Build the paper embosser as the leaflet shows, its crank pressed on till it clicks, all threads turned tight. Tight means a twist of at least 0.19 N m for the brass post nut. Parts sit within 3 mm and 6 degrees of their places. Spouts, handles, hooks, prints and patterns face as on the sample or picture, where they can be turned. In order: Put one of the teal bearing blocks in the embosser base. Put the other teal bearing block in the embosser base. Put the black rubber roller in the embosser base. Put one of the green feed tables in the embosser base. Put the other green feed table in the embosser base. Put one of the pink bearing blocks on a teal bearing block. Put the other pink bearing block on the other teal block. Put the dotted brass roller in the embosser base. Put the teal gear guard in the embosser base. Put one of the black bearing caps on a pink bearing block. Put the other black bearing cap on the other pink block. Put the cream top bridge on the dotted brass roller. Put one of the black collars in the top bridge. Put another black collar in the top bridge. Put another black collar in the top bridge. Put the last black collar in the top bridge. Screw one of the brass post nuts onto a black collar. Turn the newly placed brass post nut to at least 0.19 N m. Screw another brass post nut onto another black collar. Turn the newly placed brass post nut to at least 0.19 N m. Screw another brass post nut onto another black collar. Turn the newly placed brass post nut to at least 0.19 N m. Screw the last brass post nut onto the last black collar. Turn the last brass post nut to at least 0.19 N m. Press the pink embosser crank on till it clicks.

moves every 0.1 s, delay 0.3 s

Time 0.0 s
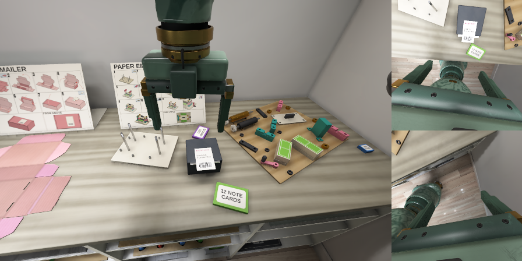C542 R636550263499600500600501494110e574514296 L494545305500600499600500494110e422489289 E503542

hold
L500499499 B501499503
B502498513
R500499500 L500500500 B504496526
R499499500 B505493538
B507491549
B509490559
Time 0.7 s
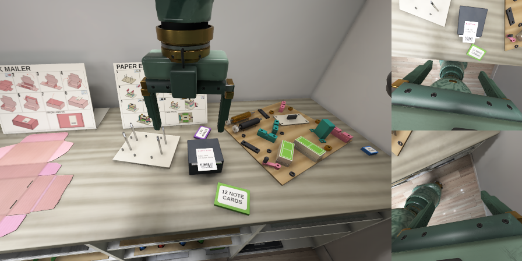C542 R636550263499600500600501494110e574515296 L494545305499600499600501494110e422489290 E503542

B511489567
B512488573
B512487578
B512487579
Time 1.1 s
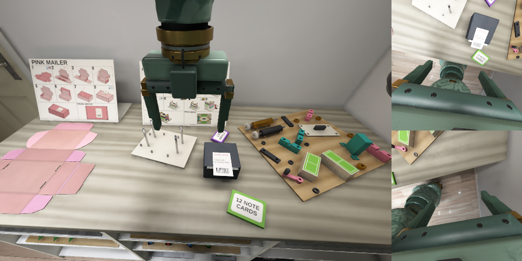C542 R636550263499600500600501494110e574515296 L494545305499600499600500494110e422489290 E503542

B512487578
B512487575
B511488570
B510489563
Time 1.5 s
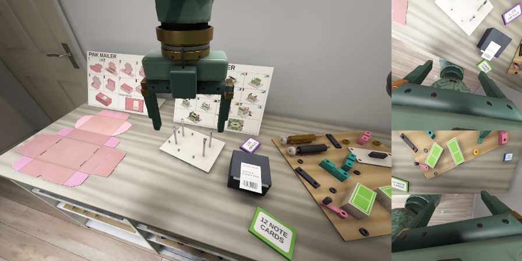C542 R636550263499600500600501494110e574515296 L494545305500600499600500494110e422489290 E503542

B509491554
B507493543
B505495530
B502497518
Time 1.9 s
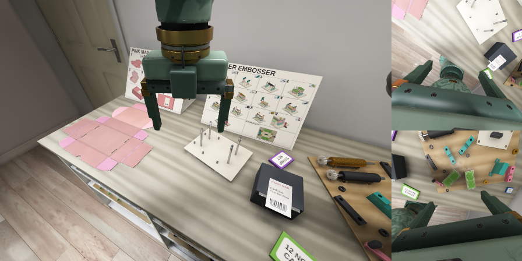C542 R636550263499600500600501494110e574515296 L494545305500600499600500494110e422489289 E503542

hold
hold
hold
hold
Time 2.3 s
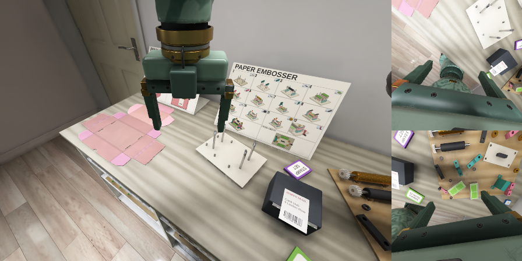C542 R636550263499600500600501494110e574515295 L494545305500600499600500494110e422489289 E503542

hold
E487497
E460492
E425485
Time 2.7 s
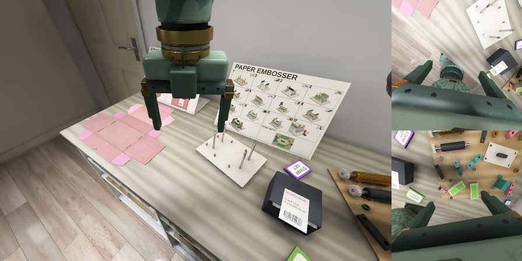C542 R636550263499600500600501494110e574515296 L494545305500600499600500494110e422489289 E503542

E394478
E375474
E372473
E386476
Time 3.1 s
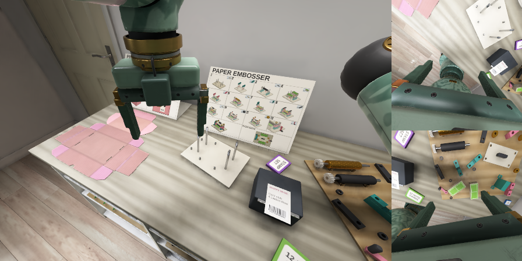C539 R624551295499600500598501519110e556516312 L476546301500600499598500518110e410490269 E489539

E415483
hold
hold
hold
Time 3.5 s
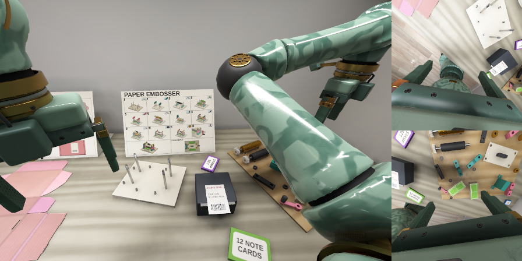C533 R577553347499600499577501563110e509518329 L444548282500600499578500563110e402492222 E461533

hold
hold
hold
hold
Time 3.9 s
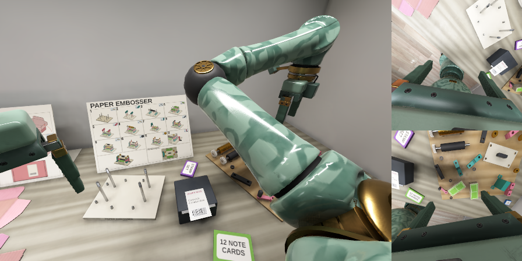C533 R567553353499600499572501569110e501518330 L440548277500600499572500569110e402492215 E456532

hold
R504499498499502499500
R510499494496506496500
R517499490493511493500
R524498486491516490500e513521514
R531494481489522487500e517527517
R536489476487527482500e523533519
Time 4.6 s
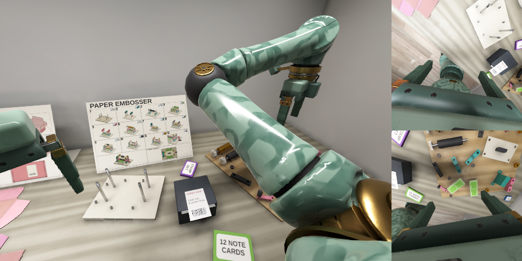C533 R571553351504600494578501563110e503520332 L440548277500600499572500569110e402492215 E456532

R538482472485532477500e527536518
R537474469484536471500e533540517
R534465466484540465500e539543515
R527456466485543458500e546545512
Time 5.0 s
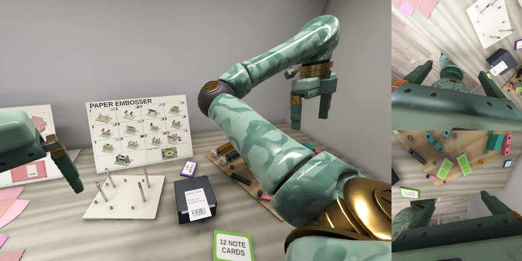C533 R585549341522593470594487530110e512533339 L440548277500600499572500569110e402492215 E456532

R516447469486544450500e552544508
R502440474487544442500e557541502
R486436481487543435500e562535497
R471438491488540428500e566528491
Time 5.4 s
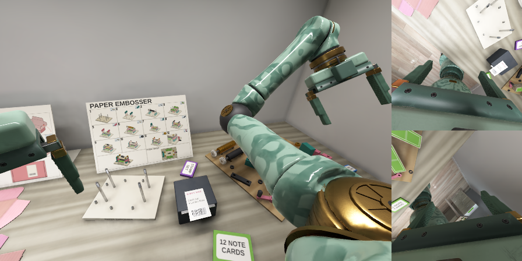C533 R596531328539562432574435484110e531551344 L440548277500600499572500569110e402492215 E456532

R455445503487536422500e568519487
R439456513485533416500e567508483
R419470520483534414500e565494481
R398490524483539419500e560480480
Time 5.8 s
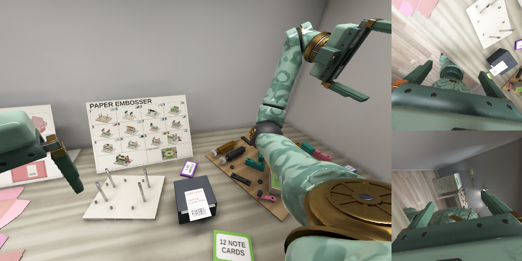C533 R585505324527509404470406483110e557562341 L440548277500600499572500569110e402492215 E456532

R386520530490546427500e552468481
R393554540499550434500e543460483
R419584552508548439500e536458481
R457601559513544442500e530456480
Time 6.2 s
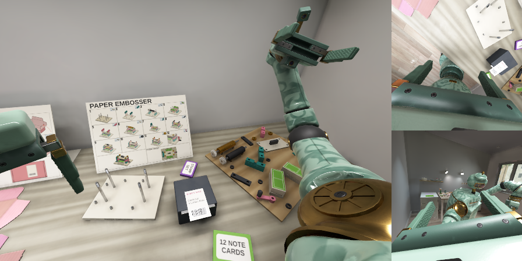C533 R545501334463488408408491538110e581556334 L440548277500600499572500569110e402492215 E456532

R496605561516539445500e525456480
R529598558518533448500
R553584552519527451500
R568566543518521455500
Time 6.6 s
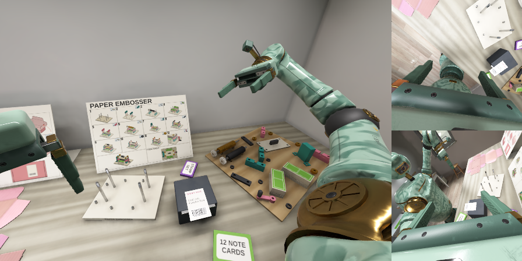C533 R524539358430549449466540585110e594539326 L440548277500600499572500569110e402492215 E456532

R574548534517515461500
R572531526514511466500
R563519519512508472500
R551510513509505478500
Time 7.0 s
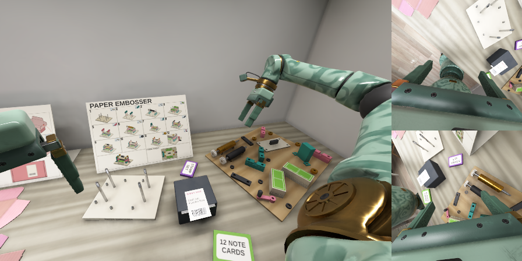C533 R550568376466593484518523596110e598523319 L440548277500600499572500569110e402492215 E456532

R537504508506502484500
R521501504504501491500
R508500502
R501499500501500499500
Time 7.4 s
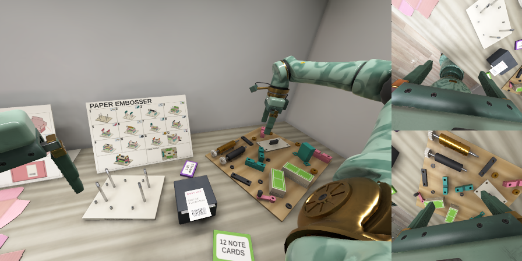C533 R572574382497600498531503595110e598515316 L440548277500600499572500569110e402492215 E456532

hold
hold
hold
hold
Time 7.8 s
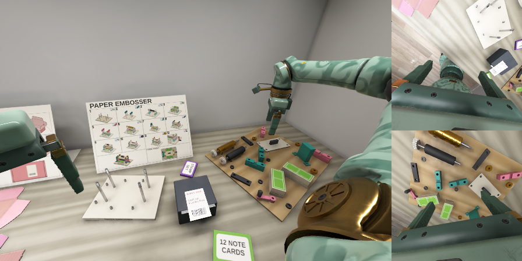C533 R574574383500600500531500595110e598515315 L440548277500600499572500569110e402492215 E456532

R500502500500500500490
R500507500
R500519501
R500531501
R500540502
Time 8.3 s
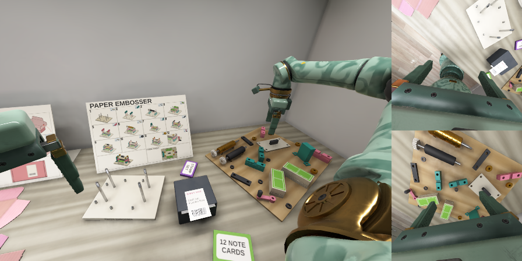C533 R574575383500600500531500595100e598515315 L440548277500600499572500569110e403492215 E456532

R500544502
R500542501
R500537501
R500526501
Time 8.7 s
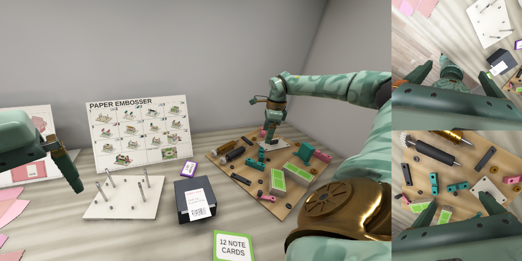C533 R574591384500600500532500595100e599522318 L440548277500600499572500569110e402492215 E456532

R500516500
R501507500
hold
hold
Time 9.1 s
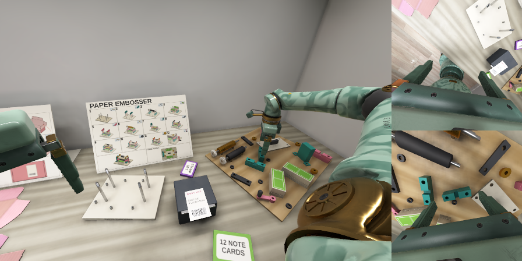C533 R574603385500600500532500595100e598527320 L440548277500600499572500569110e402492215 E456532

R500499499
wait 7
R501503499501499501500
R501507499
R501512499501500500500
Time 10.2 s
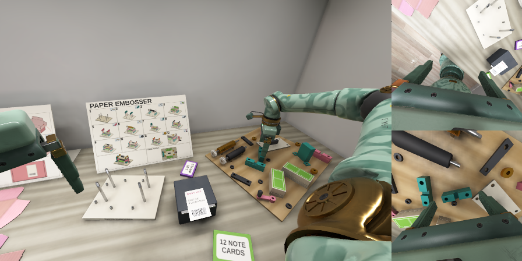C533 R574604385500600500532500595100e598528320 L440548277500600499572500569110e402492215 E456532

R500515499501500500500
R500514499
R500510499
hold
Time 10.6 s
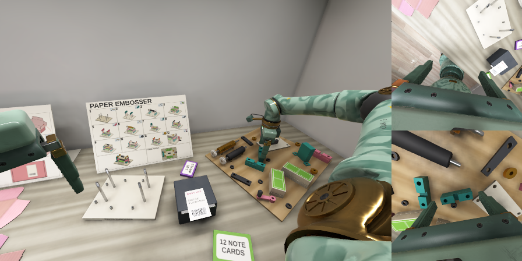C533 R574608384500600501531499595100e599529320 L440548277500600499572500569110e402492215 E456532

hold
R500500500
R500500500500500500460
R500500499500500500460
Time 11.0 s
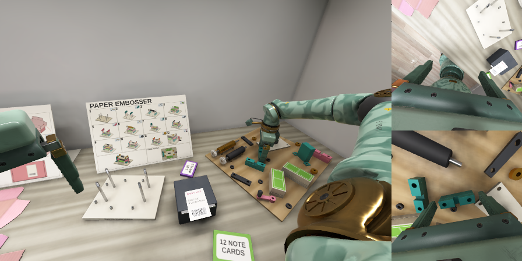C533 R574611384499600502531499595100e598530321 L440548277500600499572500569110e402492215 E456532

R500499499500500500460
R500499499500500500490
R500499500500500500490
R500499500500500500490
hold
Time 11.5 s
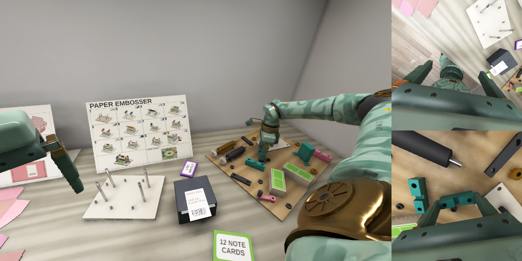C533 R574611384499600502531499595080e598530321 L440548277500600499572500569110e402492215 E456532

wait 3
R500492500 L496501494500499500500
R499483499 L490504487500498500500
R494469497 L480507476500496500500
R486461495 L471510468500494500500
R472464490500499500500 L466512462500492500500
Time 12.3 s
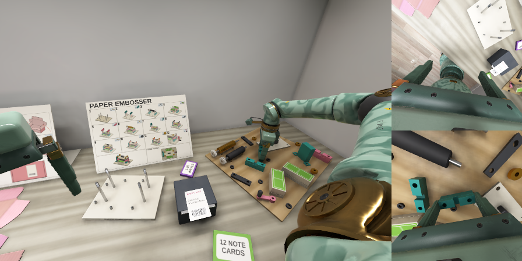C533 R574608384499600502531499595080e598528320 L438549275500600499571500570110e401493212 E456532

R459473486500497500500 L465513460500492500500
R452483484500497500500 L465513459500492500500
R450489483499497501500e495514510 L465513459500492500500
R448492482499497501500 L465513459499492501500
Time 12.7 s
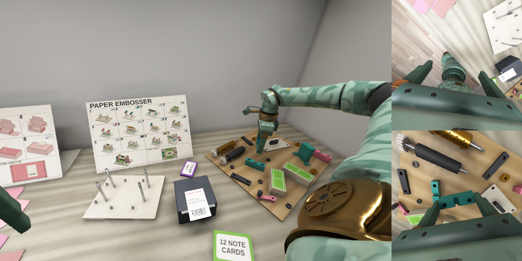C533 R563594381500600502529498596080e598523319 L425554260501600500564500577110e392497195 E456532

R448493482500496500500 L465513460499493501500
R454495484500496500500 L468512464499493500500
R460495487 L472511468500494500500
R460494487500499501500 L473510468500494501500
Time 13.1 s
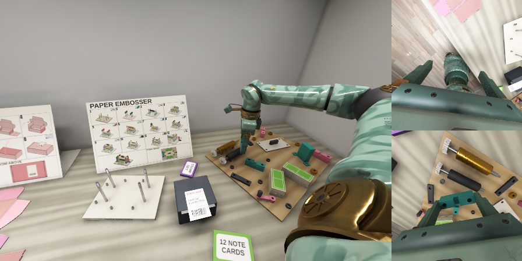C533 R541590374500600502524498597080e595532324 L410560244500600500555500583110e386505174 E456532

R452491485500497500500e465526521 L469511464499493501500
R447491482500496500500e462510522 L465513460499492500500
R446491482500496500500e462502521 L463513460500492500500
R448492483500496500500e461498519 L464513460500492501500
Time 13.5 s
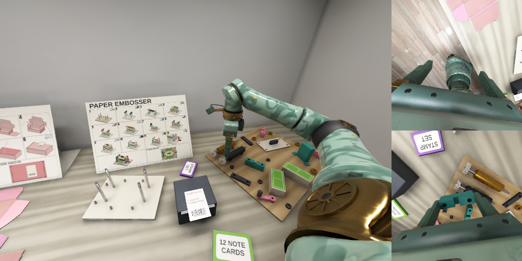C533 R524588367499600501522499598080e584554332 L398564230500600500547500588110e385516157 E456532

R449491483500497501500e460494517 L465513459499492501500
R449491483500497501500e459491515 L464513459499492501500
R449492483501497501500e457487513 L463513459499492500500
R449492483501497500500e457486510 L464513459499492500500
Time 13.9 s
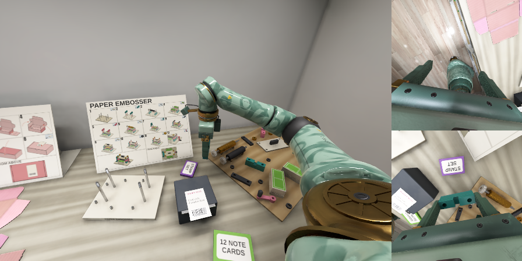C533 R502585360499600501517499599080e567554341 L383570213500600501536499593110e390531142 E456532

R449492482500497501500e455485507 L466512461500492501500
R449492482500497501500e453488504 L470511466500493501500
R449492483500497501500e451491501 L478507475499495501500
R449493483500497501500e451489498 L486504484e504502495
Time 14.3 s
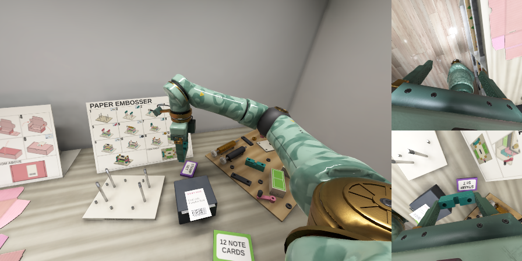C533 R480582353499600501512499599080e549548345 L368575197500600501526499597110e396543133 E456532

R449493483500497501500e451488494 L494501493
R449492482500497501500
R448492482500497501500
R448493483500497501500
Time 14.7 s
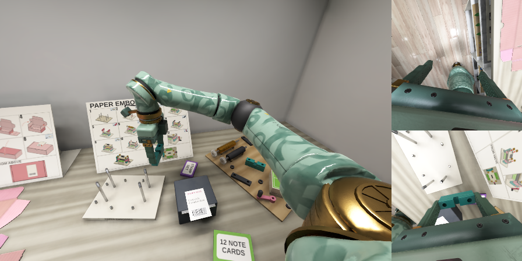C533 R458579346499600501508499600080e528543344 L362578189500600500522500598110e398545130 E456532

R448493483500496501500
R449493483
R452496484501497501500
R460501487
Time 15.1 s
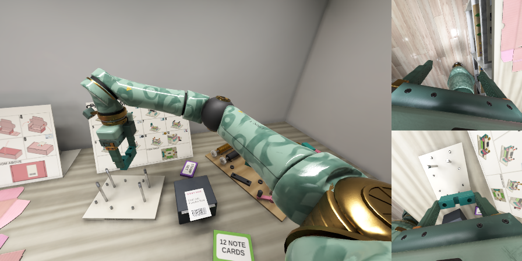C533 R436576339499600501503499600080e506539337 L362578189500600500522500598110e398545130 E456532

R476509492500498501500
R491512497
R499508500 L501499500
hold
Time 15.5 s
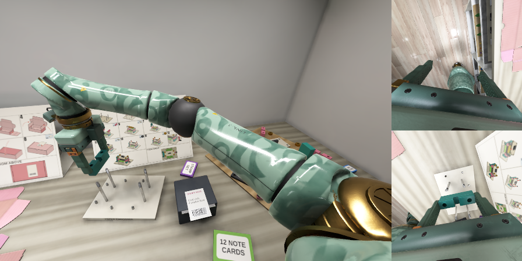C533 R420577333499600501500499600080e491536326 L362578189500600500521500598110e398545130 E456532

hold
hold
hold
hold
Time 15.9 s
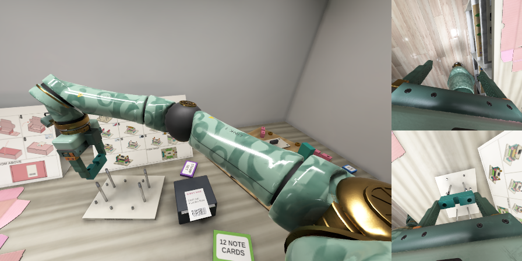C533 R419579333499600501500499600080e490538326 L361578189500600500521500598110e398545130 E456532

hold
hold
L501499499
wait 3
R501504500
R502509501499501500500
R502513501
R502514500
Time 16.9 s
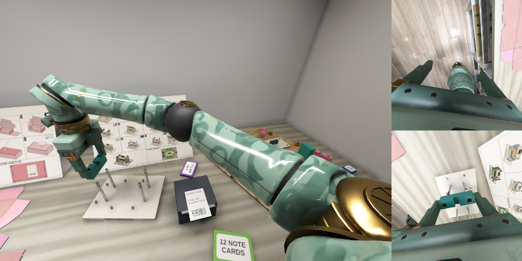C533 R419579333499600501500499600080e490538326 L362578189500600500521500598110e398545130 E456532

R501511499
R500508500
R501506500
R501505500
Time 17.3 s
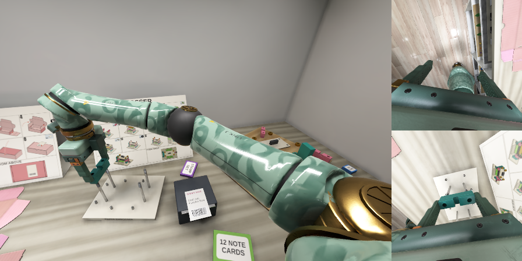C533 R420585333499600500501500600080e491542327 L362578189500600500521500598110e398545130 E456532

hold
hold
hold
R500502499
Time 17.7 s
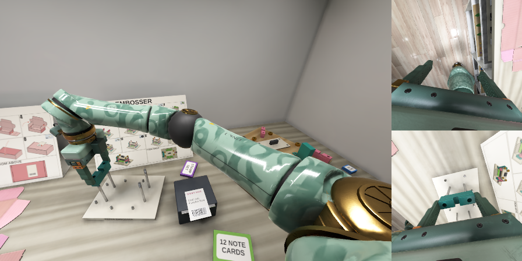C533 R420587334499600500501500600080e491544327 L362578189500600500521500598110e398545130 E456532

R500505499500500501500
R500507500
R501507500
R501506500
R501505500
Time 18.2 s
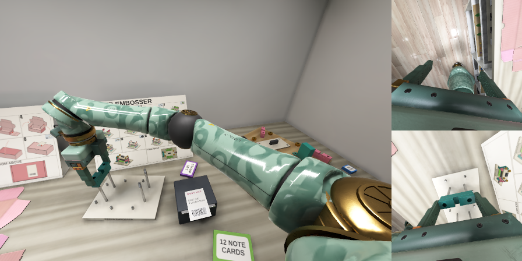C533 R419589333498600500501500600080e492545327 L362578189500600500521500598110e398545130 E456532

hold
R500501499
hold
hold
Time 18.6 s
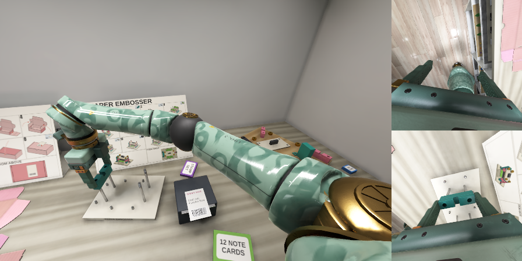C533 R420591334498600500501500600080e492547327 L362578189500600500521500598110e398545130 E456532

R501504500
R501510500
R501517500
R500521499
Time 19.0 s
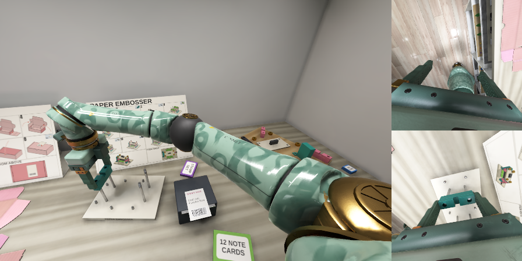C533 R419592333498600500501500600080e492547327 L362578189500600500521500598110e398545130 E456532

R500524499
R501524499
R501522500
R500518499
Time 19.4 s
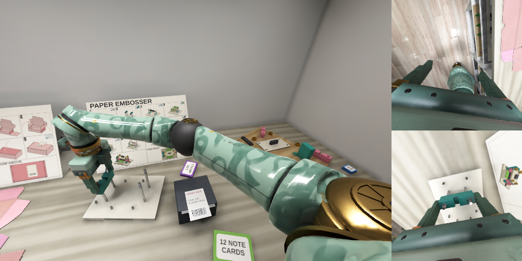C533 R419600333498600500501500600080e492552327 L362578189500600500521500598110e398545130 E456532

R500513499
R500508499
hold
hold
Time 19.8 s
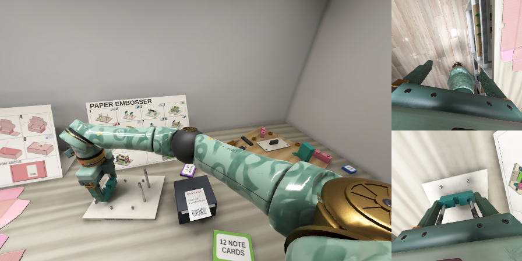C533 R419609333498600500501500600080e492557326 L362578189500600500521500598110e398545130 E456532

R501499499
hold
R501499499500500500510
hold
hold
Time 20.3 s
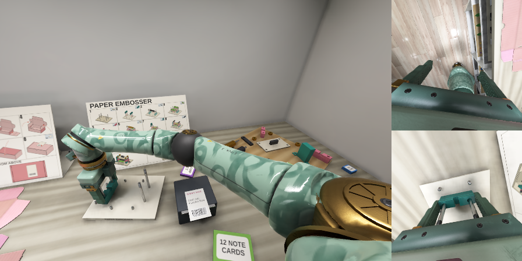C533 R419610333498600500501500600080e492557326 L362578189500600500521500598110e398545130 E456532

R500500501
hold
hold
hold
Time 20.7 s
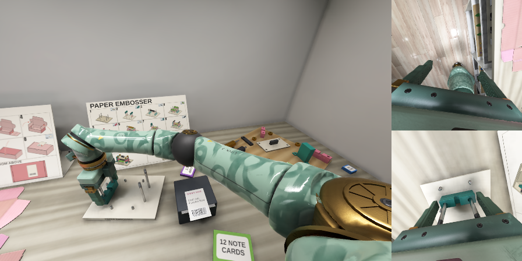C533 R419610333498600500501500600090e492557326 L362578189500600500521500598110e398545130 E456532

R501492500
R502482500
R504469501
R508460502500499500504
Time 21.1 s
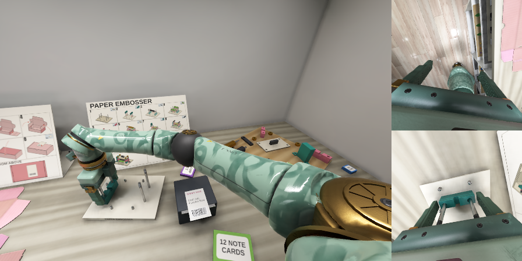C533 R419609333498600500501500600090e492557326 L362578189500600500521500598110e398545130 E456532

R517456504500496500500
R527458506500494499500
R539468509499493499500
R547479511499491499500e541494524
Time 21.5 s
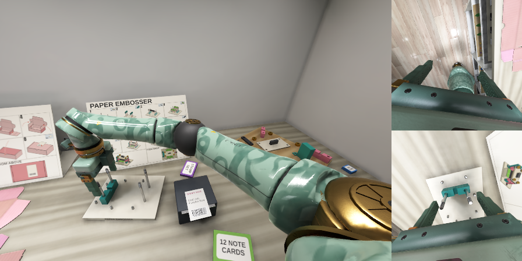C533 R423594334498600501498499600094e496548330 L362578189500600500521500598110e398545130 E456532

R552492512499490499500
R553501513499489499500
R554506513500489499500
R553507512500489500500
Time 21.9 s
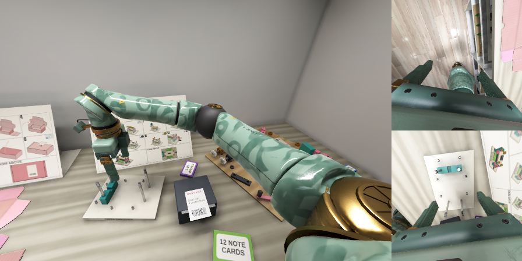C533 R441584339498600500486500599094e512545340 L361578189500600500521500598110e398545130 E456532

R553508512499490500500
R553509512499490499500
R554509513499489499500
R553509513499489499500
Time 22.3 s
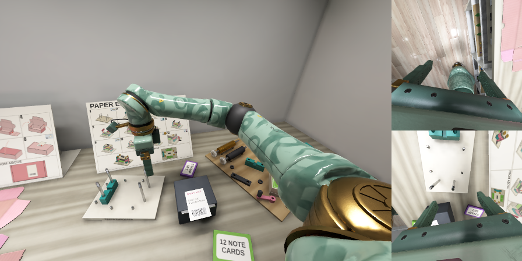C533 R463587344498600500471499596094e535547345 L361578189500600500521500598110e398545130 E456532

R553509513500490499500
R553509512500490499500
R553509512500489500500
R552508512500489500500
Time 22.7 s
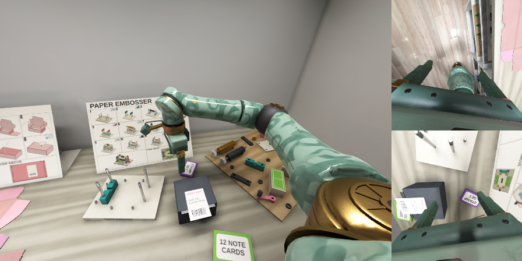C533 R485591349498600500457499590094e557547344 L361578189500600500521500598110e398545130 E456532

R552508512499490500500
R552508512499490499500
R552508513500490499500
R552508513500490500500
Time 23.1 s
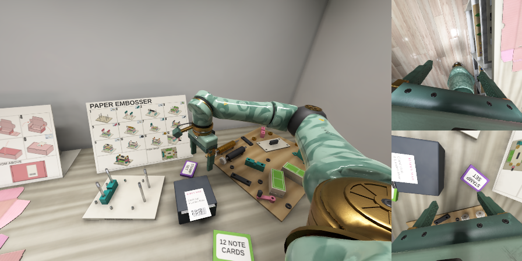C533 R507595354498600500443499582094e577546337 L361578189500600500521500598110e398545130 E456532

R552508512500490500500
R552508512500490500500
R552508512500490500500
R552508513500490500500
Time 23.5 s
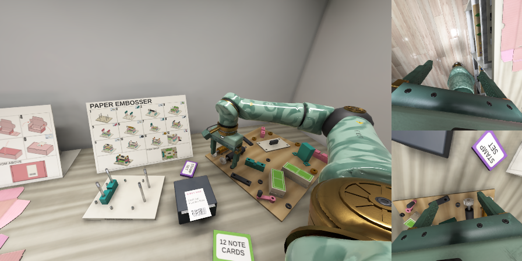C533 R529598360499600500431500573094e593542327 L361578189500600500521500598110e398545130 E456532

R550507512500490500500e519495478
R545507511500491499500e515496481
R533505508501493500500
R522503505501495499500
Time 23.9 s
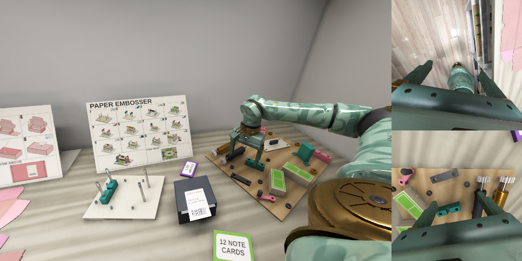C533 R551602365499600499421500562094e603538316 L361578189500600500521500598110e398545130 E456532

R511501503
hold
hold
hold
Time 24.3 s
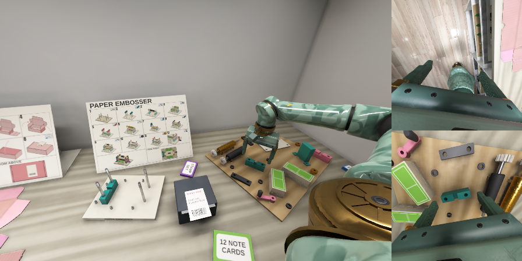C533 R561603368500600500417500555094e606536312 L362577189500600500521500598110e398545130 E456532

hold
R500504499
R501509499
R501513499
R501515499
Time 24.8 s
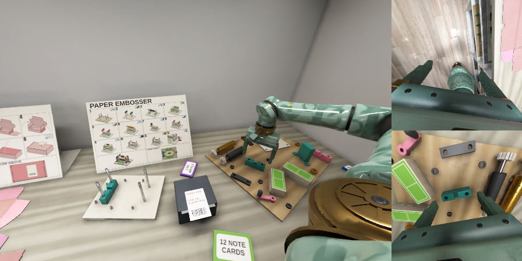C533 R561604368500600500417500555094e606536312 L362577189500600500521500598110e398545130 E456532

R501515499
R500511500
R500506500
hold
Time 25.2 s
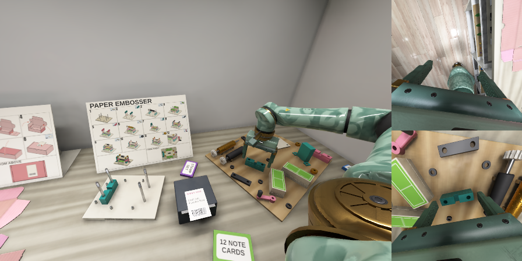C533 R562610367500600500417500555094e606537313 L362577189500600500521500598110e398545130 E456532

hold
R500499500501500500460
R500499500501500500460
R500499499500500500460
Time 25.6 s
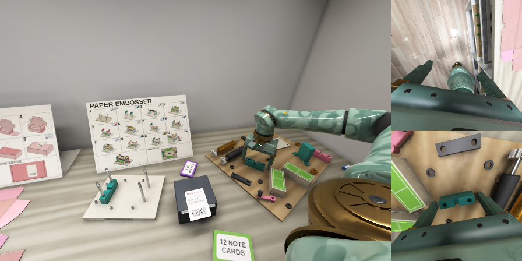C533 R562612367500600500417500555094e605537314 L362577189500600500521500598110e398545130 E456532

R500499499500500500490
R500499500500500500490
R501500500500500500490
hold
hold
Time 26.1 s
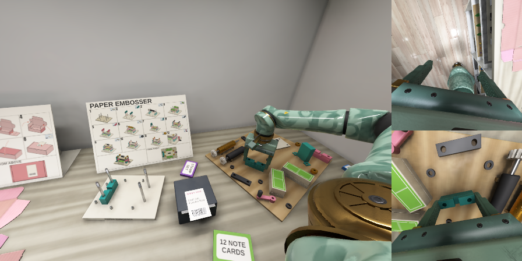C533 R562611367500600501417500555080e606537313 L362577189500600500521500598110e398545130 E456532

R500499500
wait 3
R500492500
R497484499500501500500
R486476495500504500500
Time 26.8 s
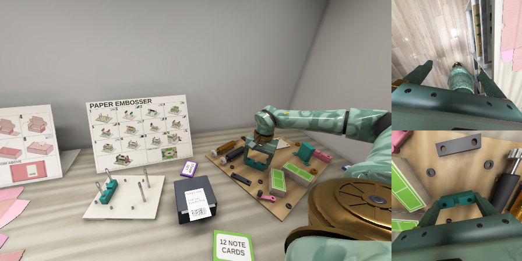C533 R562611367500600501417500555080e606537313 L362577189500600500521500598110e398545130 E456532

R473473491500507500500
R460477487500510500500
R452484485500512500500
R448488483499513501500
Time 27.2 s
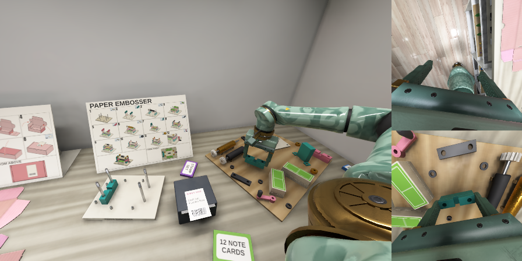C533 R558604366500600501419500559080e605536314 L362577189500600500521500598110e398545130 E456532

R448489483499514501500
R449489483500514500500
R448488483500514500500
R448488483500513501500e465510527
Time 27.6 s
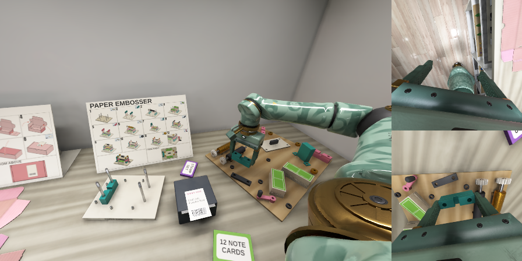C533 R538597360500600501431499572080e598540323 L362577189500600500521500598110e398545130 E456532

R448488484500513501500e462506526
R448488484500514500500
R448488483500514500500
R448489483500514500500
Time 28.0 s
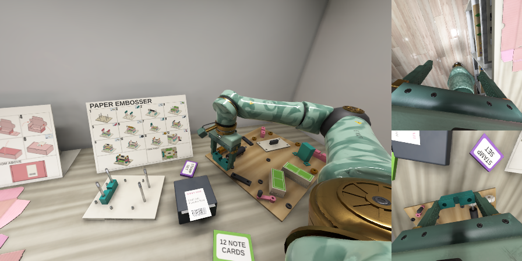C533 R515593353499600501447499585080e583544334 L362577189500600500521500598110e398545130 E456532

R449489483500513501500
R449488483500513501500
R449488483500513501500
R448488484500514501500
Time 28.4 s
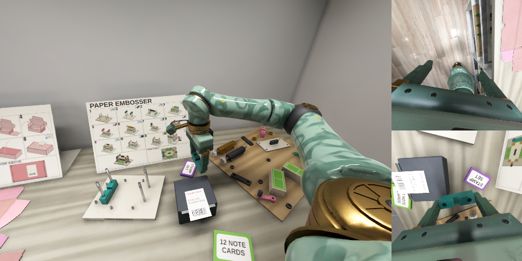C533 R493588346499600500465499594080e562546343 L362577189500600500521500598110e398545130 E456532

R448489484500514501500
R450489484500513500500
R454490485500512500500
R466492488500509501500
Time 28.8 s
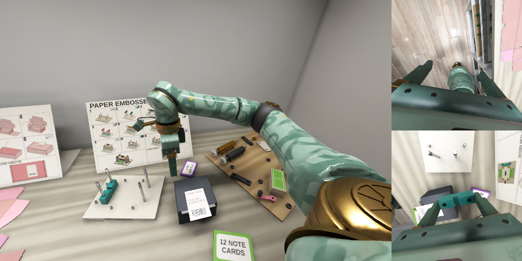C533 R471583339499600500485500599080e539546346 L362577189500600500521500598110e398545130 E456532

R479494493501506501500
R491497497
hold
R500500500
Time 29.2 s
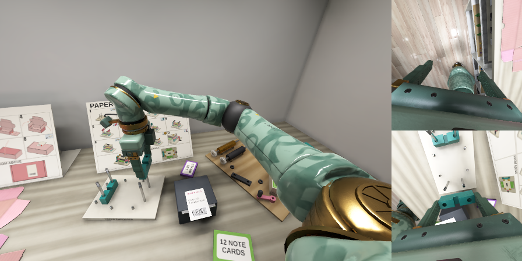C533 R454579333499600500500500600080e523544343 L362577189500600500521500598110e399545130 E456532

hold
hold
hold
R500506500
R500513500499500500500
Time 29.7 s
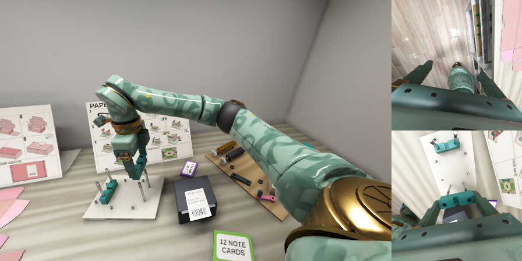C533 R452579333498600500502500600080e522544343 L362577189500600500521500598110e398545130 E456532

R500515500
R501513500
R501510499
R501507499
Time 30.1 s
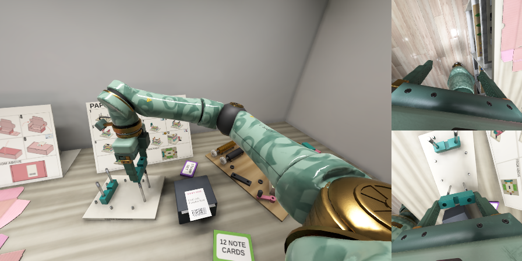C533 R452583333499600499502501600080e522547343 L362577189500600500521500598110e398545130 E456532

hold
R500501500
hold
hold
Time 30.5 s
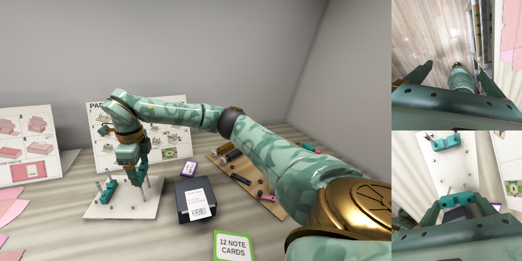C533 R453587333499600500502500600080e523549343 L362577189500600500521500598110e398545130 E456532

R500502500
R500504500501499501500
R501507500
R501507499
R501507499
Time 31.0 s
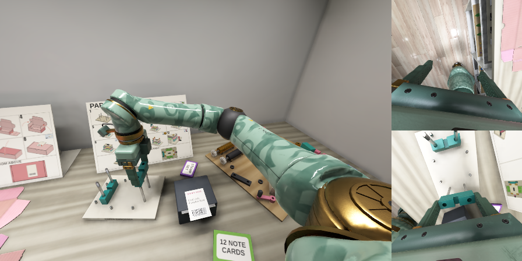C533 R452588333498600500502500600080e523550343 L362577189500600500521500598110e398545130 E456532

R500505500
R500503500
hold
hold
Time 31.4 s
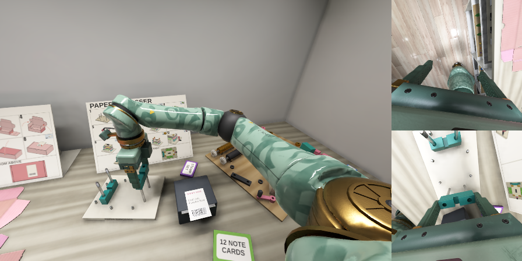C533 R452591333498600500501500600080e523552343 L362577189500600500521500598110e398545130 E456532

hold
R501504500
R501510500
R501518499
R500522499
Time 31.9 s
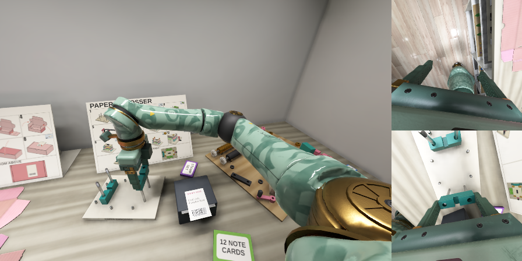C533 R452592333498600500501500600080e523552343 L362577189500600500521500598110e398545130 E456532

R500524499
R500523500
R501521500
R501518499
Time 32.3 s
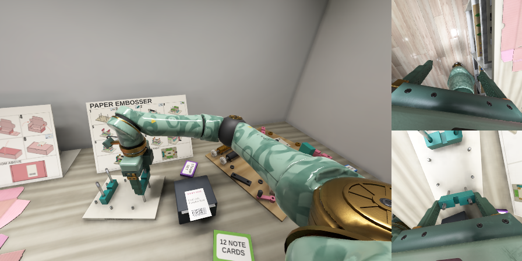C533 R452600333498600501501499600080e524558342 L362577189500600500521500598110e398545130 E456532

R500513499
R500509499
hold
hold
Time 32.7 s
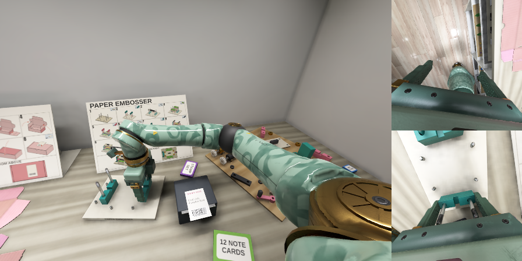C533 R452608333498600501501499600080e525562341 L362577189500600500521500598110e398545130 E456532

hold
R501500500500500500510
hold
hold
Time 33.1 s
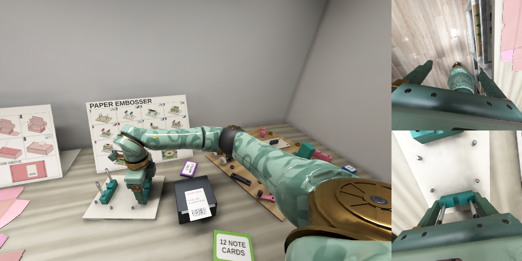C533 R452610333498600501501499600080e525563341 L362577189500600500521500598110e398545130 E456532

R500499500
hold
hold
R500492499
R500484500
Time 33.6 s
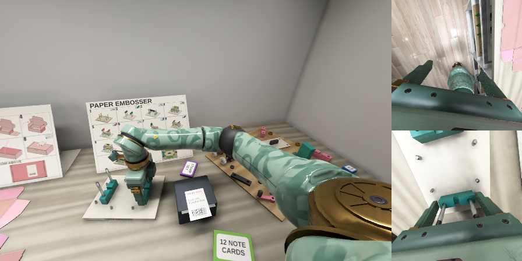C533 R452610333498600501501499600090e525563341 L362577189500600500521500598110e398545130 E456532

R501470500
R501458500
R500450500
R501447501
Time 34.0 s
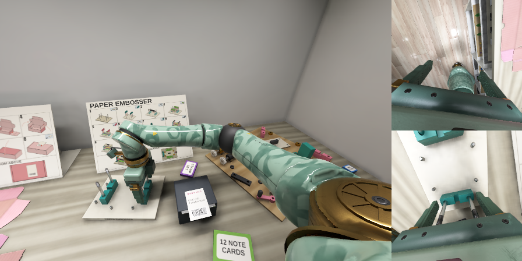C533 R452604333498600501501499600090e524559342 L362577189500600500521500598110e398545130 E456532

R503447503
R507448506500499499461
R514454514500497499500
R522462523500495500500
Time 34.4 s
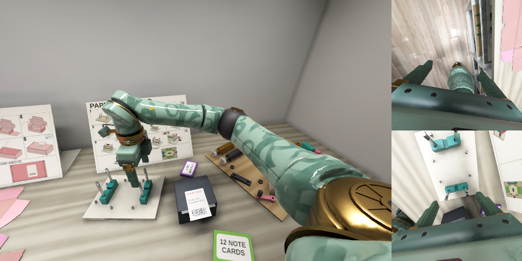C533 R453582334497600501501499600090e523546343 L362577189500600500521500598110e398545130 E456532

R531478531499493500500
R536494536500491500500
R536507536500491499500
R536515535500491499500 L500499500
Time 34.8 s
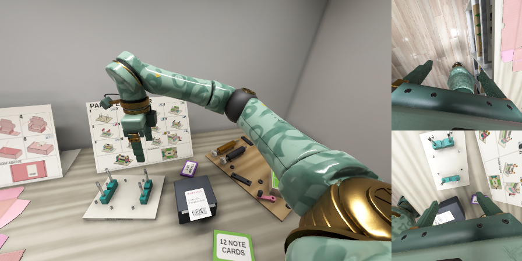C533 R462566342498600500494500600090e531535345 L362577189500600500521500598110e398545130 E456532

R537519533500492499500
R539520532500492500500
R540520530501492500500
R541520527501491500500
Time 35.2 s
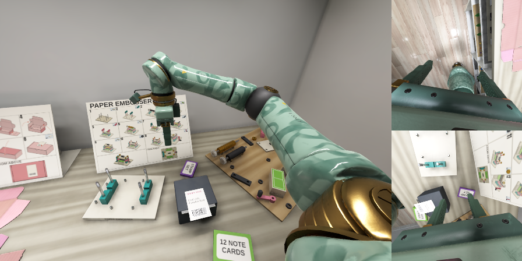C533 R477572357499600500481500598051e546536346 L362577189500600500521500598110e398545130 E456532

R542520524500491500500
R543520522500492500500
R545520520500492499500
R546520517500491499500
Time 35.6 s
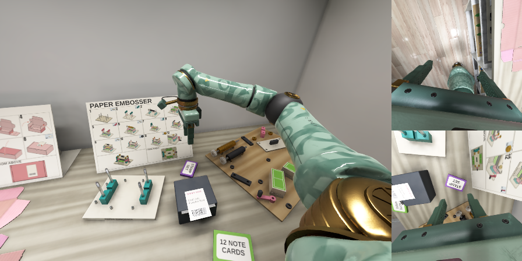C533 R494580369498600500468500595051e561540344 L362577189500600500521500598110e398545130 E456532

R547520515500491500500
R548520513500492500500
R549519511500492500500
R548519511500492500500
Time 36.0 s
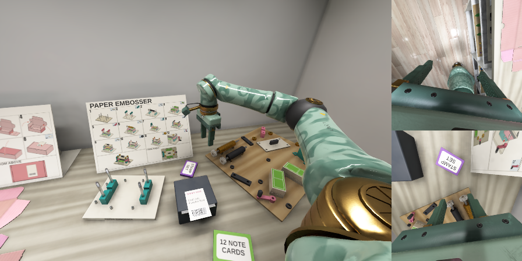C533 R513589377499600500456500590051e575542339 L362577189500600500521500598110e398545130 E456532

R546519510500492500500
R542517510501493500500
R532512507501495500500
R521508504500497499500
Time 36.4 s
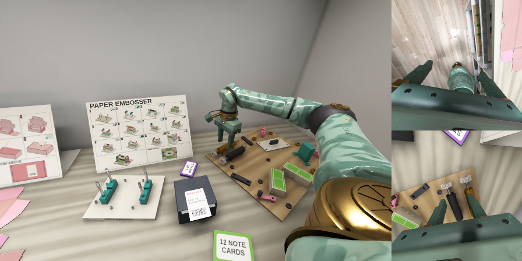C533 R534598381499600499446500584051e586543332 L361577189500600500521500598110e398545130 E456532

R510504502500498499500
R503501501
hold
hold
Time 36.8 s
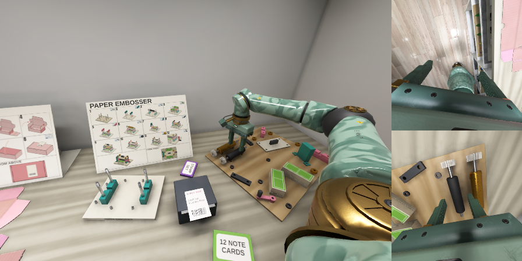C533 R543602384500600500441500581051e591543329 L361577189500600500521500598110e398545130 E456532

R500506499500501501500
R500513498
R500519498501500501500
R500520499
R500519499
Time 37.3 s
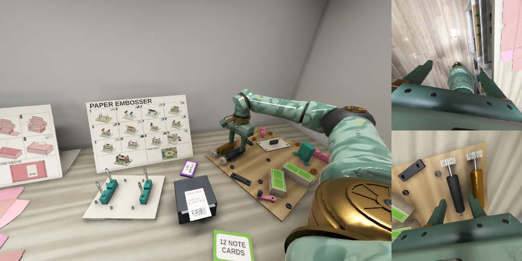C533 R543603383499600500441500581051e591543329 L362577189500600500521500598110e398545130 E456532

R500515500
R500509500
hold
hold
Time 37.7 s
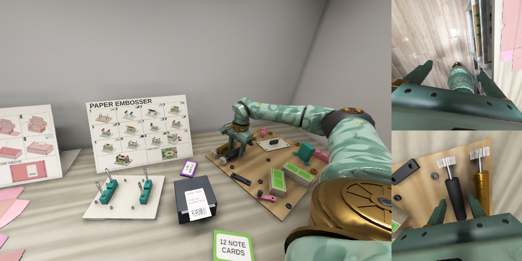C533 R543611383499600501441499581051e590544329 L361577189500600500521500598110e398545130 E456532

R500499499500500500460
R500499500500500500460
R500499500500500500460
R500499500500500500490
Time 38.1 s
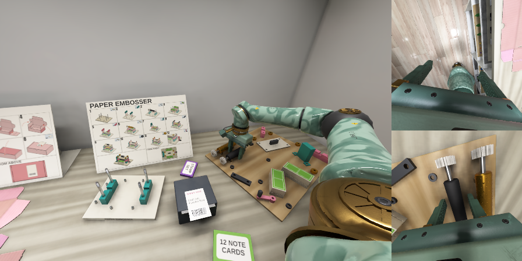C533 R543613383499600501441498581051e590544329 L361577189500600500521500598110e398545130 E456532

R500499500500500500490
R500499500500500500490
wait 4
R500492500
R500483499
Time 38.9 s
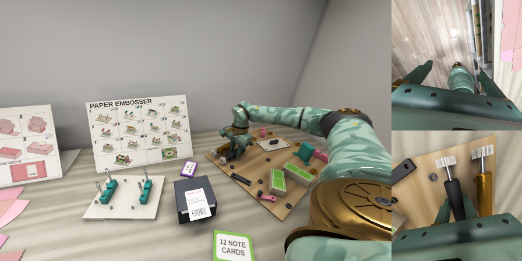C533 R543613383499600501441499581029e590544329 L361577189500600500521500598110e398545130 E456532

R497470497500501500500
R493459495500502500500
R485455488500503500500
R477459481500504500500
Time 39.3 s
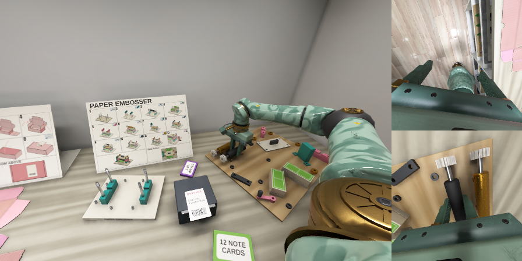C533 R543606383499600501441498581029e591543329 L361577189500600500521500598110e398545130 E456532

R468469474500506500500
R463479469499507500500
R460488467499508500500
R458493466499508500500e484498512
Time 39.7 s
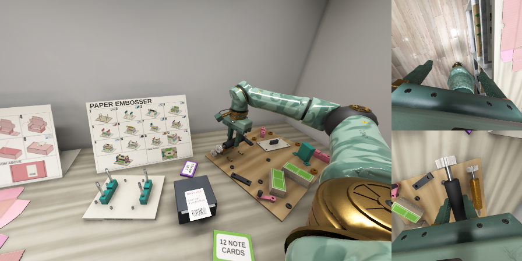C533 R534590376498600502447498585029e590542330 L361577189500600500521500598110e398545130 E456532

R457496466499508500500
R457495467500508500500
R456496469500508500500
R454496471500508500500
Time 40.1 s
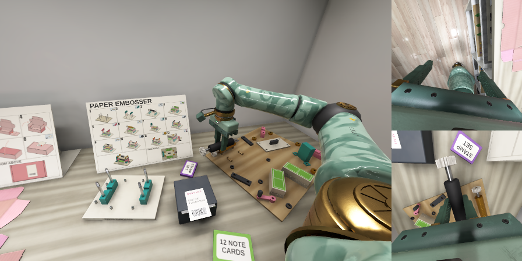C533 R516587362499600501457499590029e583541334 L361577189500600500521500598110e398545130 E456532

R453496473499508501500
R452495475499508501500
R451495479500508500500
R450495481500508500500
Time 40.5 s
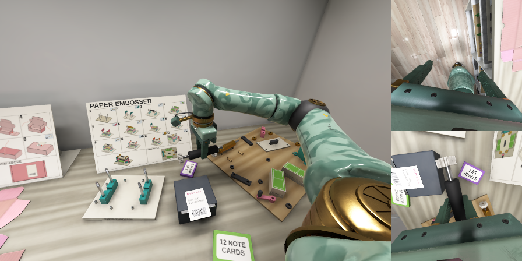C533 R497585350499600501468499595029e568542341 L362577189500600500521500598110e398545130 E456532

R449495483500508501500
R449495486500508501500
R448496488500508501500
R448496489501508500500
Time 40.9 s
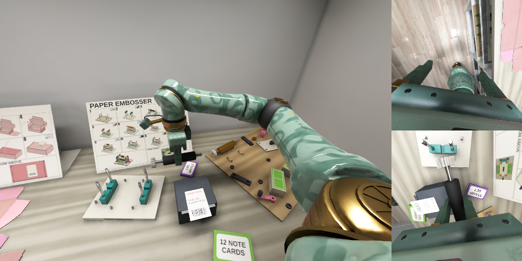C533 R476583342499600500480499598029e547543346 L362577189500600500521500598110e398545130 E456532

R448498490501508500500
R448503490501508501500
R452515491500507501500
R459527493500506501500
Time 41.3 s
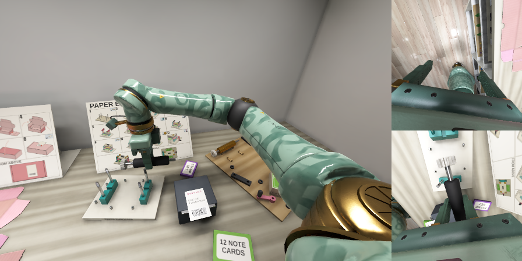C533 R454582337500600500492500600029e524542344 L362577189500600500521500598110e398545130 E456532

R472537496500504501500
R484541497501503501500
R493533499
R498522500500500501500
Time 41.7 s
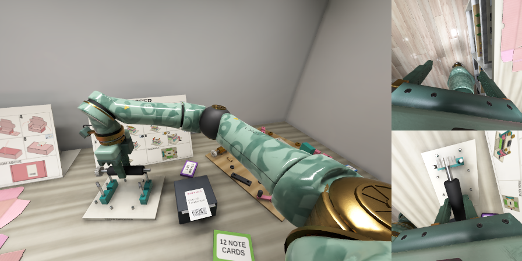C533 R437592334499600500501500600029e508548338 L362577189500600500521500598110e398545130 E456532

R501510501
hold
R501499500
hold
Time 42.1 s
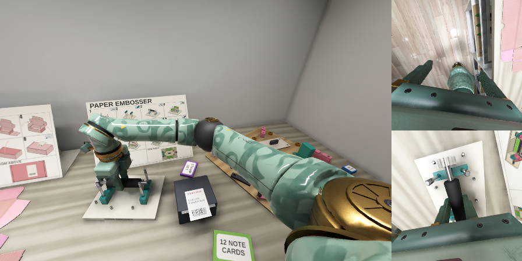C533 R434603333499600500502500600029e507555336 L362577189500600500521500598110e398545130 E456532

hold
R500503499
R500506499
R500507499
R501506499
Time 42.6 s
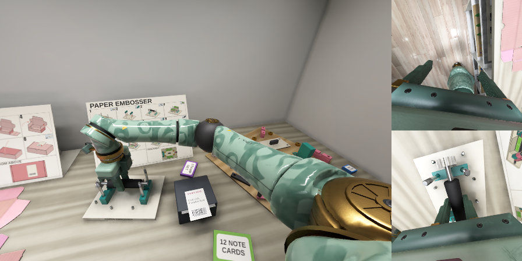C533 R434604333499600500502500600029e507555336 L362577189500600500521500598110e398545130 E456532

R501506499
R501504500
R500502500
hold
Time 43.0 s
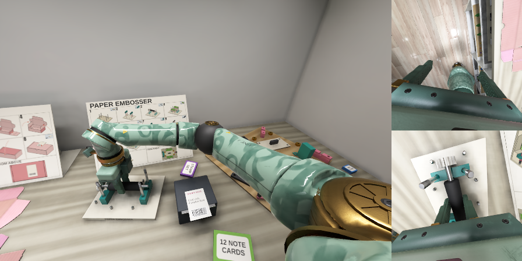C533 R434607333499600500502500600029e507557336 L362577189500600500521500598110e398545130 E456532

hold
hold
R501502500
R501505500
R501507500
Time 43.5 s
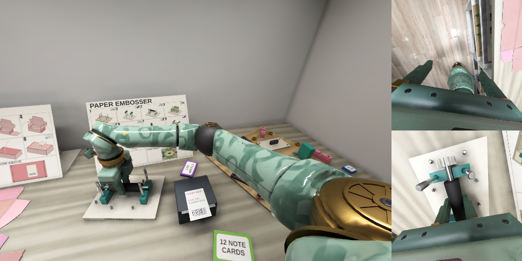C533 R434608333499600500502500600029e507558336 L362577189500600500521500598110e398545130 E456532

R500507499
R500504499
hold
hold
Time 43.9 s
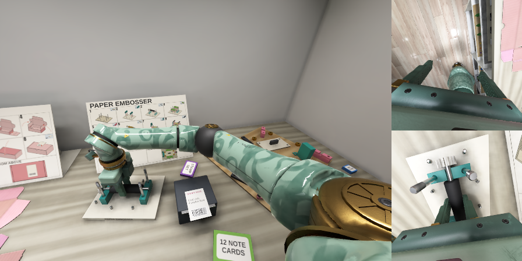C533 R434611333499600500502500600029e507559335 L362577189500600500521500598110e398545130 E456532

R501500500500500500510
hold
hold
hold
hold
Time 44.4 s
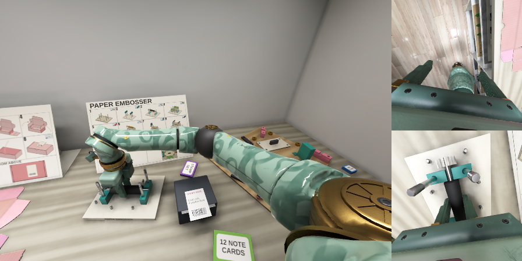C533 R434611333499600500502500600039e507560335 L362577189500600500521500598110e398545130 E456532

hold
hold
hold
R500491500
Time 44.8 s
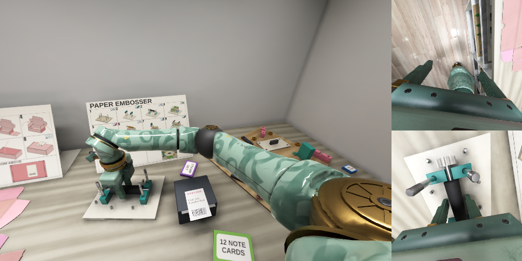C533 R434611333499600500502500600039e507560335 L362577189500600500521500598110e398545130 E456532

R501481500
R504468500500499500500
R509458500500498500526
R520454501500495500500
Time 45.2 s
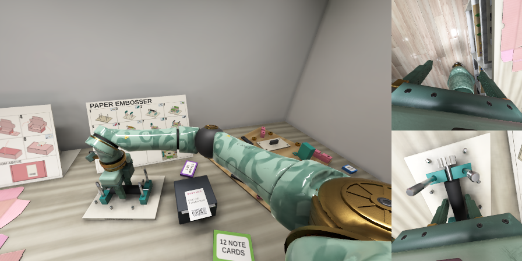C533 R434609333499600500502500600039e507557336 L362577189500600500521500598110e398545130 E456532

R531458503500493500500
R542469504500490500500
R550480504500488499500
R555492503499487499500
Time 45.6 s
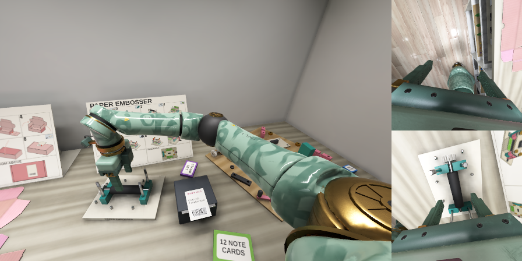C533 R440592334498600501496499600065e514547340 L362577189500600500521500598110e398545130 E456532

R556501503499486499500
R556506504499486499500
R556507504499486499500
R557508504499486499500
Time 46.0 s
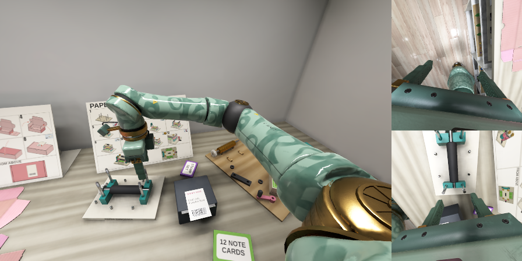C533 R461585335498600501480499598065e535545345 L361577189500600500521500598110e398545130 E456532

R557509503500486499500
R556509503500486499500
R556508504499487499500
R556508504499487499500
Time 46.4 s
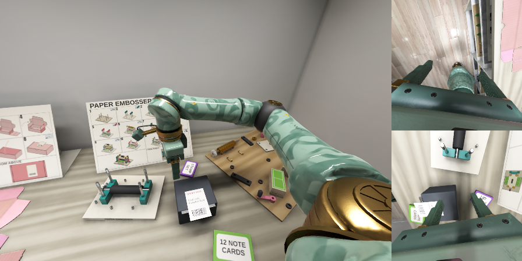C533 R484588337498600500460499592065e558545344 L361577189500600500521500598110e398545130 E456532

R556508503500486500500
R556508503500486500500
R555507504500487500500
R555507504499487499500
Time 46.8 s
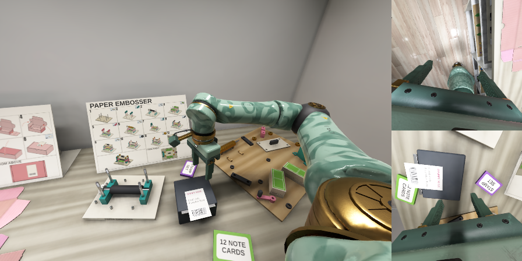C533 R507592338499600500443499582065e583543335 L361577189500600500521500598110e398545130 E456532

R555508503499487499500
R555508503500487500500e537490454
R555507504500487500500
R554507504500486500500
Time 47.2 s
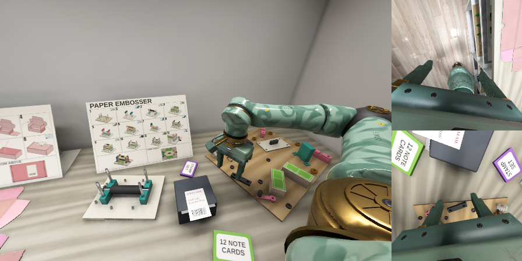C533 R531595340499600500428499569065e602539318 L361577189500600500521500598110e398545130 E456532

R554508504500486500500
R553507504500487500500
R549507503500488499500e511492468
R536505502500491499500
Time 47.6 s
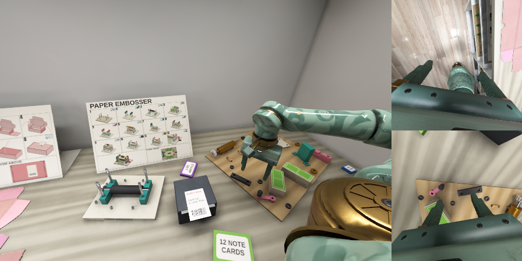C533 R554599342499600500416499554065e614534298 L361577189500600500521500598110e398545130 E456532

R523503502501494500500
R512501501
hold
hold
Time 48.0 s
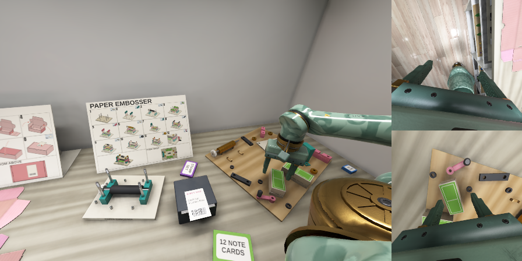C533 R572601343499600500408500540065e617531288 L361577189500600500521500598110e398545130 E456532

hold
hold
hold
R500505500
R500510501501500499500
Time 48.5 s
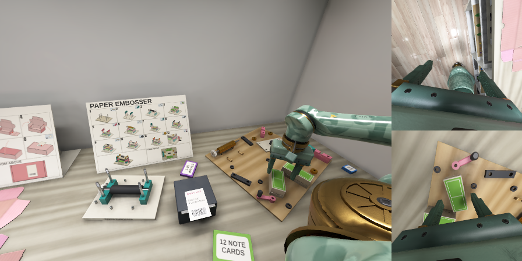C533 R574601343499600500408499539065e617531287 L361577189500600500521500598110e398545130 E456532

R500514501
R500517500
R500516500
R501512500
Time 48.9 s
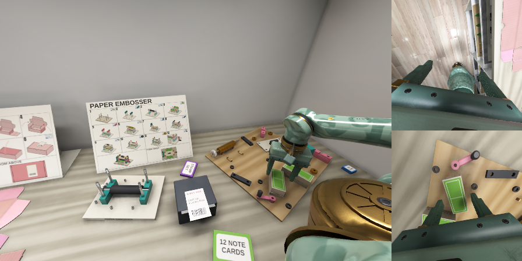C533 R574605343500600501408500539065e617532288 L361577189500600500521500598110e398545130 E456532

R501506500
hold
hold
R500499500500499500460
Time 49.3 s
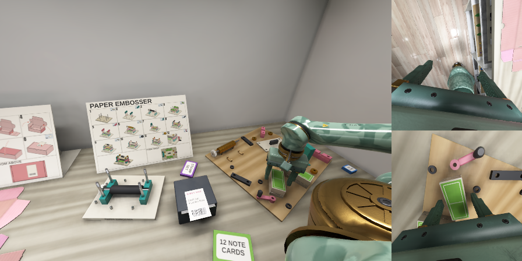C533 R574611343500600501408500539065e617533290 L361577189500600500521500598110e398545130 E456532

R500499500500500500460
R500500499500500500460
R500500499500500500490
R500500500500500500490
R500500500500500500490
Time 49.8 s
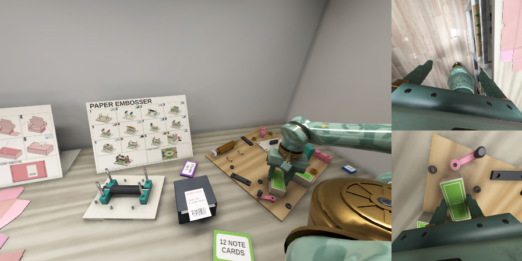C533 R574610343500600501408500538044e617533290 L361577189500600500521500598110e398545130 E456532

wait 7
R500501500
hold
hold
R500493500
R498485500e501500497
R487476500500503500500
R473471501500507500500
R459474501500510500500
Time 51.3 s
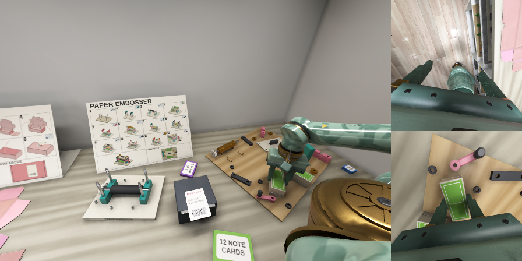C533 R573609343500600501408500538044e617532289 L361577189500600500521500598110e398545130 E456532

R451480501500512500500
R447484501500513500500
R446485501499513500500
R447485502500513501500
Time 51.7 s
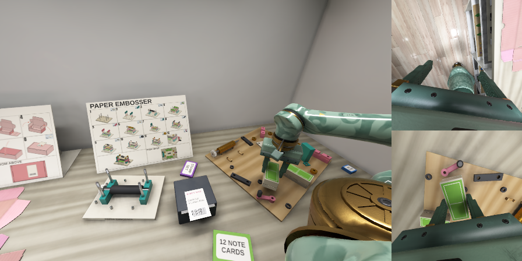C533 R560598344500600501413500548044e614534299 L361578189500600500521500598110e398545130 E456532

R447484502500514501500
R447484501500514501500
R447484501500513500500
R447484502500513500500
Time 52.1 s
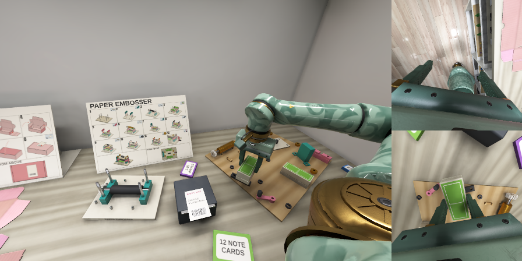C533 R538592344500600501424499565044e602538318 L361578189500600500521500598110e398545130 E456532

R446484502500513500500
R447485501501513501500e448503530
R447485501501513501500
R447484501500513501500
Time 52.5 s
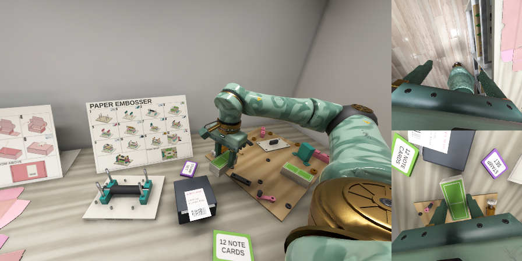C533 R515585345500600500438500579044e582543335 L361577189500600500521500598110e398545130 E456532

R447484501500513500500
R447484501501513500500
R447484501501513501500
R447485501500513501500
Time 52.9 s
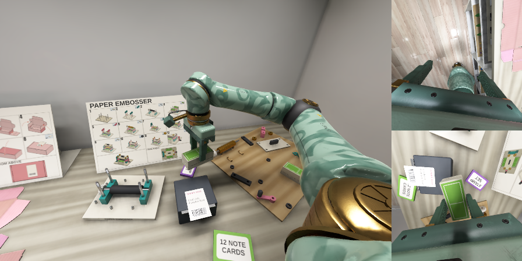C533 R493578345499600500454500589044e559542344 L362577189500600500521500598110e398545130 E456532

R447486502500513501500
R446490502501513501500e449487495
R446496502501513501500e450490491
R448507501501513501500
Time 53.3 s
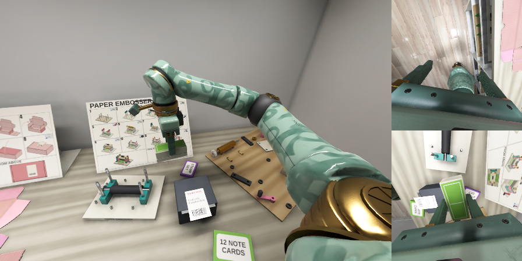C533 R470572346500600499473500596044e536538345 L362577189500600500521500598110e398545130 E456532

R451519501500512501500
R460534501500510501500
R471544502501507502500
R483549501501504502500
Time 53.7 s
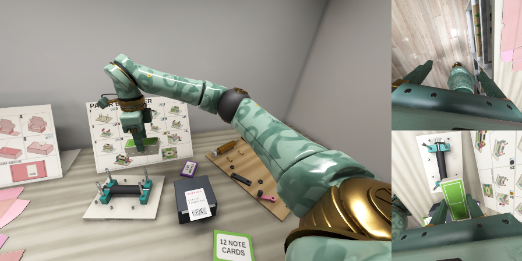C533 R448572346499600500492500600044e515537341 L361577189500600500522500598110e398545130 E456532

R492547501500502501500
R498537501
R500525501
R501512500
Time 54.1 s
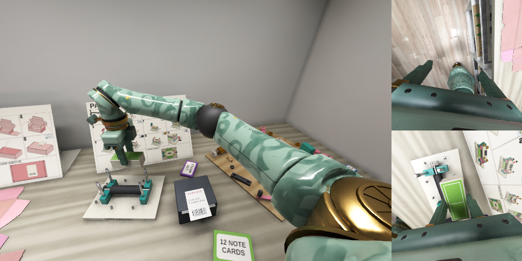C533 R436590347499600500501500600044e507549337 L362577189500600500521500598110e398545130 E456532

hold
hold
hold
hold
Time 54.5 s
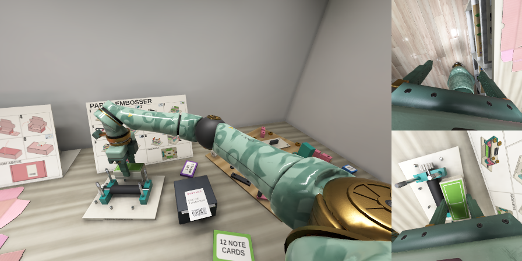C533 R436599347498600500501500600044e508553337 L361577189500600500521500598110e398545130 E456532

hold
hold
R501499500
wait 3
R501506499
R501512499
R501514499501501500500
R501512500
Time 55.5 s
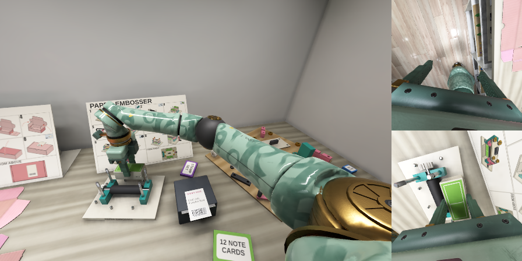C533 R436599347498600500501500600044e508553337 L361577189500600500521500598110e398545130 E456532

R501509500
R501507500
hold
hold
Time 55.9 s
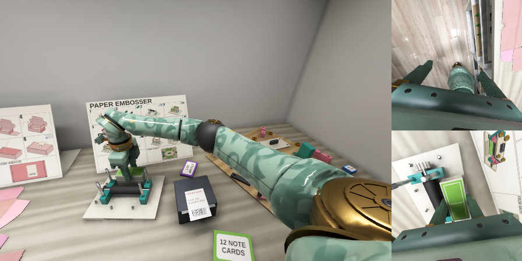C533 R436605347499600501502499600044e508557336 L362577189500600500521500598110e398545130 E456532

R500499500
hold
hold
R501501499
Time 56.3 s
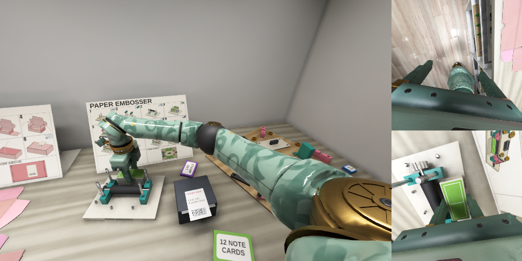C533 R436607347498600501502499600044e508557336 L361577189500600500521500598110e398545130 E456532

R501503499
R500505500
R500504500
R500502500
hold
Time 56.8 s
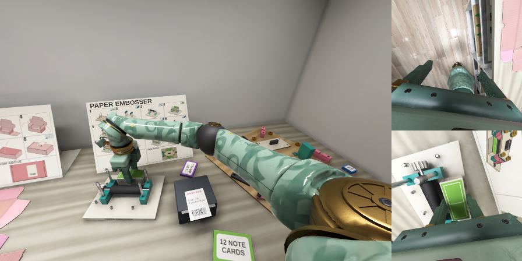C533 R436608347498600501502499600044e508558336 L361577189500600500521500598110e398545130 E456532

hold
R501500499500499501510
R501500499500499501507
hold
hold
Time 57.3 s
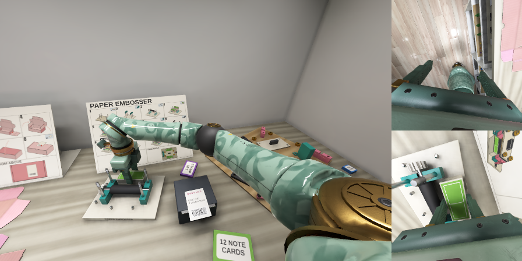C533 R436609347499600501502499600045e508558336 L361577189500600500521500598110e398545130 E456532

hold
hold
R500492500
R501482500
R504468501500499500500
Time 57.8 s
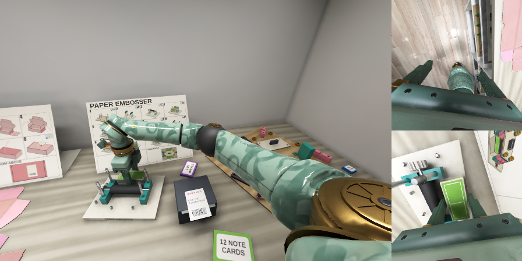C533 R436609347498600501501500600051e509559336 L361577189500600500521500598110e398545130 E456532

R509458501500497500514
R519455500500493499500
R529458501500489499500
R538468501500485500500
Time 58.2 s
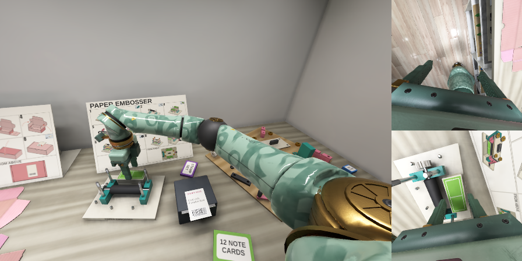C533 R438597347497600501499499600056e510552338 L362577189500600500521500598110e398545130 E456532

R545479502499482500500
R548491502499481499500
R549499501499481499500
R549504501500480499500
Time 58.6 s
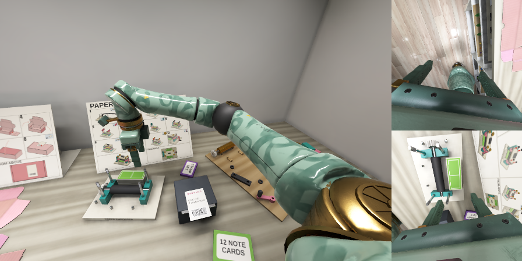C533 R453583348497600501479499598065e524544344 L361577189500600500521500598110e398545130 E456532

R549506501500480499500
R548506501499481499500
R548507502499481499500
R549507502499481499500
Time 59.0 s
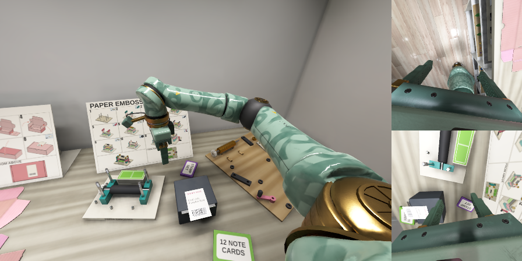C533 R473584348498600501453498588065e544543346 L361577189500600500521500598110e398545130 E456532

R548507501500481500500
R548506501500481500500
R548506501500481499500
R547506502499481499500
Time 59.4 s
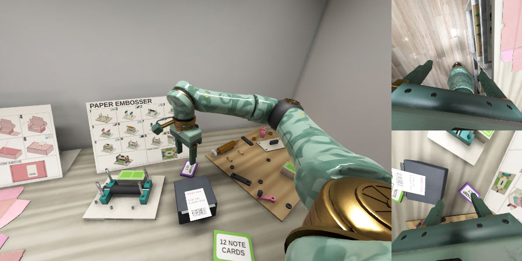C533 R493587349498600500431498572065e564543343 L361577189500600500521500598110e398545130 E456532

R547506502499481500500
R548506501500481500500
R548506501500481500500
R547506501500481500500
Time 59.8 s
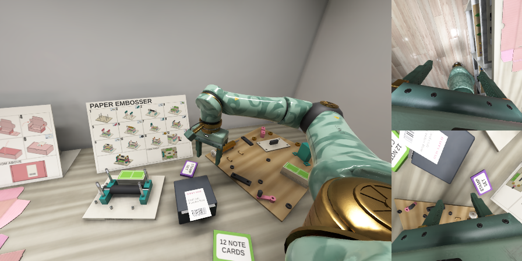C533 R513590350498600500413499550065e583542334 L361577189500600500521500598110e398545130 E456532

R547506502500481500500
R547506502500481499500
R547506502500481499500
R547507501500481500500
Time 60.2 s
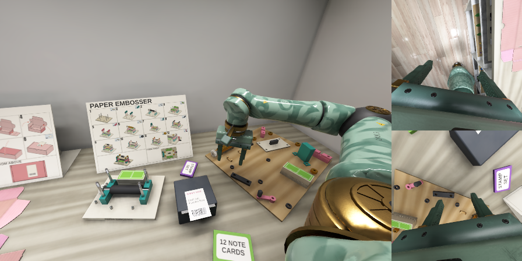C533 R533592350498600500403498524065e599540321 L361577189500600500521500598110e398545130 E456532

R547506501500481500500
R547506502500481500500e518494468
R547506502500481500500e515495470
R547506502500481500500e513494471
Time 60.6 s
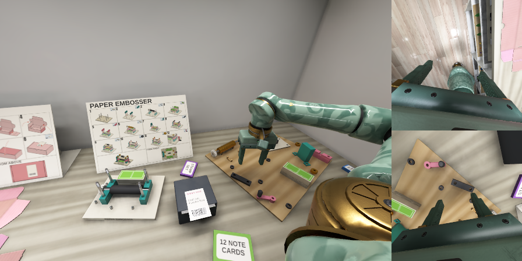C533 R553595351499600500400499496065e610536307 L361577189500600500521500598110e398545130 E456532

R547506502500481500500e510492474
R547506502500481500500e508493476
R547506501500481500500
R547506502500481500500
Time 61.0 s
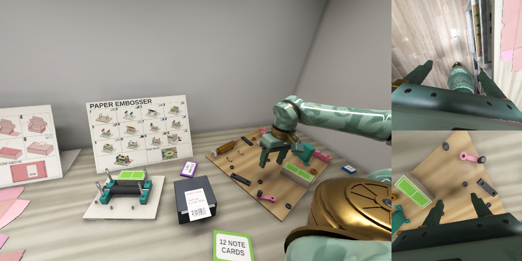C533 R572598352499600500405499469065e615534295 L361577189500600500521500598110e398545130 E456532

R544506502500482500500
R534505501500486500500
R522503500501491499500
R511501500501495499500
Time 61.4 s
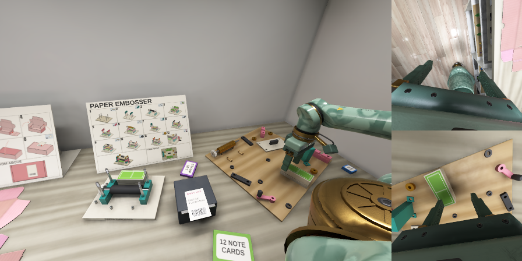C533 R592601353499600499417499444065e617531287 L361577189500600500521500598110e398545130 E456532

hold
hold
hold
hold
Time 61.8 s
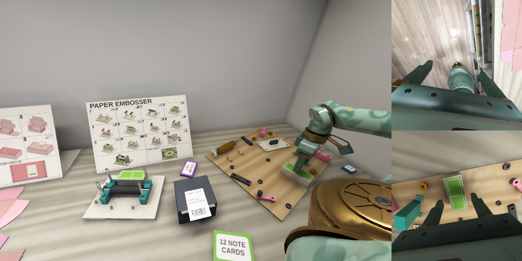C533 R598601353500600500422500437065e618530285 L361577189500600500521500598110e398545130 E456532

hold
hold
R499500500
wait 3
R501504500
R501510500e501507500
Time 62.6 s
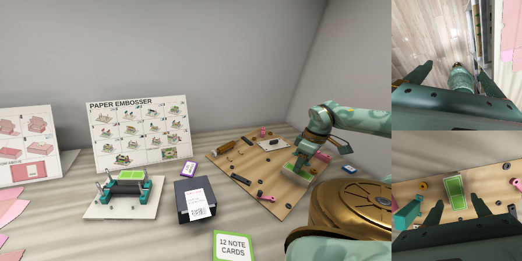C533 R598602353500600500422500437065e618530285 L361577189500600500521500598110e398545130 E456532

R501515499501500500500
R501517499
R501515499
R500512500
hold
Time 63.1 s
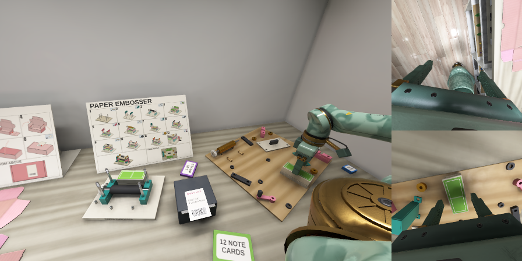C533 R598606352500600501422501437065e618533286 L361577189500600500521500598110e398545130 E456532

R500502499
hold
R500499500500500500460
R500499500500500500460
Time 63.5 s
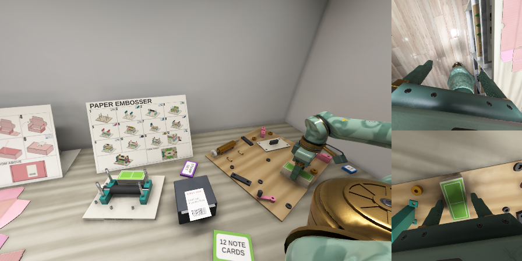C533 R598610352500600501422501437065e618534286 L361577189500600500521500598110e398545130 E456532

R500500500500500500460
R500500500500500500490
R500500500500500500490
R500500500500500500490
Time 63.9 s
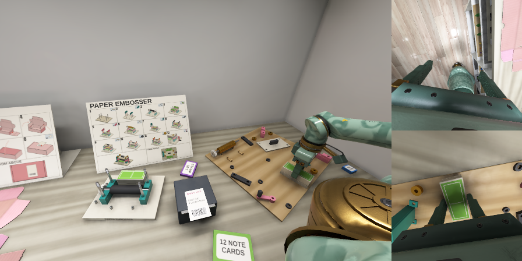C533 R598610352500600501422501437044e618533286 L361577189500600500521500598110e398545130 E456532

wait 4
R500492500
R498484499
R486476496500498500500
R471472494500495500500e499493500
R458475491500493500500e498497505
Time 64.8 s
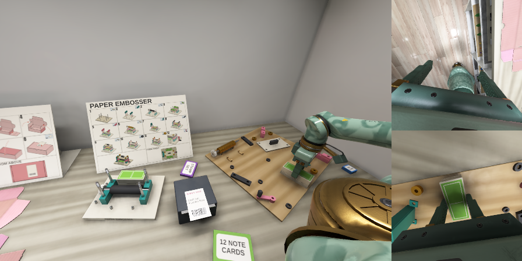C533 R598608352500600501422501437044e618532286 L361577189500600500521500598110e398545130 E456532

R450482490500492500500e497499511
R447486488499492500500e495500517
R446487488499492500500e494502522
R446487489499492501500
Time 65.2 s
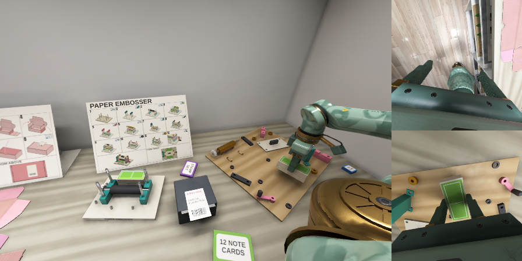C533 R585598350501600501427502432044e617530287 L361577189500600500521500598110e398545130 E456532

R446487489500491501500
R446487489500491501500
R445486489500492500500
R446486489499492500500
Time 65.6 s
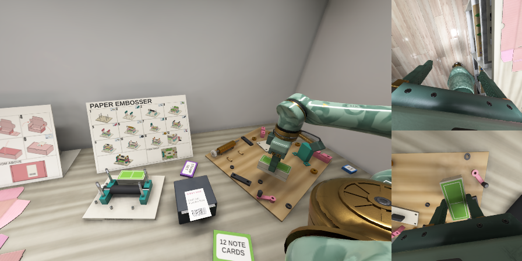C533 R562593345501600501435501424044e614531298 L361577189500600500521500598110e398545130 E456532

R446487489499491501500
R446487489500491501500
R446486489500492501500
R446486488500492500500
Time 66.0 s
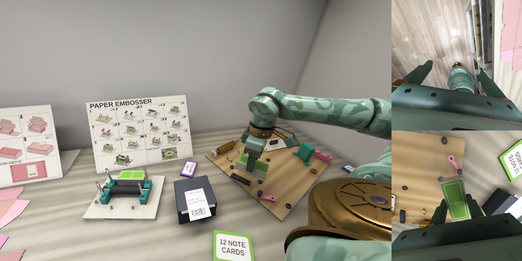C533 R539587341501600501445501416044e604535316 L361577189500600500521500598110e398545130 E456532

R446487489500491500500e445515540
R446487489500491500500e440509535
R446486489500492501500
R446486489500492501500
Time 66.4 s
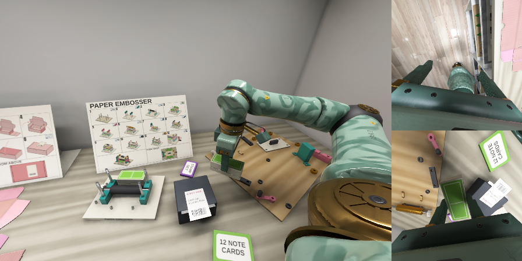C533 R516581336500600501456501410044e583544334 L361577189500600500521500598110e398545130 E456532

R447486489500491501500
R447486488500491500500
R446487489500492500500
R446487489500492501500e445484500
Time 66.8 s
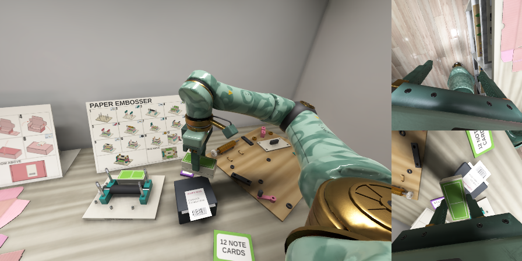C533 R493575331500600500468500405044e557543344 L362577189500600500521500598110e398545130 E456532

R446489489500491501500
R446492489501491502500
R446499489500491502500
R447509490500492501500
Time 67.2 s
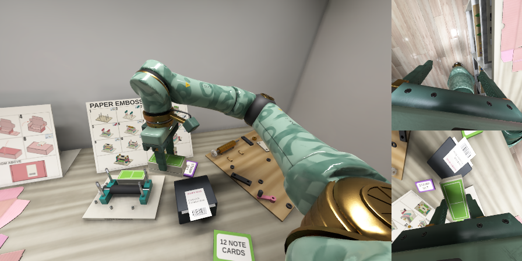C533 R470570327501600500479500402044e533537345 L362577189500600500522500598110e398545130 E456532

R451521490500493501500
R461534492500494501500
R471544494500495502500
R482550497500497502500
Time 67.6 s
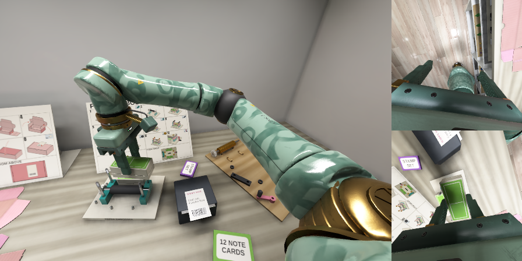C533 R448571322500600500492500400044e512537340 L361577189500600500521500598110e398545130 E456532

R491549498500498501500e494535495
R497539499
R500526500
R501512501
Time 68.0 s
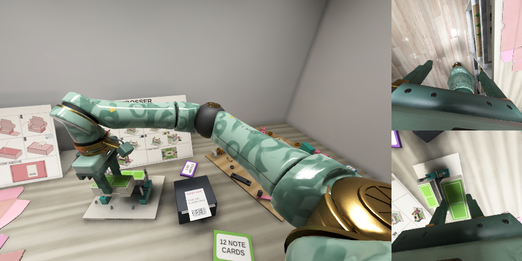C533 R436590320500600500498500400044e505549336 L361577189500600500521500598110e398545130 E456532

R501504501
hold
hold
hold
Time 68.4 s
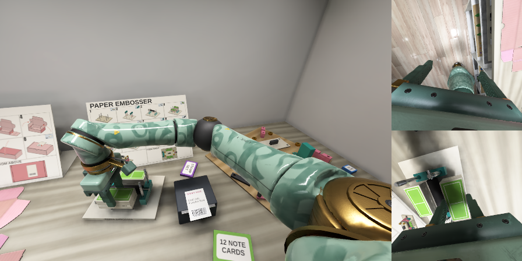C533 R436599320499600500498500400044e506553336 L361577189500600500521500598110e398545130 E456532

hold
R501499499
hold
hold
R501499500
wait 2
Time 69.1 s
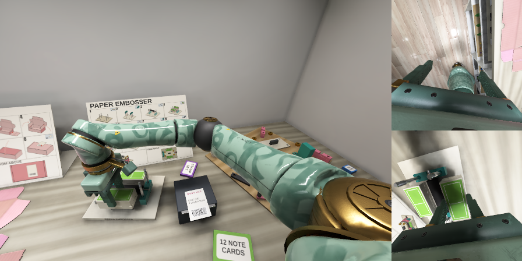C533 R436599320499600500498500400044e506553336 L361577189500600500521500598110e398545130 E456532

R500506500
R499513500
R499515500500499500500
R500513499
R501509499
R501507499
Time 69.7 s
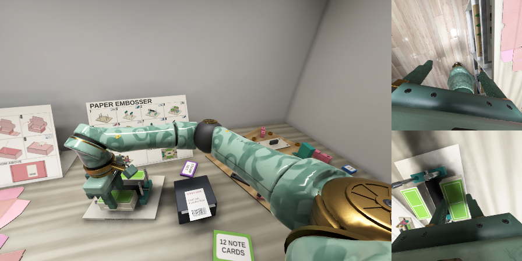C533 R436604320499600500499500400044e506556335 L361577189500600500521500598110e398545130 E456532

hold
R500501500
hold
hold
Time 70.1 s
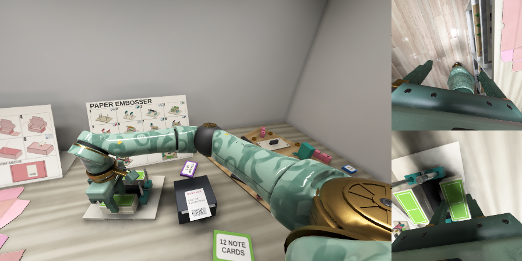C533 R436607320499600500499500400044e506558335 L361577189500600500521500598110e398545130 E456532

R501501500
R501503500
R501504500
R500504500
R500503499
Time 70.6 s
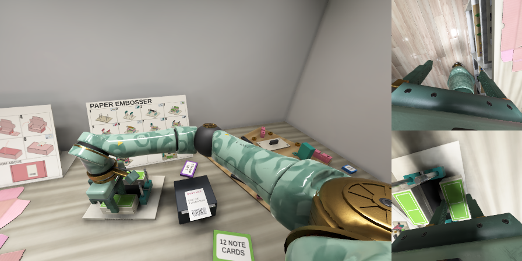C533 R436608320499600500499500400044e506558335 L361577189500600500521500598110e398545130 E456532

hold
hold
R501500500
R501500500500500500510
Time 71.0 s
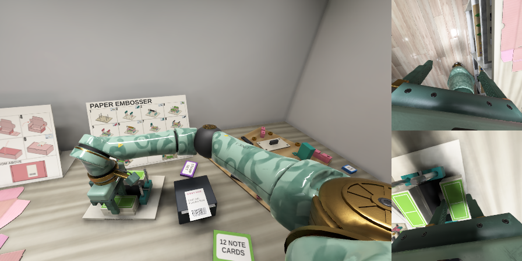C533 R435609320499600500499500400044e506559335 L361577189500600500521500598110e398545130 E456532

R501500500500500500507
hold
hold
hold
hold
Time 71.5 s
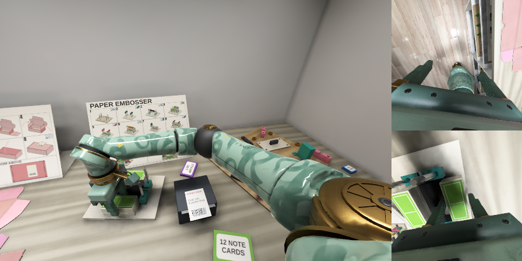C533 R436609320500600500499500400051e506559335 L361577189500600500521500598110e398545130 E456532

hold
R500492500
R501482500
R506468501
R513458502500499500540
R526458504500498500540
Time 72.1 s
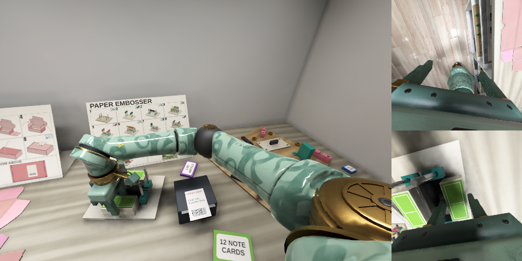C533 R436607320499600500499500400051e506557335 L361577189500600500521500598110e398545130 E456532

R539465506500497500535
R549477507499497500500e542491516
R554488508499496499500e548498514
R556496508499496499500e552501511
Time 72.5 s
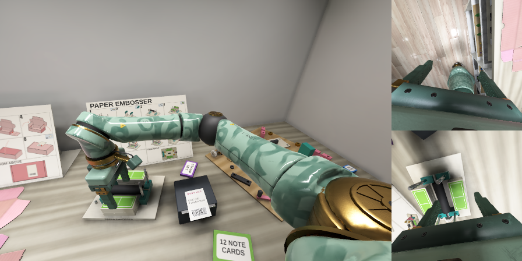C533 R443591321499600501501501400101e515547341 L361577189500600500521500598110e398545130 E456532

R557499508500496499500e555500508
R557500508500495499500
R557501508499495499500
R557501508499496499500
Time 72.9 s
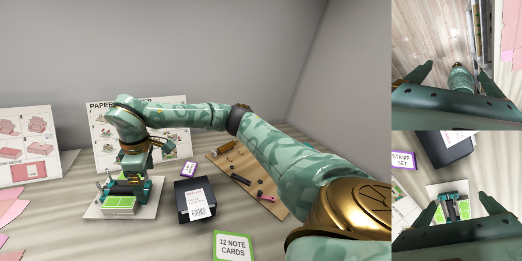C533 R465587324498600500506500400101e536547345 L361578189500600500521500598110e398545130 E456532

R557500508499496499500
R557500508500496499500
R557500508500496499500
R557500508499495499500
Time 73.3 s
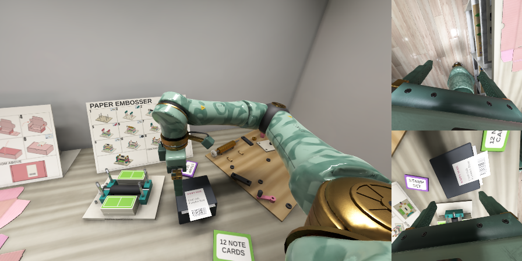C533 R489587328499600500513500401101e561546343 L361577189500600500521500598110e398545130 E456532

R556500510499495500500
R556500511500496500500
R556500512500496500500
R555500514500496499500
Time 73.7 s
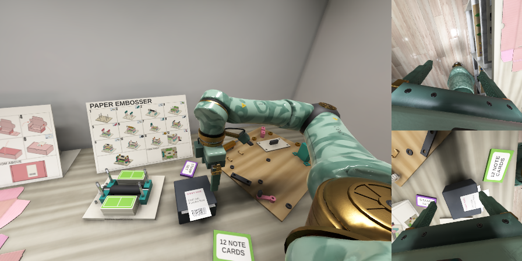C533 R513587331499600500519500402101e587542332 L361577189500600500521500598110e398545130 E456532

R554500516500496499500
R553500518500496499500
R553500520500496500500e522491461
R552500521500496500500e517493466
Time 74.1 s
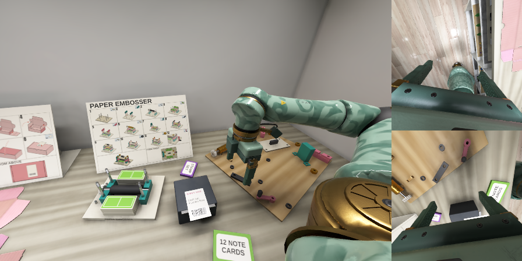C533 R536587337499600500525500403101e606536312 L361577189500600500521500598110e398545130 E456532

R551500523500496500500e512493473
R551500524500496499500e508491479
R551501524500496499500e505493485
R551501525500496499500e503494490
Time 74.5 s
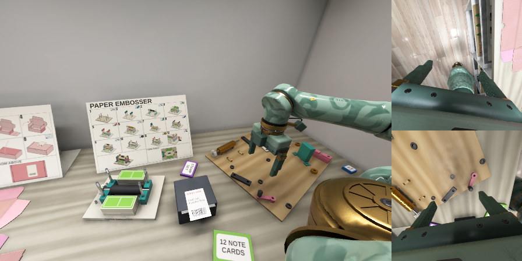C533 R558587345499600500531500405101e614533297 L361577189500600500521500598110e398545130 E456532

R551500525500496500500e501495495
R550500525501496500500e499495500
R550500525501496499500e498496504
R551500526500496499500e496498509
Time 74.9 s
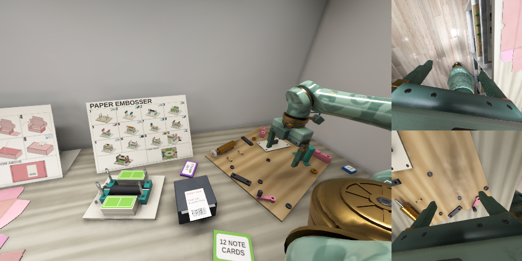C533 R580587355499600499537500407101e616530293 L361577189500600500521500598110e398545130 E456532

R551501526500495499500e495500513
R550501526501495499500
R550501525501496499500
R548503525500496499500
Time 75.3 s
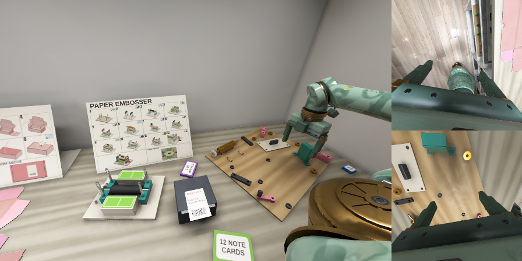C533 R602587365499600499542500409101e614529295 L361577189500600500521500598110e398545130 E456532

R542506523500496499500
R527512516
R512514508
R503510503
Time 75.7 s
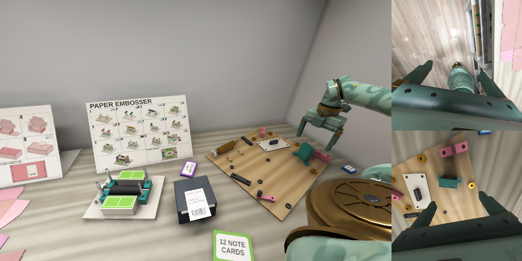C533 R622588375499600499548500412101e609530306 L361577189500600500521500598110e398545130 E456532

R500504501
hold
hold
hold
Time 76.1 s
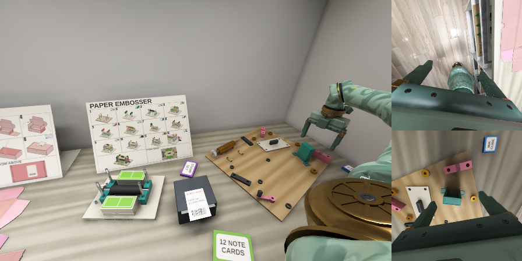C533 R628592378500600500549500413101e608532309 L361577189500600500521500598110e398545130 E456532

hold
R499500500
hold
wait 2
B498497500
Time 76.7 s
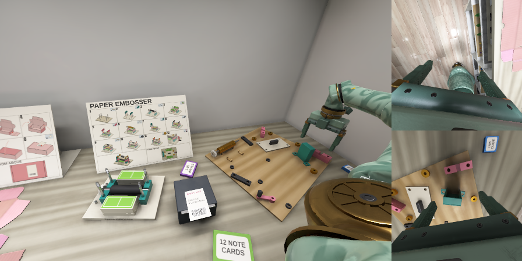C533 R627592378500600500549500413101e608532309 L361577189500600500521500598110e398545130 E456532

B494490500
B489481500
B485474500
B484471500
B486474500
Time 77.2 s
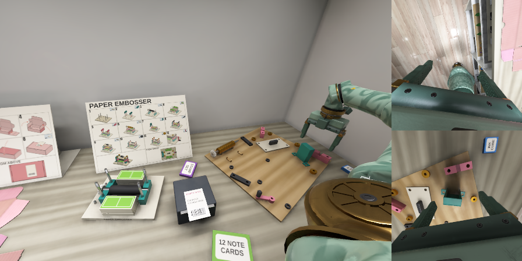C533 R627592378501600500549499413101e610532309 L362578189500600500521500598110e400545131 E456532

B490482500
hold
hold
hold
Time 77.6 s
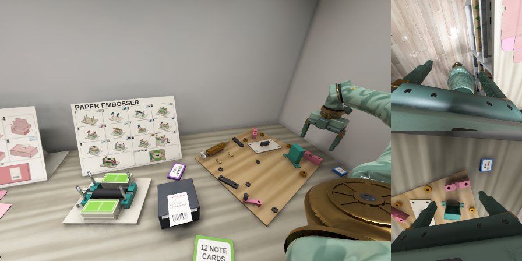C533 R627593378500600500549500413101e608532309 L361577189499600500521500598110e398545130 E456532

hold
hold
hold
hold
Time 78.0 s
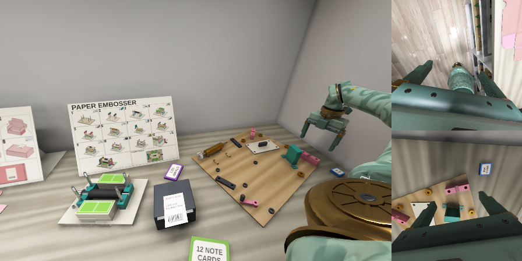C533 R627592378500600500549500413101e608532309 L362578189500600500521500598110e399545130 E456532

hold
hold
R501504500
R501510500
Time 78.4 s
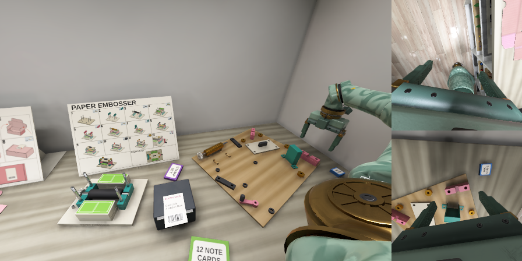C533 R627592378500600500549500413101e608532309 L361577189500600500521500598110e398545130 E456532

R501519500
R501525499
R500522499
R500514500501500500500
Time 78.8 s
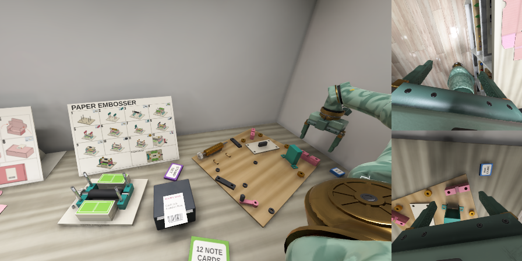C533 R628595378500600500549499413101e608533309 L361577189500600500521500598110e398545130 E456532

R500506500
hold
hold
R500500500
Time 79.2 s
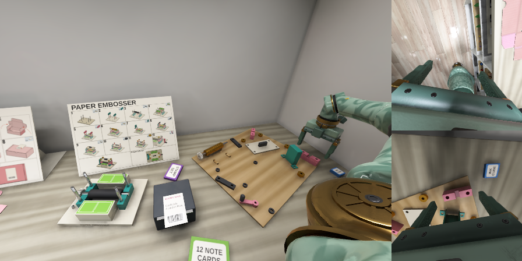C533 R628603378500600500549500413101e608535310 L361577189500600500521500598110e398545130 E456532

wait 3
R500505499
R500511498501500500500
R501516498
R501517499
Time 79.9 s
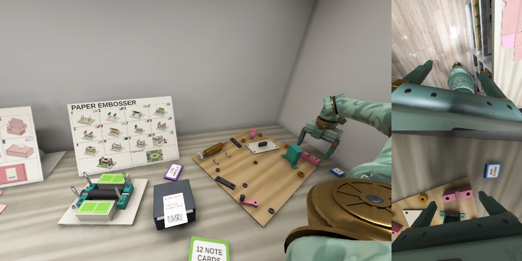C533 R627604378500600500549500413101e608536310 L361577189500600500521500598110e398545130 E456532

R500516500
R500513500
R500507499
hold
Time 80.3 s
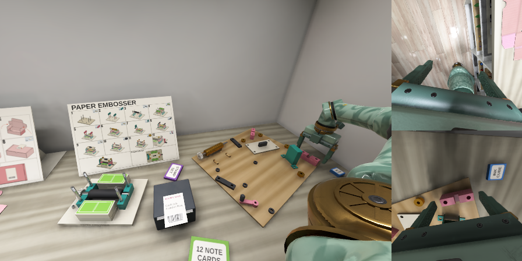C533 R628611378500600501549501413101e608537310 L361577189500600500521500598110e398545130 E456532

hold
R500500500500500500460
R500500500500500500460
R500500500500500500460
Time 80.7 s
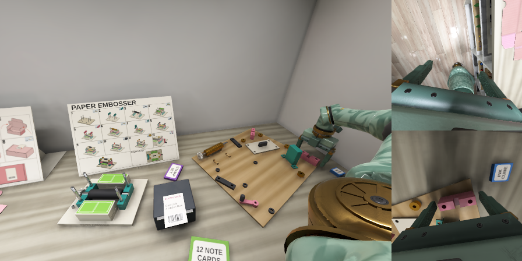C533 R628613377500600501549501413101e608538310 L361577189500600500521500598110e398545130 E456532

R500500500500500500490
R501499500500500500490
R501499500500500500490
hold
R500500499
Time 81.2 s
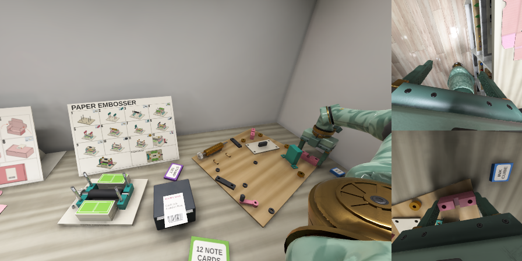C533 R628613377500600501549501413080e607538311 L361577189500600500521500598110e398545130 E456532

hold
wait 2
R500492500e502501496
R499482500
R496467499
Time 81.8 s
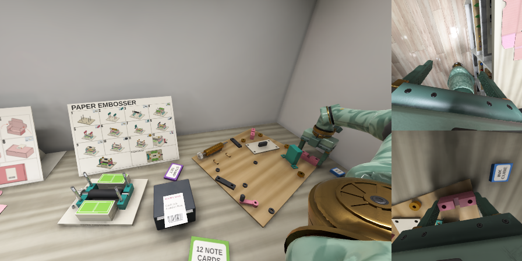C533 R628613377500600501549501413080e608538310 L361577189500600500521500598110e398545130 E456532

R493456498
R484451496500501500500
R475453494500502500500
R464461492500503500500e505485486
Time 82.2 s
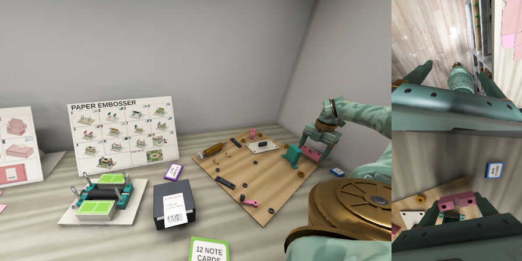C533 R626601377501600501549501413080e609534307 L361577189500600500521500598110e398545130 E456532

R455470490499504501500e504490488
R449481489499504501500e503494491
R446489488499504501500e502497494
R444495487500504501500
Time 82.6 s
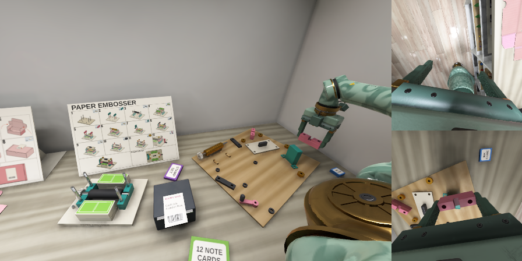C533 R612584374501600502546501411080e611527301 L361577189500600500521500598110e398545130 E456532

R443497487500504501500
R443499487499504501500
R443499487499504501500e495508513
R443499487500504501500
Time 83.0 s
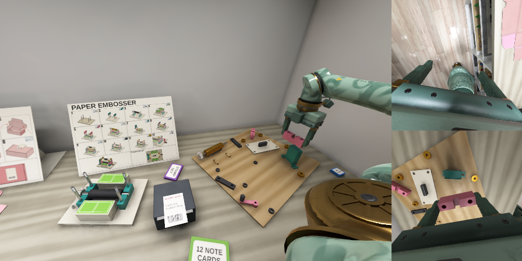C533 R589581369501600502541501409080e612527300 L361577189500600500521500598110e398545130 E456532

R443499487500504501500
R444499487499504501500
R444499487499504501500
R444498488500504501500
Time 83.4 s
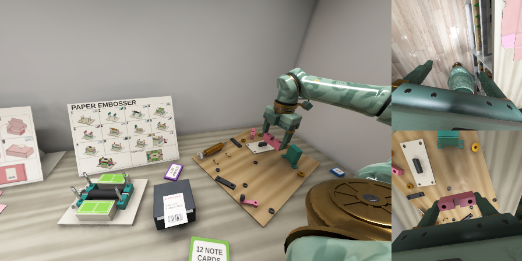C533 R566580364501600502535501406080e609529306 L361577189500600500521500598110e398545130 E456532

R444498487500504500500
R444498487500504500500
R444499487500504501500
R445498488500504501500
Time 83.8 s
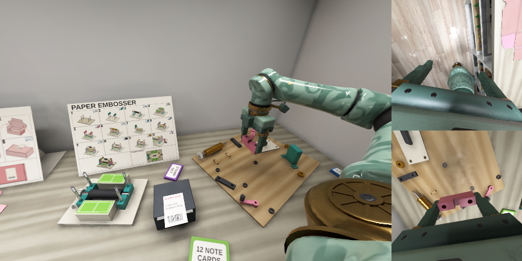C533 R542580359500600501529501404080e601535319 L361577189500600500521500598110e398545130 E456532

R445498488500503500500e455520533
R445498488500503500500
R445498488500504501500
R445499487500504501500e451506521
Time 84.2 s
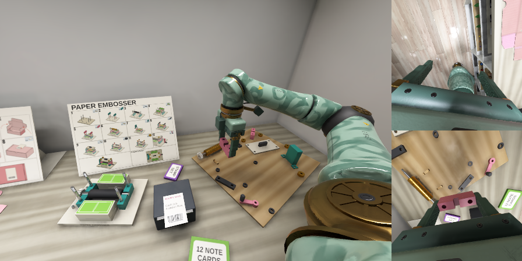C533 R519580354500600501523501403080e585545333 L361577189500600500521500598110e398545130 E456532

R445498488500504500500e449498518
R445497488500504500500e450493514
R445498488500504501500e449494510
R445498488501504501500e449493506
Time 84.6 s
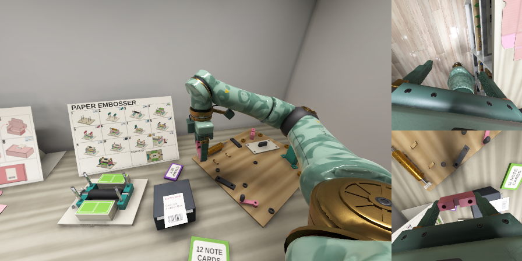C533 R495579349500600500518500402080e563547343 L361577189500600500521500598110e398545130 E456532

R445499488501504501500e448493503
R445499488500504501500
R445499488500504501500
R445498488500504501500e447492490
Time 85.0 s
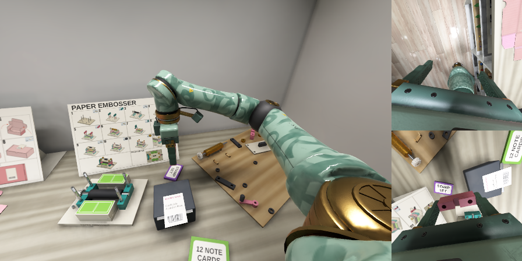C533 R472578344500600501512501401080e541544346 L361578189500600500521500598110e398545130 E456532

R445498488500504501500e448491486
R445498488500504502500
R445499489501504502500
R447499489501504501500
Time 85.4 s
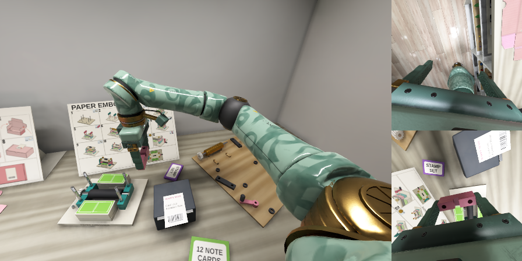C533 R448578339500600500505500400080e518541342 L361578189500600500522500598110e398545130 E456532

R451498490500503501500
R462498493500502501500
R476499496500502502500
R489500499
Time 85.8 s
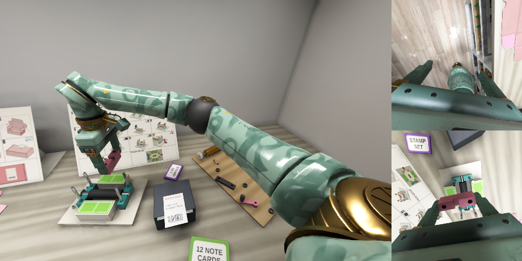C533 R426577334500600500500500400080e497537331 L361578189500600500521500598110e398545130 E456532

R497500501500500501500
hold
hold
hold
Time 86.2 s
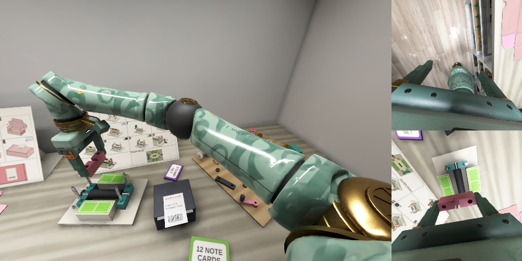C533 R419577333498600500498500400080e490537326 L361578189500600500521500598110e398545130 E456532

hold
hold
R502499500
hold
R501499500
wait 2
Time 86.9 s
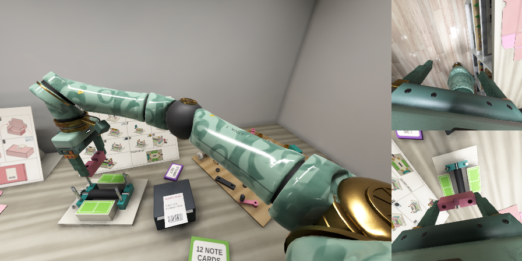C533 R420577333498600500498500400080e491537326 L361578189500600500521500598110e398545130 E456532

B502502500
B506509500
B511518500
B516525499
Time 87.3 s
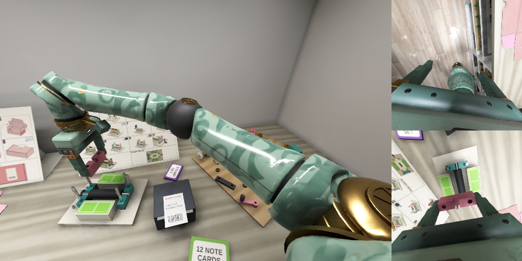C533 R419577333498600500498500400080e490537326 L361577189500600500521500598110e398545130 E456532

B517528499
B515525500
B511517500
B505508500
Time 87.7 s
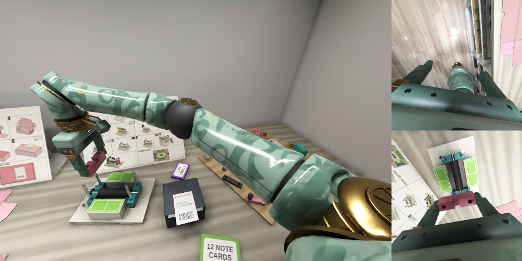C533 R420577333499600500498500400080e491537326 L361578189500600500521500598110e399545130 E456532

hold
hold
hold
hold
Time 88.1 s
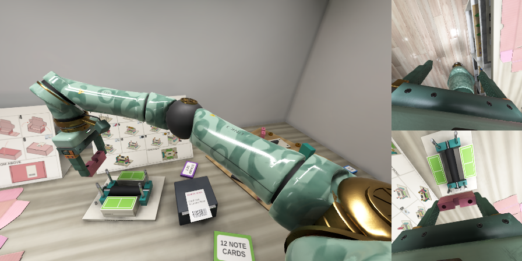C533 R420577333499600500498500400080e491537326 L361578189500600500521500598110e398545130 E456532

R500503500
R500507500
R499509500
R499509499
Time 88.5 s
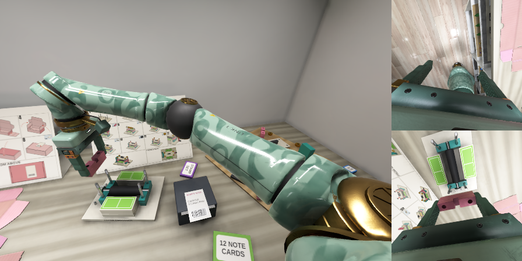C533 R419578333498600500498500400080e491537326 L361578189500600500521500598110e398545130 E456532

hold
R500501500
hold
hold
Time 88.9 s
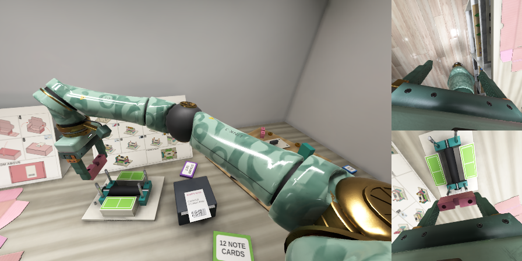C533 R419581333499600500498500400080e491539326 L361578189500600500521500598110e398545130 E456532

R502503498
R503508497500500499500
R502512498
R501513499
R501510500
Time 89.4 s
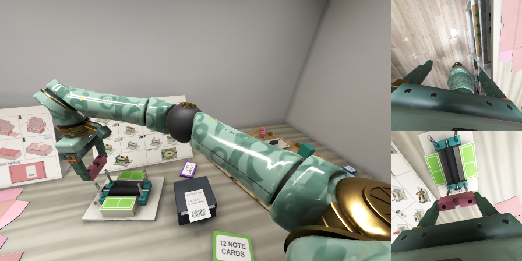C533 R419582333499600500498500400080e491540327 L361578189500600500521500598110e398545130 E456532

R501507500
R501506500
R500505500
hold
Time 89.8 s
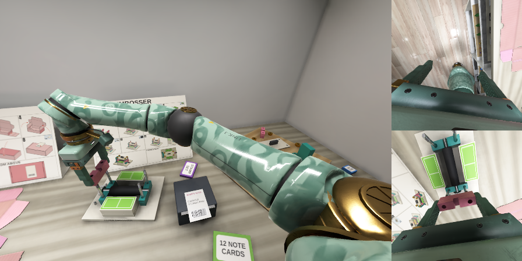C533 R419587333499600500498500400080e491543327 L361578189500600500521500598110e398545130 E456532

hold
hold
hold
R501502500
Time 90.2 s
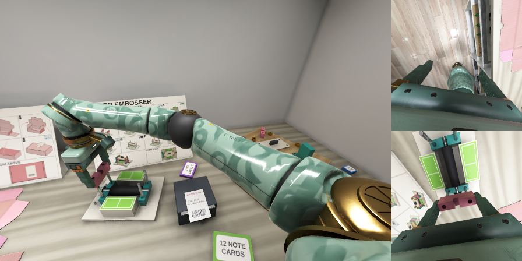C533 R419589333499600500498500400080e491544327 L361578189500600500521500598110e398545130 E456532

R501505500500499501500
R500507500
R500507499
R500507499
R501505500
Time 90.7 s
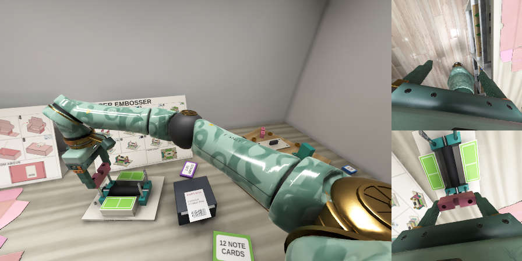C533 R419591333499600500499500400080e492545327 L361578189500600500521500598110e398545130 E456532

R501504500
hold
hold
R501502500
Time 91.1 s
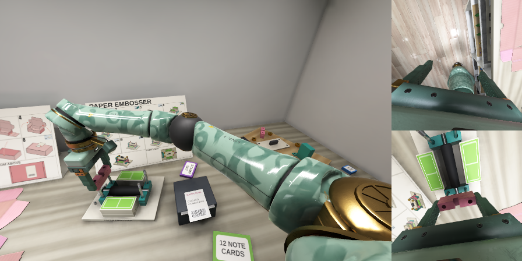C533 R419593333498600500499500400080e492546327 L361578189500600500521500598110e398545130 E456532

R501499500
R501497500
R500495500
hold
hold
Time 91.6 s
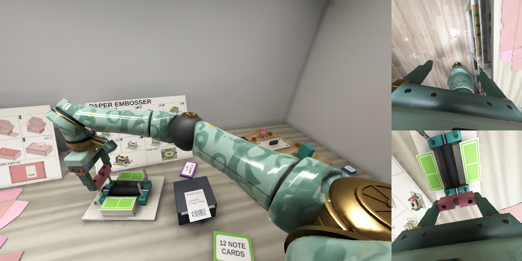C533 R420592333499600500499500400080e492546327 L361578189500600500521500598110e398545130 E456532

R501499500
hold
hold
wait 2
R500500499500501500500
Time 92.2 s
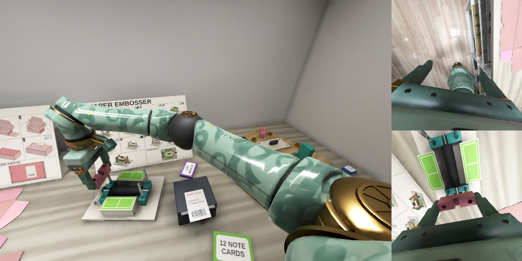C533 R419591333499600500499500400080e492545327 L361578189500600500521500598110e398545130 E456532

R500502499
R501503500
R501504500
R501505500
hold
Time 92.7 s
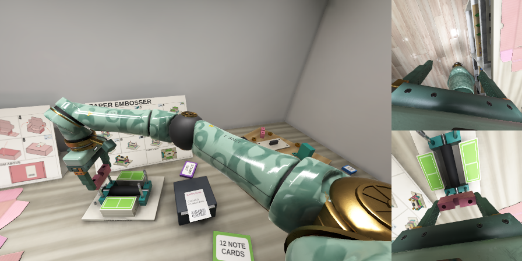C533 R419592333499600500498500400080e492546327 L361578189500600500521500598110e398545130 E456532

hold
hold
R500504500
R500510499
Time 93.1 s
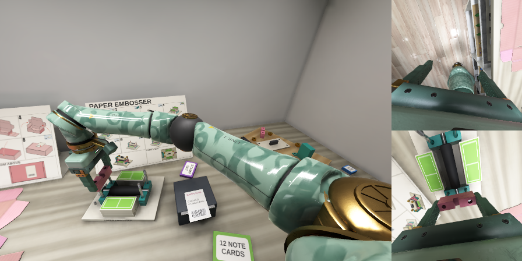C533 R419594333499600500498500400080e492547327 L361578189500600500521500598110e398545130 E456532

R500517499
R501519499
R501517500
R500512499
R500508499
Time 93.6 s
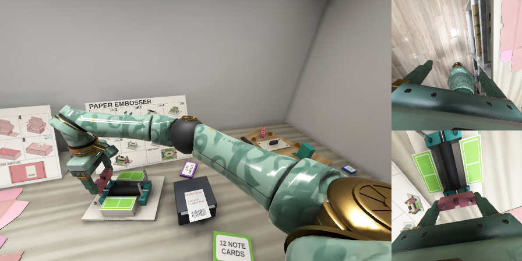C533 R419599333499600500498500400080e492550327 L361578189500600500521500598110e398545130 E456532

R500506500
R501504499
hold
hold
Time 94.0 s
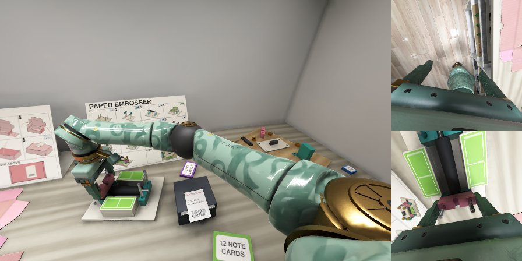C533 R419604333499600500498500400080e492553326 L361578189500600500521500598110e398545130 E456532

R501500500500500500510
hold
hold
R500499500
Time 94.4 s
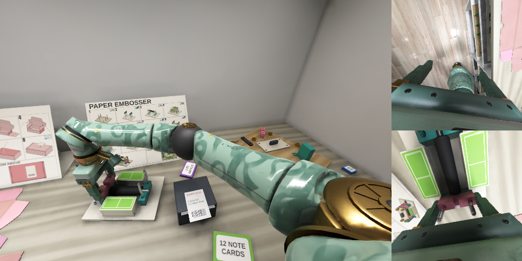C533 R419605333499600500498500400080e492553326 L361578189500600500521500598110e398545130 E456532

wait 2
R501492500
R502483500
R506469501e504485506
R512460504500501500510e509481510
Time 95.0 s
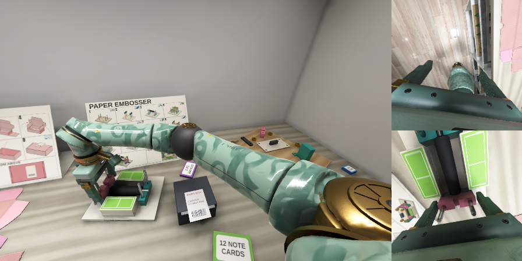C533 R419605333499600500498500400090e492552327 L361578189500600500521500598110e398545130 E456532

R525461508500503500500e522482518
R538469512500505499500e534486524
R548483516500506499500e543495526
R552496517499506499500
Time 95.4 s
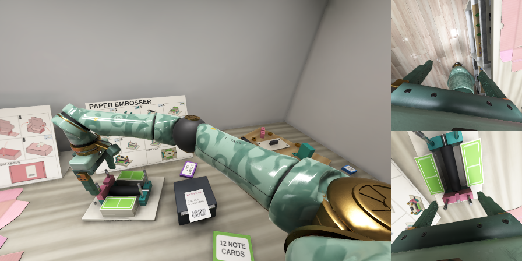C533 R423591334498600500497500400100e497545331 L361578189500600500521500598110e398545130 E456532

R553503517499506499500
R553507517499506499500
R553508517499506499500
R553508517499506499500
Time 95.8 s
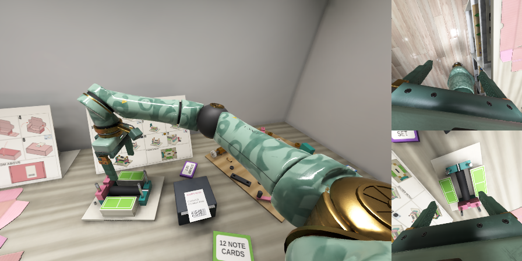C533 R442585340498600501489500401100e516545341 L361578189500600500521500598110e398545130 E456532

R553507517500506499500
R553507517500506499500
R553508518499506499500
R552508520499506500500e549505495
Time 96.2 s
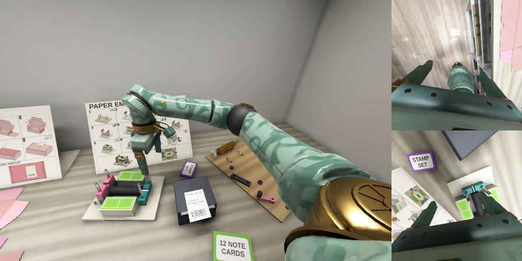C533 R464588347499600500481500402100e538548345 L361578189500600500521500598110e398545130 E456532

R551507522500506500500e546504492
R550507523500506499500
R549507525500506499500
R547508527500506499500
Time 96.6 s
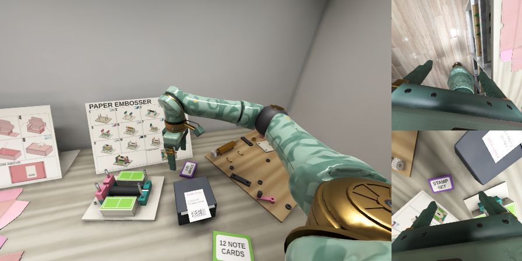C533 R486591355499600500472500404100e559549344 L361578189500600500521500598110e398545130 E456532

R546507529500506500500
R545507530500506500500
R544506532500506500500
R543507533500506499500
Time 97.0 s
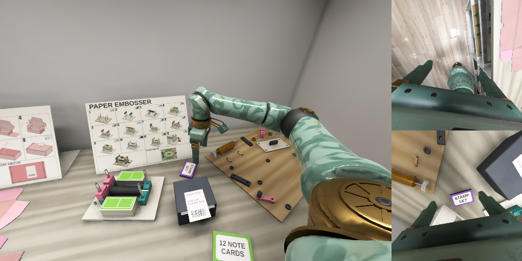C533 R506595366500600500464500407100e574548339 L361578189500600500521500598110e398545130 E456532

R543507534500506499500
R543507534500506499500
R543506535501506500500
R542506534501506500500
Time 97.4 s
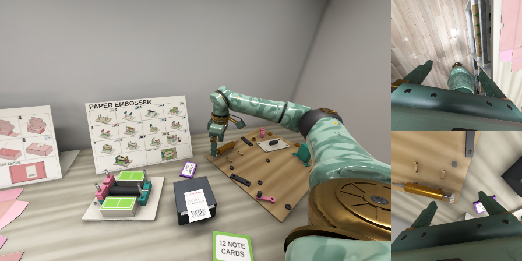C533 R525598380500600500456500410100e582546335 L361578189500600500521500598110e398545130 E456532

R542507534501506500500
R541507534501506499500
R540506534501505499500
R536505532501505499500
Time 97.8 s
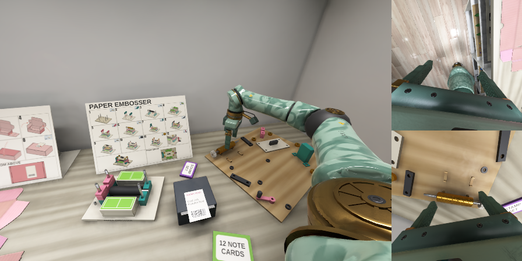C533 R543601394499600500448499414100e583547334 L361578189500600500521500598110e398545130 E456532

R527504524501504499500
R517503515
R508500507501501500500
hold
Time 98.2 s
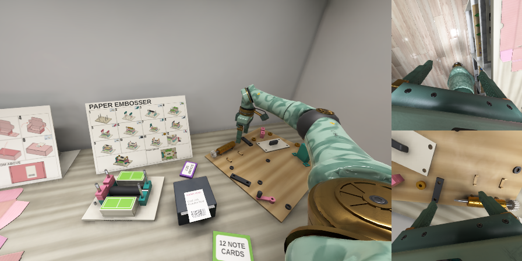C533 R560603408500600500442500419100e576548338 L361578189500600500521500598110e398545130 E456532

hold
R500500500
R500500500
hold
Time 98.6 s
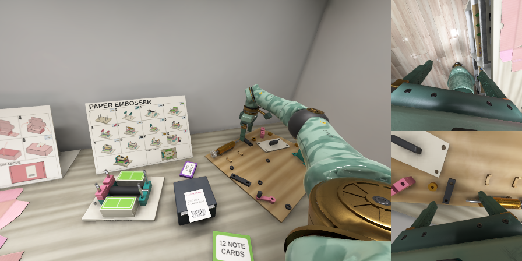C533 R563604410500600500441500420100e574548339 L361578189500600500521500598110e398545130 E456532

B498497501
B494493504
B489487507
B485482509
B482477512
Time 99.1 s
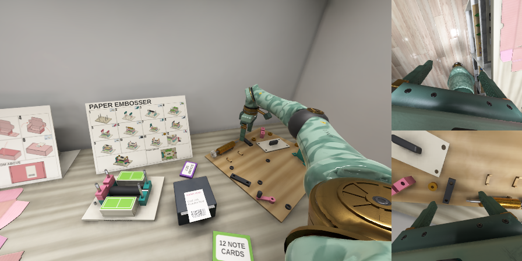C533 R563604410500600500441500420100e575548339 L361578189500600500521500598110e400545130 E456532

B478473514
B475469517
B472466518
B470463520
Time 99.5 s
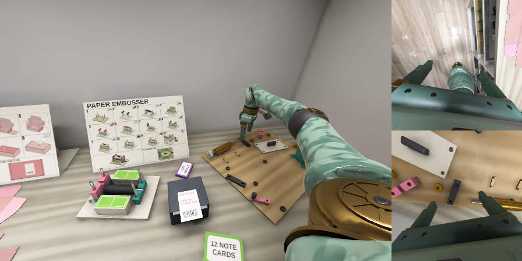C533 R563604410500600500441500420100e576548339 L361578189500600500521500598110e401545130 E456532

B468460521
B467459522
B467458522
B467458522
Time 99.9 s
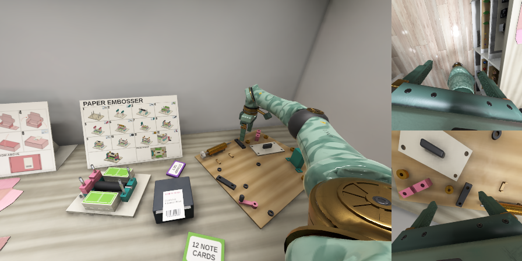C533 R563604410500600500441500420100e576548339 L361578189500600500521500598110e402545129 E456532

B467458522
B467460521
B469462520
B471465518
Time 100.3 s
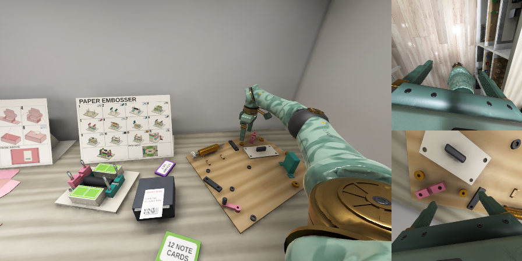C533 R563604410500600500441500420100e576548339 L361578189500600500521500598110e402545129 E456532

B474468517
B477472515
B481476513
B485481510
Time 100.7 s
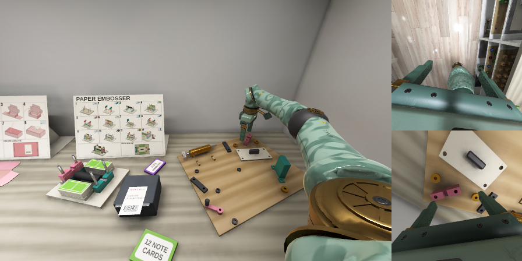C533 R563604410500600500441500420100e575548339 L361578189500600500521500598110e401545129 E456532

B489486507
B492491504
hold
hold
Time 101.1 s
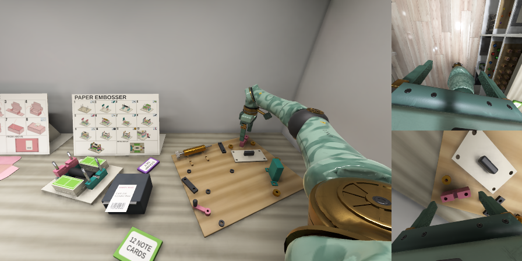C533 R563604410500600500441500420100e574548339 L361578189499600500521500598110e399545130 E456532

hold
hold
hold
R499505500
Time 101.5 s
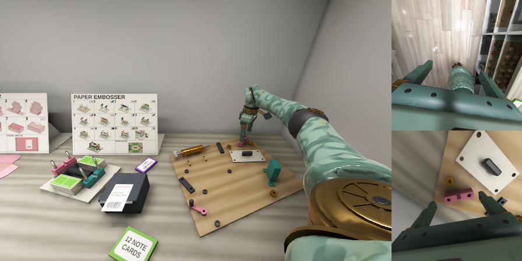C533 R563604410500600500441500420100e574548339 L361578189500600500521500598110e398545130 E456532

R496511500
R496517500
R498519500
R500517499
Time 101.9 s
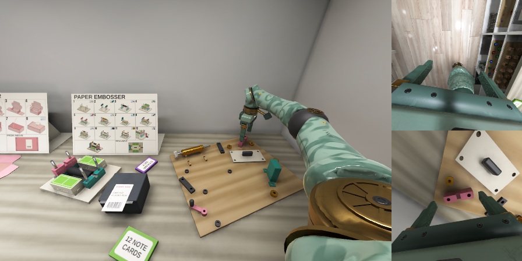C533 R562605410500600500441500420100e574549339 L361578189500600500521500598110e398545130 E456532

R500513499
R500507500
R500503500
hold
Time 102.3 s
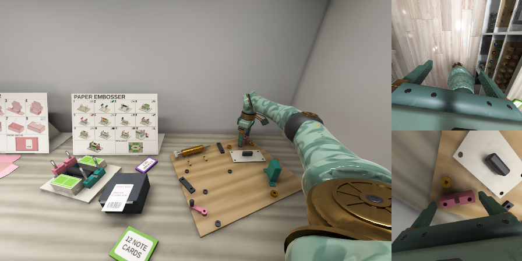C533 R561613410500600500441500420100e573552339 L361578189500600500521500598110e398545130 E456532

R500499499500500500460
R500499500500500500460
R500499500500500500460
R500499500500500500490
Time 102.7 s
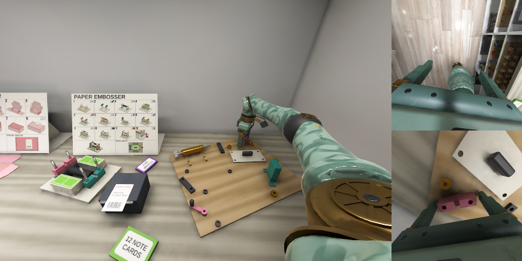C533 R561614410500600500441500420095e572552339 L361578189500600500521500598110e398545130 E456532

R501499499500500500490
R501499499500500500490
R500500500
hold
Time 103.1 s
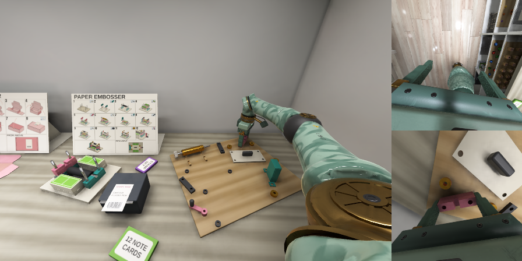C533 R561614410500600500441500420080e572552339 L361578189500600500521500598110e398545130 E456532

hold
hold
hold
hold
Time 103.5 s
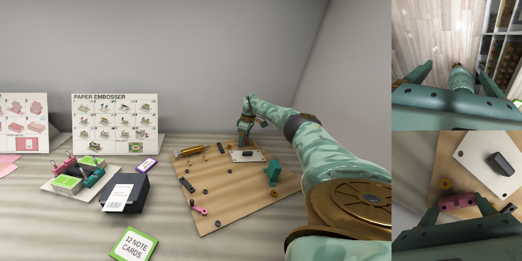C533 R561614410500600500441500420080e572552339 L361578189500600500521500598110e398545130 E456532

hold
R499499499
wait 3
R501492500
R499484498501499500500
R489476491501498500500
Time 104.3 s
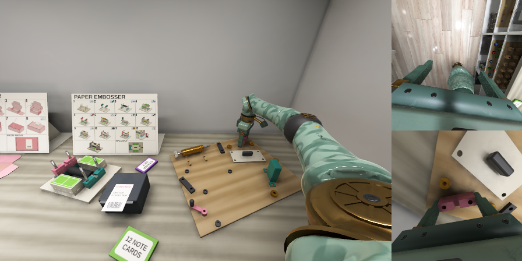C533 R561614410500600500441500420080e572552339 L361578189500600500521500598110e398545130 E456532

R478473483500496500500
R467477476499495500500
R460484470499494500500
R457488468499493500500
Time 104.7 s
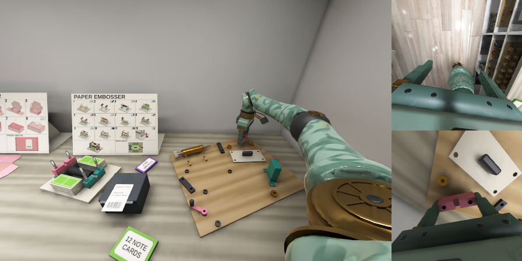C533 R556605407500600502443502418080e577549337 L361578189500600500521500598110e398545130 E456532

R457489467499492501500
R456489467499493501500
R456489467499493501500
R456488468499493500500
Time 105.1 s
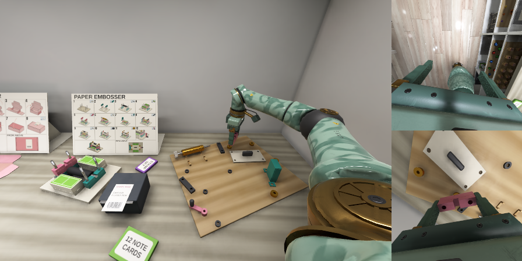C533 R539600394501600501451501413080e581547335 L361578189500600500521500598110e398545130 E456532

R456488468499493500500
R456489468499492500500
R456489467500492501500
R457489467500493501500
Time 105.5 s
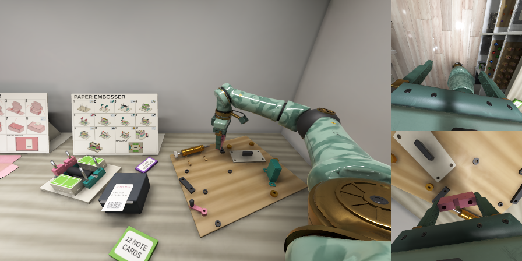C533 R521595381501600501460501408080e577547337 L361578189500600500521500598110e398545130 E456532

R457488468499493500500
R457488469499493500500
R456488469500493500500
R457489468500493501500
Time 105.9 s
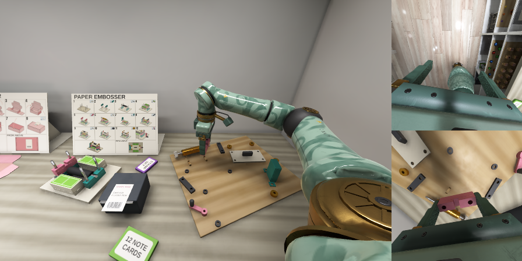C533 R502590368500600501471501404080e568548341 L361578189500600500521500598110e398545130 E456532

R457489468500493501500
R457488468500493500500
R457488468500492500500
R457488468499493501500
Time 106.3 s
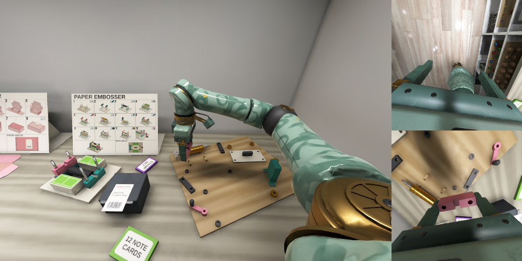C533 R484586355500600501480501402080e553548345 L361578189500600500521500598110e398545130 E456532

R458489469499493501500
R459489470500493500500
R462489472500494500500e461488494
R472492479500495501500
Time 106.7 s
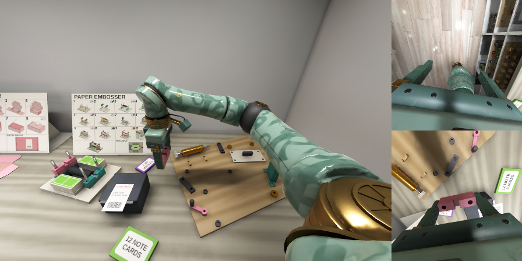C533 R465581341500600500491500400080e535545345 L361578189500600500521500598110e398545130 E456532

R483495487500497501500
R492498494
hold
R500499500
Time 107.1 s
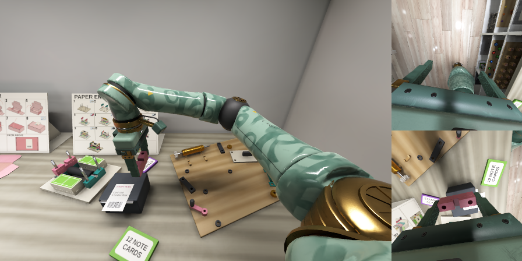C533 R453578332500600500498500400080e522542343 L361578189500600500521500598110e398545130 E456532

hold
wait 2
B501501500
B502503498
B505506497
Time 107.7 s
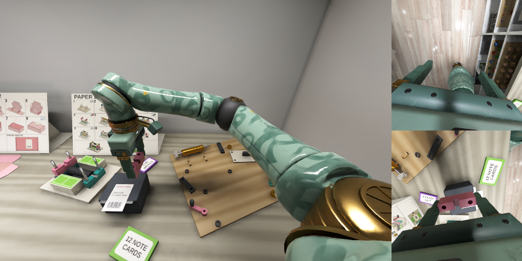C533 R452578332499600500498500400080e521541343 L361578189500600500521500598110e398545130 E456532

B508510495
B511513493
B513516491
B516519490
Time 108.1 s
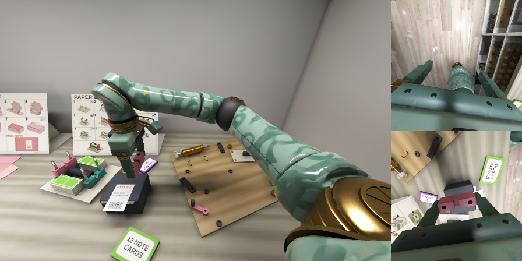C533 R452578332499600500498500400080e521541343 L361578189499600500521500598110e398545130 E456532

B518521489
B520524487
B522526486
B524528485
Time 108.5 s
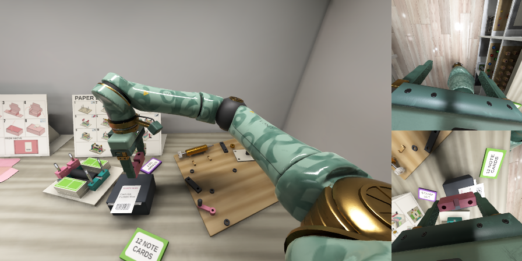C533 R452578332499600500498500400080e521541343 L361578189500600500521500598110e398545130 E456532

B525530484
B526531483
B527532483
B528532482
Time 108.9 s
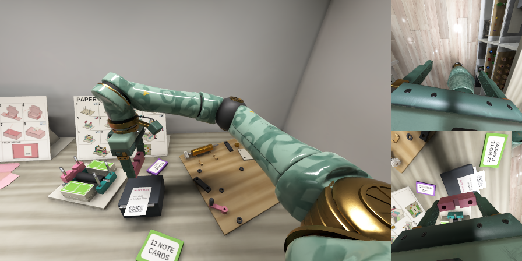C533 R452578332499600500498500400080e521541343 L361578189500600500521500598110e398545130 E456532

B528533482
B528533482
B527533483
B527532483
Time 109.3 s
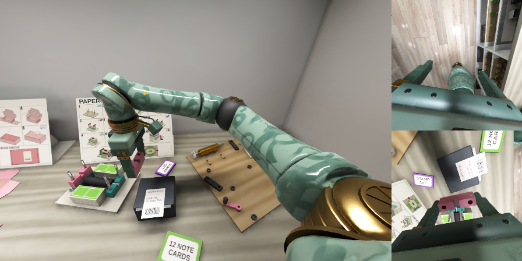C533 R452578332499600500498500400080e521541343 L361578189500600500521500598110e398545130 E456532

B526530484
B525529484
B523527485
B521526486
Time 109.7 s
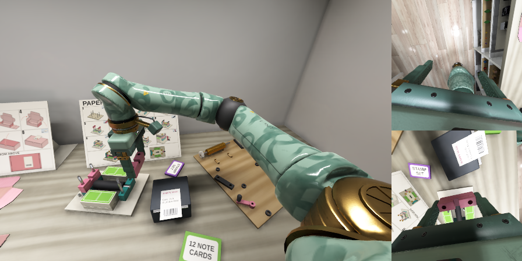C533 R452578332499600500498500400080e521541343 L361578189500600500521500598110e398545130 E456532

B519523488
B518521489
B515518490
B513515492
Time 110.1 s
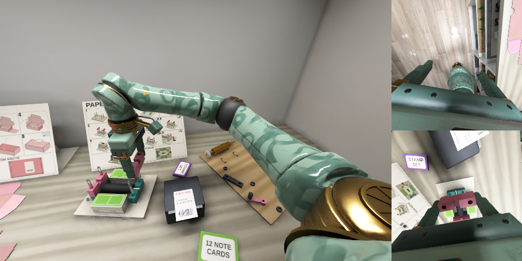C533 R452578332499600500498500400080e521541343 L361578189500600500521500598110e398545130 E456532

B510512494
B507509495
B504505497
hold
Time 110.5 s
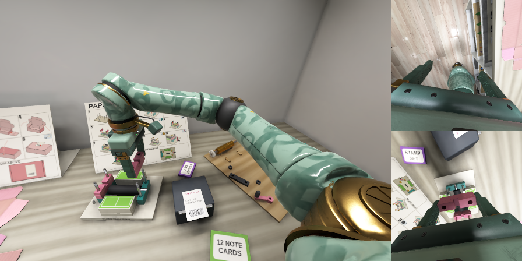C533 R452578332499600500498500400080e521541343 L361578189500600500521500598110e398545130 E456532

hold
hold
hold
R500500500
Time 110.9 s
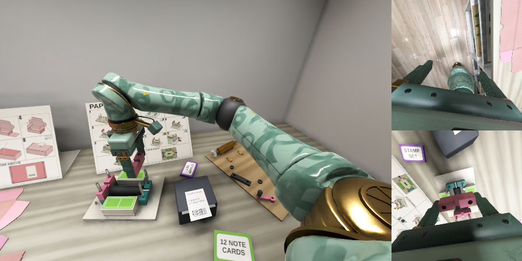C533 R452578332499600500498500400080e521541343 L361578189500600500521500598110e398545130 E456532

R501503501
R501506501
R501508502
R501508502
hold
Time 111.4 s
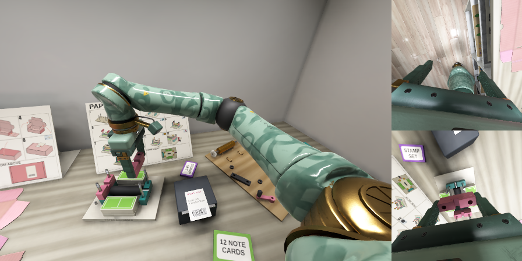C533 R452579332499600500498500400080e521542343 L361578189500600500521500598110e398545130 E456532

R501501500
hold
hold
R501504500500499500500
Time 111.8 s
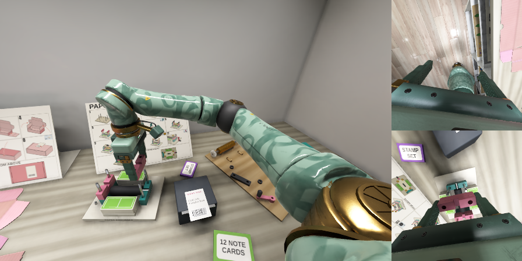C533 R452581333499600500498500400080e522544343 L361578189500600500521500598110e398545130 E456532

R502509500
R502512499501499500500
R501512499
R500511499500500500500
R500508500
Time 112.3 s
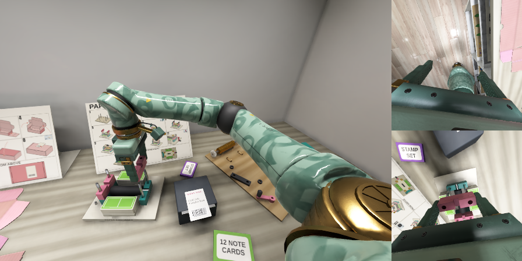C533 R453584333500600500499500400080e522546343 L361578189500600500521500598110e398545130 E456532

R500506500
R501504500
R501502500
hold
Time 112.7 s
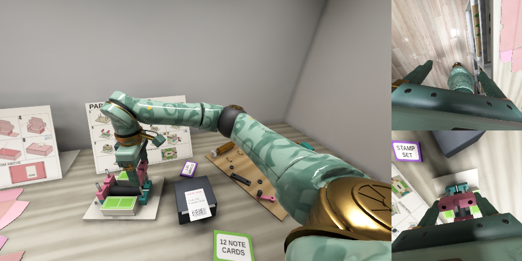C533 R453588333500600500500500400080e523548343 L361578189500600500521500598110e398545130 E456532

hold
R500502499
R500505499
R500507500
R500507500
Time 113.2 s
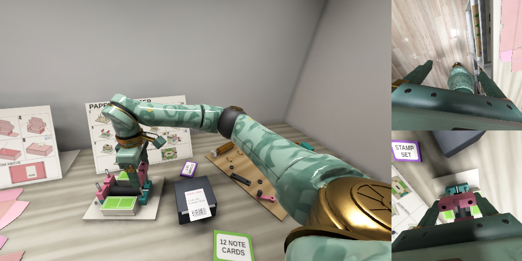C533 R453590333500600500500500400080e523549343 L361578189500600500521500598110e398545130 E456532

R500507500
R500506499
hold
hold
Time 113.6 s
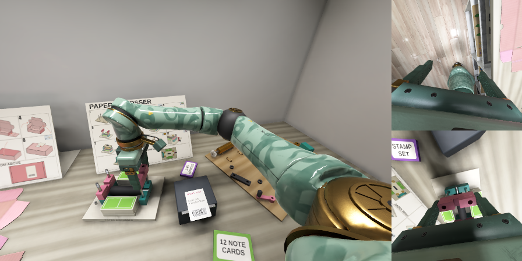C533 R452593333500600500500500400080e523550343 L361578189500600500521500598110e398545130 E456532

R501501500
R501499500
R501497500
R501496499
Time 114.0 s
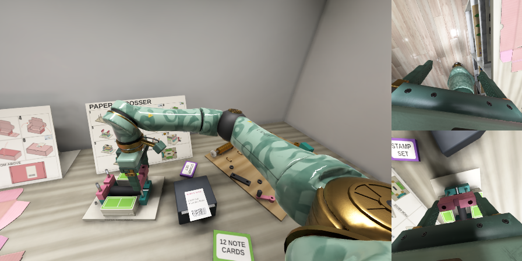C533 R452593333500600501499501400080e523550343 L361578189500600500521500598110e398545130 E456532

R500496499
hold
hold
hold
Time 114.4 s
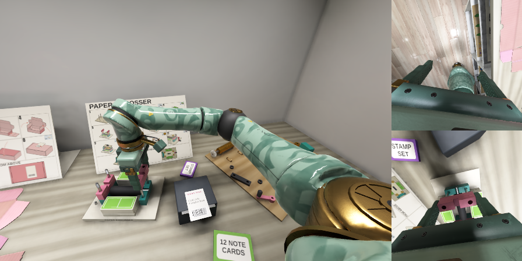C533 R453592333500600500500500400080e523550343 L361578189500600500521500598110e398545130 E456532

hold
R501500500
R501501500
R501504500
R500506500
hold
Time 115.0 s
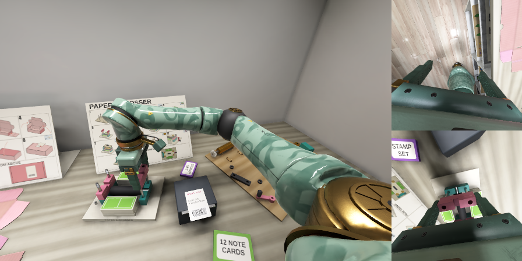C533 R453592333500600500500500400080e523550343 L361578189500600500521500598110e398545130 E456532

hold
hold
hold
hold
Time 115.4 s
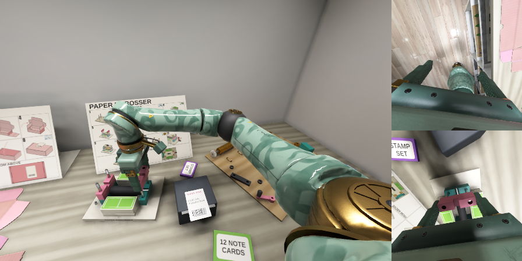C533 R452594333500600500499500400080e523551343 L361578189500600500521500598110e398545130 E456532

R501505500
R501511500
R501516500
R500519499
R500517499
R501512499
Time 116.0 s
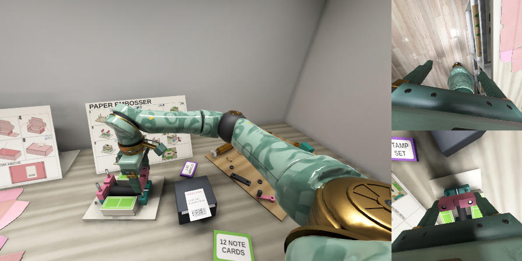C533 R453597333500600500500500400080e523553343 L361578189500600500521500598110e398545130 E456532

R501508500
R501507500
R500504500
hold
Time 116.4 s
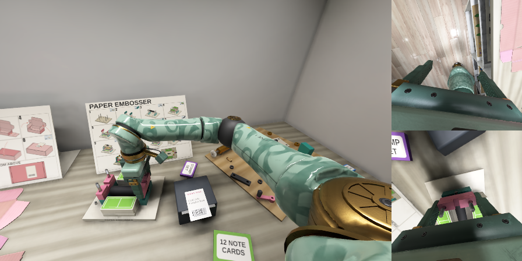C533 R453604333500600500499500400080e524557342 L361578189500600500521500598110e398545130 E456532

hold
hold
R500499500500500500510
hold
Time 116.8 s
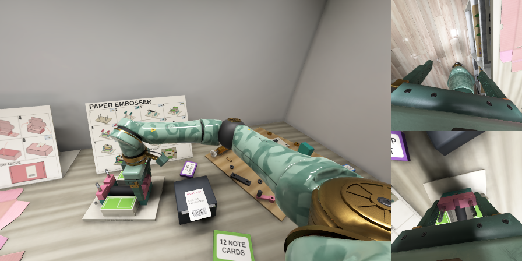C533 R453605333500600500499500400080e524557342 L361578189500600500521500598110e398545130 E456532

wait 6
R501500500
hold
hold
hold
R501492500e501500500
R501483500
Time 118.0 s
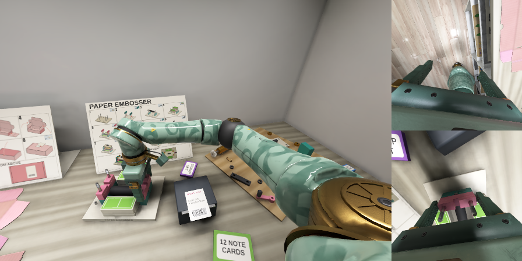C533 R453605333500600500499500400090e524557342 L361578189500600500521500598110e398545130 E456532

R501470499
R500458500
R500450500
R501447501
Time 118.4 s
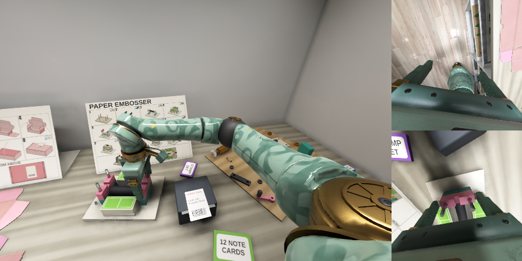C533 R453599333500600500499500400090e523554343 L361578189500600500521500598110e398545130 E456532

R503446504
R506448508500499500460
R513455517500496500500
R520464527500494500500
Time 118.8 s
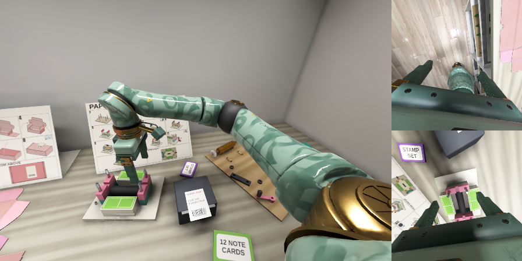C533 R453577334499600500500500400090e523540343 L361578189500600500521500598110e398545130 E456532

R526482536500493500500e525486503
R530498540499492500500e529498504
R531512542500491499500e530505504
R531518540500491499500e529508503
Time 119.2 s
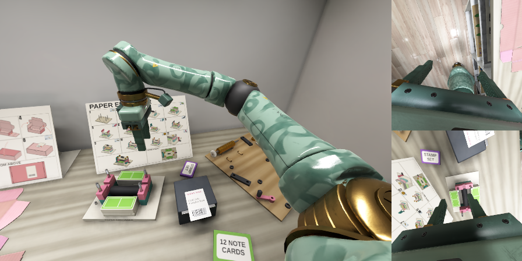C533 R461562344499600500507500400050e530529344 L361578189500600500521500598110e398545130 E456532

R531522538500491500500e526512503
R532522536500492500500
R535522534500492500500
R536522532500491500500
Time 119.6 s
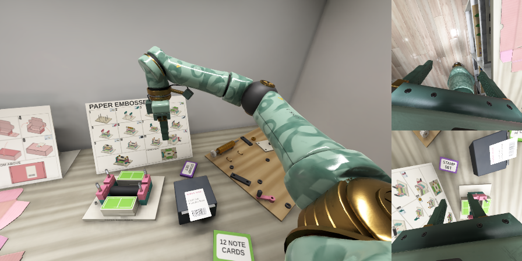C533 R474569361499600499520500402050e542533345 L361578189500600500522500598110e398545130 E456532

R538523530501491500500
R539523528501491500500
R541523525500492500500
R543522523500492500500
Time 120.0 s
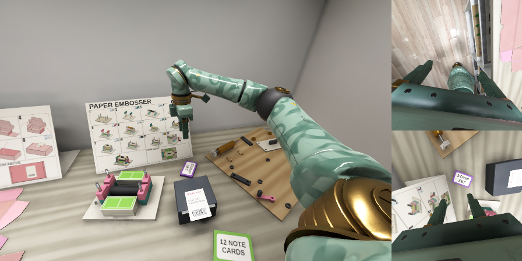C533 R489578375499600500533500405050e553537345 L361578189500600500521500598110e398545130 E456532

R544522521500492500500
R544522519500491500500
R545522518500491500500
R545522518500492500500
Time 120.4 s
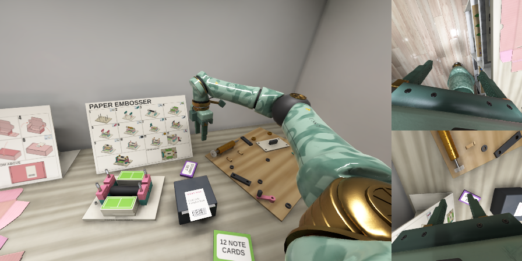C533 R507588385500600500544500410050e565540343 L361578189500600500521500598110e398545130 E456532

R544521517500492500500
R540519515501493500500
R530514511501495500500
R519509507500497500500
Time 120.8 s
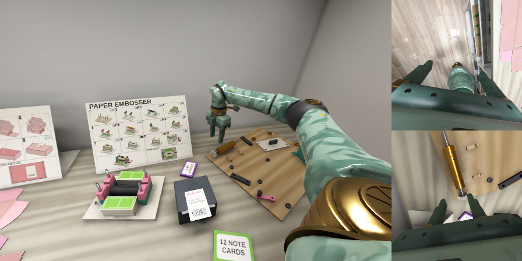C533 R526598392500600499555500416050e574543339 L361578189500600500521500598110e398545130 E456532

R509503504500498500500
hold
hold
R500500499
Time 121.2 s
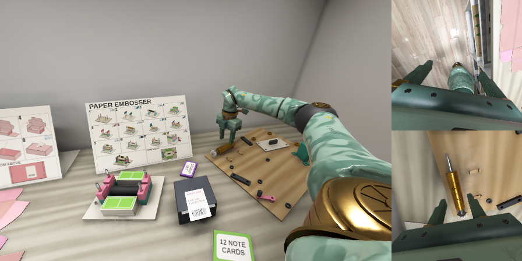C533 R535602396500600500560500420050e577544338 L361578189500600500521500598110e398545130 E456532

R500501499
R500507499501501499500
R499513499
R499519499
R500521500501500500500
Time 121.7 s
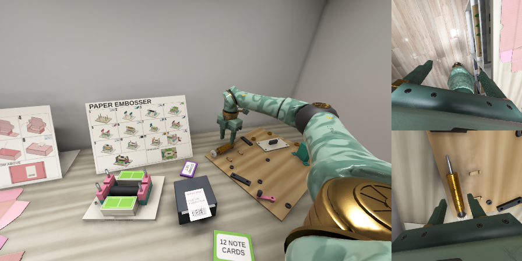C533 R535603396500600500560500420050e577544338 L361578189500600500521500598110e398545130 E456532

R501519500
R501515500
R500508500
hold
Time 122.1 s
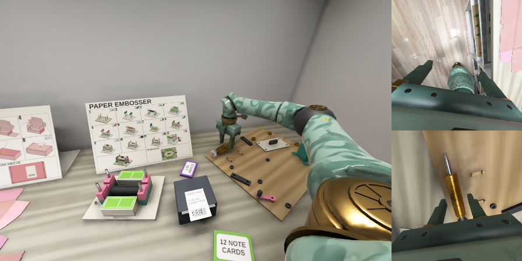C533 R535611396501600501559501419050e577546338 L361578189500600500521500598110e398545130 E456532

hold
R501499499500500500460
R501500499500500500460
R500500500500500500460
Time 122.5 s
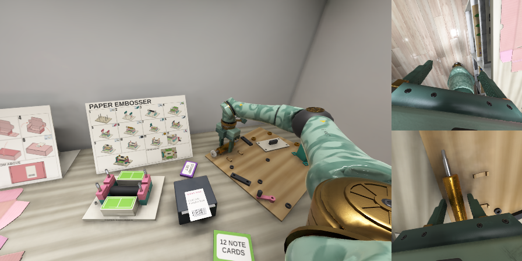C533 R535614396501600502559501419050e576547338 L361578189500600500521500598110e398545130 E456532

R500500500500500500471
hold
hold
hold
hold
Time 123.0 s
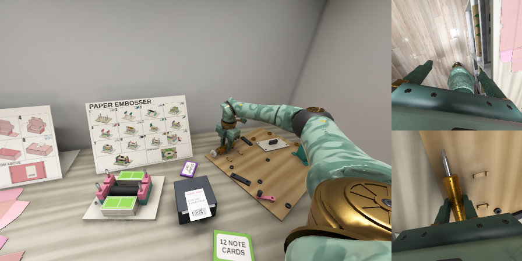C533 R535614396501600502559501419029e576547338 L361578189500600500521500598110e398545130 E456532

R500492499
R498484498500501500500
R488475492500503500500
R476470484500505500500
R464475477500506500500
R457483473500507500500
R454487470500508500500
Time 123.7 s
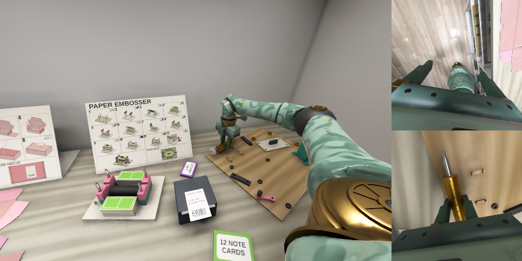C533 R531607394501600502557501418029e577545338 L361578189500600500521500598110e398545130 E456532

R454487470500509501500
R454487470499509501500
R454488470499508500500
R454488470500508500500
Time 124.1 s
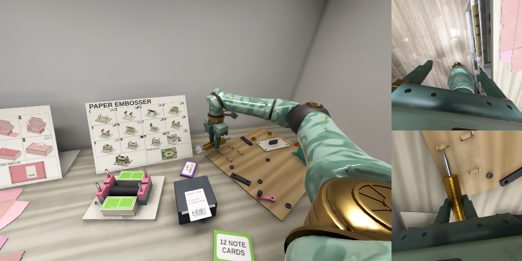C533 R513600382501600502547501412029e571544340 L361578189500600500521500598110e398545130 E456532

R454487470500508501500
R454487470500509501500
R455487471500509500500
R454487471500508500500
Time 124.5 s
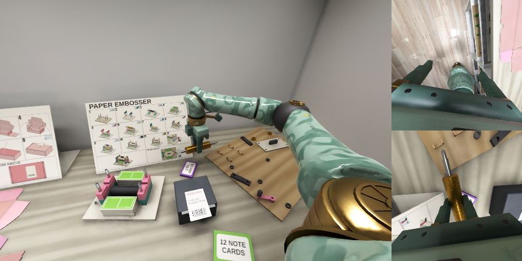C533 R494595370501600501536501407029e559544344 L361578189500600500521500598110e398545130 E456532

R454487470500508501500
R455488470500508501500
R455488471500508500500
R454487471500509500500
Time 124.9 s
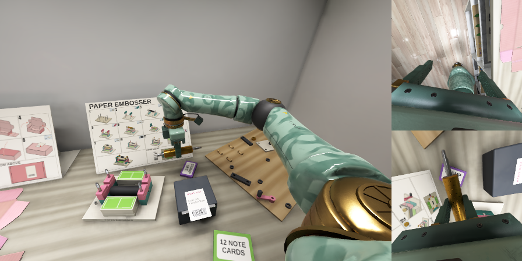C533 R474590358501600501524501403029e542543346 L361578189500600500521500598110e398545130 E456532

R454488470500509501500
R455490470500508501500
R456496471500508501500
R463512476501507501500
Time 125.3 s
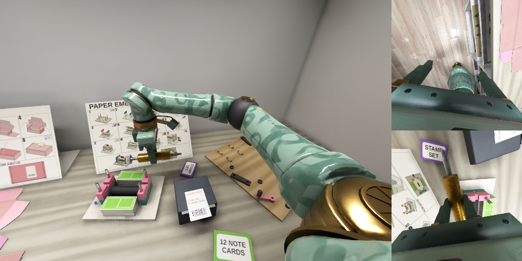C533 R454586345501600500511500401029e523541343 L361578189500600500521500598110e398545130 E456532

R474528483501505501500
R487529491
R496521497
R500510500
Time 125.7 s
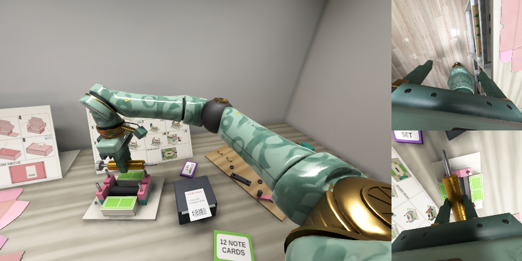C533 R437588335500600501500501400029e508544338 L361578189500600500521500598110e398545130 E456532

R501503500
hold
hold
hold
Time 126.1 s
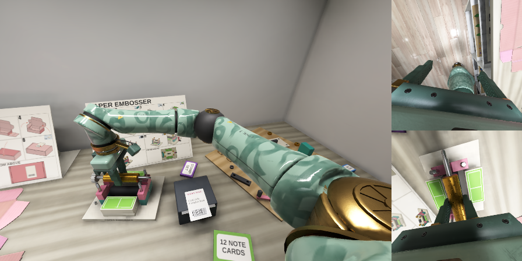C533 R435596333500600501499501400029e507548337 L361578189500600500521500598110e398545130 E456532

R501502499499500500500
R501505498
R501507499
R501506500
R501505500
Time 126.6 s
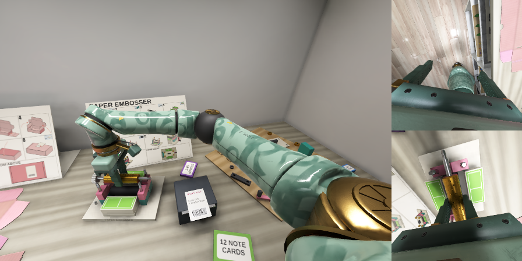C533 R435597333500600500499500400029e507549337 L361578189500600500521500598110e398545130 E456532

R501504499
hold
hold
R500498500
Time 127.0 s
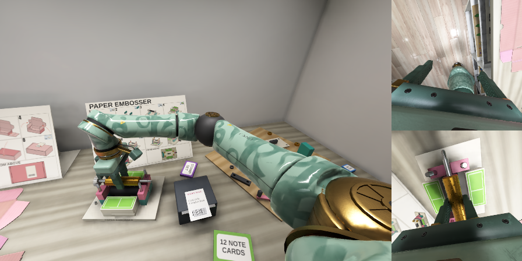C533 R435600333500600500499500400029e507551337 L361578189500600500521500598110e398545130 E456532

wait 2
R501502499
R501505499
R501507500
R500506500
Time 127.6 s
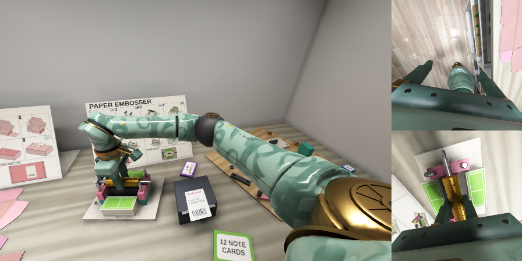C533 R435601333500600500499500400029e507551337 L361578189500600500521500598110e398545130 E456532

R500504500
hold
hold
hold
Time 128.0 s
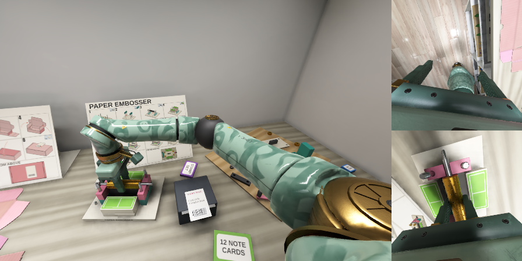C533 R435604333500600500499500400029e507553337 L361578189500600500521500598110e398545130 E456532

R501499499500501500510
hold
hold
hold
hold
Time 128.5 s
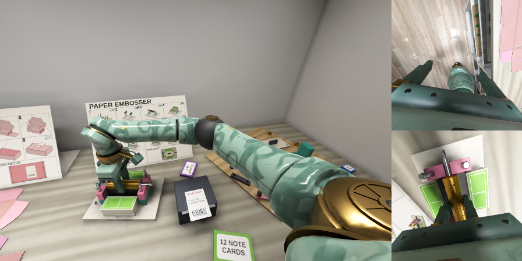C533 R435604333500600500498500400039e507553337 L361578189500600500521500598110e398545130 E456532

hold
R500492500
R501482501
R506468502
R514459503500499500530
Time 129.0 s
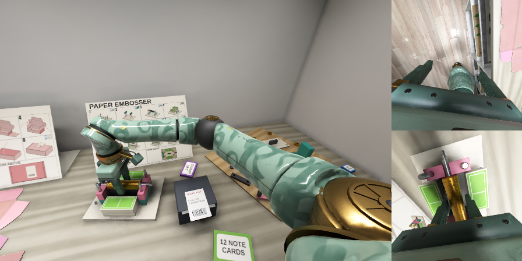C533 R435604333500600500498500400039e507552337 L361578189500600500521500598110e398545130 E456532

R527459506
R539467510500499499500e535484514
R548480513500499499500e544493514
R553492514
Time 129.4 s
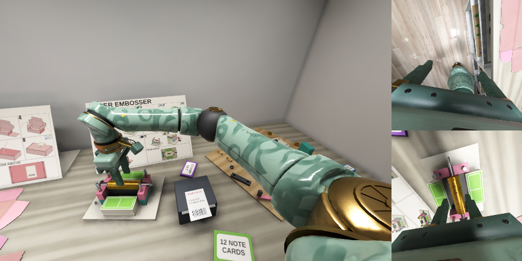C533 R439590334499600500499500400057e512543340 L361578189500600500521500598110e398545130 E456532

R555499513499498500500
R556502513
R555503514499498499500
R555503514
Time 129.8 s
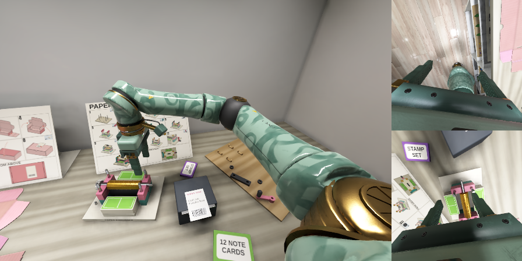C533 R459583339500600500500500400069e533542345 L361578189500600500521500598110e398545130 E456532

R556503514500498499500
R556503514
R556504514499499499500
R555504514499499499500
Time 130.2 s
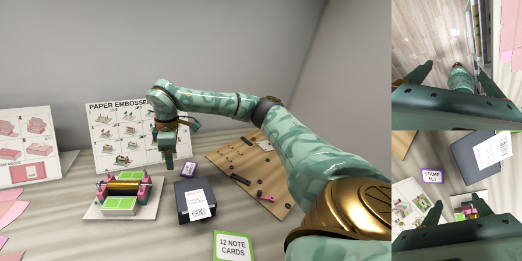C533 R482584345500600500503500400069e556542345 L361578189500600500521500598110e398545130 E456532

R555503514500498500500
R555503514
R555503514500499500500
R554503513499499499500
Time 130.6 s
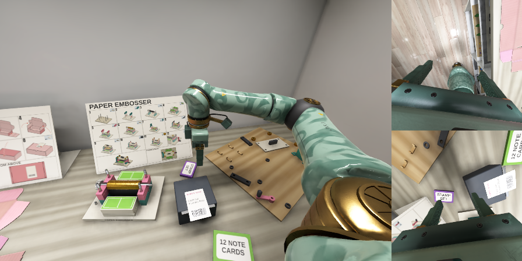C533 R505586351500600500505500400069e578542337 L361578189500600500521500598110e398545130 E456532

R554502514500499499500
R554502514500498500500
R555502514
R555503514500499499500
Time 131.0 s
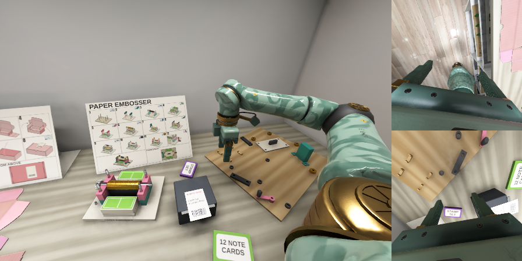C533 R528587357500600500507500400069e595541325 L361578189500600500521500598110e398545130 E456532

R554503514500499499500e520500475
R554503514500498500500
R554503514
R554503514500499499500
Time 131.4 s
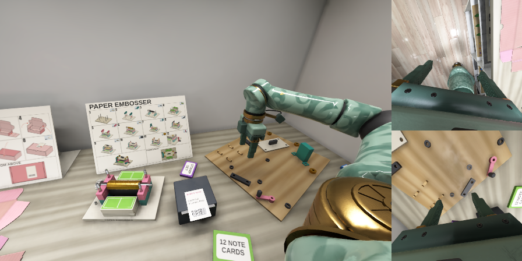C533 R551588363500600500509500400069e606539314 L361578189500600500521500598110e398545130 E456532

R554502514500499499500
R554502515
R554503515501499500500e504499492
R554503514501498500500e502501496
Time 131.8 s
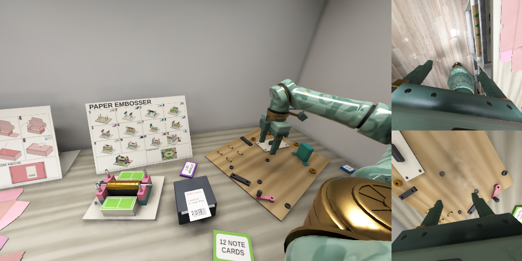C533 R574590368500600499511499401069e610538306 L361578189500600500521500598110e398545130 E456532

R553503514e499499502
R553503515500498499500e496498507
R552502515e494500511
R548502514
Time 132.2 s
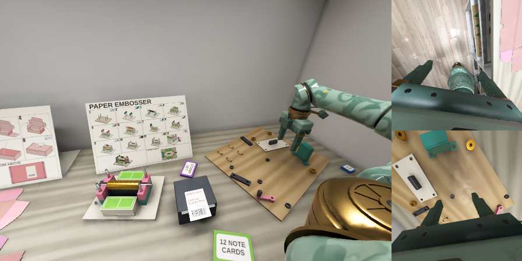C533 R597590374499600500513500401069e611537304 L361578189500600500522500598110e398545130 E456532

R537502510501499499500
R523501507
R510500504
hold
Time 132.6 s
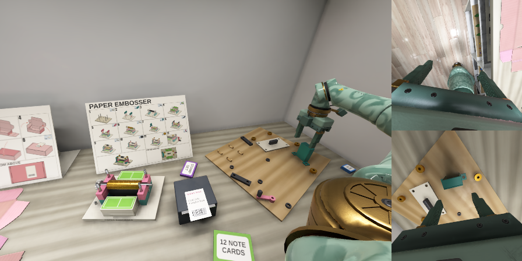C533 R619591379500600499515499401069e609537309 L361578189500600500521500598110e398545130 E456532

hold
hold
hold
R500506499
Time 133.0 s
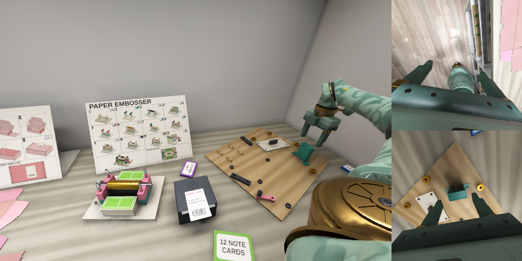C533 R623592380500600500516500401069e608537310 L361578189500600500521500598110e398545130 E456532

R500514499
R500519499501501500500
R500521499
R500519499
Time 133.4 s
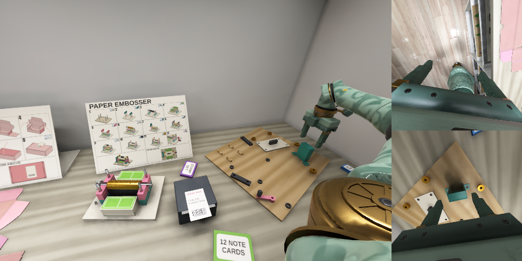C533 R623595380501600500516500401069e608537310 L361578189500600500521500598110e398545130 E456532

R500515500
R500509500
hold
hold
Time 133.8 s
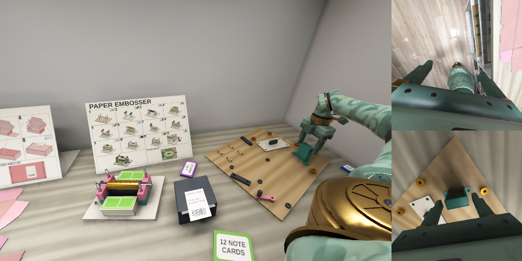C533 R623603380501600501515501401069e608539310 L361578189500600500521500598110e398545130 E456532

R500499500500500500460
R500499500500500500460
R500500500500499500460
R500500499500500500490
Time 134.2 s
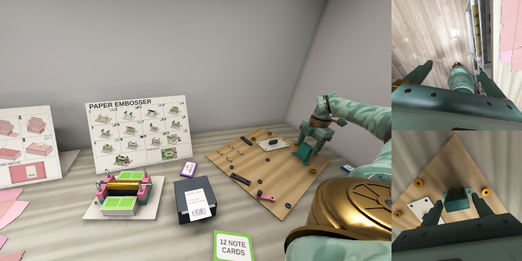C533 R623603380501600501515501401055e608539310 L361578189500600500521500598110e398545130 E456532

R500500499500500500490
R501500500500500500490
hold
hold
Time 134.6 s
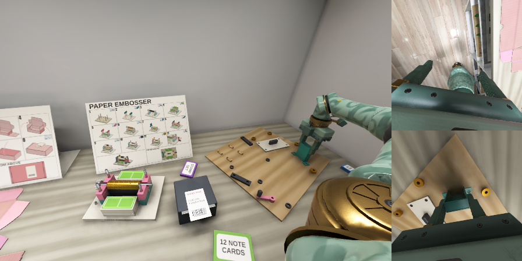C533 R622603380501600501515501401049e608539310 L361578189500600500521500598110e398545130 E456532

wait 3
R500492500e501502498
R497484499
R485477496
R470475492
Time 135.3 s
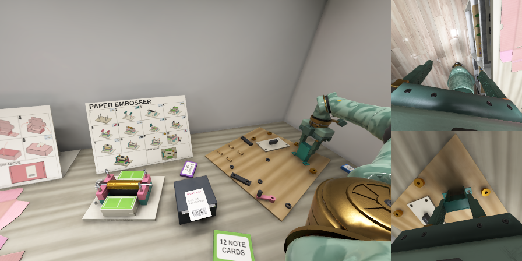C533 R623603380501600501515501401049e608540310 L361578189500600500521500598110e398545130 E456532

R457480489499501500500
R449488488
R445493487499502501500e503502495
R445493487
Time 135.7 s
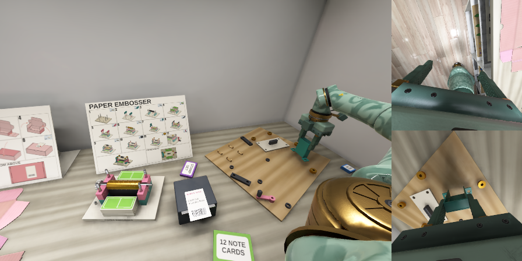C533 R614594378501600501515501401049e611537305 L361578189500600500521500598110e398545130 E456532

R445493487500501501500
R444493487500501501500
R444493487e494504511
R445492487499501501500e491505516
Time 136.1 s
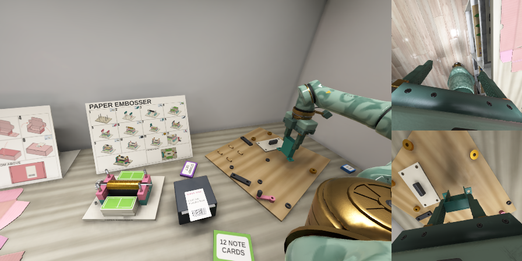C533 R592591373501600501513501401049e611537304 L361578189500600500521500598110e398545130 E456532

R445492487499501501500e490504517
R445492487500502501500e487503520
R445493487e483504524
R445492487499501500500
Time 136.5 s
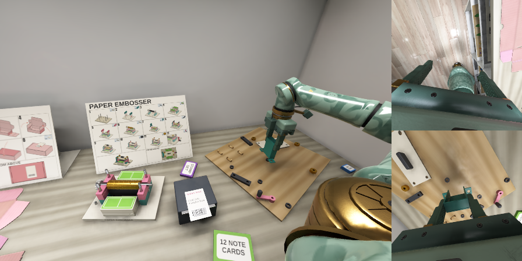C533 R569587368501600501511501401049e608538310 L361578189500600500521500598110e398545130 E456532

R445492487499501500500
R446493487
R446493487500501501500
R446492487
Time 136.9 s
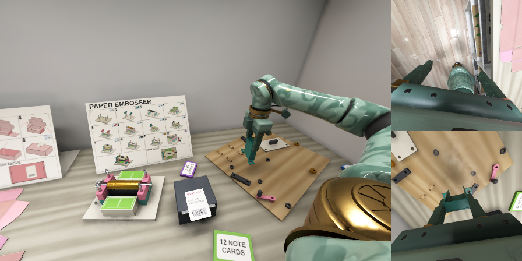C533 R545584363501600500509500400049e600540321 L361578189500600500521500598110e398545130 E456532

R446492488500501500500
R446492488500502500500
R446492488e456499524
R446492487
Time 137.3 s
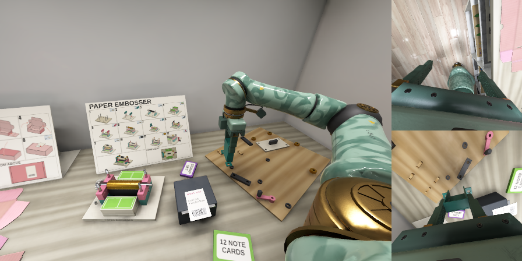C533 R522581358500600500508500400049e585541333 L361578189500600500521500598110e398545130 E456532

R446492487501501501500
R446493487
R446493488500501500500
R446493488500501500500
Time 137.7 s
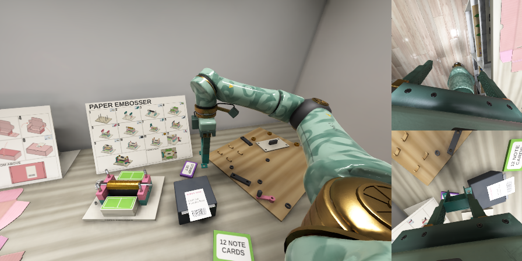C533 R499578353500600500506500400049e565541343 L361578189500600500521500598110e398545130 E456532

R447492487500502501500
R446492487
R446492488501501501500
R446492488501501501500
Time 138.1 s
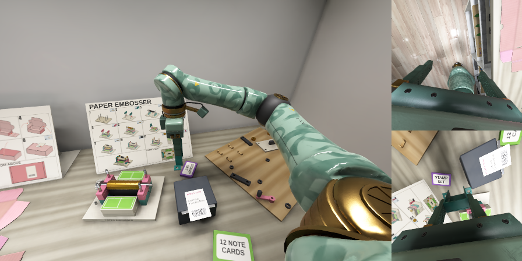C533 R476575348501600500504500400049e542539346 L361578189500600500521500598110e398545130 E456532

R446492488
R446492488500501501500
R446492488
R446493488501501501500
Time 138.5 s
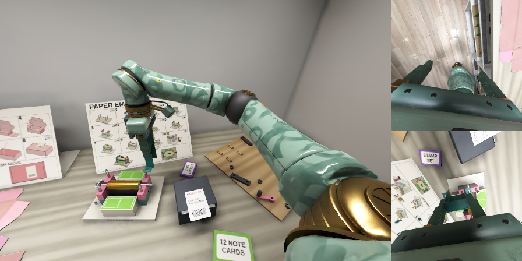C533 R453572342500600500502500400049e520536342 L361578189500600500521500598110e398545130 E456532

R446495488501502501500
R448501489
R457516491
R469530494
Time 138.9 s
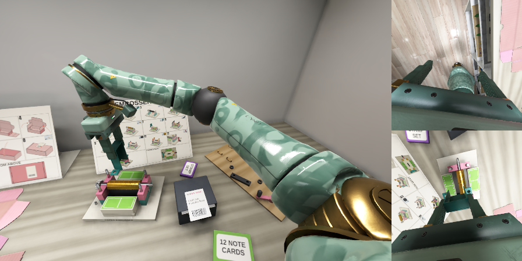C533 R430569337500600500500500400049e497531331 L361578189500600500521500598110e398545130 E456532

R484531498e487522488
R495523500
R500512501500500501500
hold
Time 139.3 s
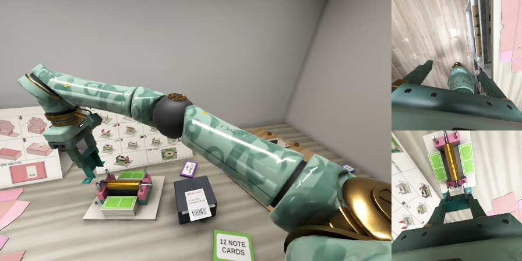C533 R414577333501600500499500400049e483535319 L361578189500600500521500598110e398545130 E456532

hold
hold
R501506500
R502513498
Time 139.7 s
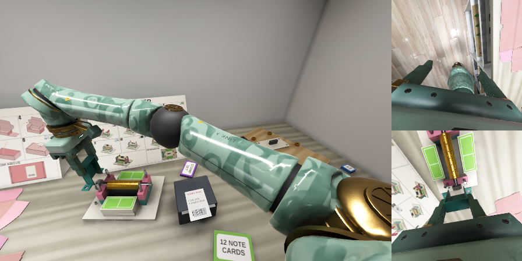C533 R413582333500600500499500400049e483538319 L361578189500600500521500598110e398545130 E456532

R502521498
R501526499500500501500
R500528500
R500525500
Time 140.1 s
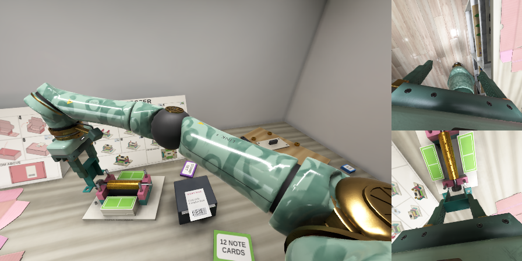C533 R414585333500600500499500400049e484541320 L361578189500600500521500598110e398545130 E456532

R501518500
R501512500
R501508500
R500506500
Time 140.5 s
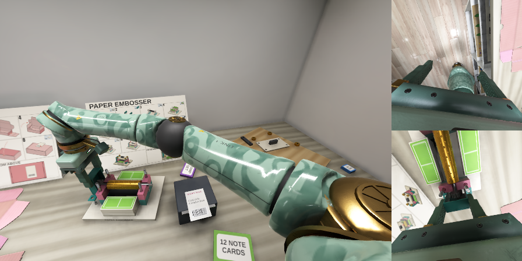C533 R414597333499600500499500400049e485547321 L361578189500600500521500598110e398545130 E456532

hold
hold
hold
R501501499
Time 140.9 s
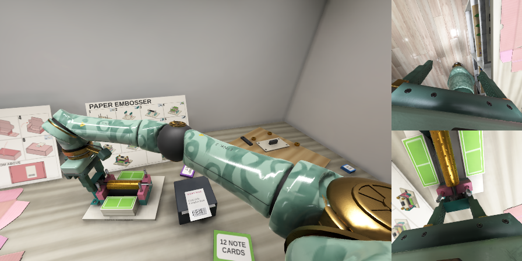C533 R414600333499600500499500400049e485549321 L361578189500600500521500598110e398545130 E456532

R501504499
R501505500
R500504500
R500502500
hold
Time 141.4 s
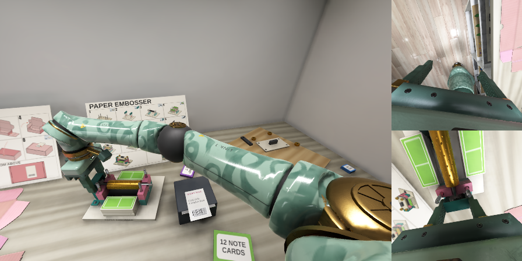C533 R414601333499600500499500400049e485550321 L361578189500600500521500598110e398545130 E456532

hold
R501500499500500500510
R501500499500500500509
hold
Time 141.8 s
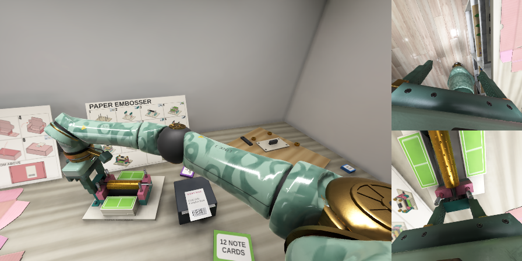C533 R414602333499600500499500400049e485550321 L361578189500600500521500598110e398545130 E456532

hold
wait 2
R500492501
R502483501500500500540
R511471504500498500540
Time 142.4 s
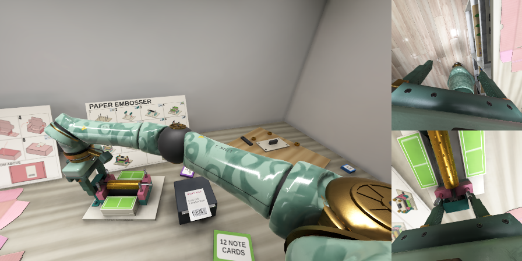C533 R414602333499600500499500400058e485550321 L361578189500600500521500598110e398545130 E456532

R522465508500495500527
R537473513500492500500
R548488517500490499500
R554498520499489499500
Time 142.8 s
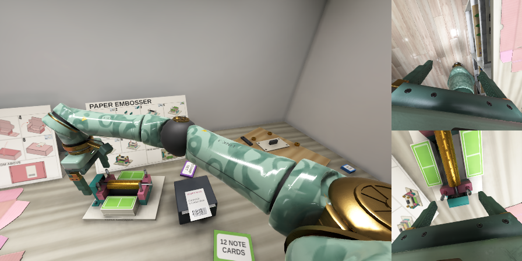C533 R418592335499600500502500400100e490545326 L361578189500600500521500598110e398545130 E456532

R555502520499489499500
R555504520499488499500
R555504519499488499500
R555504518499488499500
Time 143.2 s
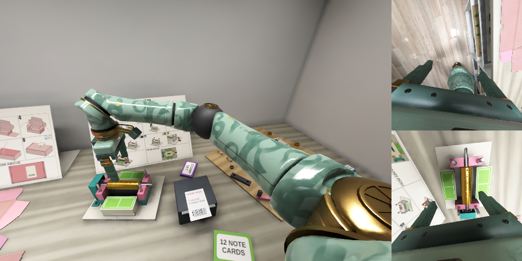C533 R439589342499600501517501402100e511544339 L361578189500600500521500598110e398545130 E456532

R556504516499488499500
R557504513499488499500
R557504511499488500500
R558505508499488500500
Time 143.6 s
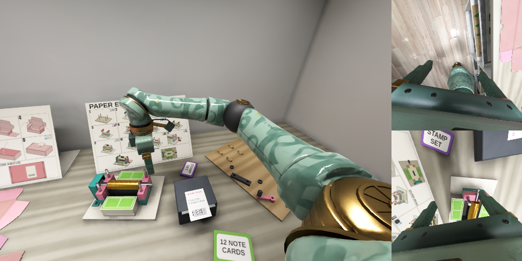C533 R461591350499600500534501406100e533544345 L361578189500600500521500598110e398545130 E456532

R558505506500488499500
R558504503500488499500
R558503500499488499500
R558504497499488499500
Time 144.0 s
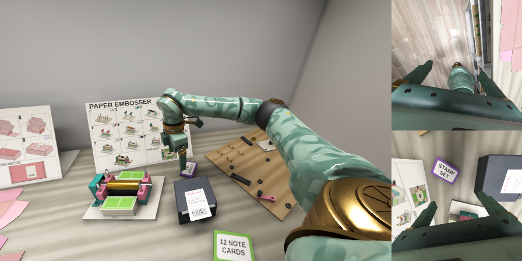C533 R485593353499600500550501413100e557544344 L361578189500600500521500598110e398545130 E456532

R558504496499489500500
R558504495499489500500
R558504495499488500500
R557505494500488499500
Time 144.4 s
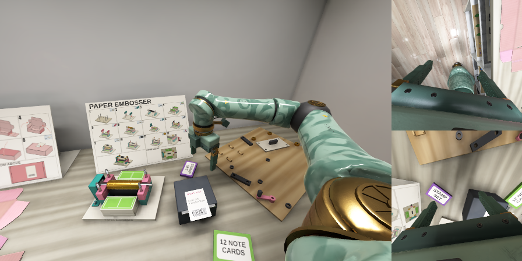C533 R509594353499600500564501423100e579543337 L361578189500600500521500598110e398545130 E456532

R555508494500489499500
R545520495500491500500
R534530496499493500500
R519530498
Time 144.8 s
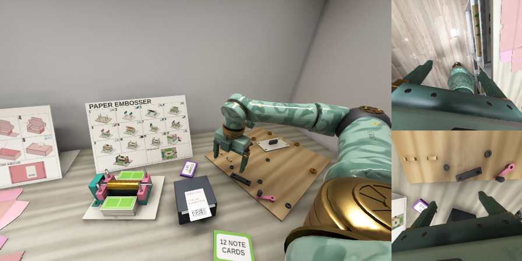C533 R533597351500600500576500435100e599541322 L361578189500600500521500598110e398545130 E456532

R508522499
R502511499
R500503500
R500500500
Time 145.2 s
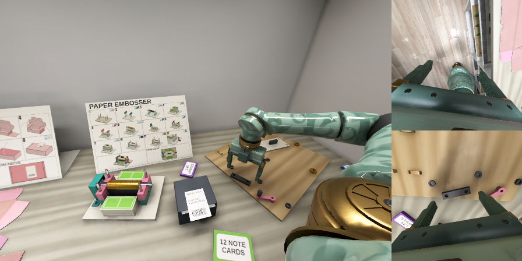C533 R542608350500600499580500440100e604540316 L361578189500600500521500598110e398545130 E456532

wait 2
R500503500501500500500
R500508501
R499513502501499500500
R499515502501499500500
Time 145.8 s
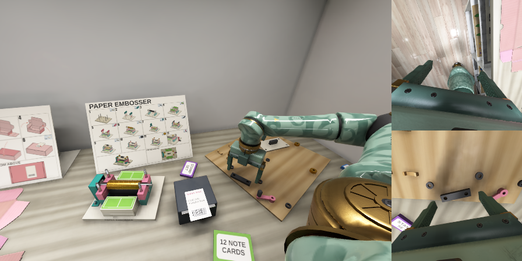C533 R542609350500600500580500440100e604540316 L361578189500600500521500598110e398545130 E456532

R500514501
R501510500501500500500
R501505499
R500502499
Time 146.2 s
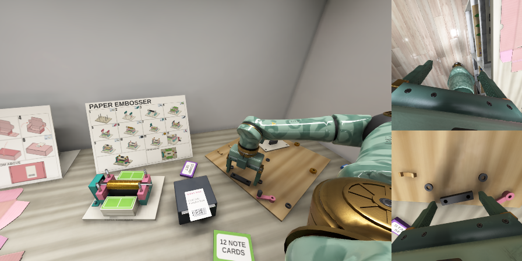C533 R542615350500600501581500441100e603541317 L361578189500600500521500598110e398545130 E456532

hold
R500500500500500500460
R500500500500500500460
R500500499500500500460
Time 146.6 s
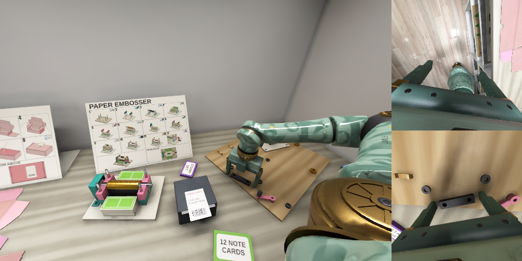C533 R542617351500600502580501441100e603541317 L361578189500600500521500598110e398545130 E456532

R500500499500500500490
R500500500500500500490
R500500500500500500490
hold
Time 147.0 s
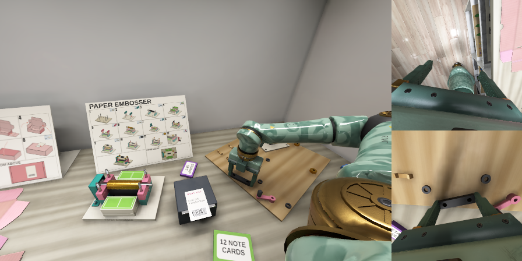C533 R542617350500600502580501441079e603541317 L361578189500600500521500598110e398545130 E456532

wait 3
R501493500
R499484500
R494471499500501500500
R487462498500503500500
R474464496500506500500
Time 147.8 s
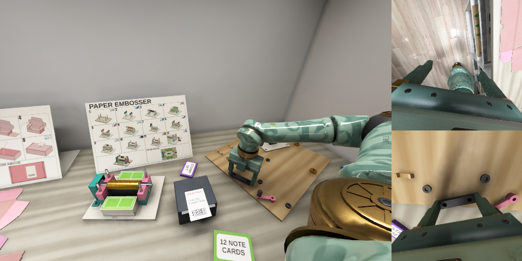C533 R542614350500600502580501441079e603540317 L361578189500600500521500598110e398545130 E456532

R461471495499509499500
R452481493499510499500
R449487493500511500500
R448490492500511501500e457503532
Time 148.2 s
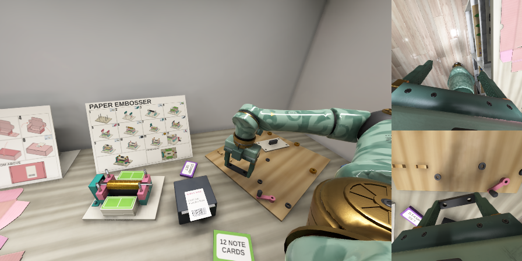C533 R531600349500600502575501434079e598541322 L361578189500600500521500598110e398545130 E456532

R448490493500512501500
R448490493501512500500
R448491492501511500500
R448491492500511501500
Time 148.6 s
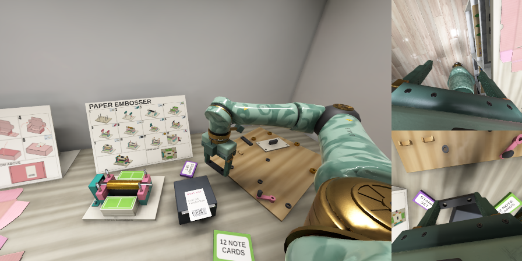C533 R509595346500600501563500423079e581542336 L361578189500600500521500598110e398545130 E456532

R448491492500511501500
R449491493500511501500
R448490493501511500500
R448490492501512500500
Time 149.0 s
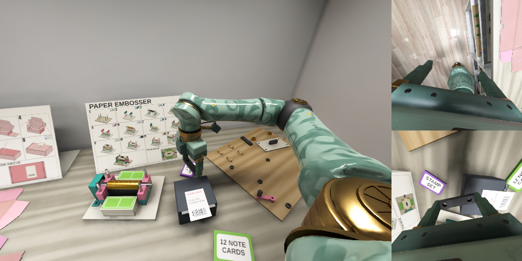C533 R487591343501600501549500413079e559543344 L361578189500600500521500598110e398545130 E456532

R448491492501512501500
R449491492500511501500
R448490493500511501500
R448490493501511501500
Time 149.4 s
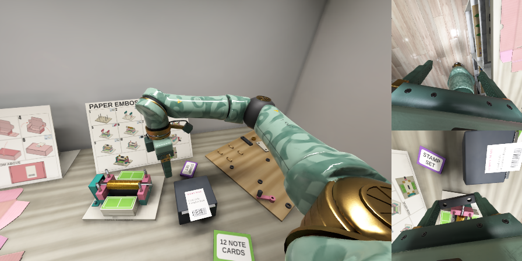C533 R465587340501600501533500406079e536542346 L361578189500600500521500598110e398545130 E456532

R448491493501511501500
R448491493501511501500
R449491493500512501500
R451493494500511501500
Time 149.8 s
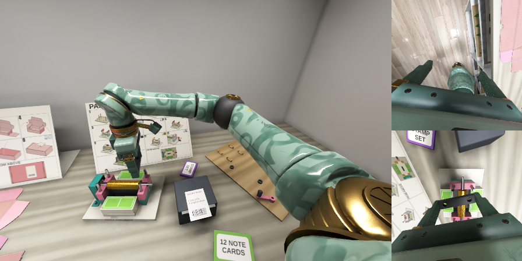C533 R443583336501600500518500402079e514539341 L361578189500600500521500598110e398545130 E456532

R456497495501509501500
R471505497501506502500
R488511499
R498509501500501501500
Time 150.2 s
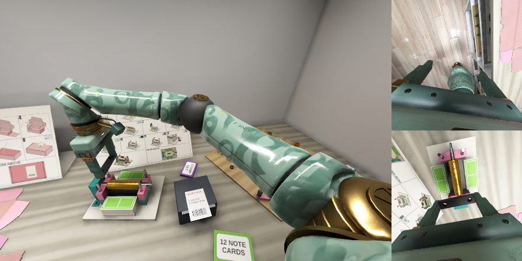C533 R423581333501600499502499400079e493536328 L361578189500600500521500598110e398545130 E456532

hold
hold
R501500500
R501500501
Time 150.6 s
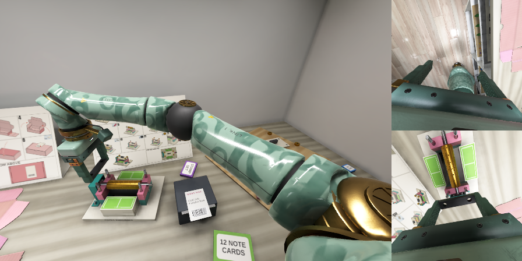C533 R419584333500600500499500400079e491538326 L361578189500600500521500598110e398545130 E456532

hold
R501503500
R502508500501499500500
R502512500
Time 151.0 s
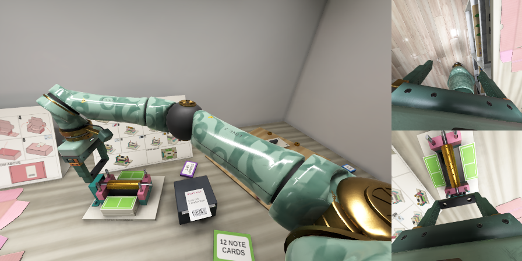C533 R419584333500600500499500400079e491538326 L361578189500600500521500598110e398545130 E456532

R502513500
R501512499e500512500
R500510499
R500508500
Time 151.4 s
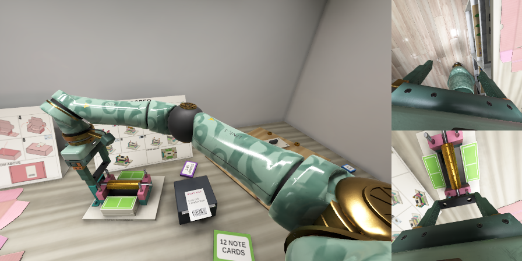C533 R420589333500600501500501400079e491541327 L361578189500600500521500598110e398545130 E456532

R501506500
R501504500
hold
hold
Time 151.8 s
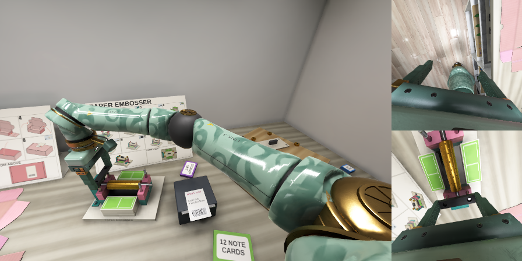C533 R420593333500600500500500400079e491544327 L361578189500600500521500598110e398545130 E456532

hold
R500503500
R500506499499500501500
R500508499
R500507500
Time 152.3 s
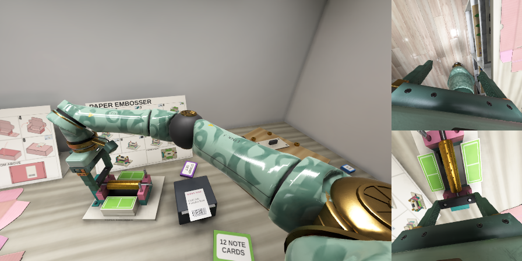C533 R420594333500600501500501400079e491545327 L361578189500600500521500598110e398545130 E456532

R500504500
hold
hold
R501503500
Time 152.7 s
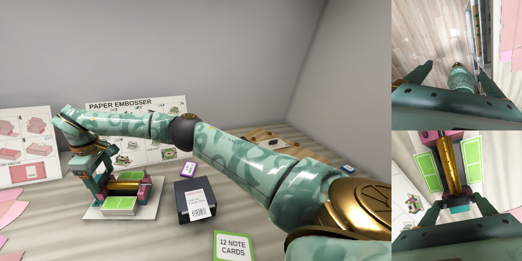C533 R420597333499600500500500400079e492547327 L361578189500600500521500598110e398545130 E456532

R501506500
R500507500
R500507499
hold
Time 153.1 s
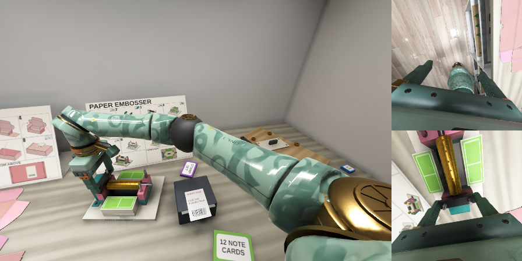C533 R420598333499600500500500400079e492548327 L361578189500600500521500598110e398545130 E456532

hold
hold
R501499500500500500510
hold
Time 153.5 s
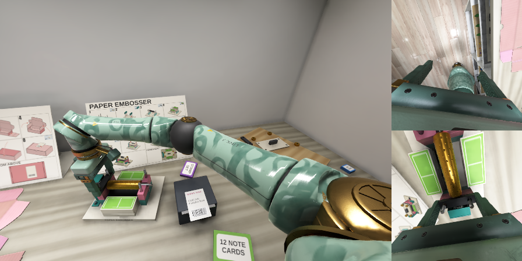C533 R420600333499600500500500400079e492549327 L361578189500600500521500598110e398545130 E456532

hold
R500500500
hold
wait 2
R501492500
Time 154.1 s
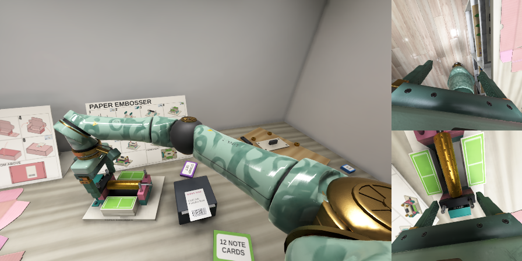C533 R420600333499600500500500400089e492549327 L361578189500600500521500598110e398545130 E456532

R501483500
R501469500
R502458500
R505449501500501500500
R509447503500502500500
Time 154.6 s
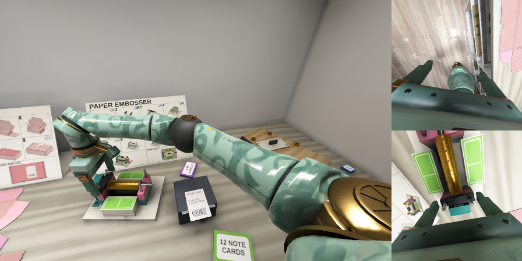C533 R420596333499600500500500400089e492545327 L361578189500600500521500598110e398545130 E456532

R516449505500503500500
R524453507500505500460
R533461510500507499460
R541470513500509499468e536488519
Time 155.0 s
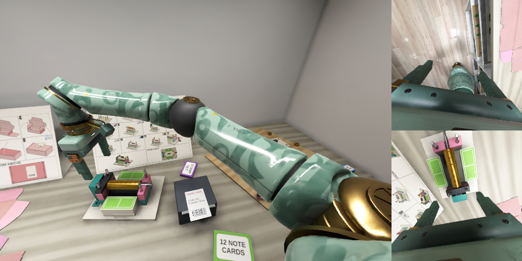C533 R422575334499600500498500400089e495531329 L361578189500600500521500598110e398545130 E456532

R548482515500510499500
R552493516500510499500
R553502516499510500500
R552509515499511500500
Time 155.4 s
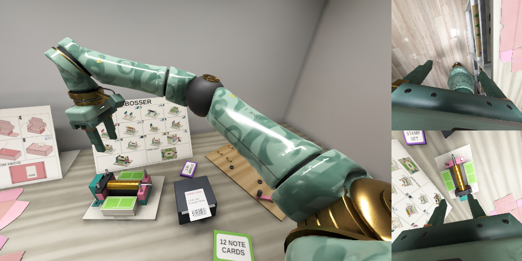C533 R437560339499600500487500401040e509525337 L361578189500600500521500598110e398545130 E456532

R552514515499511499500
R551517515500510499500
R551518516500510499500
R551518516500511499500
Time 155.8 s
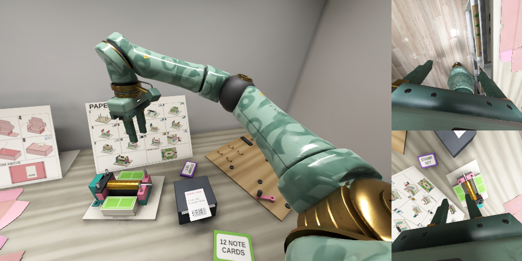C533 R458561345498600500472500404040e530529344 L361578189500600500521500598110e398545130 E456532

R550518517499511499500
R549517518499510499500
R548517519500510499500
R548517520500510500500
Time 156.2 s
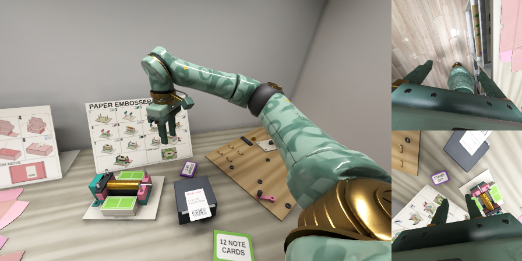C533 R480568352499600500458500409040e551535345 L361578189500600500521500598110e398545130 E456532

R547517523500510500500
R546517524500510500500
R544517526500510499500
R543517527500511499500
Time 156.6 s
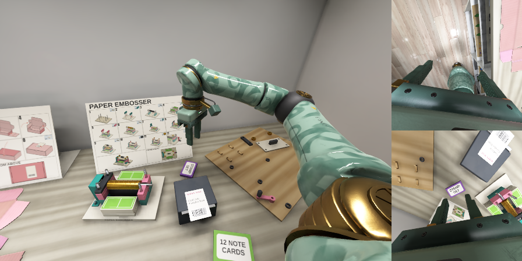C533 R500576360499600500445499416040e570539341 L361578189500600500521500598110e398545130 E456532

R543517529500511500500
R542517530500510500500
R542517531501510499500
R541516531501510499500
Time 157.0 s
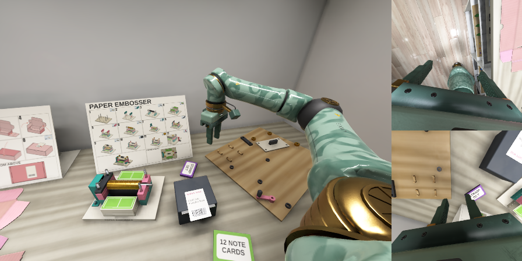C533 R519583371499600500433499426040e581541335 L361578189500600500521500598110e398545130 E456532

R541516531501510500500
R541517531501510500500
R541517531500510500500
R541516532500510499500
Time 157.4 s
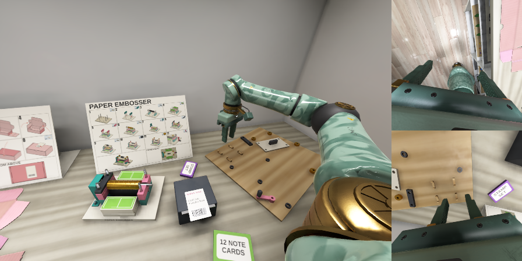C533 R536590384500600500423499437040e586542332 L361578189500600500521500598110e398545130 E456532

R540516532501510499500
R540517532501510500500
R538519530501510500500
R532520526501508499500
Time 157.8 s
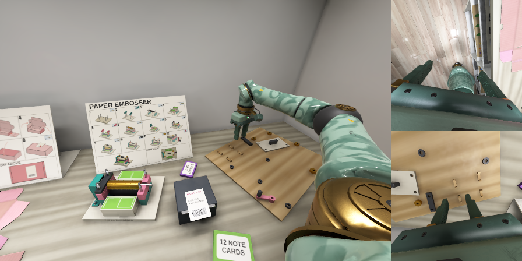C533 R554597397500600499414499449040e585544333 L361578189500600500521500598110e398545130 E456532

R520519517501505499500
R508516507
R501509502
R500503501
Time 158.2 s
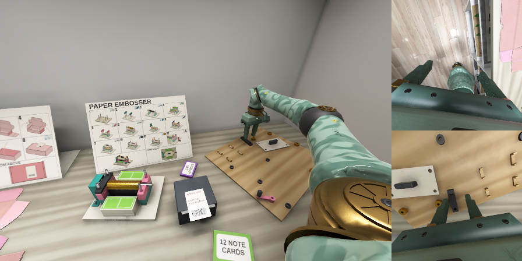C533 R569606409500600499408499460040e577547338 L361578189500600500521500598110e398545130 E456532

hold
hold
hold
hold
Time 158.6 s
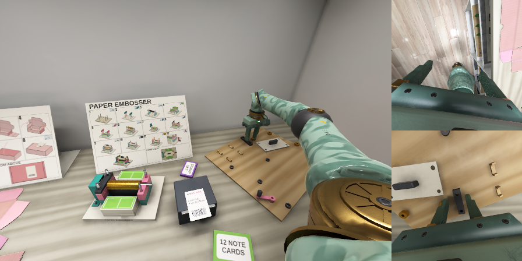C533 R570609410500600500408500461040e576548338 L361578189500600500521500598110e398545130 E456532

hold
R499499499
hold
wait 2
R501504499
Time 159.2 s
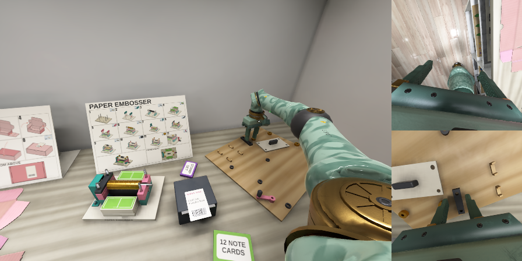C533 R570609410500600500408500461040e576548338 L361578189500600500521500598110e398545130 E456532

R501508498
R501513497501500500500
R501515497
R501514498
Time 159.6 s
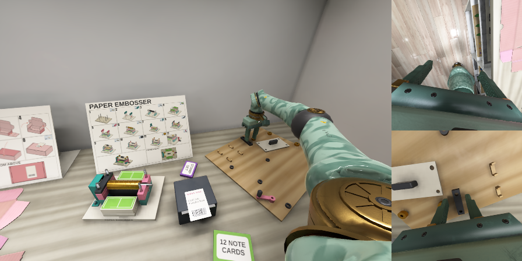C533 R570611409500600500408500461040e576548338 L361578189500600500521500598110e398545130 E456532

R500510499
R500505500
hold
hold
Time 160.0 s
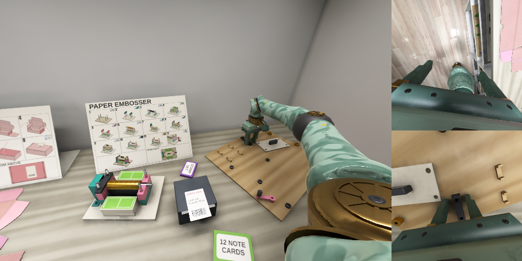C533 R570616409500600501408500461040e577550337 L361578189500600500521500598110e398545130 E456532

R500500500500500500460
hold
hold
hold
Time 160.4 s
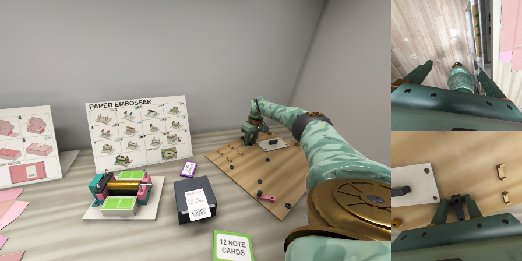C533 R570617409500600501408500461020e577550337 L361578189500600500521500598110e398545130 E456532

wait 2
R500493499
R498485498
R490477492500501500500
R479473484500503500500
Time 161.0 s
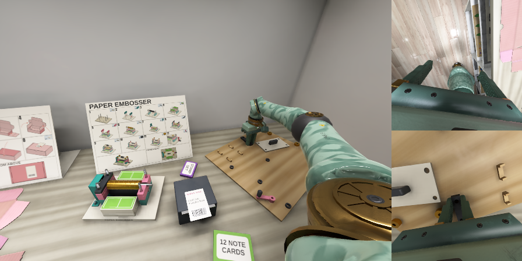C533 R570616409500600501408500461019e577550337 L361578189500600500521500598110e398545130 E456532

R468478476500504500500
R461486471499504500500
R457491469499504501500
R456492468499504501500
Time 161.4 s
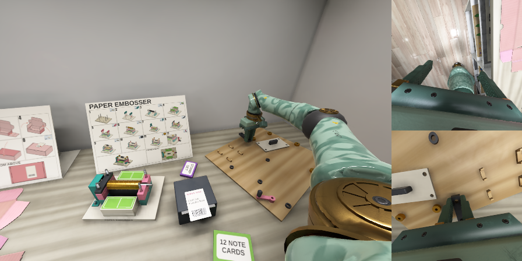C533 R562606403500600502407501464019e584546334 L361578189500600500521500598110e398545130 E456532

R456491468499505501500
R456491468499505500500
R456491469499504500500
R456491468499504500500
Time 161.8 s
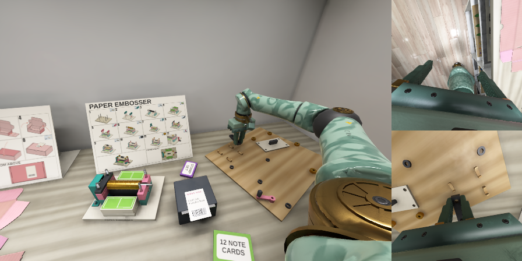C533 R544603390500600501405500470019e587545332 L361578189500600500521500598110e398545130 E456532

R456491468499505501500
R457491469500505501500
R457491469500504500500e481499511
R456491469499504500500e477500512
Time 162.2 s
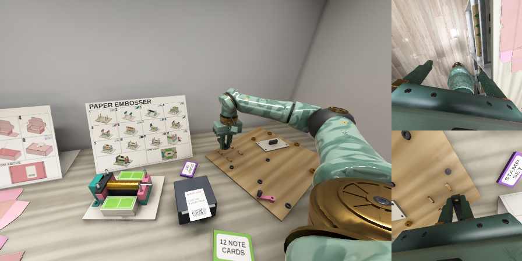C533 R525599377500600501403500476019e583545334 L361578189500600500521500598110e398545130 E456532

R456490469499504500500
R457491469500504500500
R458491469500504501500
R457491470500504501500
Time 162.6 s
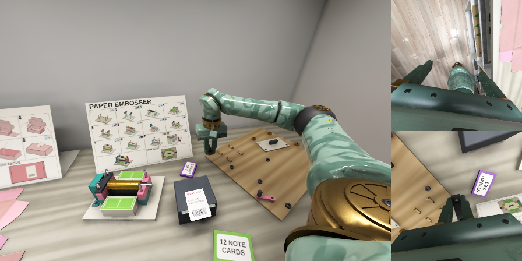C533 R507596365500600500402500483019e574546339 L361578189500600500521500598110e398545130 E456532

R457490470500505500500
R457490469500505500500
R457491469500504500500
R457491469500504501500
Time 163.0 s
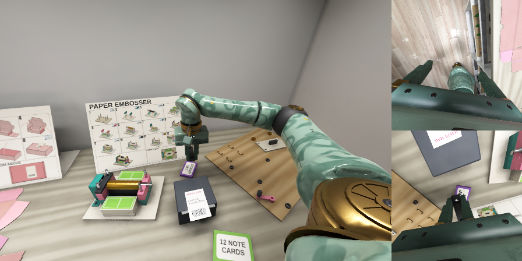C533 R488592352500600501401500489019e559548344 L361578189500600500521500598110e398545130 E456532

R457491470500504501500
R458491470500504500500
R459491471500504500500
R463492473500504501500
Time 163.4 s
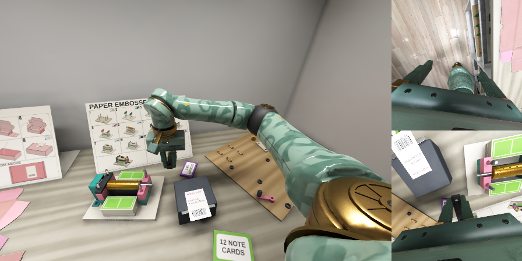C533 R470588339499600501400499495019e540548346 L361578189500600500521500598110e398545130 E456532

R473494479500503501500
R483496487
R492498494
hold
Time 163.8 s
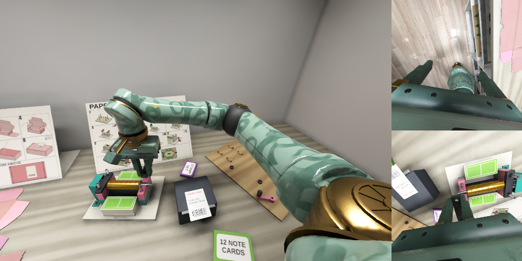C533 R454585328500600501400500501019e523547343 L361578189500600500521500598110e398545130 E456532

R500499500
hold
R501500500500501500500
R501505500
R501511500
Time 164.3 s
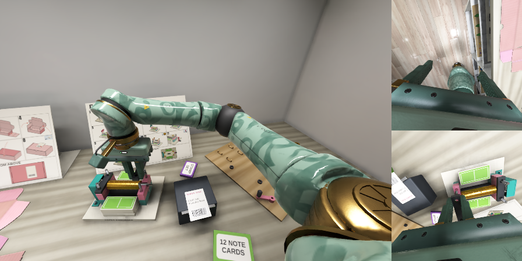C533 R452585326499600500400499501019e521546343 L361578189500600500521500598110e398545130 E456532

R500513500499500500500
R500512500
R500510500
R501509500
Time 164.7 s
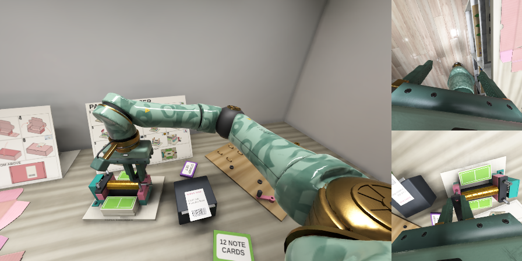C533 R452588327499600500400499502019e521549343 L361578189500600500521500598110e398545130 E456532

R501507499
R501505499
hold
hold
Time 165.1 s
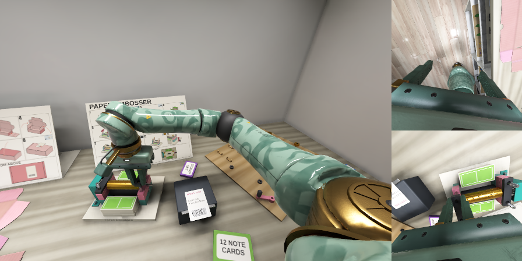C533 R452592327499600499400499502019e521551342 L361578189500600500521500598110e398545130 E456532

R500500500
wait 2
R501503500
R501506500501499500500
R501508500
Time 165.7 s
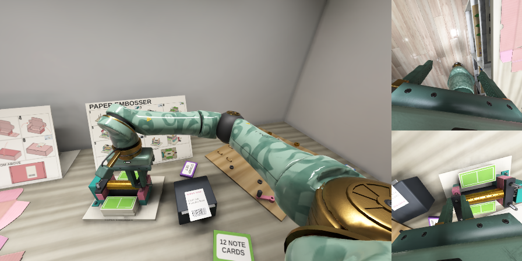C533 R452593327499600500400499502019e522552342 L361578189500600500521500598110e398545130 E456532

R500507500
R500505500
hold
hold
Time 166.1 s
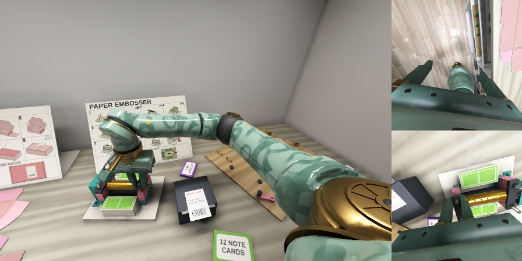C533 R452596327499600500400499501019e522554342 L361578189500600500521500598110e398545130 E456532

hold
R501502500
R501506500
R500508500
R500507500
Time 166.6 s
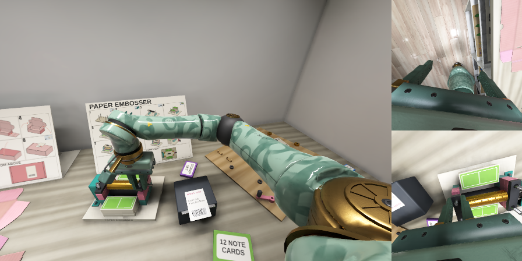C533 R452597327499600500400499501019e522554342 L361578189500600500521500598110e398545130 E456532

R500504500
hold
hold
R501500500500500500510
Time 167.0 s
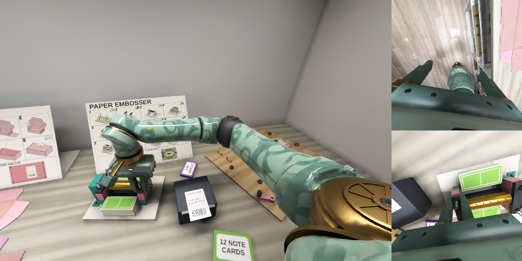C533 R452600327499600500400499501019e522556342 L361578189500600500521500598110e398545130 E456532

hold
hold
hold
hold
hold
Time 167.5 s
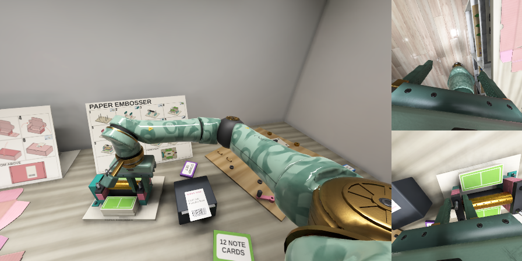C533 R452600327499600500400499501029e522556342 L361578189500600500521500598110e398545130 E456532

R500492500
R501482500
R505469503500498500500
R512460507500495500503
R524462513500490500500
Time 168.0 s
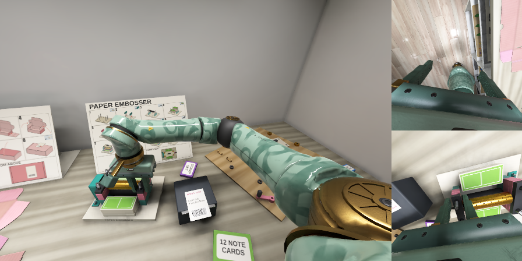C533 R452598327499600500400499501029e522554342 L361578189500600500521500598110e398545130 E456532

R534471520500486500500
R541486524499483500500
R544498526499482500500
R546505526500481499500
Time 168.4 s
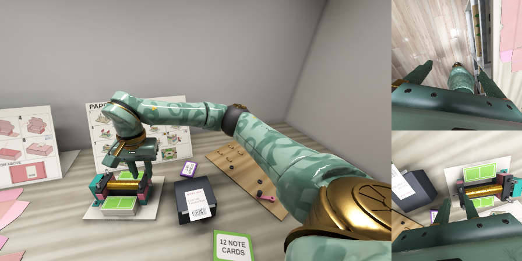C533 R459584331499600501400499491032e531544345 L361578189500600500521500598110e398545130 E456532

R545507526500481500500
R545509525500481500500
R545510526500481500500
R545509526500481499500
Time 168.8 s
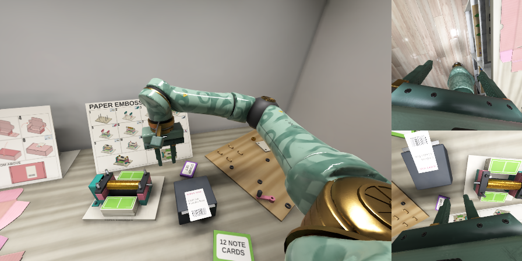C533 R478583342499600500407499464032e551542345 L361578189500600500521500598110e398545130 E456532

R545508526500481499500
R545508526500481500500
R545509526500481500500
R545509526500481500500
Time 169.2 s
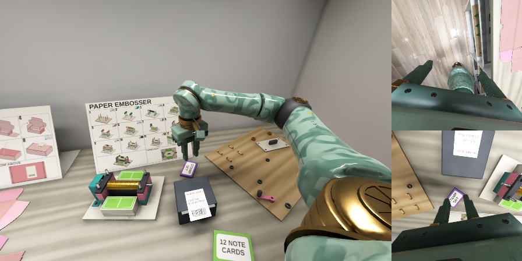C533 R497587353499600500420499440032e570542341 L361578189500600500521500598110e398545130 E456532

R544508526500481500500
R545509526500481500500
R545509526500481500500
R545509526500481500500
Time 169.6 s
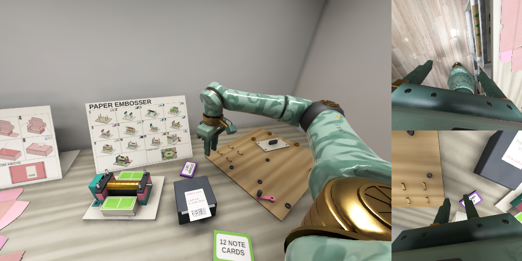C533 R516591364499600500439499421032e583542334 L361578189500600500521500598110e398545130 E456532

R544509526500481500500
R544508526501480500500
R545508526501480500500
R545509527501481500500
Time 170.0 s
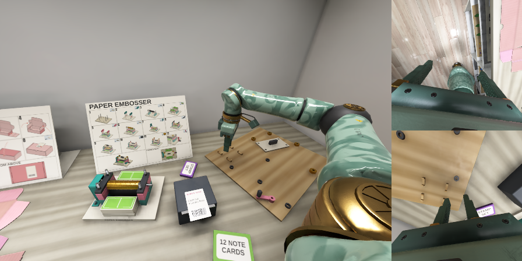C533 R535595375499600499463499407032e591542329 L361578189500600500521500598110e398545130 E456532

R544509527500481500500
R545509526500481500500
R544508526501481500500
R543508525501481500500
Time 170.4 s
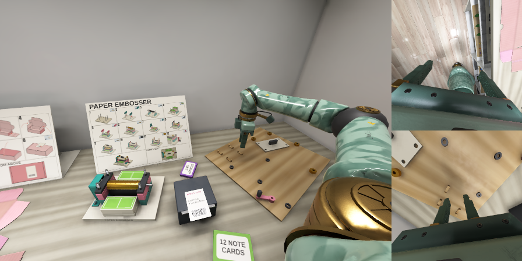C533 R554599386499600500491500400032e594542326 L361578189500600500521500598110e398545130 E456532

R540507524501482499500
R530506519500487499500
R519503513500492500500
R508501506501496500500
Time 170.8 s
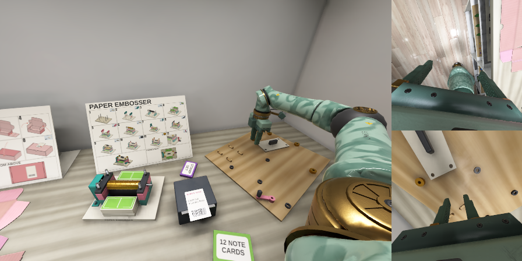C533 R573602396499600500518500402032e592543328 L361578189500600500521500598110e398545130 E456532

hold
hold
hold
hold
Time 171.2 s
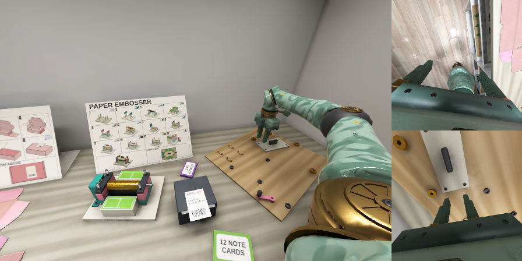C533 R580604401499600500528500404032e590543330 L361578189500600500521500598110e398545130 E456532

hold
B499497500
B494490501
B489480501
B484471502
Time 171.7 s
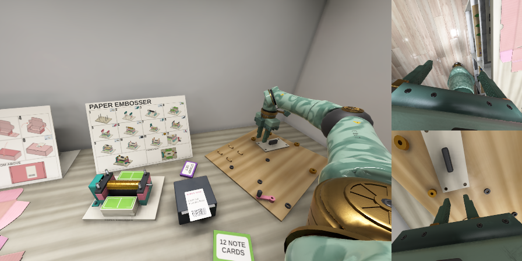C533 R580604401500600500528500404032e590543330 L361578189500600500521500598110e398545130 E456532

B481467502
B481467502
B485472501
B490481501
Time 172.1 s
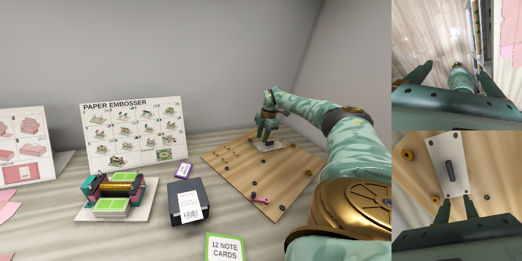C533 R580604401500600500528500404032e592543330 L361578189500600500521500598110e400545130 E456532

B495492501
hold
hold
hold
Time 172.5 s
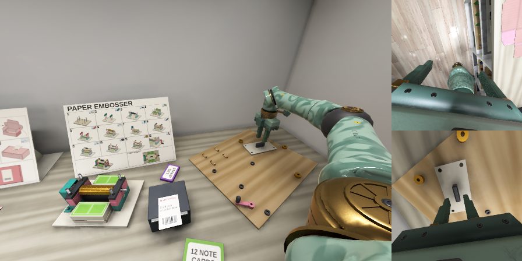C533 R579604401499600500528500404032e589543329 L361578189499600500521500598110e398545130 E456532

hold
hold
hold
R501505499501500500500
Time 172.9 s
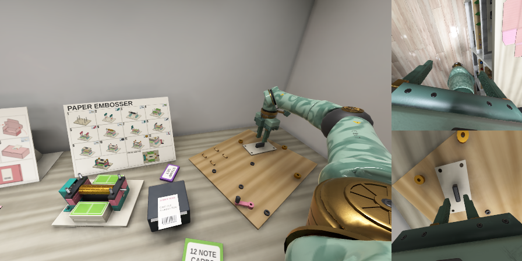C533 R580604401500600500528500404032e590543330 L361578189500600500521500598110e398545130 E456532

R501512500
R501518499501500500500
R501519499
R501518499
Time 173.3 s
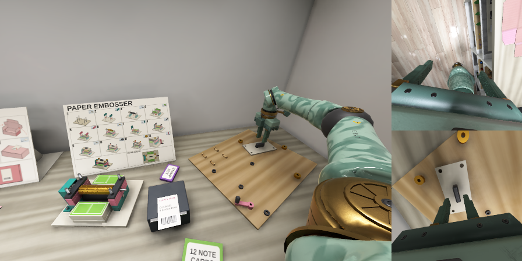C533 R580605401500600501528501404032e590544329 L361578189500600500521500598110e398545130 E456532

R501514500
R500508500
hold
hold
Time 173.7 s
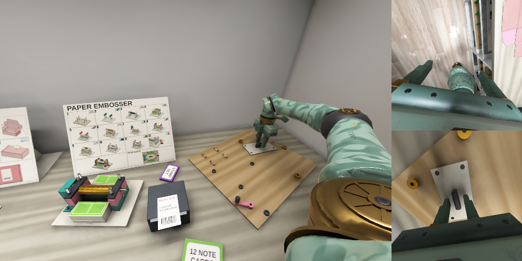C533 R580613401500600502528501404032e590545330 L361578189500600500521500598110e398545130 E456532

R500499500500500500468
hold
hold
hold
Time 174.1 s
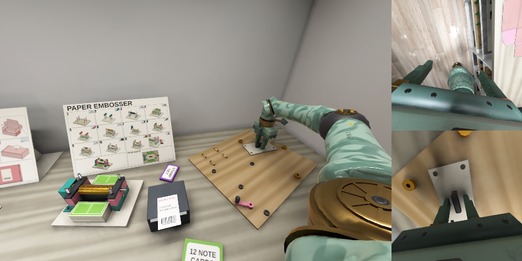C533 R580614401500600502528502404032e589545330 L361578189500600500521500598110e398545130 E456532

hold
hold
R501492500
R498484499
R487476493500501500500
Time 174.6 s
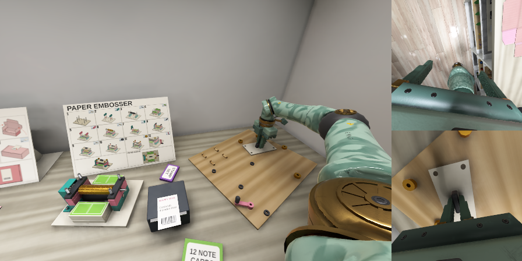C533 R580614401500600501528501404013e589545330 L361578189500600500521500598110e398545130 E456532

R474474487
R462478481500502500500
R454486478499503500500
R451490477499503500500
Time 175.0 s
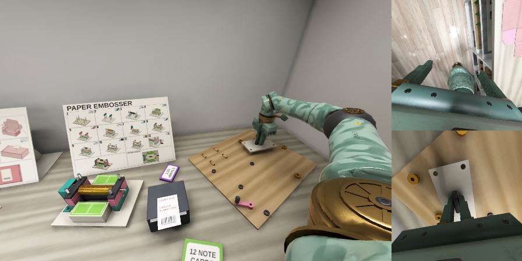C533 R575606398500600502527502404013e592543328 L361578189500600500521500598110e398545130 E456532

R450491476499503501500
R450491476500503501500
R451491476500503500500
R450491476499503500500
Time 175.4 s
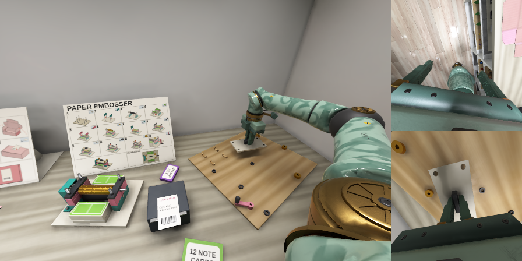C533 R555601389500600502523502403013e593542327 L361578189500600500521500598110e398545130 E456532

R450491476499503501500
R451491477499503501500
R451490477500503500500e479500514
R451491476500503500500
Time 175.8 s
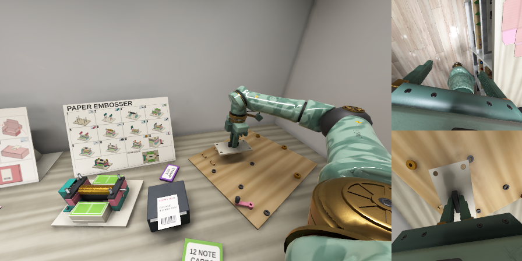C533 R534597379500600501519501402013e588543331 L361578189500600500521500598110e398545130 E456532

R451490476500503500500
R451491477
R451491477500503501500
R451491477500503501500
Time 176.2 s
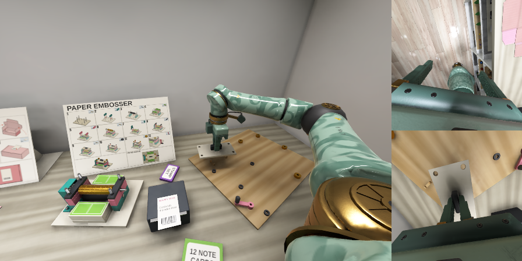C533 R513594370500600501514501401013e577544338 L361578189500600500521500598110e398545130 E456532

R451490477500503500500
R451490477500503500500
R451490477500503501500
R452490476500503501500
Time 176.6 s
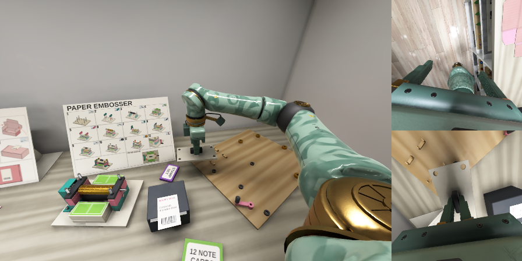C533 R492590360500600501510501401013e561544343 L361578189500600500521500598110e398545130 E456532

R452490476
R451491477500502500500
R451491477500503500500
R451490477500503501500
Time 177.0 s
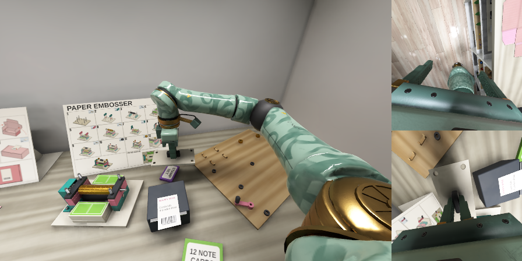C533 R471586350500600501506501400013e542543346 L361578189500600500521500598110e398545130 E456532

R452490477500503501500
R454491478500503501500
R457492480500503501500
R467494485
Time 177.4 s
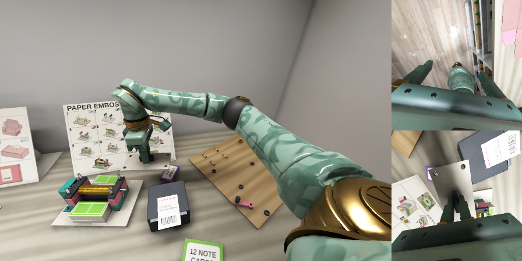C533 R450582341500600500501500400013e521541343 L361578189500600500521500598110e398545130 E456532

R480496490
R491497495
hold
hold
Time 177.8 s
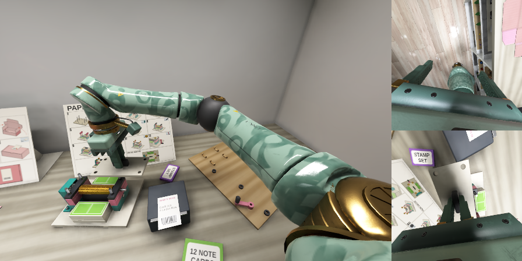C533 R436580334499600500499500400013e507539337 L361578189500600500521500598110e398545130 E456532

R501499500500501500500
hold
hold
hold
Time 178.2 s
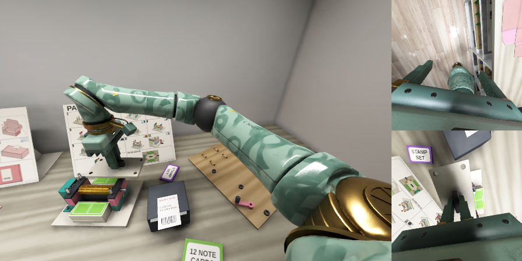C533 R435580334499600500498500400013e506539337 L361578189500600500521500598110e398545130 E456532

hold
R501499500
hold
hold
R501499500
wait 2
B502503500
B506511500
B511521500
B516530499
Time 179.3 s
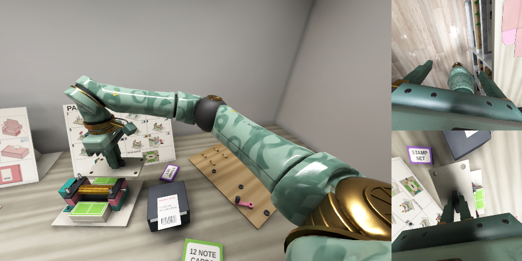C533 R435580334499600500498500400013e506539337 L361578189500600500521500598110e398545130 E456532

B518534499
B517532500
B514525500
B508515500
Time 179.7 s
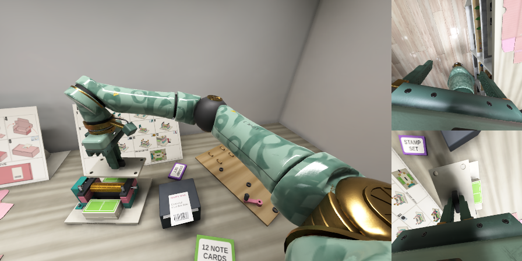C533 R435580334499600500498500400013e507539337 L361578189500600500521500598110e398545130 E456532

hold
hold
hold
hold
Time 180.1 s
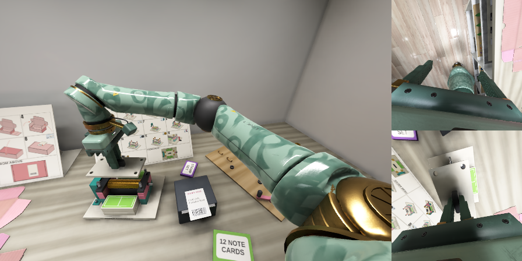C533 R435580334499600500498500400013e507538337 L361578189500600500521500598110e399545130 E456532

hold
hold
hold
hold
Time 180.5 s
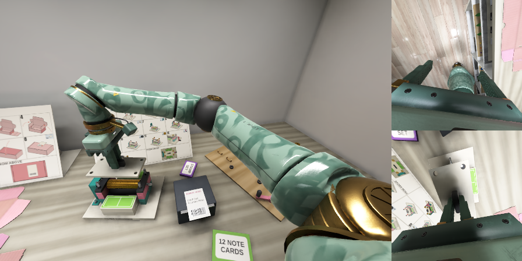C533 R435580334499600500498500400013e507539337 L361578189500600500521500598110e398545130 E456532

hold
R501503500
R501507500
R501509500
R500508500
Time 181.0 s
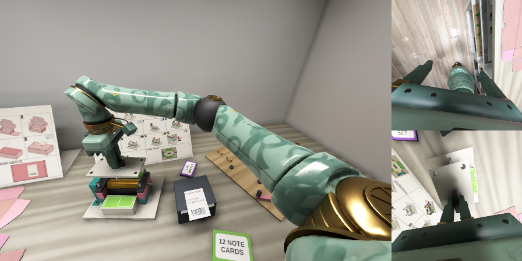C533 R435580334499600500498500400013e506539337 L361578189500600500521500598110e398545130 E456532

hold
hold
R501499500
hold
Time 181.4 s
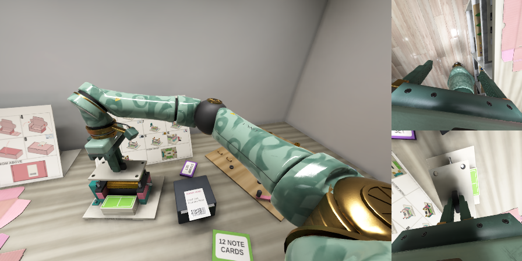C533 R435584334499600500498500400013e507541337 L361578189500600500521500598110e398545130 E456532

R501500500
R501505499
R501510499501499501500
R501511499
R501510500
R501508499
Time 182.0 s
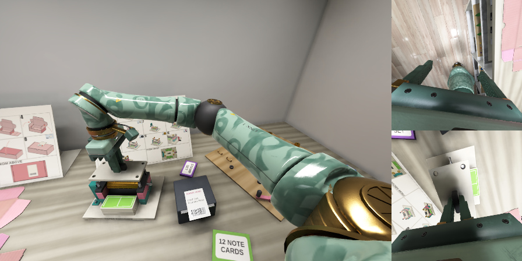C533 R435585334499600500498500400013e507542338 L361578189500600500521500598110e398545130 E456532

R500506499
R500503500
hold
hold
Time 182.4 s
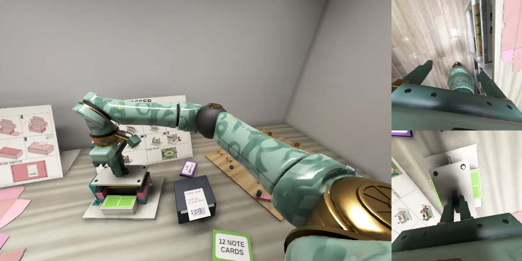C533 R436590334498600501499501400013e508545338 L361578189500600500521500598110e398545130 E456532

hold
R501502499500500499500
R501505499
R500508499
R500508500
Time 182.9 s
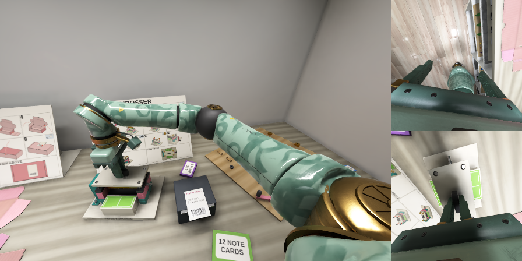C533 R435590334498600501499501400013e507545338 L361578189500600500521500598110e398545130 E456532

R500507500
R501505500
R501503499
hold
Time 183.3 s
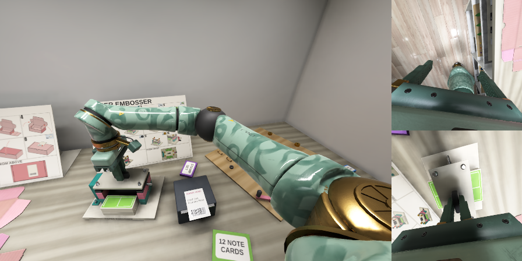C533 R435594334499600501499501400013e507547337 L361578189500600500521500598110e398545130 E456532

hold
R500499500
R500500500500500500510
R500500500500500500508
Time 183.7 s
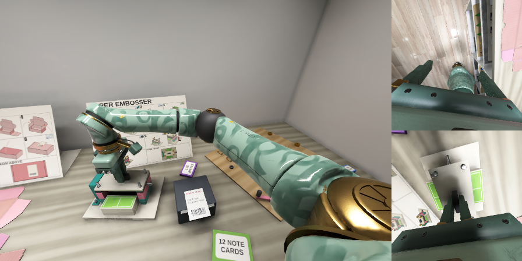C533 R436595334499600501499501400013e507548337 L361578189500600500521500598110e398545130 E456532

hold
R501499500
hold
hold
hold
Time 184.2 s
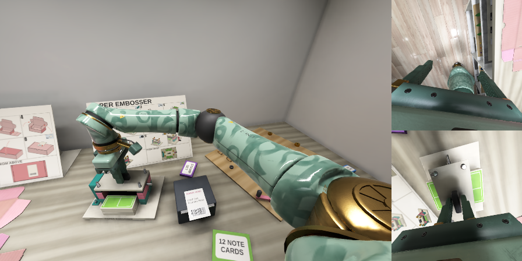C533 R435595334499600500499500400021e507548337 L361578189500600500521500598110e398545130 E456532

R500492500
R502484500500500500517
R510474503500499500500
R521469507500497500500
R535480511500494500500
R545497514499492499500
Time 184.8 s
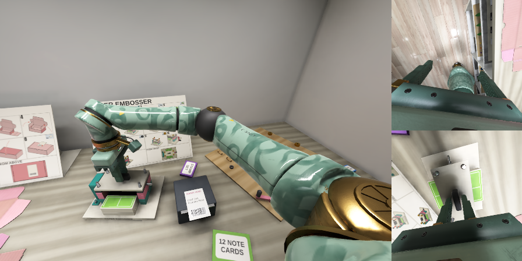C533 R436591334499600500499500400038e509544338 L361578189500600500521500598110e398545130 E456532

R550509517499491499500e548507514
R551513517499490499500e549511510
R550515516500491500500
R550515516500491500500
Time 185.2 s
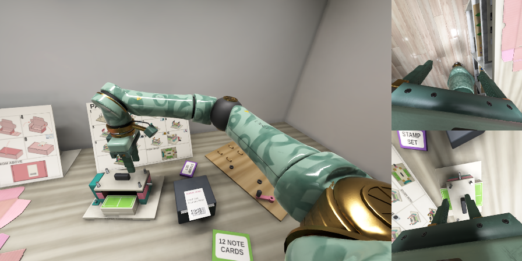C533 R451585339499600500508500400038e525542344 L361578189500600500521500598110e398545130 E456532

R551516516499491499500
R550515516499491499500
R549514516500491499500
R549514516500491500500
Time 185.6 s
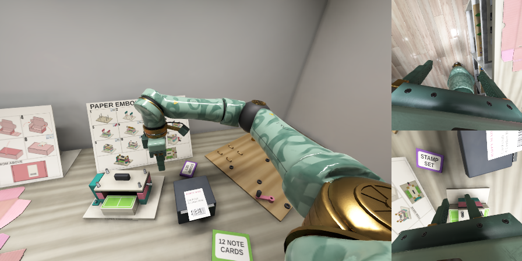C533 R472591346499600501522501402038e547546346 L361578189500600500521500598110e398545130 E456532

R549514516500491500500
R550514516500491500500
R550514516499491499500
R549514516499491499500
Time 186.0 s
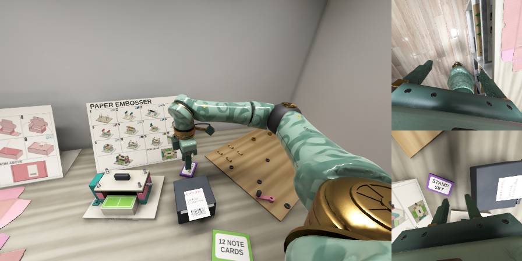C533 R493598353499600500534501406038e567546342 L361578189500600500521500598110e398545130 E456532

R549515516500492500500
R549514516500492500500
R547513515500492500500
R543513514500492500500
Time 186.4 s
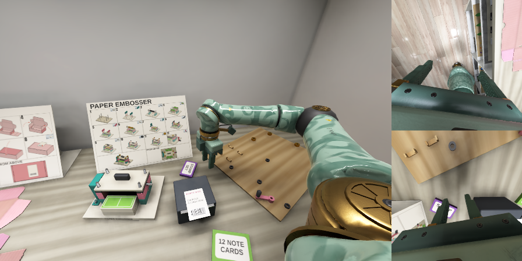C533 R514604360500600500547500412038e583545334 L361578189500600500521500598110e398545130 E456532

R532510511500494500500
R521506507500496499500
R510502503
hold
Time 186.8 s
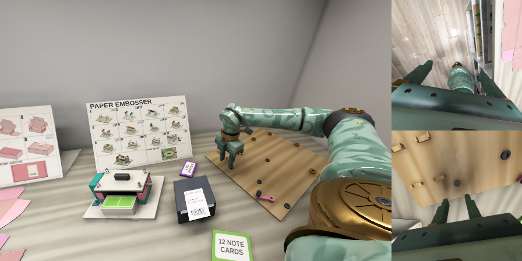C533 R533610366500600500557500418038e593543327 L361578189500600500521500598110e398545130 E456532

hold
hold
hold
hold
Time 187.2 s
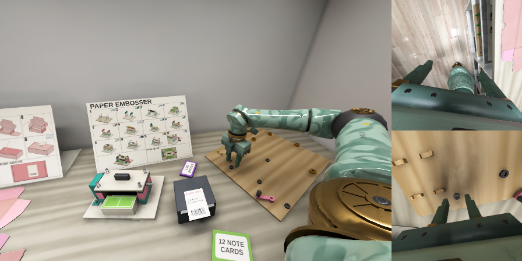C533 R537611368501600500559500419038e594543326 L361578189500600500521500598110e398545130 E456532

hold
R499500499
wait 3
R501506500501500501500
R501513500
R501516499501500500500
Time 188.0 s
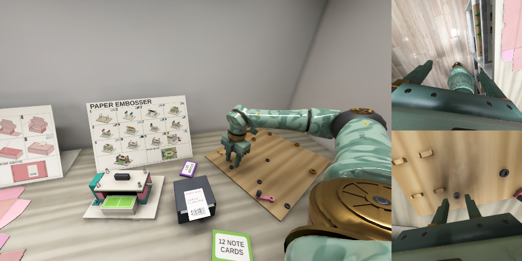C533 R536611367501600500559500419038e594543326 L361578189500600500521500598110e398545130 E456532

R500514500501500500500
R500509500
hold
hold
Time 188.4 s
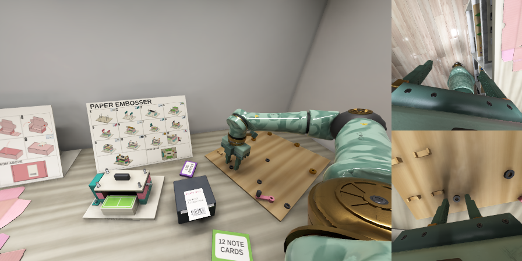C533 R536616367500600501559501419038e593544327 L361578189500600500521500598110e398545130 E456532

R500501499500500500462
hold
hold
hold
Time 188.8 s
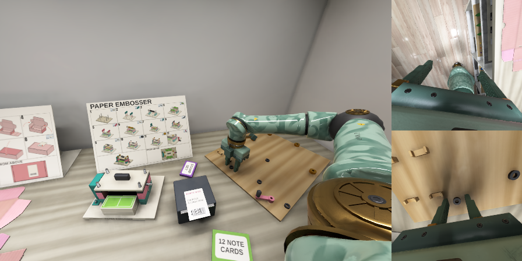C533 R536617368500600502559501419038e593544327 L361578189500600500521500598110e398545130 E456532

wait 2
R500494501
R498486500
R488477497
R475473494
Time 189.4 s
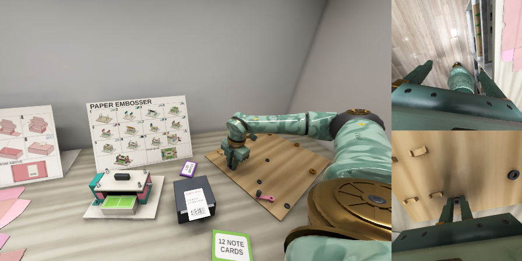C533 R536617367500600502559501419017e594544327 L361578189500600500521500598110e398545130 E456532

R461477491
R453484490
R449489489
R449489488e462503522
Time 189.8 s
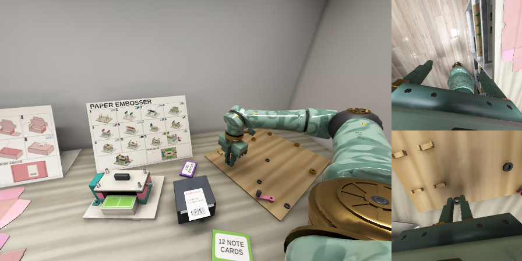C533 R529608366500600502559502419017e589544330 L361578189500600500521500598110e398545130 E456532

R449489488e461502520
R449489489
R449490488
R449489488
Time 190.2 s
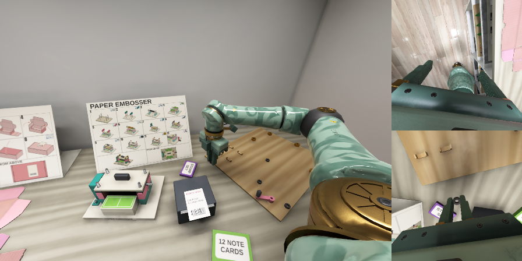C533 R508603361500600502559501419017e574546339 L361578189500600500522500598110e398545130 E456532

R449489488
R449489489
R449489489
R449489488
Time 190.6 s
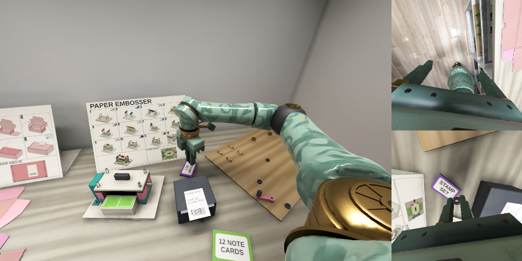C533 R486598356500600501558501419017e555546345 L361578189500600500521500598110e398545130 E456532

R449490488
R450490488
R450489488
R449489488
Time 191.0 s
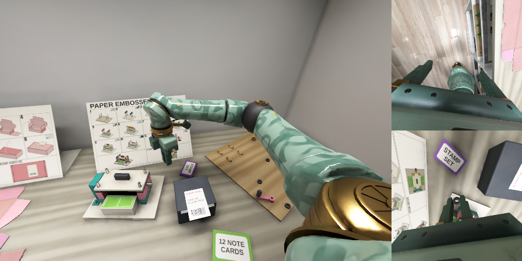C533 R464594351500600501558501419017e533545345 L361578189500600500521500598110e398545130 E456532

R448489489
R449489489
R451489489
R455490490
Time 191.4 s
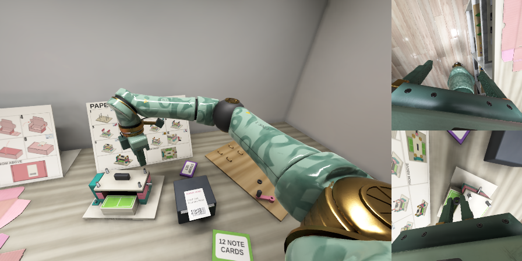C533 R443589346500600500558500419017e511541340 L361578189500600500521500598110e398545130 E456532

R466492493
R479495496
R491498500
R498499501500500501500
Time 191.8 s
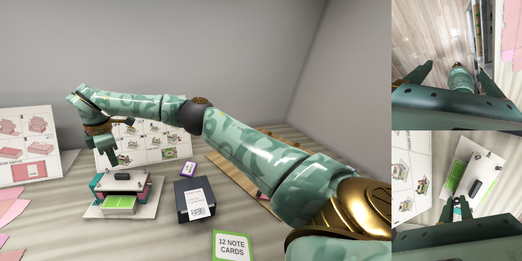C533 R423585342500600500558500419017e492537328 L361578189500600500521500598110e398545130 E456532

hold
hold
hold
hold
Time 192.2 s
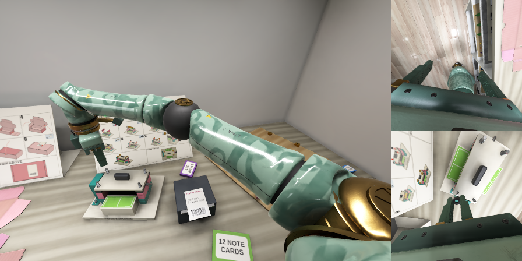C533 R419584341499600500559501419017e490537325 L361578189500600500521500598110e398545130 E456532

hold
R501500500
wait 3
R501504499
R501508498
R500511498
R500512499
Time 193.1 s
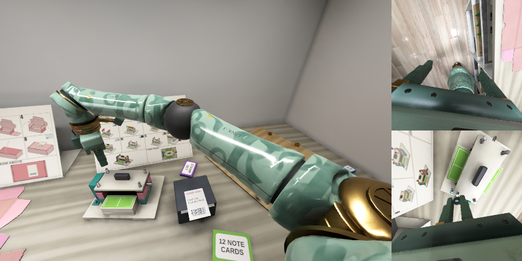C533 R419585341499600500559501419017e490537326 L361578189500600500521500598110e398545130 E456532

R500511499
R501508500
R501505500
R501504500
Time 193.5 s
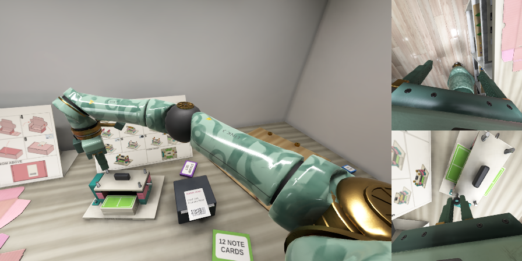C533 R419590341499600500558501419017e490540326 L361578189500600500521500598110e398545130 E456532

hold
hold
hold
R500503500
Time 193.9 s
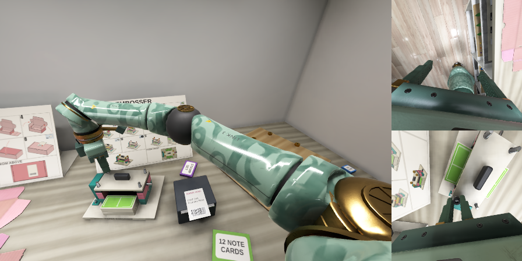C533 R419592341499600500559501419017e490541326 L361578189500600500521500598110e398545130 E456532

R500507500500499500500
R500508499
R500507499
hold
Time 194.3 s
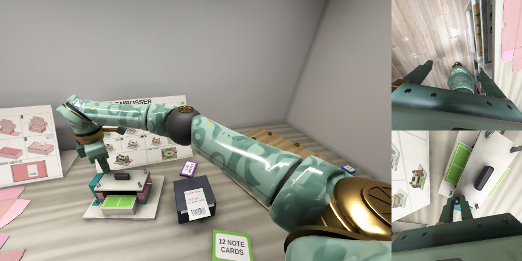C533 R419594341499600500559500419017e490542326 L361578189500600500521500598110e398545130 E456532

hold
R500500500
hold
R500500499500500500510
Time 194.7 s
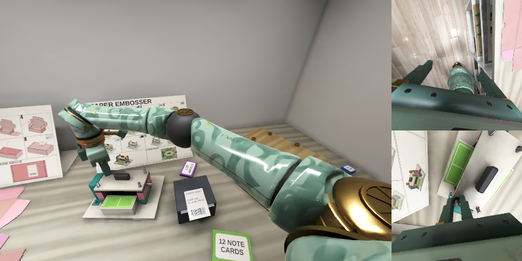C533 R419596341499600500559501419017e490543326 L361578189500600500521500598110e398545130 E456532

hold
hold
R501500500
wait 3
R501492500
R502484501500500500511
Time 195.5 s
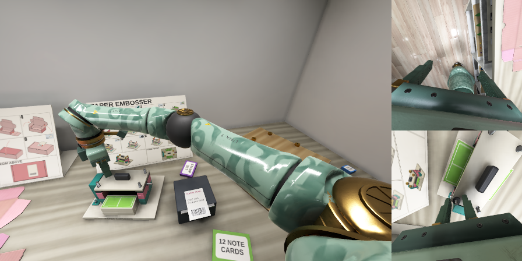C533 R419596341499600500559501419027e490543326 L361578189500600500521500598110e398545130 E456532

R510472502
R521467504e521486516
R536476509
R547492511
R553503512
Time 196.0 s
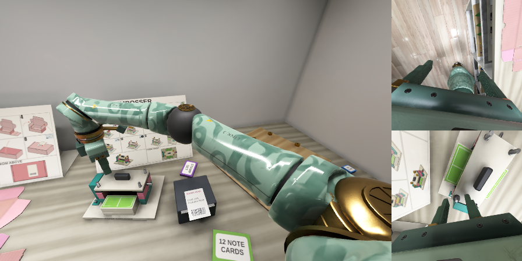C533 R422588341499600500559501419038e495538330 L361578189500600500521500598110e398545130 E456532

R554508512
R554509512
R554509512
R554510512
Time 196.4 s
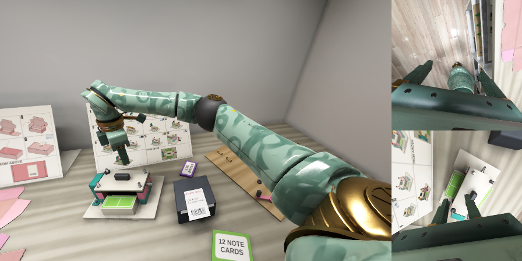C533 R441585346499600501559502419038e516539341 L361578189500600500521500598110e398545130 E456532

R554510512
R554509512499500499500
R554509512
R554510512e551507495
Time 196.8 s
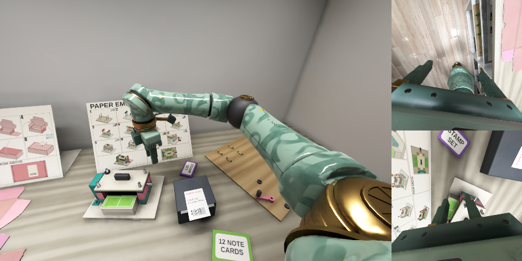C533 R463589351499600501559502419038e538542346 L361578189500600500521500598110e398545130 E456532

R553510512
R553509512
R552509512
R552509512
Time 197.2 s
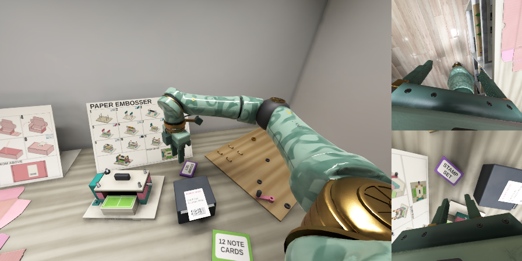C533 R485593356499600501559501419038e559544344 L361578189500600500521500598110e398545130 E456532

R553509512
R553509511
R552509511
R552509512
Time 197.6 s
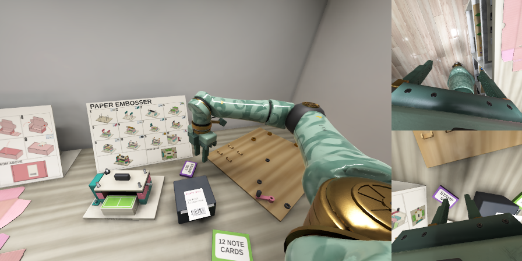C533 R507597362499600501559501419038e578544337 L361578189500600500521500598110e398545130 E456532

R552509512
R552509512
R552509512499500500500
R552509512
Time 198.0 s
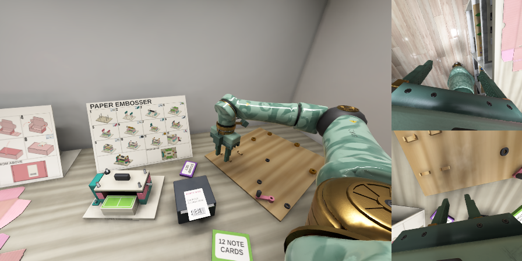C533 R529601366500600501559501420038e593542327 L361578189500600500521500598110e398545130 E456532

R552509512
R552509512e515499483
R552509512
R550509512
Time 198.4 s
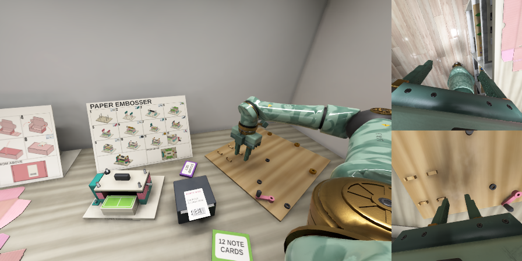C533 R551605371499600500560500420038e601540319 L361578189500600500521500598110e398545130 E456532

R546508510
R535505508
R523503505
R510502502
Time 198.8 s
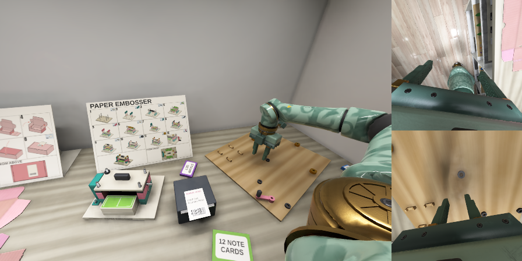C533 R573609376500600500560500420038e606539313 L361578189500600500522500598110e398545130 E456532

hold
hold
R500499500
hold
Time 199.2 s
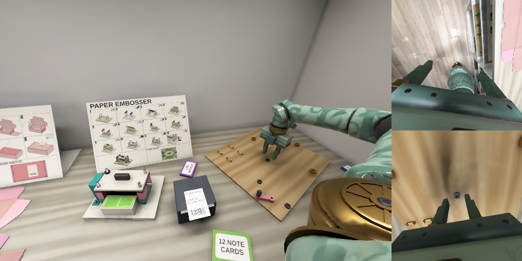C533 R581610378500600500560500420038e606539313 L361578189500600500521500598110e398545130 E456532

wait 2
R500507499501501500500
R500514499
R500516499501501500500
R500514499
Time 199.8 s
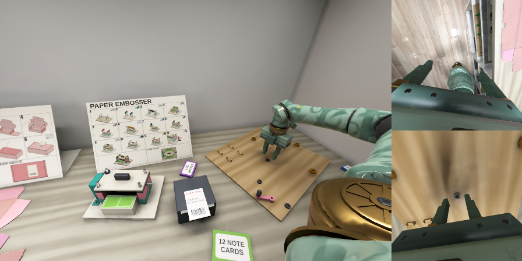C533 R581611378500600501559500419038e606539313 L361578189500600500521500598110e398545130 E456532

R501509500
R501503500
hold
R501501500500500500462
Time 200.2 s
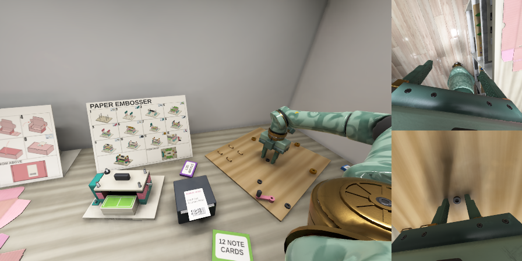C533 R581617378500600501558501419037e606539313 L361578189500600500521500598110e398545130 E456532

hold
hold
hold
hold
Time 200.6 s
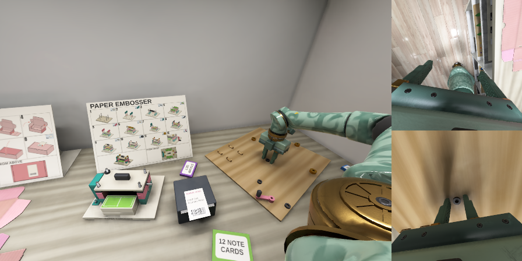C533 R581617378500600501558501419017e606539313 L361578189500600500521500598110e398545130 E456532

hold
R500493500
R497485500
R486477495e503500496
R472474491
R459478487
R452486484
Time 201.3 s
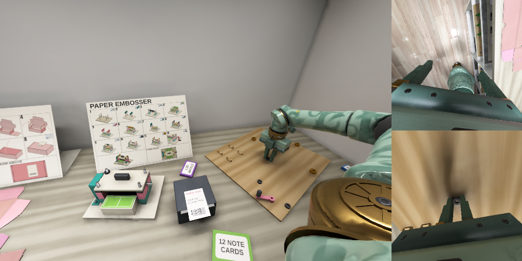C533 R580613378500600502558501419017e606539312 L361578189500600500521500598110e398545130 E456532

R448490483
R448491483
R448491483
R448491483
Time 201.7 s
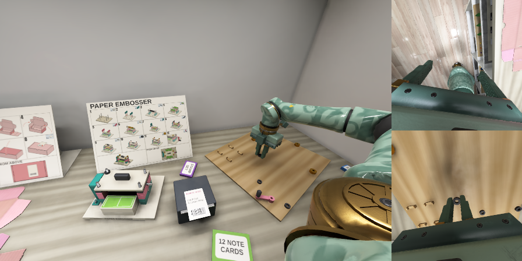C533 R563605372500600502558501419017e604539315 L361578189500600500521500598110e398545130 E456532

R448491483
R448490483
R448490484
R448491483
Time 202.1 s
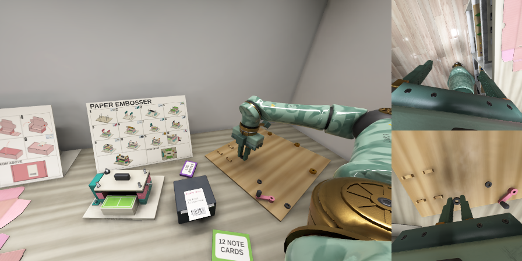C533 R540601365500600502558501419017e597541323 L361578189500600500521500598110e398545130 E456532

R448491483e464504525
R448490483500499500500
R448490484
R448491483
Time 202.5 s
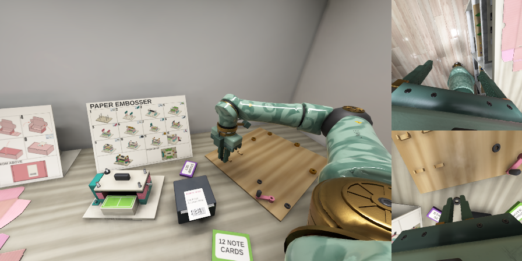C533 R518598358500600501558501419017e584544334 L361578189500600500521500598110e398545130 E456532

R448490484
R448490483
R448491483
R448491484
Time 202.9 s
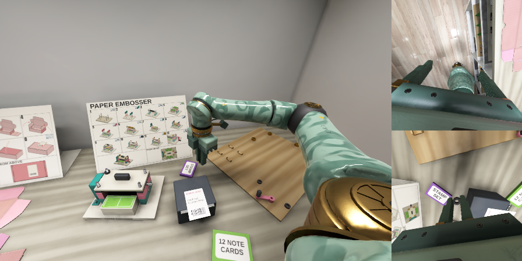C533 R496594351500600501559501419017e565545343 L361578189500600500521500598110e398545130 E456532

R448491484
R449490483
R449490483
R448490483
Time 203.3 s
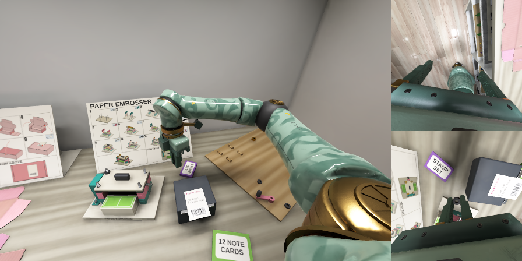C533 R474590345500600501559500419017e542544346 L361578189500600500521500598110e398545130 E456532

R448491483
R448491484
R448490484
R448491484
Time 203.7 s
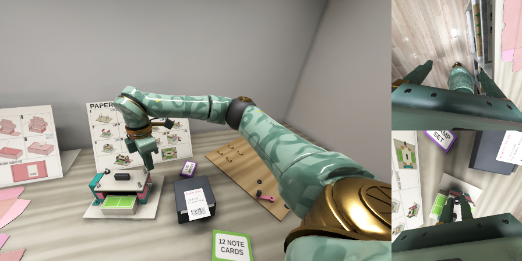C533 R452586337500600500559500419017e520541343 L361578189500600500521500598110e398545130 E456532

R450493484
R455497486501500502500
R470505491
R487511497
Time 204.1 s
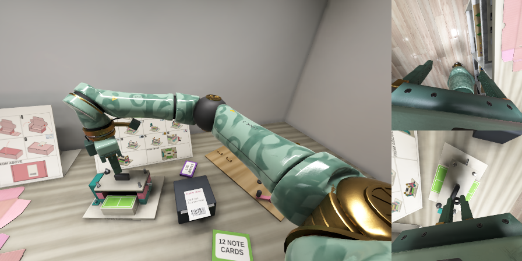C533 R430582330500600500559500419017e498537332 L361578189500600500521500598110e398545130 E456532

R497510501
hold
hold
hold
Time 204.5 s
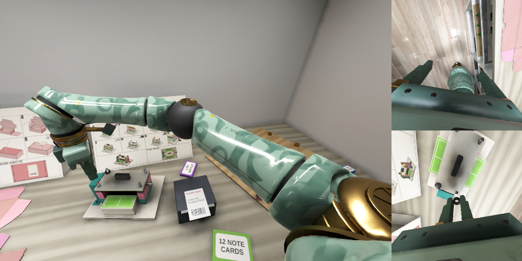C533 R419585327499600501559501419017e491538327 L361578189500600500521500598110e398545130 E456532

R501506499
R501513499499500500500
R501514499
R501511500
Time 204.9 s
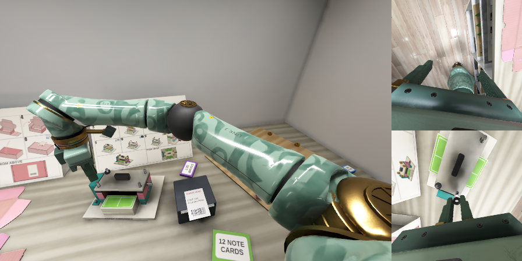C533 R419585327499600501559501419017e491539327 L361578189500600500521500598110e398545130 E456532

R501509500
R500507500
hold
hold
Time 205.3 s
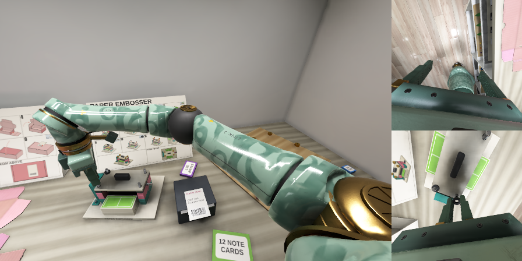C533 R419591327499600500559500419017e492542327 L361578189500600500521500598110e398545130 E456532

hold
R501503499
R500507499
R500509500e499509499
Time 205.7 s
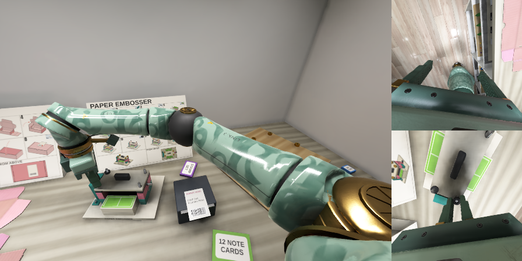C533 R419592327499600500559501419017e491543327 L361578189500600500521500598110e398545130 E456532

R500507500500499500500
R500504499
hold
R501500499
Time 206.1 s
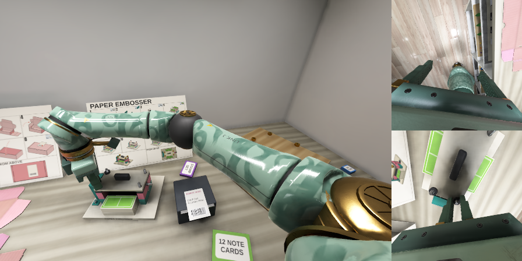C533 R419596327499600500559500419017e491545327 L361578189500600500521500598110e398545130 E456532

hold
R501500499500500500510
hold
hold
R500500500
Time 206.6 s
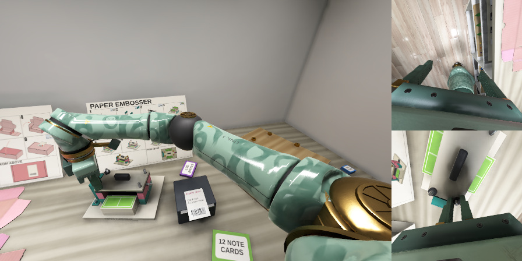C533 R419596327499600500559501420017e492546327 L361578189500600500521500598110e398545130 E456532

hold
hold
R501493500
R503484501500500500511
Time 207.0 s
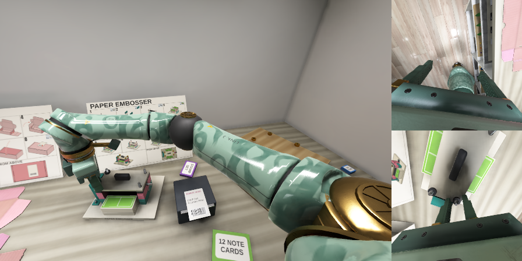C533 R419596327499600500559501420027e491546327 L361578189500600500521500598110e398545130 E456532

R511472502
R522467503
R537477505
R549492507
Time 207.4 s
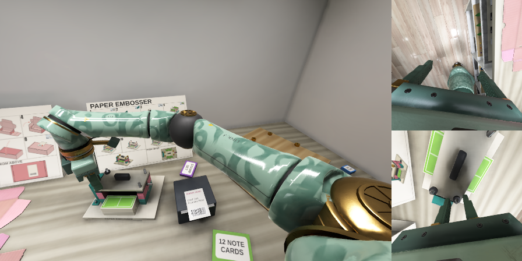C533 R420592327499600500559501420038e493542329 L361578189500600500521500598110e398545130 E456532

R555503508499500499500
R556507508e550511522
R556509507
R555509507
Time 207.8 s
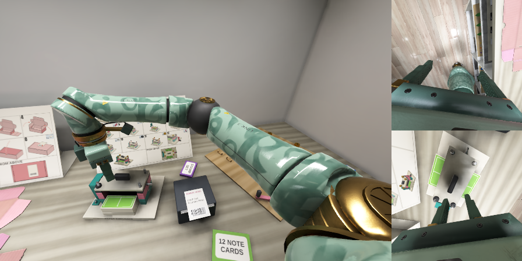C533 R436584329498600501559502420038e510540339 L361578189500600500521500598110e398545130 E456532

R555510508
R555509508
R556509507
R556509507
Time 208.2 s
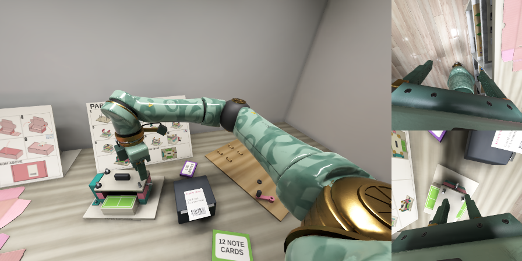C533 R459588333498600500560501420038e532544345 L361578189500600500521500598110e398545130 E456532

R556510508
R555510508
R555509507499500499500
R555509507
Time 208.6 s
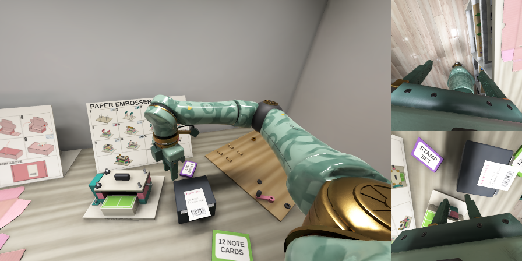C533 R481592336499600501559501420038e556545345 L361578189500600500521500598110e398545130 E456532

R555509508
R555509507
R554509507
R554509507
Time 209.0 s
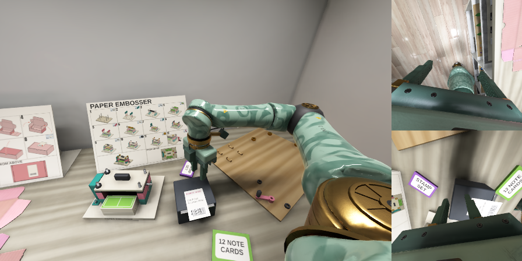C533 R504596339499600500560501420038e580544336 L361578189500600500521500598110e398545130 E456532

R554509507
R554508508
R554508508
R553509508e526491462
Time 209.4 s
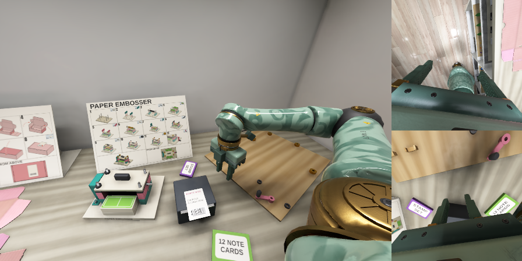C533 R527600342500600500560501420038e599540321 L361578189500600500521500598110e398545130 E456532

R550512507
R544514506500501500500
R529515504
R514515502
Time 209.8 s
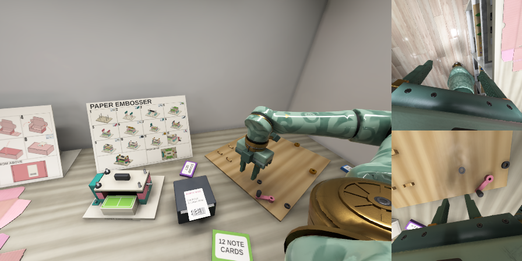C533 R550604346500600500560500420038e611536305 L361578189500600500522500598110e398545130 E456532

R503510500
R500503500
hold
hold
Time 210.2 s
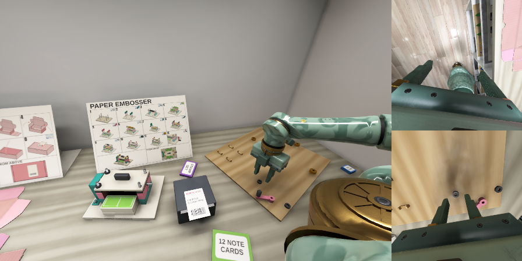C533 R561610347500600500559500419038e612534301 L361578189500600500521500598110e398545130 E456532

hold
hold
hold
R500507501
R500514502501500499500
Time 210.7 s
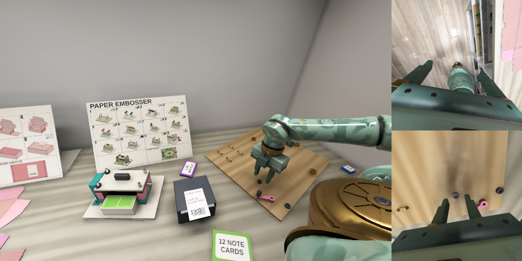C533 R560610347500600500559500419038e612534301 L361578189500600500521500598110e398545130 E456532

R500516501
R500515500
R500509500
hold
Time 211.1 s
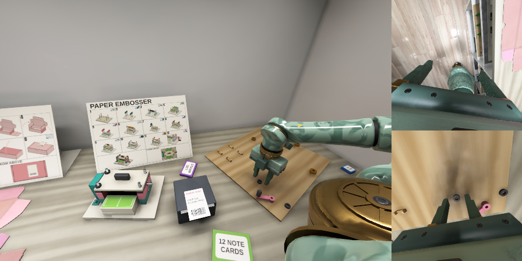C533 R560615348501600501559500419038e612535303 L361578189500600500521500598110e398545130 E456532

hold
R500501500500500500462
hold
hold
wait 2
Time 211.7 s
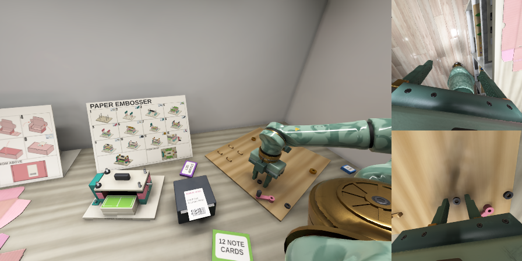C533 R560617348501600502559501419038e611535304 L361578189500600500521500598110e398545130 E456532

hold
hold
hold
hold
hold
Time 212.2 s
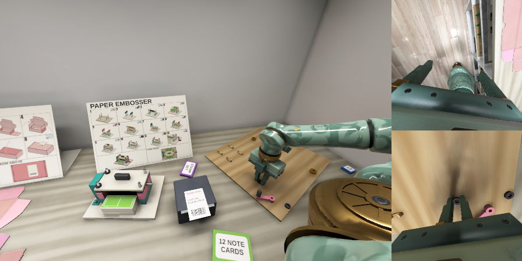C533 R560617348501600502559501419017e611535304 L361578189500600500521500598110e398545130 E456532

R501493499e502502497
R498485499e502503496
R487477502e498501504
R474473505
R460477509
R452485510
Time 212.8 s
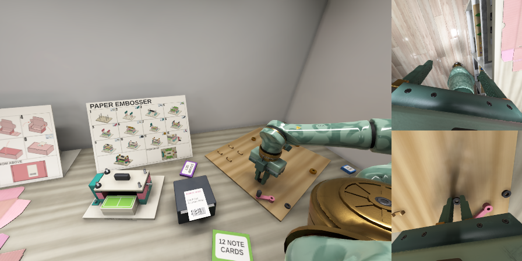C533 R559613348501600502559501419017e611536304 L361578189500600500521500598110e398545130 E456532

R448489511
R447489510
R447488509
R447488508
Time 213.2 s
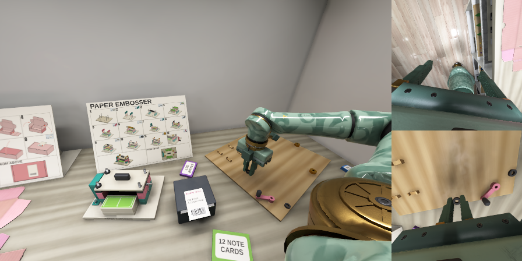C533 R542605351501600501559500419017e602539318 L361578189500600500521500598110e398545130 E456532

R447489505
R447489502
R447488499e456504524
R448488496e453500521
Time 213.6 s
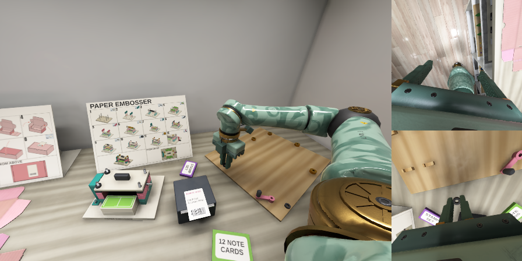C533 R520600355501600501559500419017e585545333 L361578189500600500521500598110e398545130 E456532

R448488492
R448488490
R449488487
R449488484
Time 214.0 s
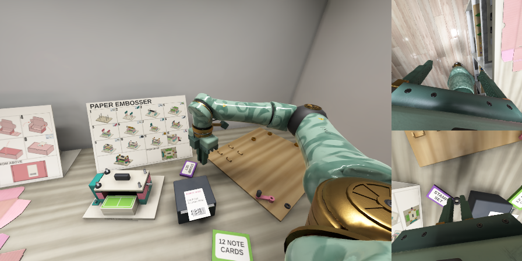C533 R497595354501600501559500419017e565546342 L361578189500600500521500598110e398545130 E456532

R450488483
R451489482
R452489483
R456490484
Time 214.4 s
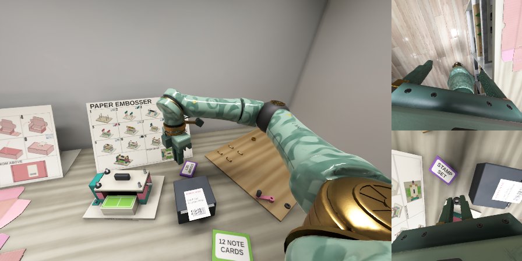C533 R475590349501600500559500419017e544544346 L361578189500600500521500598110e398545130 E456532

R467492488
R479495492
R491497497
hold
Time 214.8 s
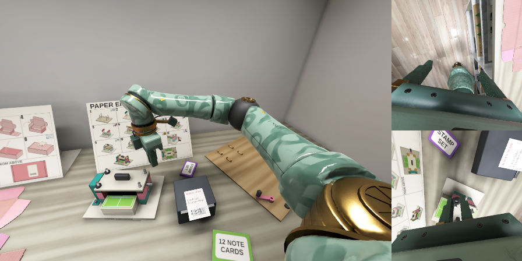C533 R456586342501600500559500419017e525542344 L361578189500600500521500598110e398545130 E456532

hold
hold
R501504500500500501500
R501509500
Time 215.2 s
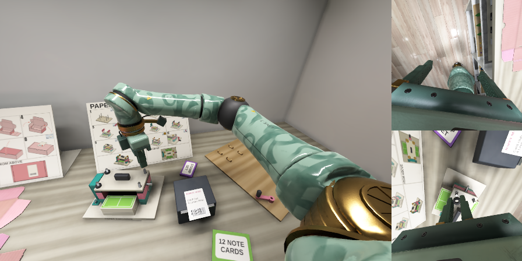C533 R452585341500600500559500419017e523541344 L361578189500600500521500598110e398545130 E456532

R501512500
R501512500
R501510500
R501508499
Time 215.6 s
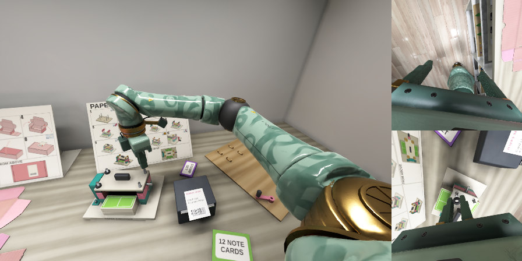C533 R452588341499600500559501419017e524543344 L361578189500600500521500598110e398545130 E456532

R500506499
R500504500
R500502500
R501501500
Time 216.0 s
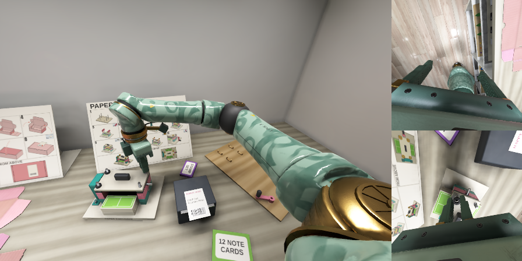C533 R452592341499600500559501419017e524546344 L361578189500600500521500598110e398545130 E456532

hold
hold
R500502500
R499506499501499500500
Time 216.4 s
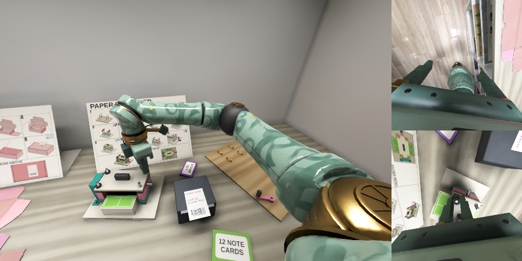C533 R452593341499600500559501419017e524546344 L361578189500600500521500598110e398545130 E456532

R500508499
R500507500
R500504500
hold
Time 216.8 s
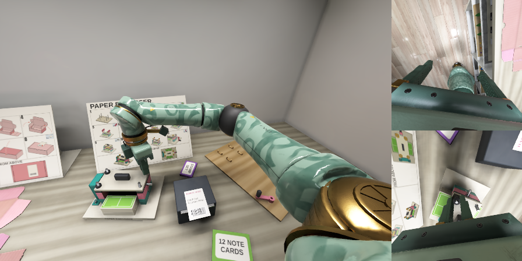C533 R452595341499600501559501420017e524547344 L361578189500600500521500598110e398545130 E456532

hold
R501501500500500500511
hold
hold
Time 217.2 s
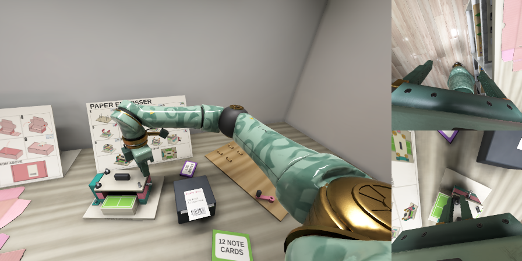C533 R452596341499600501560501420017e524548344 L361578189500600500521500598110e398545130 E456532

R501501499
hold
hold
R501494499
R503486499500500500511
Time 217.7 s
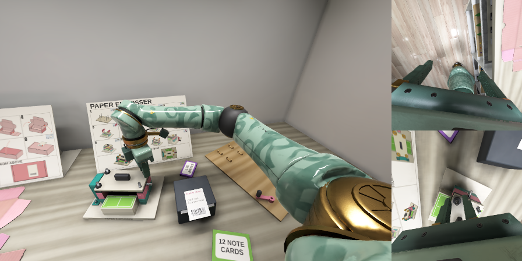C533 R452596341499600501559501420027e524548344 L361578189500600500521500598110e398545130 E456532

R509473499499499500500
R519467497498497500500
R533476494497494501500e532492506
R546491493496491501500e543502505
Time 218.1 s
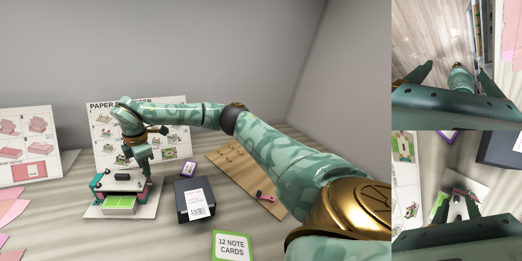C533 R454590341499600500560501420038e525544344 L361578189500600500521500598110e398545130 E456532

R552503492495490500500
R553507492495491501500
R553510491495491501500
R553510492495490501500
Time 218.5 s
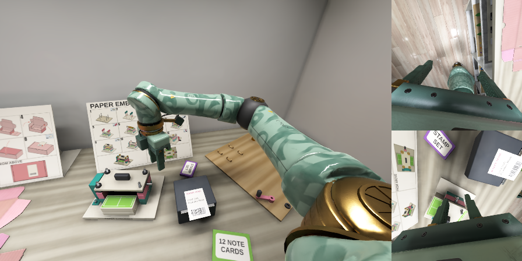C533 R470585338498600496569498427038e542543346 L361578189500600500521500598110e398545130 E456532

R553510491494490501500
R552510491494491501500
R552510491495491501500
R552510492495491502500
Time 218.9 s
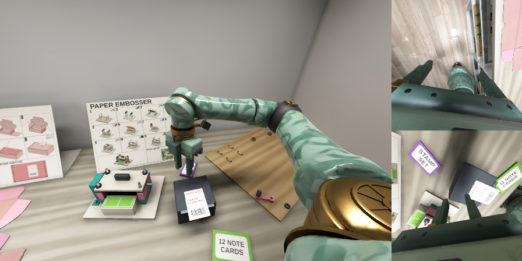C533 R492589335497599489578496437038e565545342 L361578189500600500521500598110e398545130 E456532

R552509492495490502500
R552509491495490502500
R552509491495491502500
R552509492495491502500
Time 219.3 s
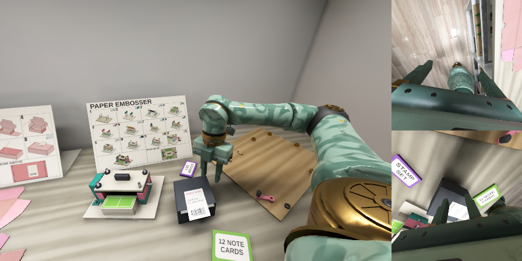C533 R514593331496598482586494449038e587543332 L361578189500600500521500598110e398545130 E456532

R551509492495491503500e535487458
R551510492495491503500e530488458
R551509492496491503500e525487458
R551509492496491503500e521484459
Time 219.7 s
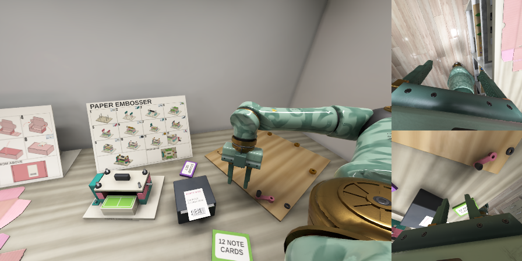C533 R536597328495597475592495462038e605537315 L361578189500600500521500598110e398545130 E456532

R552509491496491503500e516484461
R551510492496491503500e511485467
R547512493496492503500e507487474
R541515494496493503500e504491482
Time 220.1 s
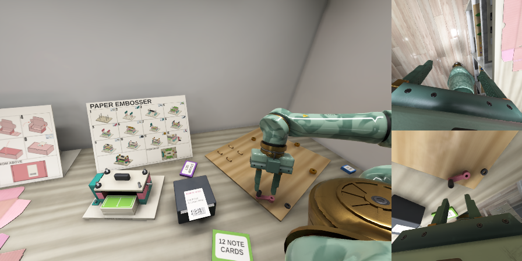C533 R557601324494595469597498474038e614531297 L361578189500600500522500598110e398545130 E456532

R526515496
R511514499499498500500
R503509500
hold
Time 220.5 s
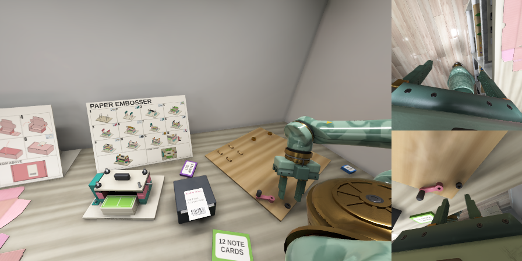C533 R574607322493593463599501484038e616527288 L361578189500600500522500598110e398545130 E456532

hold
hold
hold
hold
R500506499501500500500
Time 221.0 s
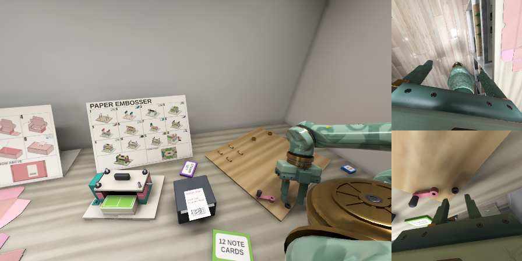C533 R575610322494593463599500484038e616527289 L361578189500600500521500598110e398545130 E456532

R500513499502499500500
R500516500
R500514500501500500500
R500509500
hold
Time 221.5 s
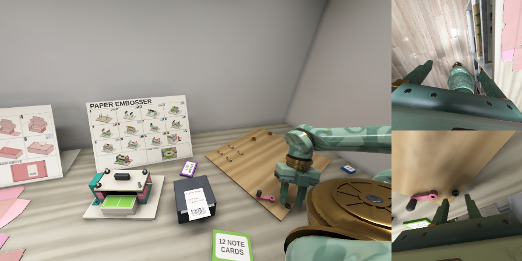C533 R575614321494593465599500485038e616528290 L361578189500600500521500598110e398545130 E456532

hold
R500499500500500500462
hold
hold
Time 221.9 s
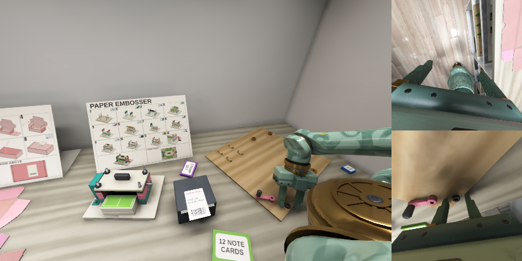C533 R575616321494594465599500485038e616529291 L361578189500600500521500598110e398545130 E456532

hold
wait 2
R500493500
R498485500e502498494
R487477500e501499498
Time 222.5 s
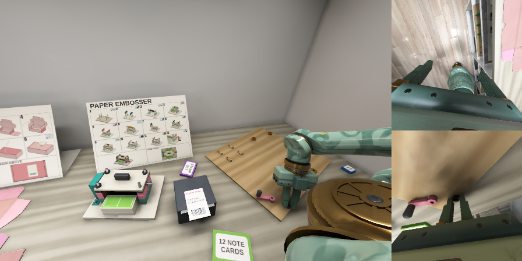C533 R574616321494594465599500485016e616529291 L361578189500600500521500598110e398545130 E456532

R473474501e498501507
R459478501e494506520
R450485501e490512530
R447489501e486515537
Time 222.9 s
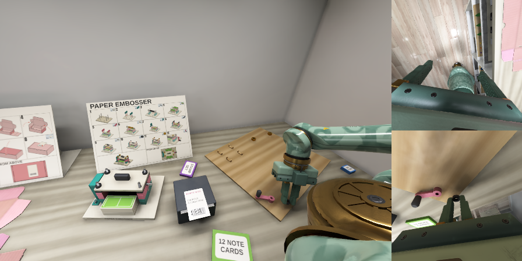C533 R569608322494594466599500485016e616529291 L361578189500600500521500598110e398545130 E456532

R447490501e483517539
R447489501500500500500
R446489501
R446490502
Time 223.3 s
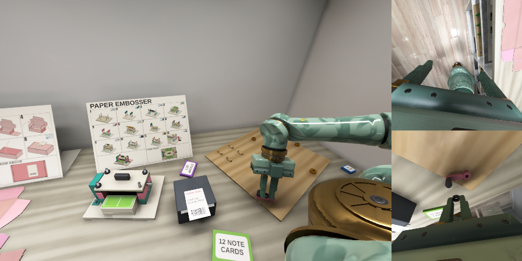C533 R547603323494594465599500485016e610535305 L361578189500600500521500598110e398545130 E456532

R446490502
R447490501
R447490501500500501500
R446490502
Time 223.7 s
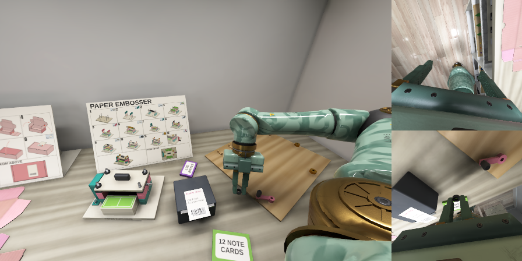C533 R525598323495593465599500485016e597541324 L361578189500600500521500598110e398545130 E456532

R446490502
R447490502
R447490502e448502520
R447490501
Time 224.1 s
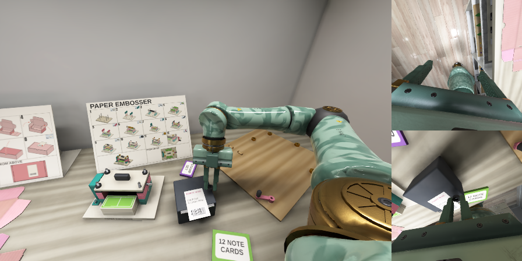C533 R502594324494593464599500485016e577546338 L361578189500600500521500598110e398545130 E456532

R446490502
R446490502
R447490502
R449490502
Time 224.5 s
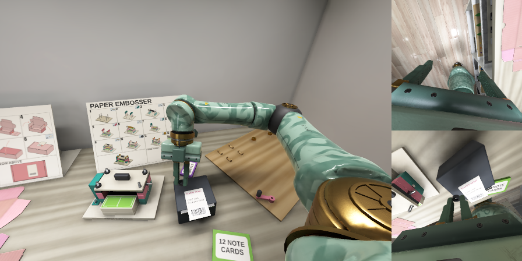C533 R479589324494593464599500485016e554546345 L361578189500600500522500598110e398545130 E456532

R453491502
R465494502
R478496501
R490498501
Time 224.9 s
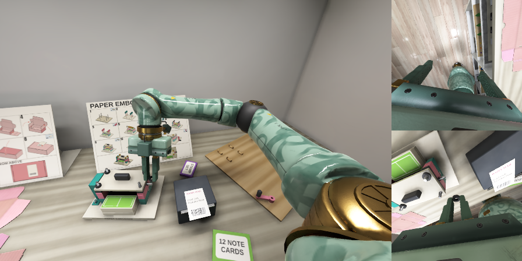C533 R458585325494593464599500485016e532544345 L361578189500600500521500598110e398545130 E456532

hold
hold
hold
hold
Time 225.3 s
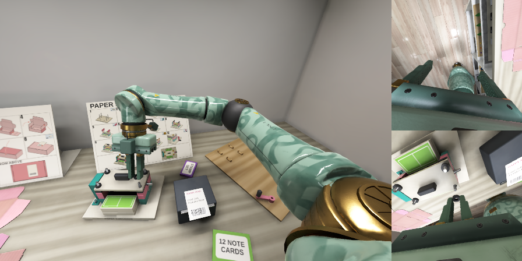C533 R451584325494593464599501485016e526543344 L361578189500600500521500598110e398545130 E456532

R501507500
R501513500500500501500
R501515500
R500512500
R500509499
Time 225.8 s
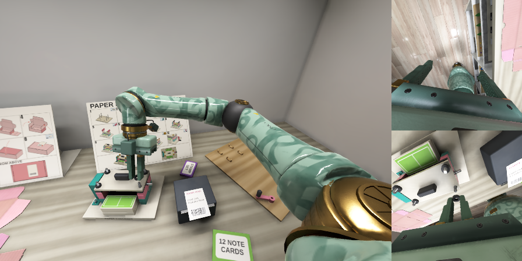C533 R452587326493593464599501485016e527545344 L361578189500600500521500598110e398545130 E456532

R500507499
hold
hold
hold
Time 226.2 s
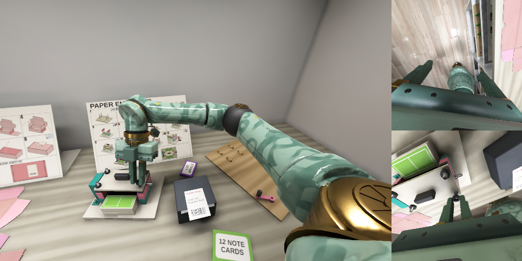C533 R452591325493593464599502485016e527547344 L361578189500600500521500598110e398545130 E456532

R501503500501500500500
R501506500
R501508500
R500508500
hold
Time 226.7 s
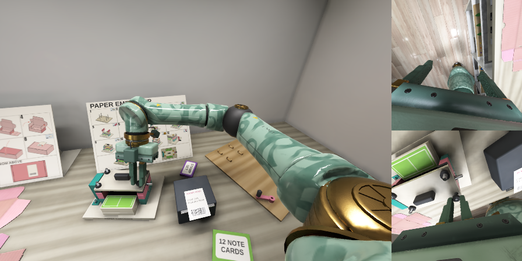C533 R452592326493593465599502485016e527548344 L361578189500600500521500598110e398545130 E456532

hold
R500501499500501500511
hold
hold
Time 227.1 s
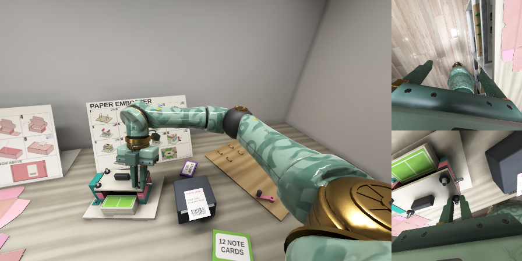C533 R452595326493593465599502485016e527549344 L361578189500600500521500598110e398545130 E456532

R501500500
hold
hold
hold
R501493500
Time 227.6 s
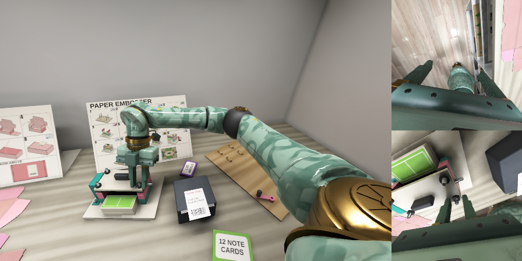C533 R452595326492593465599502484027e528549344 L361578189500600500521500598110e398545130 E456532

R503484500500500499518
R511472502501501499500
R522466505501503499500
R538476508502505498500
R550492510503506497500
R555503511503506496500
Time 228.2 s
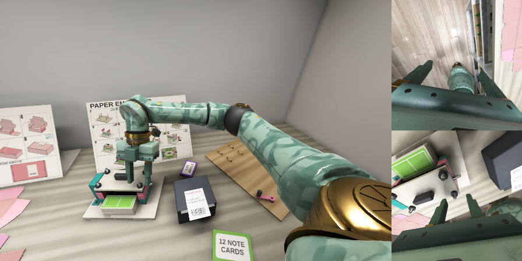C533 R455587326493594466598501483045e532544345 L361578189500600500521500598110e398545130 E456532

R555507511502506496500
R555509511502507497500
R556510511503507497500
R556509511503507497500
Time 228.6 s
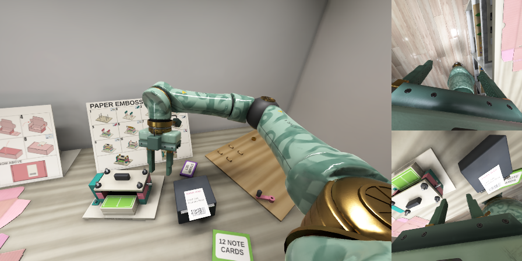C533 R475584330494595470597498474045e552542345 L361578189500600500521500598110e398545130 E456532

R556509511503507497500
R555510511503507497500
R555510511503507497500
R555509511503506497500
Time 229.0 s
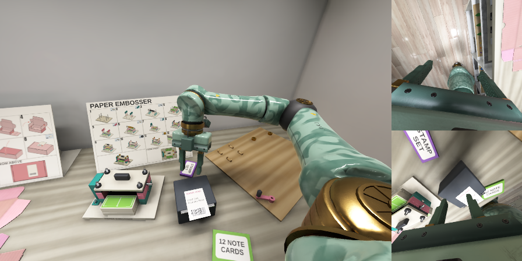C533 R498587335494596474593496464045e575542339 L361578189500600500521500598110e398545130 E456532

R556509511503507497500
R556510511503507497500
R555509511503507497500
R555509511503507497500
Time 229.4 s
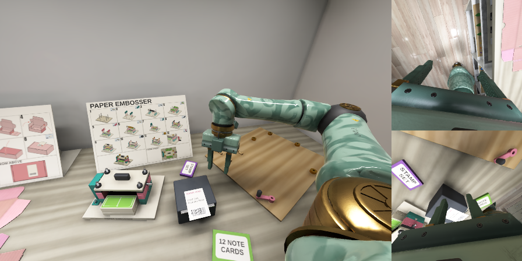C533 R521591340495598479589495455045e594541326 L361578189500600500521500598110e398545130 E456532

R555509511503507498500
R555509511503507498500
R554509511503507498500e519497468
R554509511503507498500
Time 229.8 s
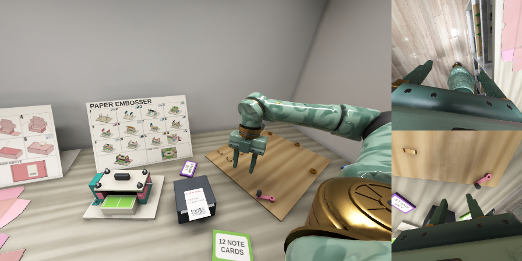C533 R544596344497599484583494445045e607538311 L361578189500600500521500598110e398545130 E456532

R554509511504507498500
R555509511504507497500
R554508512504507498500e508500479
R554509512503508498500
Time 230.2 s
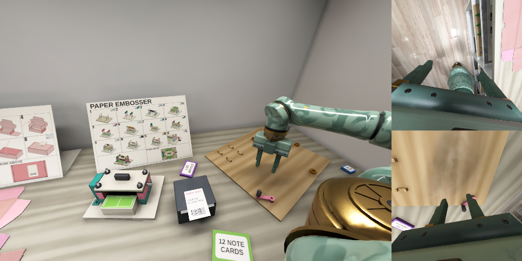C533 R567600349497599488577495437045e614537298 L361578189500600500521500598110e398545130 E456532

R555509512503508498500
R555508512504507498500
R554508511504507499500e502503493
R552508511504507499500e502507495
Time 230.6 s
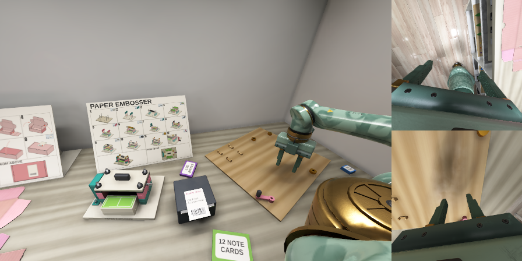C533 R590604354499600493570496428045e617536291 L361578189500600500521500598110e398545130 E456532

R548508511503506499500e500507500
R536506509503505499500e500506502
R523504506502503499500
R511501503
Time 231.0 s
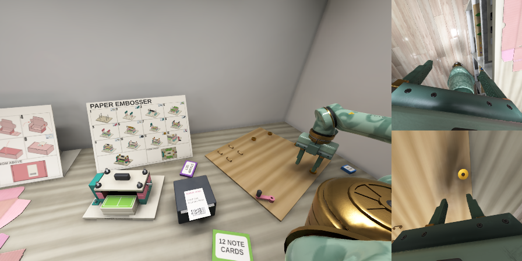C533 R613607358499600498562499422045e617538289 L361578189500600500521500598110e398545130 E456532

hold
hold
hold
hold
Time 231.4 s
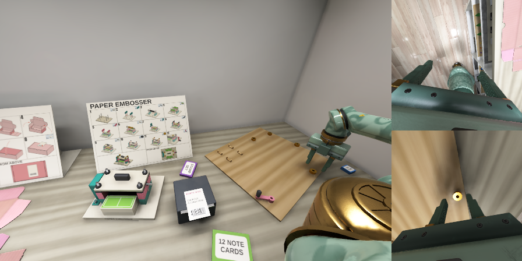C533 R622609360500600500559500419045e617539290 L361578189500600500521500598110e398545130 E456532

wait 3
R499500500
hold
hold
R500499500
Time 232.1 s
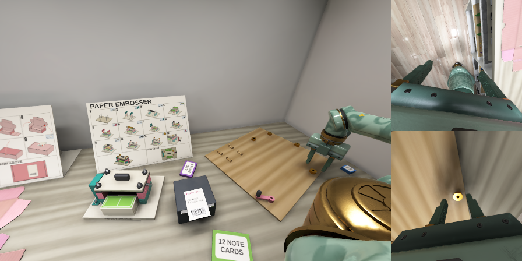C533 R621609360500600500559500419045e617539290 L361578189500600500521500598110e398545130 E456532

hold
R500502499
R500506498501501500500
R500510498
R501514497
R501515498501500499500
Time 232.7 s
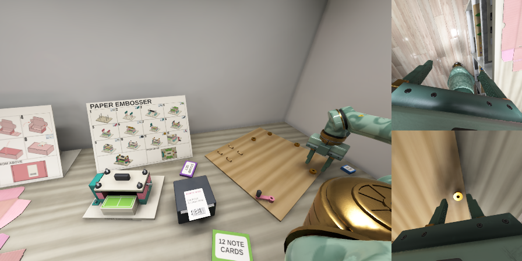C533 R621610360500600501559500419045e617539289 L361578189500600500521500598110e398545130 E456532

R500513499
R500508500
R500503500
hold
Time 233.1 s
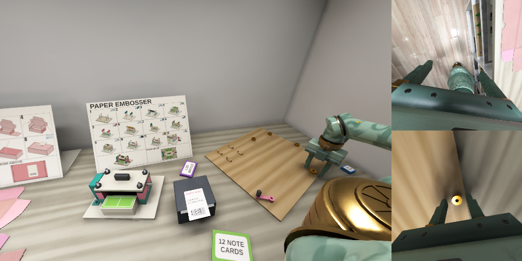C533 R621616359501600502559501419045e617541289 L361578189500600500521500598110e398545130 E456532

hold
R501500500500500500460
R501500500500500500460
R500500500500500500460
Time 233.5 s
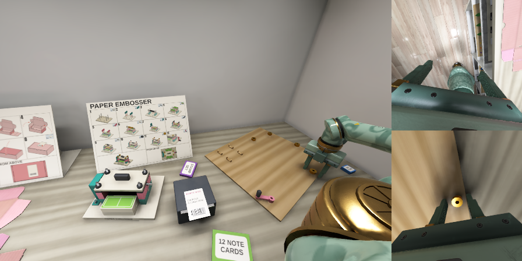C533 R621617359501600502559501419045e617542289 L361578189500600500521500598110e398545130 E456532

R500499500500500500490
R500499499500500500490
R500500499500500501490
R500500500
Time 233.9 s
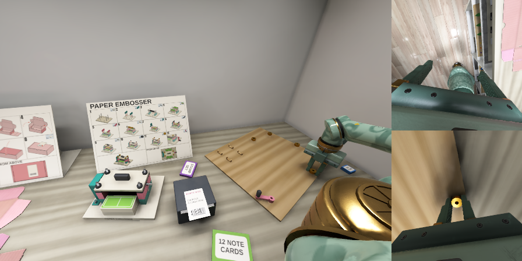C533 R621617359501600502559501419023e617541289 L361578189500600500521500598110e398545130 E456532

R500500500500500500500
hold
hold
hold
hold
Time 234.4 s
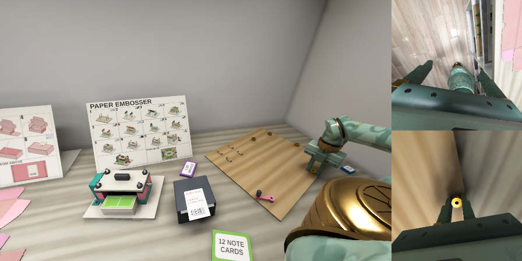C533 R621617359501600502559501419023e617541289 L361578189500600500521500598110e398545130 E456532

R500492500
R498485500e501498496
R486478500500498500500
R472475501500496500500
R458481502499494500500
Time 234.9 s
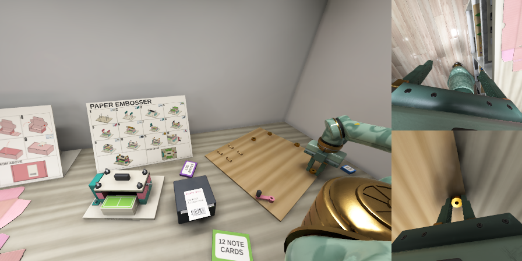C533 R621615359501600502559501419023e618541288 L361578189500600500521500598110e398545130 E456532

R449489503499493500500
R446493503500492501500e496501512
R446493502500492501500e495503515
R446493503500493501500e493503520
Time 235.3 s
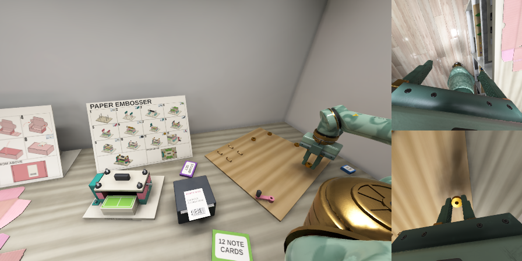C533 R608606360501600502564501423023e617537290 L361578189500600500521500598110e398545130 E456532

R446493503500493500500e492501522
R446494503500492500500e489502526
R446494502500492501500e488503526
R446494502500492501500e485504529
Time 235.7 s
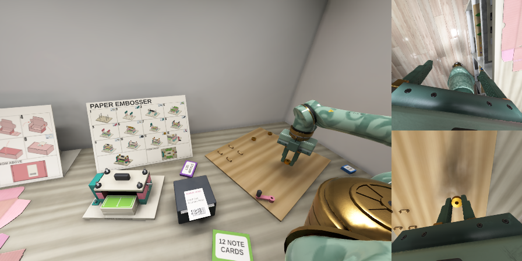C533 R585603361501600502572501430023e615538297 L361578189500600500521500598110e398545130 E456532

R446493503500492501500e482504531
R446493503500492500500e479505533
R447494502500493500500
R446493502500493500500
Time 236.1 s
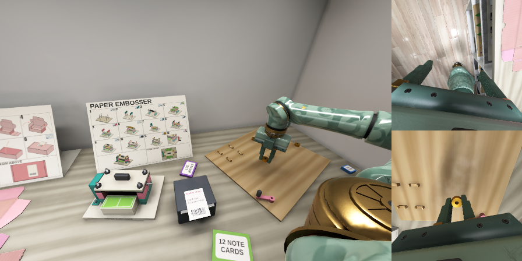C533 R562601363500600502579501439023e608539310 L361578189500600500521500598110e398545130 E456532

R446493500500492500500
R446493499500492501500
R447493498500492501500
R447493497500492500500
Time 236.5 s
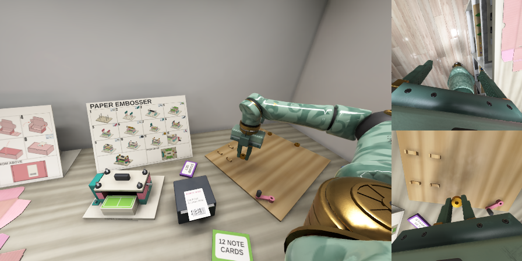C533 R539598364501600502585500448023e596541324 L361578189500600500521500598110e398545130 E456532

R447493495500492500500
R447493493501492501500
R447493491501493501500
R447493490500493500500
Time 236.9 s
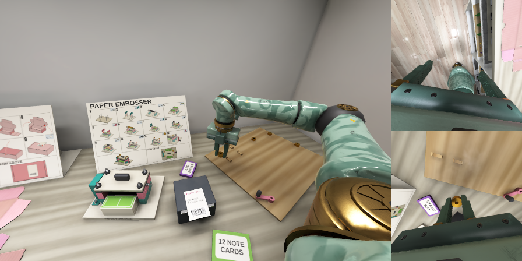C533 R516596363500600501591500458023e580543336 L361578189500600500521500598110e398545130 E456532

R447493488500492500500
R448494488500492501500
R448493487500492501500
R448493487501492501500
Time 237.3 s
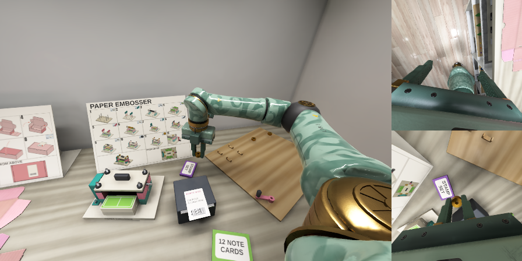C533 R493593359500600502595500469023e561544344 L361578189500600500521500598110e398545130 E456532

R448493487501492500500
R448493487500493500500
R448493487500493501500
R448493487501492501500
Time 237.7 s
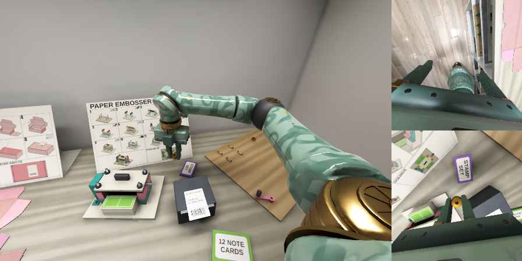C533 R471590354500600502598501480023e540542346 L361578189500600500521500598110e398545130 E456532

R448493488501492501500
R447493488501492501500
R447493488500493501500
R450493488500493501500
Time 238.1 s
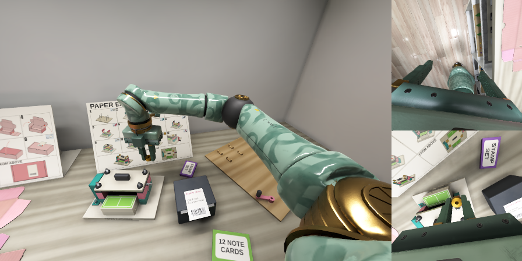C533 R449588348500600502600500491023e518539342 L361578189500600500521500598110e398545130 E456532

R454494489501493501500
R465495492501495501500
R478497495501497501500
R490498499
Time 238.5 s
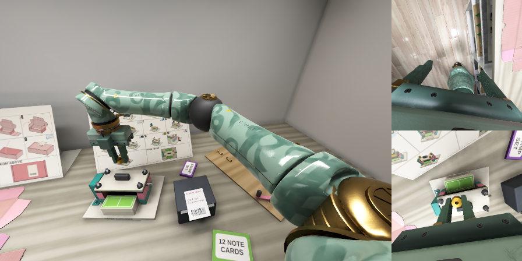C533 R427585343500600501600500501023e496536331 L361578189500600500521500598110e398545130 E456532

hold
hold
hold
hold
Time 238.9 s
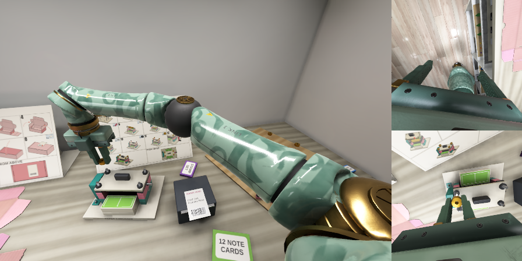C533 R419584341499600502600501505022e490535326 L361578189500600500521500598110e398545130 E456532

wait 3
R501499500
hold
R501499499
hold
R501500500
R501504499499499500500
R502508499
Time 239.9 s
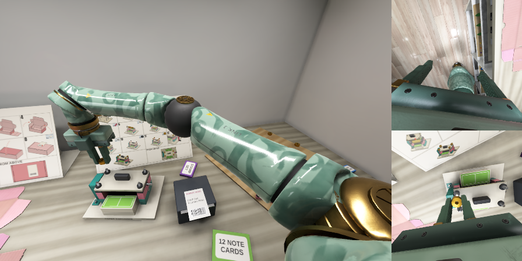C533 R419584341499600502600501505022e490535326 L361578189500600500521500598110e398545130 E456532

R502512499
R501514499
R500512500
R501508500
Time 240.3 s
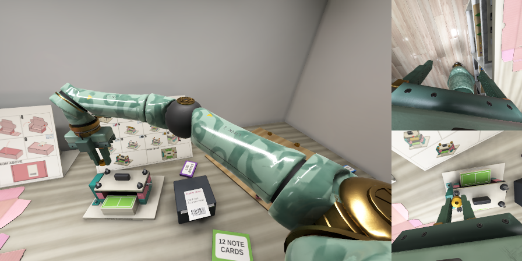C533 R419586341499600501600501506022e491537327 L361578189500600500521500598110e398545130 E456532

R501505500
R501505500
hold
hold
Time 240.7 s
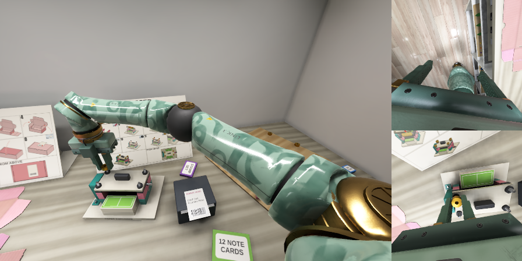C533 R419591341498600502600501506023e491539327 L361578189500600500521500598110e398545130 E456532

R501503500
R501500500
R501497500
R501495500
hold
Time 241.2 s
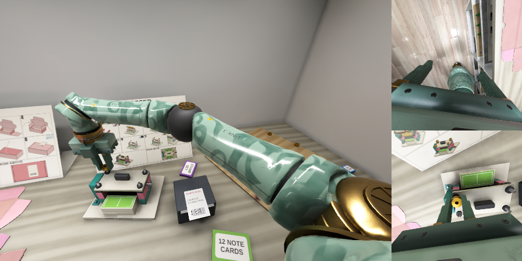C533 R419591341498600502600502506022e491539327 L361578189500600500521500598110e398545130 E456532

R500498499
hold
hold
hold
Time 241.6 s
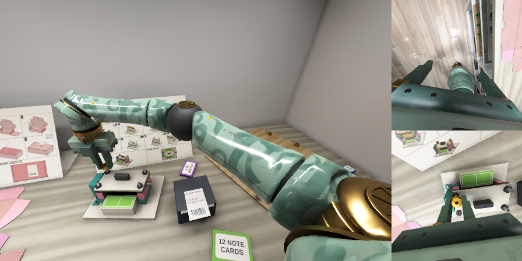C533 R419590341499600502600501506022e491538327 L361578189500600500521500598110e398545130 E456532

R500500500
R500502500
R500503500
R500505500
R500505500
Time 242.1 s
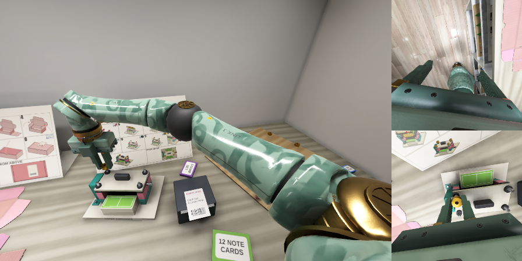C533 R419590341499600501600501506022e491539327 L361578189500600500521500598110e398545130 E456532

R501504500499499500500
hold
R501499500500500500500
hold
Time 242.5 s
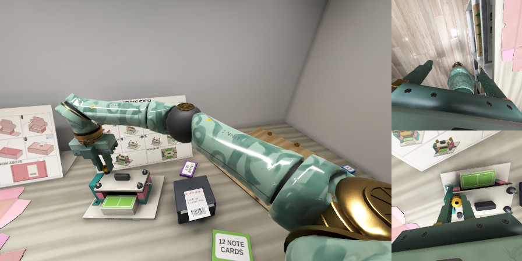C533 R419592341499600501600501507022e491540326 L361578189500600500521500598110e398545130 E456532

R500499499
R500501499
R500503500500504500500
R501503500500522500500
R501501499500542500500e500508500
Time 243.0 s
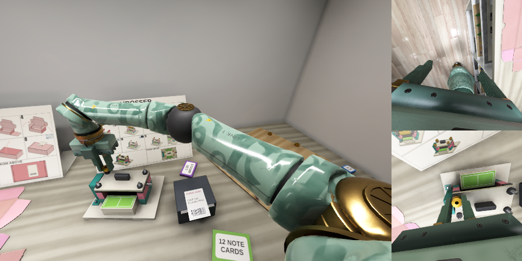C533 R419592341499600501600501507022e491540326 L361578189500600500521500598110e398545130 E456532

R501500499500553501500
R500500499500556501500
R500500499500556501500
R500500499500555501500
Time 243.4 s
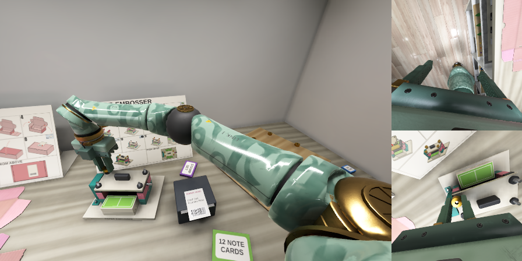C533 R419593341499600501594501467022e491542326 L361578189500600500521500598110e398545130 E456532

R500500499500555502500
R500500499500555502500
R500500499500555501500
R500500500500556501500
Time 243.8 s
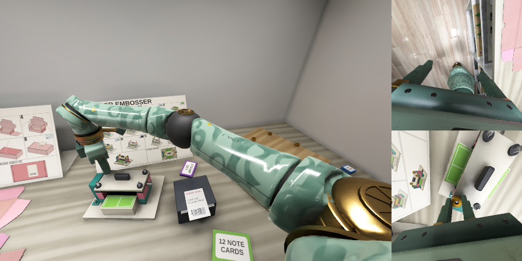C533 R419593341500600501541501409022e490544326 L361578189500600500521500598110e398545130 E456532

R499500500500556501500e500501500
R499500500500555501500
R500500500500555501500e501500501
R500500500500556501500
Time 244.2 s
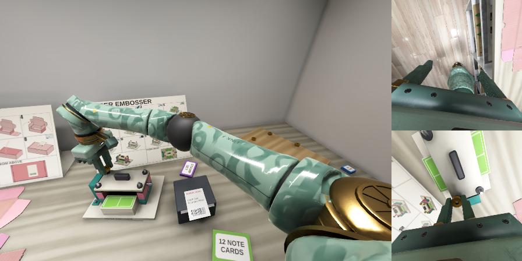C533 R419593341499600501462500407022e490545326 L361578189500600500521500598110e398545130 E456532

R500500500500556501500e501498501
R500500500500555501500
R500500500500555501500
R500500500500556501500e500501500
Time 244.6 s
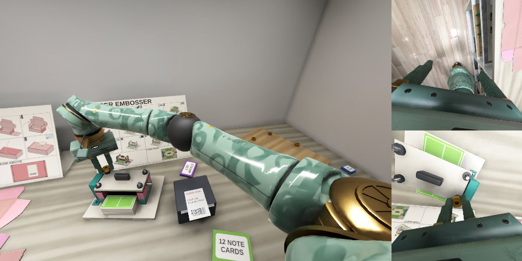C533 R419593341499600501407499463022e490545326 L361578189500600500521500598110e398545130 E456532

R500500500500556501500
R500500500500556501500e501500500
R501500500500556501500
R501500500500555501500
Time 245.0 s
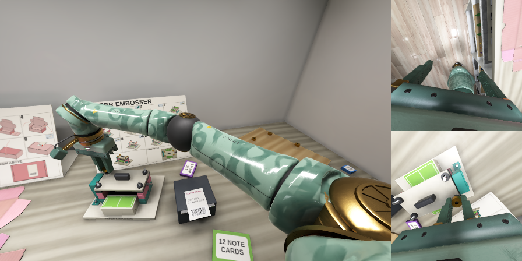C533 R419593341499600501409499541022e490545326 L361578189500600500521500598110e398545130 E456532

R501500500500555501500e501499501
R501500500501555501500
R501500500501556501500
R501500500500552501500
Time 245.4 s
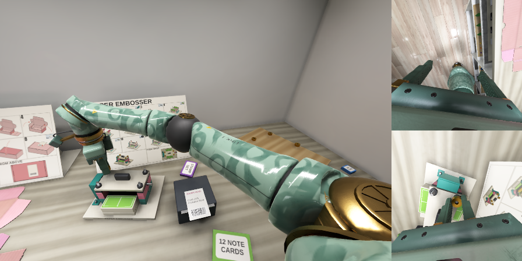C533 R419593341499600501467499594022e490546326 L361578189500600500521500598110e398545130 E456532

R501500499500533501500
hold
R501500499500502500500
hold
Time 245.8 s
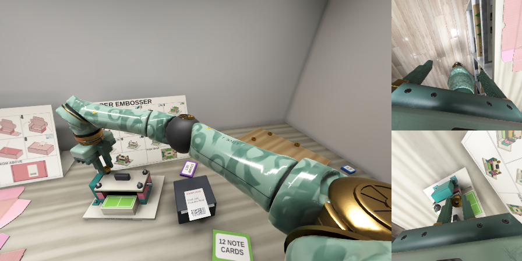C533 R419593341499600501540499591022e490547325 L361578189500600500521500598110e398545130 E456532

hold
R501500499500493500511
R501500499500484500500
R501499500501467500500
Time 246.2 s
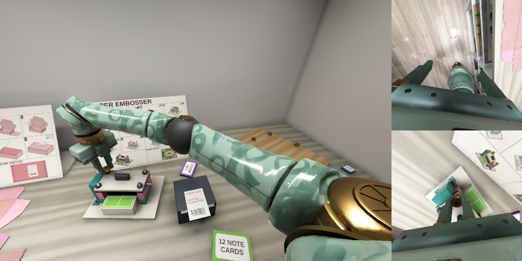C533 R419593341499600501545499589022e490547325 L361578189500600500521500598110e398545130 E456532

R501499500501452499500
R501499500500444499500
R500499500500443499500
R500500500500443500500
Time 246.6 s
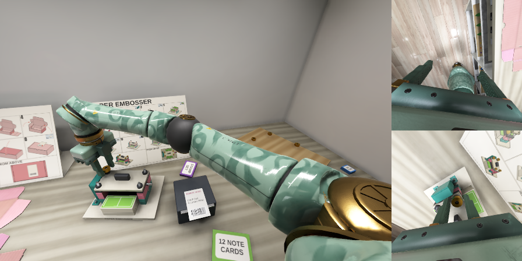C533 R419593341499600502513498599033e490546326 L361578189500600500521500598110e398545130 E456532

R500500500500444500500
R501499500500444499500
R501499500500443499500
R501499500500443499500
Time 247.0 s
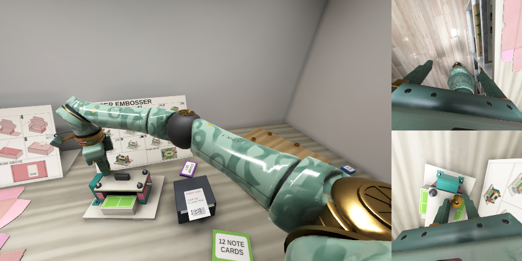C533 R419594341499600501436498576033e491543326 L361578189500600500521500598110e398545130 E456532

R501499500500443500500
R501500500500443500500
R500499500500443500500
R500499500500444499500
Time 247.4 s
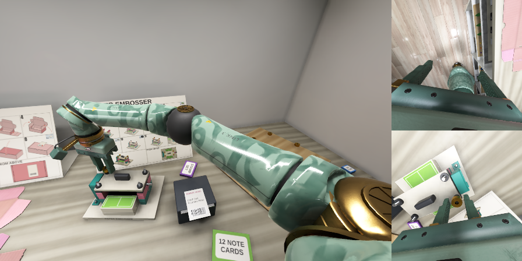C533 R419593341499600501400499505033e491540327 L361578189500600500521500598110e398545130 E456532

R500499500500443499500
R501500500500443500500
R501499499500443500500
R501499500500443500500
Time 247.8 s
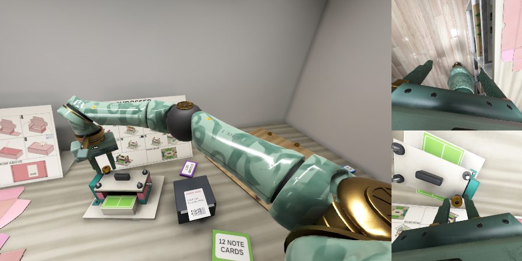C533 R419594341499600501429500430033e490538326 L361578189500600500521500598110e398545130 E456532

R500499500500443499500e499501499
R500500500500444499500
R500500499500444500500
R501499500500443500500
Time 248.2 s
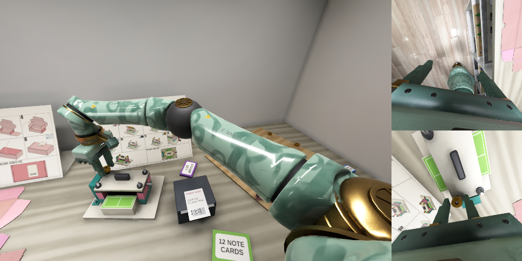C533 R419593341499600501504501400033e490537326 L361578189500600500521500598110e398545130 E456532

R501499500500443500500
R501499500500443499500
R500500500500443499500
R500500500500443499500
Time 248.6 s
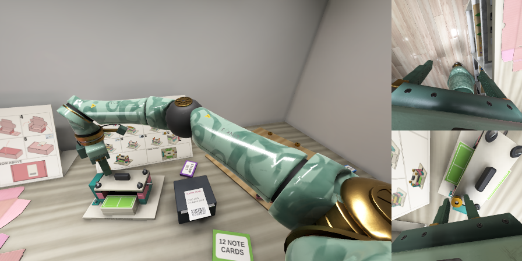C533 R419593341499600501576502435033e491535326 L361578189500600500521500598110e398545130 E456532

R500499499500447500500
R501499499500466500500
R501499500
hold
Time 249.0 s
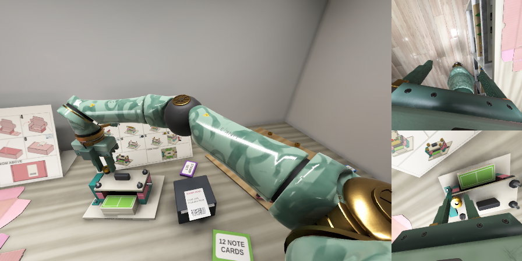C533 R419593341499600501599501512033e490534326 L361578189500600500521500598110e398545130 E456532

R500499500500500500500
hold
hold
R501500499500507500467
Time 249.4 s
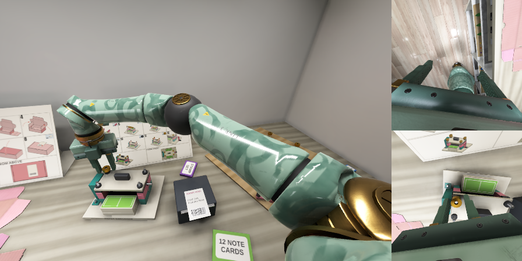C533 R419593341499600501595501532033e490534326 L361578189500600500521500598110e398545130 E456532

R501500499500516500500
R501500500500533500500
R501500500500547500500
R501500500500555501500
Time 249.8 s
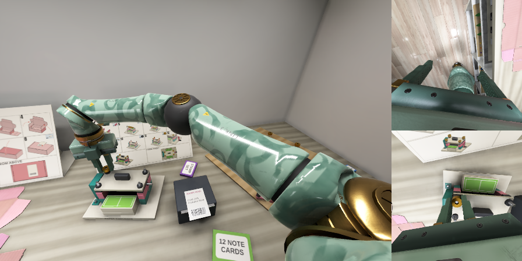C533 R419593341499600501598501522022e490534326 L361578189500600500521500598110e398545130 E456532

R501500500500556501500
R501500500500556501500
R501500500500556501500
R500500500500557501500
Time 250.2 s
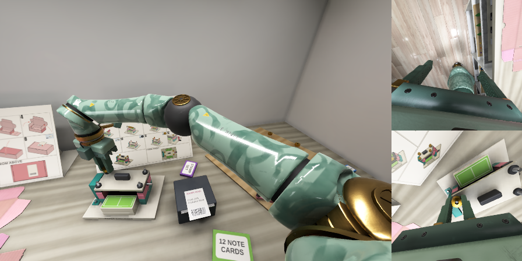C533 R419593341499600501587501450022e490534326 L361578189500600500521500598110e398545130 E456532

R500500500501557501500
R500500500501556501500e502507502
R500500500501556501500
R500500500501556501500
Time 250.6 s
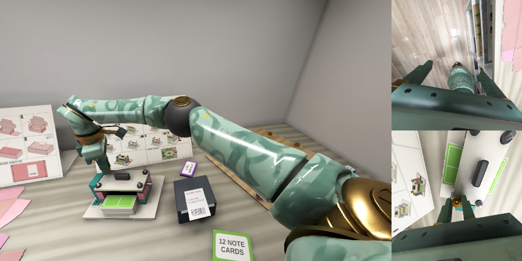C533 R419593341499600500523500403022e490536326 L361578189500600500521500598110e398545130 E456532

R500500500501556501500
R500500500501556501500
R500500500501556501500
R500500501501557501500
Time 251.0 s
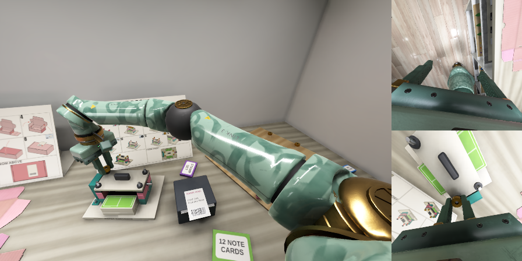C533 R419593341499600501445500417022e490538326 L361578189500600500521500598110e398545130 E456532

R500500501500557501500
R500500501500556501500
R500500501501556502500
R500500500501556502500e502509502
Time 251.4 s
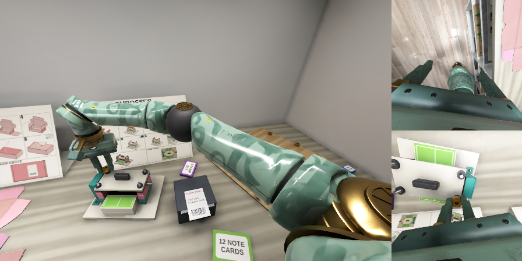C533 R419593341499600501401500484022e490539326 L361578189500600500521500598110e398545130 E456532

R500500500500556501500
R501500500500556501500
R501500500500557501500
R501500500500557501500
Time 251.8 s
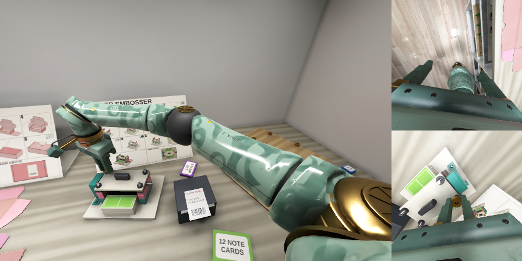C533 R419593341499600501420499560022e490542326 L361578189500600500521500598110e398545130 E456532

R501500500500556501500
R501499500500556501500
R501499500501553501500
R501499500501534501500
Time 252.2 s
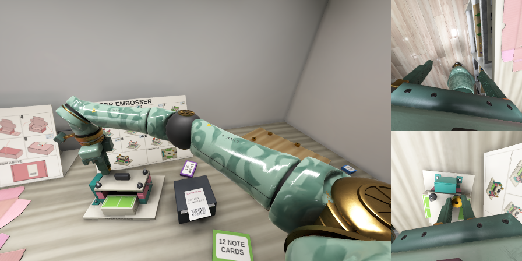C533 R419593341500600501490499599022e490544326 L361578189500600500521500598110e398545130 E456532

hold
hold
hold
R501499499500493500511
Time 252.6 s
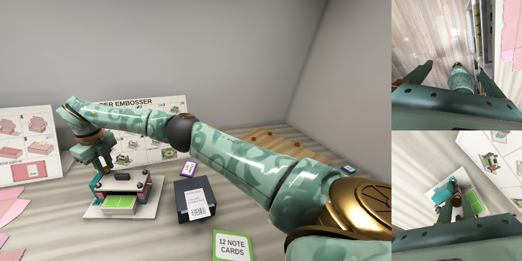C533 R419593341499600501540499592022e490546326 L361578189500600500521500598110e398545130 E456532

R501499499500484500500
R501499500500466500500
R500500500500451500500
R500500500500444500500
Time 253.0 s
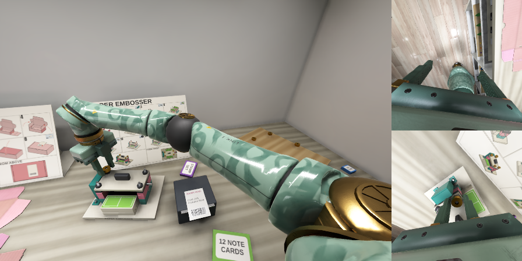C533 R419593341499600501530499595033e490545326 L361578189500600500521500598110e398545130 E456532

R501499500501443500500
R501499500501443500500
R501500500500443499500
R500500500500443499500e499498499
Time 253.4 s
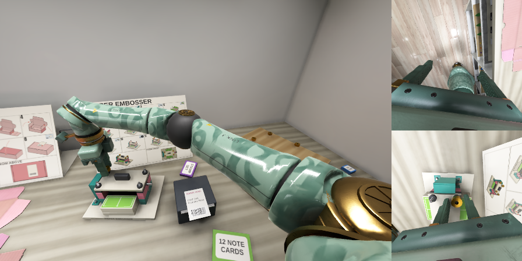C533 R419593341499600501456498590033e491543327 L361578189500600500521500598110e398545130 E456532

R500499500500443499500
R501499499500442499500
R500499500500442500500
R500500500500443500500
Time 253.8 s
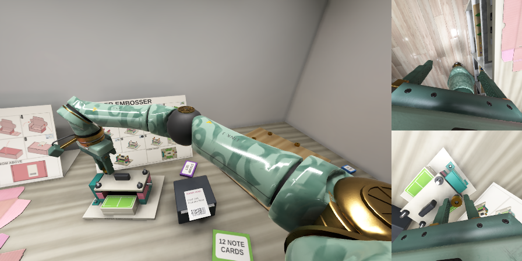C533 R419594341499600501404499528033e491541326 L361578189500600500521500598110e398545130 E456532

R501499500500443500500
R501499500500443500500
R501499500500443499500
R500499500500443499500
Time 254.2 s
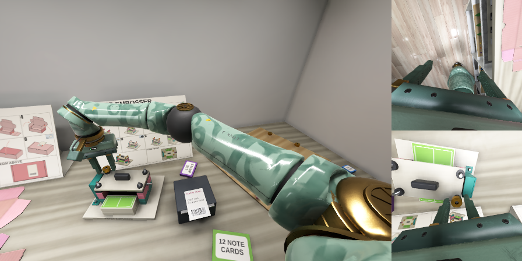C533 R419594341499600501415499447033e491539327 L361578189500600500521500598110e398545130 E456532

R500499500500442500500
R501500499500442500500
R501500500500443500500
R500499500500443500500
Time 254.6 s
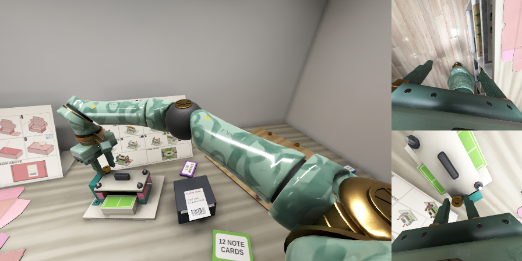C533 R419593341499600501482500402033e491537326 L361578189500600500521500598110e398545130 E456532

R500499500500443499500
R501499499501442499500
R501499499500446500500
R501499500500466500500
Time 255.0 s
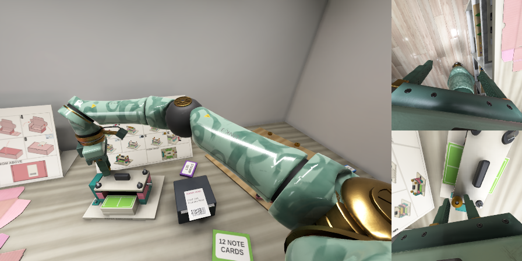C533 R419594341499600501561501420033e490535326 L361578189500600500521500598110e398545130 E456532

R500499501500487500500
R500500500
hold
R501499499500502500467
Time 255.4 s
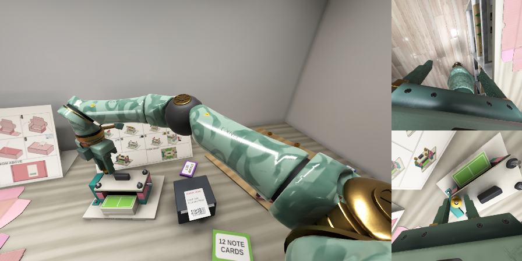C533 R419593341499600501592502461033e490534326 L361578189500600500521500598110e398545130 E456532

R500499500500507500500
R500499500500515500500
R501499499500532500500e500505501
R501499499500548501500
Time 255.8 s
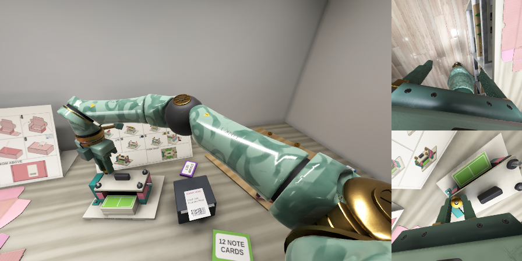C533 R419594341499600501590502457022e490534326 L361578189500600500521500598110e398545130 E456532

R500499499500556501500
R500499500500557501500
R500499500500557501500
R500499500500557501500
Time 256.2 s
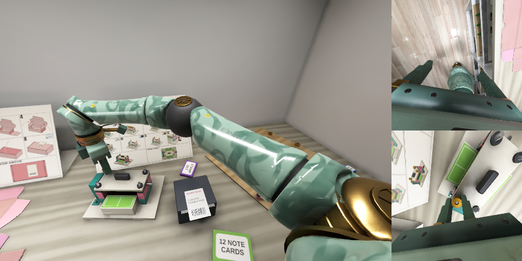C533 R419593341499600501550501413022e491536326 L361578189500600500522500598110e398545130 E456532

R500499500500557501500
R500499500500557502500
R500499500501557502500
R500499500501557501500
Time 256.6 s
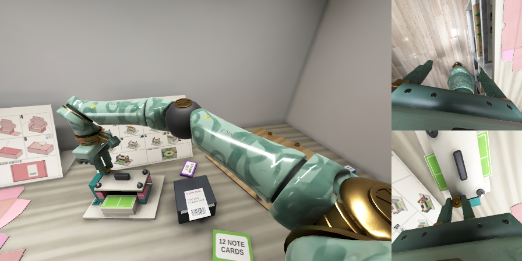C533 R419593341500600501470500405022e490537326 L361578189500600500521500598110e398545130 E456532

R500499501500557501500
R500499501500557501500e500508500
R500499501500558501500
R500499501500558501500
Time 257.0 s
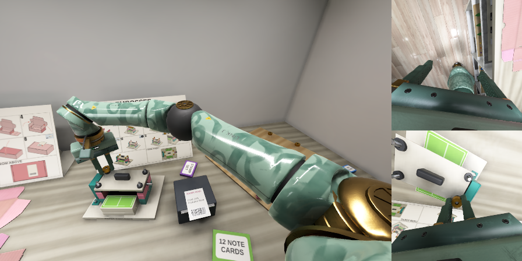C533 R419594341499600501409500458022e491539327 L361578189500600500521500598110e398545130 E456532

R500499501501557502500
R500499501501557502500
R501499501501557501500
R501499500500557501500
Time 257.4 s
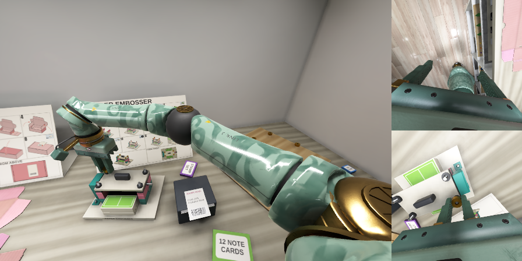C533 R419594341499600501408499539022e490541326 L361578189500600500521500598110e398545130 E456532

R501499500500557501500
R501499500500557501500
R501499500500557501500
R501499500501554501500
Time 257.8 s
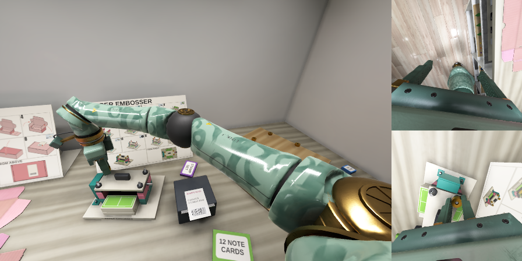C533 R419594341499600501466499594022e490543326 L361578189500600500521500598110e398545130 E456532

R501499500501534501500
R501499499500513501500
hold
R501499499500500500500
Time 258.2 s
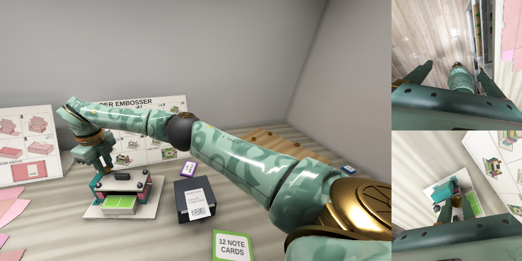C533 R419594341499600501535499594022e490545326 L361578189500600500521500598110e398545130 E456532

hold
hold
R501499499500493500511
R501499499500483500500
R501499500500466500500
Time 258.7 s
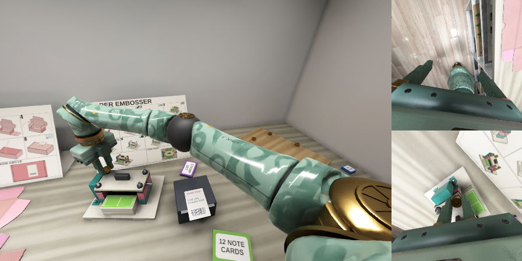C533 R419594341499600501537499593022e490546326 L361578189500600500521500598110e398545130 E456532

R501499500500452499500
R501500500500444499500e500497500
R500499500501443500500
R500499500501443500500
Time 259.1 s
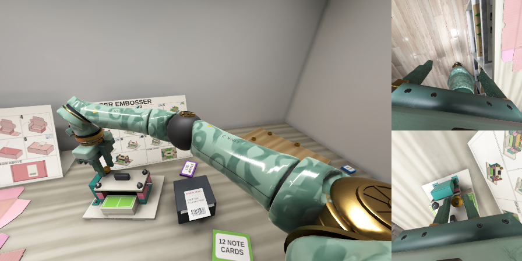C533 R419594341499600501494499600033e490544326 L361578189500600500521500598110e398545130 E456532

R501499499500443499500
R501500499500442499500
R500499500500442499500
R500499501500443500500
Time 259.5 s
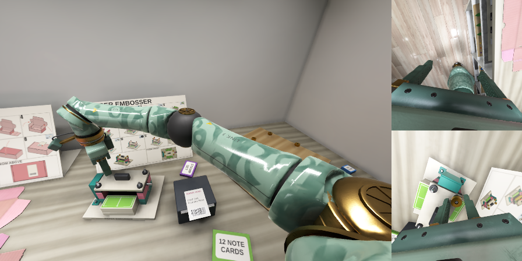C533 R419594341499600501422498562033e491542327 L361578189500600500521500598110e398545130 E456532

R501500500500443500500
R501500500500443499500
R501499500500443499500
R500499499500443500500
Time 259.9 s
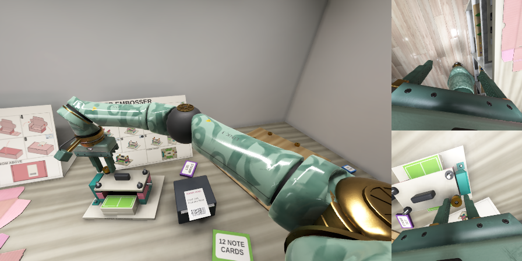C533 R419594341498600501401499484033e491540327 L361578189500600500521500598110e398545130 E456532

R501499499500442500500
R501499500500443500500
R501499500500443499500
R500500500500443499500
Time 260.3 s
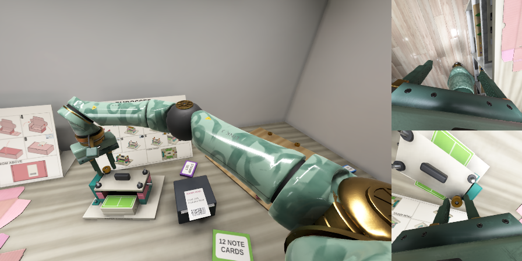C533 R419594341498600501446500416033e491538327 L361578189500600500521500598110e398545130 E456532

R500499500500442500500
R500499500500442500500
R501499500500443500500
R501500499500443499500e500500499
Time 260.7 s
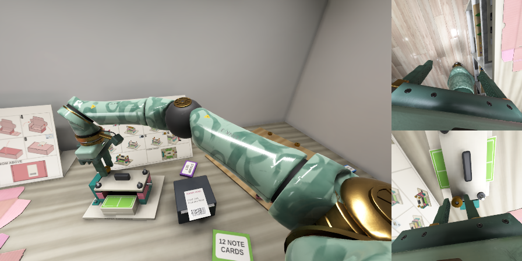C533 R419594341499600501526501403033e491536326 L361578189500600500521500598110e398545130 E456532

R501499500500447499500
R500500500500466500500
R500500500500486500500
hold
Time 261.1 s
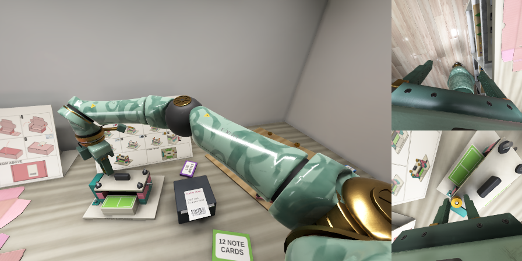C533 R419594341499600501588501452033e490535326 L361578189500600500521500598110e398545130 E456532

hold
R500499499500508500467
R500499499500517500500
R501499499500533501500
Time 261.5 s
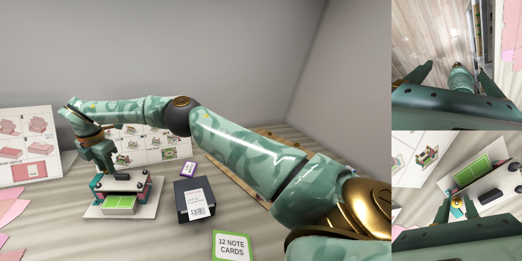C533 R419594341499600501593501464033e490535326 L361578189500600500521500598110e398545130 E456532

R501499500500547501500
R501499500500555501500
R500499500500557501500
R500499500500557501500
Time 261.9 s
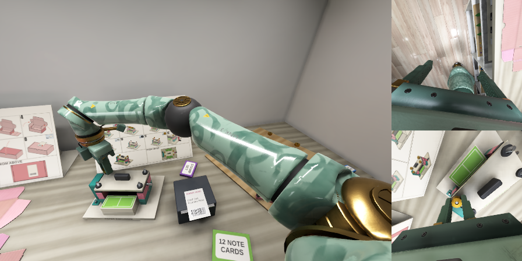C533 R419594341499600501569501427022e491536326 L361578189500600500521500598110e398545130 E456532

R500499500500557501500
R500499500500556501500
R500499500500556501500
R500499500500557501500e501508501
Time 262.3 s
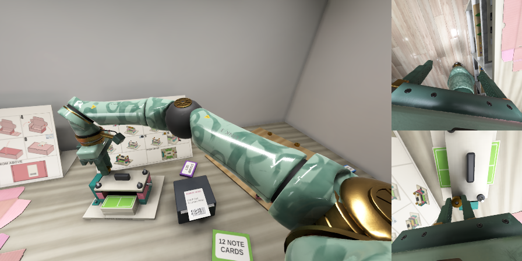C533 R419594341499600501493501400022e491537326 L361578189500600500521500598110e398545130 E456532

R500499500500557501500
R500499500500557501500
R500499501501557501500
R500499501501557501500
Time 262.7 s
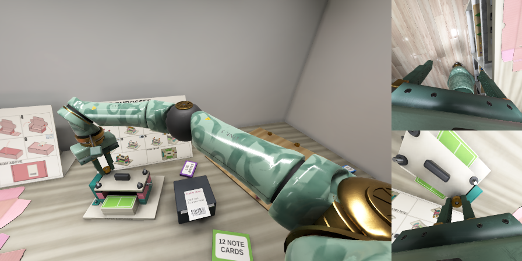C533 R419594341499600501422500437022e491539326 L361578189500600500521500598110e398545130 E456532

R500499501501557501500
R500499501500557502500
R500499501501557502500
R501499500500558501500
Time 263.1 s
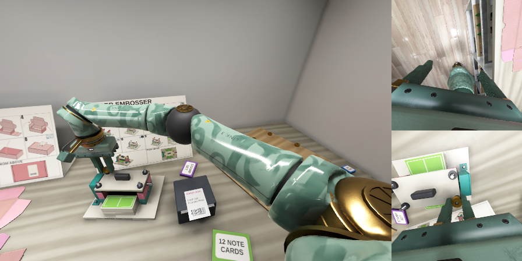C533 R419594341500600501401499514022e490541326 L361578189500600500521500598110e398545130 E456532

R500499499500555501500
R500500499500535500500
R500500500500514500500
hold
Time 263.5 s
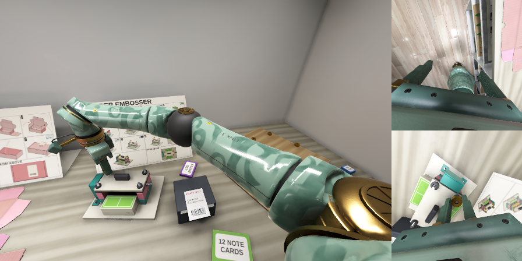C533 R419594341499600501442498581024e491543326 L361578189500600500521500598110e398545130 E456532

hold
R500500500500522501500
R500500500500541501500
R501500500500533500500
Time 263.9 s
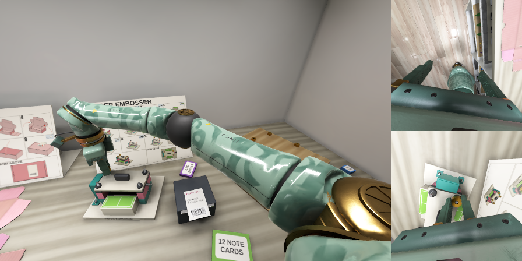C533 R419594341499600501452498588022e490543326 L361578189500600500521500598110e398545130 E456532

R501500500500514500500
hold
hold
R500500500500501500510
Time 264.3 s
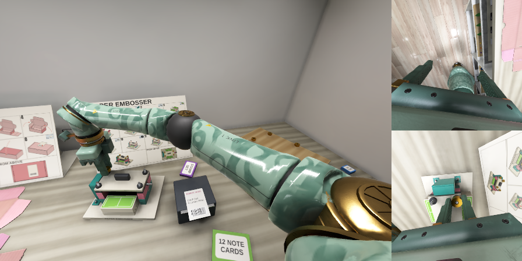C533 R419594341499600501489499599024e490544326 L361578189500600500521500598110e398545130 E456532

hold
hold
hold
hold
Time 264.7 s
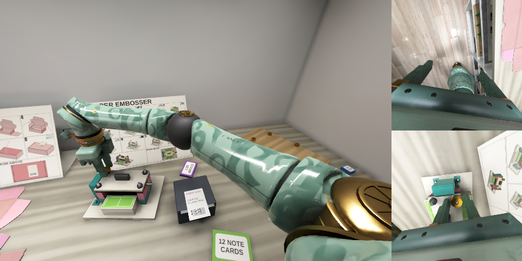C533 R419594341499600501490499599034e490544326 L361578189500600500521500598110e398545130 E456532

hold
R501492500
R503483500500499500511
R511471503500496500500
R521467506500493500500e520485516
R535476511500488500500e534492525
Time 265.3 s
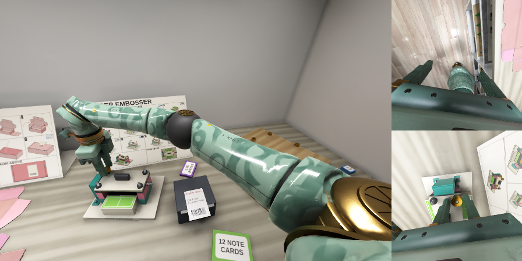C533 R419591341499600501489499599036e491542326 L361578189500600500521500598110e398545130 E456532

R546492515500484499500
R552503517499482499500
R554507517499482499500
R554509517499481499500
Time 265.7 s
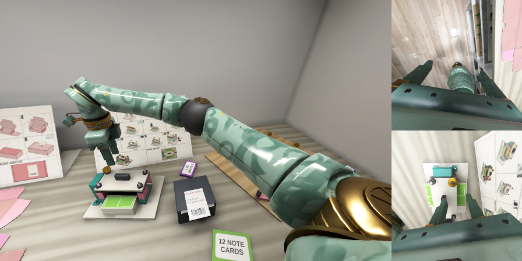C533 R432582345499600502474498596045e504539336 L361578189500600500521500598110e398545130 E456532

R553509517499481499500
R553509516499481499500
R553509516499482499500
R553509516500482499500
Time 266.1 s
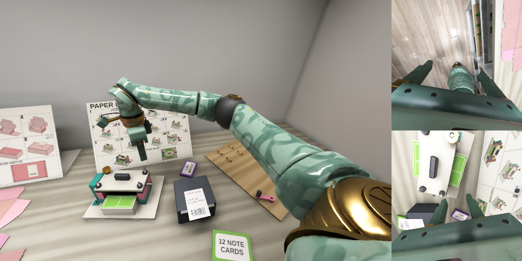C533 R454585353499600501449498586045e526540344 L361578189500600500521500598110e398545130 E456532

R553509517500482500500
R552509517499482500500
R552509516499482499500
R552508516500482499500
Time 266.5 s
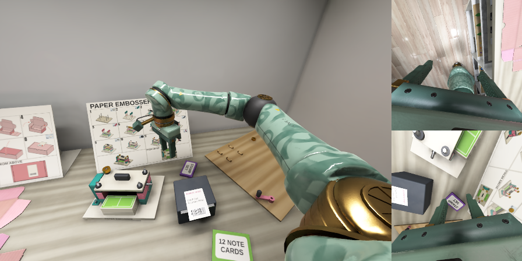C533 R476589360499600502428498569045e548541346 L361578189500600500521500598110e398545130 E456532

R552508516500482500500
R551508516500481500500
R551508517499481499500
R551508517499482499500
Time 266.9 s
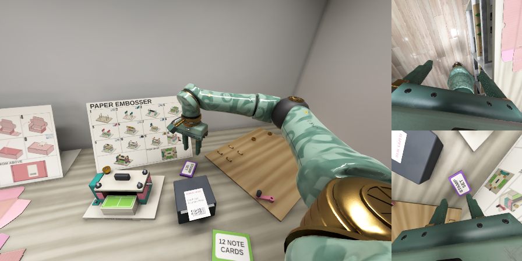C533 R498593366499600501412498548045e567542342 L361578189500600500521500598110e398545130 E456532

R552508516500482500500
R552509516500482500500
R552508517500482500500
R551508517500482500500
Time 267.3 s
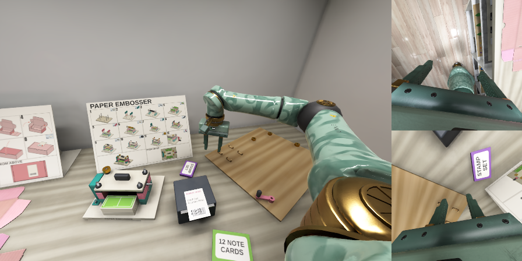C533 R520596373499600500403499522045e582542335 L361578189500600500521500598110e398545130 E456532

R551508516500482500500
R551508516500481500500
R552508517500481500500
R551508517501482500500
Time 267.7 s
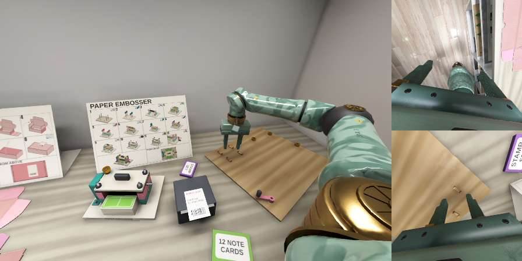C533 R542600380499600500400499496045e592542328 L361578189500600500521500598110e398545130 E456532

R551509517501482500500
R551508517500481500500
R551508517500481499500
R549508516500482499500
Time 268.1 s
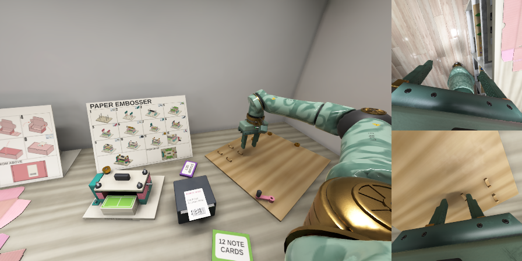C533 R563604387499600500405499470045e597542324 L361578189500600500521500598110e398545130 E456532

R545507515501484500500
R534505511501488500500
R522503507501492500500
R510501504500496499500
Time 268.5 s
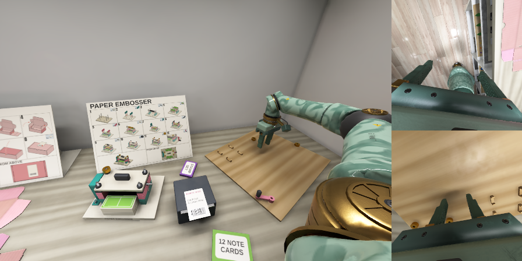C533 R584607394499600500415499447045e597542324 L361578189500600500521500598110e398545130 E456532

R503500501
hold
hold
hold
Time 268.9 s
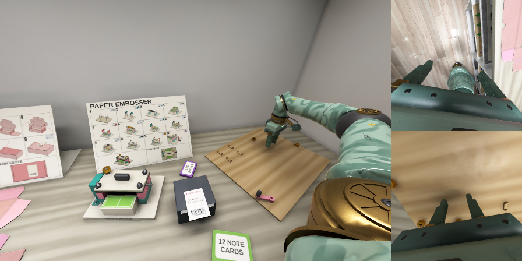C533 R590608396500600500420500441045e595543325 L361578189500600500521500598110e398545130 E456532

hold
hold
R499500499
hold
R500500500
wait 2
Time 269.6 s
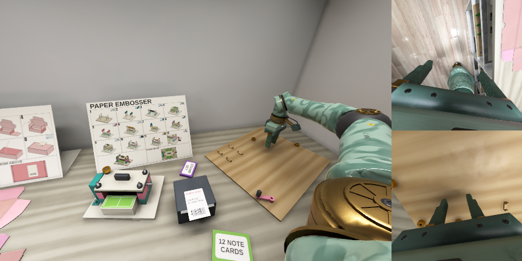C533 R590608396500600500420500441045e596543325 L361578189500600500521500598110e398545130 E456532

B499498500
B496492500
B491484500
B486476499
R502501500500500501500 B482469499
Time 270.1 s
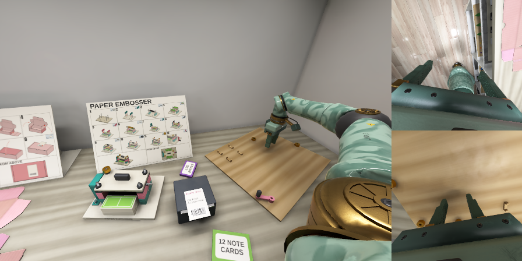C533 R590608396500600500420500441045e597543325 L361578189500600500521500598110e399545130 E456532

B479464499
B478461499
B478460499
B478461499
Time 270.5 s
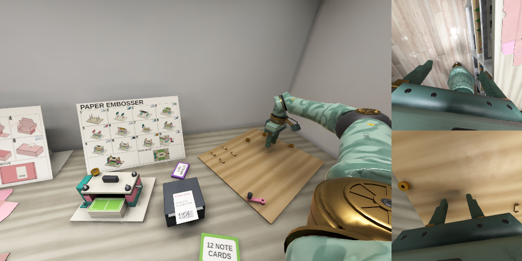C533 R590608396500600500420500441045e598543325 L361578189500600500521500598110e401545131 E456532

B480465499
B483471499
B487477499
B491485499
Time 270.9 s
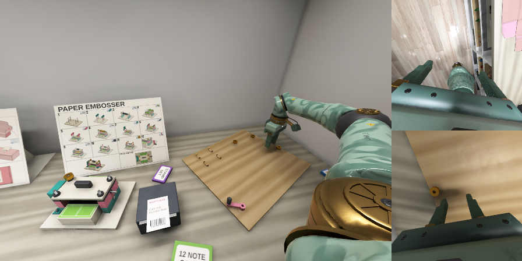C533 R590609396500600500420500441045e597543325 L361578189500600500521500598110e400545130 E456532

hold
hold
hold
hold
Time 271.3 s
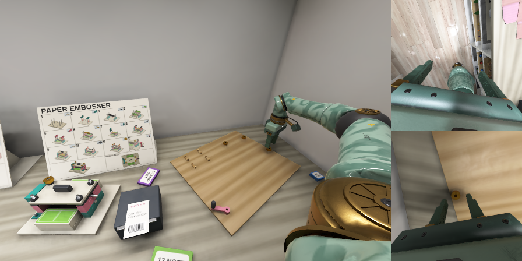C533 R590609396499600500420499441045e595543325 L361578189499600500521500598110e398545130 E456532

hold
hold
hold
R500504500
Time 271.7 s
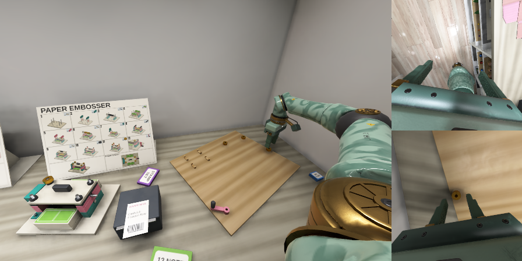C533 R590608396500600500420500441045e595543325 L361578189500600500521500598110e398545130 E456532

R500509500501500499500
R500513500
R500515499
R500514499
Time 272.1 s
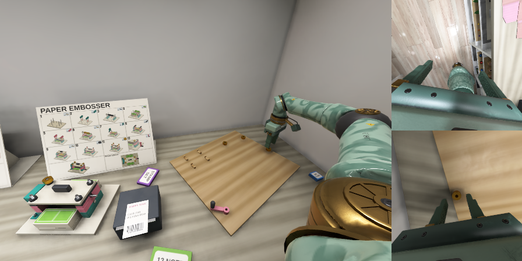C533 R590610396500600500420500441045e595543325 L361578189500600500521500598110e398545130 E456532

R500511500
hold
R501501499
hold
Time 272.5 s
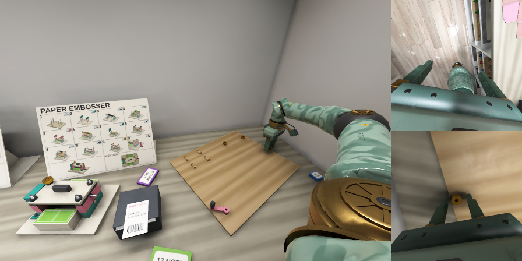C533 R590616396501600501420501441045e594544326 L361578189500600500521500598110e398545130 E456532

R500500500500500500460
R500500500500500500460
R500500500500500500460
R500499499500500500490
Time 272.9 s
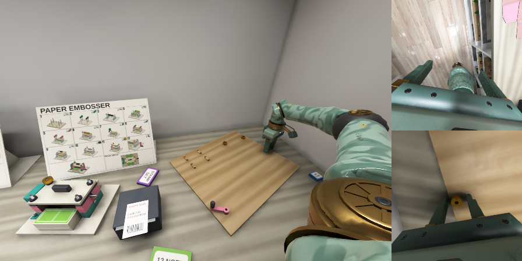C533 R590616396501600501420501441045e594544326 L361578189500600500521500598110e398545130 E456532

R500499500500500500490
R501499500500500500490
hold
hold
R500500500
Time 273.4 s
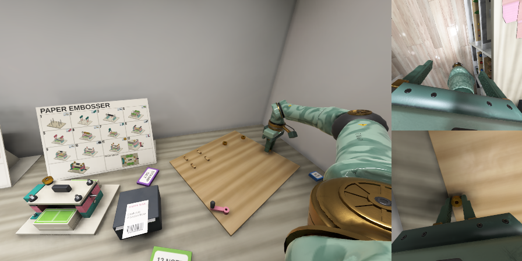C533 R590616396501600501420501441024e594544326 L361578189500600500521500598110e398545130 E456532

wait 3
R500492499
R497484499501499500500
R486477494500495500500
R473474488500491500500
R461479483500487500500
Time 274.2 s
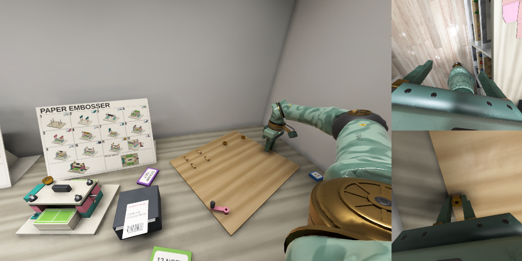C533 R590614396501600501420501440024e595543325 L361578189500600500521500598110e398545130 E456532

R453487479499484500500
R449491478499483500500
R448492478499483501500
R449492478499483501500
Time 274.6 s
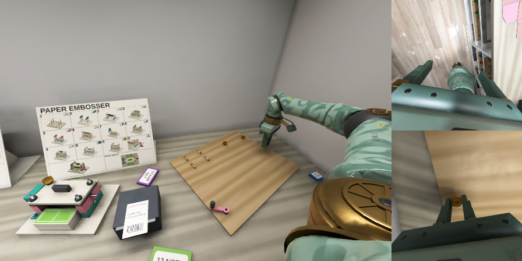C533 R577606391501600502429502429024e599541322 L361578189500600500521500598110e398545130 E456532

R449492478499483501500
R448492478499483501500
R448492478499482500500
R449492478499482500500
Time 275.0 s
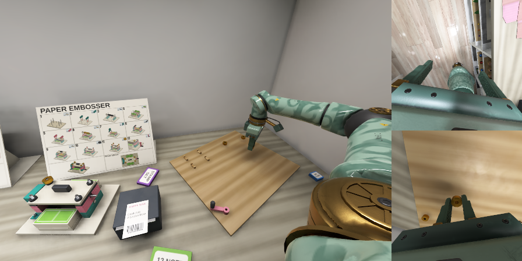C533 R556602382501600502449502414024e597541324 L361578189500600500521500598110e398545130 E456532

R449491478500483501500
R450491478500483501500
R450491479500483500500e473501519
R450492479500483500500
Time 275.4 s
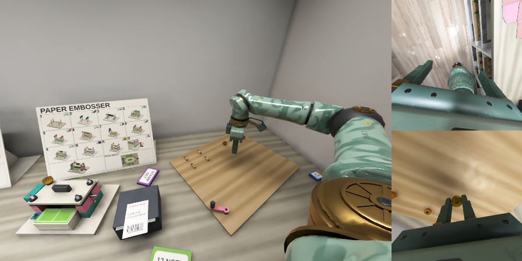C533 R534599373501600501472501404024e590543330 L361578189500600500521500598110e398545130 E456532

R449491479500483500500
R450492478499483500500
R450491479499483501500
R450491479500483501500
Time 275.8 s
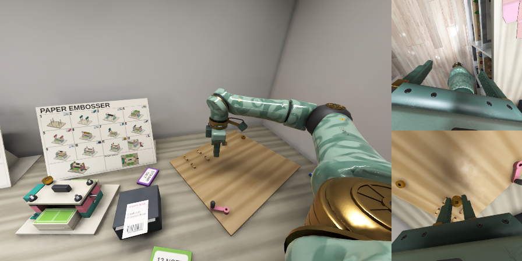C533 R512595364500600502497502400024e577543338 L361578189500600500522500598110e398545130 E456532

R449491478500483501500
R449491478500483500500
R450492479500483500500
R450492479500483501500
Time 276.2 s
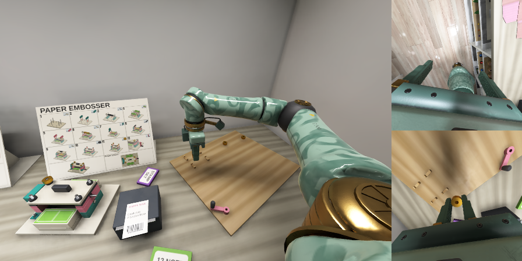C533 R491592355500600501522501402024e559543344 L361578189500600500521500598110e398545130 E456532

R450492478500483501500
R450491479500483501500
R450491479500483500500
R450491479500483500500
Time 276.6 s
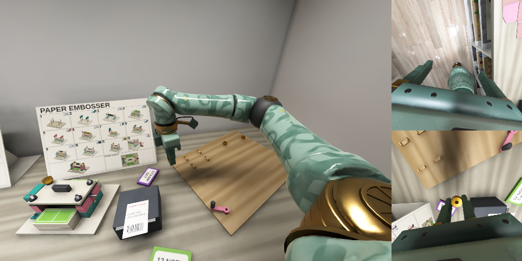C533 R469588346500600501546501411024e538541346 L361578189500600500521500598110e398545130 E456532

R449491479500483501500
R449491479500483501500
R450491479501483501500
R451491480501484501500
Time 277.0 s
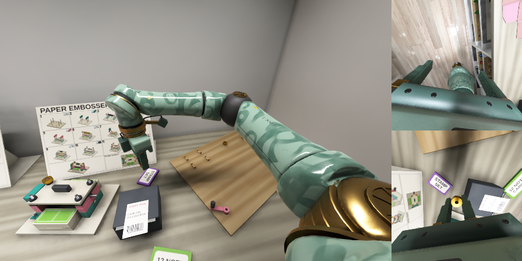C533 R448585337500600501566500425024e516537341 L361578189500600500521500598110e398545130 E456532

R455492481500485501500
R466494486500489501500
R479496492500493501500
R491498497
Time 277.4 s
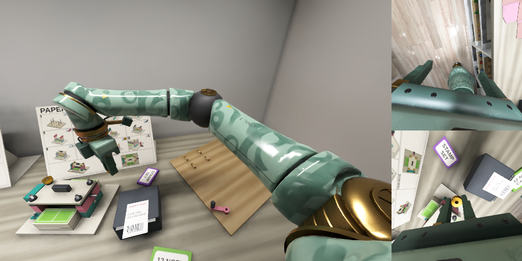C533 R427581328500600501582501443024e496533330 L361578189500600500521500598110e398545130 E456532

R497499499500499501500
hold
hold
hold
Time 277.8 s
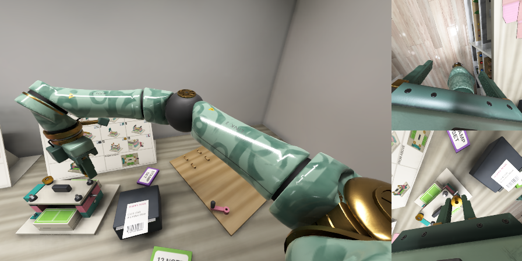C533 R419580325499600501587501451024e491532326 L361578189500600500521500598110e398545130 E456532

hold
R502499501
hold
hold
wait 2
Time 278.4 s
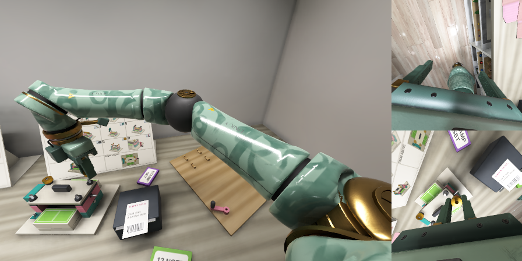C533 R419580325499600501587501451024e491532326 L361578189500600500521500598110e398545130 E456532

B502504500
B507511500
B512519500
B516526500
B519532500
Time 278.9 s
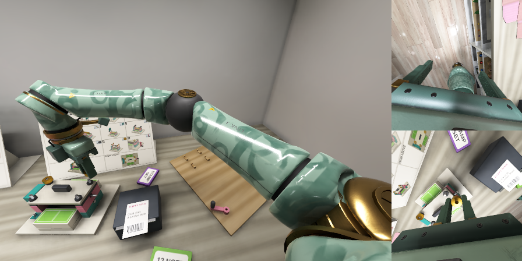C533 R418580325499600501587502451024e489532326 L361577189499600500521500598110e397545130 E456532

B521536500
B522538501
B523538501
B522536500
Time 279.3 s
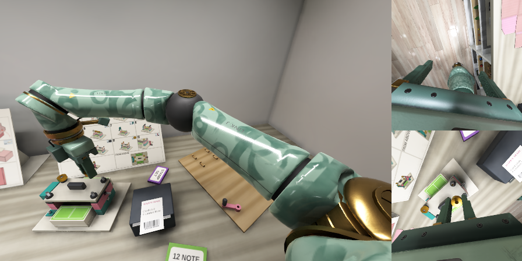C533 R419580325499600501587501451024e489532325 L361578189500600500521500598110e396545129 E456532

B519532500
B516527500
B512521500
B508513500
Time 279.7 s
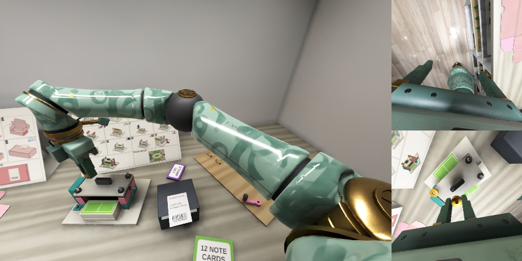C533 R419580325499600501587501451024e490532326 L361578189500600500521500598110e397545130 E456532

hold
hold
hold
hold
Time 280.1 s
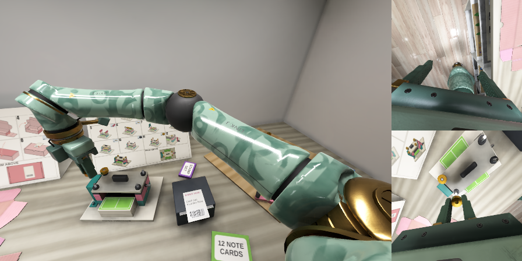C533 R419580325499600501587501451024e492532326 L361578189500600500521500598110e399545130 E456532

hold
hold
hold
R501503499
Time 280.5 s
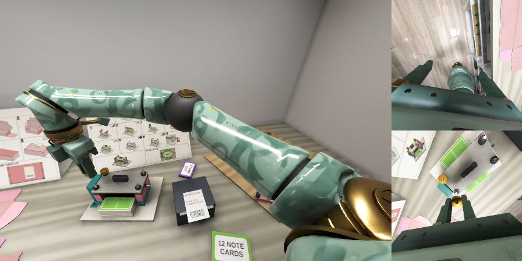C533 R419580325499600501587501451024e491532326 L361578189500600500521500598110e398545130 E456532

R500507499
R500509500
R501507500
R501504499
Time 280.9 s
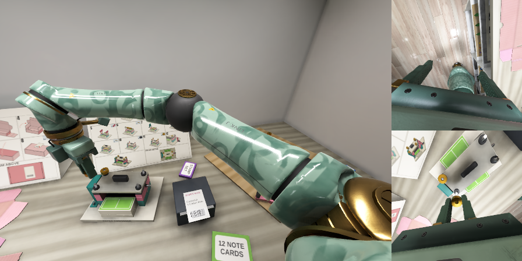C533 R419581325499600501587501451024e491533326 L361578189500600500521500598110e398545130 E456532

hold
R500500500
hold
hold
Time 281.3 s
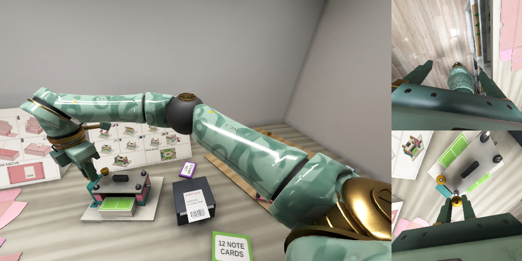C533 R419584325499600501587501451024e491534326 L361578189500600500521500598110e398545130 E456532

R500503499501499500500
R499508499
R499512499
R500513500
R500511500
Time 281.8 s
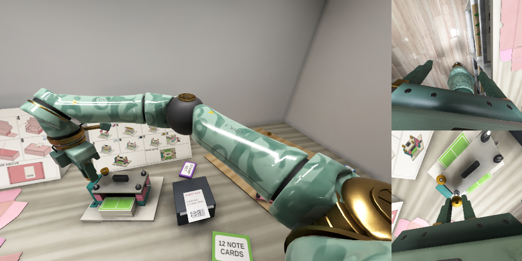C533 R418585325499600501588502452024e491535326 L361578189500600500521500598110e398545130 E456532

R501508500
R501505499
R500504500
R500502500
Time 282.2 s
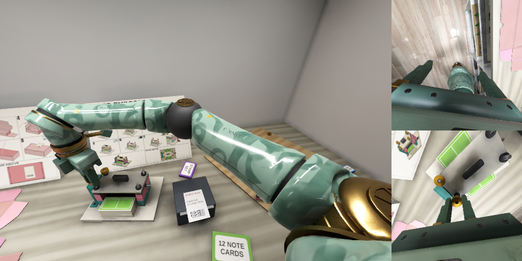C533 R418590325499600502588502452024e491538326 L361578189500600500521500598110e398545130 E456532

hold
hold
R501501499
R501503499500503500500
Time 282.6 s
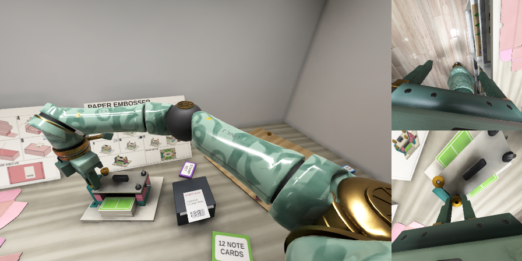C533 R418592325499600502588502452024e491538326 L361578189500600500521500598110e398545130 E456532

R500503499500522500500
R500501499500542500500
R500500499500553501500
R500500499500555501500e500511500
R500500499500555501500
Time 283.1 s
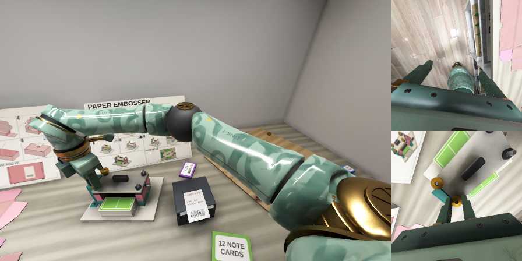C533 R418593325499600502576502435024e490540326 L361578189500600500521500598110e398545130 E456532

R500500499500556501500
R500500498500556501500
R500500498500555501500
R500500498500555501500
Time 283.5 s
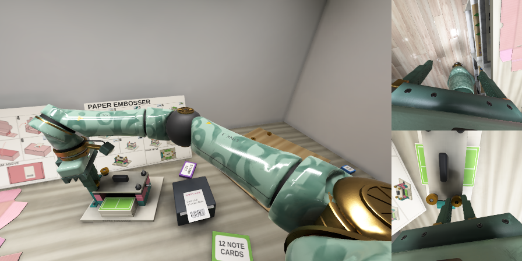C533 R418593325500600501507501400024e490543326 L361578189500600500521500598110e398545130 E456532

R500500498500555501500
R500500498500555501500
R500500498500554501500e500502500
R500500498500555501500
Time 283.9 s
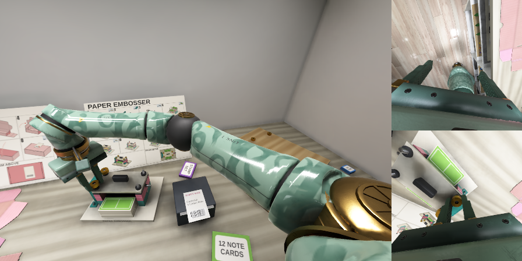C533 R418593325500600500432500426024e490546326 L361578189500600500521500598110e398545130 E456532

R500500498500555501500e501500501
R500500498500555501500
R500500498500555501500e500500500
R500500498500555501500
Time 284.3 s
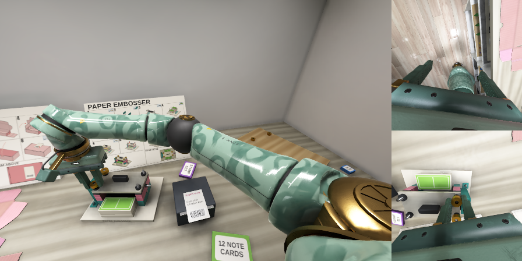C533 R418593325499600501400499497024e490547326 L361578189500600500521500598110e398545130 E456532

R500500498500555501500e500500500
R499500498500555501500e501499501
R499500498500555501500
R499500498500554501500
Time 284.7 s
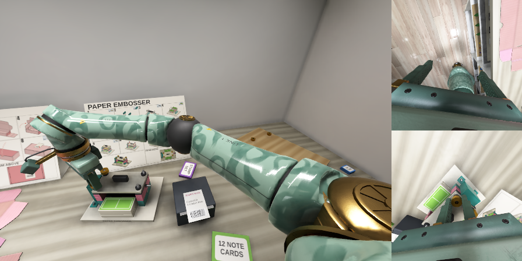C533 R418593326499600501429499570024e490548326 L361578189500600500521500598110e398545130 E456532

R499500498500551501500
R499500498500533501500
hold
hold
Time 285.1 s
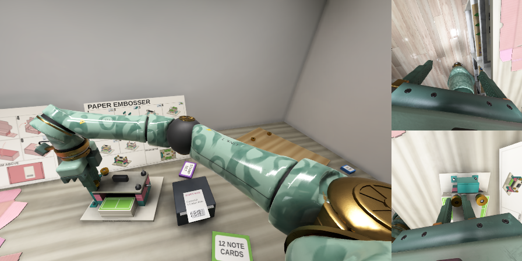C533 R418593325500600501500499600024e490549325 L361578189500600500522500598110e398545130 E456532

R499500498500500501500
hold
hold
R499500498500492501510
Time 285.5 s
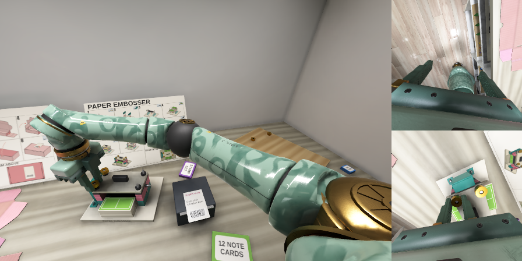C533 R418593325499600501520500598024e490549325 L361578189500600500521500598110e398545130 E456532

R499500498500483501509
R500500498500466500500
R501499500500452500500
R501499501500445500500
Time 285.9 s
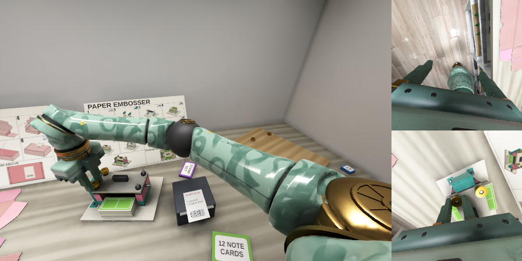C533 R418593325499600500513500599034e490549325 L361578189500600500521500598110e398545130 E456532

R500499500500443500500
R500499500500443500500
R501499500500443500500
R501499500500444499500
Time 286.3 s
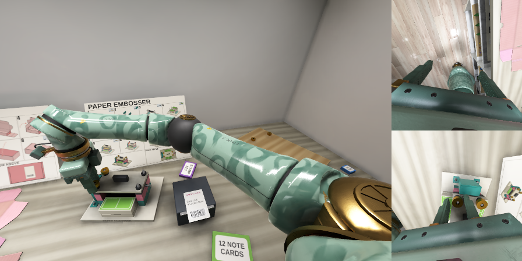C533 R418593325499600500448499585033e491545326 L361578189500600500521500598110e398545130 E456532

R501499500500444499500
R500500500500443500500
R501500500500443500500
R501499500500443500500
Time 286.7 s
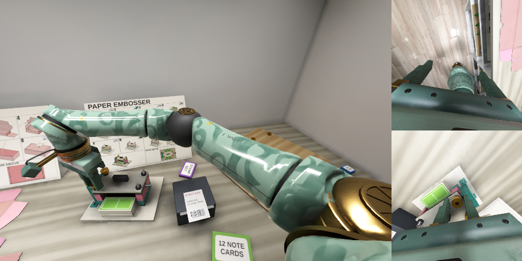C533 R418593325500600500402500519033e490541326 L361578189500600500521500598110e398545130 E456532

R500499500500443500500
R500500500500443500500
R501499500500444500500e500497500
R501499500500444499500
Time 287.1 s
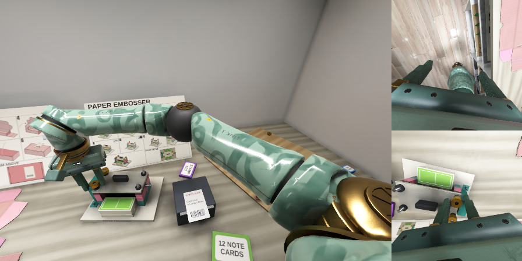C533 R418593325500600500420500440033e490538326 L361578189500600500521500598110e398545130 E456532

R501500500500443499500
R500500500500443500500
R500499500499443500500
R501499500500443500500
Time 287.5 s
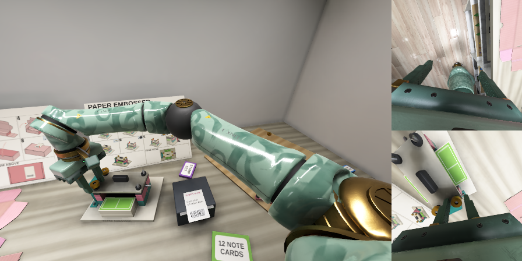C533 R418593325500600501489501401033e490536326 L361578189500600500521500598110e398545130 E456532

R501499500500443499500
R500499500500443499500
R500499500500444499500
R500500499500443500500
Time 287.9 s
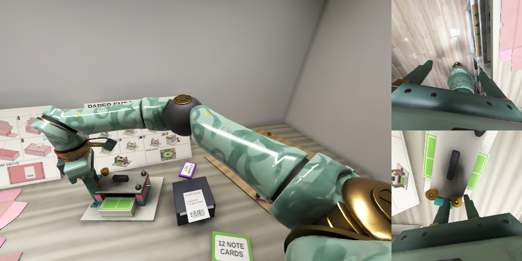C533 R418594325499600501566502425033e490533326 L361578189500600500521500598110e398545130 E456532

R501500500500443500500
R501499500499443499500
R501499500500447499500
R500499499500466500500
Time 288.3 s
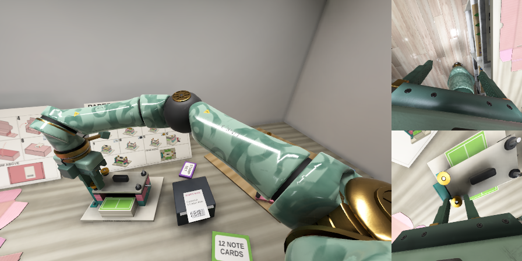C533 R418594325499600502600501498033e491531326 L361578189500600500521500598110e398545130 E456532

R500499500500487500500
hold
hold
R501500500500507500467
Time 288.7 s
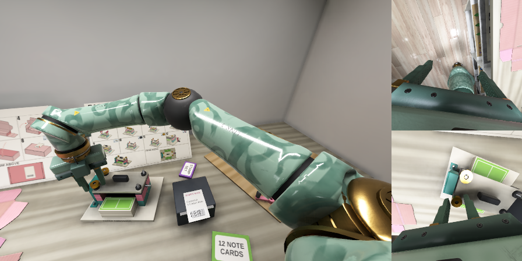C533 R418593325498600501583501556033e490530325 L361578189500600500521500598110e398545130 E456532

R501500500500516500500
R501500500500533500500e501507502
R501500500500548501500
R501500500500555501500
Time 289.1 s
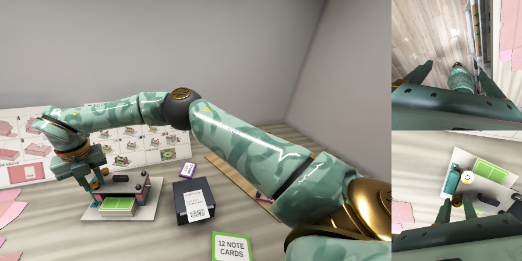C533 R418593325499600501586500550024e490530325 L361578189500600500521500598110e398545130 E456532

R501500499500556501500
R501500499500557501500
R501500499500557501500
R501500499500556501500
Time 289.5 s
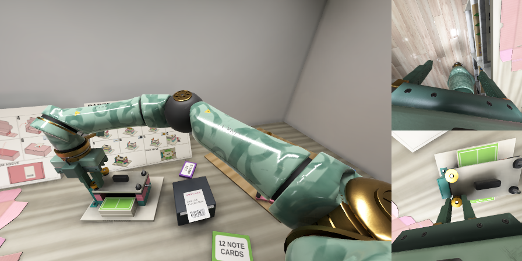C533 R418593325499600501599501485024e491533326 L361578189500600500522500598110e398545130 E456532

R501500499500556501500
R501500499501557501500
R501500499501557501500
R501500499500556501500
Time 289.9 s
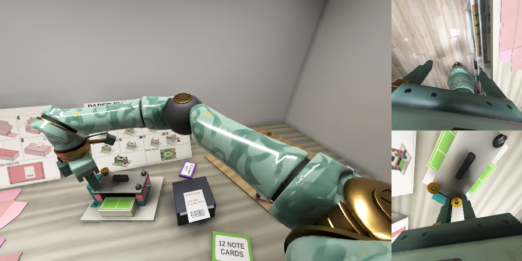C533 R418593325500600501556501417024e491534326 L361578189500600500521500598110e398545130 E456532

R501500499500556500500
R501500499500556500500
R501500499500556500500e500510501
R501499499500556501500
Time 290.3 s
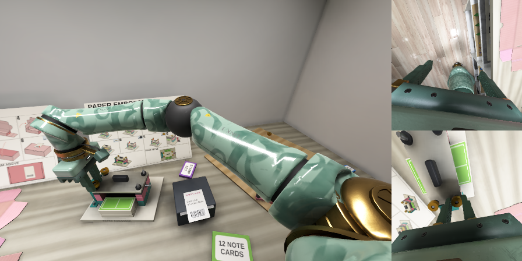C533 R418593325499600501478501402024e491536326 L361578189500600500521500598110e398545130 E456532

R500499498500557501500
R500499498500557501500
R500499498500556501500
R500499498500556501500
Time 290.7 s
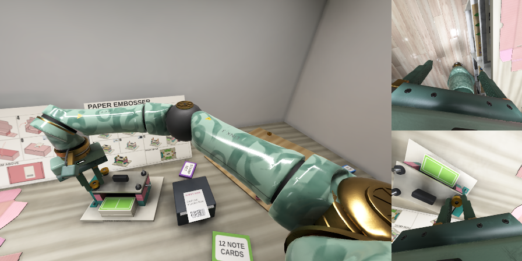C533 R418593325499600501414500449024e491539326 L361578189500600500521500598110e398545130 E456532

R500499498500556501500
R500499498500557501500
R500499498500557501500
R500499498500556501500
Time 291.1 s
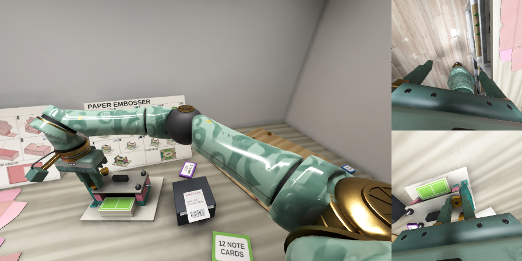C533 R418593325499600501404499529024e491542326 L361578189500600500521500598110e398545130 E456532

R500499498500556502500e500513499
R499499498500556502500
R499499498500552501500
R499499498500534501500
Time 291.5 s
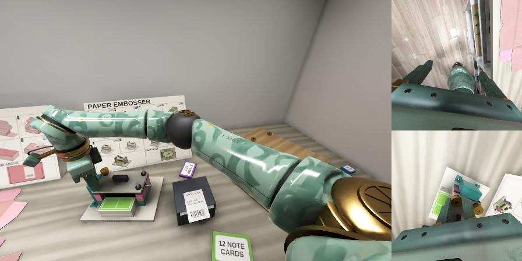C533 R418593325500600501456499590024e491546326 L361578189500600500521500598110e398545130 E456532

hold
hold
hold
R500499498500493501510
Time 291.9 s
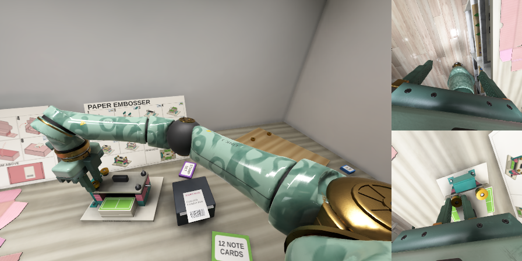C533 R418594325499600501515499599024e490549325 L361578189500600500521500598110e398545130 E456532

R500499498500483501509
R500499499500467500500
R500499500500452499500
R500499500500445500500
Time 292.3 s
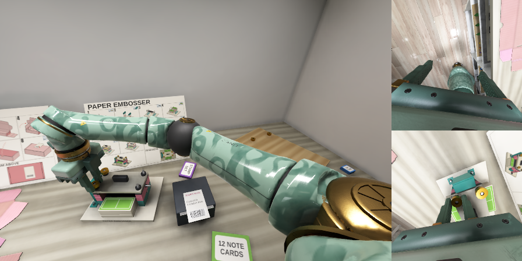C533 R418594325499600501509499600034e490549326 L361578189500600500521500598110e398545130 E456532

R500500500500443500500
R501499500500443500500
R501499500500443499500
R501499500500444500500
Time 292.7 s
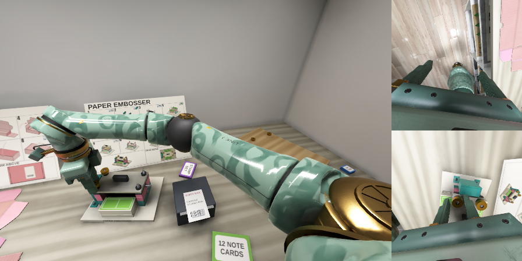C533 R418594325499600500444499583033e491545326 L361578189500600500521500598110e398545130 E456532

R500500500500444500500
R501499500500443500500e501496501
R501499500500443499500
R501499500500443499500
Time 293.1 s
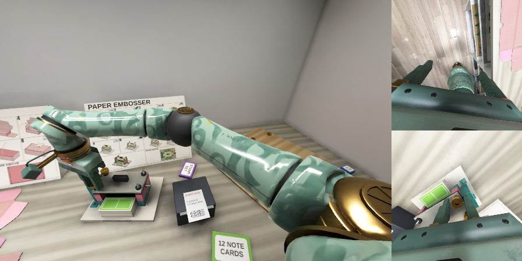C533 R418594325499600500401499515033e491541327 L361578189500600500521500598110e398545130 E456532

R500499501500443500500
R500500500500443500500
R501500500500443500500
R501499500500443499500
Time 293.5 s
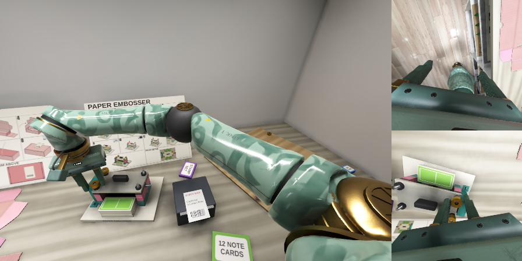C533 R418593325500600501422500437033e491538326 L361578189500600500521500598110e398545130 E456532

R501499500500444499500
R500499500500444500500
R500500500499443500500
R501499500500443499500
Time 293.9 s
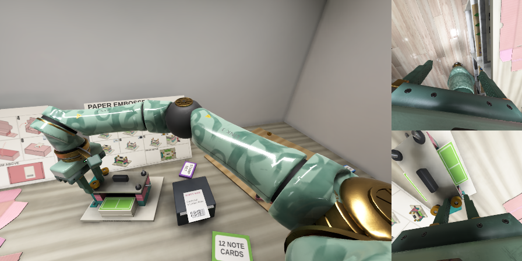C533 R418593325500600501494501400033e490535326 L361578189500600500521500598110e398545130 E456532

R500499500500443500500
R500499499500443500500
R501500500500443499500
R501500500500443499500
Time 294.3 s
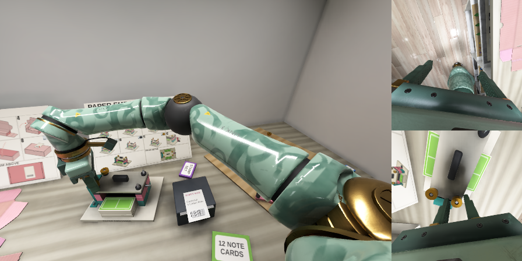C533 R418593325499600502569502428033e490533326 L361578189500600500521500598110e398545130 E456532

R500499500499444499500e501501500
R500499500500443499500
R501500500500447500500
R500499499500466500500
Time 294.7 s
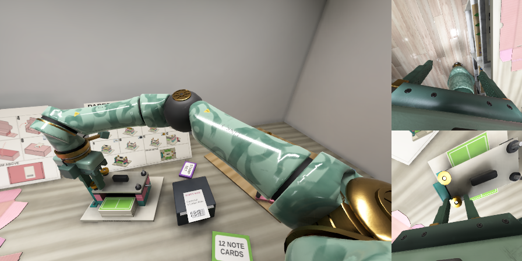C533 R418593325499600501600501502033e490532325 L361578189500600500521500598110e398545130 E456532

hold
R500499500500498500500
R501500500
hold
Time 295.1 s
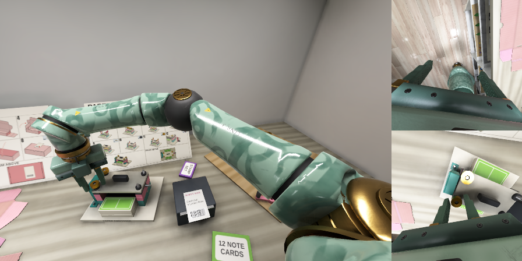C533 R418593325499600501581500559033e490531325 L361578189500600500521500598110e398545130 E456532

hold
R500499500500507500467
R500499500500516500500
R500499500500533500500
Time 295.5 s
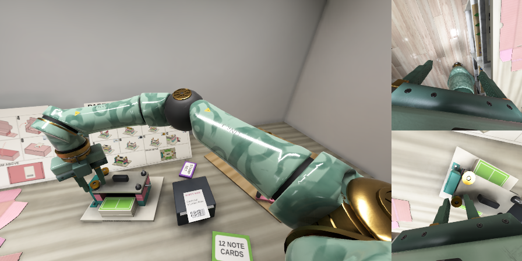C533 R418593325498600501581501559033e491531326 L361578189500600500521500598110e398545130 E456532

R501499500500548500500
R501499500500555501500
R501499500500556501500
R501499500500557501500
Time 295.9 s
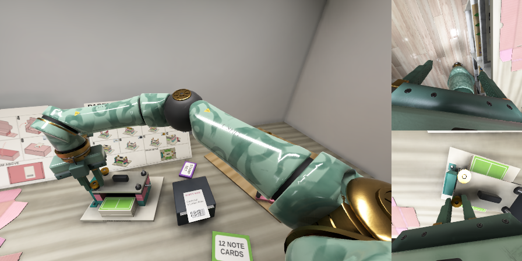C533 R418593325499600501596501529024e490532325 L361578189500600500521500598110e398545130 E456532

R501499500500557501500
R501499499501557501500
R501499499501557501500
R501499499500557501500
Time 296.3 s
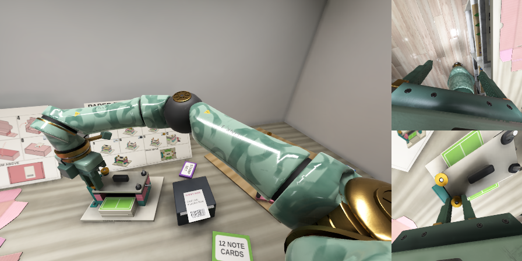C533 R418593325500600501586501450024e491533326 L361578189500600500521500598110e398545130 E456532

R501499499500557501500
R501499499500556501500e501509502
R501499499501556501500
R501499499501557500500
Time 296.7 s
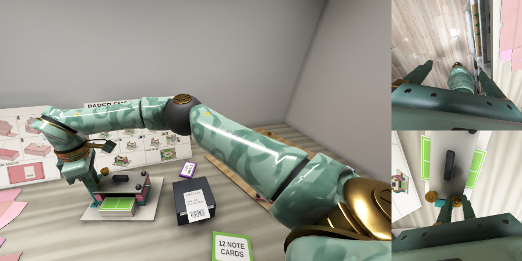C533 R418594325500600501521501402024e491535326 L361578189500600500521500598110e398545130 E456532

R501499499500557500500
R501499499500557501500
R501499498500557501500
R501499498500557501500
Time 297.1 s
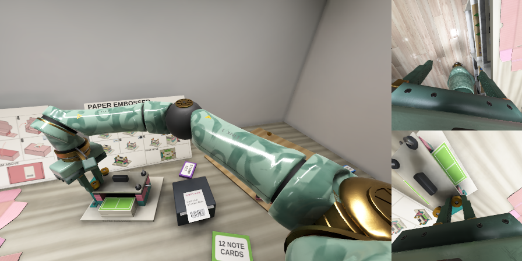C533 R418594325500600501443500418024e490538326 L361578189500600500521500598110e398545130 E456532

R500499498500557500500
R500499498499557501500
R500499498500556501500e500511500
R500499498500556501500
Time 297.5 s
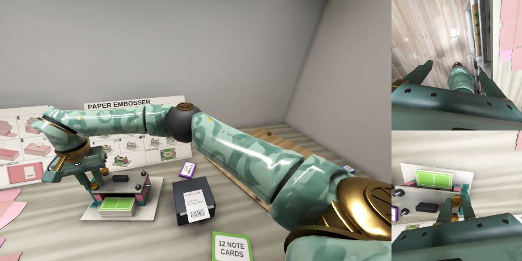C533 R418594325499600501401499487024e491540326 L361578189500600500521500598110e398545130 E456532

R500499498500557501500
R500499498500557501500
R499499498500556501500
R499499498500556502500
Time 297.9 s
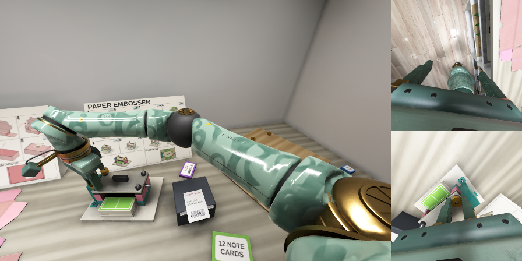C533 R418594325499600501423499564024e491544326 L361578189500600500521500598110e398545130 E456532

R499499498500553502500
R499499498500534501500
R499499498500513501500
hold
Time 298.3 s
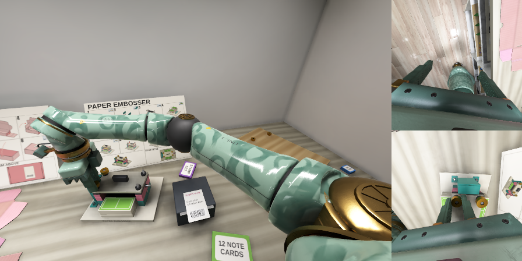C533 R418594325499600501494499600024e490548326 L361578189500600500521500598110e398545130 E456532

hold
R499499498500493500510
R499499498500483500500
R500499499500466500500
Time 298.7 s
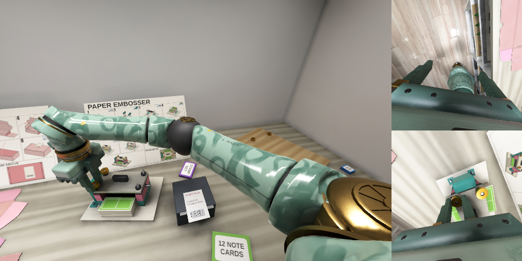C533 R418594325499600501515499599024e490548326 L361578189500600500521500598110e398545130 E456532

R501499500500452500500
R501499500500444500500
R501499500500443500500
R501500500500443500500
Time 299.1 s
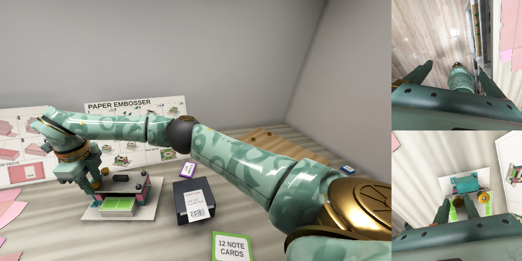C533 R418594325499600501480499598034e491546326 L361578189500600500521500598110e398545130 E456532

R501499500500443499500e500495500
R501499500500443499500
R500499500500443500500
R500499500500443500500
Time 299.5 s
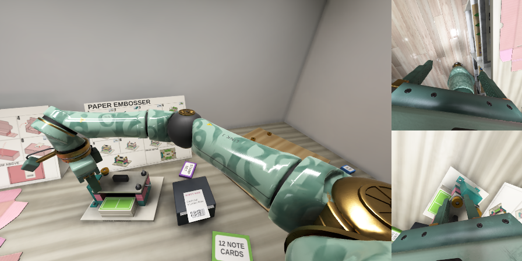C533 R418594325499600500414499552034e491543327 L361578189500600500521500598110e398545130 E456532

R501500500500442500500
R501500500500442499500
R501499500500443499500
R500499500500443500500
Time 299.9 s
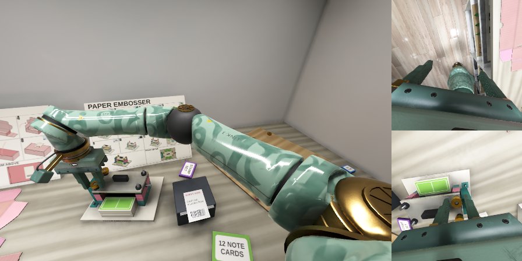C533 R418594325499600500404499472034e491539327 L361578189500600500521500598110e398545130 E456532

R500499500500443500500
R501500500500443499500
R501499500500442499500
R500499500499442500500
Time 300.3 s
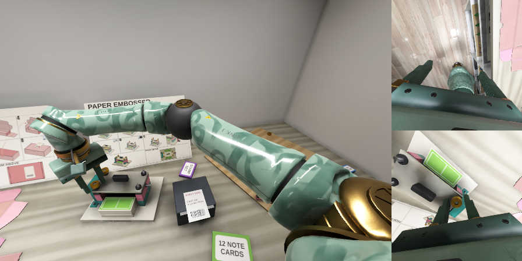C533 R418594325499600501457500410034e491536326 L361578189500600500521500598110e398545130 E456532

R500499500499443500500
R500499500500443500500
R501499500500443499500
R501500500500443499500
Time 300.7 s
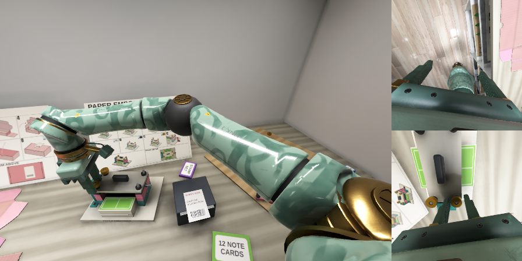C533 R418594325499600501538501408034e491534326 L361578189500600500521500598110e398545130 E456532

R500500500500446500500
R500499499500465500500
hold
hold
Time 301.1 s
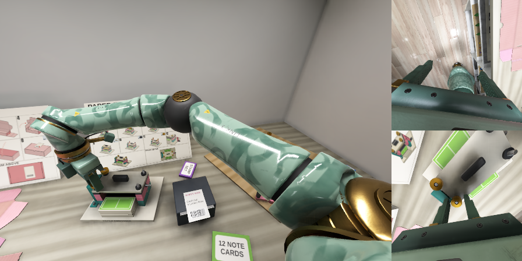C533 R418594325499600501594501465034e490531325 L361578189500600500521500598110e398545130 E456532

hold
R501500500500507500466e500505501
R501500500500516500500
R501500500500533500500
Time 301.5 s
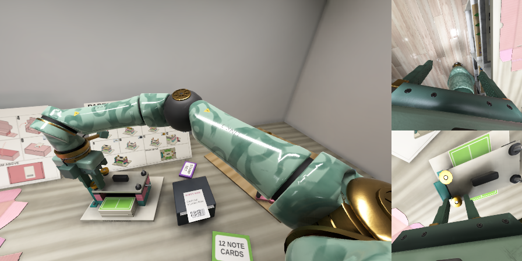C533 R418593325499600501599501486034e490531325 L361578189500600500521500598110e398545130 E456532

R501500500500548501500
R501500500500555501500
R501500500500557501500
R501500500500557501500
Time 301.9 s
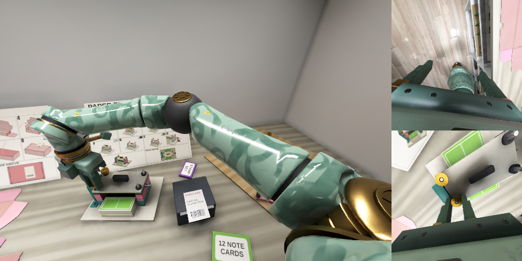C533 R418594325499600501588501453024e490533326 L361578189500600500521500598110e398545130 E456532

R501500499500557501500
R501500499501557500500
R501500499501557500500
R501500499500557500500
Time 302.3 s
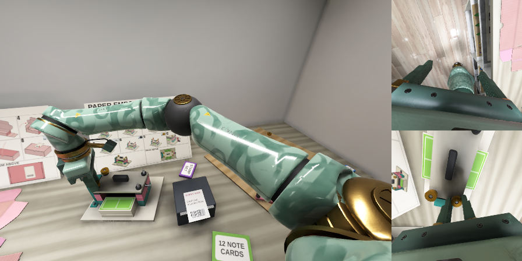C533 R418594325499600501526501403024e491535326 L361578189500600500521500598110e398545130 E456532

R501500499500557501500e501509502
R501500499500557501500
R501499498500557501500
R501499498500556500500
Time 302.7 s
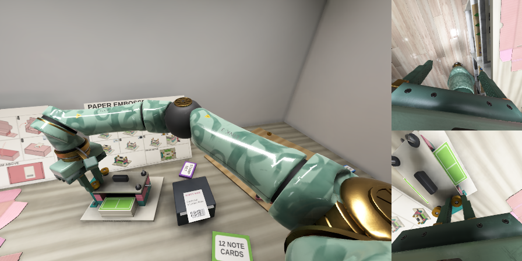C533 R418594325500600500446500416024e490537326 L361578189500600500521500598110e398545130 E456532

R501499498500556500500
R500499498500557501500
R500499499500557501500
R500499499500557501500e500511500
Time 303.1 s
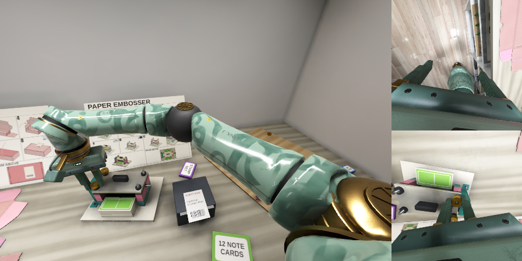C533 R418594325499600501402499482024e491540326 L361578189500600500521500598110e398545130 E456532

R500499499500554501500
R501500500499536500500
R501500500499515500500
R501500500500504500500
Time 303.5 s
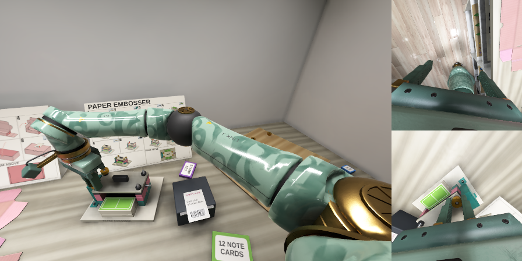C533 R418594325499600501419498559024e491544326 L361578189500600500521500598110e398545130 E456532

hold
hold
R501500499500520500500
R501500499500536500500
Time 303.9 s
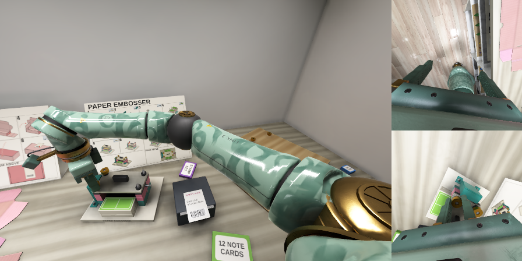C533 R418594325499600500434499575024e491545326 L361578189500600500521500598110e398545130 E456532

R501500499500528500500
R501500499500511500500
hold
hold
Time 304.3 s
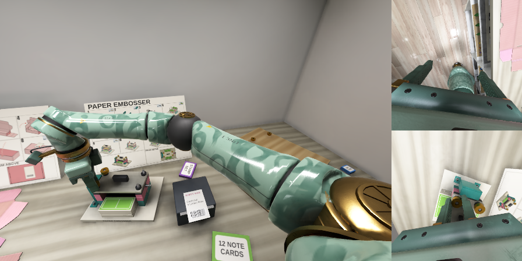C533 R418594325499600501460499592023e491546326 L361578189500600500521500598110e398545130 E456532

R501499499500522500500
R501499499500541500500
R501499498500533501500
R501499498500514501500
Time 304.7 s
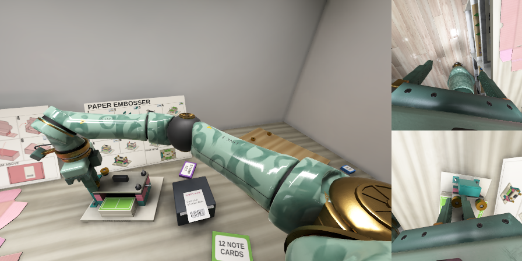C533 R418594325499600501466499594023e491546326 L361578189500600500521500598110e398545130 E456532

R501499498499503500500
hold
hold
R500499498500500500510
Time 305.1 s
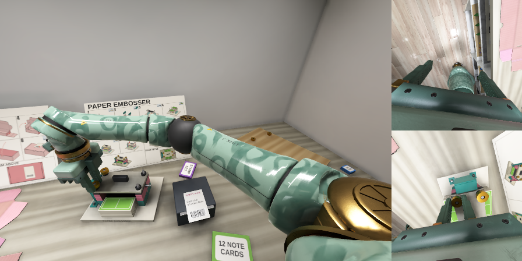C533 R418594325498600501503499600024e491548326 L361578189500600500521500598110e398545130 E456532

hold
hold
hold
R501500500
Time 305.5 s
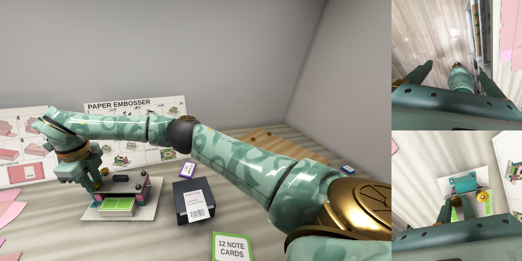C533 R418594325498600501503499600034e490548326 L361578189500600500521500598110e398545130 E456532

hold
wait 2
R501492500
R502483501500499500511
R510473504500495500500
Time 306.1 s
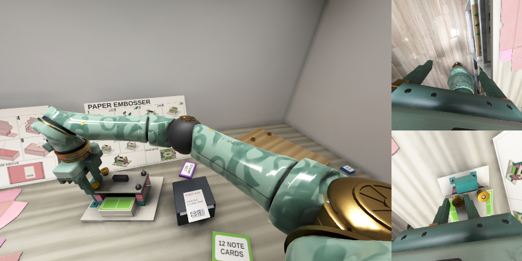C533 R418594325498600501503499600034e491548326 L361578189500600500521500598110e398545130 E456532

R519468508500491500500
R529477512499486499500
R535491515499483499500
R538502517500481499500
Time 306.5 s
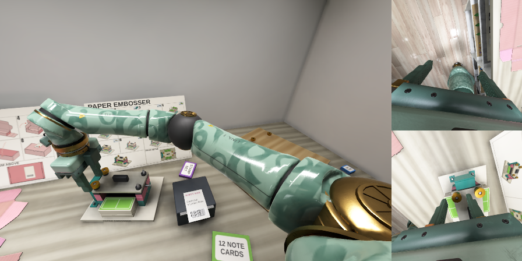C533 R421586326498600501498499600045e494542329 L361578189500600500521500598110e398545130 E456532

R539507517500481500500
R539509517499481499500
R539509516499481499500
R538509516500481499500
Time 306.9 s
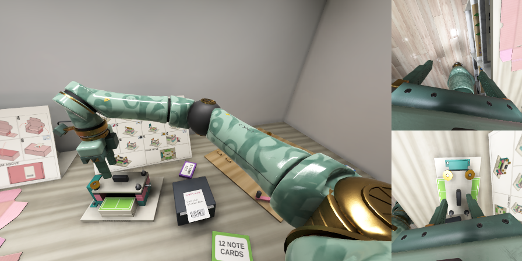C533 R435583332498600501474499596045e509541338 L361578189500600500521500598110e398545130 E456532

R539509517500481500500e539506511
R538508517499481500500
R538508518499481499500
R537508518500481499500
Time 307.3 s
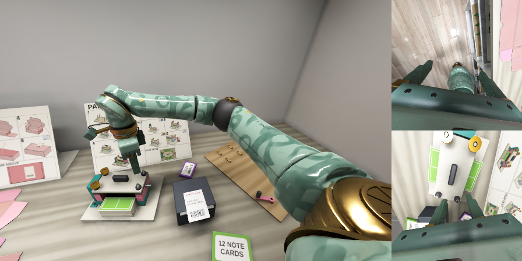C533 R451587339499600501448499585045e525542344 L361578189500600500521500598110e398545130 E456532

R536508519500481500500
R535508520500482500500
R534508521500482499500
R533508522500481499500
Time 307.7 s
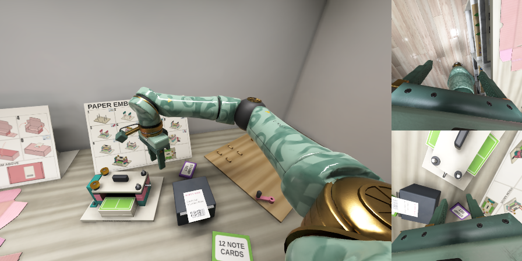C533 R467590347499600500426499567045e541543346 L361578189500600500521500598110e398545130 E456532

R533508524500481500500
R533508525499481500500
R532508526499481500500
R530508527500481500500
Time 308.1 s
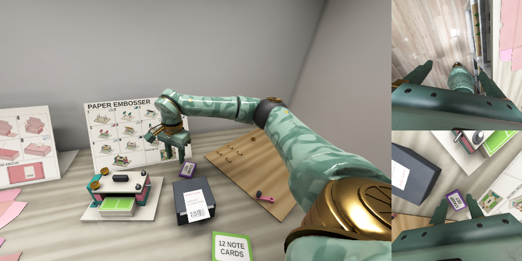C533 R481594356499600500411499545045e554543345 L361578189500600500521500598110e398545130 E456532

R529509528500481500500
R529508529500481500500
R529508530501481500500
R527508530501481500500
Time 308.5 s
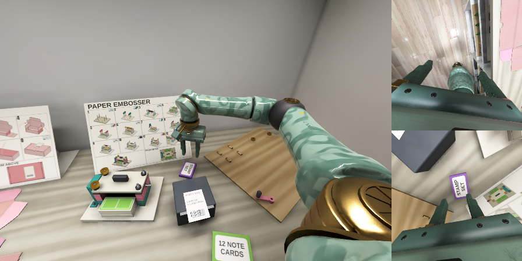C533 R494597367499600499402499519045e563543343 L361578189500600500521500598110e398545130 E456532

R527509530500481500500
R527508531500481500500
R528508531500481500500
R527508531501481500500
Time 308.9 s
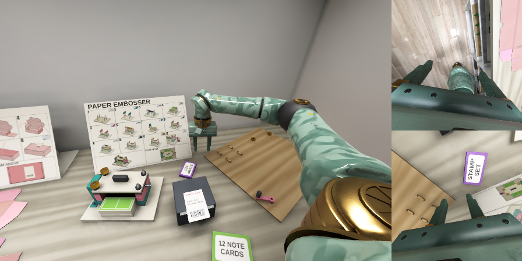C533 R506601380500600499400500491045e567543342 L361578189500600500521500598110e398545130 E456532

R527508531501481500500
R527507531501481500500
R526507530500481500500
R521506523500485500500
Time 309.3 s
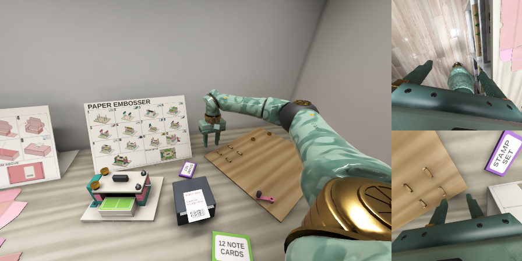C533 R518605393500600499407500464045e567544342 L361578189500600500521500598110e398545130 E456532

R514504516501490500500
R507502508501495500500
hold
hold
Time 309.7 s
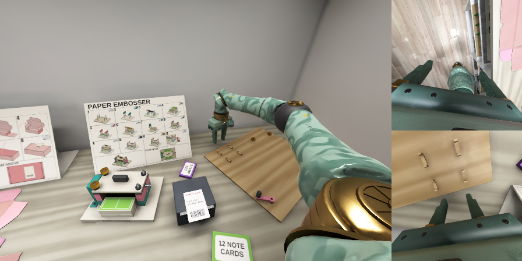C533 R528608404500600499418499443045e564545343 L361578189500600500521500598110e398545130 E456532

hold
hold
hold
R499499500
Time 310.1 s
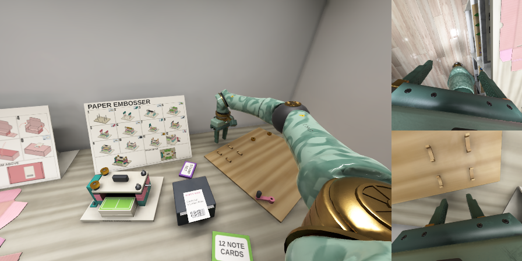C533 R529608405500600500419500441045e563545343 L361578189500600500521500598110e398545130 E456532

hold
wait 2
B499498500
B496492500
B491484500
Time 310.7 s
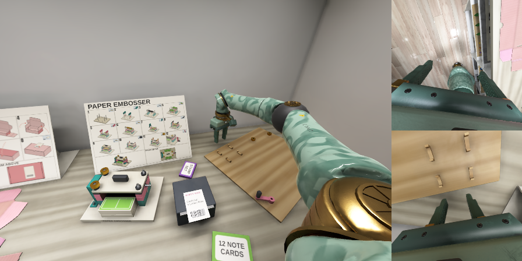C533 R529608406500600500419500441045e563545343 L361578189500600500521500598110e398545130 E456532

R502500500 B486476501
B482469501
B479463501
B476459500
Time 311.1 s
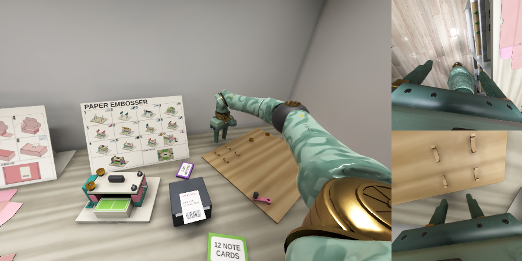C533 R529608406500600500419500441045e563545343 L361578189500600500521500598110e398545130 E456532

B475456501
B475456501
B476457501
B478461500
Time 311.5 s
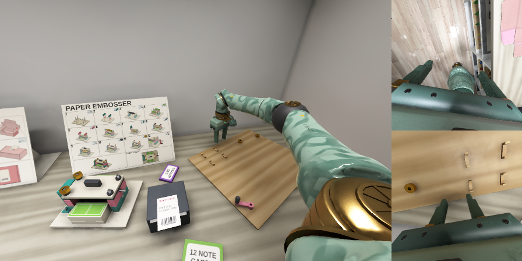C533 R529608406500600500419500441045e563545343 L361578189500600500521500598110e398545130 E456532

B481466501
B484472501
B488479500
B493488500
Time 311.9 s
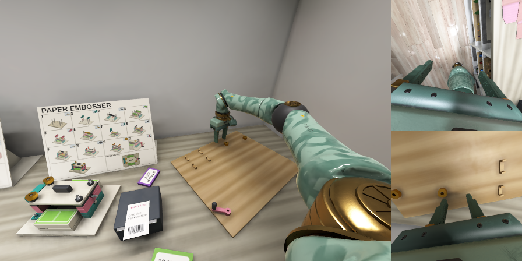C533 R528608405500600500419500441045e563545343 L361577189499600500521500598110e398545130 E456532

hold
hold
R499499499
hold
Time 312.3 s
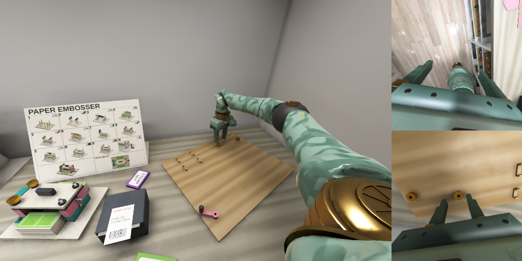C533 R528608405500600500419500441045e563545343 L361577189499600500521500598110e398545130 E456532

hold
hold
hold
R500504499
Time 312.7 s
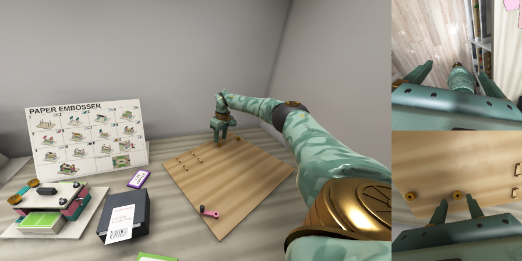C533 R528608405500600500419500441045e563545343 L361578189500600500521500598110e398545130 E456532

R499509498501500500500
R499513498
R500515498
R500514499
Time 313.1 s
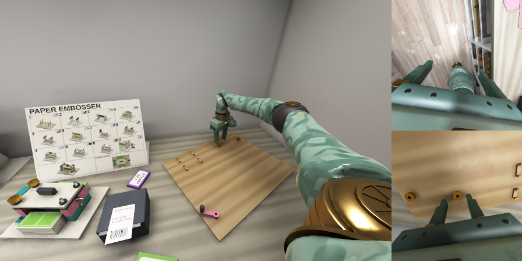C533 R528610405500600500419500441045e563546343 L361578189500600500521500598110e398545130 E456532

R500511500
R500506500
hold
hold
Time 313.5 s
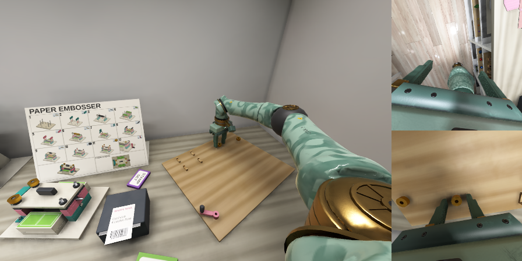C533 R528616405500600501419501441045e563548343 L361578189500600500521500598110e398545130 E456532

R501499500500500501460
R500499500500500501460
R500499500500500500470
hold
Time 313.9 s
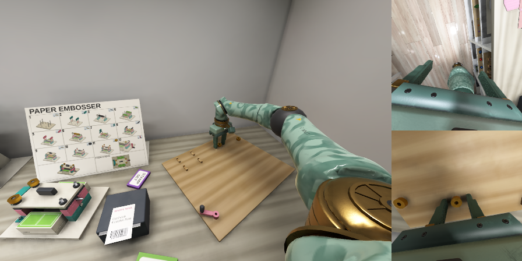C533 R528616405500600501419500441030e563548343 L361578189500600500521500598110e398545130 E456532

hold
hold
R500492499
R499484498500499500500
R493476493500494500500
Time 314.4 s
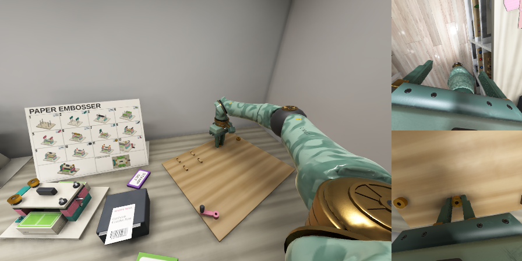C533 R528616405500600501419500441023e563548343 L361578189500600500521500598110e398545130 E456532

R485473487500489500500
R479478481500484500500
R477486478500482500500
R476490478500481500500
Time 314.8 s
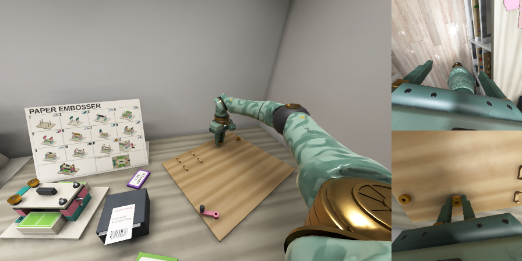C533 R526609403500600501423500436023e565545342 L361578189500600500521500598110e398545130 E456532

R475491478499481500500
R475490478499481500500
R475490478499481500500
R475490478499481501500
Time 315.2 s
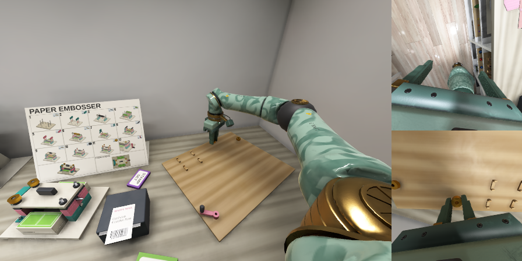C533 R516603394500600502442501419023e566542342 L361578189500600500521500598110e398545130 E456532

R475491478500481501500
R475491478500481500500
R475490477500481500500
R475490477499481500500
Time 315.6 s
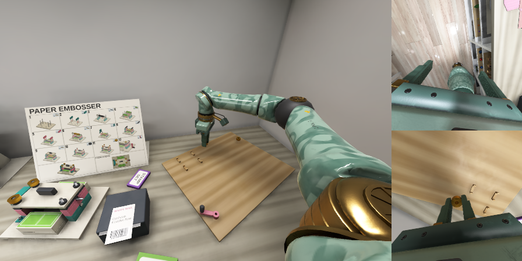C533 R505599385499600501467501406023e564541343 L361578189500600500521500598110e398545130 E456532

R475490478499481500500
R475491478500481500500
R475491478500481500500
R476490478500481501500
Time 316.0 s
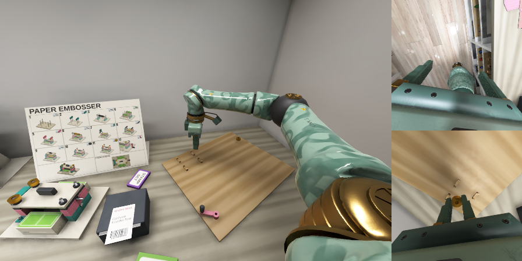C533 R494595376500600501495501400023e558539344 L361578189500600500521500598110e398545130 E456532

R475490478499481501500
R475490478499481500500
R475491478500481500500
R476491478500481500500
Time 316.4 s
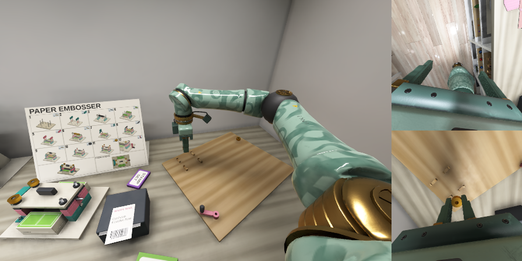C533 R484592367499600501523501403023e552537345 L361578189500600500521500598110e398545130 E456532

R476490478500481500500
R475490478500481500500
R475490478500481501500
R475490478500481501500
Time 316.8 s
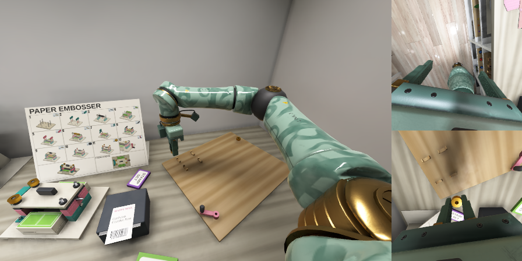C533 R473588358499600501549501413023e543534345 L361578189500600500521500598110e398545130 E456532

R475490478500481500500
R475490478500481500500
R476491479500482500500
R480492483500485500500
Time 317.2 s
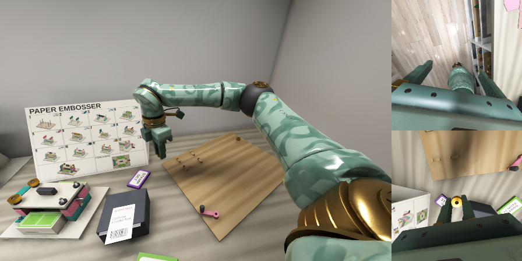C533 R462584348499600501571501430023e533531345 L361578189500600500521500598110e398545130 E456532

R486494487499489500500
R493497493499494501500
hold
hold
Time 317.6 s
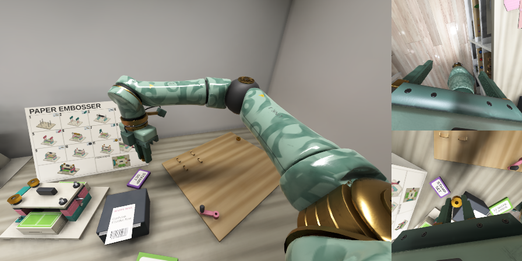C533 R453580340499600501586501449023e524528343 L361578189500600500521500598110e398545130 E456532

hold
hold
B502504500
B506512500
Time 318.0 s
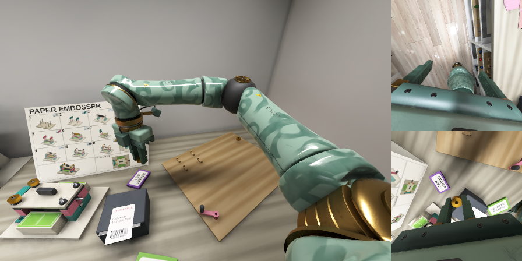C533 R451580339499600500588501452023e524528343 L361578189500600500521500598110e398545130 E456532

R499499499 B511520499
B516528499
B519534499
B522539499
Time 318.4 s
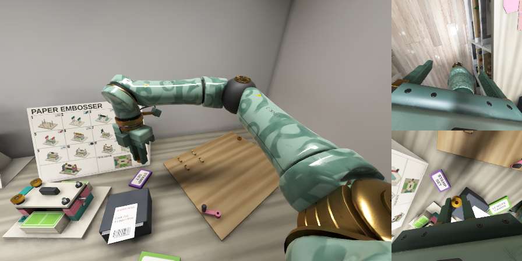C533 R451580339498600500588502452023e524528343 L361577189499600500521500598110e398545130 E456532

B524542499
B524544500
B524544500
B523542499
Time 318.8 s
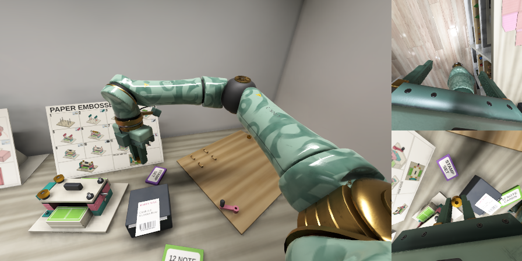C533 R451580339498600500588501452023e524528343 L361578189500600500521500598110e398545130 E456532

B521538499
B518532499
B514525500
B510518500
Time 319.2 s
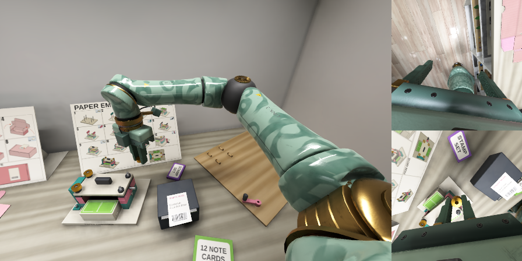C533 R452580339499600500588501452023e524528343 L361578189500600500521500598110e399545130 E456532

B505509500
hold
hold
R502503501
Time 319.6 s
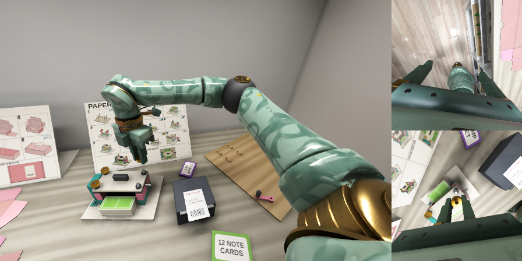C533 R452580339499600500588501452023e525528343 L362578189500600500521500598110e399545130 E456532

R501507500
R502509501
R503507501
R503504501
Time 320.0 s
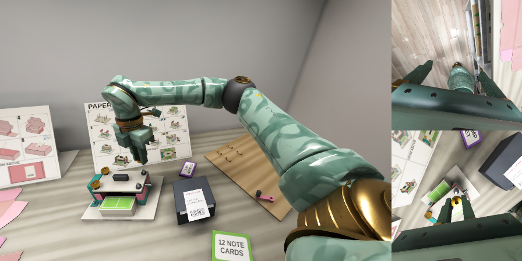C533 R452582339499600500588501452023e524529343 L361578189500600500521500598110e398545130 E456532

hold
R500500499
hold
hold
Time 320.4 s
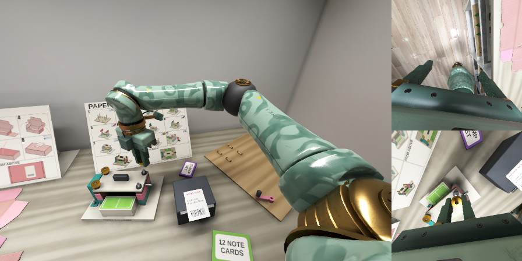C533 R452584340499600500588501452023e525530343 L361578189500600500521500598110e398545130 E456532

hold
R499503500501500500500
R498508499
R498512499
R500513499500501500500
R501511500
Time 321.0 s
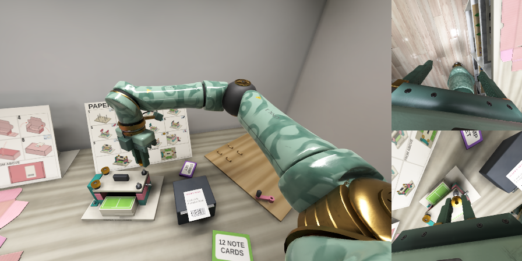C533 R452585340499600501588502452023e524531343 L361578189500600500521500598110e398545130 E456532

R501508500
R500505500
R500504499
hold
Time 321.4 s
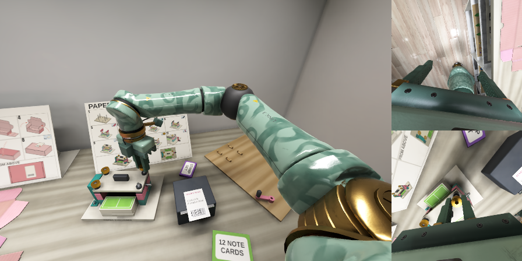C533 R452590340499600501587502451023e524534343 L361578189500600500521500598110e398545130 E456532

hold
R501500500
hold
hold
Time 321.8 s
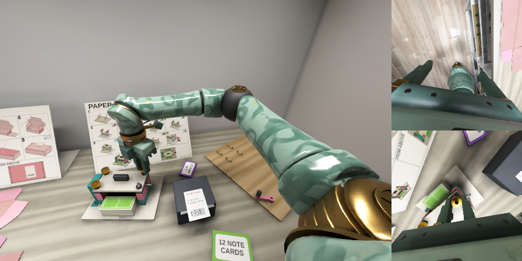C533 R452592339499600501587502451023e524534343 L361578189500600500521500598110e398545130 E456532

hold
R501501499
R501503499500503500500
R501503500500521500500
R501501499500542500500
R501500499500552500500
R501500499500554500500
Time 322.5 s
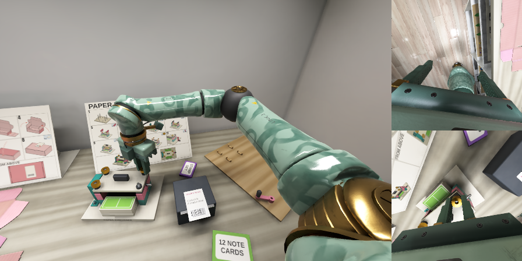C533 R452593340499600501585502447022e524535343 L361578189500600500521500598110e398545130 E456532

R501500499500555500500
R501500499500554500500
R501500499500554500500
R501500499500554500500
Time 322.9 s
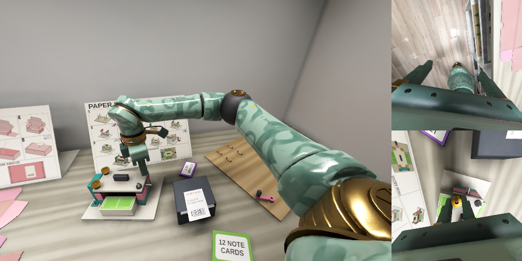C533 R452593340499600501527501404022e524538344 L361578189500600500521500598110e398545130 E456532

R501500499500554500500e499514500
R501500498500554500500
R500500498500555500500
R500500498500555500500
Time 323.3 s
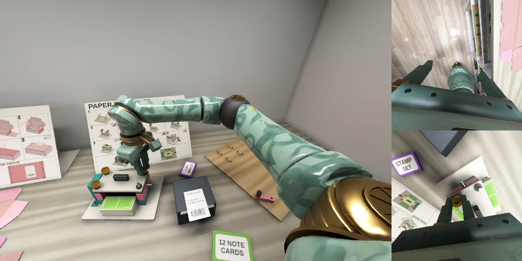C533 R452593340499600501451500413022e524543344 L361578189500600500521500598110e398545130 E456532

R500500498500554500500
R500500498500554500500
R500500498500554501500
R500500498500554501500
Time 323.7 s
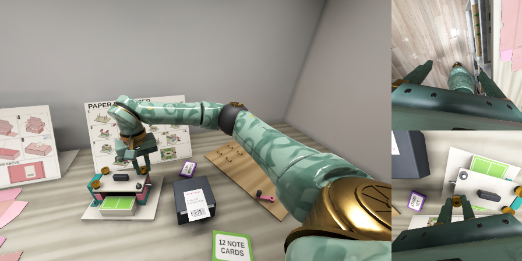C533 R452593340499600500404499474022e523547343 L361577189500600500521500598110e398545130 E456532

R500500498500554500500
R500500498500554500500e500504499
R500500498500554501500
R500500498500554500500e501500500
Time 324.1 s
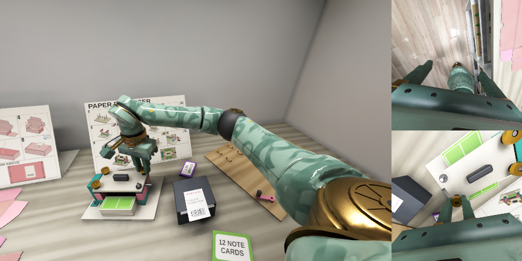C533 R452593340499600500413499549022e523552343 L361577189500600500521500598110e398545130 E456532

R500500498500554500500
R500500498500550501500
R500500498500532501500
R500500498500512500500
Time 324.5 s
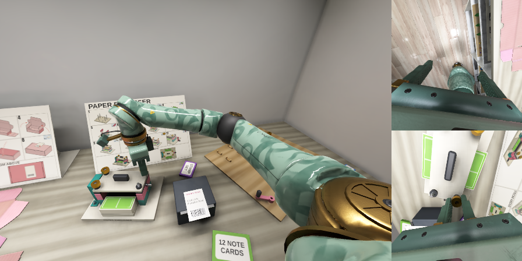C533 R452593340499600501474499596022e523553343 L361578189500600500521500598110e398545130 E456532

hold
hold
R500500498500493500511
R500500498500484500500
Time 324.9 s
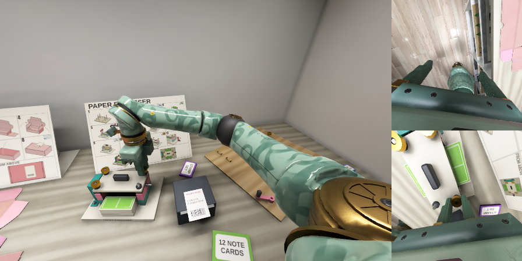C533 R452593340499600501512499599022e523554342 L361578189500600500521500598110e398545130 E456532

R500499499500467500500
R501499500500452500500
R501499500500444500500
R500499500500443500500
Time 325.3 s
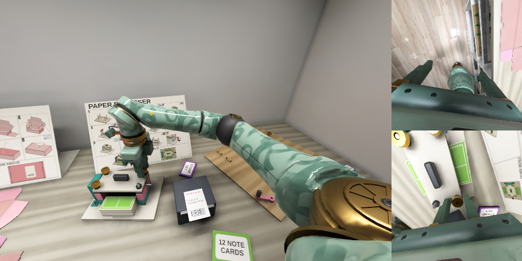C533 R452593339499600501496499600033e523553343 L361578189500600500521500598110e398545130 E456532

R500499500500443500500
R501499500500444500500
R501500500500444500500
R501500500500443500500
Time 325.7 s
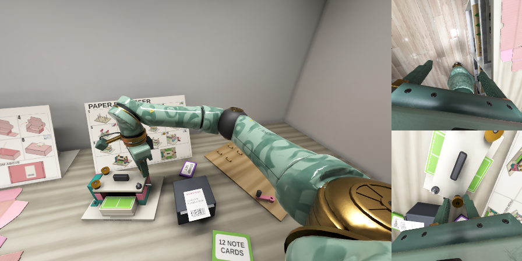C533 R451593339499600500426499567033e524547343 L361578189500600500521500598110e398545130 E456532

R501499500500443500500
R501499500500443500500
R500499500500443500500
R500499500500444500500
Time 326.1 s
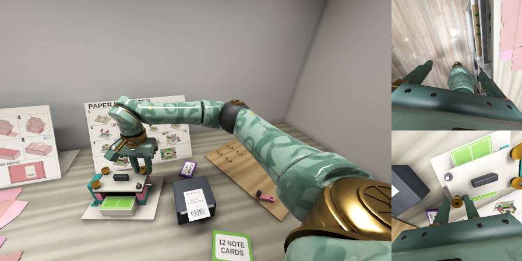C533 R452593339499600500400499490033e524542344 L361578189500600500521500598110e398545130 E456532

R500499500500444500500
R501500500500443500500
R501499500500443500500
R501499500500443500500
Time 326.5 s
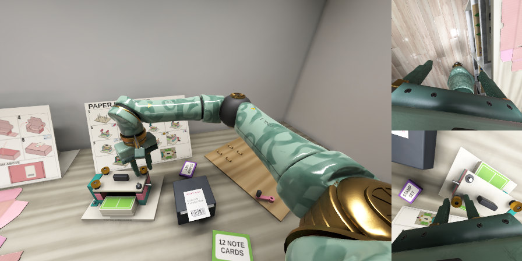C533 R452593339499600500439500420033e524538344 L361578189500600500521500598110e398545130 E456532

R500500500500443500500
R500500500500443500500
R501499500500444500500
R501499500500444500500
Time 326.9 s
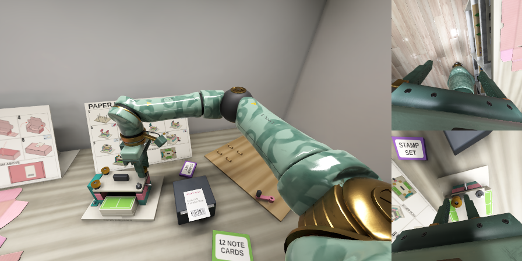C533 R452593339499600501518501402033e524534343 L361578189500600500521500598110e398545130 E456532

R501499500500443500500
R500499500500443500500
R500500500500443500500
R500500500500443499500
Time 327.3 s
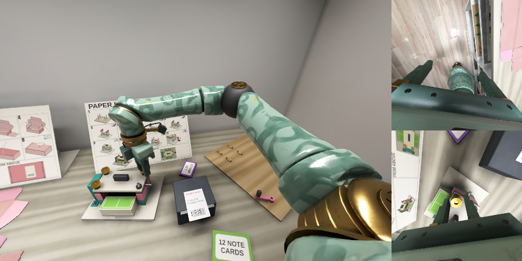C533 R452593339499600501584502446033e524530343 L361578189500600500521500598110e398545130 E456532

R500499500500443499500
R501499499500447500500
R500499499500466500500
hold
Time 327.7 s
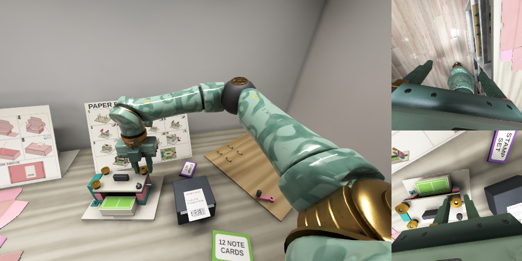C533 R452593340499600501597501526033e523528342 L361578189500600500521500598110e398545130 E456532

R500500500500498500500
hold
hold
R501499500500507500467
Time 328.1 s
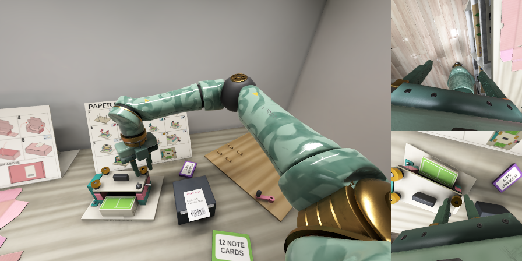C533 R451593339498600501578501562033e523527342 L361578189500600500521500598110e398545130 E456532

R501499500500516500500
R501500500500533500500
R501500500500548500500
R501500500500555500500
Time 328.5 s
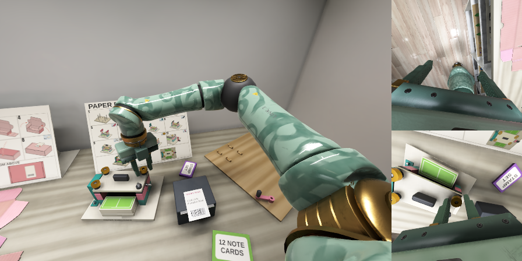C533 R452593339498600501582501557023e524527342 L361578189500600500521500598110e398545130 E456532

R501500500500557500500
R501500500500557500500e502511502
R501500500500557500500
R501500500500556500500
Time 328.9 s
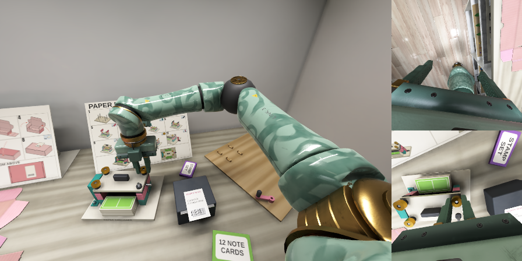C533 R451593339499600501600501493022e524529343 L361578189500600500521500598110e398545130 E456532

R501500500500556500500
R501500500501557500500
R502500499501557500500
R502500499501557501500
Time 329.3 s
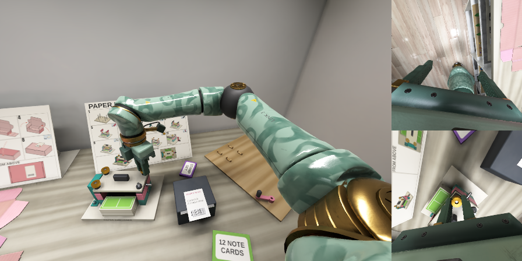C533 R451593340499600501563501422022e524533343 L361578189500600500521500598110e398545130 E456532

R502500499501557500500
R501500499500557500500
R501500499500556500500
R501500498500556500500
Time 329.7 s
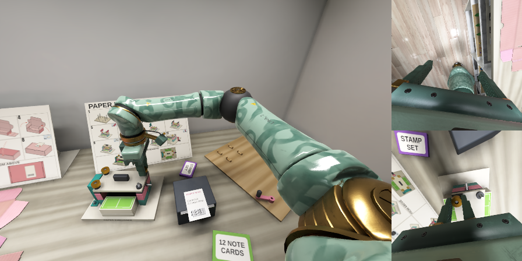C533 R452593340499600501484501401022e524537343 L361578189500600500521500598110e398545130 E456532

R501500498500556500500
R501500498500556500500
R501500498500557500500
R501499498500557501500
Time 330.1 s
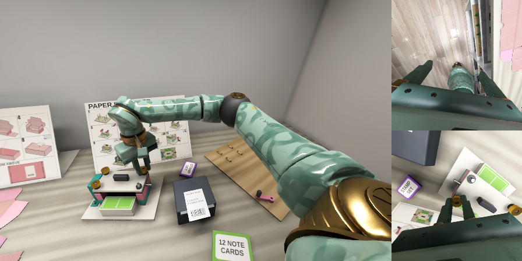C533 R452593340499600500417500444022e524540343 L361578189500600500521500598110e398545130 E456532

R500499498500556501500
R500499498500556501500
R500499498500557501500
R500499498500557501500
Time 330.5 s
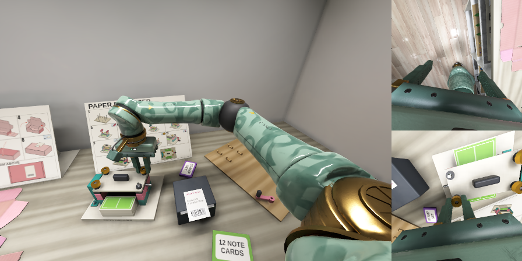C533 R452593340499600500403499523022e524545343 L361578189500600500521500598110e398545130 E456532

R500499498500556501500e498516498
R499499498500556501500
R499499498500553501500
R499499498500534501500
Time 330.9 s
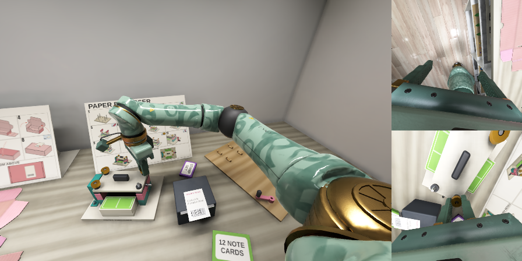C533 R452593340499600500451499587022e523550343 L361578189500600500521500598110e398545130 E456532

hold
hold
hold
R499499498500493501511
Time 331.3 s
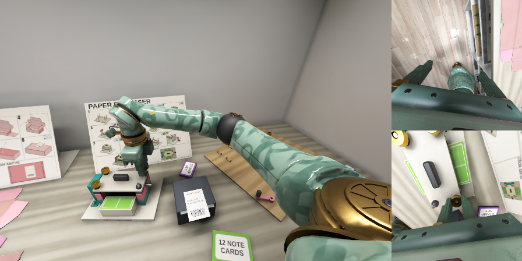C533 R452593340499600500510500600022e523554342 L361578189500600500521500598110e398545130 E456532

R499499498500483501500
R499499498500466501500
R500499500500452500500
R501500500500445500500
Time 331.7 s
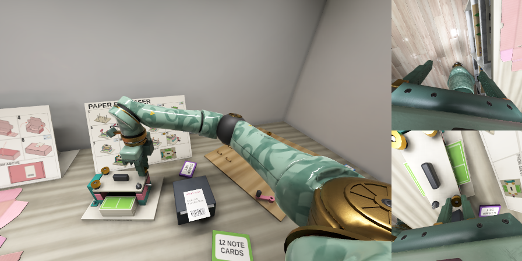C533 R452593340499600500504500600033e523553343 L361578189500600500521500598110e398545130 E456532

R501499500500443500500
R501499500500443500500
R501499500500443500500
R501500500500443500500
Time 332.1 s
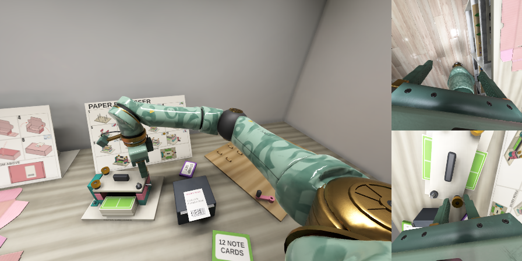C533 R452593339499600500439499579033e524548343 L361578189500600500521500598110e398545130 E456532

R500499500500443500500
R500499500500444500500
R500499500500444500500
R501499500500443500500
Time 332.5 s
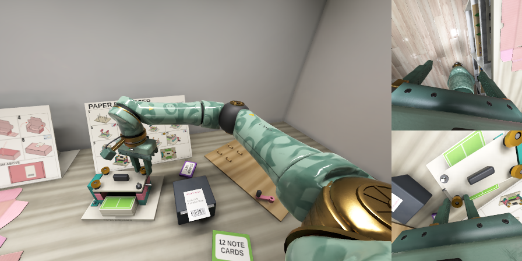C533 R452593339499600500400499508033e524543344 L361578189500600500521500598110e398545130 E456532

R501499500500443500500
R501500500500443500500
R500500500500443500500
R500500500500443500500
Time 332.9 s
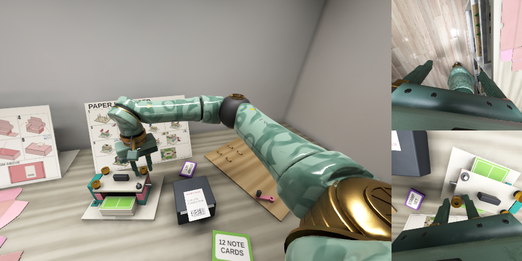C533 R452593339500600500426500432033e524538344 L361578189500600500521500598110e398545130 E456532

R501499500500444500500
R501499500500444500500
R501499500499443500500
R500499500499443500500
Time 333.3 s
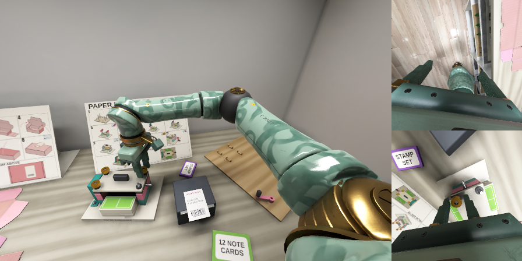C533 R452593339500600501500501400033e524534343 L361578189500600500521500598110e398545130 E456532

R500499500500443500500
R501500500500443500500
R501500500500443500500
R500499500500444500500
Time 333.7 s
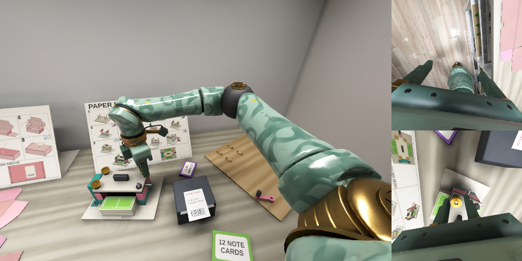C533 R452593340499600501573501432033e524531343 L361578189500600500521500598110e398545130 E456532

R500499500500444500500
R500499499500443499500
R501500499500447499500
R500499500500466500500
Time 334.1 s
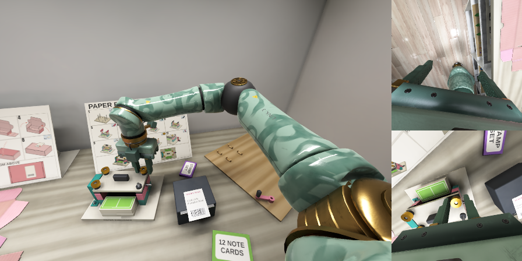C533 R451593340498600501600502508033e524528342 L361578189500600500521500598110e398545130 E456532

hold
R500499500500498500500
hold
R501500499
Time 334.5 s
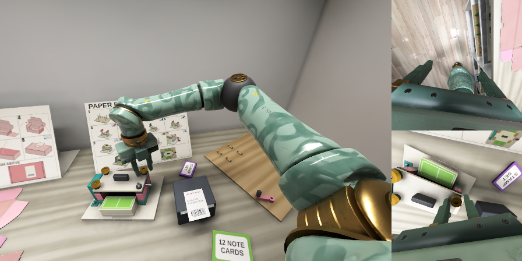C533 R451593340498600501577501564033e523527342 L361578189500600500521500598110e398545130 E456532

hold
R501500500500501500467
R500499500500507500500
R500499500500516500500
R500500500500532500500
R501500500500547501500
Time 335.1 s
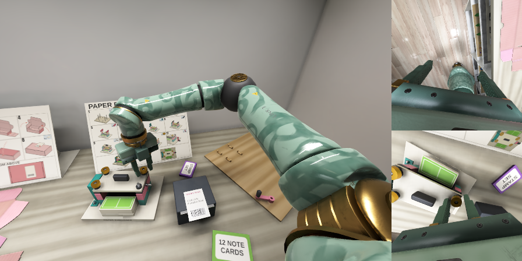C533 R452593340499600501578501563033e523527342 L361578189500600500521500598110e398545130 E456532

R501500500501555500500e502509502
R501500500500557500500
R501500500500557500500
R501500500500557500500
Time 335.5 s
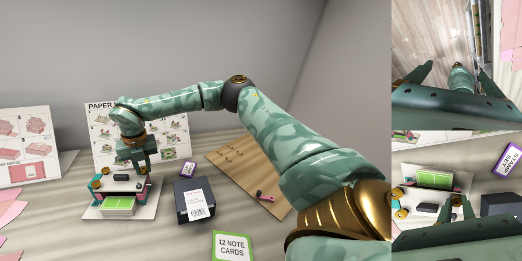C533 R452593340498600501599501515023e524529343 L361578189500600500521500598110e398545130 E456532

R501500500500557500500
R501500500500557501500
R501500499501557501500
R501500499500557500500
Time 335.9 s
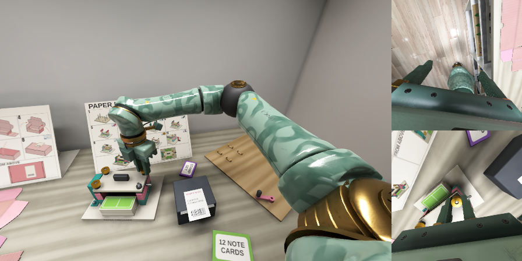C533 R451593340499600501578501438023e524532343 L361578189500600500521500598110e398545130 E456532

R501500499500557500500
R501500499500557500500
R501500499500557500500
R501500499500557500500
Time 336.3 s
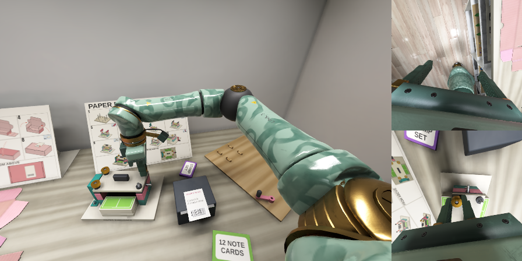C533 R451593340499600501507501400023e524535343 L361578189500600500521500598110e398545130 E456532

R501500499500556500500
R501500499500556500500
R501500498500557500500
R501500498500557500500
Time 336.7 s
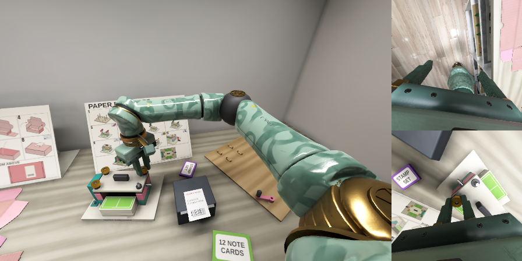C533 R452593340499600501431500428023e524539344 L361578189500600500521500598110e398545130 E456532

R500500498500557501500
R500500498500557501500
R500500498500557501500e499516499
R500500498499556500500
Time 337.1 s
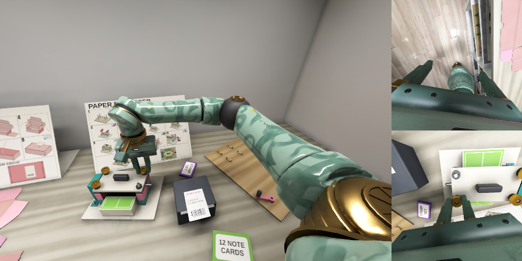C533 R452593340499600501400499501023e524543344 L361578189500600500521500598110e398545130 E456532

R500500498499556501500
R500500498500557501500
R500499498500557500500
R500499498499553500500
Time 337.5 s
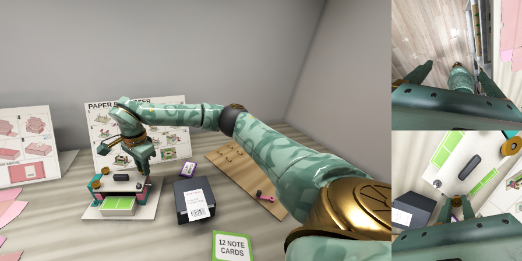C533 R452593340499600500433499574023e524549343 L361578189500600500521500598110e398545130 E456532

R500499498499534501500
hold
hold
hold
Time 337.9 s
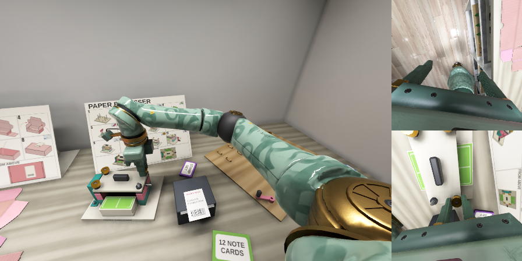C533 R452593340499600501505499600023e523553343 L361578189500600500521500598110e398545130 E456532

R500499498500493500511
R500499498500484500500
R500499499500467500500
R500500500499452500500
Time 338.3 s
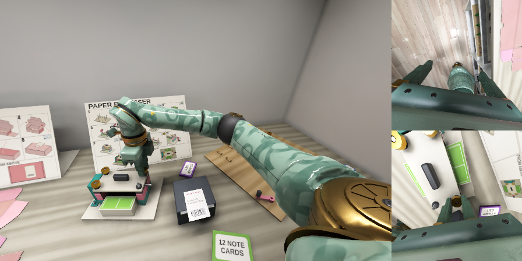C533 R452593340498600501509499600027e523553343 L361578189500600500521500598110e398545130 E456532

R500500500499444500500
R501499500500443500500
R501499500501443500500
R501499500500443500500
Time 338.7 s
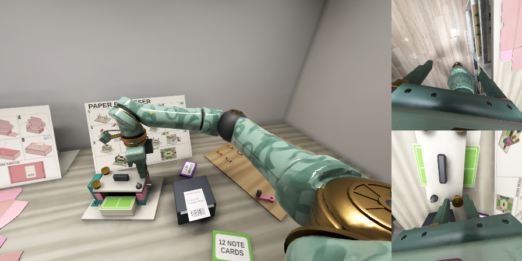C533 R451594339498600500457499590033e523549343 L361578189500600500521500598110e398545130 E456532

R501499500500444500500
R501499500500444500500
R500500500500443500500
R500500500500443500500
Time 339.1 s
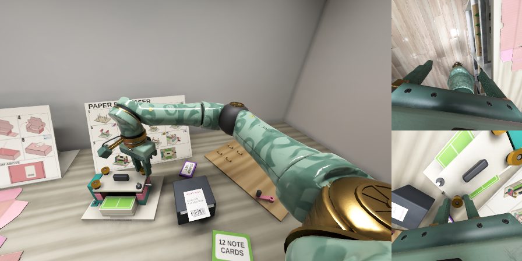C533 R452593339499600500404499529033e524544344 L361578189500600500521500598110e398545130 E456532

R500499500500443500500
R501499500500443500500
R501499500500444500500
R501499500500444500500
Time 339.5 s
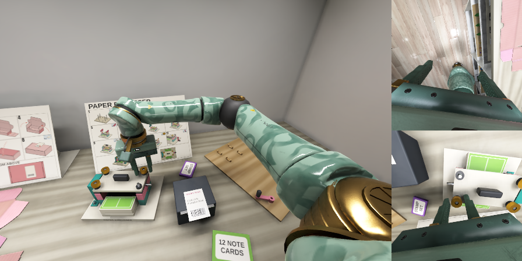C533 R452594340499600500414499449033e524539344 L361578189500600500521500598110e398545130 E456532

R500499500500443500500
R500500500500443500500
R500500500500443500500
R501499499500443500500
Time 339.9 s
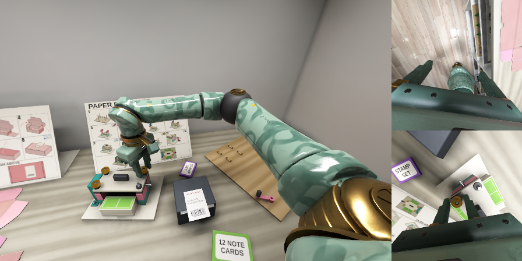C533 R452593340499600501479501402033e524535343 L361578189500600500521500598110e398545130 E456532

R501499500500443500500
R501499500500444500500
R500499500500444500500
R500499500500443499500
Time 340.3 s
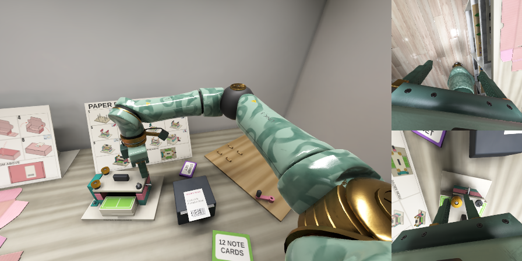C533 R452593339499600501558502419033e524532343 L361578189500600500521500598110e398545130 E456532

R501500500500443499500
R500500500500443500500
R501500499500443500500
R500499499500447500500
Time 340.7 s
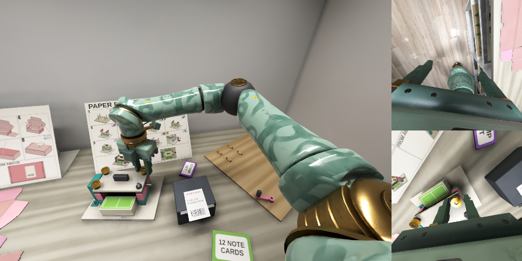C533 R452593340499600501599501487033e523529342 L361578189500600500521500598110e398545130 E456532

R500499500500466500500
R500499500500487500500
hold
hold
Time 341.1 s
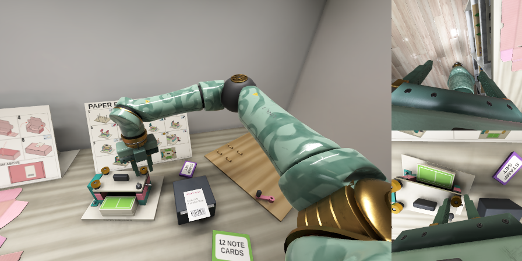C533 R451593339498600501580501560033e524527342 L361578189500600500521500598110e398545130 E456532

R501500500500507500467
R501500500500516500500
R501500500500531500500
R501500500500544500500
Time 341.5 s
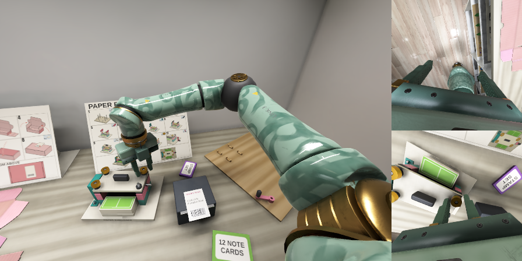C533 R452593339498600501577501563033e524527342 L361578189500600500521500598110e398545130 E456532

R501500500500551500500
R501500500500552500500
R501500500500552500500e501511502
R501500500500552500500
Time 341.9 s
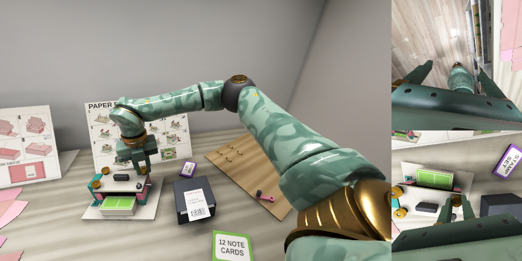C533 R451593339498600501598501519022e524528342 L361578189500600500521500598110e398545130 E456532

R501500500500552500500
R501500500500552501500
R502500500500552501500
R502500500500552500500
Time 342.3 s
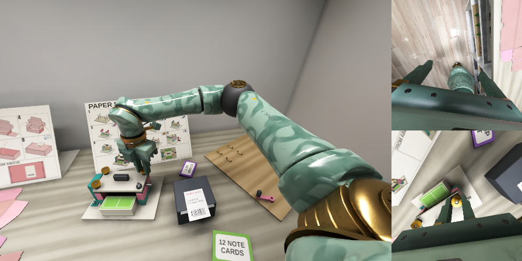C533 R451593339499600501584501446022e524532343 L361578189500600500521500598110e398545130 E456532

R502500500500553500500
R502500499500553500500
R502500499500552500500
R502500499500552500500
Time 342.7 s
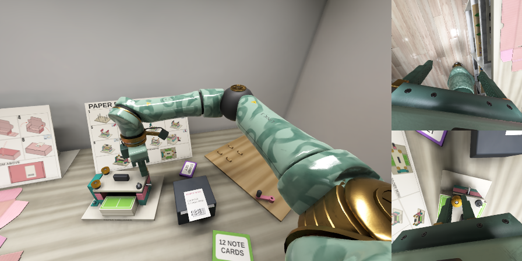C533 R451593340499600501524501403022e524535343 L361578189500600500521500598110e398545130 E456532

R502500499500552500500
R501500499500552500500
R501500498500552500500
R501500498500553500500
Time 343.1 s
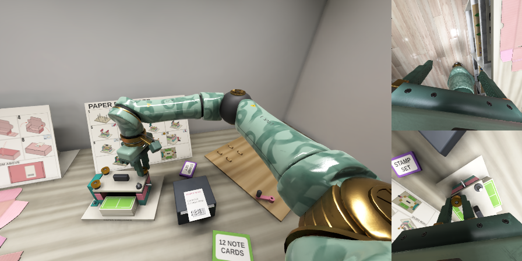C533 R452594340499600501451500413022e524538343 L361578189500600500521500598110e398545130 E456532

R501500499500554500500
R500500500500550500500
R500500500500532500500
R501500500500513500500
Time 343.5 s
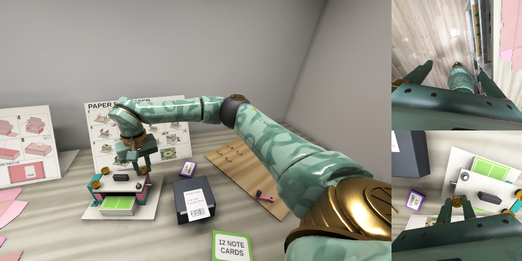C533 R452594339499600500405499469025e524542344 L361578189500600500521500598110e398545130 E456532

hold
hold
R500500500500523500500
R500500499500541500500
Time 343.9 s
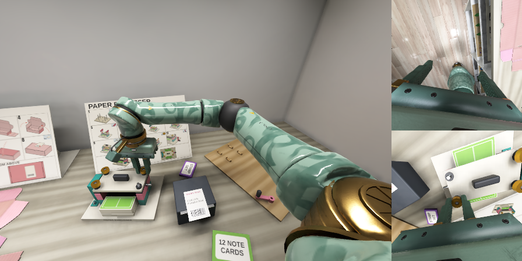C533 R452594339499600500400499507022e524543344 L361578189500600500521500598110e398545130 E456532

R500500499500533500500
R501499500500514500500
hold
hold
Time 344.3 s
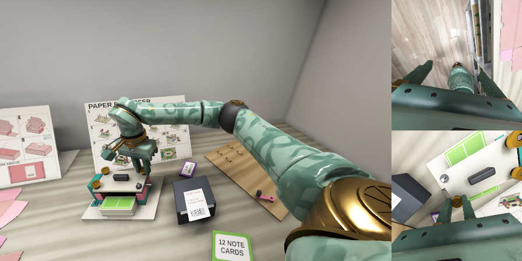C533 R451594339499600500408499540025e524545344 L361578189500600500521500598110e398545130 E456532

R501499500500501500510
hold
hold
hold
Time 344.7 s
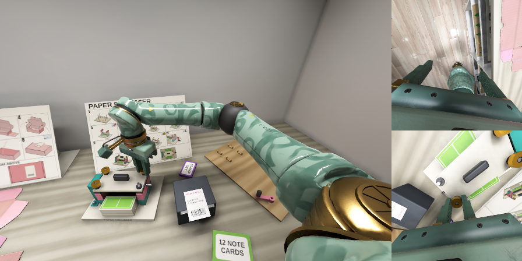C533 R452594339499600500411499545024e524545344 L361578189500600500521500598110e398545130 E456532

hold
hold
R501493500
R502484501500499500511
R508473504500496500500
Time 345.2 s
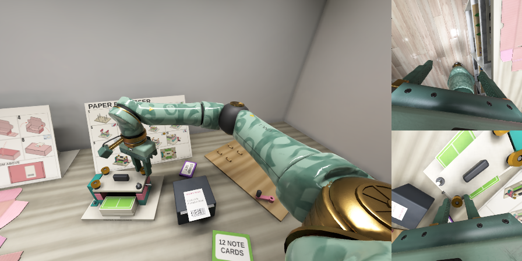C533 R452594339499600500411499546034e524545344 L361578189500600500521500598110e398545130 E456532

R516468509500492500500
R527477515500487500500
R534491519500483500500
R537502522500482500500
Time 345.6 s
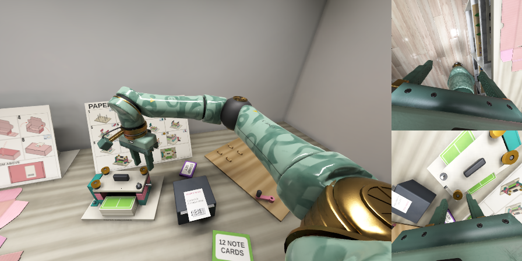C533 R455584341499600500409499540045e527539344 L361578189500600500521500598110e398545130 E456532

R538507522500482500500
R538509521500481499500
R538509521500481499500
R537509521499482500500
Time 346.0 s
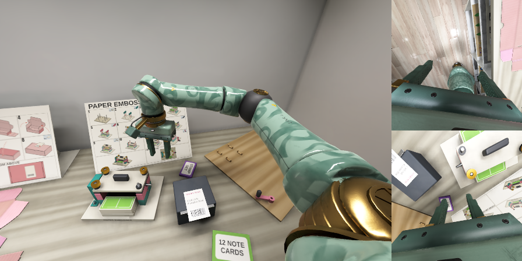C533 R470583350499600500401499516045e542537346 L361578189500600500521500598110e398545130 E456532

R537509521499482500500
R538509522500481500500
R537508522500481500500
R537509521500482500500
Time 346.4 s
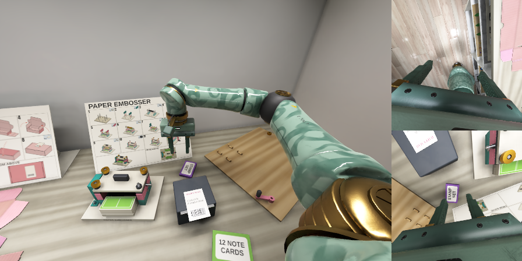C533 R486587359499600499401499489045e556538344 L361578189500600500521500598110e398545130 E456532

R537509521500482500500
R538509521500481500500
R537508522501481500500
R537508522501482500500
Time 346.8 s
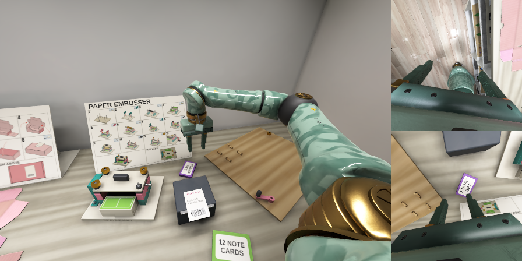C533 R501591368499600499407499463045e568539341 L361578189500600500521500598110e398545130 E456532

R537509521500482499500
R537509521500481499500
R537509522500481500500
R538509522500481500500
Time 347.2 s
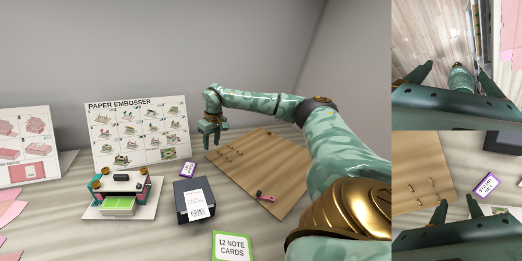C533 R517595377500600500421500439045e577540338 L361578189500600500521500598110e398545130 E456532

R537509521500482500500
R537508521500482500500
R537508522501481500500
R537509522501481500500
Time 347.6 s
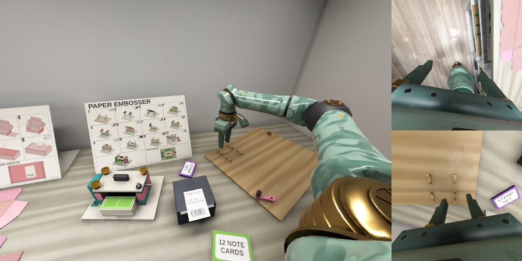C533 R533599386500600499440500420045e583541335 L361578189500600500521500598110e398545130 E456532

R537509522500481500500
R537509521500481500500
R537508521500481500500
R537508521501482500500
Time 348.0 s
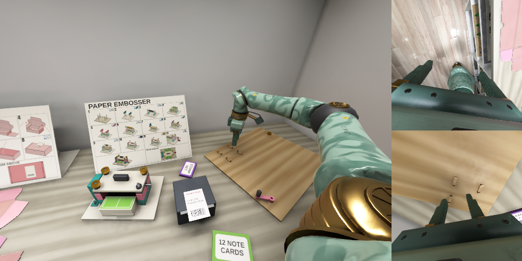C533 R549603396500600500464500407045e584542334 L361578189500600500521500598110e398545130 E456532

R534508521501483500500
R527506516500486499500
R518504511500491499500
R508502505501495500500
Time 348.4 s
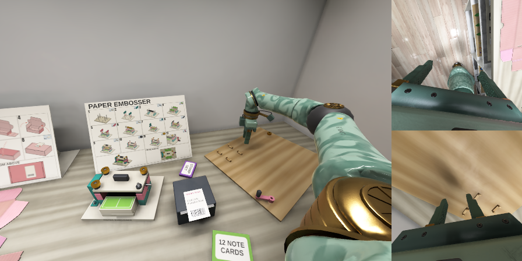C533 R564607404500600500489500401045e582543335 L361578189500600500521500598110e398545130 E456532

hold
hold
R500499500
hold
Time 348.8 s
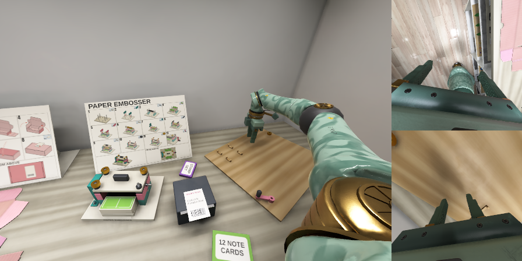C533 R569608407500600500498500400045e580544336 L361578189500600500521500598110e398545130 E456532

B498498501
B495494504
B490488507
B486483509
B482478511
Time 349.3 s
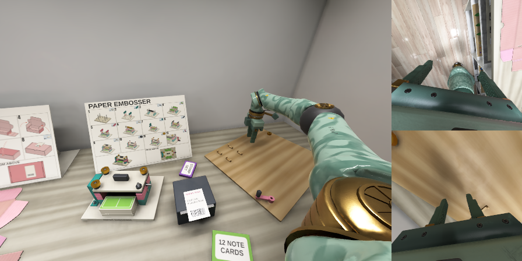C533 R569608407500600500498500400045e580544336 L361578189500600500521500598110e399545130 E456532

B479474513
B476470515
B473467517
B471463519
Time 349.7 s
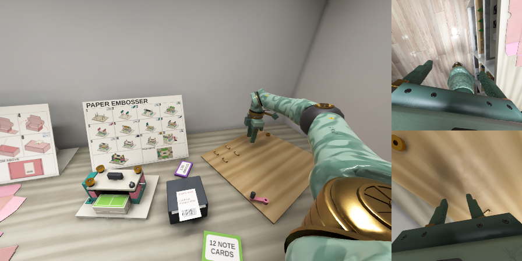C533 R569608407500600500498500400045e580544336 L361578189500600500521500598110e398545130 E456532

B469461520
B468459521
B467458522
B466458522
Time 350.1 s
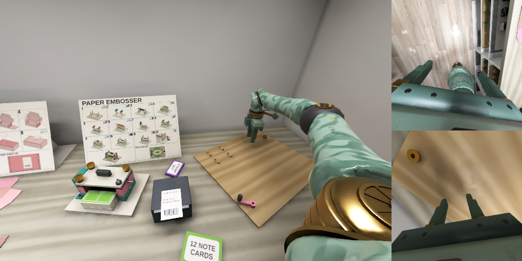C533 R569608407500600500498500400045e580544336 L361578189500600500521500598110e398545130 E456532

B466458522
B467459521
B469460520
B470462519
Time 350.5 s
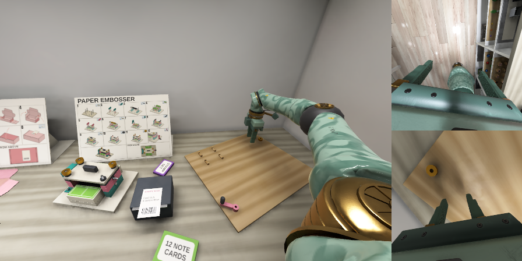C533 R569608407500600500498500400045e580544336 L361578189500600500521500598110e398545130 E456532

B472465518
B474468517
B477472515
B481476513
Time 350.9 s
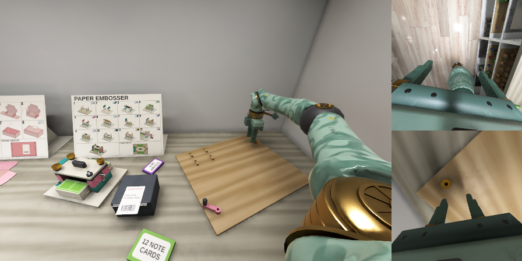C533 R569608407500600500498500400045e579544336 L361577189500600500521500598110e398545130 E456532

B485481510
B488485507
B492490505
hold
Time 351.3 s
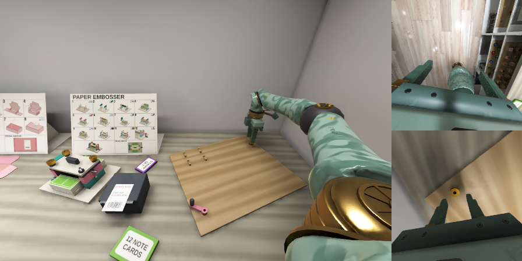C533 R569608407500600500498500400045e579544336 L361577189499600500521500598110e398545130 E456532

hold
hold
hold
hold
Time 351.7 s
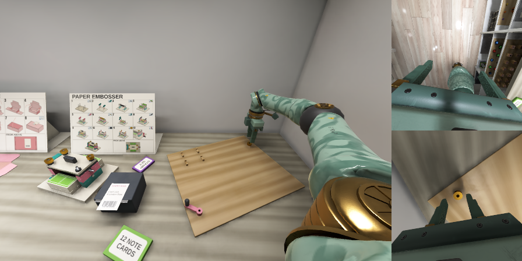C533 R569608407500600500498500400045e580544336 L361578189500600500521500598110e398545130 E456532

hold
hold
hold
hold
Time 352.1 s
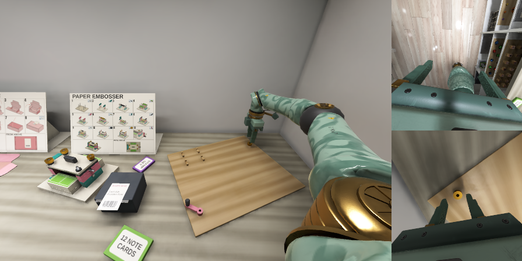C533 R569608407500600500498500400045e580544336 L361578189500600500521500598110e398545130 E456532

R501504499
R501509498
R501514498501500500500
R501516498
R501514499
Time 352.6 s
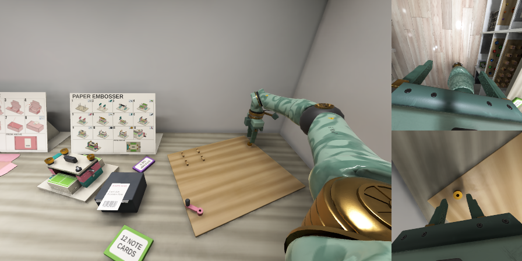C533 R569609407500600500498500400045e580544336 L361578189500600500521500598110e398545130 E456532

R500511499
R500506499
hold
hold
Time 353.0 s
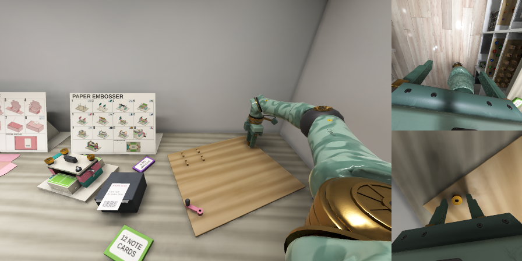C533 R569615407500600501498501400045e580546336 L361578189500600500521500598110e398545130 E456532

R500499500500500500460
R500500500500500500460
R500500500500500500460
hold
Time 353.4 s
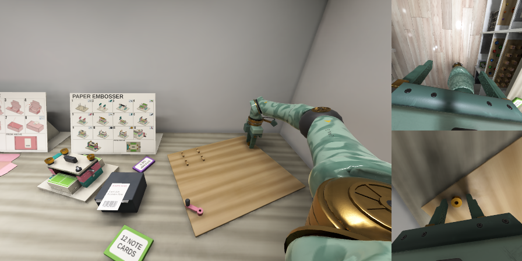C533 R569616406500600501498501400040e580546336 L361578189500600500521500598110e398545130 E456532

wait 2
R500492500
R498484499500499500500
R490477493500494500500
R481474485500489500500
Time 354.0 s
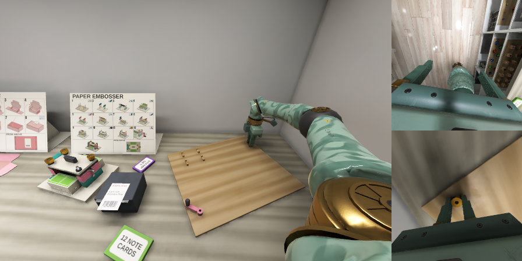C533 R569616407500600501498501400024e580546336 L361578189500600500521500598110e398545130 E456532

R473478480500485500500
R468486477499482501500
R465491475499481501500
R465492475499481500500
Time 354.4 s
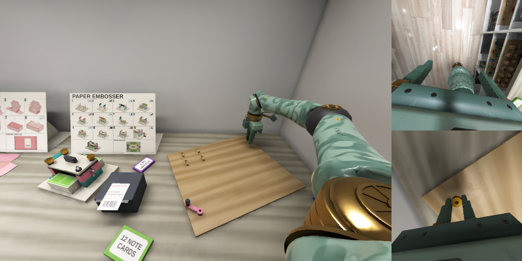C533 R564607403501600502509502400024e585543333 L361578189500600500521500598110e398545130 E456532

R466492475499481500500
R465492475499480500500
R465492475499480501500
R465491476499481501500
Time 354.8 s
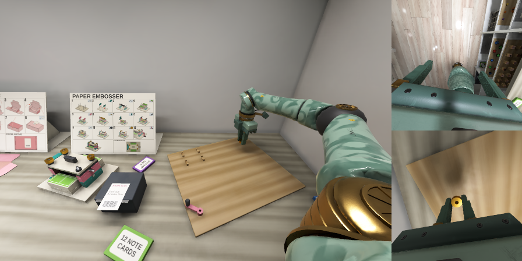C533 R549603393500600502536502407024e588542331 L361578189500600500521500598110e398545130 E456532

R466491476499481500500
R466492476500481500500
R466492475500481500500
R466492475499481500500
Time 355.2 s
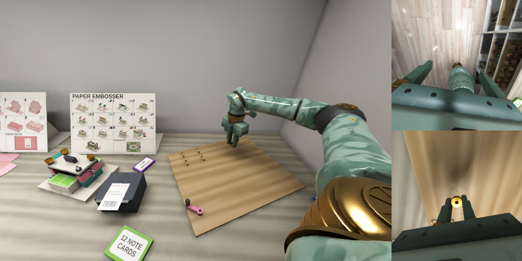C533 R534599383500600501561501420024e586542333 L361578189500600500521500598110e398545130 E456532

R466491476499481501500e487494508
R466491476499481501500
R466491476500481500500
R466492476500481500500
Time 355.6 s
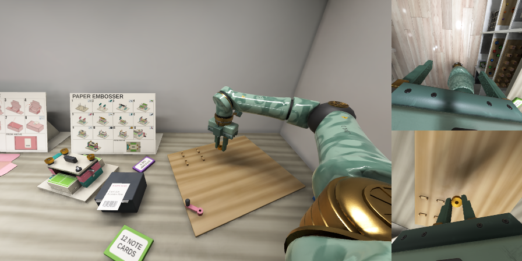C533 R520596373500600501580501440024e581541336 L361578189500600500521500598110e398545130 E456532

R466492476500481500500
R466491476499481500500
R466491476499481501500
R466491476500481501500
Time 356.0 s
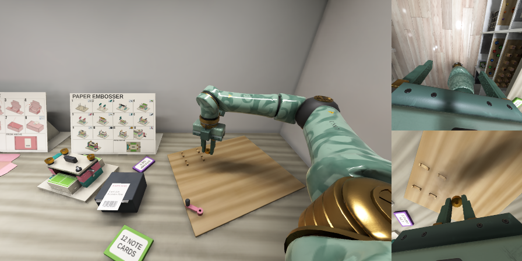C533 R505593363500600501594501465024e572539340 L361578189500600500521500598110e398545130 E456532

R466491476500481500500
R466491476500481500500
R466492476500481500500
R467492476500481501500
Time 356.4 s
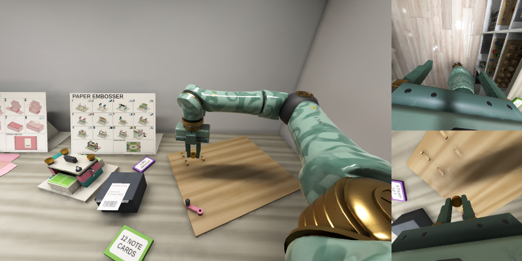C533 R490589353499600501600501493024e560537344 L361578189500600500521500598110e398545130 E456532

R466491476500481501500
R466491476499481501500
R466491476499481500500
R466492477500482500500
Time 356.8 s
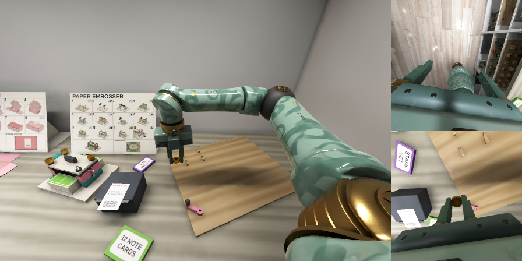C533 R476586342499600501598501520024e546534345 L361578189500600500521500598110e398545130 E456532

R466492476500482501500
R468492477500482501500
R475493482500485501500
R483495488500490500500
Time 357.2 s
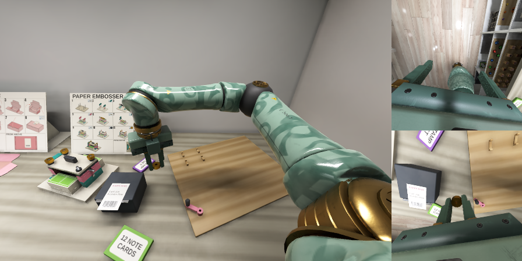C533 R461582332499600500589500546024e531531344 L361578189500600500521500598110e398545130 E456532

R492497494
R498499498
hold
hold
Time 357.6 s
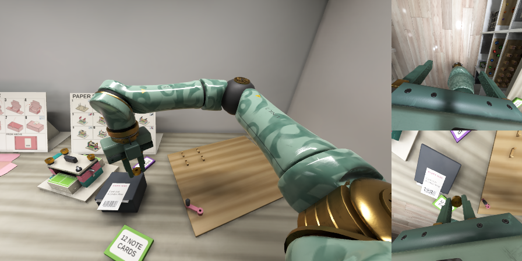C533 R451580326499600500578501562024e522528342 L361578189500600500521500598110e398545130 E456532

hold
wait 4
B501501500
B502503498
R501500500 B505506496
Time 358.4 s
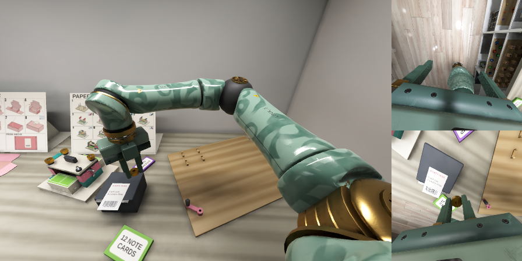C533 R451580326499600500578501562024e522528342 L361578189500600500521500598110e398545130 E456532

B508509495
B511513494
B513516492
B515518490
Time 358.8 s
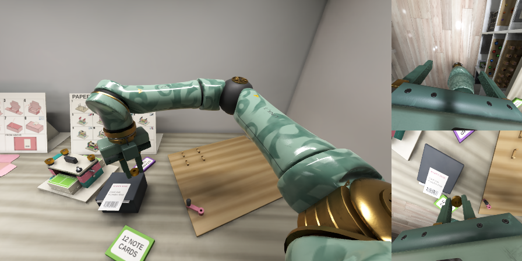C533 R451580326499600500578501562024e522529342 L361577189500600500521500598110e398545130 E456532

B518521488
R500499500 B520524487
B522526486
B523527485
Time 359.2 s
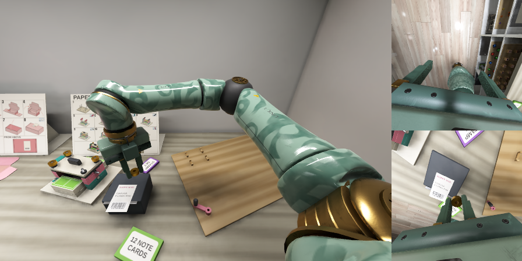C533 R451580326499600500578501562024e522529342 L361577189500600500521500598110e398545130 E456532

B525529484
B526531483
B527532482
B528532482
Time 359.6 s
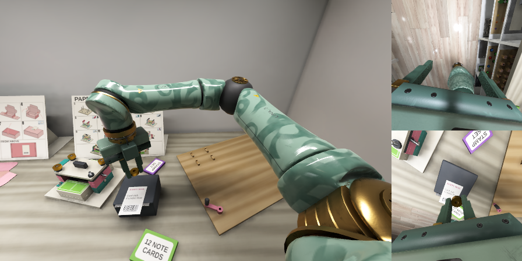C533 R451580326499600500578501562024e522528342 L361577189500600500521500598110e398545130 E456532

B529533482
B529533482
B528533482
B527532482
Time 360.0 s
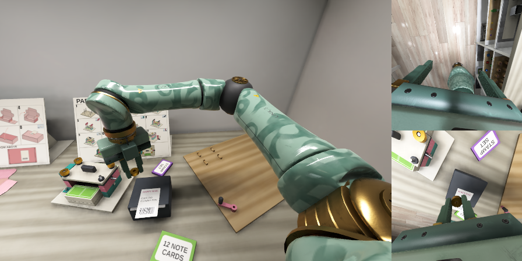C533 R451580326499600500578501562024e522529342 L361578189500600500521500598110e398545130 E456532

B527531483
B526530484
B524529484
B523527485
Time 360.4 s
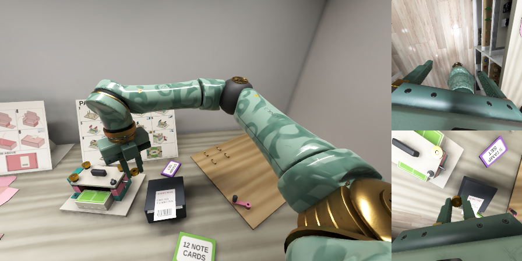C533 R451580326499600500578501562024e522528342 L361578189500600500521500598110e398545130 E456532

B521525486
B519523488
B517520489
B515517491
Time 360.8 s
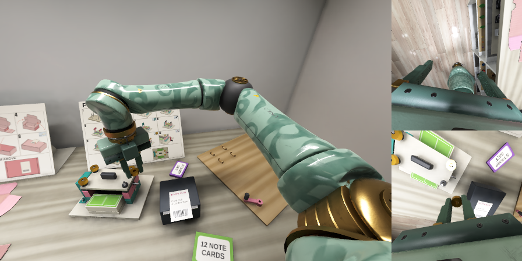C533 R451580326499600500578501562024e522528342 L361578189500600500521500598110e398545130 E456532

B512514492
B509511494
B507508495
B504505497
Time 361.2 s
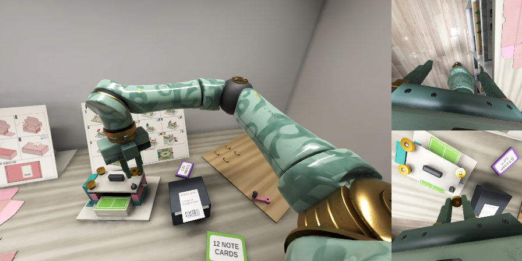C533 R451580326499600500578501562024e522528342 L361578189500600500521500598110e398545130 E456532

hold
hold
R501502499
R499506498500499500500
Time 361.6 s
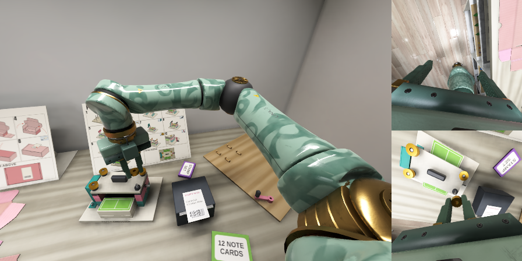C533 R451580326499600500578501562024e522528342 L361578189500600500521500598110e398545130 E456532

R498509497
R499508497
hold
hold
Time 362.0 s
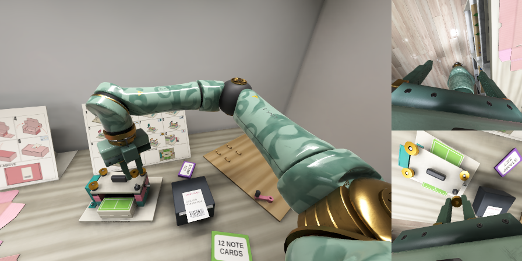C533 R451582325499600500578501563024e521530342 L361578189500600500521500598110e398545130 E456532

R500500500
hold
hold
hold
R500503499501499501500
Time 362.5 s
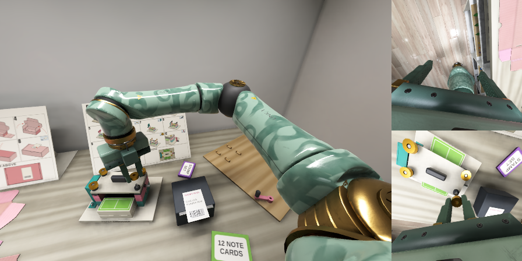C533 R451583325499600500578501563024e521530342 L361578189500600500521500598110e398545130 E456532

R499508499
R499512499
R500513500
R500511500
R501508499
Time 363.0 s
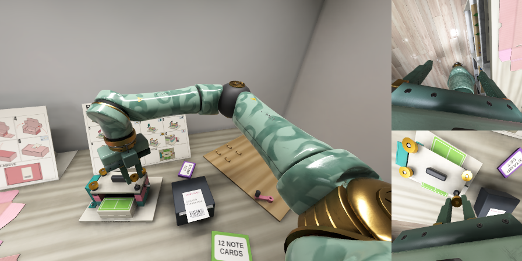C533 R450586325498600501577501563024e521532342 L361578189500600500521500598110e398545130 E456532

R500505499
R500504500
hold
hold
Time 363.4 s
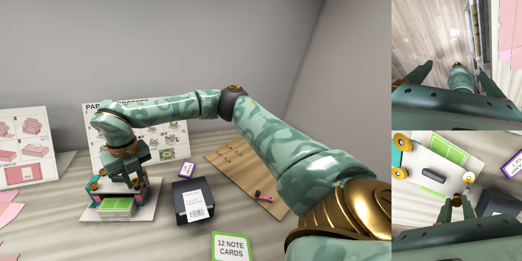C533 R450590324498600501577501563024e521534343 L361578189500600500521500598110e398545130 E456532

hold
R501501499
R501503499500504500500
R501503500500523500500
R500501499500543500500
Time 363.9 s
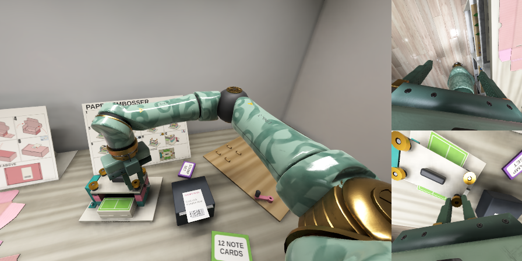C533 R450591325498600501577501563024e521535343 L361578189500600500521500598110e398545130 E456532

R500500499500554500500
R500500499500556501500
R500500499500557501500e499515500
R500500499499557501500
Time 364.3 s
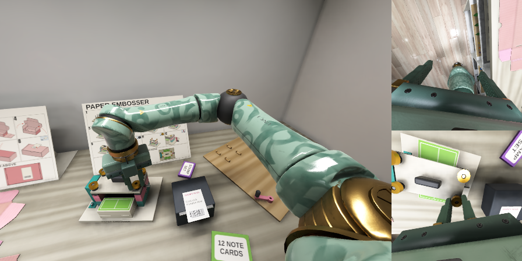C533 R450592325499600502596501527023e520538343 L361578189500600500521500598110e398545130 E456532

R500499499499556501500
R500499499500556501500
R500499499500557500500
R500499499500557500500
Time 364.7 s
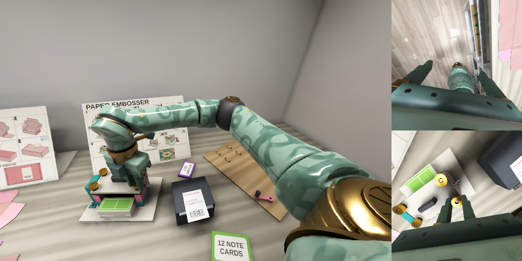C533 R450593325499600501585501447023e520543343 L361578189500600500521500598110e398545130 E456532

R500499499500557501500e498517498
R500499499500556501500
R500499498500556501500
R500499498500557500500e498509499
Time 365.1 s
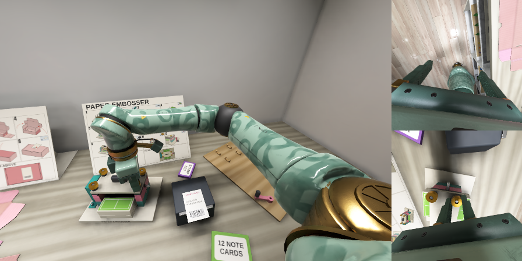C533 R450593325500600501519501402023e520548342 L361578189500600500521500598110e398545130 E456532

R500499498499557500500e499503500
R500499498499557500500e500501500
R500499498499556500500e500501499
R500499498499556500500e499502499
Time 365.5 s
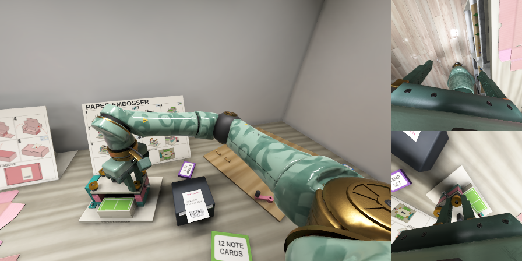C533 R450592325499600501440500420022e519552342 L361577189500600500521500598110e398545130 E456532

R500499498499556501500e500502500
R499499498499557501500e500502500
R499499498499557501500e500500500
R499499498500556501500e500500500
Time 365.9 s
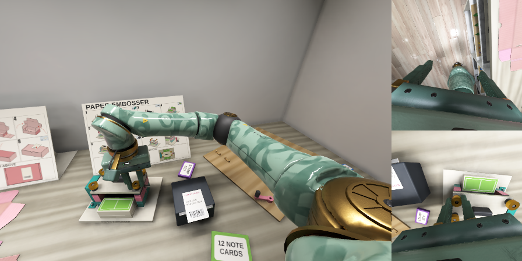C533 R450593325499600500401499489022e519553342 L361578189500600500521500598110e398545130 E456532

R499499498500556501500e500501500
R499499498499557501500e500501500
R499499498499557501500
R499499498500552501500
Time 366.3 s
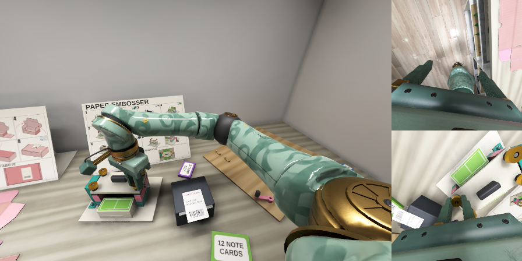C533 R450593325499600500424499565022e519553342 L361577189500600500521500598110e398545130 E456532

R499499498500533501500
R498499498500513501500
hold
hold
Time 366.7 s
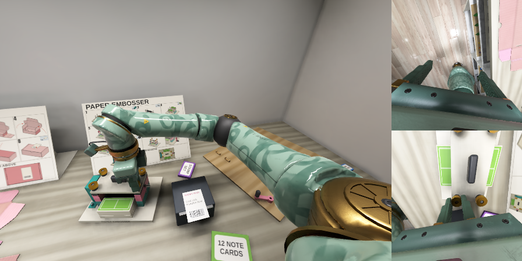C533 R451593325499600501491499600022e519555341 L361577189500600500521500598110e398545130 E456532

R499499498500492501511
R499499498500483501500
R499500499500467500500
R500500500500452500500
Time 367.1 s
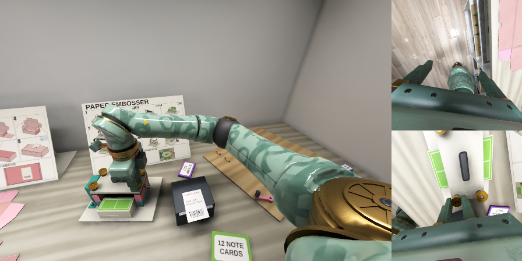C533 R450593325499600501496499600023e519555341 L361577189500600500521500598110e398545130 E456532

R501500501500444500500
R501499500500443500500
R501499500500444500500
R501499500500444500500
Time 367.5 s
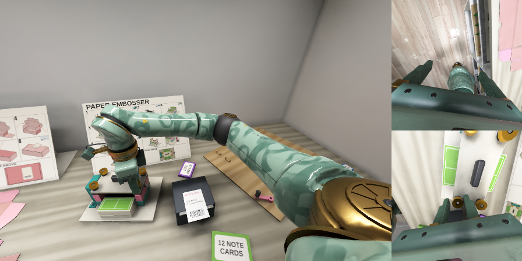C533 R450593324498600500445499583033e520551342 L361578189500600500521500598110e398545130 E456532

R501499500500443500500
R501500500500443500500
R500500500500443500500
R500499500500443500500
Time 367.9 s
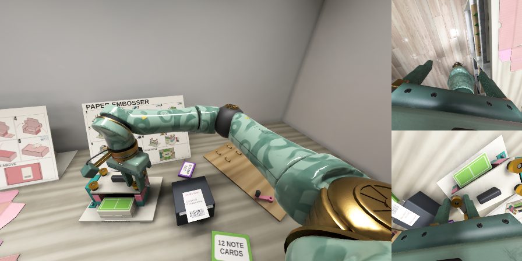C533 R450593324499600500401499516033e520545343 L361578189500600500521500598110e398545130 E456532

R501499500500444500500
R501499500500444500500
R501499500500443500500
R500499500500443500500
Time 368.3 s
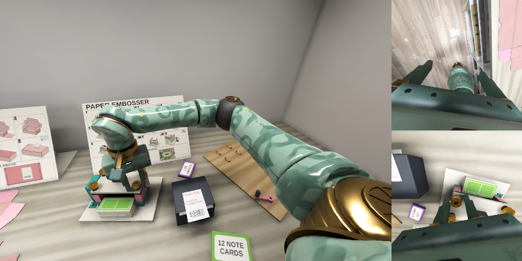C533 R450593324499600500422500438033e520539343 L361578189500600500521500598110e398545130 E456532

R500500500500443500500
R500500500500443500500
R501499500500443500500
R501499500500444500500
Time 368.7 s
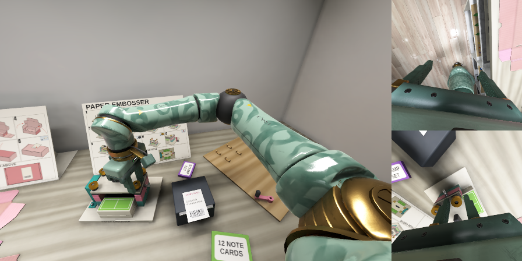C533 R450593324499600501492501400033e520534342 L361578189500600500521500598110e398545130 E456532

R501499500500444500500
R500500500500443500500
R500500500500443499500
R501499500500443499500
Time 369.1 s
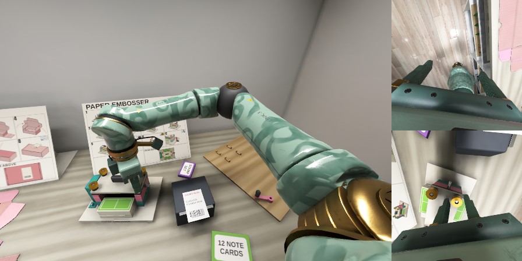C533 R450593324499600501568502427033e520530342 L361578189500600500521500598110e398545130 E456532

R501499500500443500500
R501500500500443500500
R500499500500443500500
R500499500500447499500
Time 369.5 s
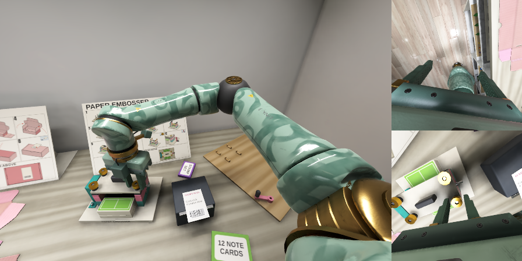C533 R450593325499600502600501501033e520527341 L361578189500600500521500598110e398545130 E456532

R500499499500466499500
R501500500500487500500
R501500500
hold
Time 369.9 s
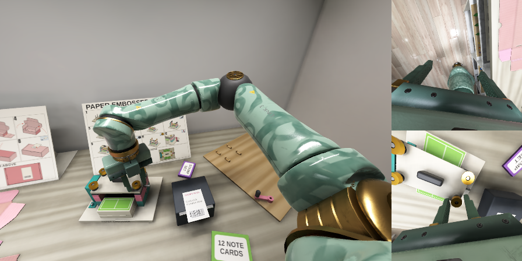C533 R450593325498600501571500570033e520524341 L361578189500600500521500598110e398545130 E456532

R500499499500502500467
R500499499500507500500
R500500500500515500500
R501500500500532500500e501508502
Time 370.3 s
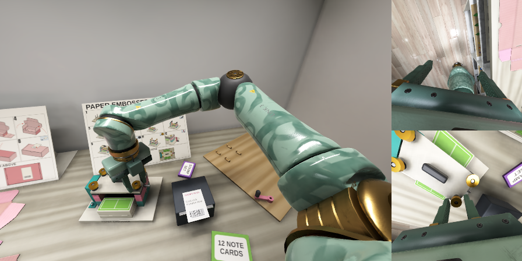C533 R450593324498600501568501574033e520524341 L361577189500600500521500598110e398545130 E456532

R501500500500547500500
R500500500500555500500
R500500500500556500500
R500500500500556500500
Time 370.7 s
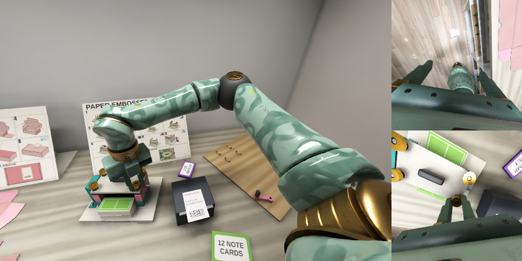C533 R450593324498600501588501547022e520527341 L361578189500600500521500598110e398545130 E456532

R501500500500556500500
R501500500500556501500
R501500500500556501500
R500500500500556500500
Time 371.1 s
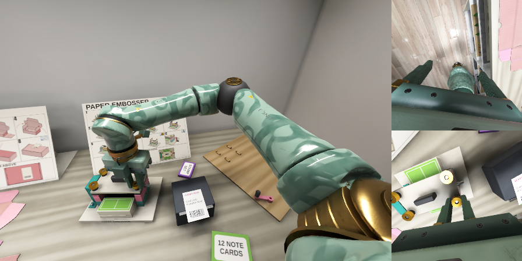C533 R450593324499600501595501469022e520530342 L361578189500600500521500598110e398545130 E456532

R500500500500556500500
R500500499500556500500
R500500499500556500500
R500500499500556500500
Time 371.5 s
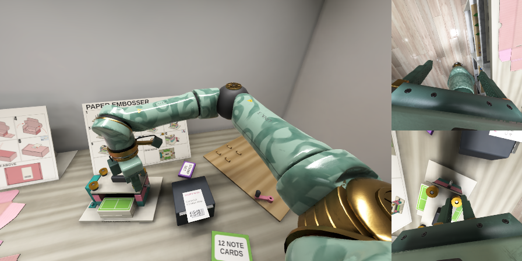C533 R450593325499600500542501409022e520534342 L361578189500600500521500598110e398545130 E456532

R500500499500556500500
R500500499500556500500
R500500499500556500500
R500500499500556500500
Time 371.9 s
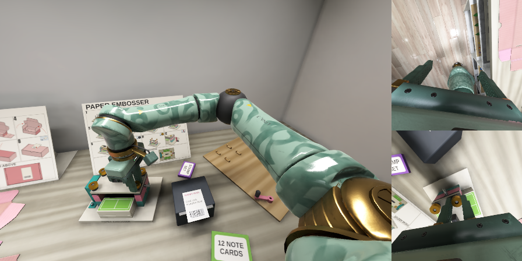C533 R450593324499600500463500407022e520538343 L361578189500600500521500598110e398545130 E456532

R500500499500556500500e500515500
R500499499500556500500
R500499499500556500500
R499499498500556500500
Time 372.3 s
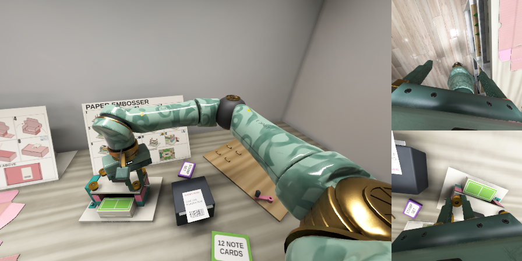C533 R450593325499600499407499463022e520543343 L361578189500600500521500598110e398545130 E456532

R499499498500556500500
R499499498500556500500
R499499498500556500500
R499499498500555500500
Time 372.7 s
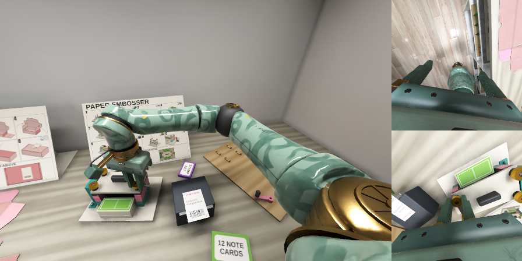C533 R450593325498600500410499543022e520548342 L361577189500600500521500598110e398545130 E456532

R499499498500552501500
R499499498500533501500
R499499498500513501500
hold
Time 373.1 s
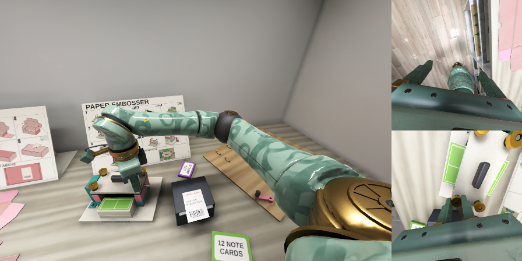C533 R450593325498600500469499595022e520553341 L361577189500600500521500598110e398545130 E456532

hold
R499499498500492501511
R499499498500483501500
R499499499500466500500
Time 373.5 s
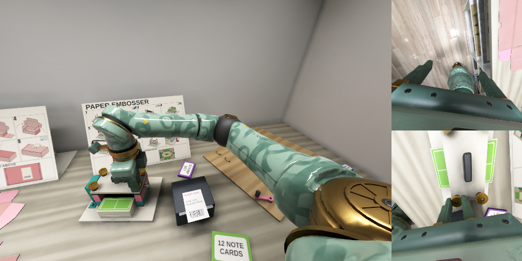C533 R450593325498600500489499599022e519554341 L361577189500600500521500598110e398545130 E456532

R501499500500451500500
R501500500500444500500
R501500500500443500500e502490502
R500499500500443500500
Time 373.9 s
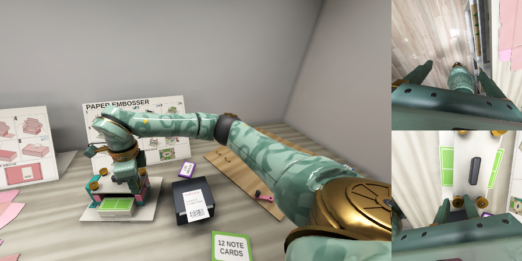C533 R450593324498600500456499590033e520551342 L361578189500600500521500598110e398545130 E456532

R500499500500443500500
R501499500500443501500
R501500500500442500500
R501500500500442500500
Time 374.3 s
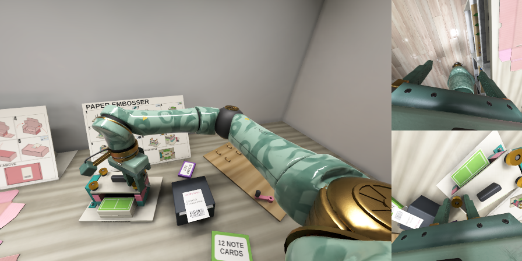C533 R450593324499600500404499528033e520545343 L361577189500600500521500598110e398545130 E456532

R500499500500443500500
R501499500500443500500
R501499500500443500500
R501499500500443500500
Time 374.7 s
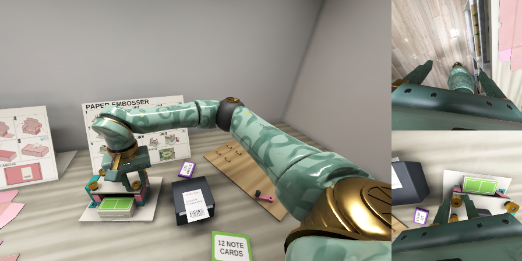C533 R450593324499600500415499447033e520540343 L361577189500600500521500598110e398545130 E456532

R500499500500443500500
R500499500500443500500
R501500500500443500500
R501500500500443500500
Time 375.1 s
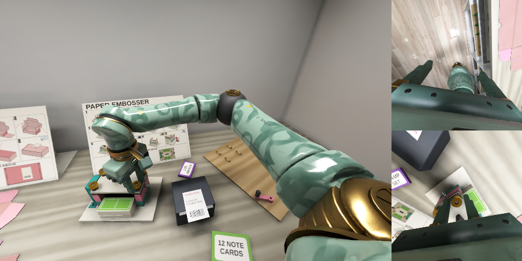C533 R450593324500600500482500402033e520535342 L361577189500600500521500598110e398545130 E456532

R500499500500442500500
R500499500500442500500
R500499500500443500500
R501500500500443500500
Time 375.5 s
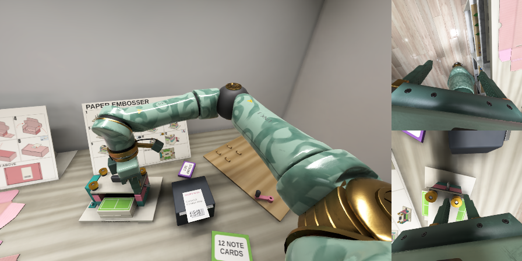C533 R450593324499600501560501420033e520531342 L361577189500600500521500598110e398545130 E456532

R501500500500447500500
R501499500500466500500
R500499500500487500500
hold
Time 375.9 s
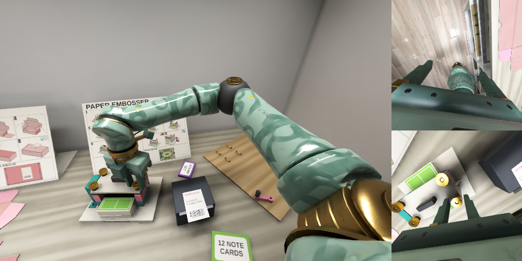C533 R450593324498600501600502491033e520527341 L361577189500600500521500598110e398545130 E456532

hold
R501500499500507500467
R501500499500516500500
R501499499500533500500
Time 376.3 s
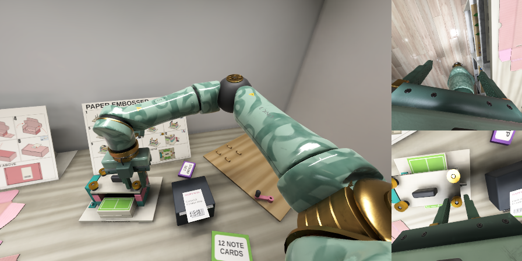C533 R450593325498600501599502512033e520527341 L361577189500600500521500598110e398545130 E456532

R501499499500548500500
R500499499500555500500
R500499499499557500500
R500499499500557500500e501513502
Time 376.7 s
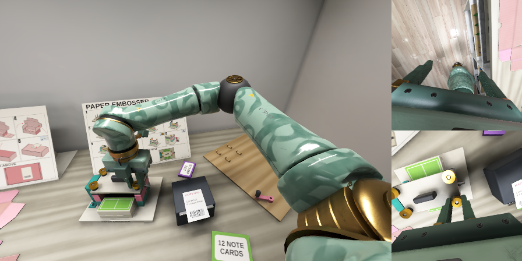C533 R450593324498600502598502478022e520528341 L361577189500600500521500598110e398545130 E456532

R500499499500558500500
R500499499500558501500
R500499499500557501500
R500499499500557501500
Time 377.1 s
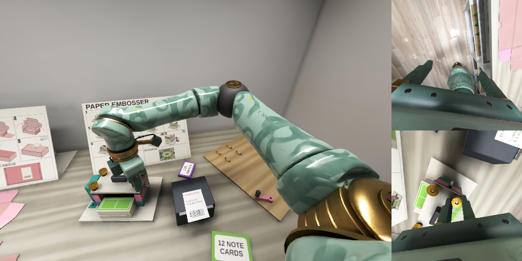C533 R450593324500600501550501413022e520533342 L361577189500600500521500598110e398545130 E456532

R500499499500557501500
R500499499500557501500
R500499499500557501500
R499499499500557501500
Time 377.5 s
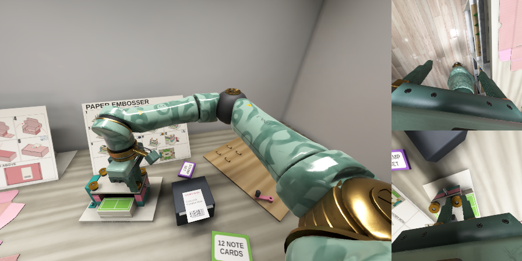C533 R451593324500600500469500405022e520537342 L361578189500600500521500598110e398545130 E456532

R499499499500557501500
R499499499500557501500
R499499499500557501500
R499499499500557501500
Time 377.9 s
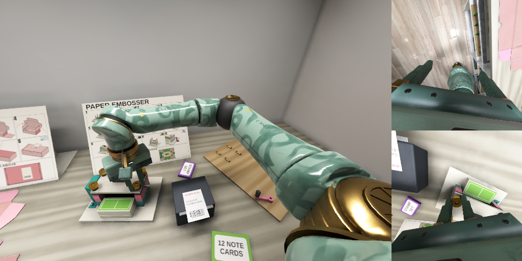C533 R450593324499600500409499458022e520542343 L361577189500600500521500598110e398545130 E456532

R499499499500558501500
R499499499500557501500
R499499499500557501500
R499499499500557501500
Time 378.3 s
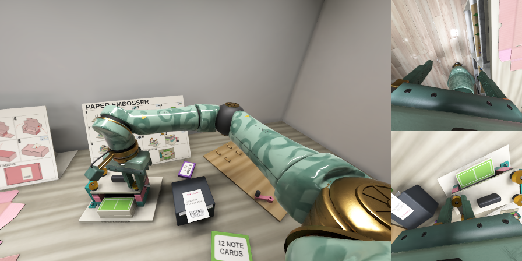C533 R450593324499600500408499539022e520547342 L361577189500600500521500598110e398545130 E456532

R499499499500553501500
R500499499500534501500
hold
R500499498500502500500
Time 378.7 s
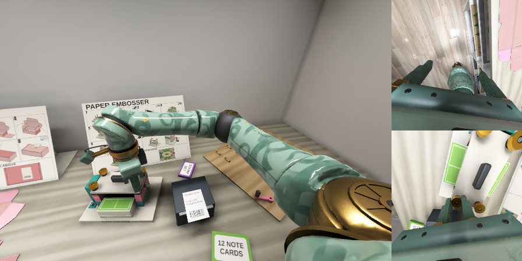C533 R450593325498600500467499594022e520553342 L361577189500600500521500598110e398545130 E456532

hold
hold
R500499499500493500511
R500499499500483500500
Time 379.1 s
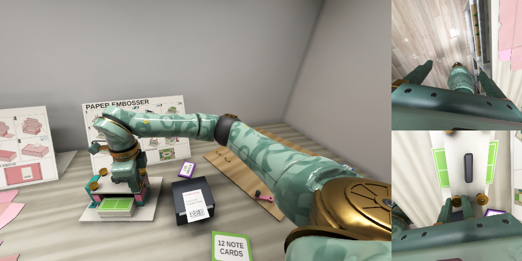C533 R450593325498600500487500599022e520554341 L361577189500600500521500598110e398545130 E456532

R500499499501467500500
R500499500500452500500
R501500500500444500500
R501500500500443500500e501490501
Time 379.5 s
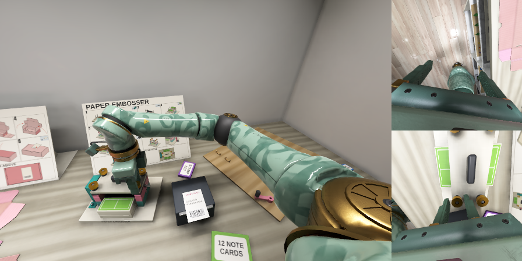C533 R450593325498600500471499596033e520552342 L361578189500600500521500598110e398545130 E456532

R501499499500443500500
R501499499500442500500
R501499500500442500500
R500500500500443500500
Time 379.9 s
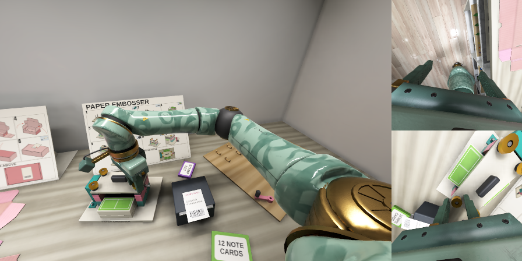C533 R450593325499600500411499546033e520547342 L361578189500600500521500598110e398545130 E456532

R500500500500443500500
R501499500500443500500
R501499500500443500500
R501499500500443500500
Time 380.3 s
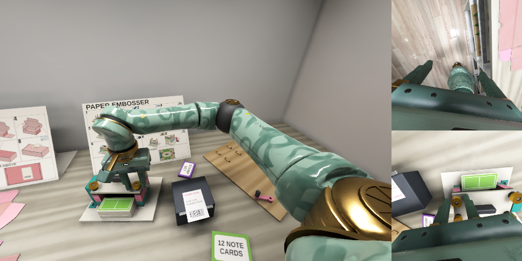C533 R450594324499600500406499465033e520541343 L361578189500600500521500598110e398545130 E456532

R500499500500442500500
R500499500500442500500
R500499500500443500500
R501500500500443500500
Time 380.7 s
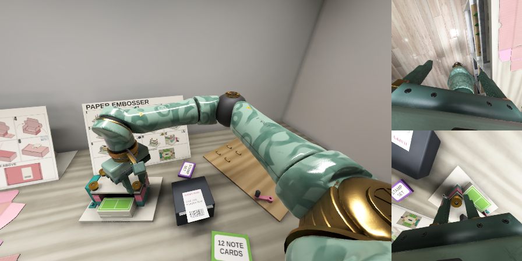C533 R450593324500600500463500407033e520536342 L361578189500600500521500598110e398545130 E456532

R501500500500443500500
R501499500500443500500
R500499500500443500500
R500499500500443500500
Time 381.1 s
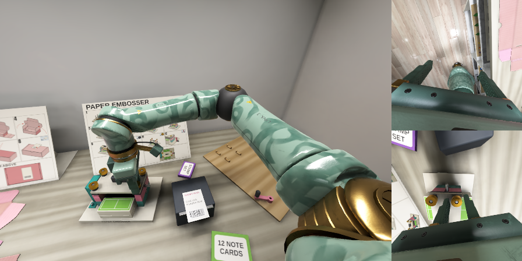C533 R450593324499600501544501410033e520532342 L361578189500600500521500598110e398545130 E456532

R501499500500443499500
R501500500500446499500
R500500500500465500500
hold
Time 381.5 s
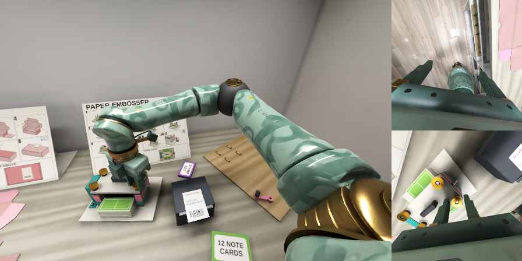C533 R450593325498600501596502472033e520528341 L361578189500600500521500598110e398545130 E456532

R501499500
hold
R501499500500501500467
R500499500500507500500
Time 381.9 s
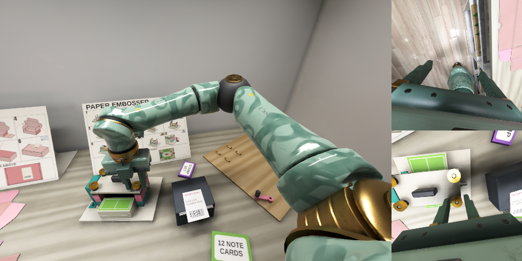C533 R450593325498600501599502513033e520527341 L361578189500600500521500598110e398545130 E456532

R501500500500516500500
R501500499500531500500
R501500499500546500500
R500500499500554500500
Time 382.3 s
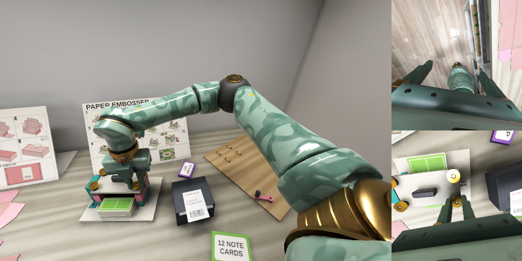C533 R450593325498600501600502506022e520527341 L361578189500600500521500598110e398545130 E456532

R500500499500555500500
R500500499500555500500e501512502
R500500499500555501500
R500500499500555501500
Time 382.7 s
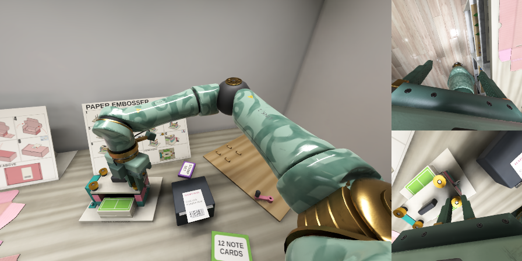C533 R450593325499600501583501444022e520530342 L361578189500600500521500598110e398545130 E456532

R500499499500555501500
R500499499500555501500
R500499499500554501500
R500499499500555501500
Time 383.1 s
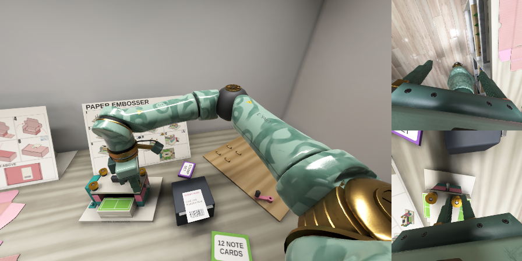C533 R450593325500600501517501401022e520535342 L361578189500600500521500598110e398545130 E456532

R500499499500555501500
R500499499500555501500
R499499499500555501500
R499499499500555501500
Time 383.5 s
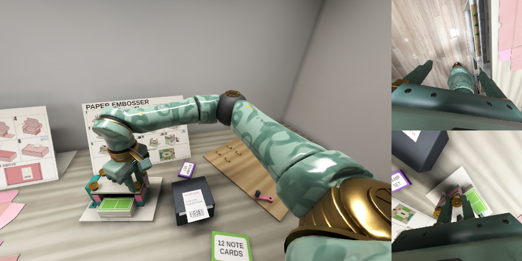C533 R450594324499600500441500419022e520539343 L361578189500600500521500598110e398545130 E456532

R499499499500555501500
R500499499500555501500
R500499499500551501500
R500499499500533501500
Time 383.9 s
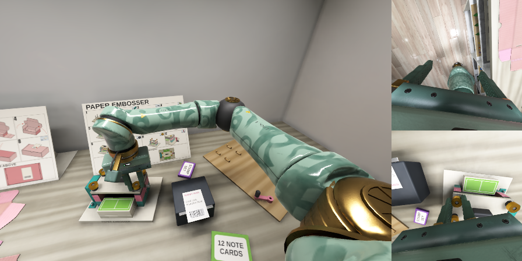C533 R450594324499600500401499486022e520544343 L361578189500600500521500598110e398545130 E456532

hold
hold
hold
R500499499500515500500
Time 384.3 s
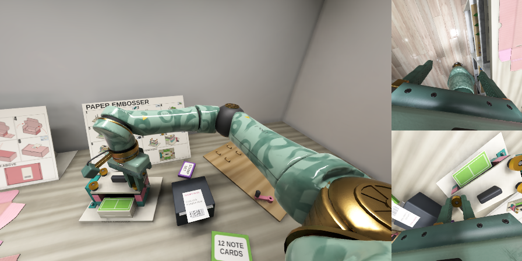C533 R450594325499600500409499542022e520547343 L361578189500600500521500598110e398545130 E456532

R500499499500526500500
R500499499500521500500
hold
hold
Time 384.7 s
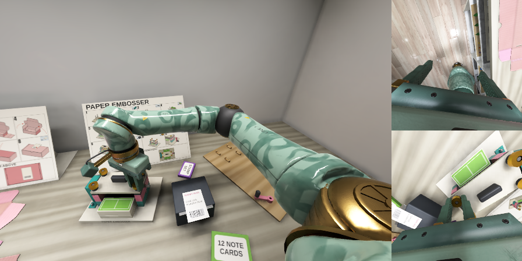C533 R450594325499600500416499554022e520548342 L361578189500600500521500598110e398545130 E456532

hold
R500499499500502501511
hold
hold
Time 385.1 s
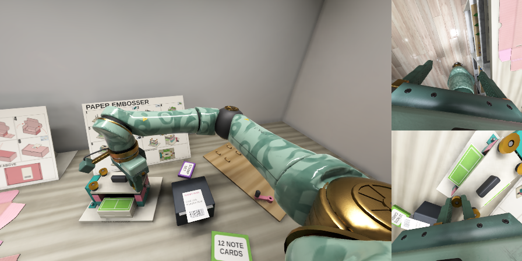C533 R450594325499600500422499563023e520548342 L361578189500600500521500598110e398545130 E456532

hold
hold
hold
R501492500500499500500
R502485501500497500507
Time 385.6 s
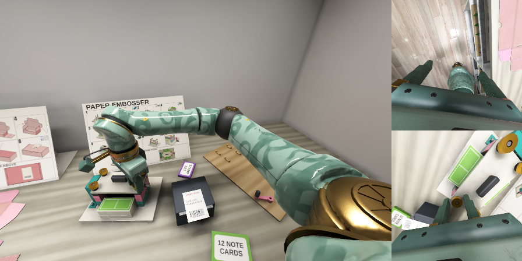C533 R450593324498600500423498564034e520548342 L361578189500600500521500598110e398545130 E456532

R505483502499492503500
R508486503499486505500
R509492503499483506500
R509497503500482506500
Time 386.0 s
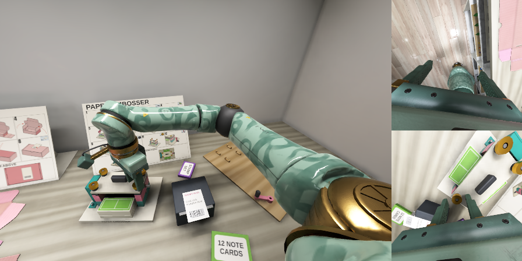C533 R451589325496600499420497560041e522546343 L361578189500600500521500598110e398545130 E456532

R510500503500482507500
R510501504500482507500
R510502504501482507500
R510502503501482507500
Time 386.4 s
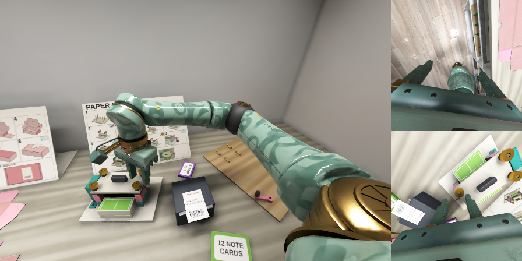C533 R455587326487599497408489538041e530546345 L361578189500600500521500598110e398545130 E456532

R510502503501482507500
R510501503502483507500
R510501504503483507500
R510501503503482507500
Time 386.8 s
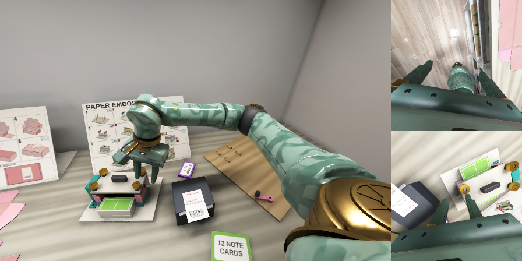C533 R459588328478597495403479512041e540548346 L361578189500600500521500598110e398545130 E456532

R509501504503482508500
R509501503503483508500
R510502504504483508500
R510501503505483508500
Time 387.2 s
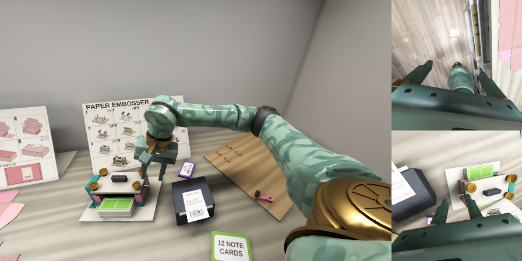C533 R463588330470595493406469486041e549550345 L361578189500600500521500598110e398545130 E456532

R510501503505484508500
R510501504505484508500
R510502504505484508500
R510501504506484508500
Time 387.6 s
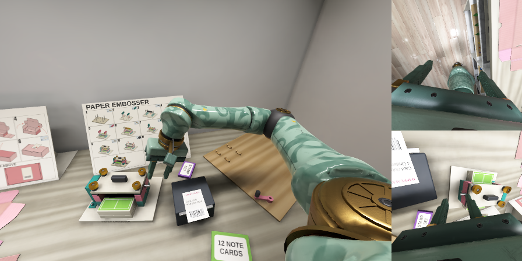C533 R467589331461592491417461461041e559551344 L361578189500600500521500598110e398545130 E456532

R510501503506484508500
R510501503507484508500
R510501504507484509500
R510501504507485509500
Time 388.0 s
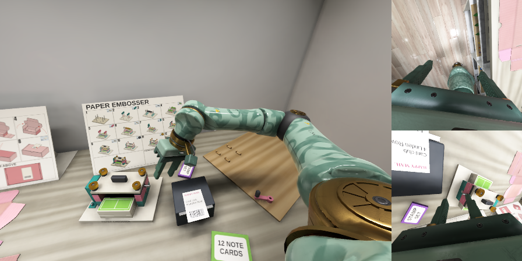C533 R471590333453588489433457439041e568551341 L361578189500600500521500598110e398545130 E456532

R510500503508485509500
R509500503508485509500
R510501504508485509500
R510501504509486509500
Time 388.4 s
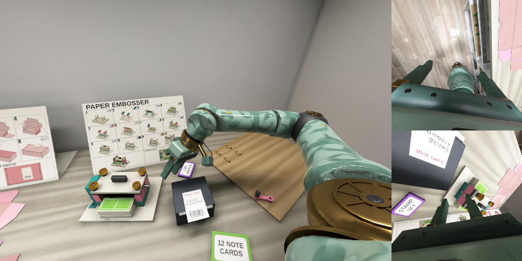C533 R475590334445583487455458421041e577550337 L361578189500600500521500598110e398545130 E456532

R510501504509486509500
R510501503509486509500
R510501504510487509500
R510500504511487510500
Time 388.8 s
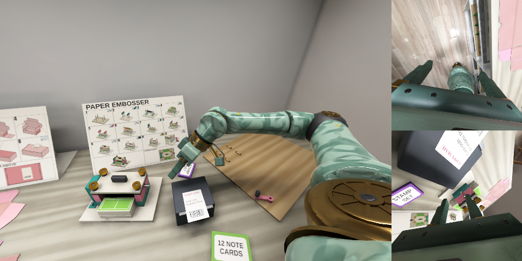C533 R479591336438577485478465409041e584548333 L361578189500600500521500598110e398545130 E456532

R510500504511487510500
R510501504511487509500
R510501503511487509500
R510501503511488510500
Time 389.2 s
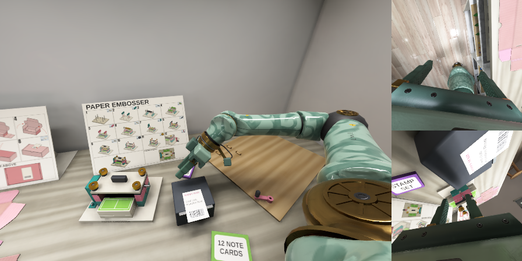C533 R483591338431571484500479402041e591545329 L361578189500600500521500598110e398545130 E456532

R509500503510490509500
R507500503508492507500
hold
R501500500502498501500
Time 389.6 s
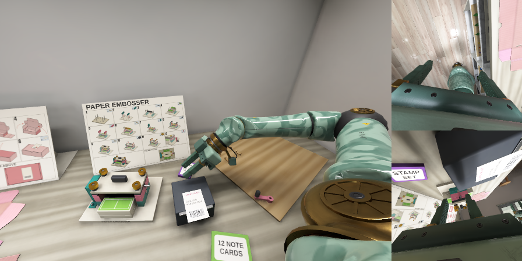C533 R487592339425564483519496402041e595542325 L361578189500600500521500598110e398545130 E456532

hold
R501499500500500500500
hold
R500500500
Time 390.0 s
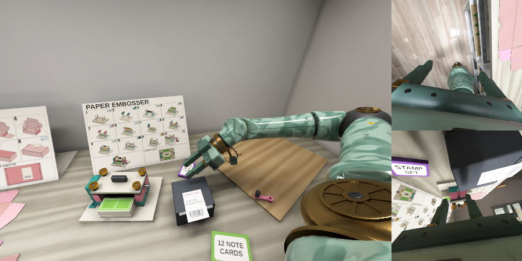C533 R488592340424563482523501403041e596542325 L361578189500600500521500598110e398545130 E456532

B500500499
B499500492
B497500479
B495500464
B493500450
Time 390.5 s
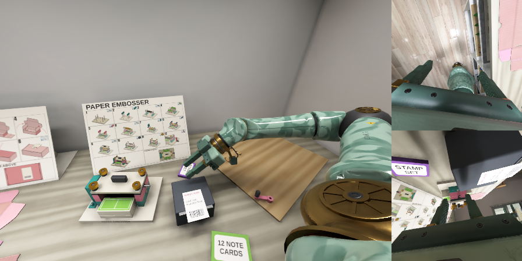C533 R488592340424563482523500403041e596542324 L361578189500600500521500598110e398545131 E456532

B492500439
B491500431
B490500427
B490501426
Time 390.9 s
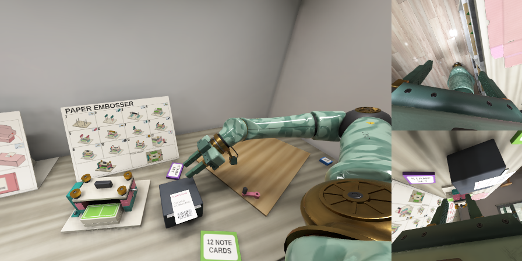C533 R488592340424563482523500403041e599542322 L361578189500600500521500598110e397545133 E456532

B490501428
B491500433
B492500442
B494500454
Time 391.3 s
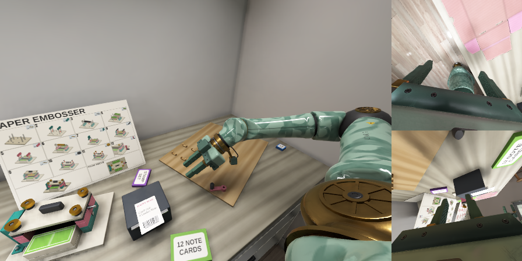C533 R488592340424563482523500403041e599542322 L361578189500600500521500598110e396545133 E456532

B496500468
B498500483
hold
hold
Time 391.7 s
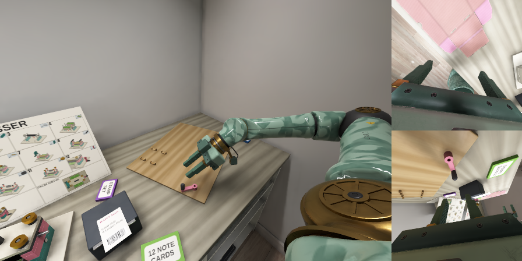C533 R488592340424563482523500403041e597542324 L361578189500600500521500598110e397545131 E456532

hold
hold
R500501500
R500506500500503500500
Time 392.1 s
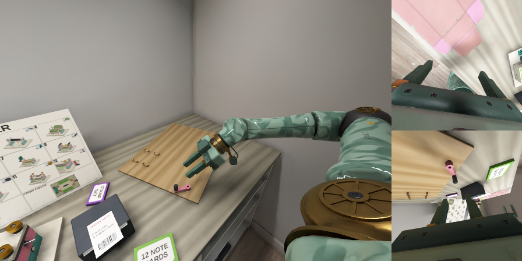C533 R488592340424563482523500403041e596542325 L361578189500600500521500598110e398545130 E456532

R500514501500507500500
R500523501501510500500
R500529501501512500500
R500528500501509501500
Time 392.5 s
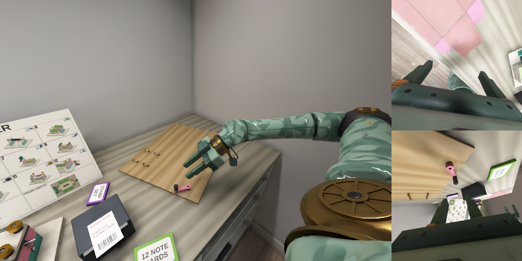C533 R488595340423563486519500402041e596542325 L361578189500600500521500598110e398545130 E456532

R500524500
R501522500500501500500
R501522500
R501519500
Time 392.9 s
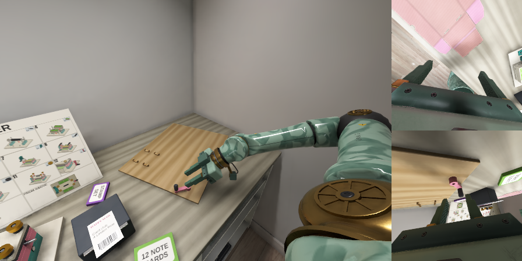C533 R488606340422562496507502400041e595544326 L361578189500600500521500598110e398545130 E456532

R500515500
R501508500
hold
hold
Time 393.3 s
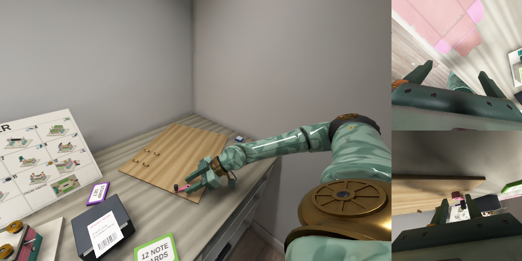C533 R488614341422562496507501400041e593547327 L361578189500600500521500598110e398545130 E456532

R500500499500500500460
hold
hold
hold
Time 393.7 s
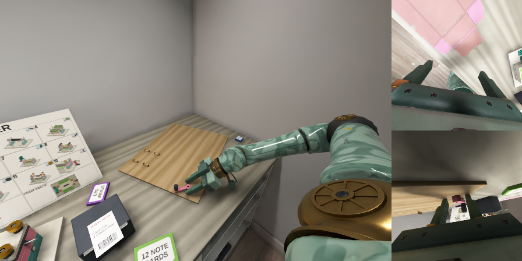C533 R488615340422562496507501400036e593547327 L361578189500600500521500598110e398545130 E456532

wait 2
R500493500
R499485500499501499500
R494477497495503499500
R488474494490506498500
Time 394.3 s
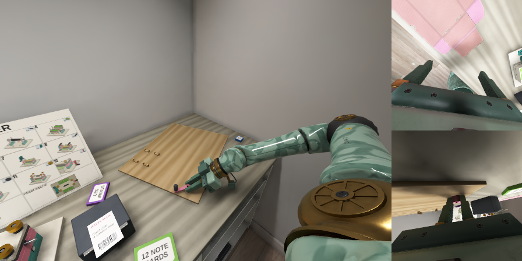C533 R488614340422562496507501400018e593547327 L361578189500600500521500598110e398545130 E456532

R484479492487508497500
R482486491485509496500
R481490490485510496500
R481491490485510496500
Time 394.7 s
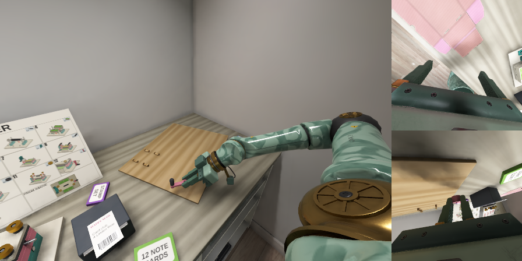C533 R484605338423564494499489401018e592546328 L361578189500600500521500598110e398545130 E456532

R482492490485510496500
R482492489485510496500
R481491489485511496500
R481491490485511495500
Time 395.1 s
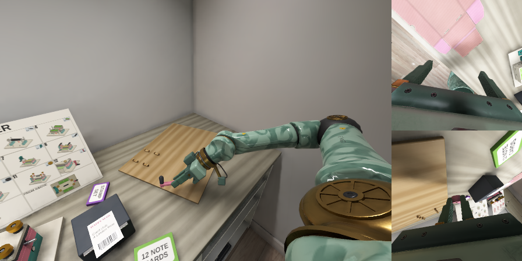C533 R476601334426566490483468407018e587551332 L361578189500600500521500598110e398545130 E456532

R482491490485510495500
R482492490485510495500
R482492490485511495500e479506509
R481491490486511495500e478504509
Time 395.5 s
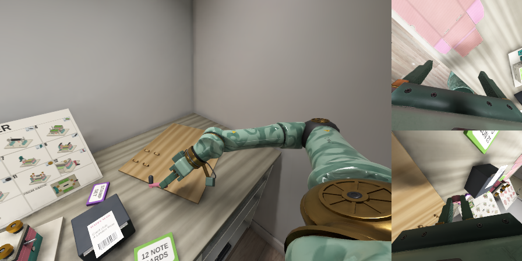C533 R468598330428568486467450420018e579555336 L361578189500600500521500598110e398545130 E456532

R482491490486511495500e477504508
R482491489486511494500
R482492490486511494500
R481491490486510494500
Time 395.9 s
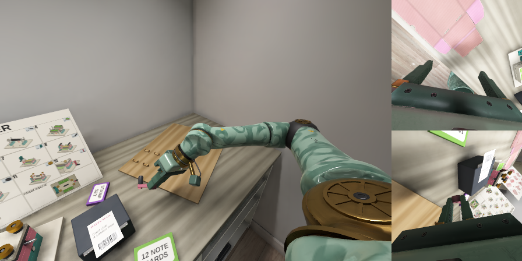C533 R460594326431570482452437439018e570557339 L361578189500600500521500598110e398545130 E456532

R482491490486511494500
R482491490486511494500
R482492490487511494500
R482491490487511494500
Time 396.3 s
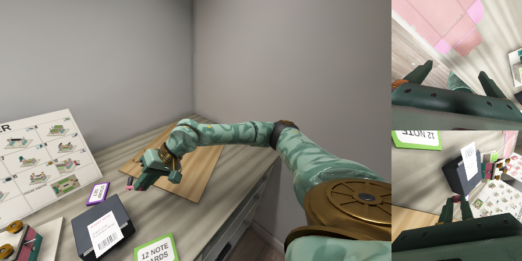C533 R452591322434572478438431462018e559559342 L361578189500600500521500598110e398545130 E456532

R482491490487512493500
R483492490488511493500
R489494494492506496500
R496497497497502499500
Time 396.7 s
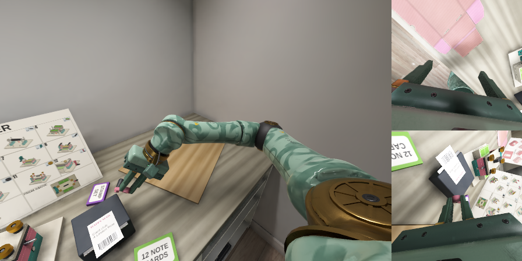C533 R444588318437573474427433487018e549561343 L361578189500600500521500598110e398545130 E456532

hold
R501500499
R499500499499501500500
R493497496495505497500
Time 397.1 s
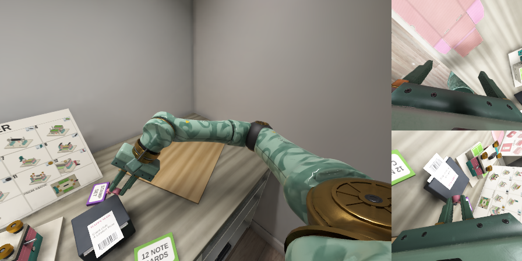C533 R441586316438573473424435496018e544561343 L361578189500600500521500598110e398545130 E456532

R486493492490509494500
R482491490488511492500
R482491490488511492500
R482491490488512493500
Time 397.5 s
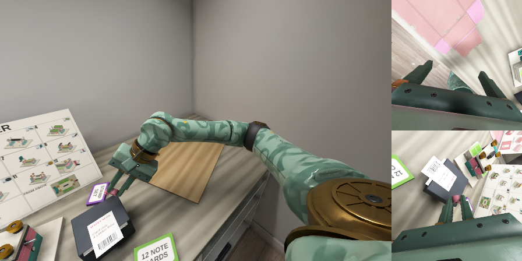C533 R438585314439574471422438506018e540561343 L361578189500600500521500598110e398545130 E456532

R482491490488512493500
R482491490488512492500
R482492490488512492500
R482492490488512492500
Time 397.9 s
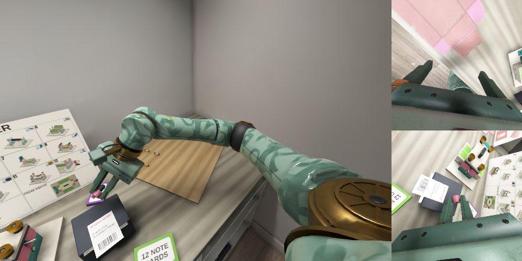C533 R430581310442575467419450530018e529560343 L361578189500600500521500598110e398545130 E456532

R482493490488511492500
R482494490488511492500
R482496490489512491500
R482497490489512491500
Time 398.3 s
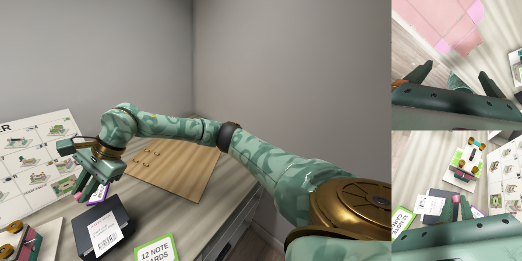C533 R422578306445575463421468552018e519560340 L361578189500600500521500598110e398545130 E456532

R482499490489512491500
R482502490489512491500
R482505490489512491500
R482509490489512491500
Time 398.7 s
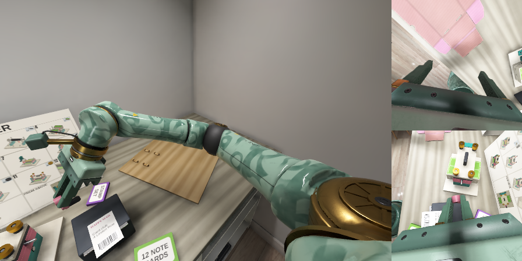C533 R414578302449576459428488569018e510559337 L361578189500600500521500598110e398545130 E456532

R482514490490511491500
R483522490490511491500
R485530491491510492500
R489539493494508494500
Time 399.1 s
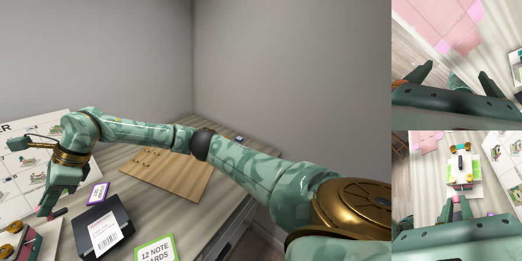C533 R406582298452575455441510580018e501561332 L361578189500600500521500598110e398545130 E456532

R493542496496505496500
R497535498
R500523499
R501511500
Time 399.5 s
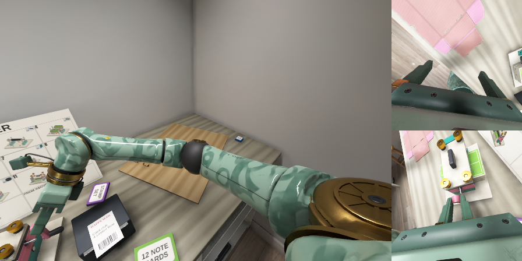C533 R401597295454575453452524584018e497568326 L361578189500600500521500598110e398545130 E456532

R501503500500501500500
hold
hold
hold
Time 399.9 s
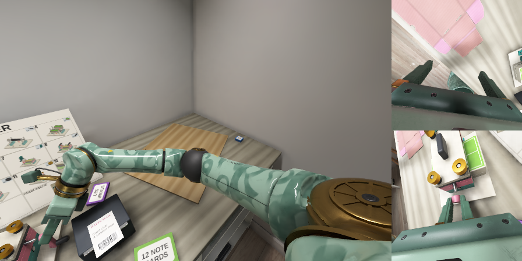C533 R401604295454575453453524585018e498572325 L361578189500600500521500598110e398545130 E456532

hold
R498498500501500500500
R495497500503500500500
R493497498
R493498497
R494499496
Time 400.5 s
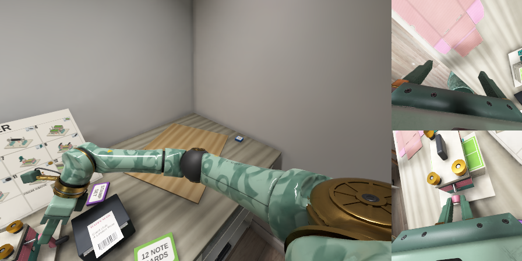C533 R400603295454576454453523585018e497571324 L361578189500600500521500598110e398545130 E456532

R495499497
R497499498
hold
hold
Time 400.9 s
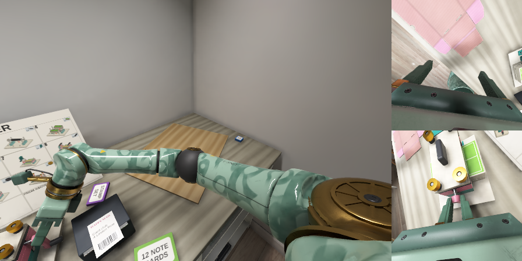C533 R397603294454576455453522585018e494570322 L361578189500600500521500598110e398545130 E456532

R498499499
R496499497
R495499496
R495499497
R494499497
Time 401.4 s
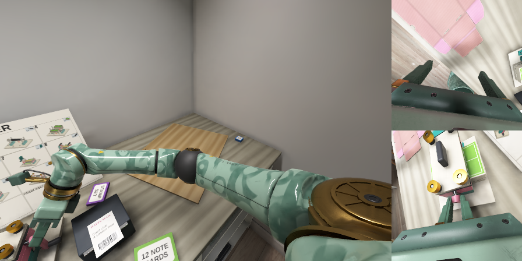C533 R396603293454576455453522585018e493569322 L361578189500600500521500598110e398545130 E456532

R494499496500501501500
R494499496
hold
hold
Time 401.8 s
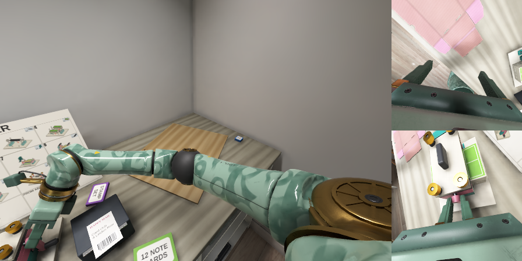C533 R395603292455577454453523585018e491569321 L361578189500600500521500598110e398545130 E456532

hold
R493499496
R491499495
R490498495
hold
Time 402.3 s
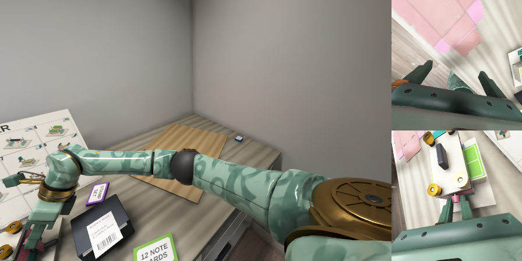C533 R395603292455577455453523585018e491569320 L361578189499600500521500598110e398545130 E456532

R491498495
R493498494
R493499494
hold
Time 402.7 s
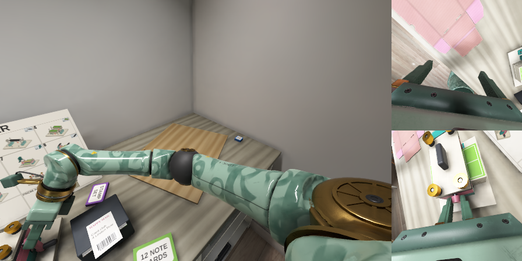C533 R394603292455577455453523585018e490568320 L361577189499600500521500598110e398545130 E456532

R492500495
hold
R492499495
hold
hold
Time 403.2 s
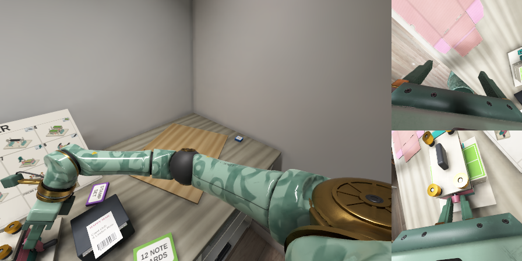C533 R394603292455577455453523585018e490569320 L361577189499600500521500598110e397545130 E456532

R494498495
R496499497
R498499498
R501499500
R502498501
R503498502
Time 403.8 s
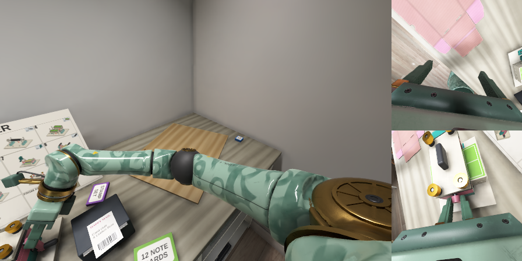C533 R395603293455577455453522585018e491569321 L361578189500600500521500598110e398545130 E456532

hold
hold
hold
hold
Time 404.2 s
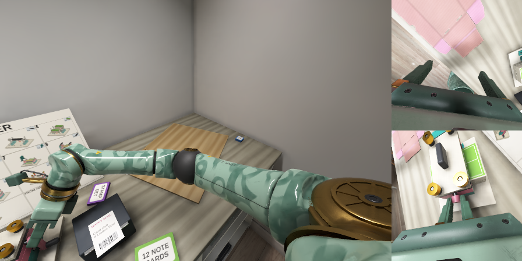C533 R396603293454576455453522586018e493569322 L361578189500600500521500598110e398545130 E456532

R502499501
hold
hold
R503499501
R504499502
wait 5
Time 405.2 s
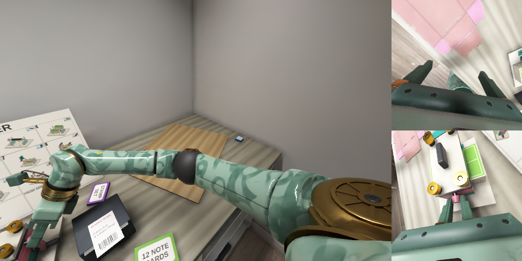C533 R396603293453576455453522586018e493570322 L361578189500600500521500598110e399545130 E456532

R502499501
R501499501
R500499500
R499499500
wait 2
R500499500
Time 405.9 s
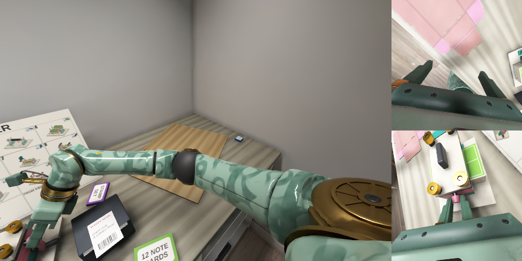C533 R395603293454576455453522585018e492570321 L361578189500600500521500598110e398545130 E456532

hold
R500499500500500500511
hold
hold
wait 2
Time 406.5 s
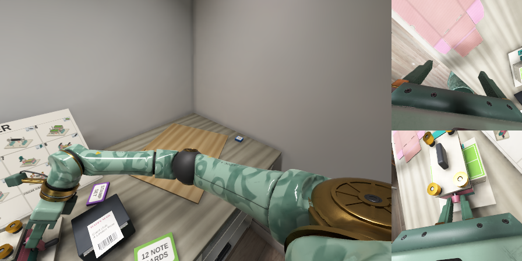C533 R395603293454576455453522585029e492569321 L361578189500600500521500598110e398545130 E456532

hold
R503495502
R506490505
R510483510
R513477512
R513472511
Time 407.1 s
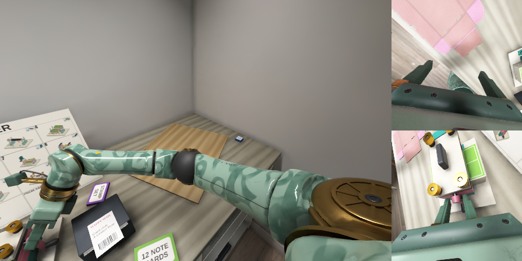C533 R396602293454576455453522585029e493569322 L361578189500600500521500598110e398545130 E456532

R510469509
R506462506
R503456502
R501455501
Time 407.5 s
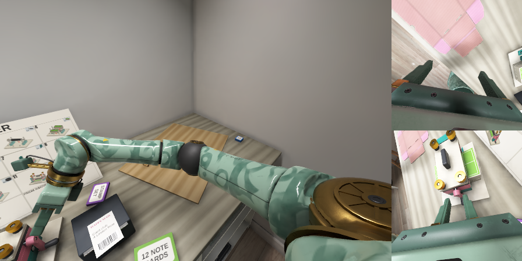C533 R401592298453576455453522586029e497564328 L361578189500600500521500598110e398545130 E456532

R500460500
R500471500
R500481499
R500491499
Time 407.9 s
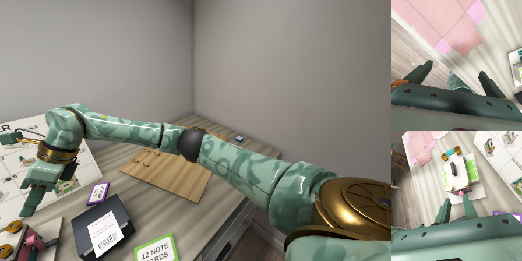C533 R402574299453576455453522585029e495553329 L361578189500600500521500598110e398545130 E456532

hold
hold
hold
hold
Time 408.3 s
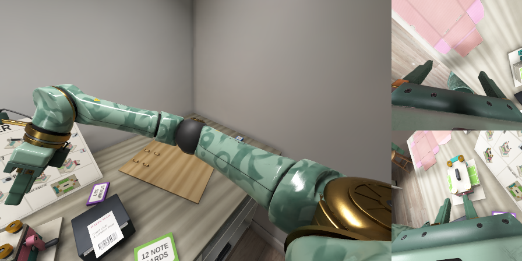C533 R402567299454576455453522585029e495550329 L361578189500600500521500598110e398545130 E456532

hold
hold
R501499500
hold
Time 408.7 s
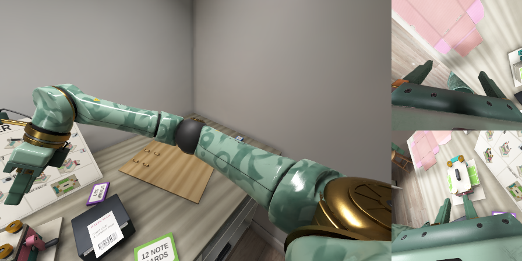C533 R402567299453576455453522585029e495550329 L361578189500600500521500598110e398545130 E456532

hold
hold
hold
hold
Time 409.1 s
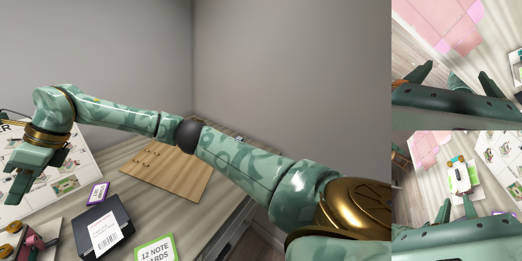C533 R402567299453576455453522585029e495550329 L361578189500600500521500598110e398545130 E456532

done
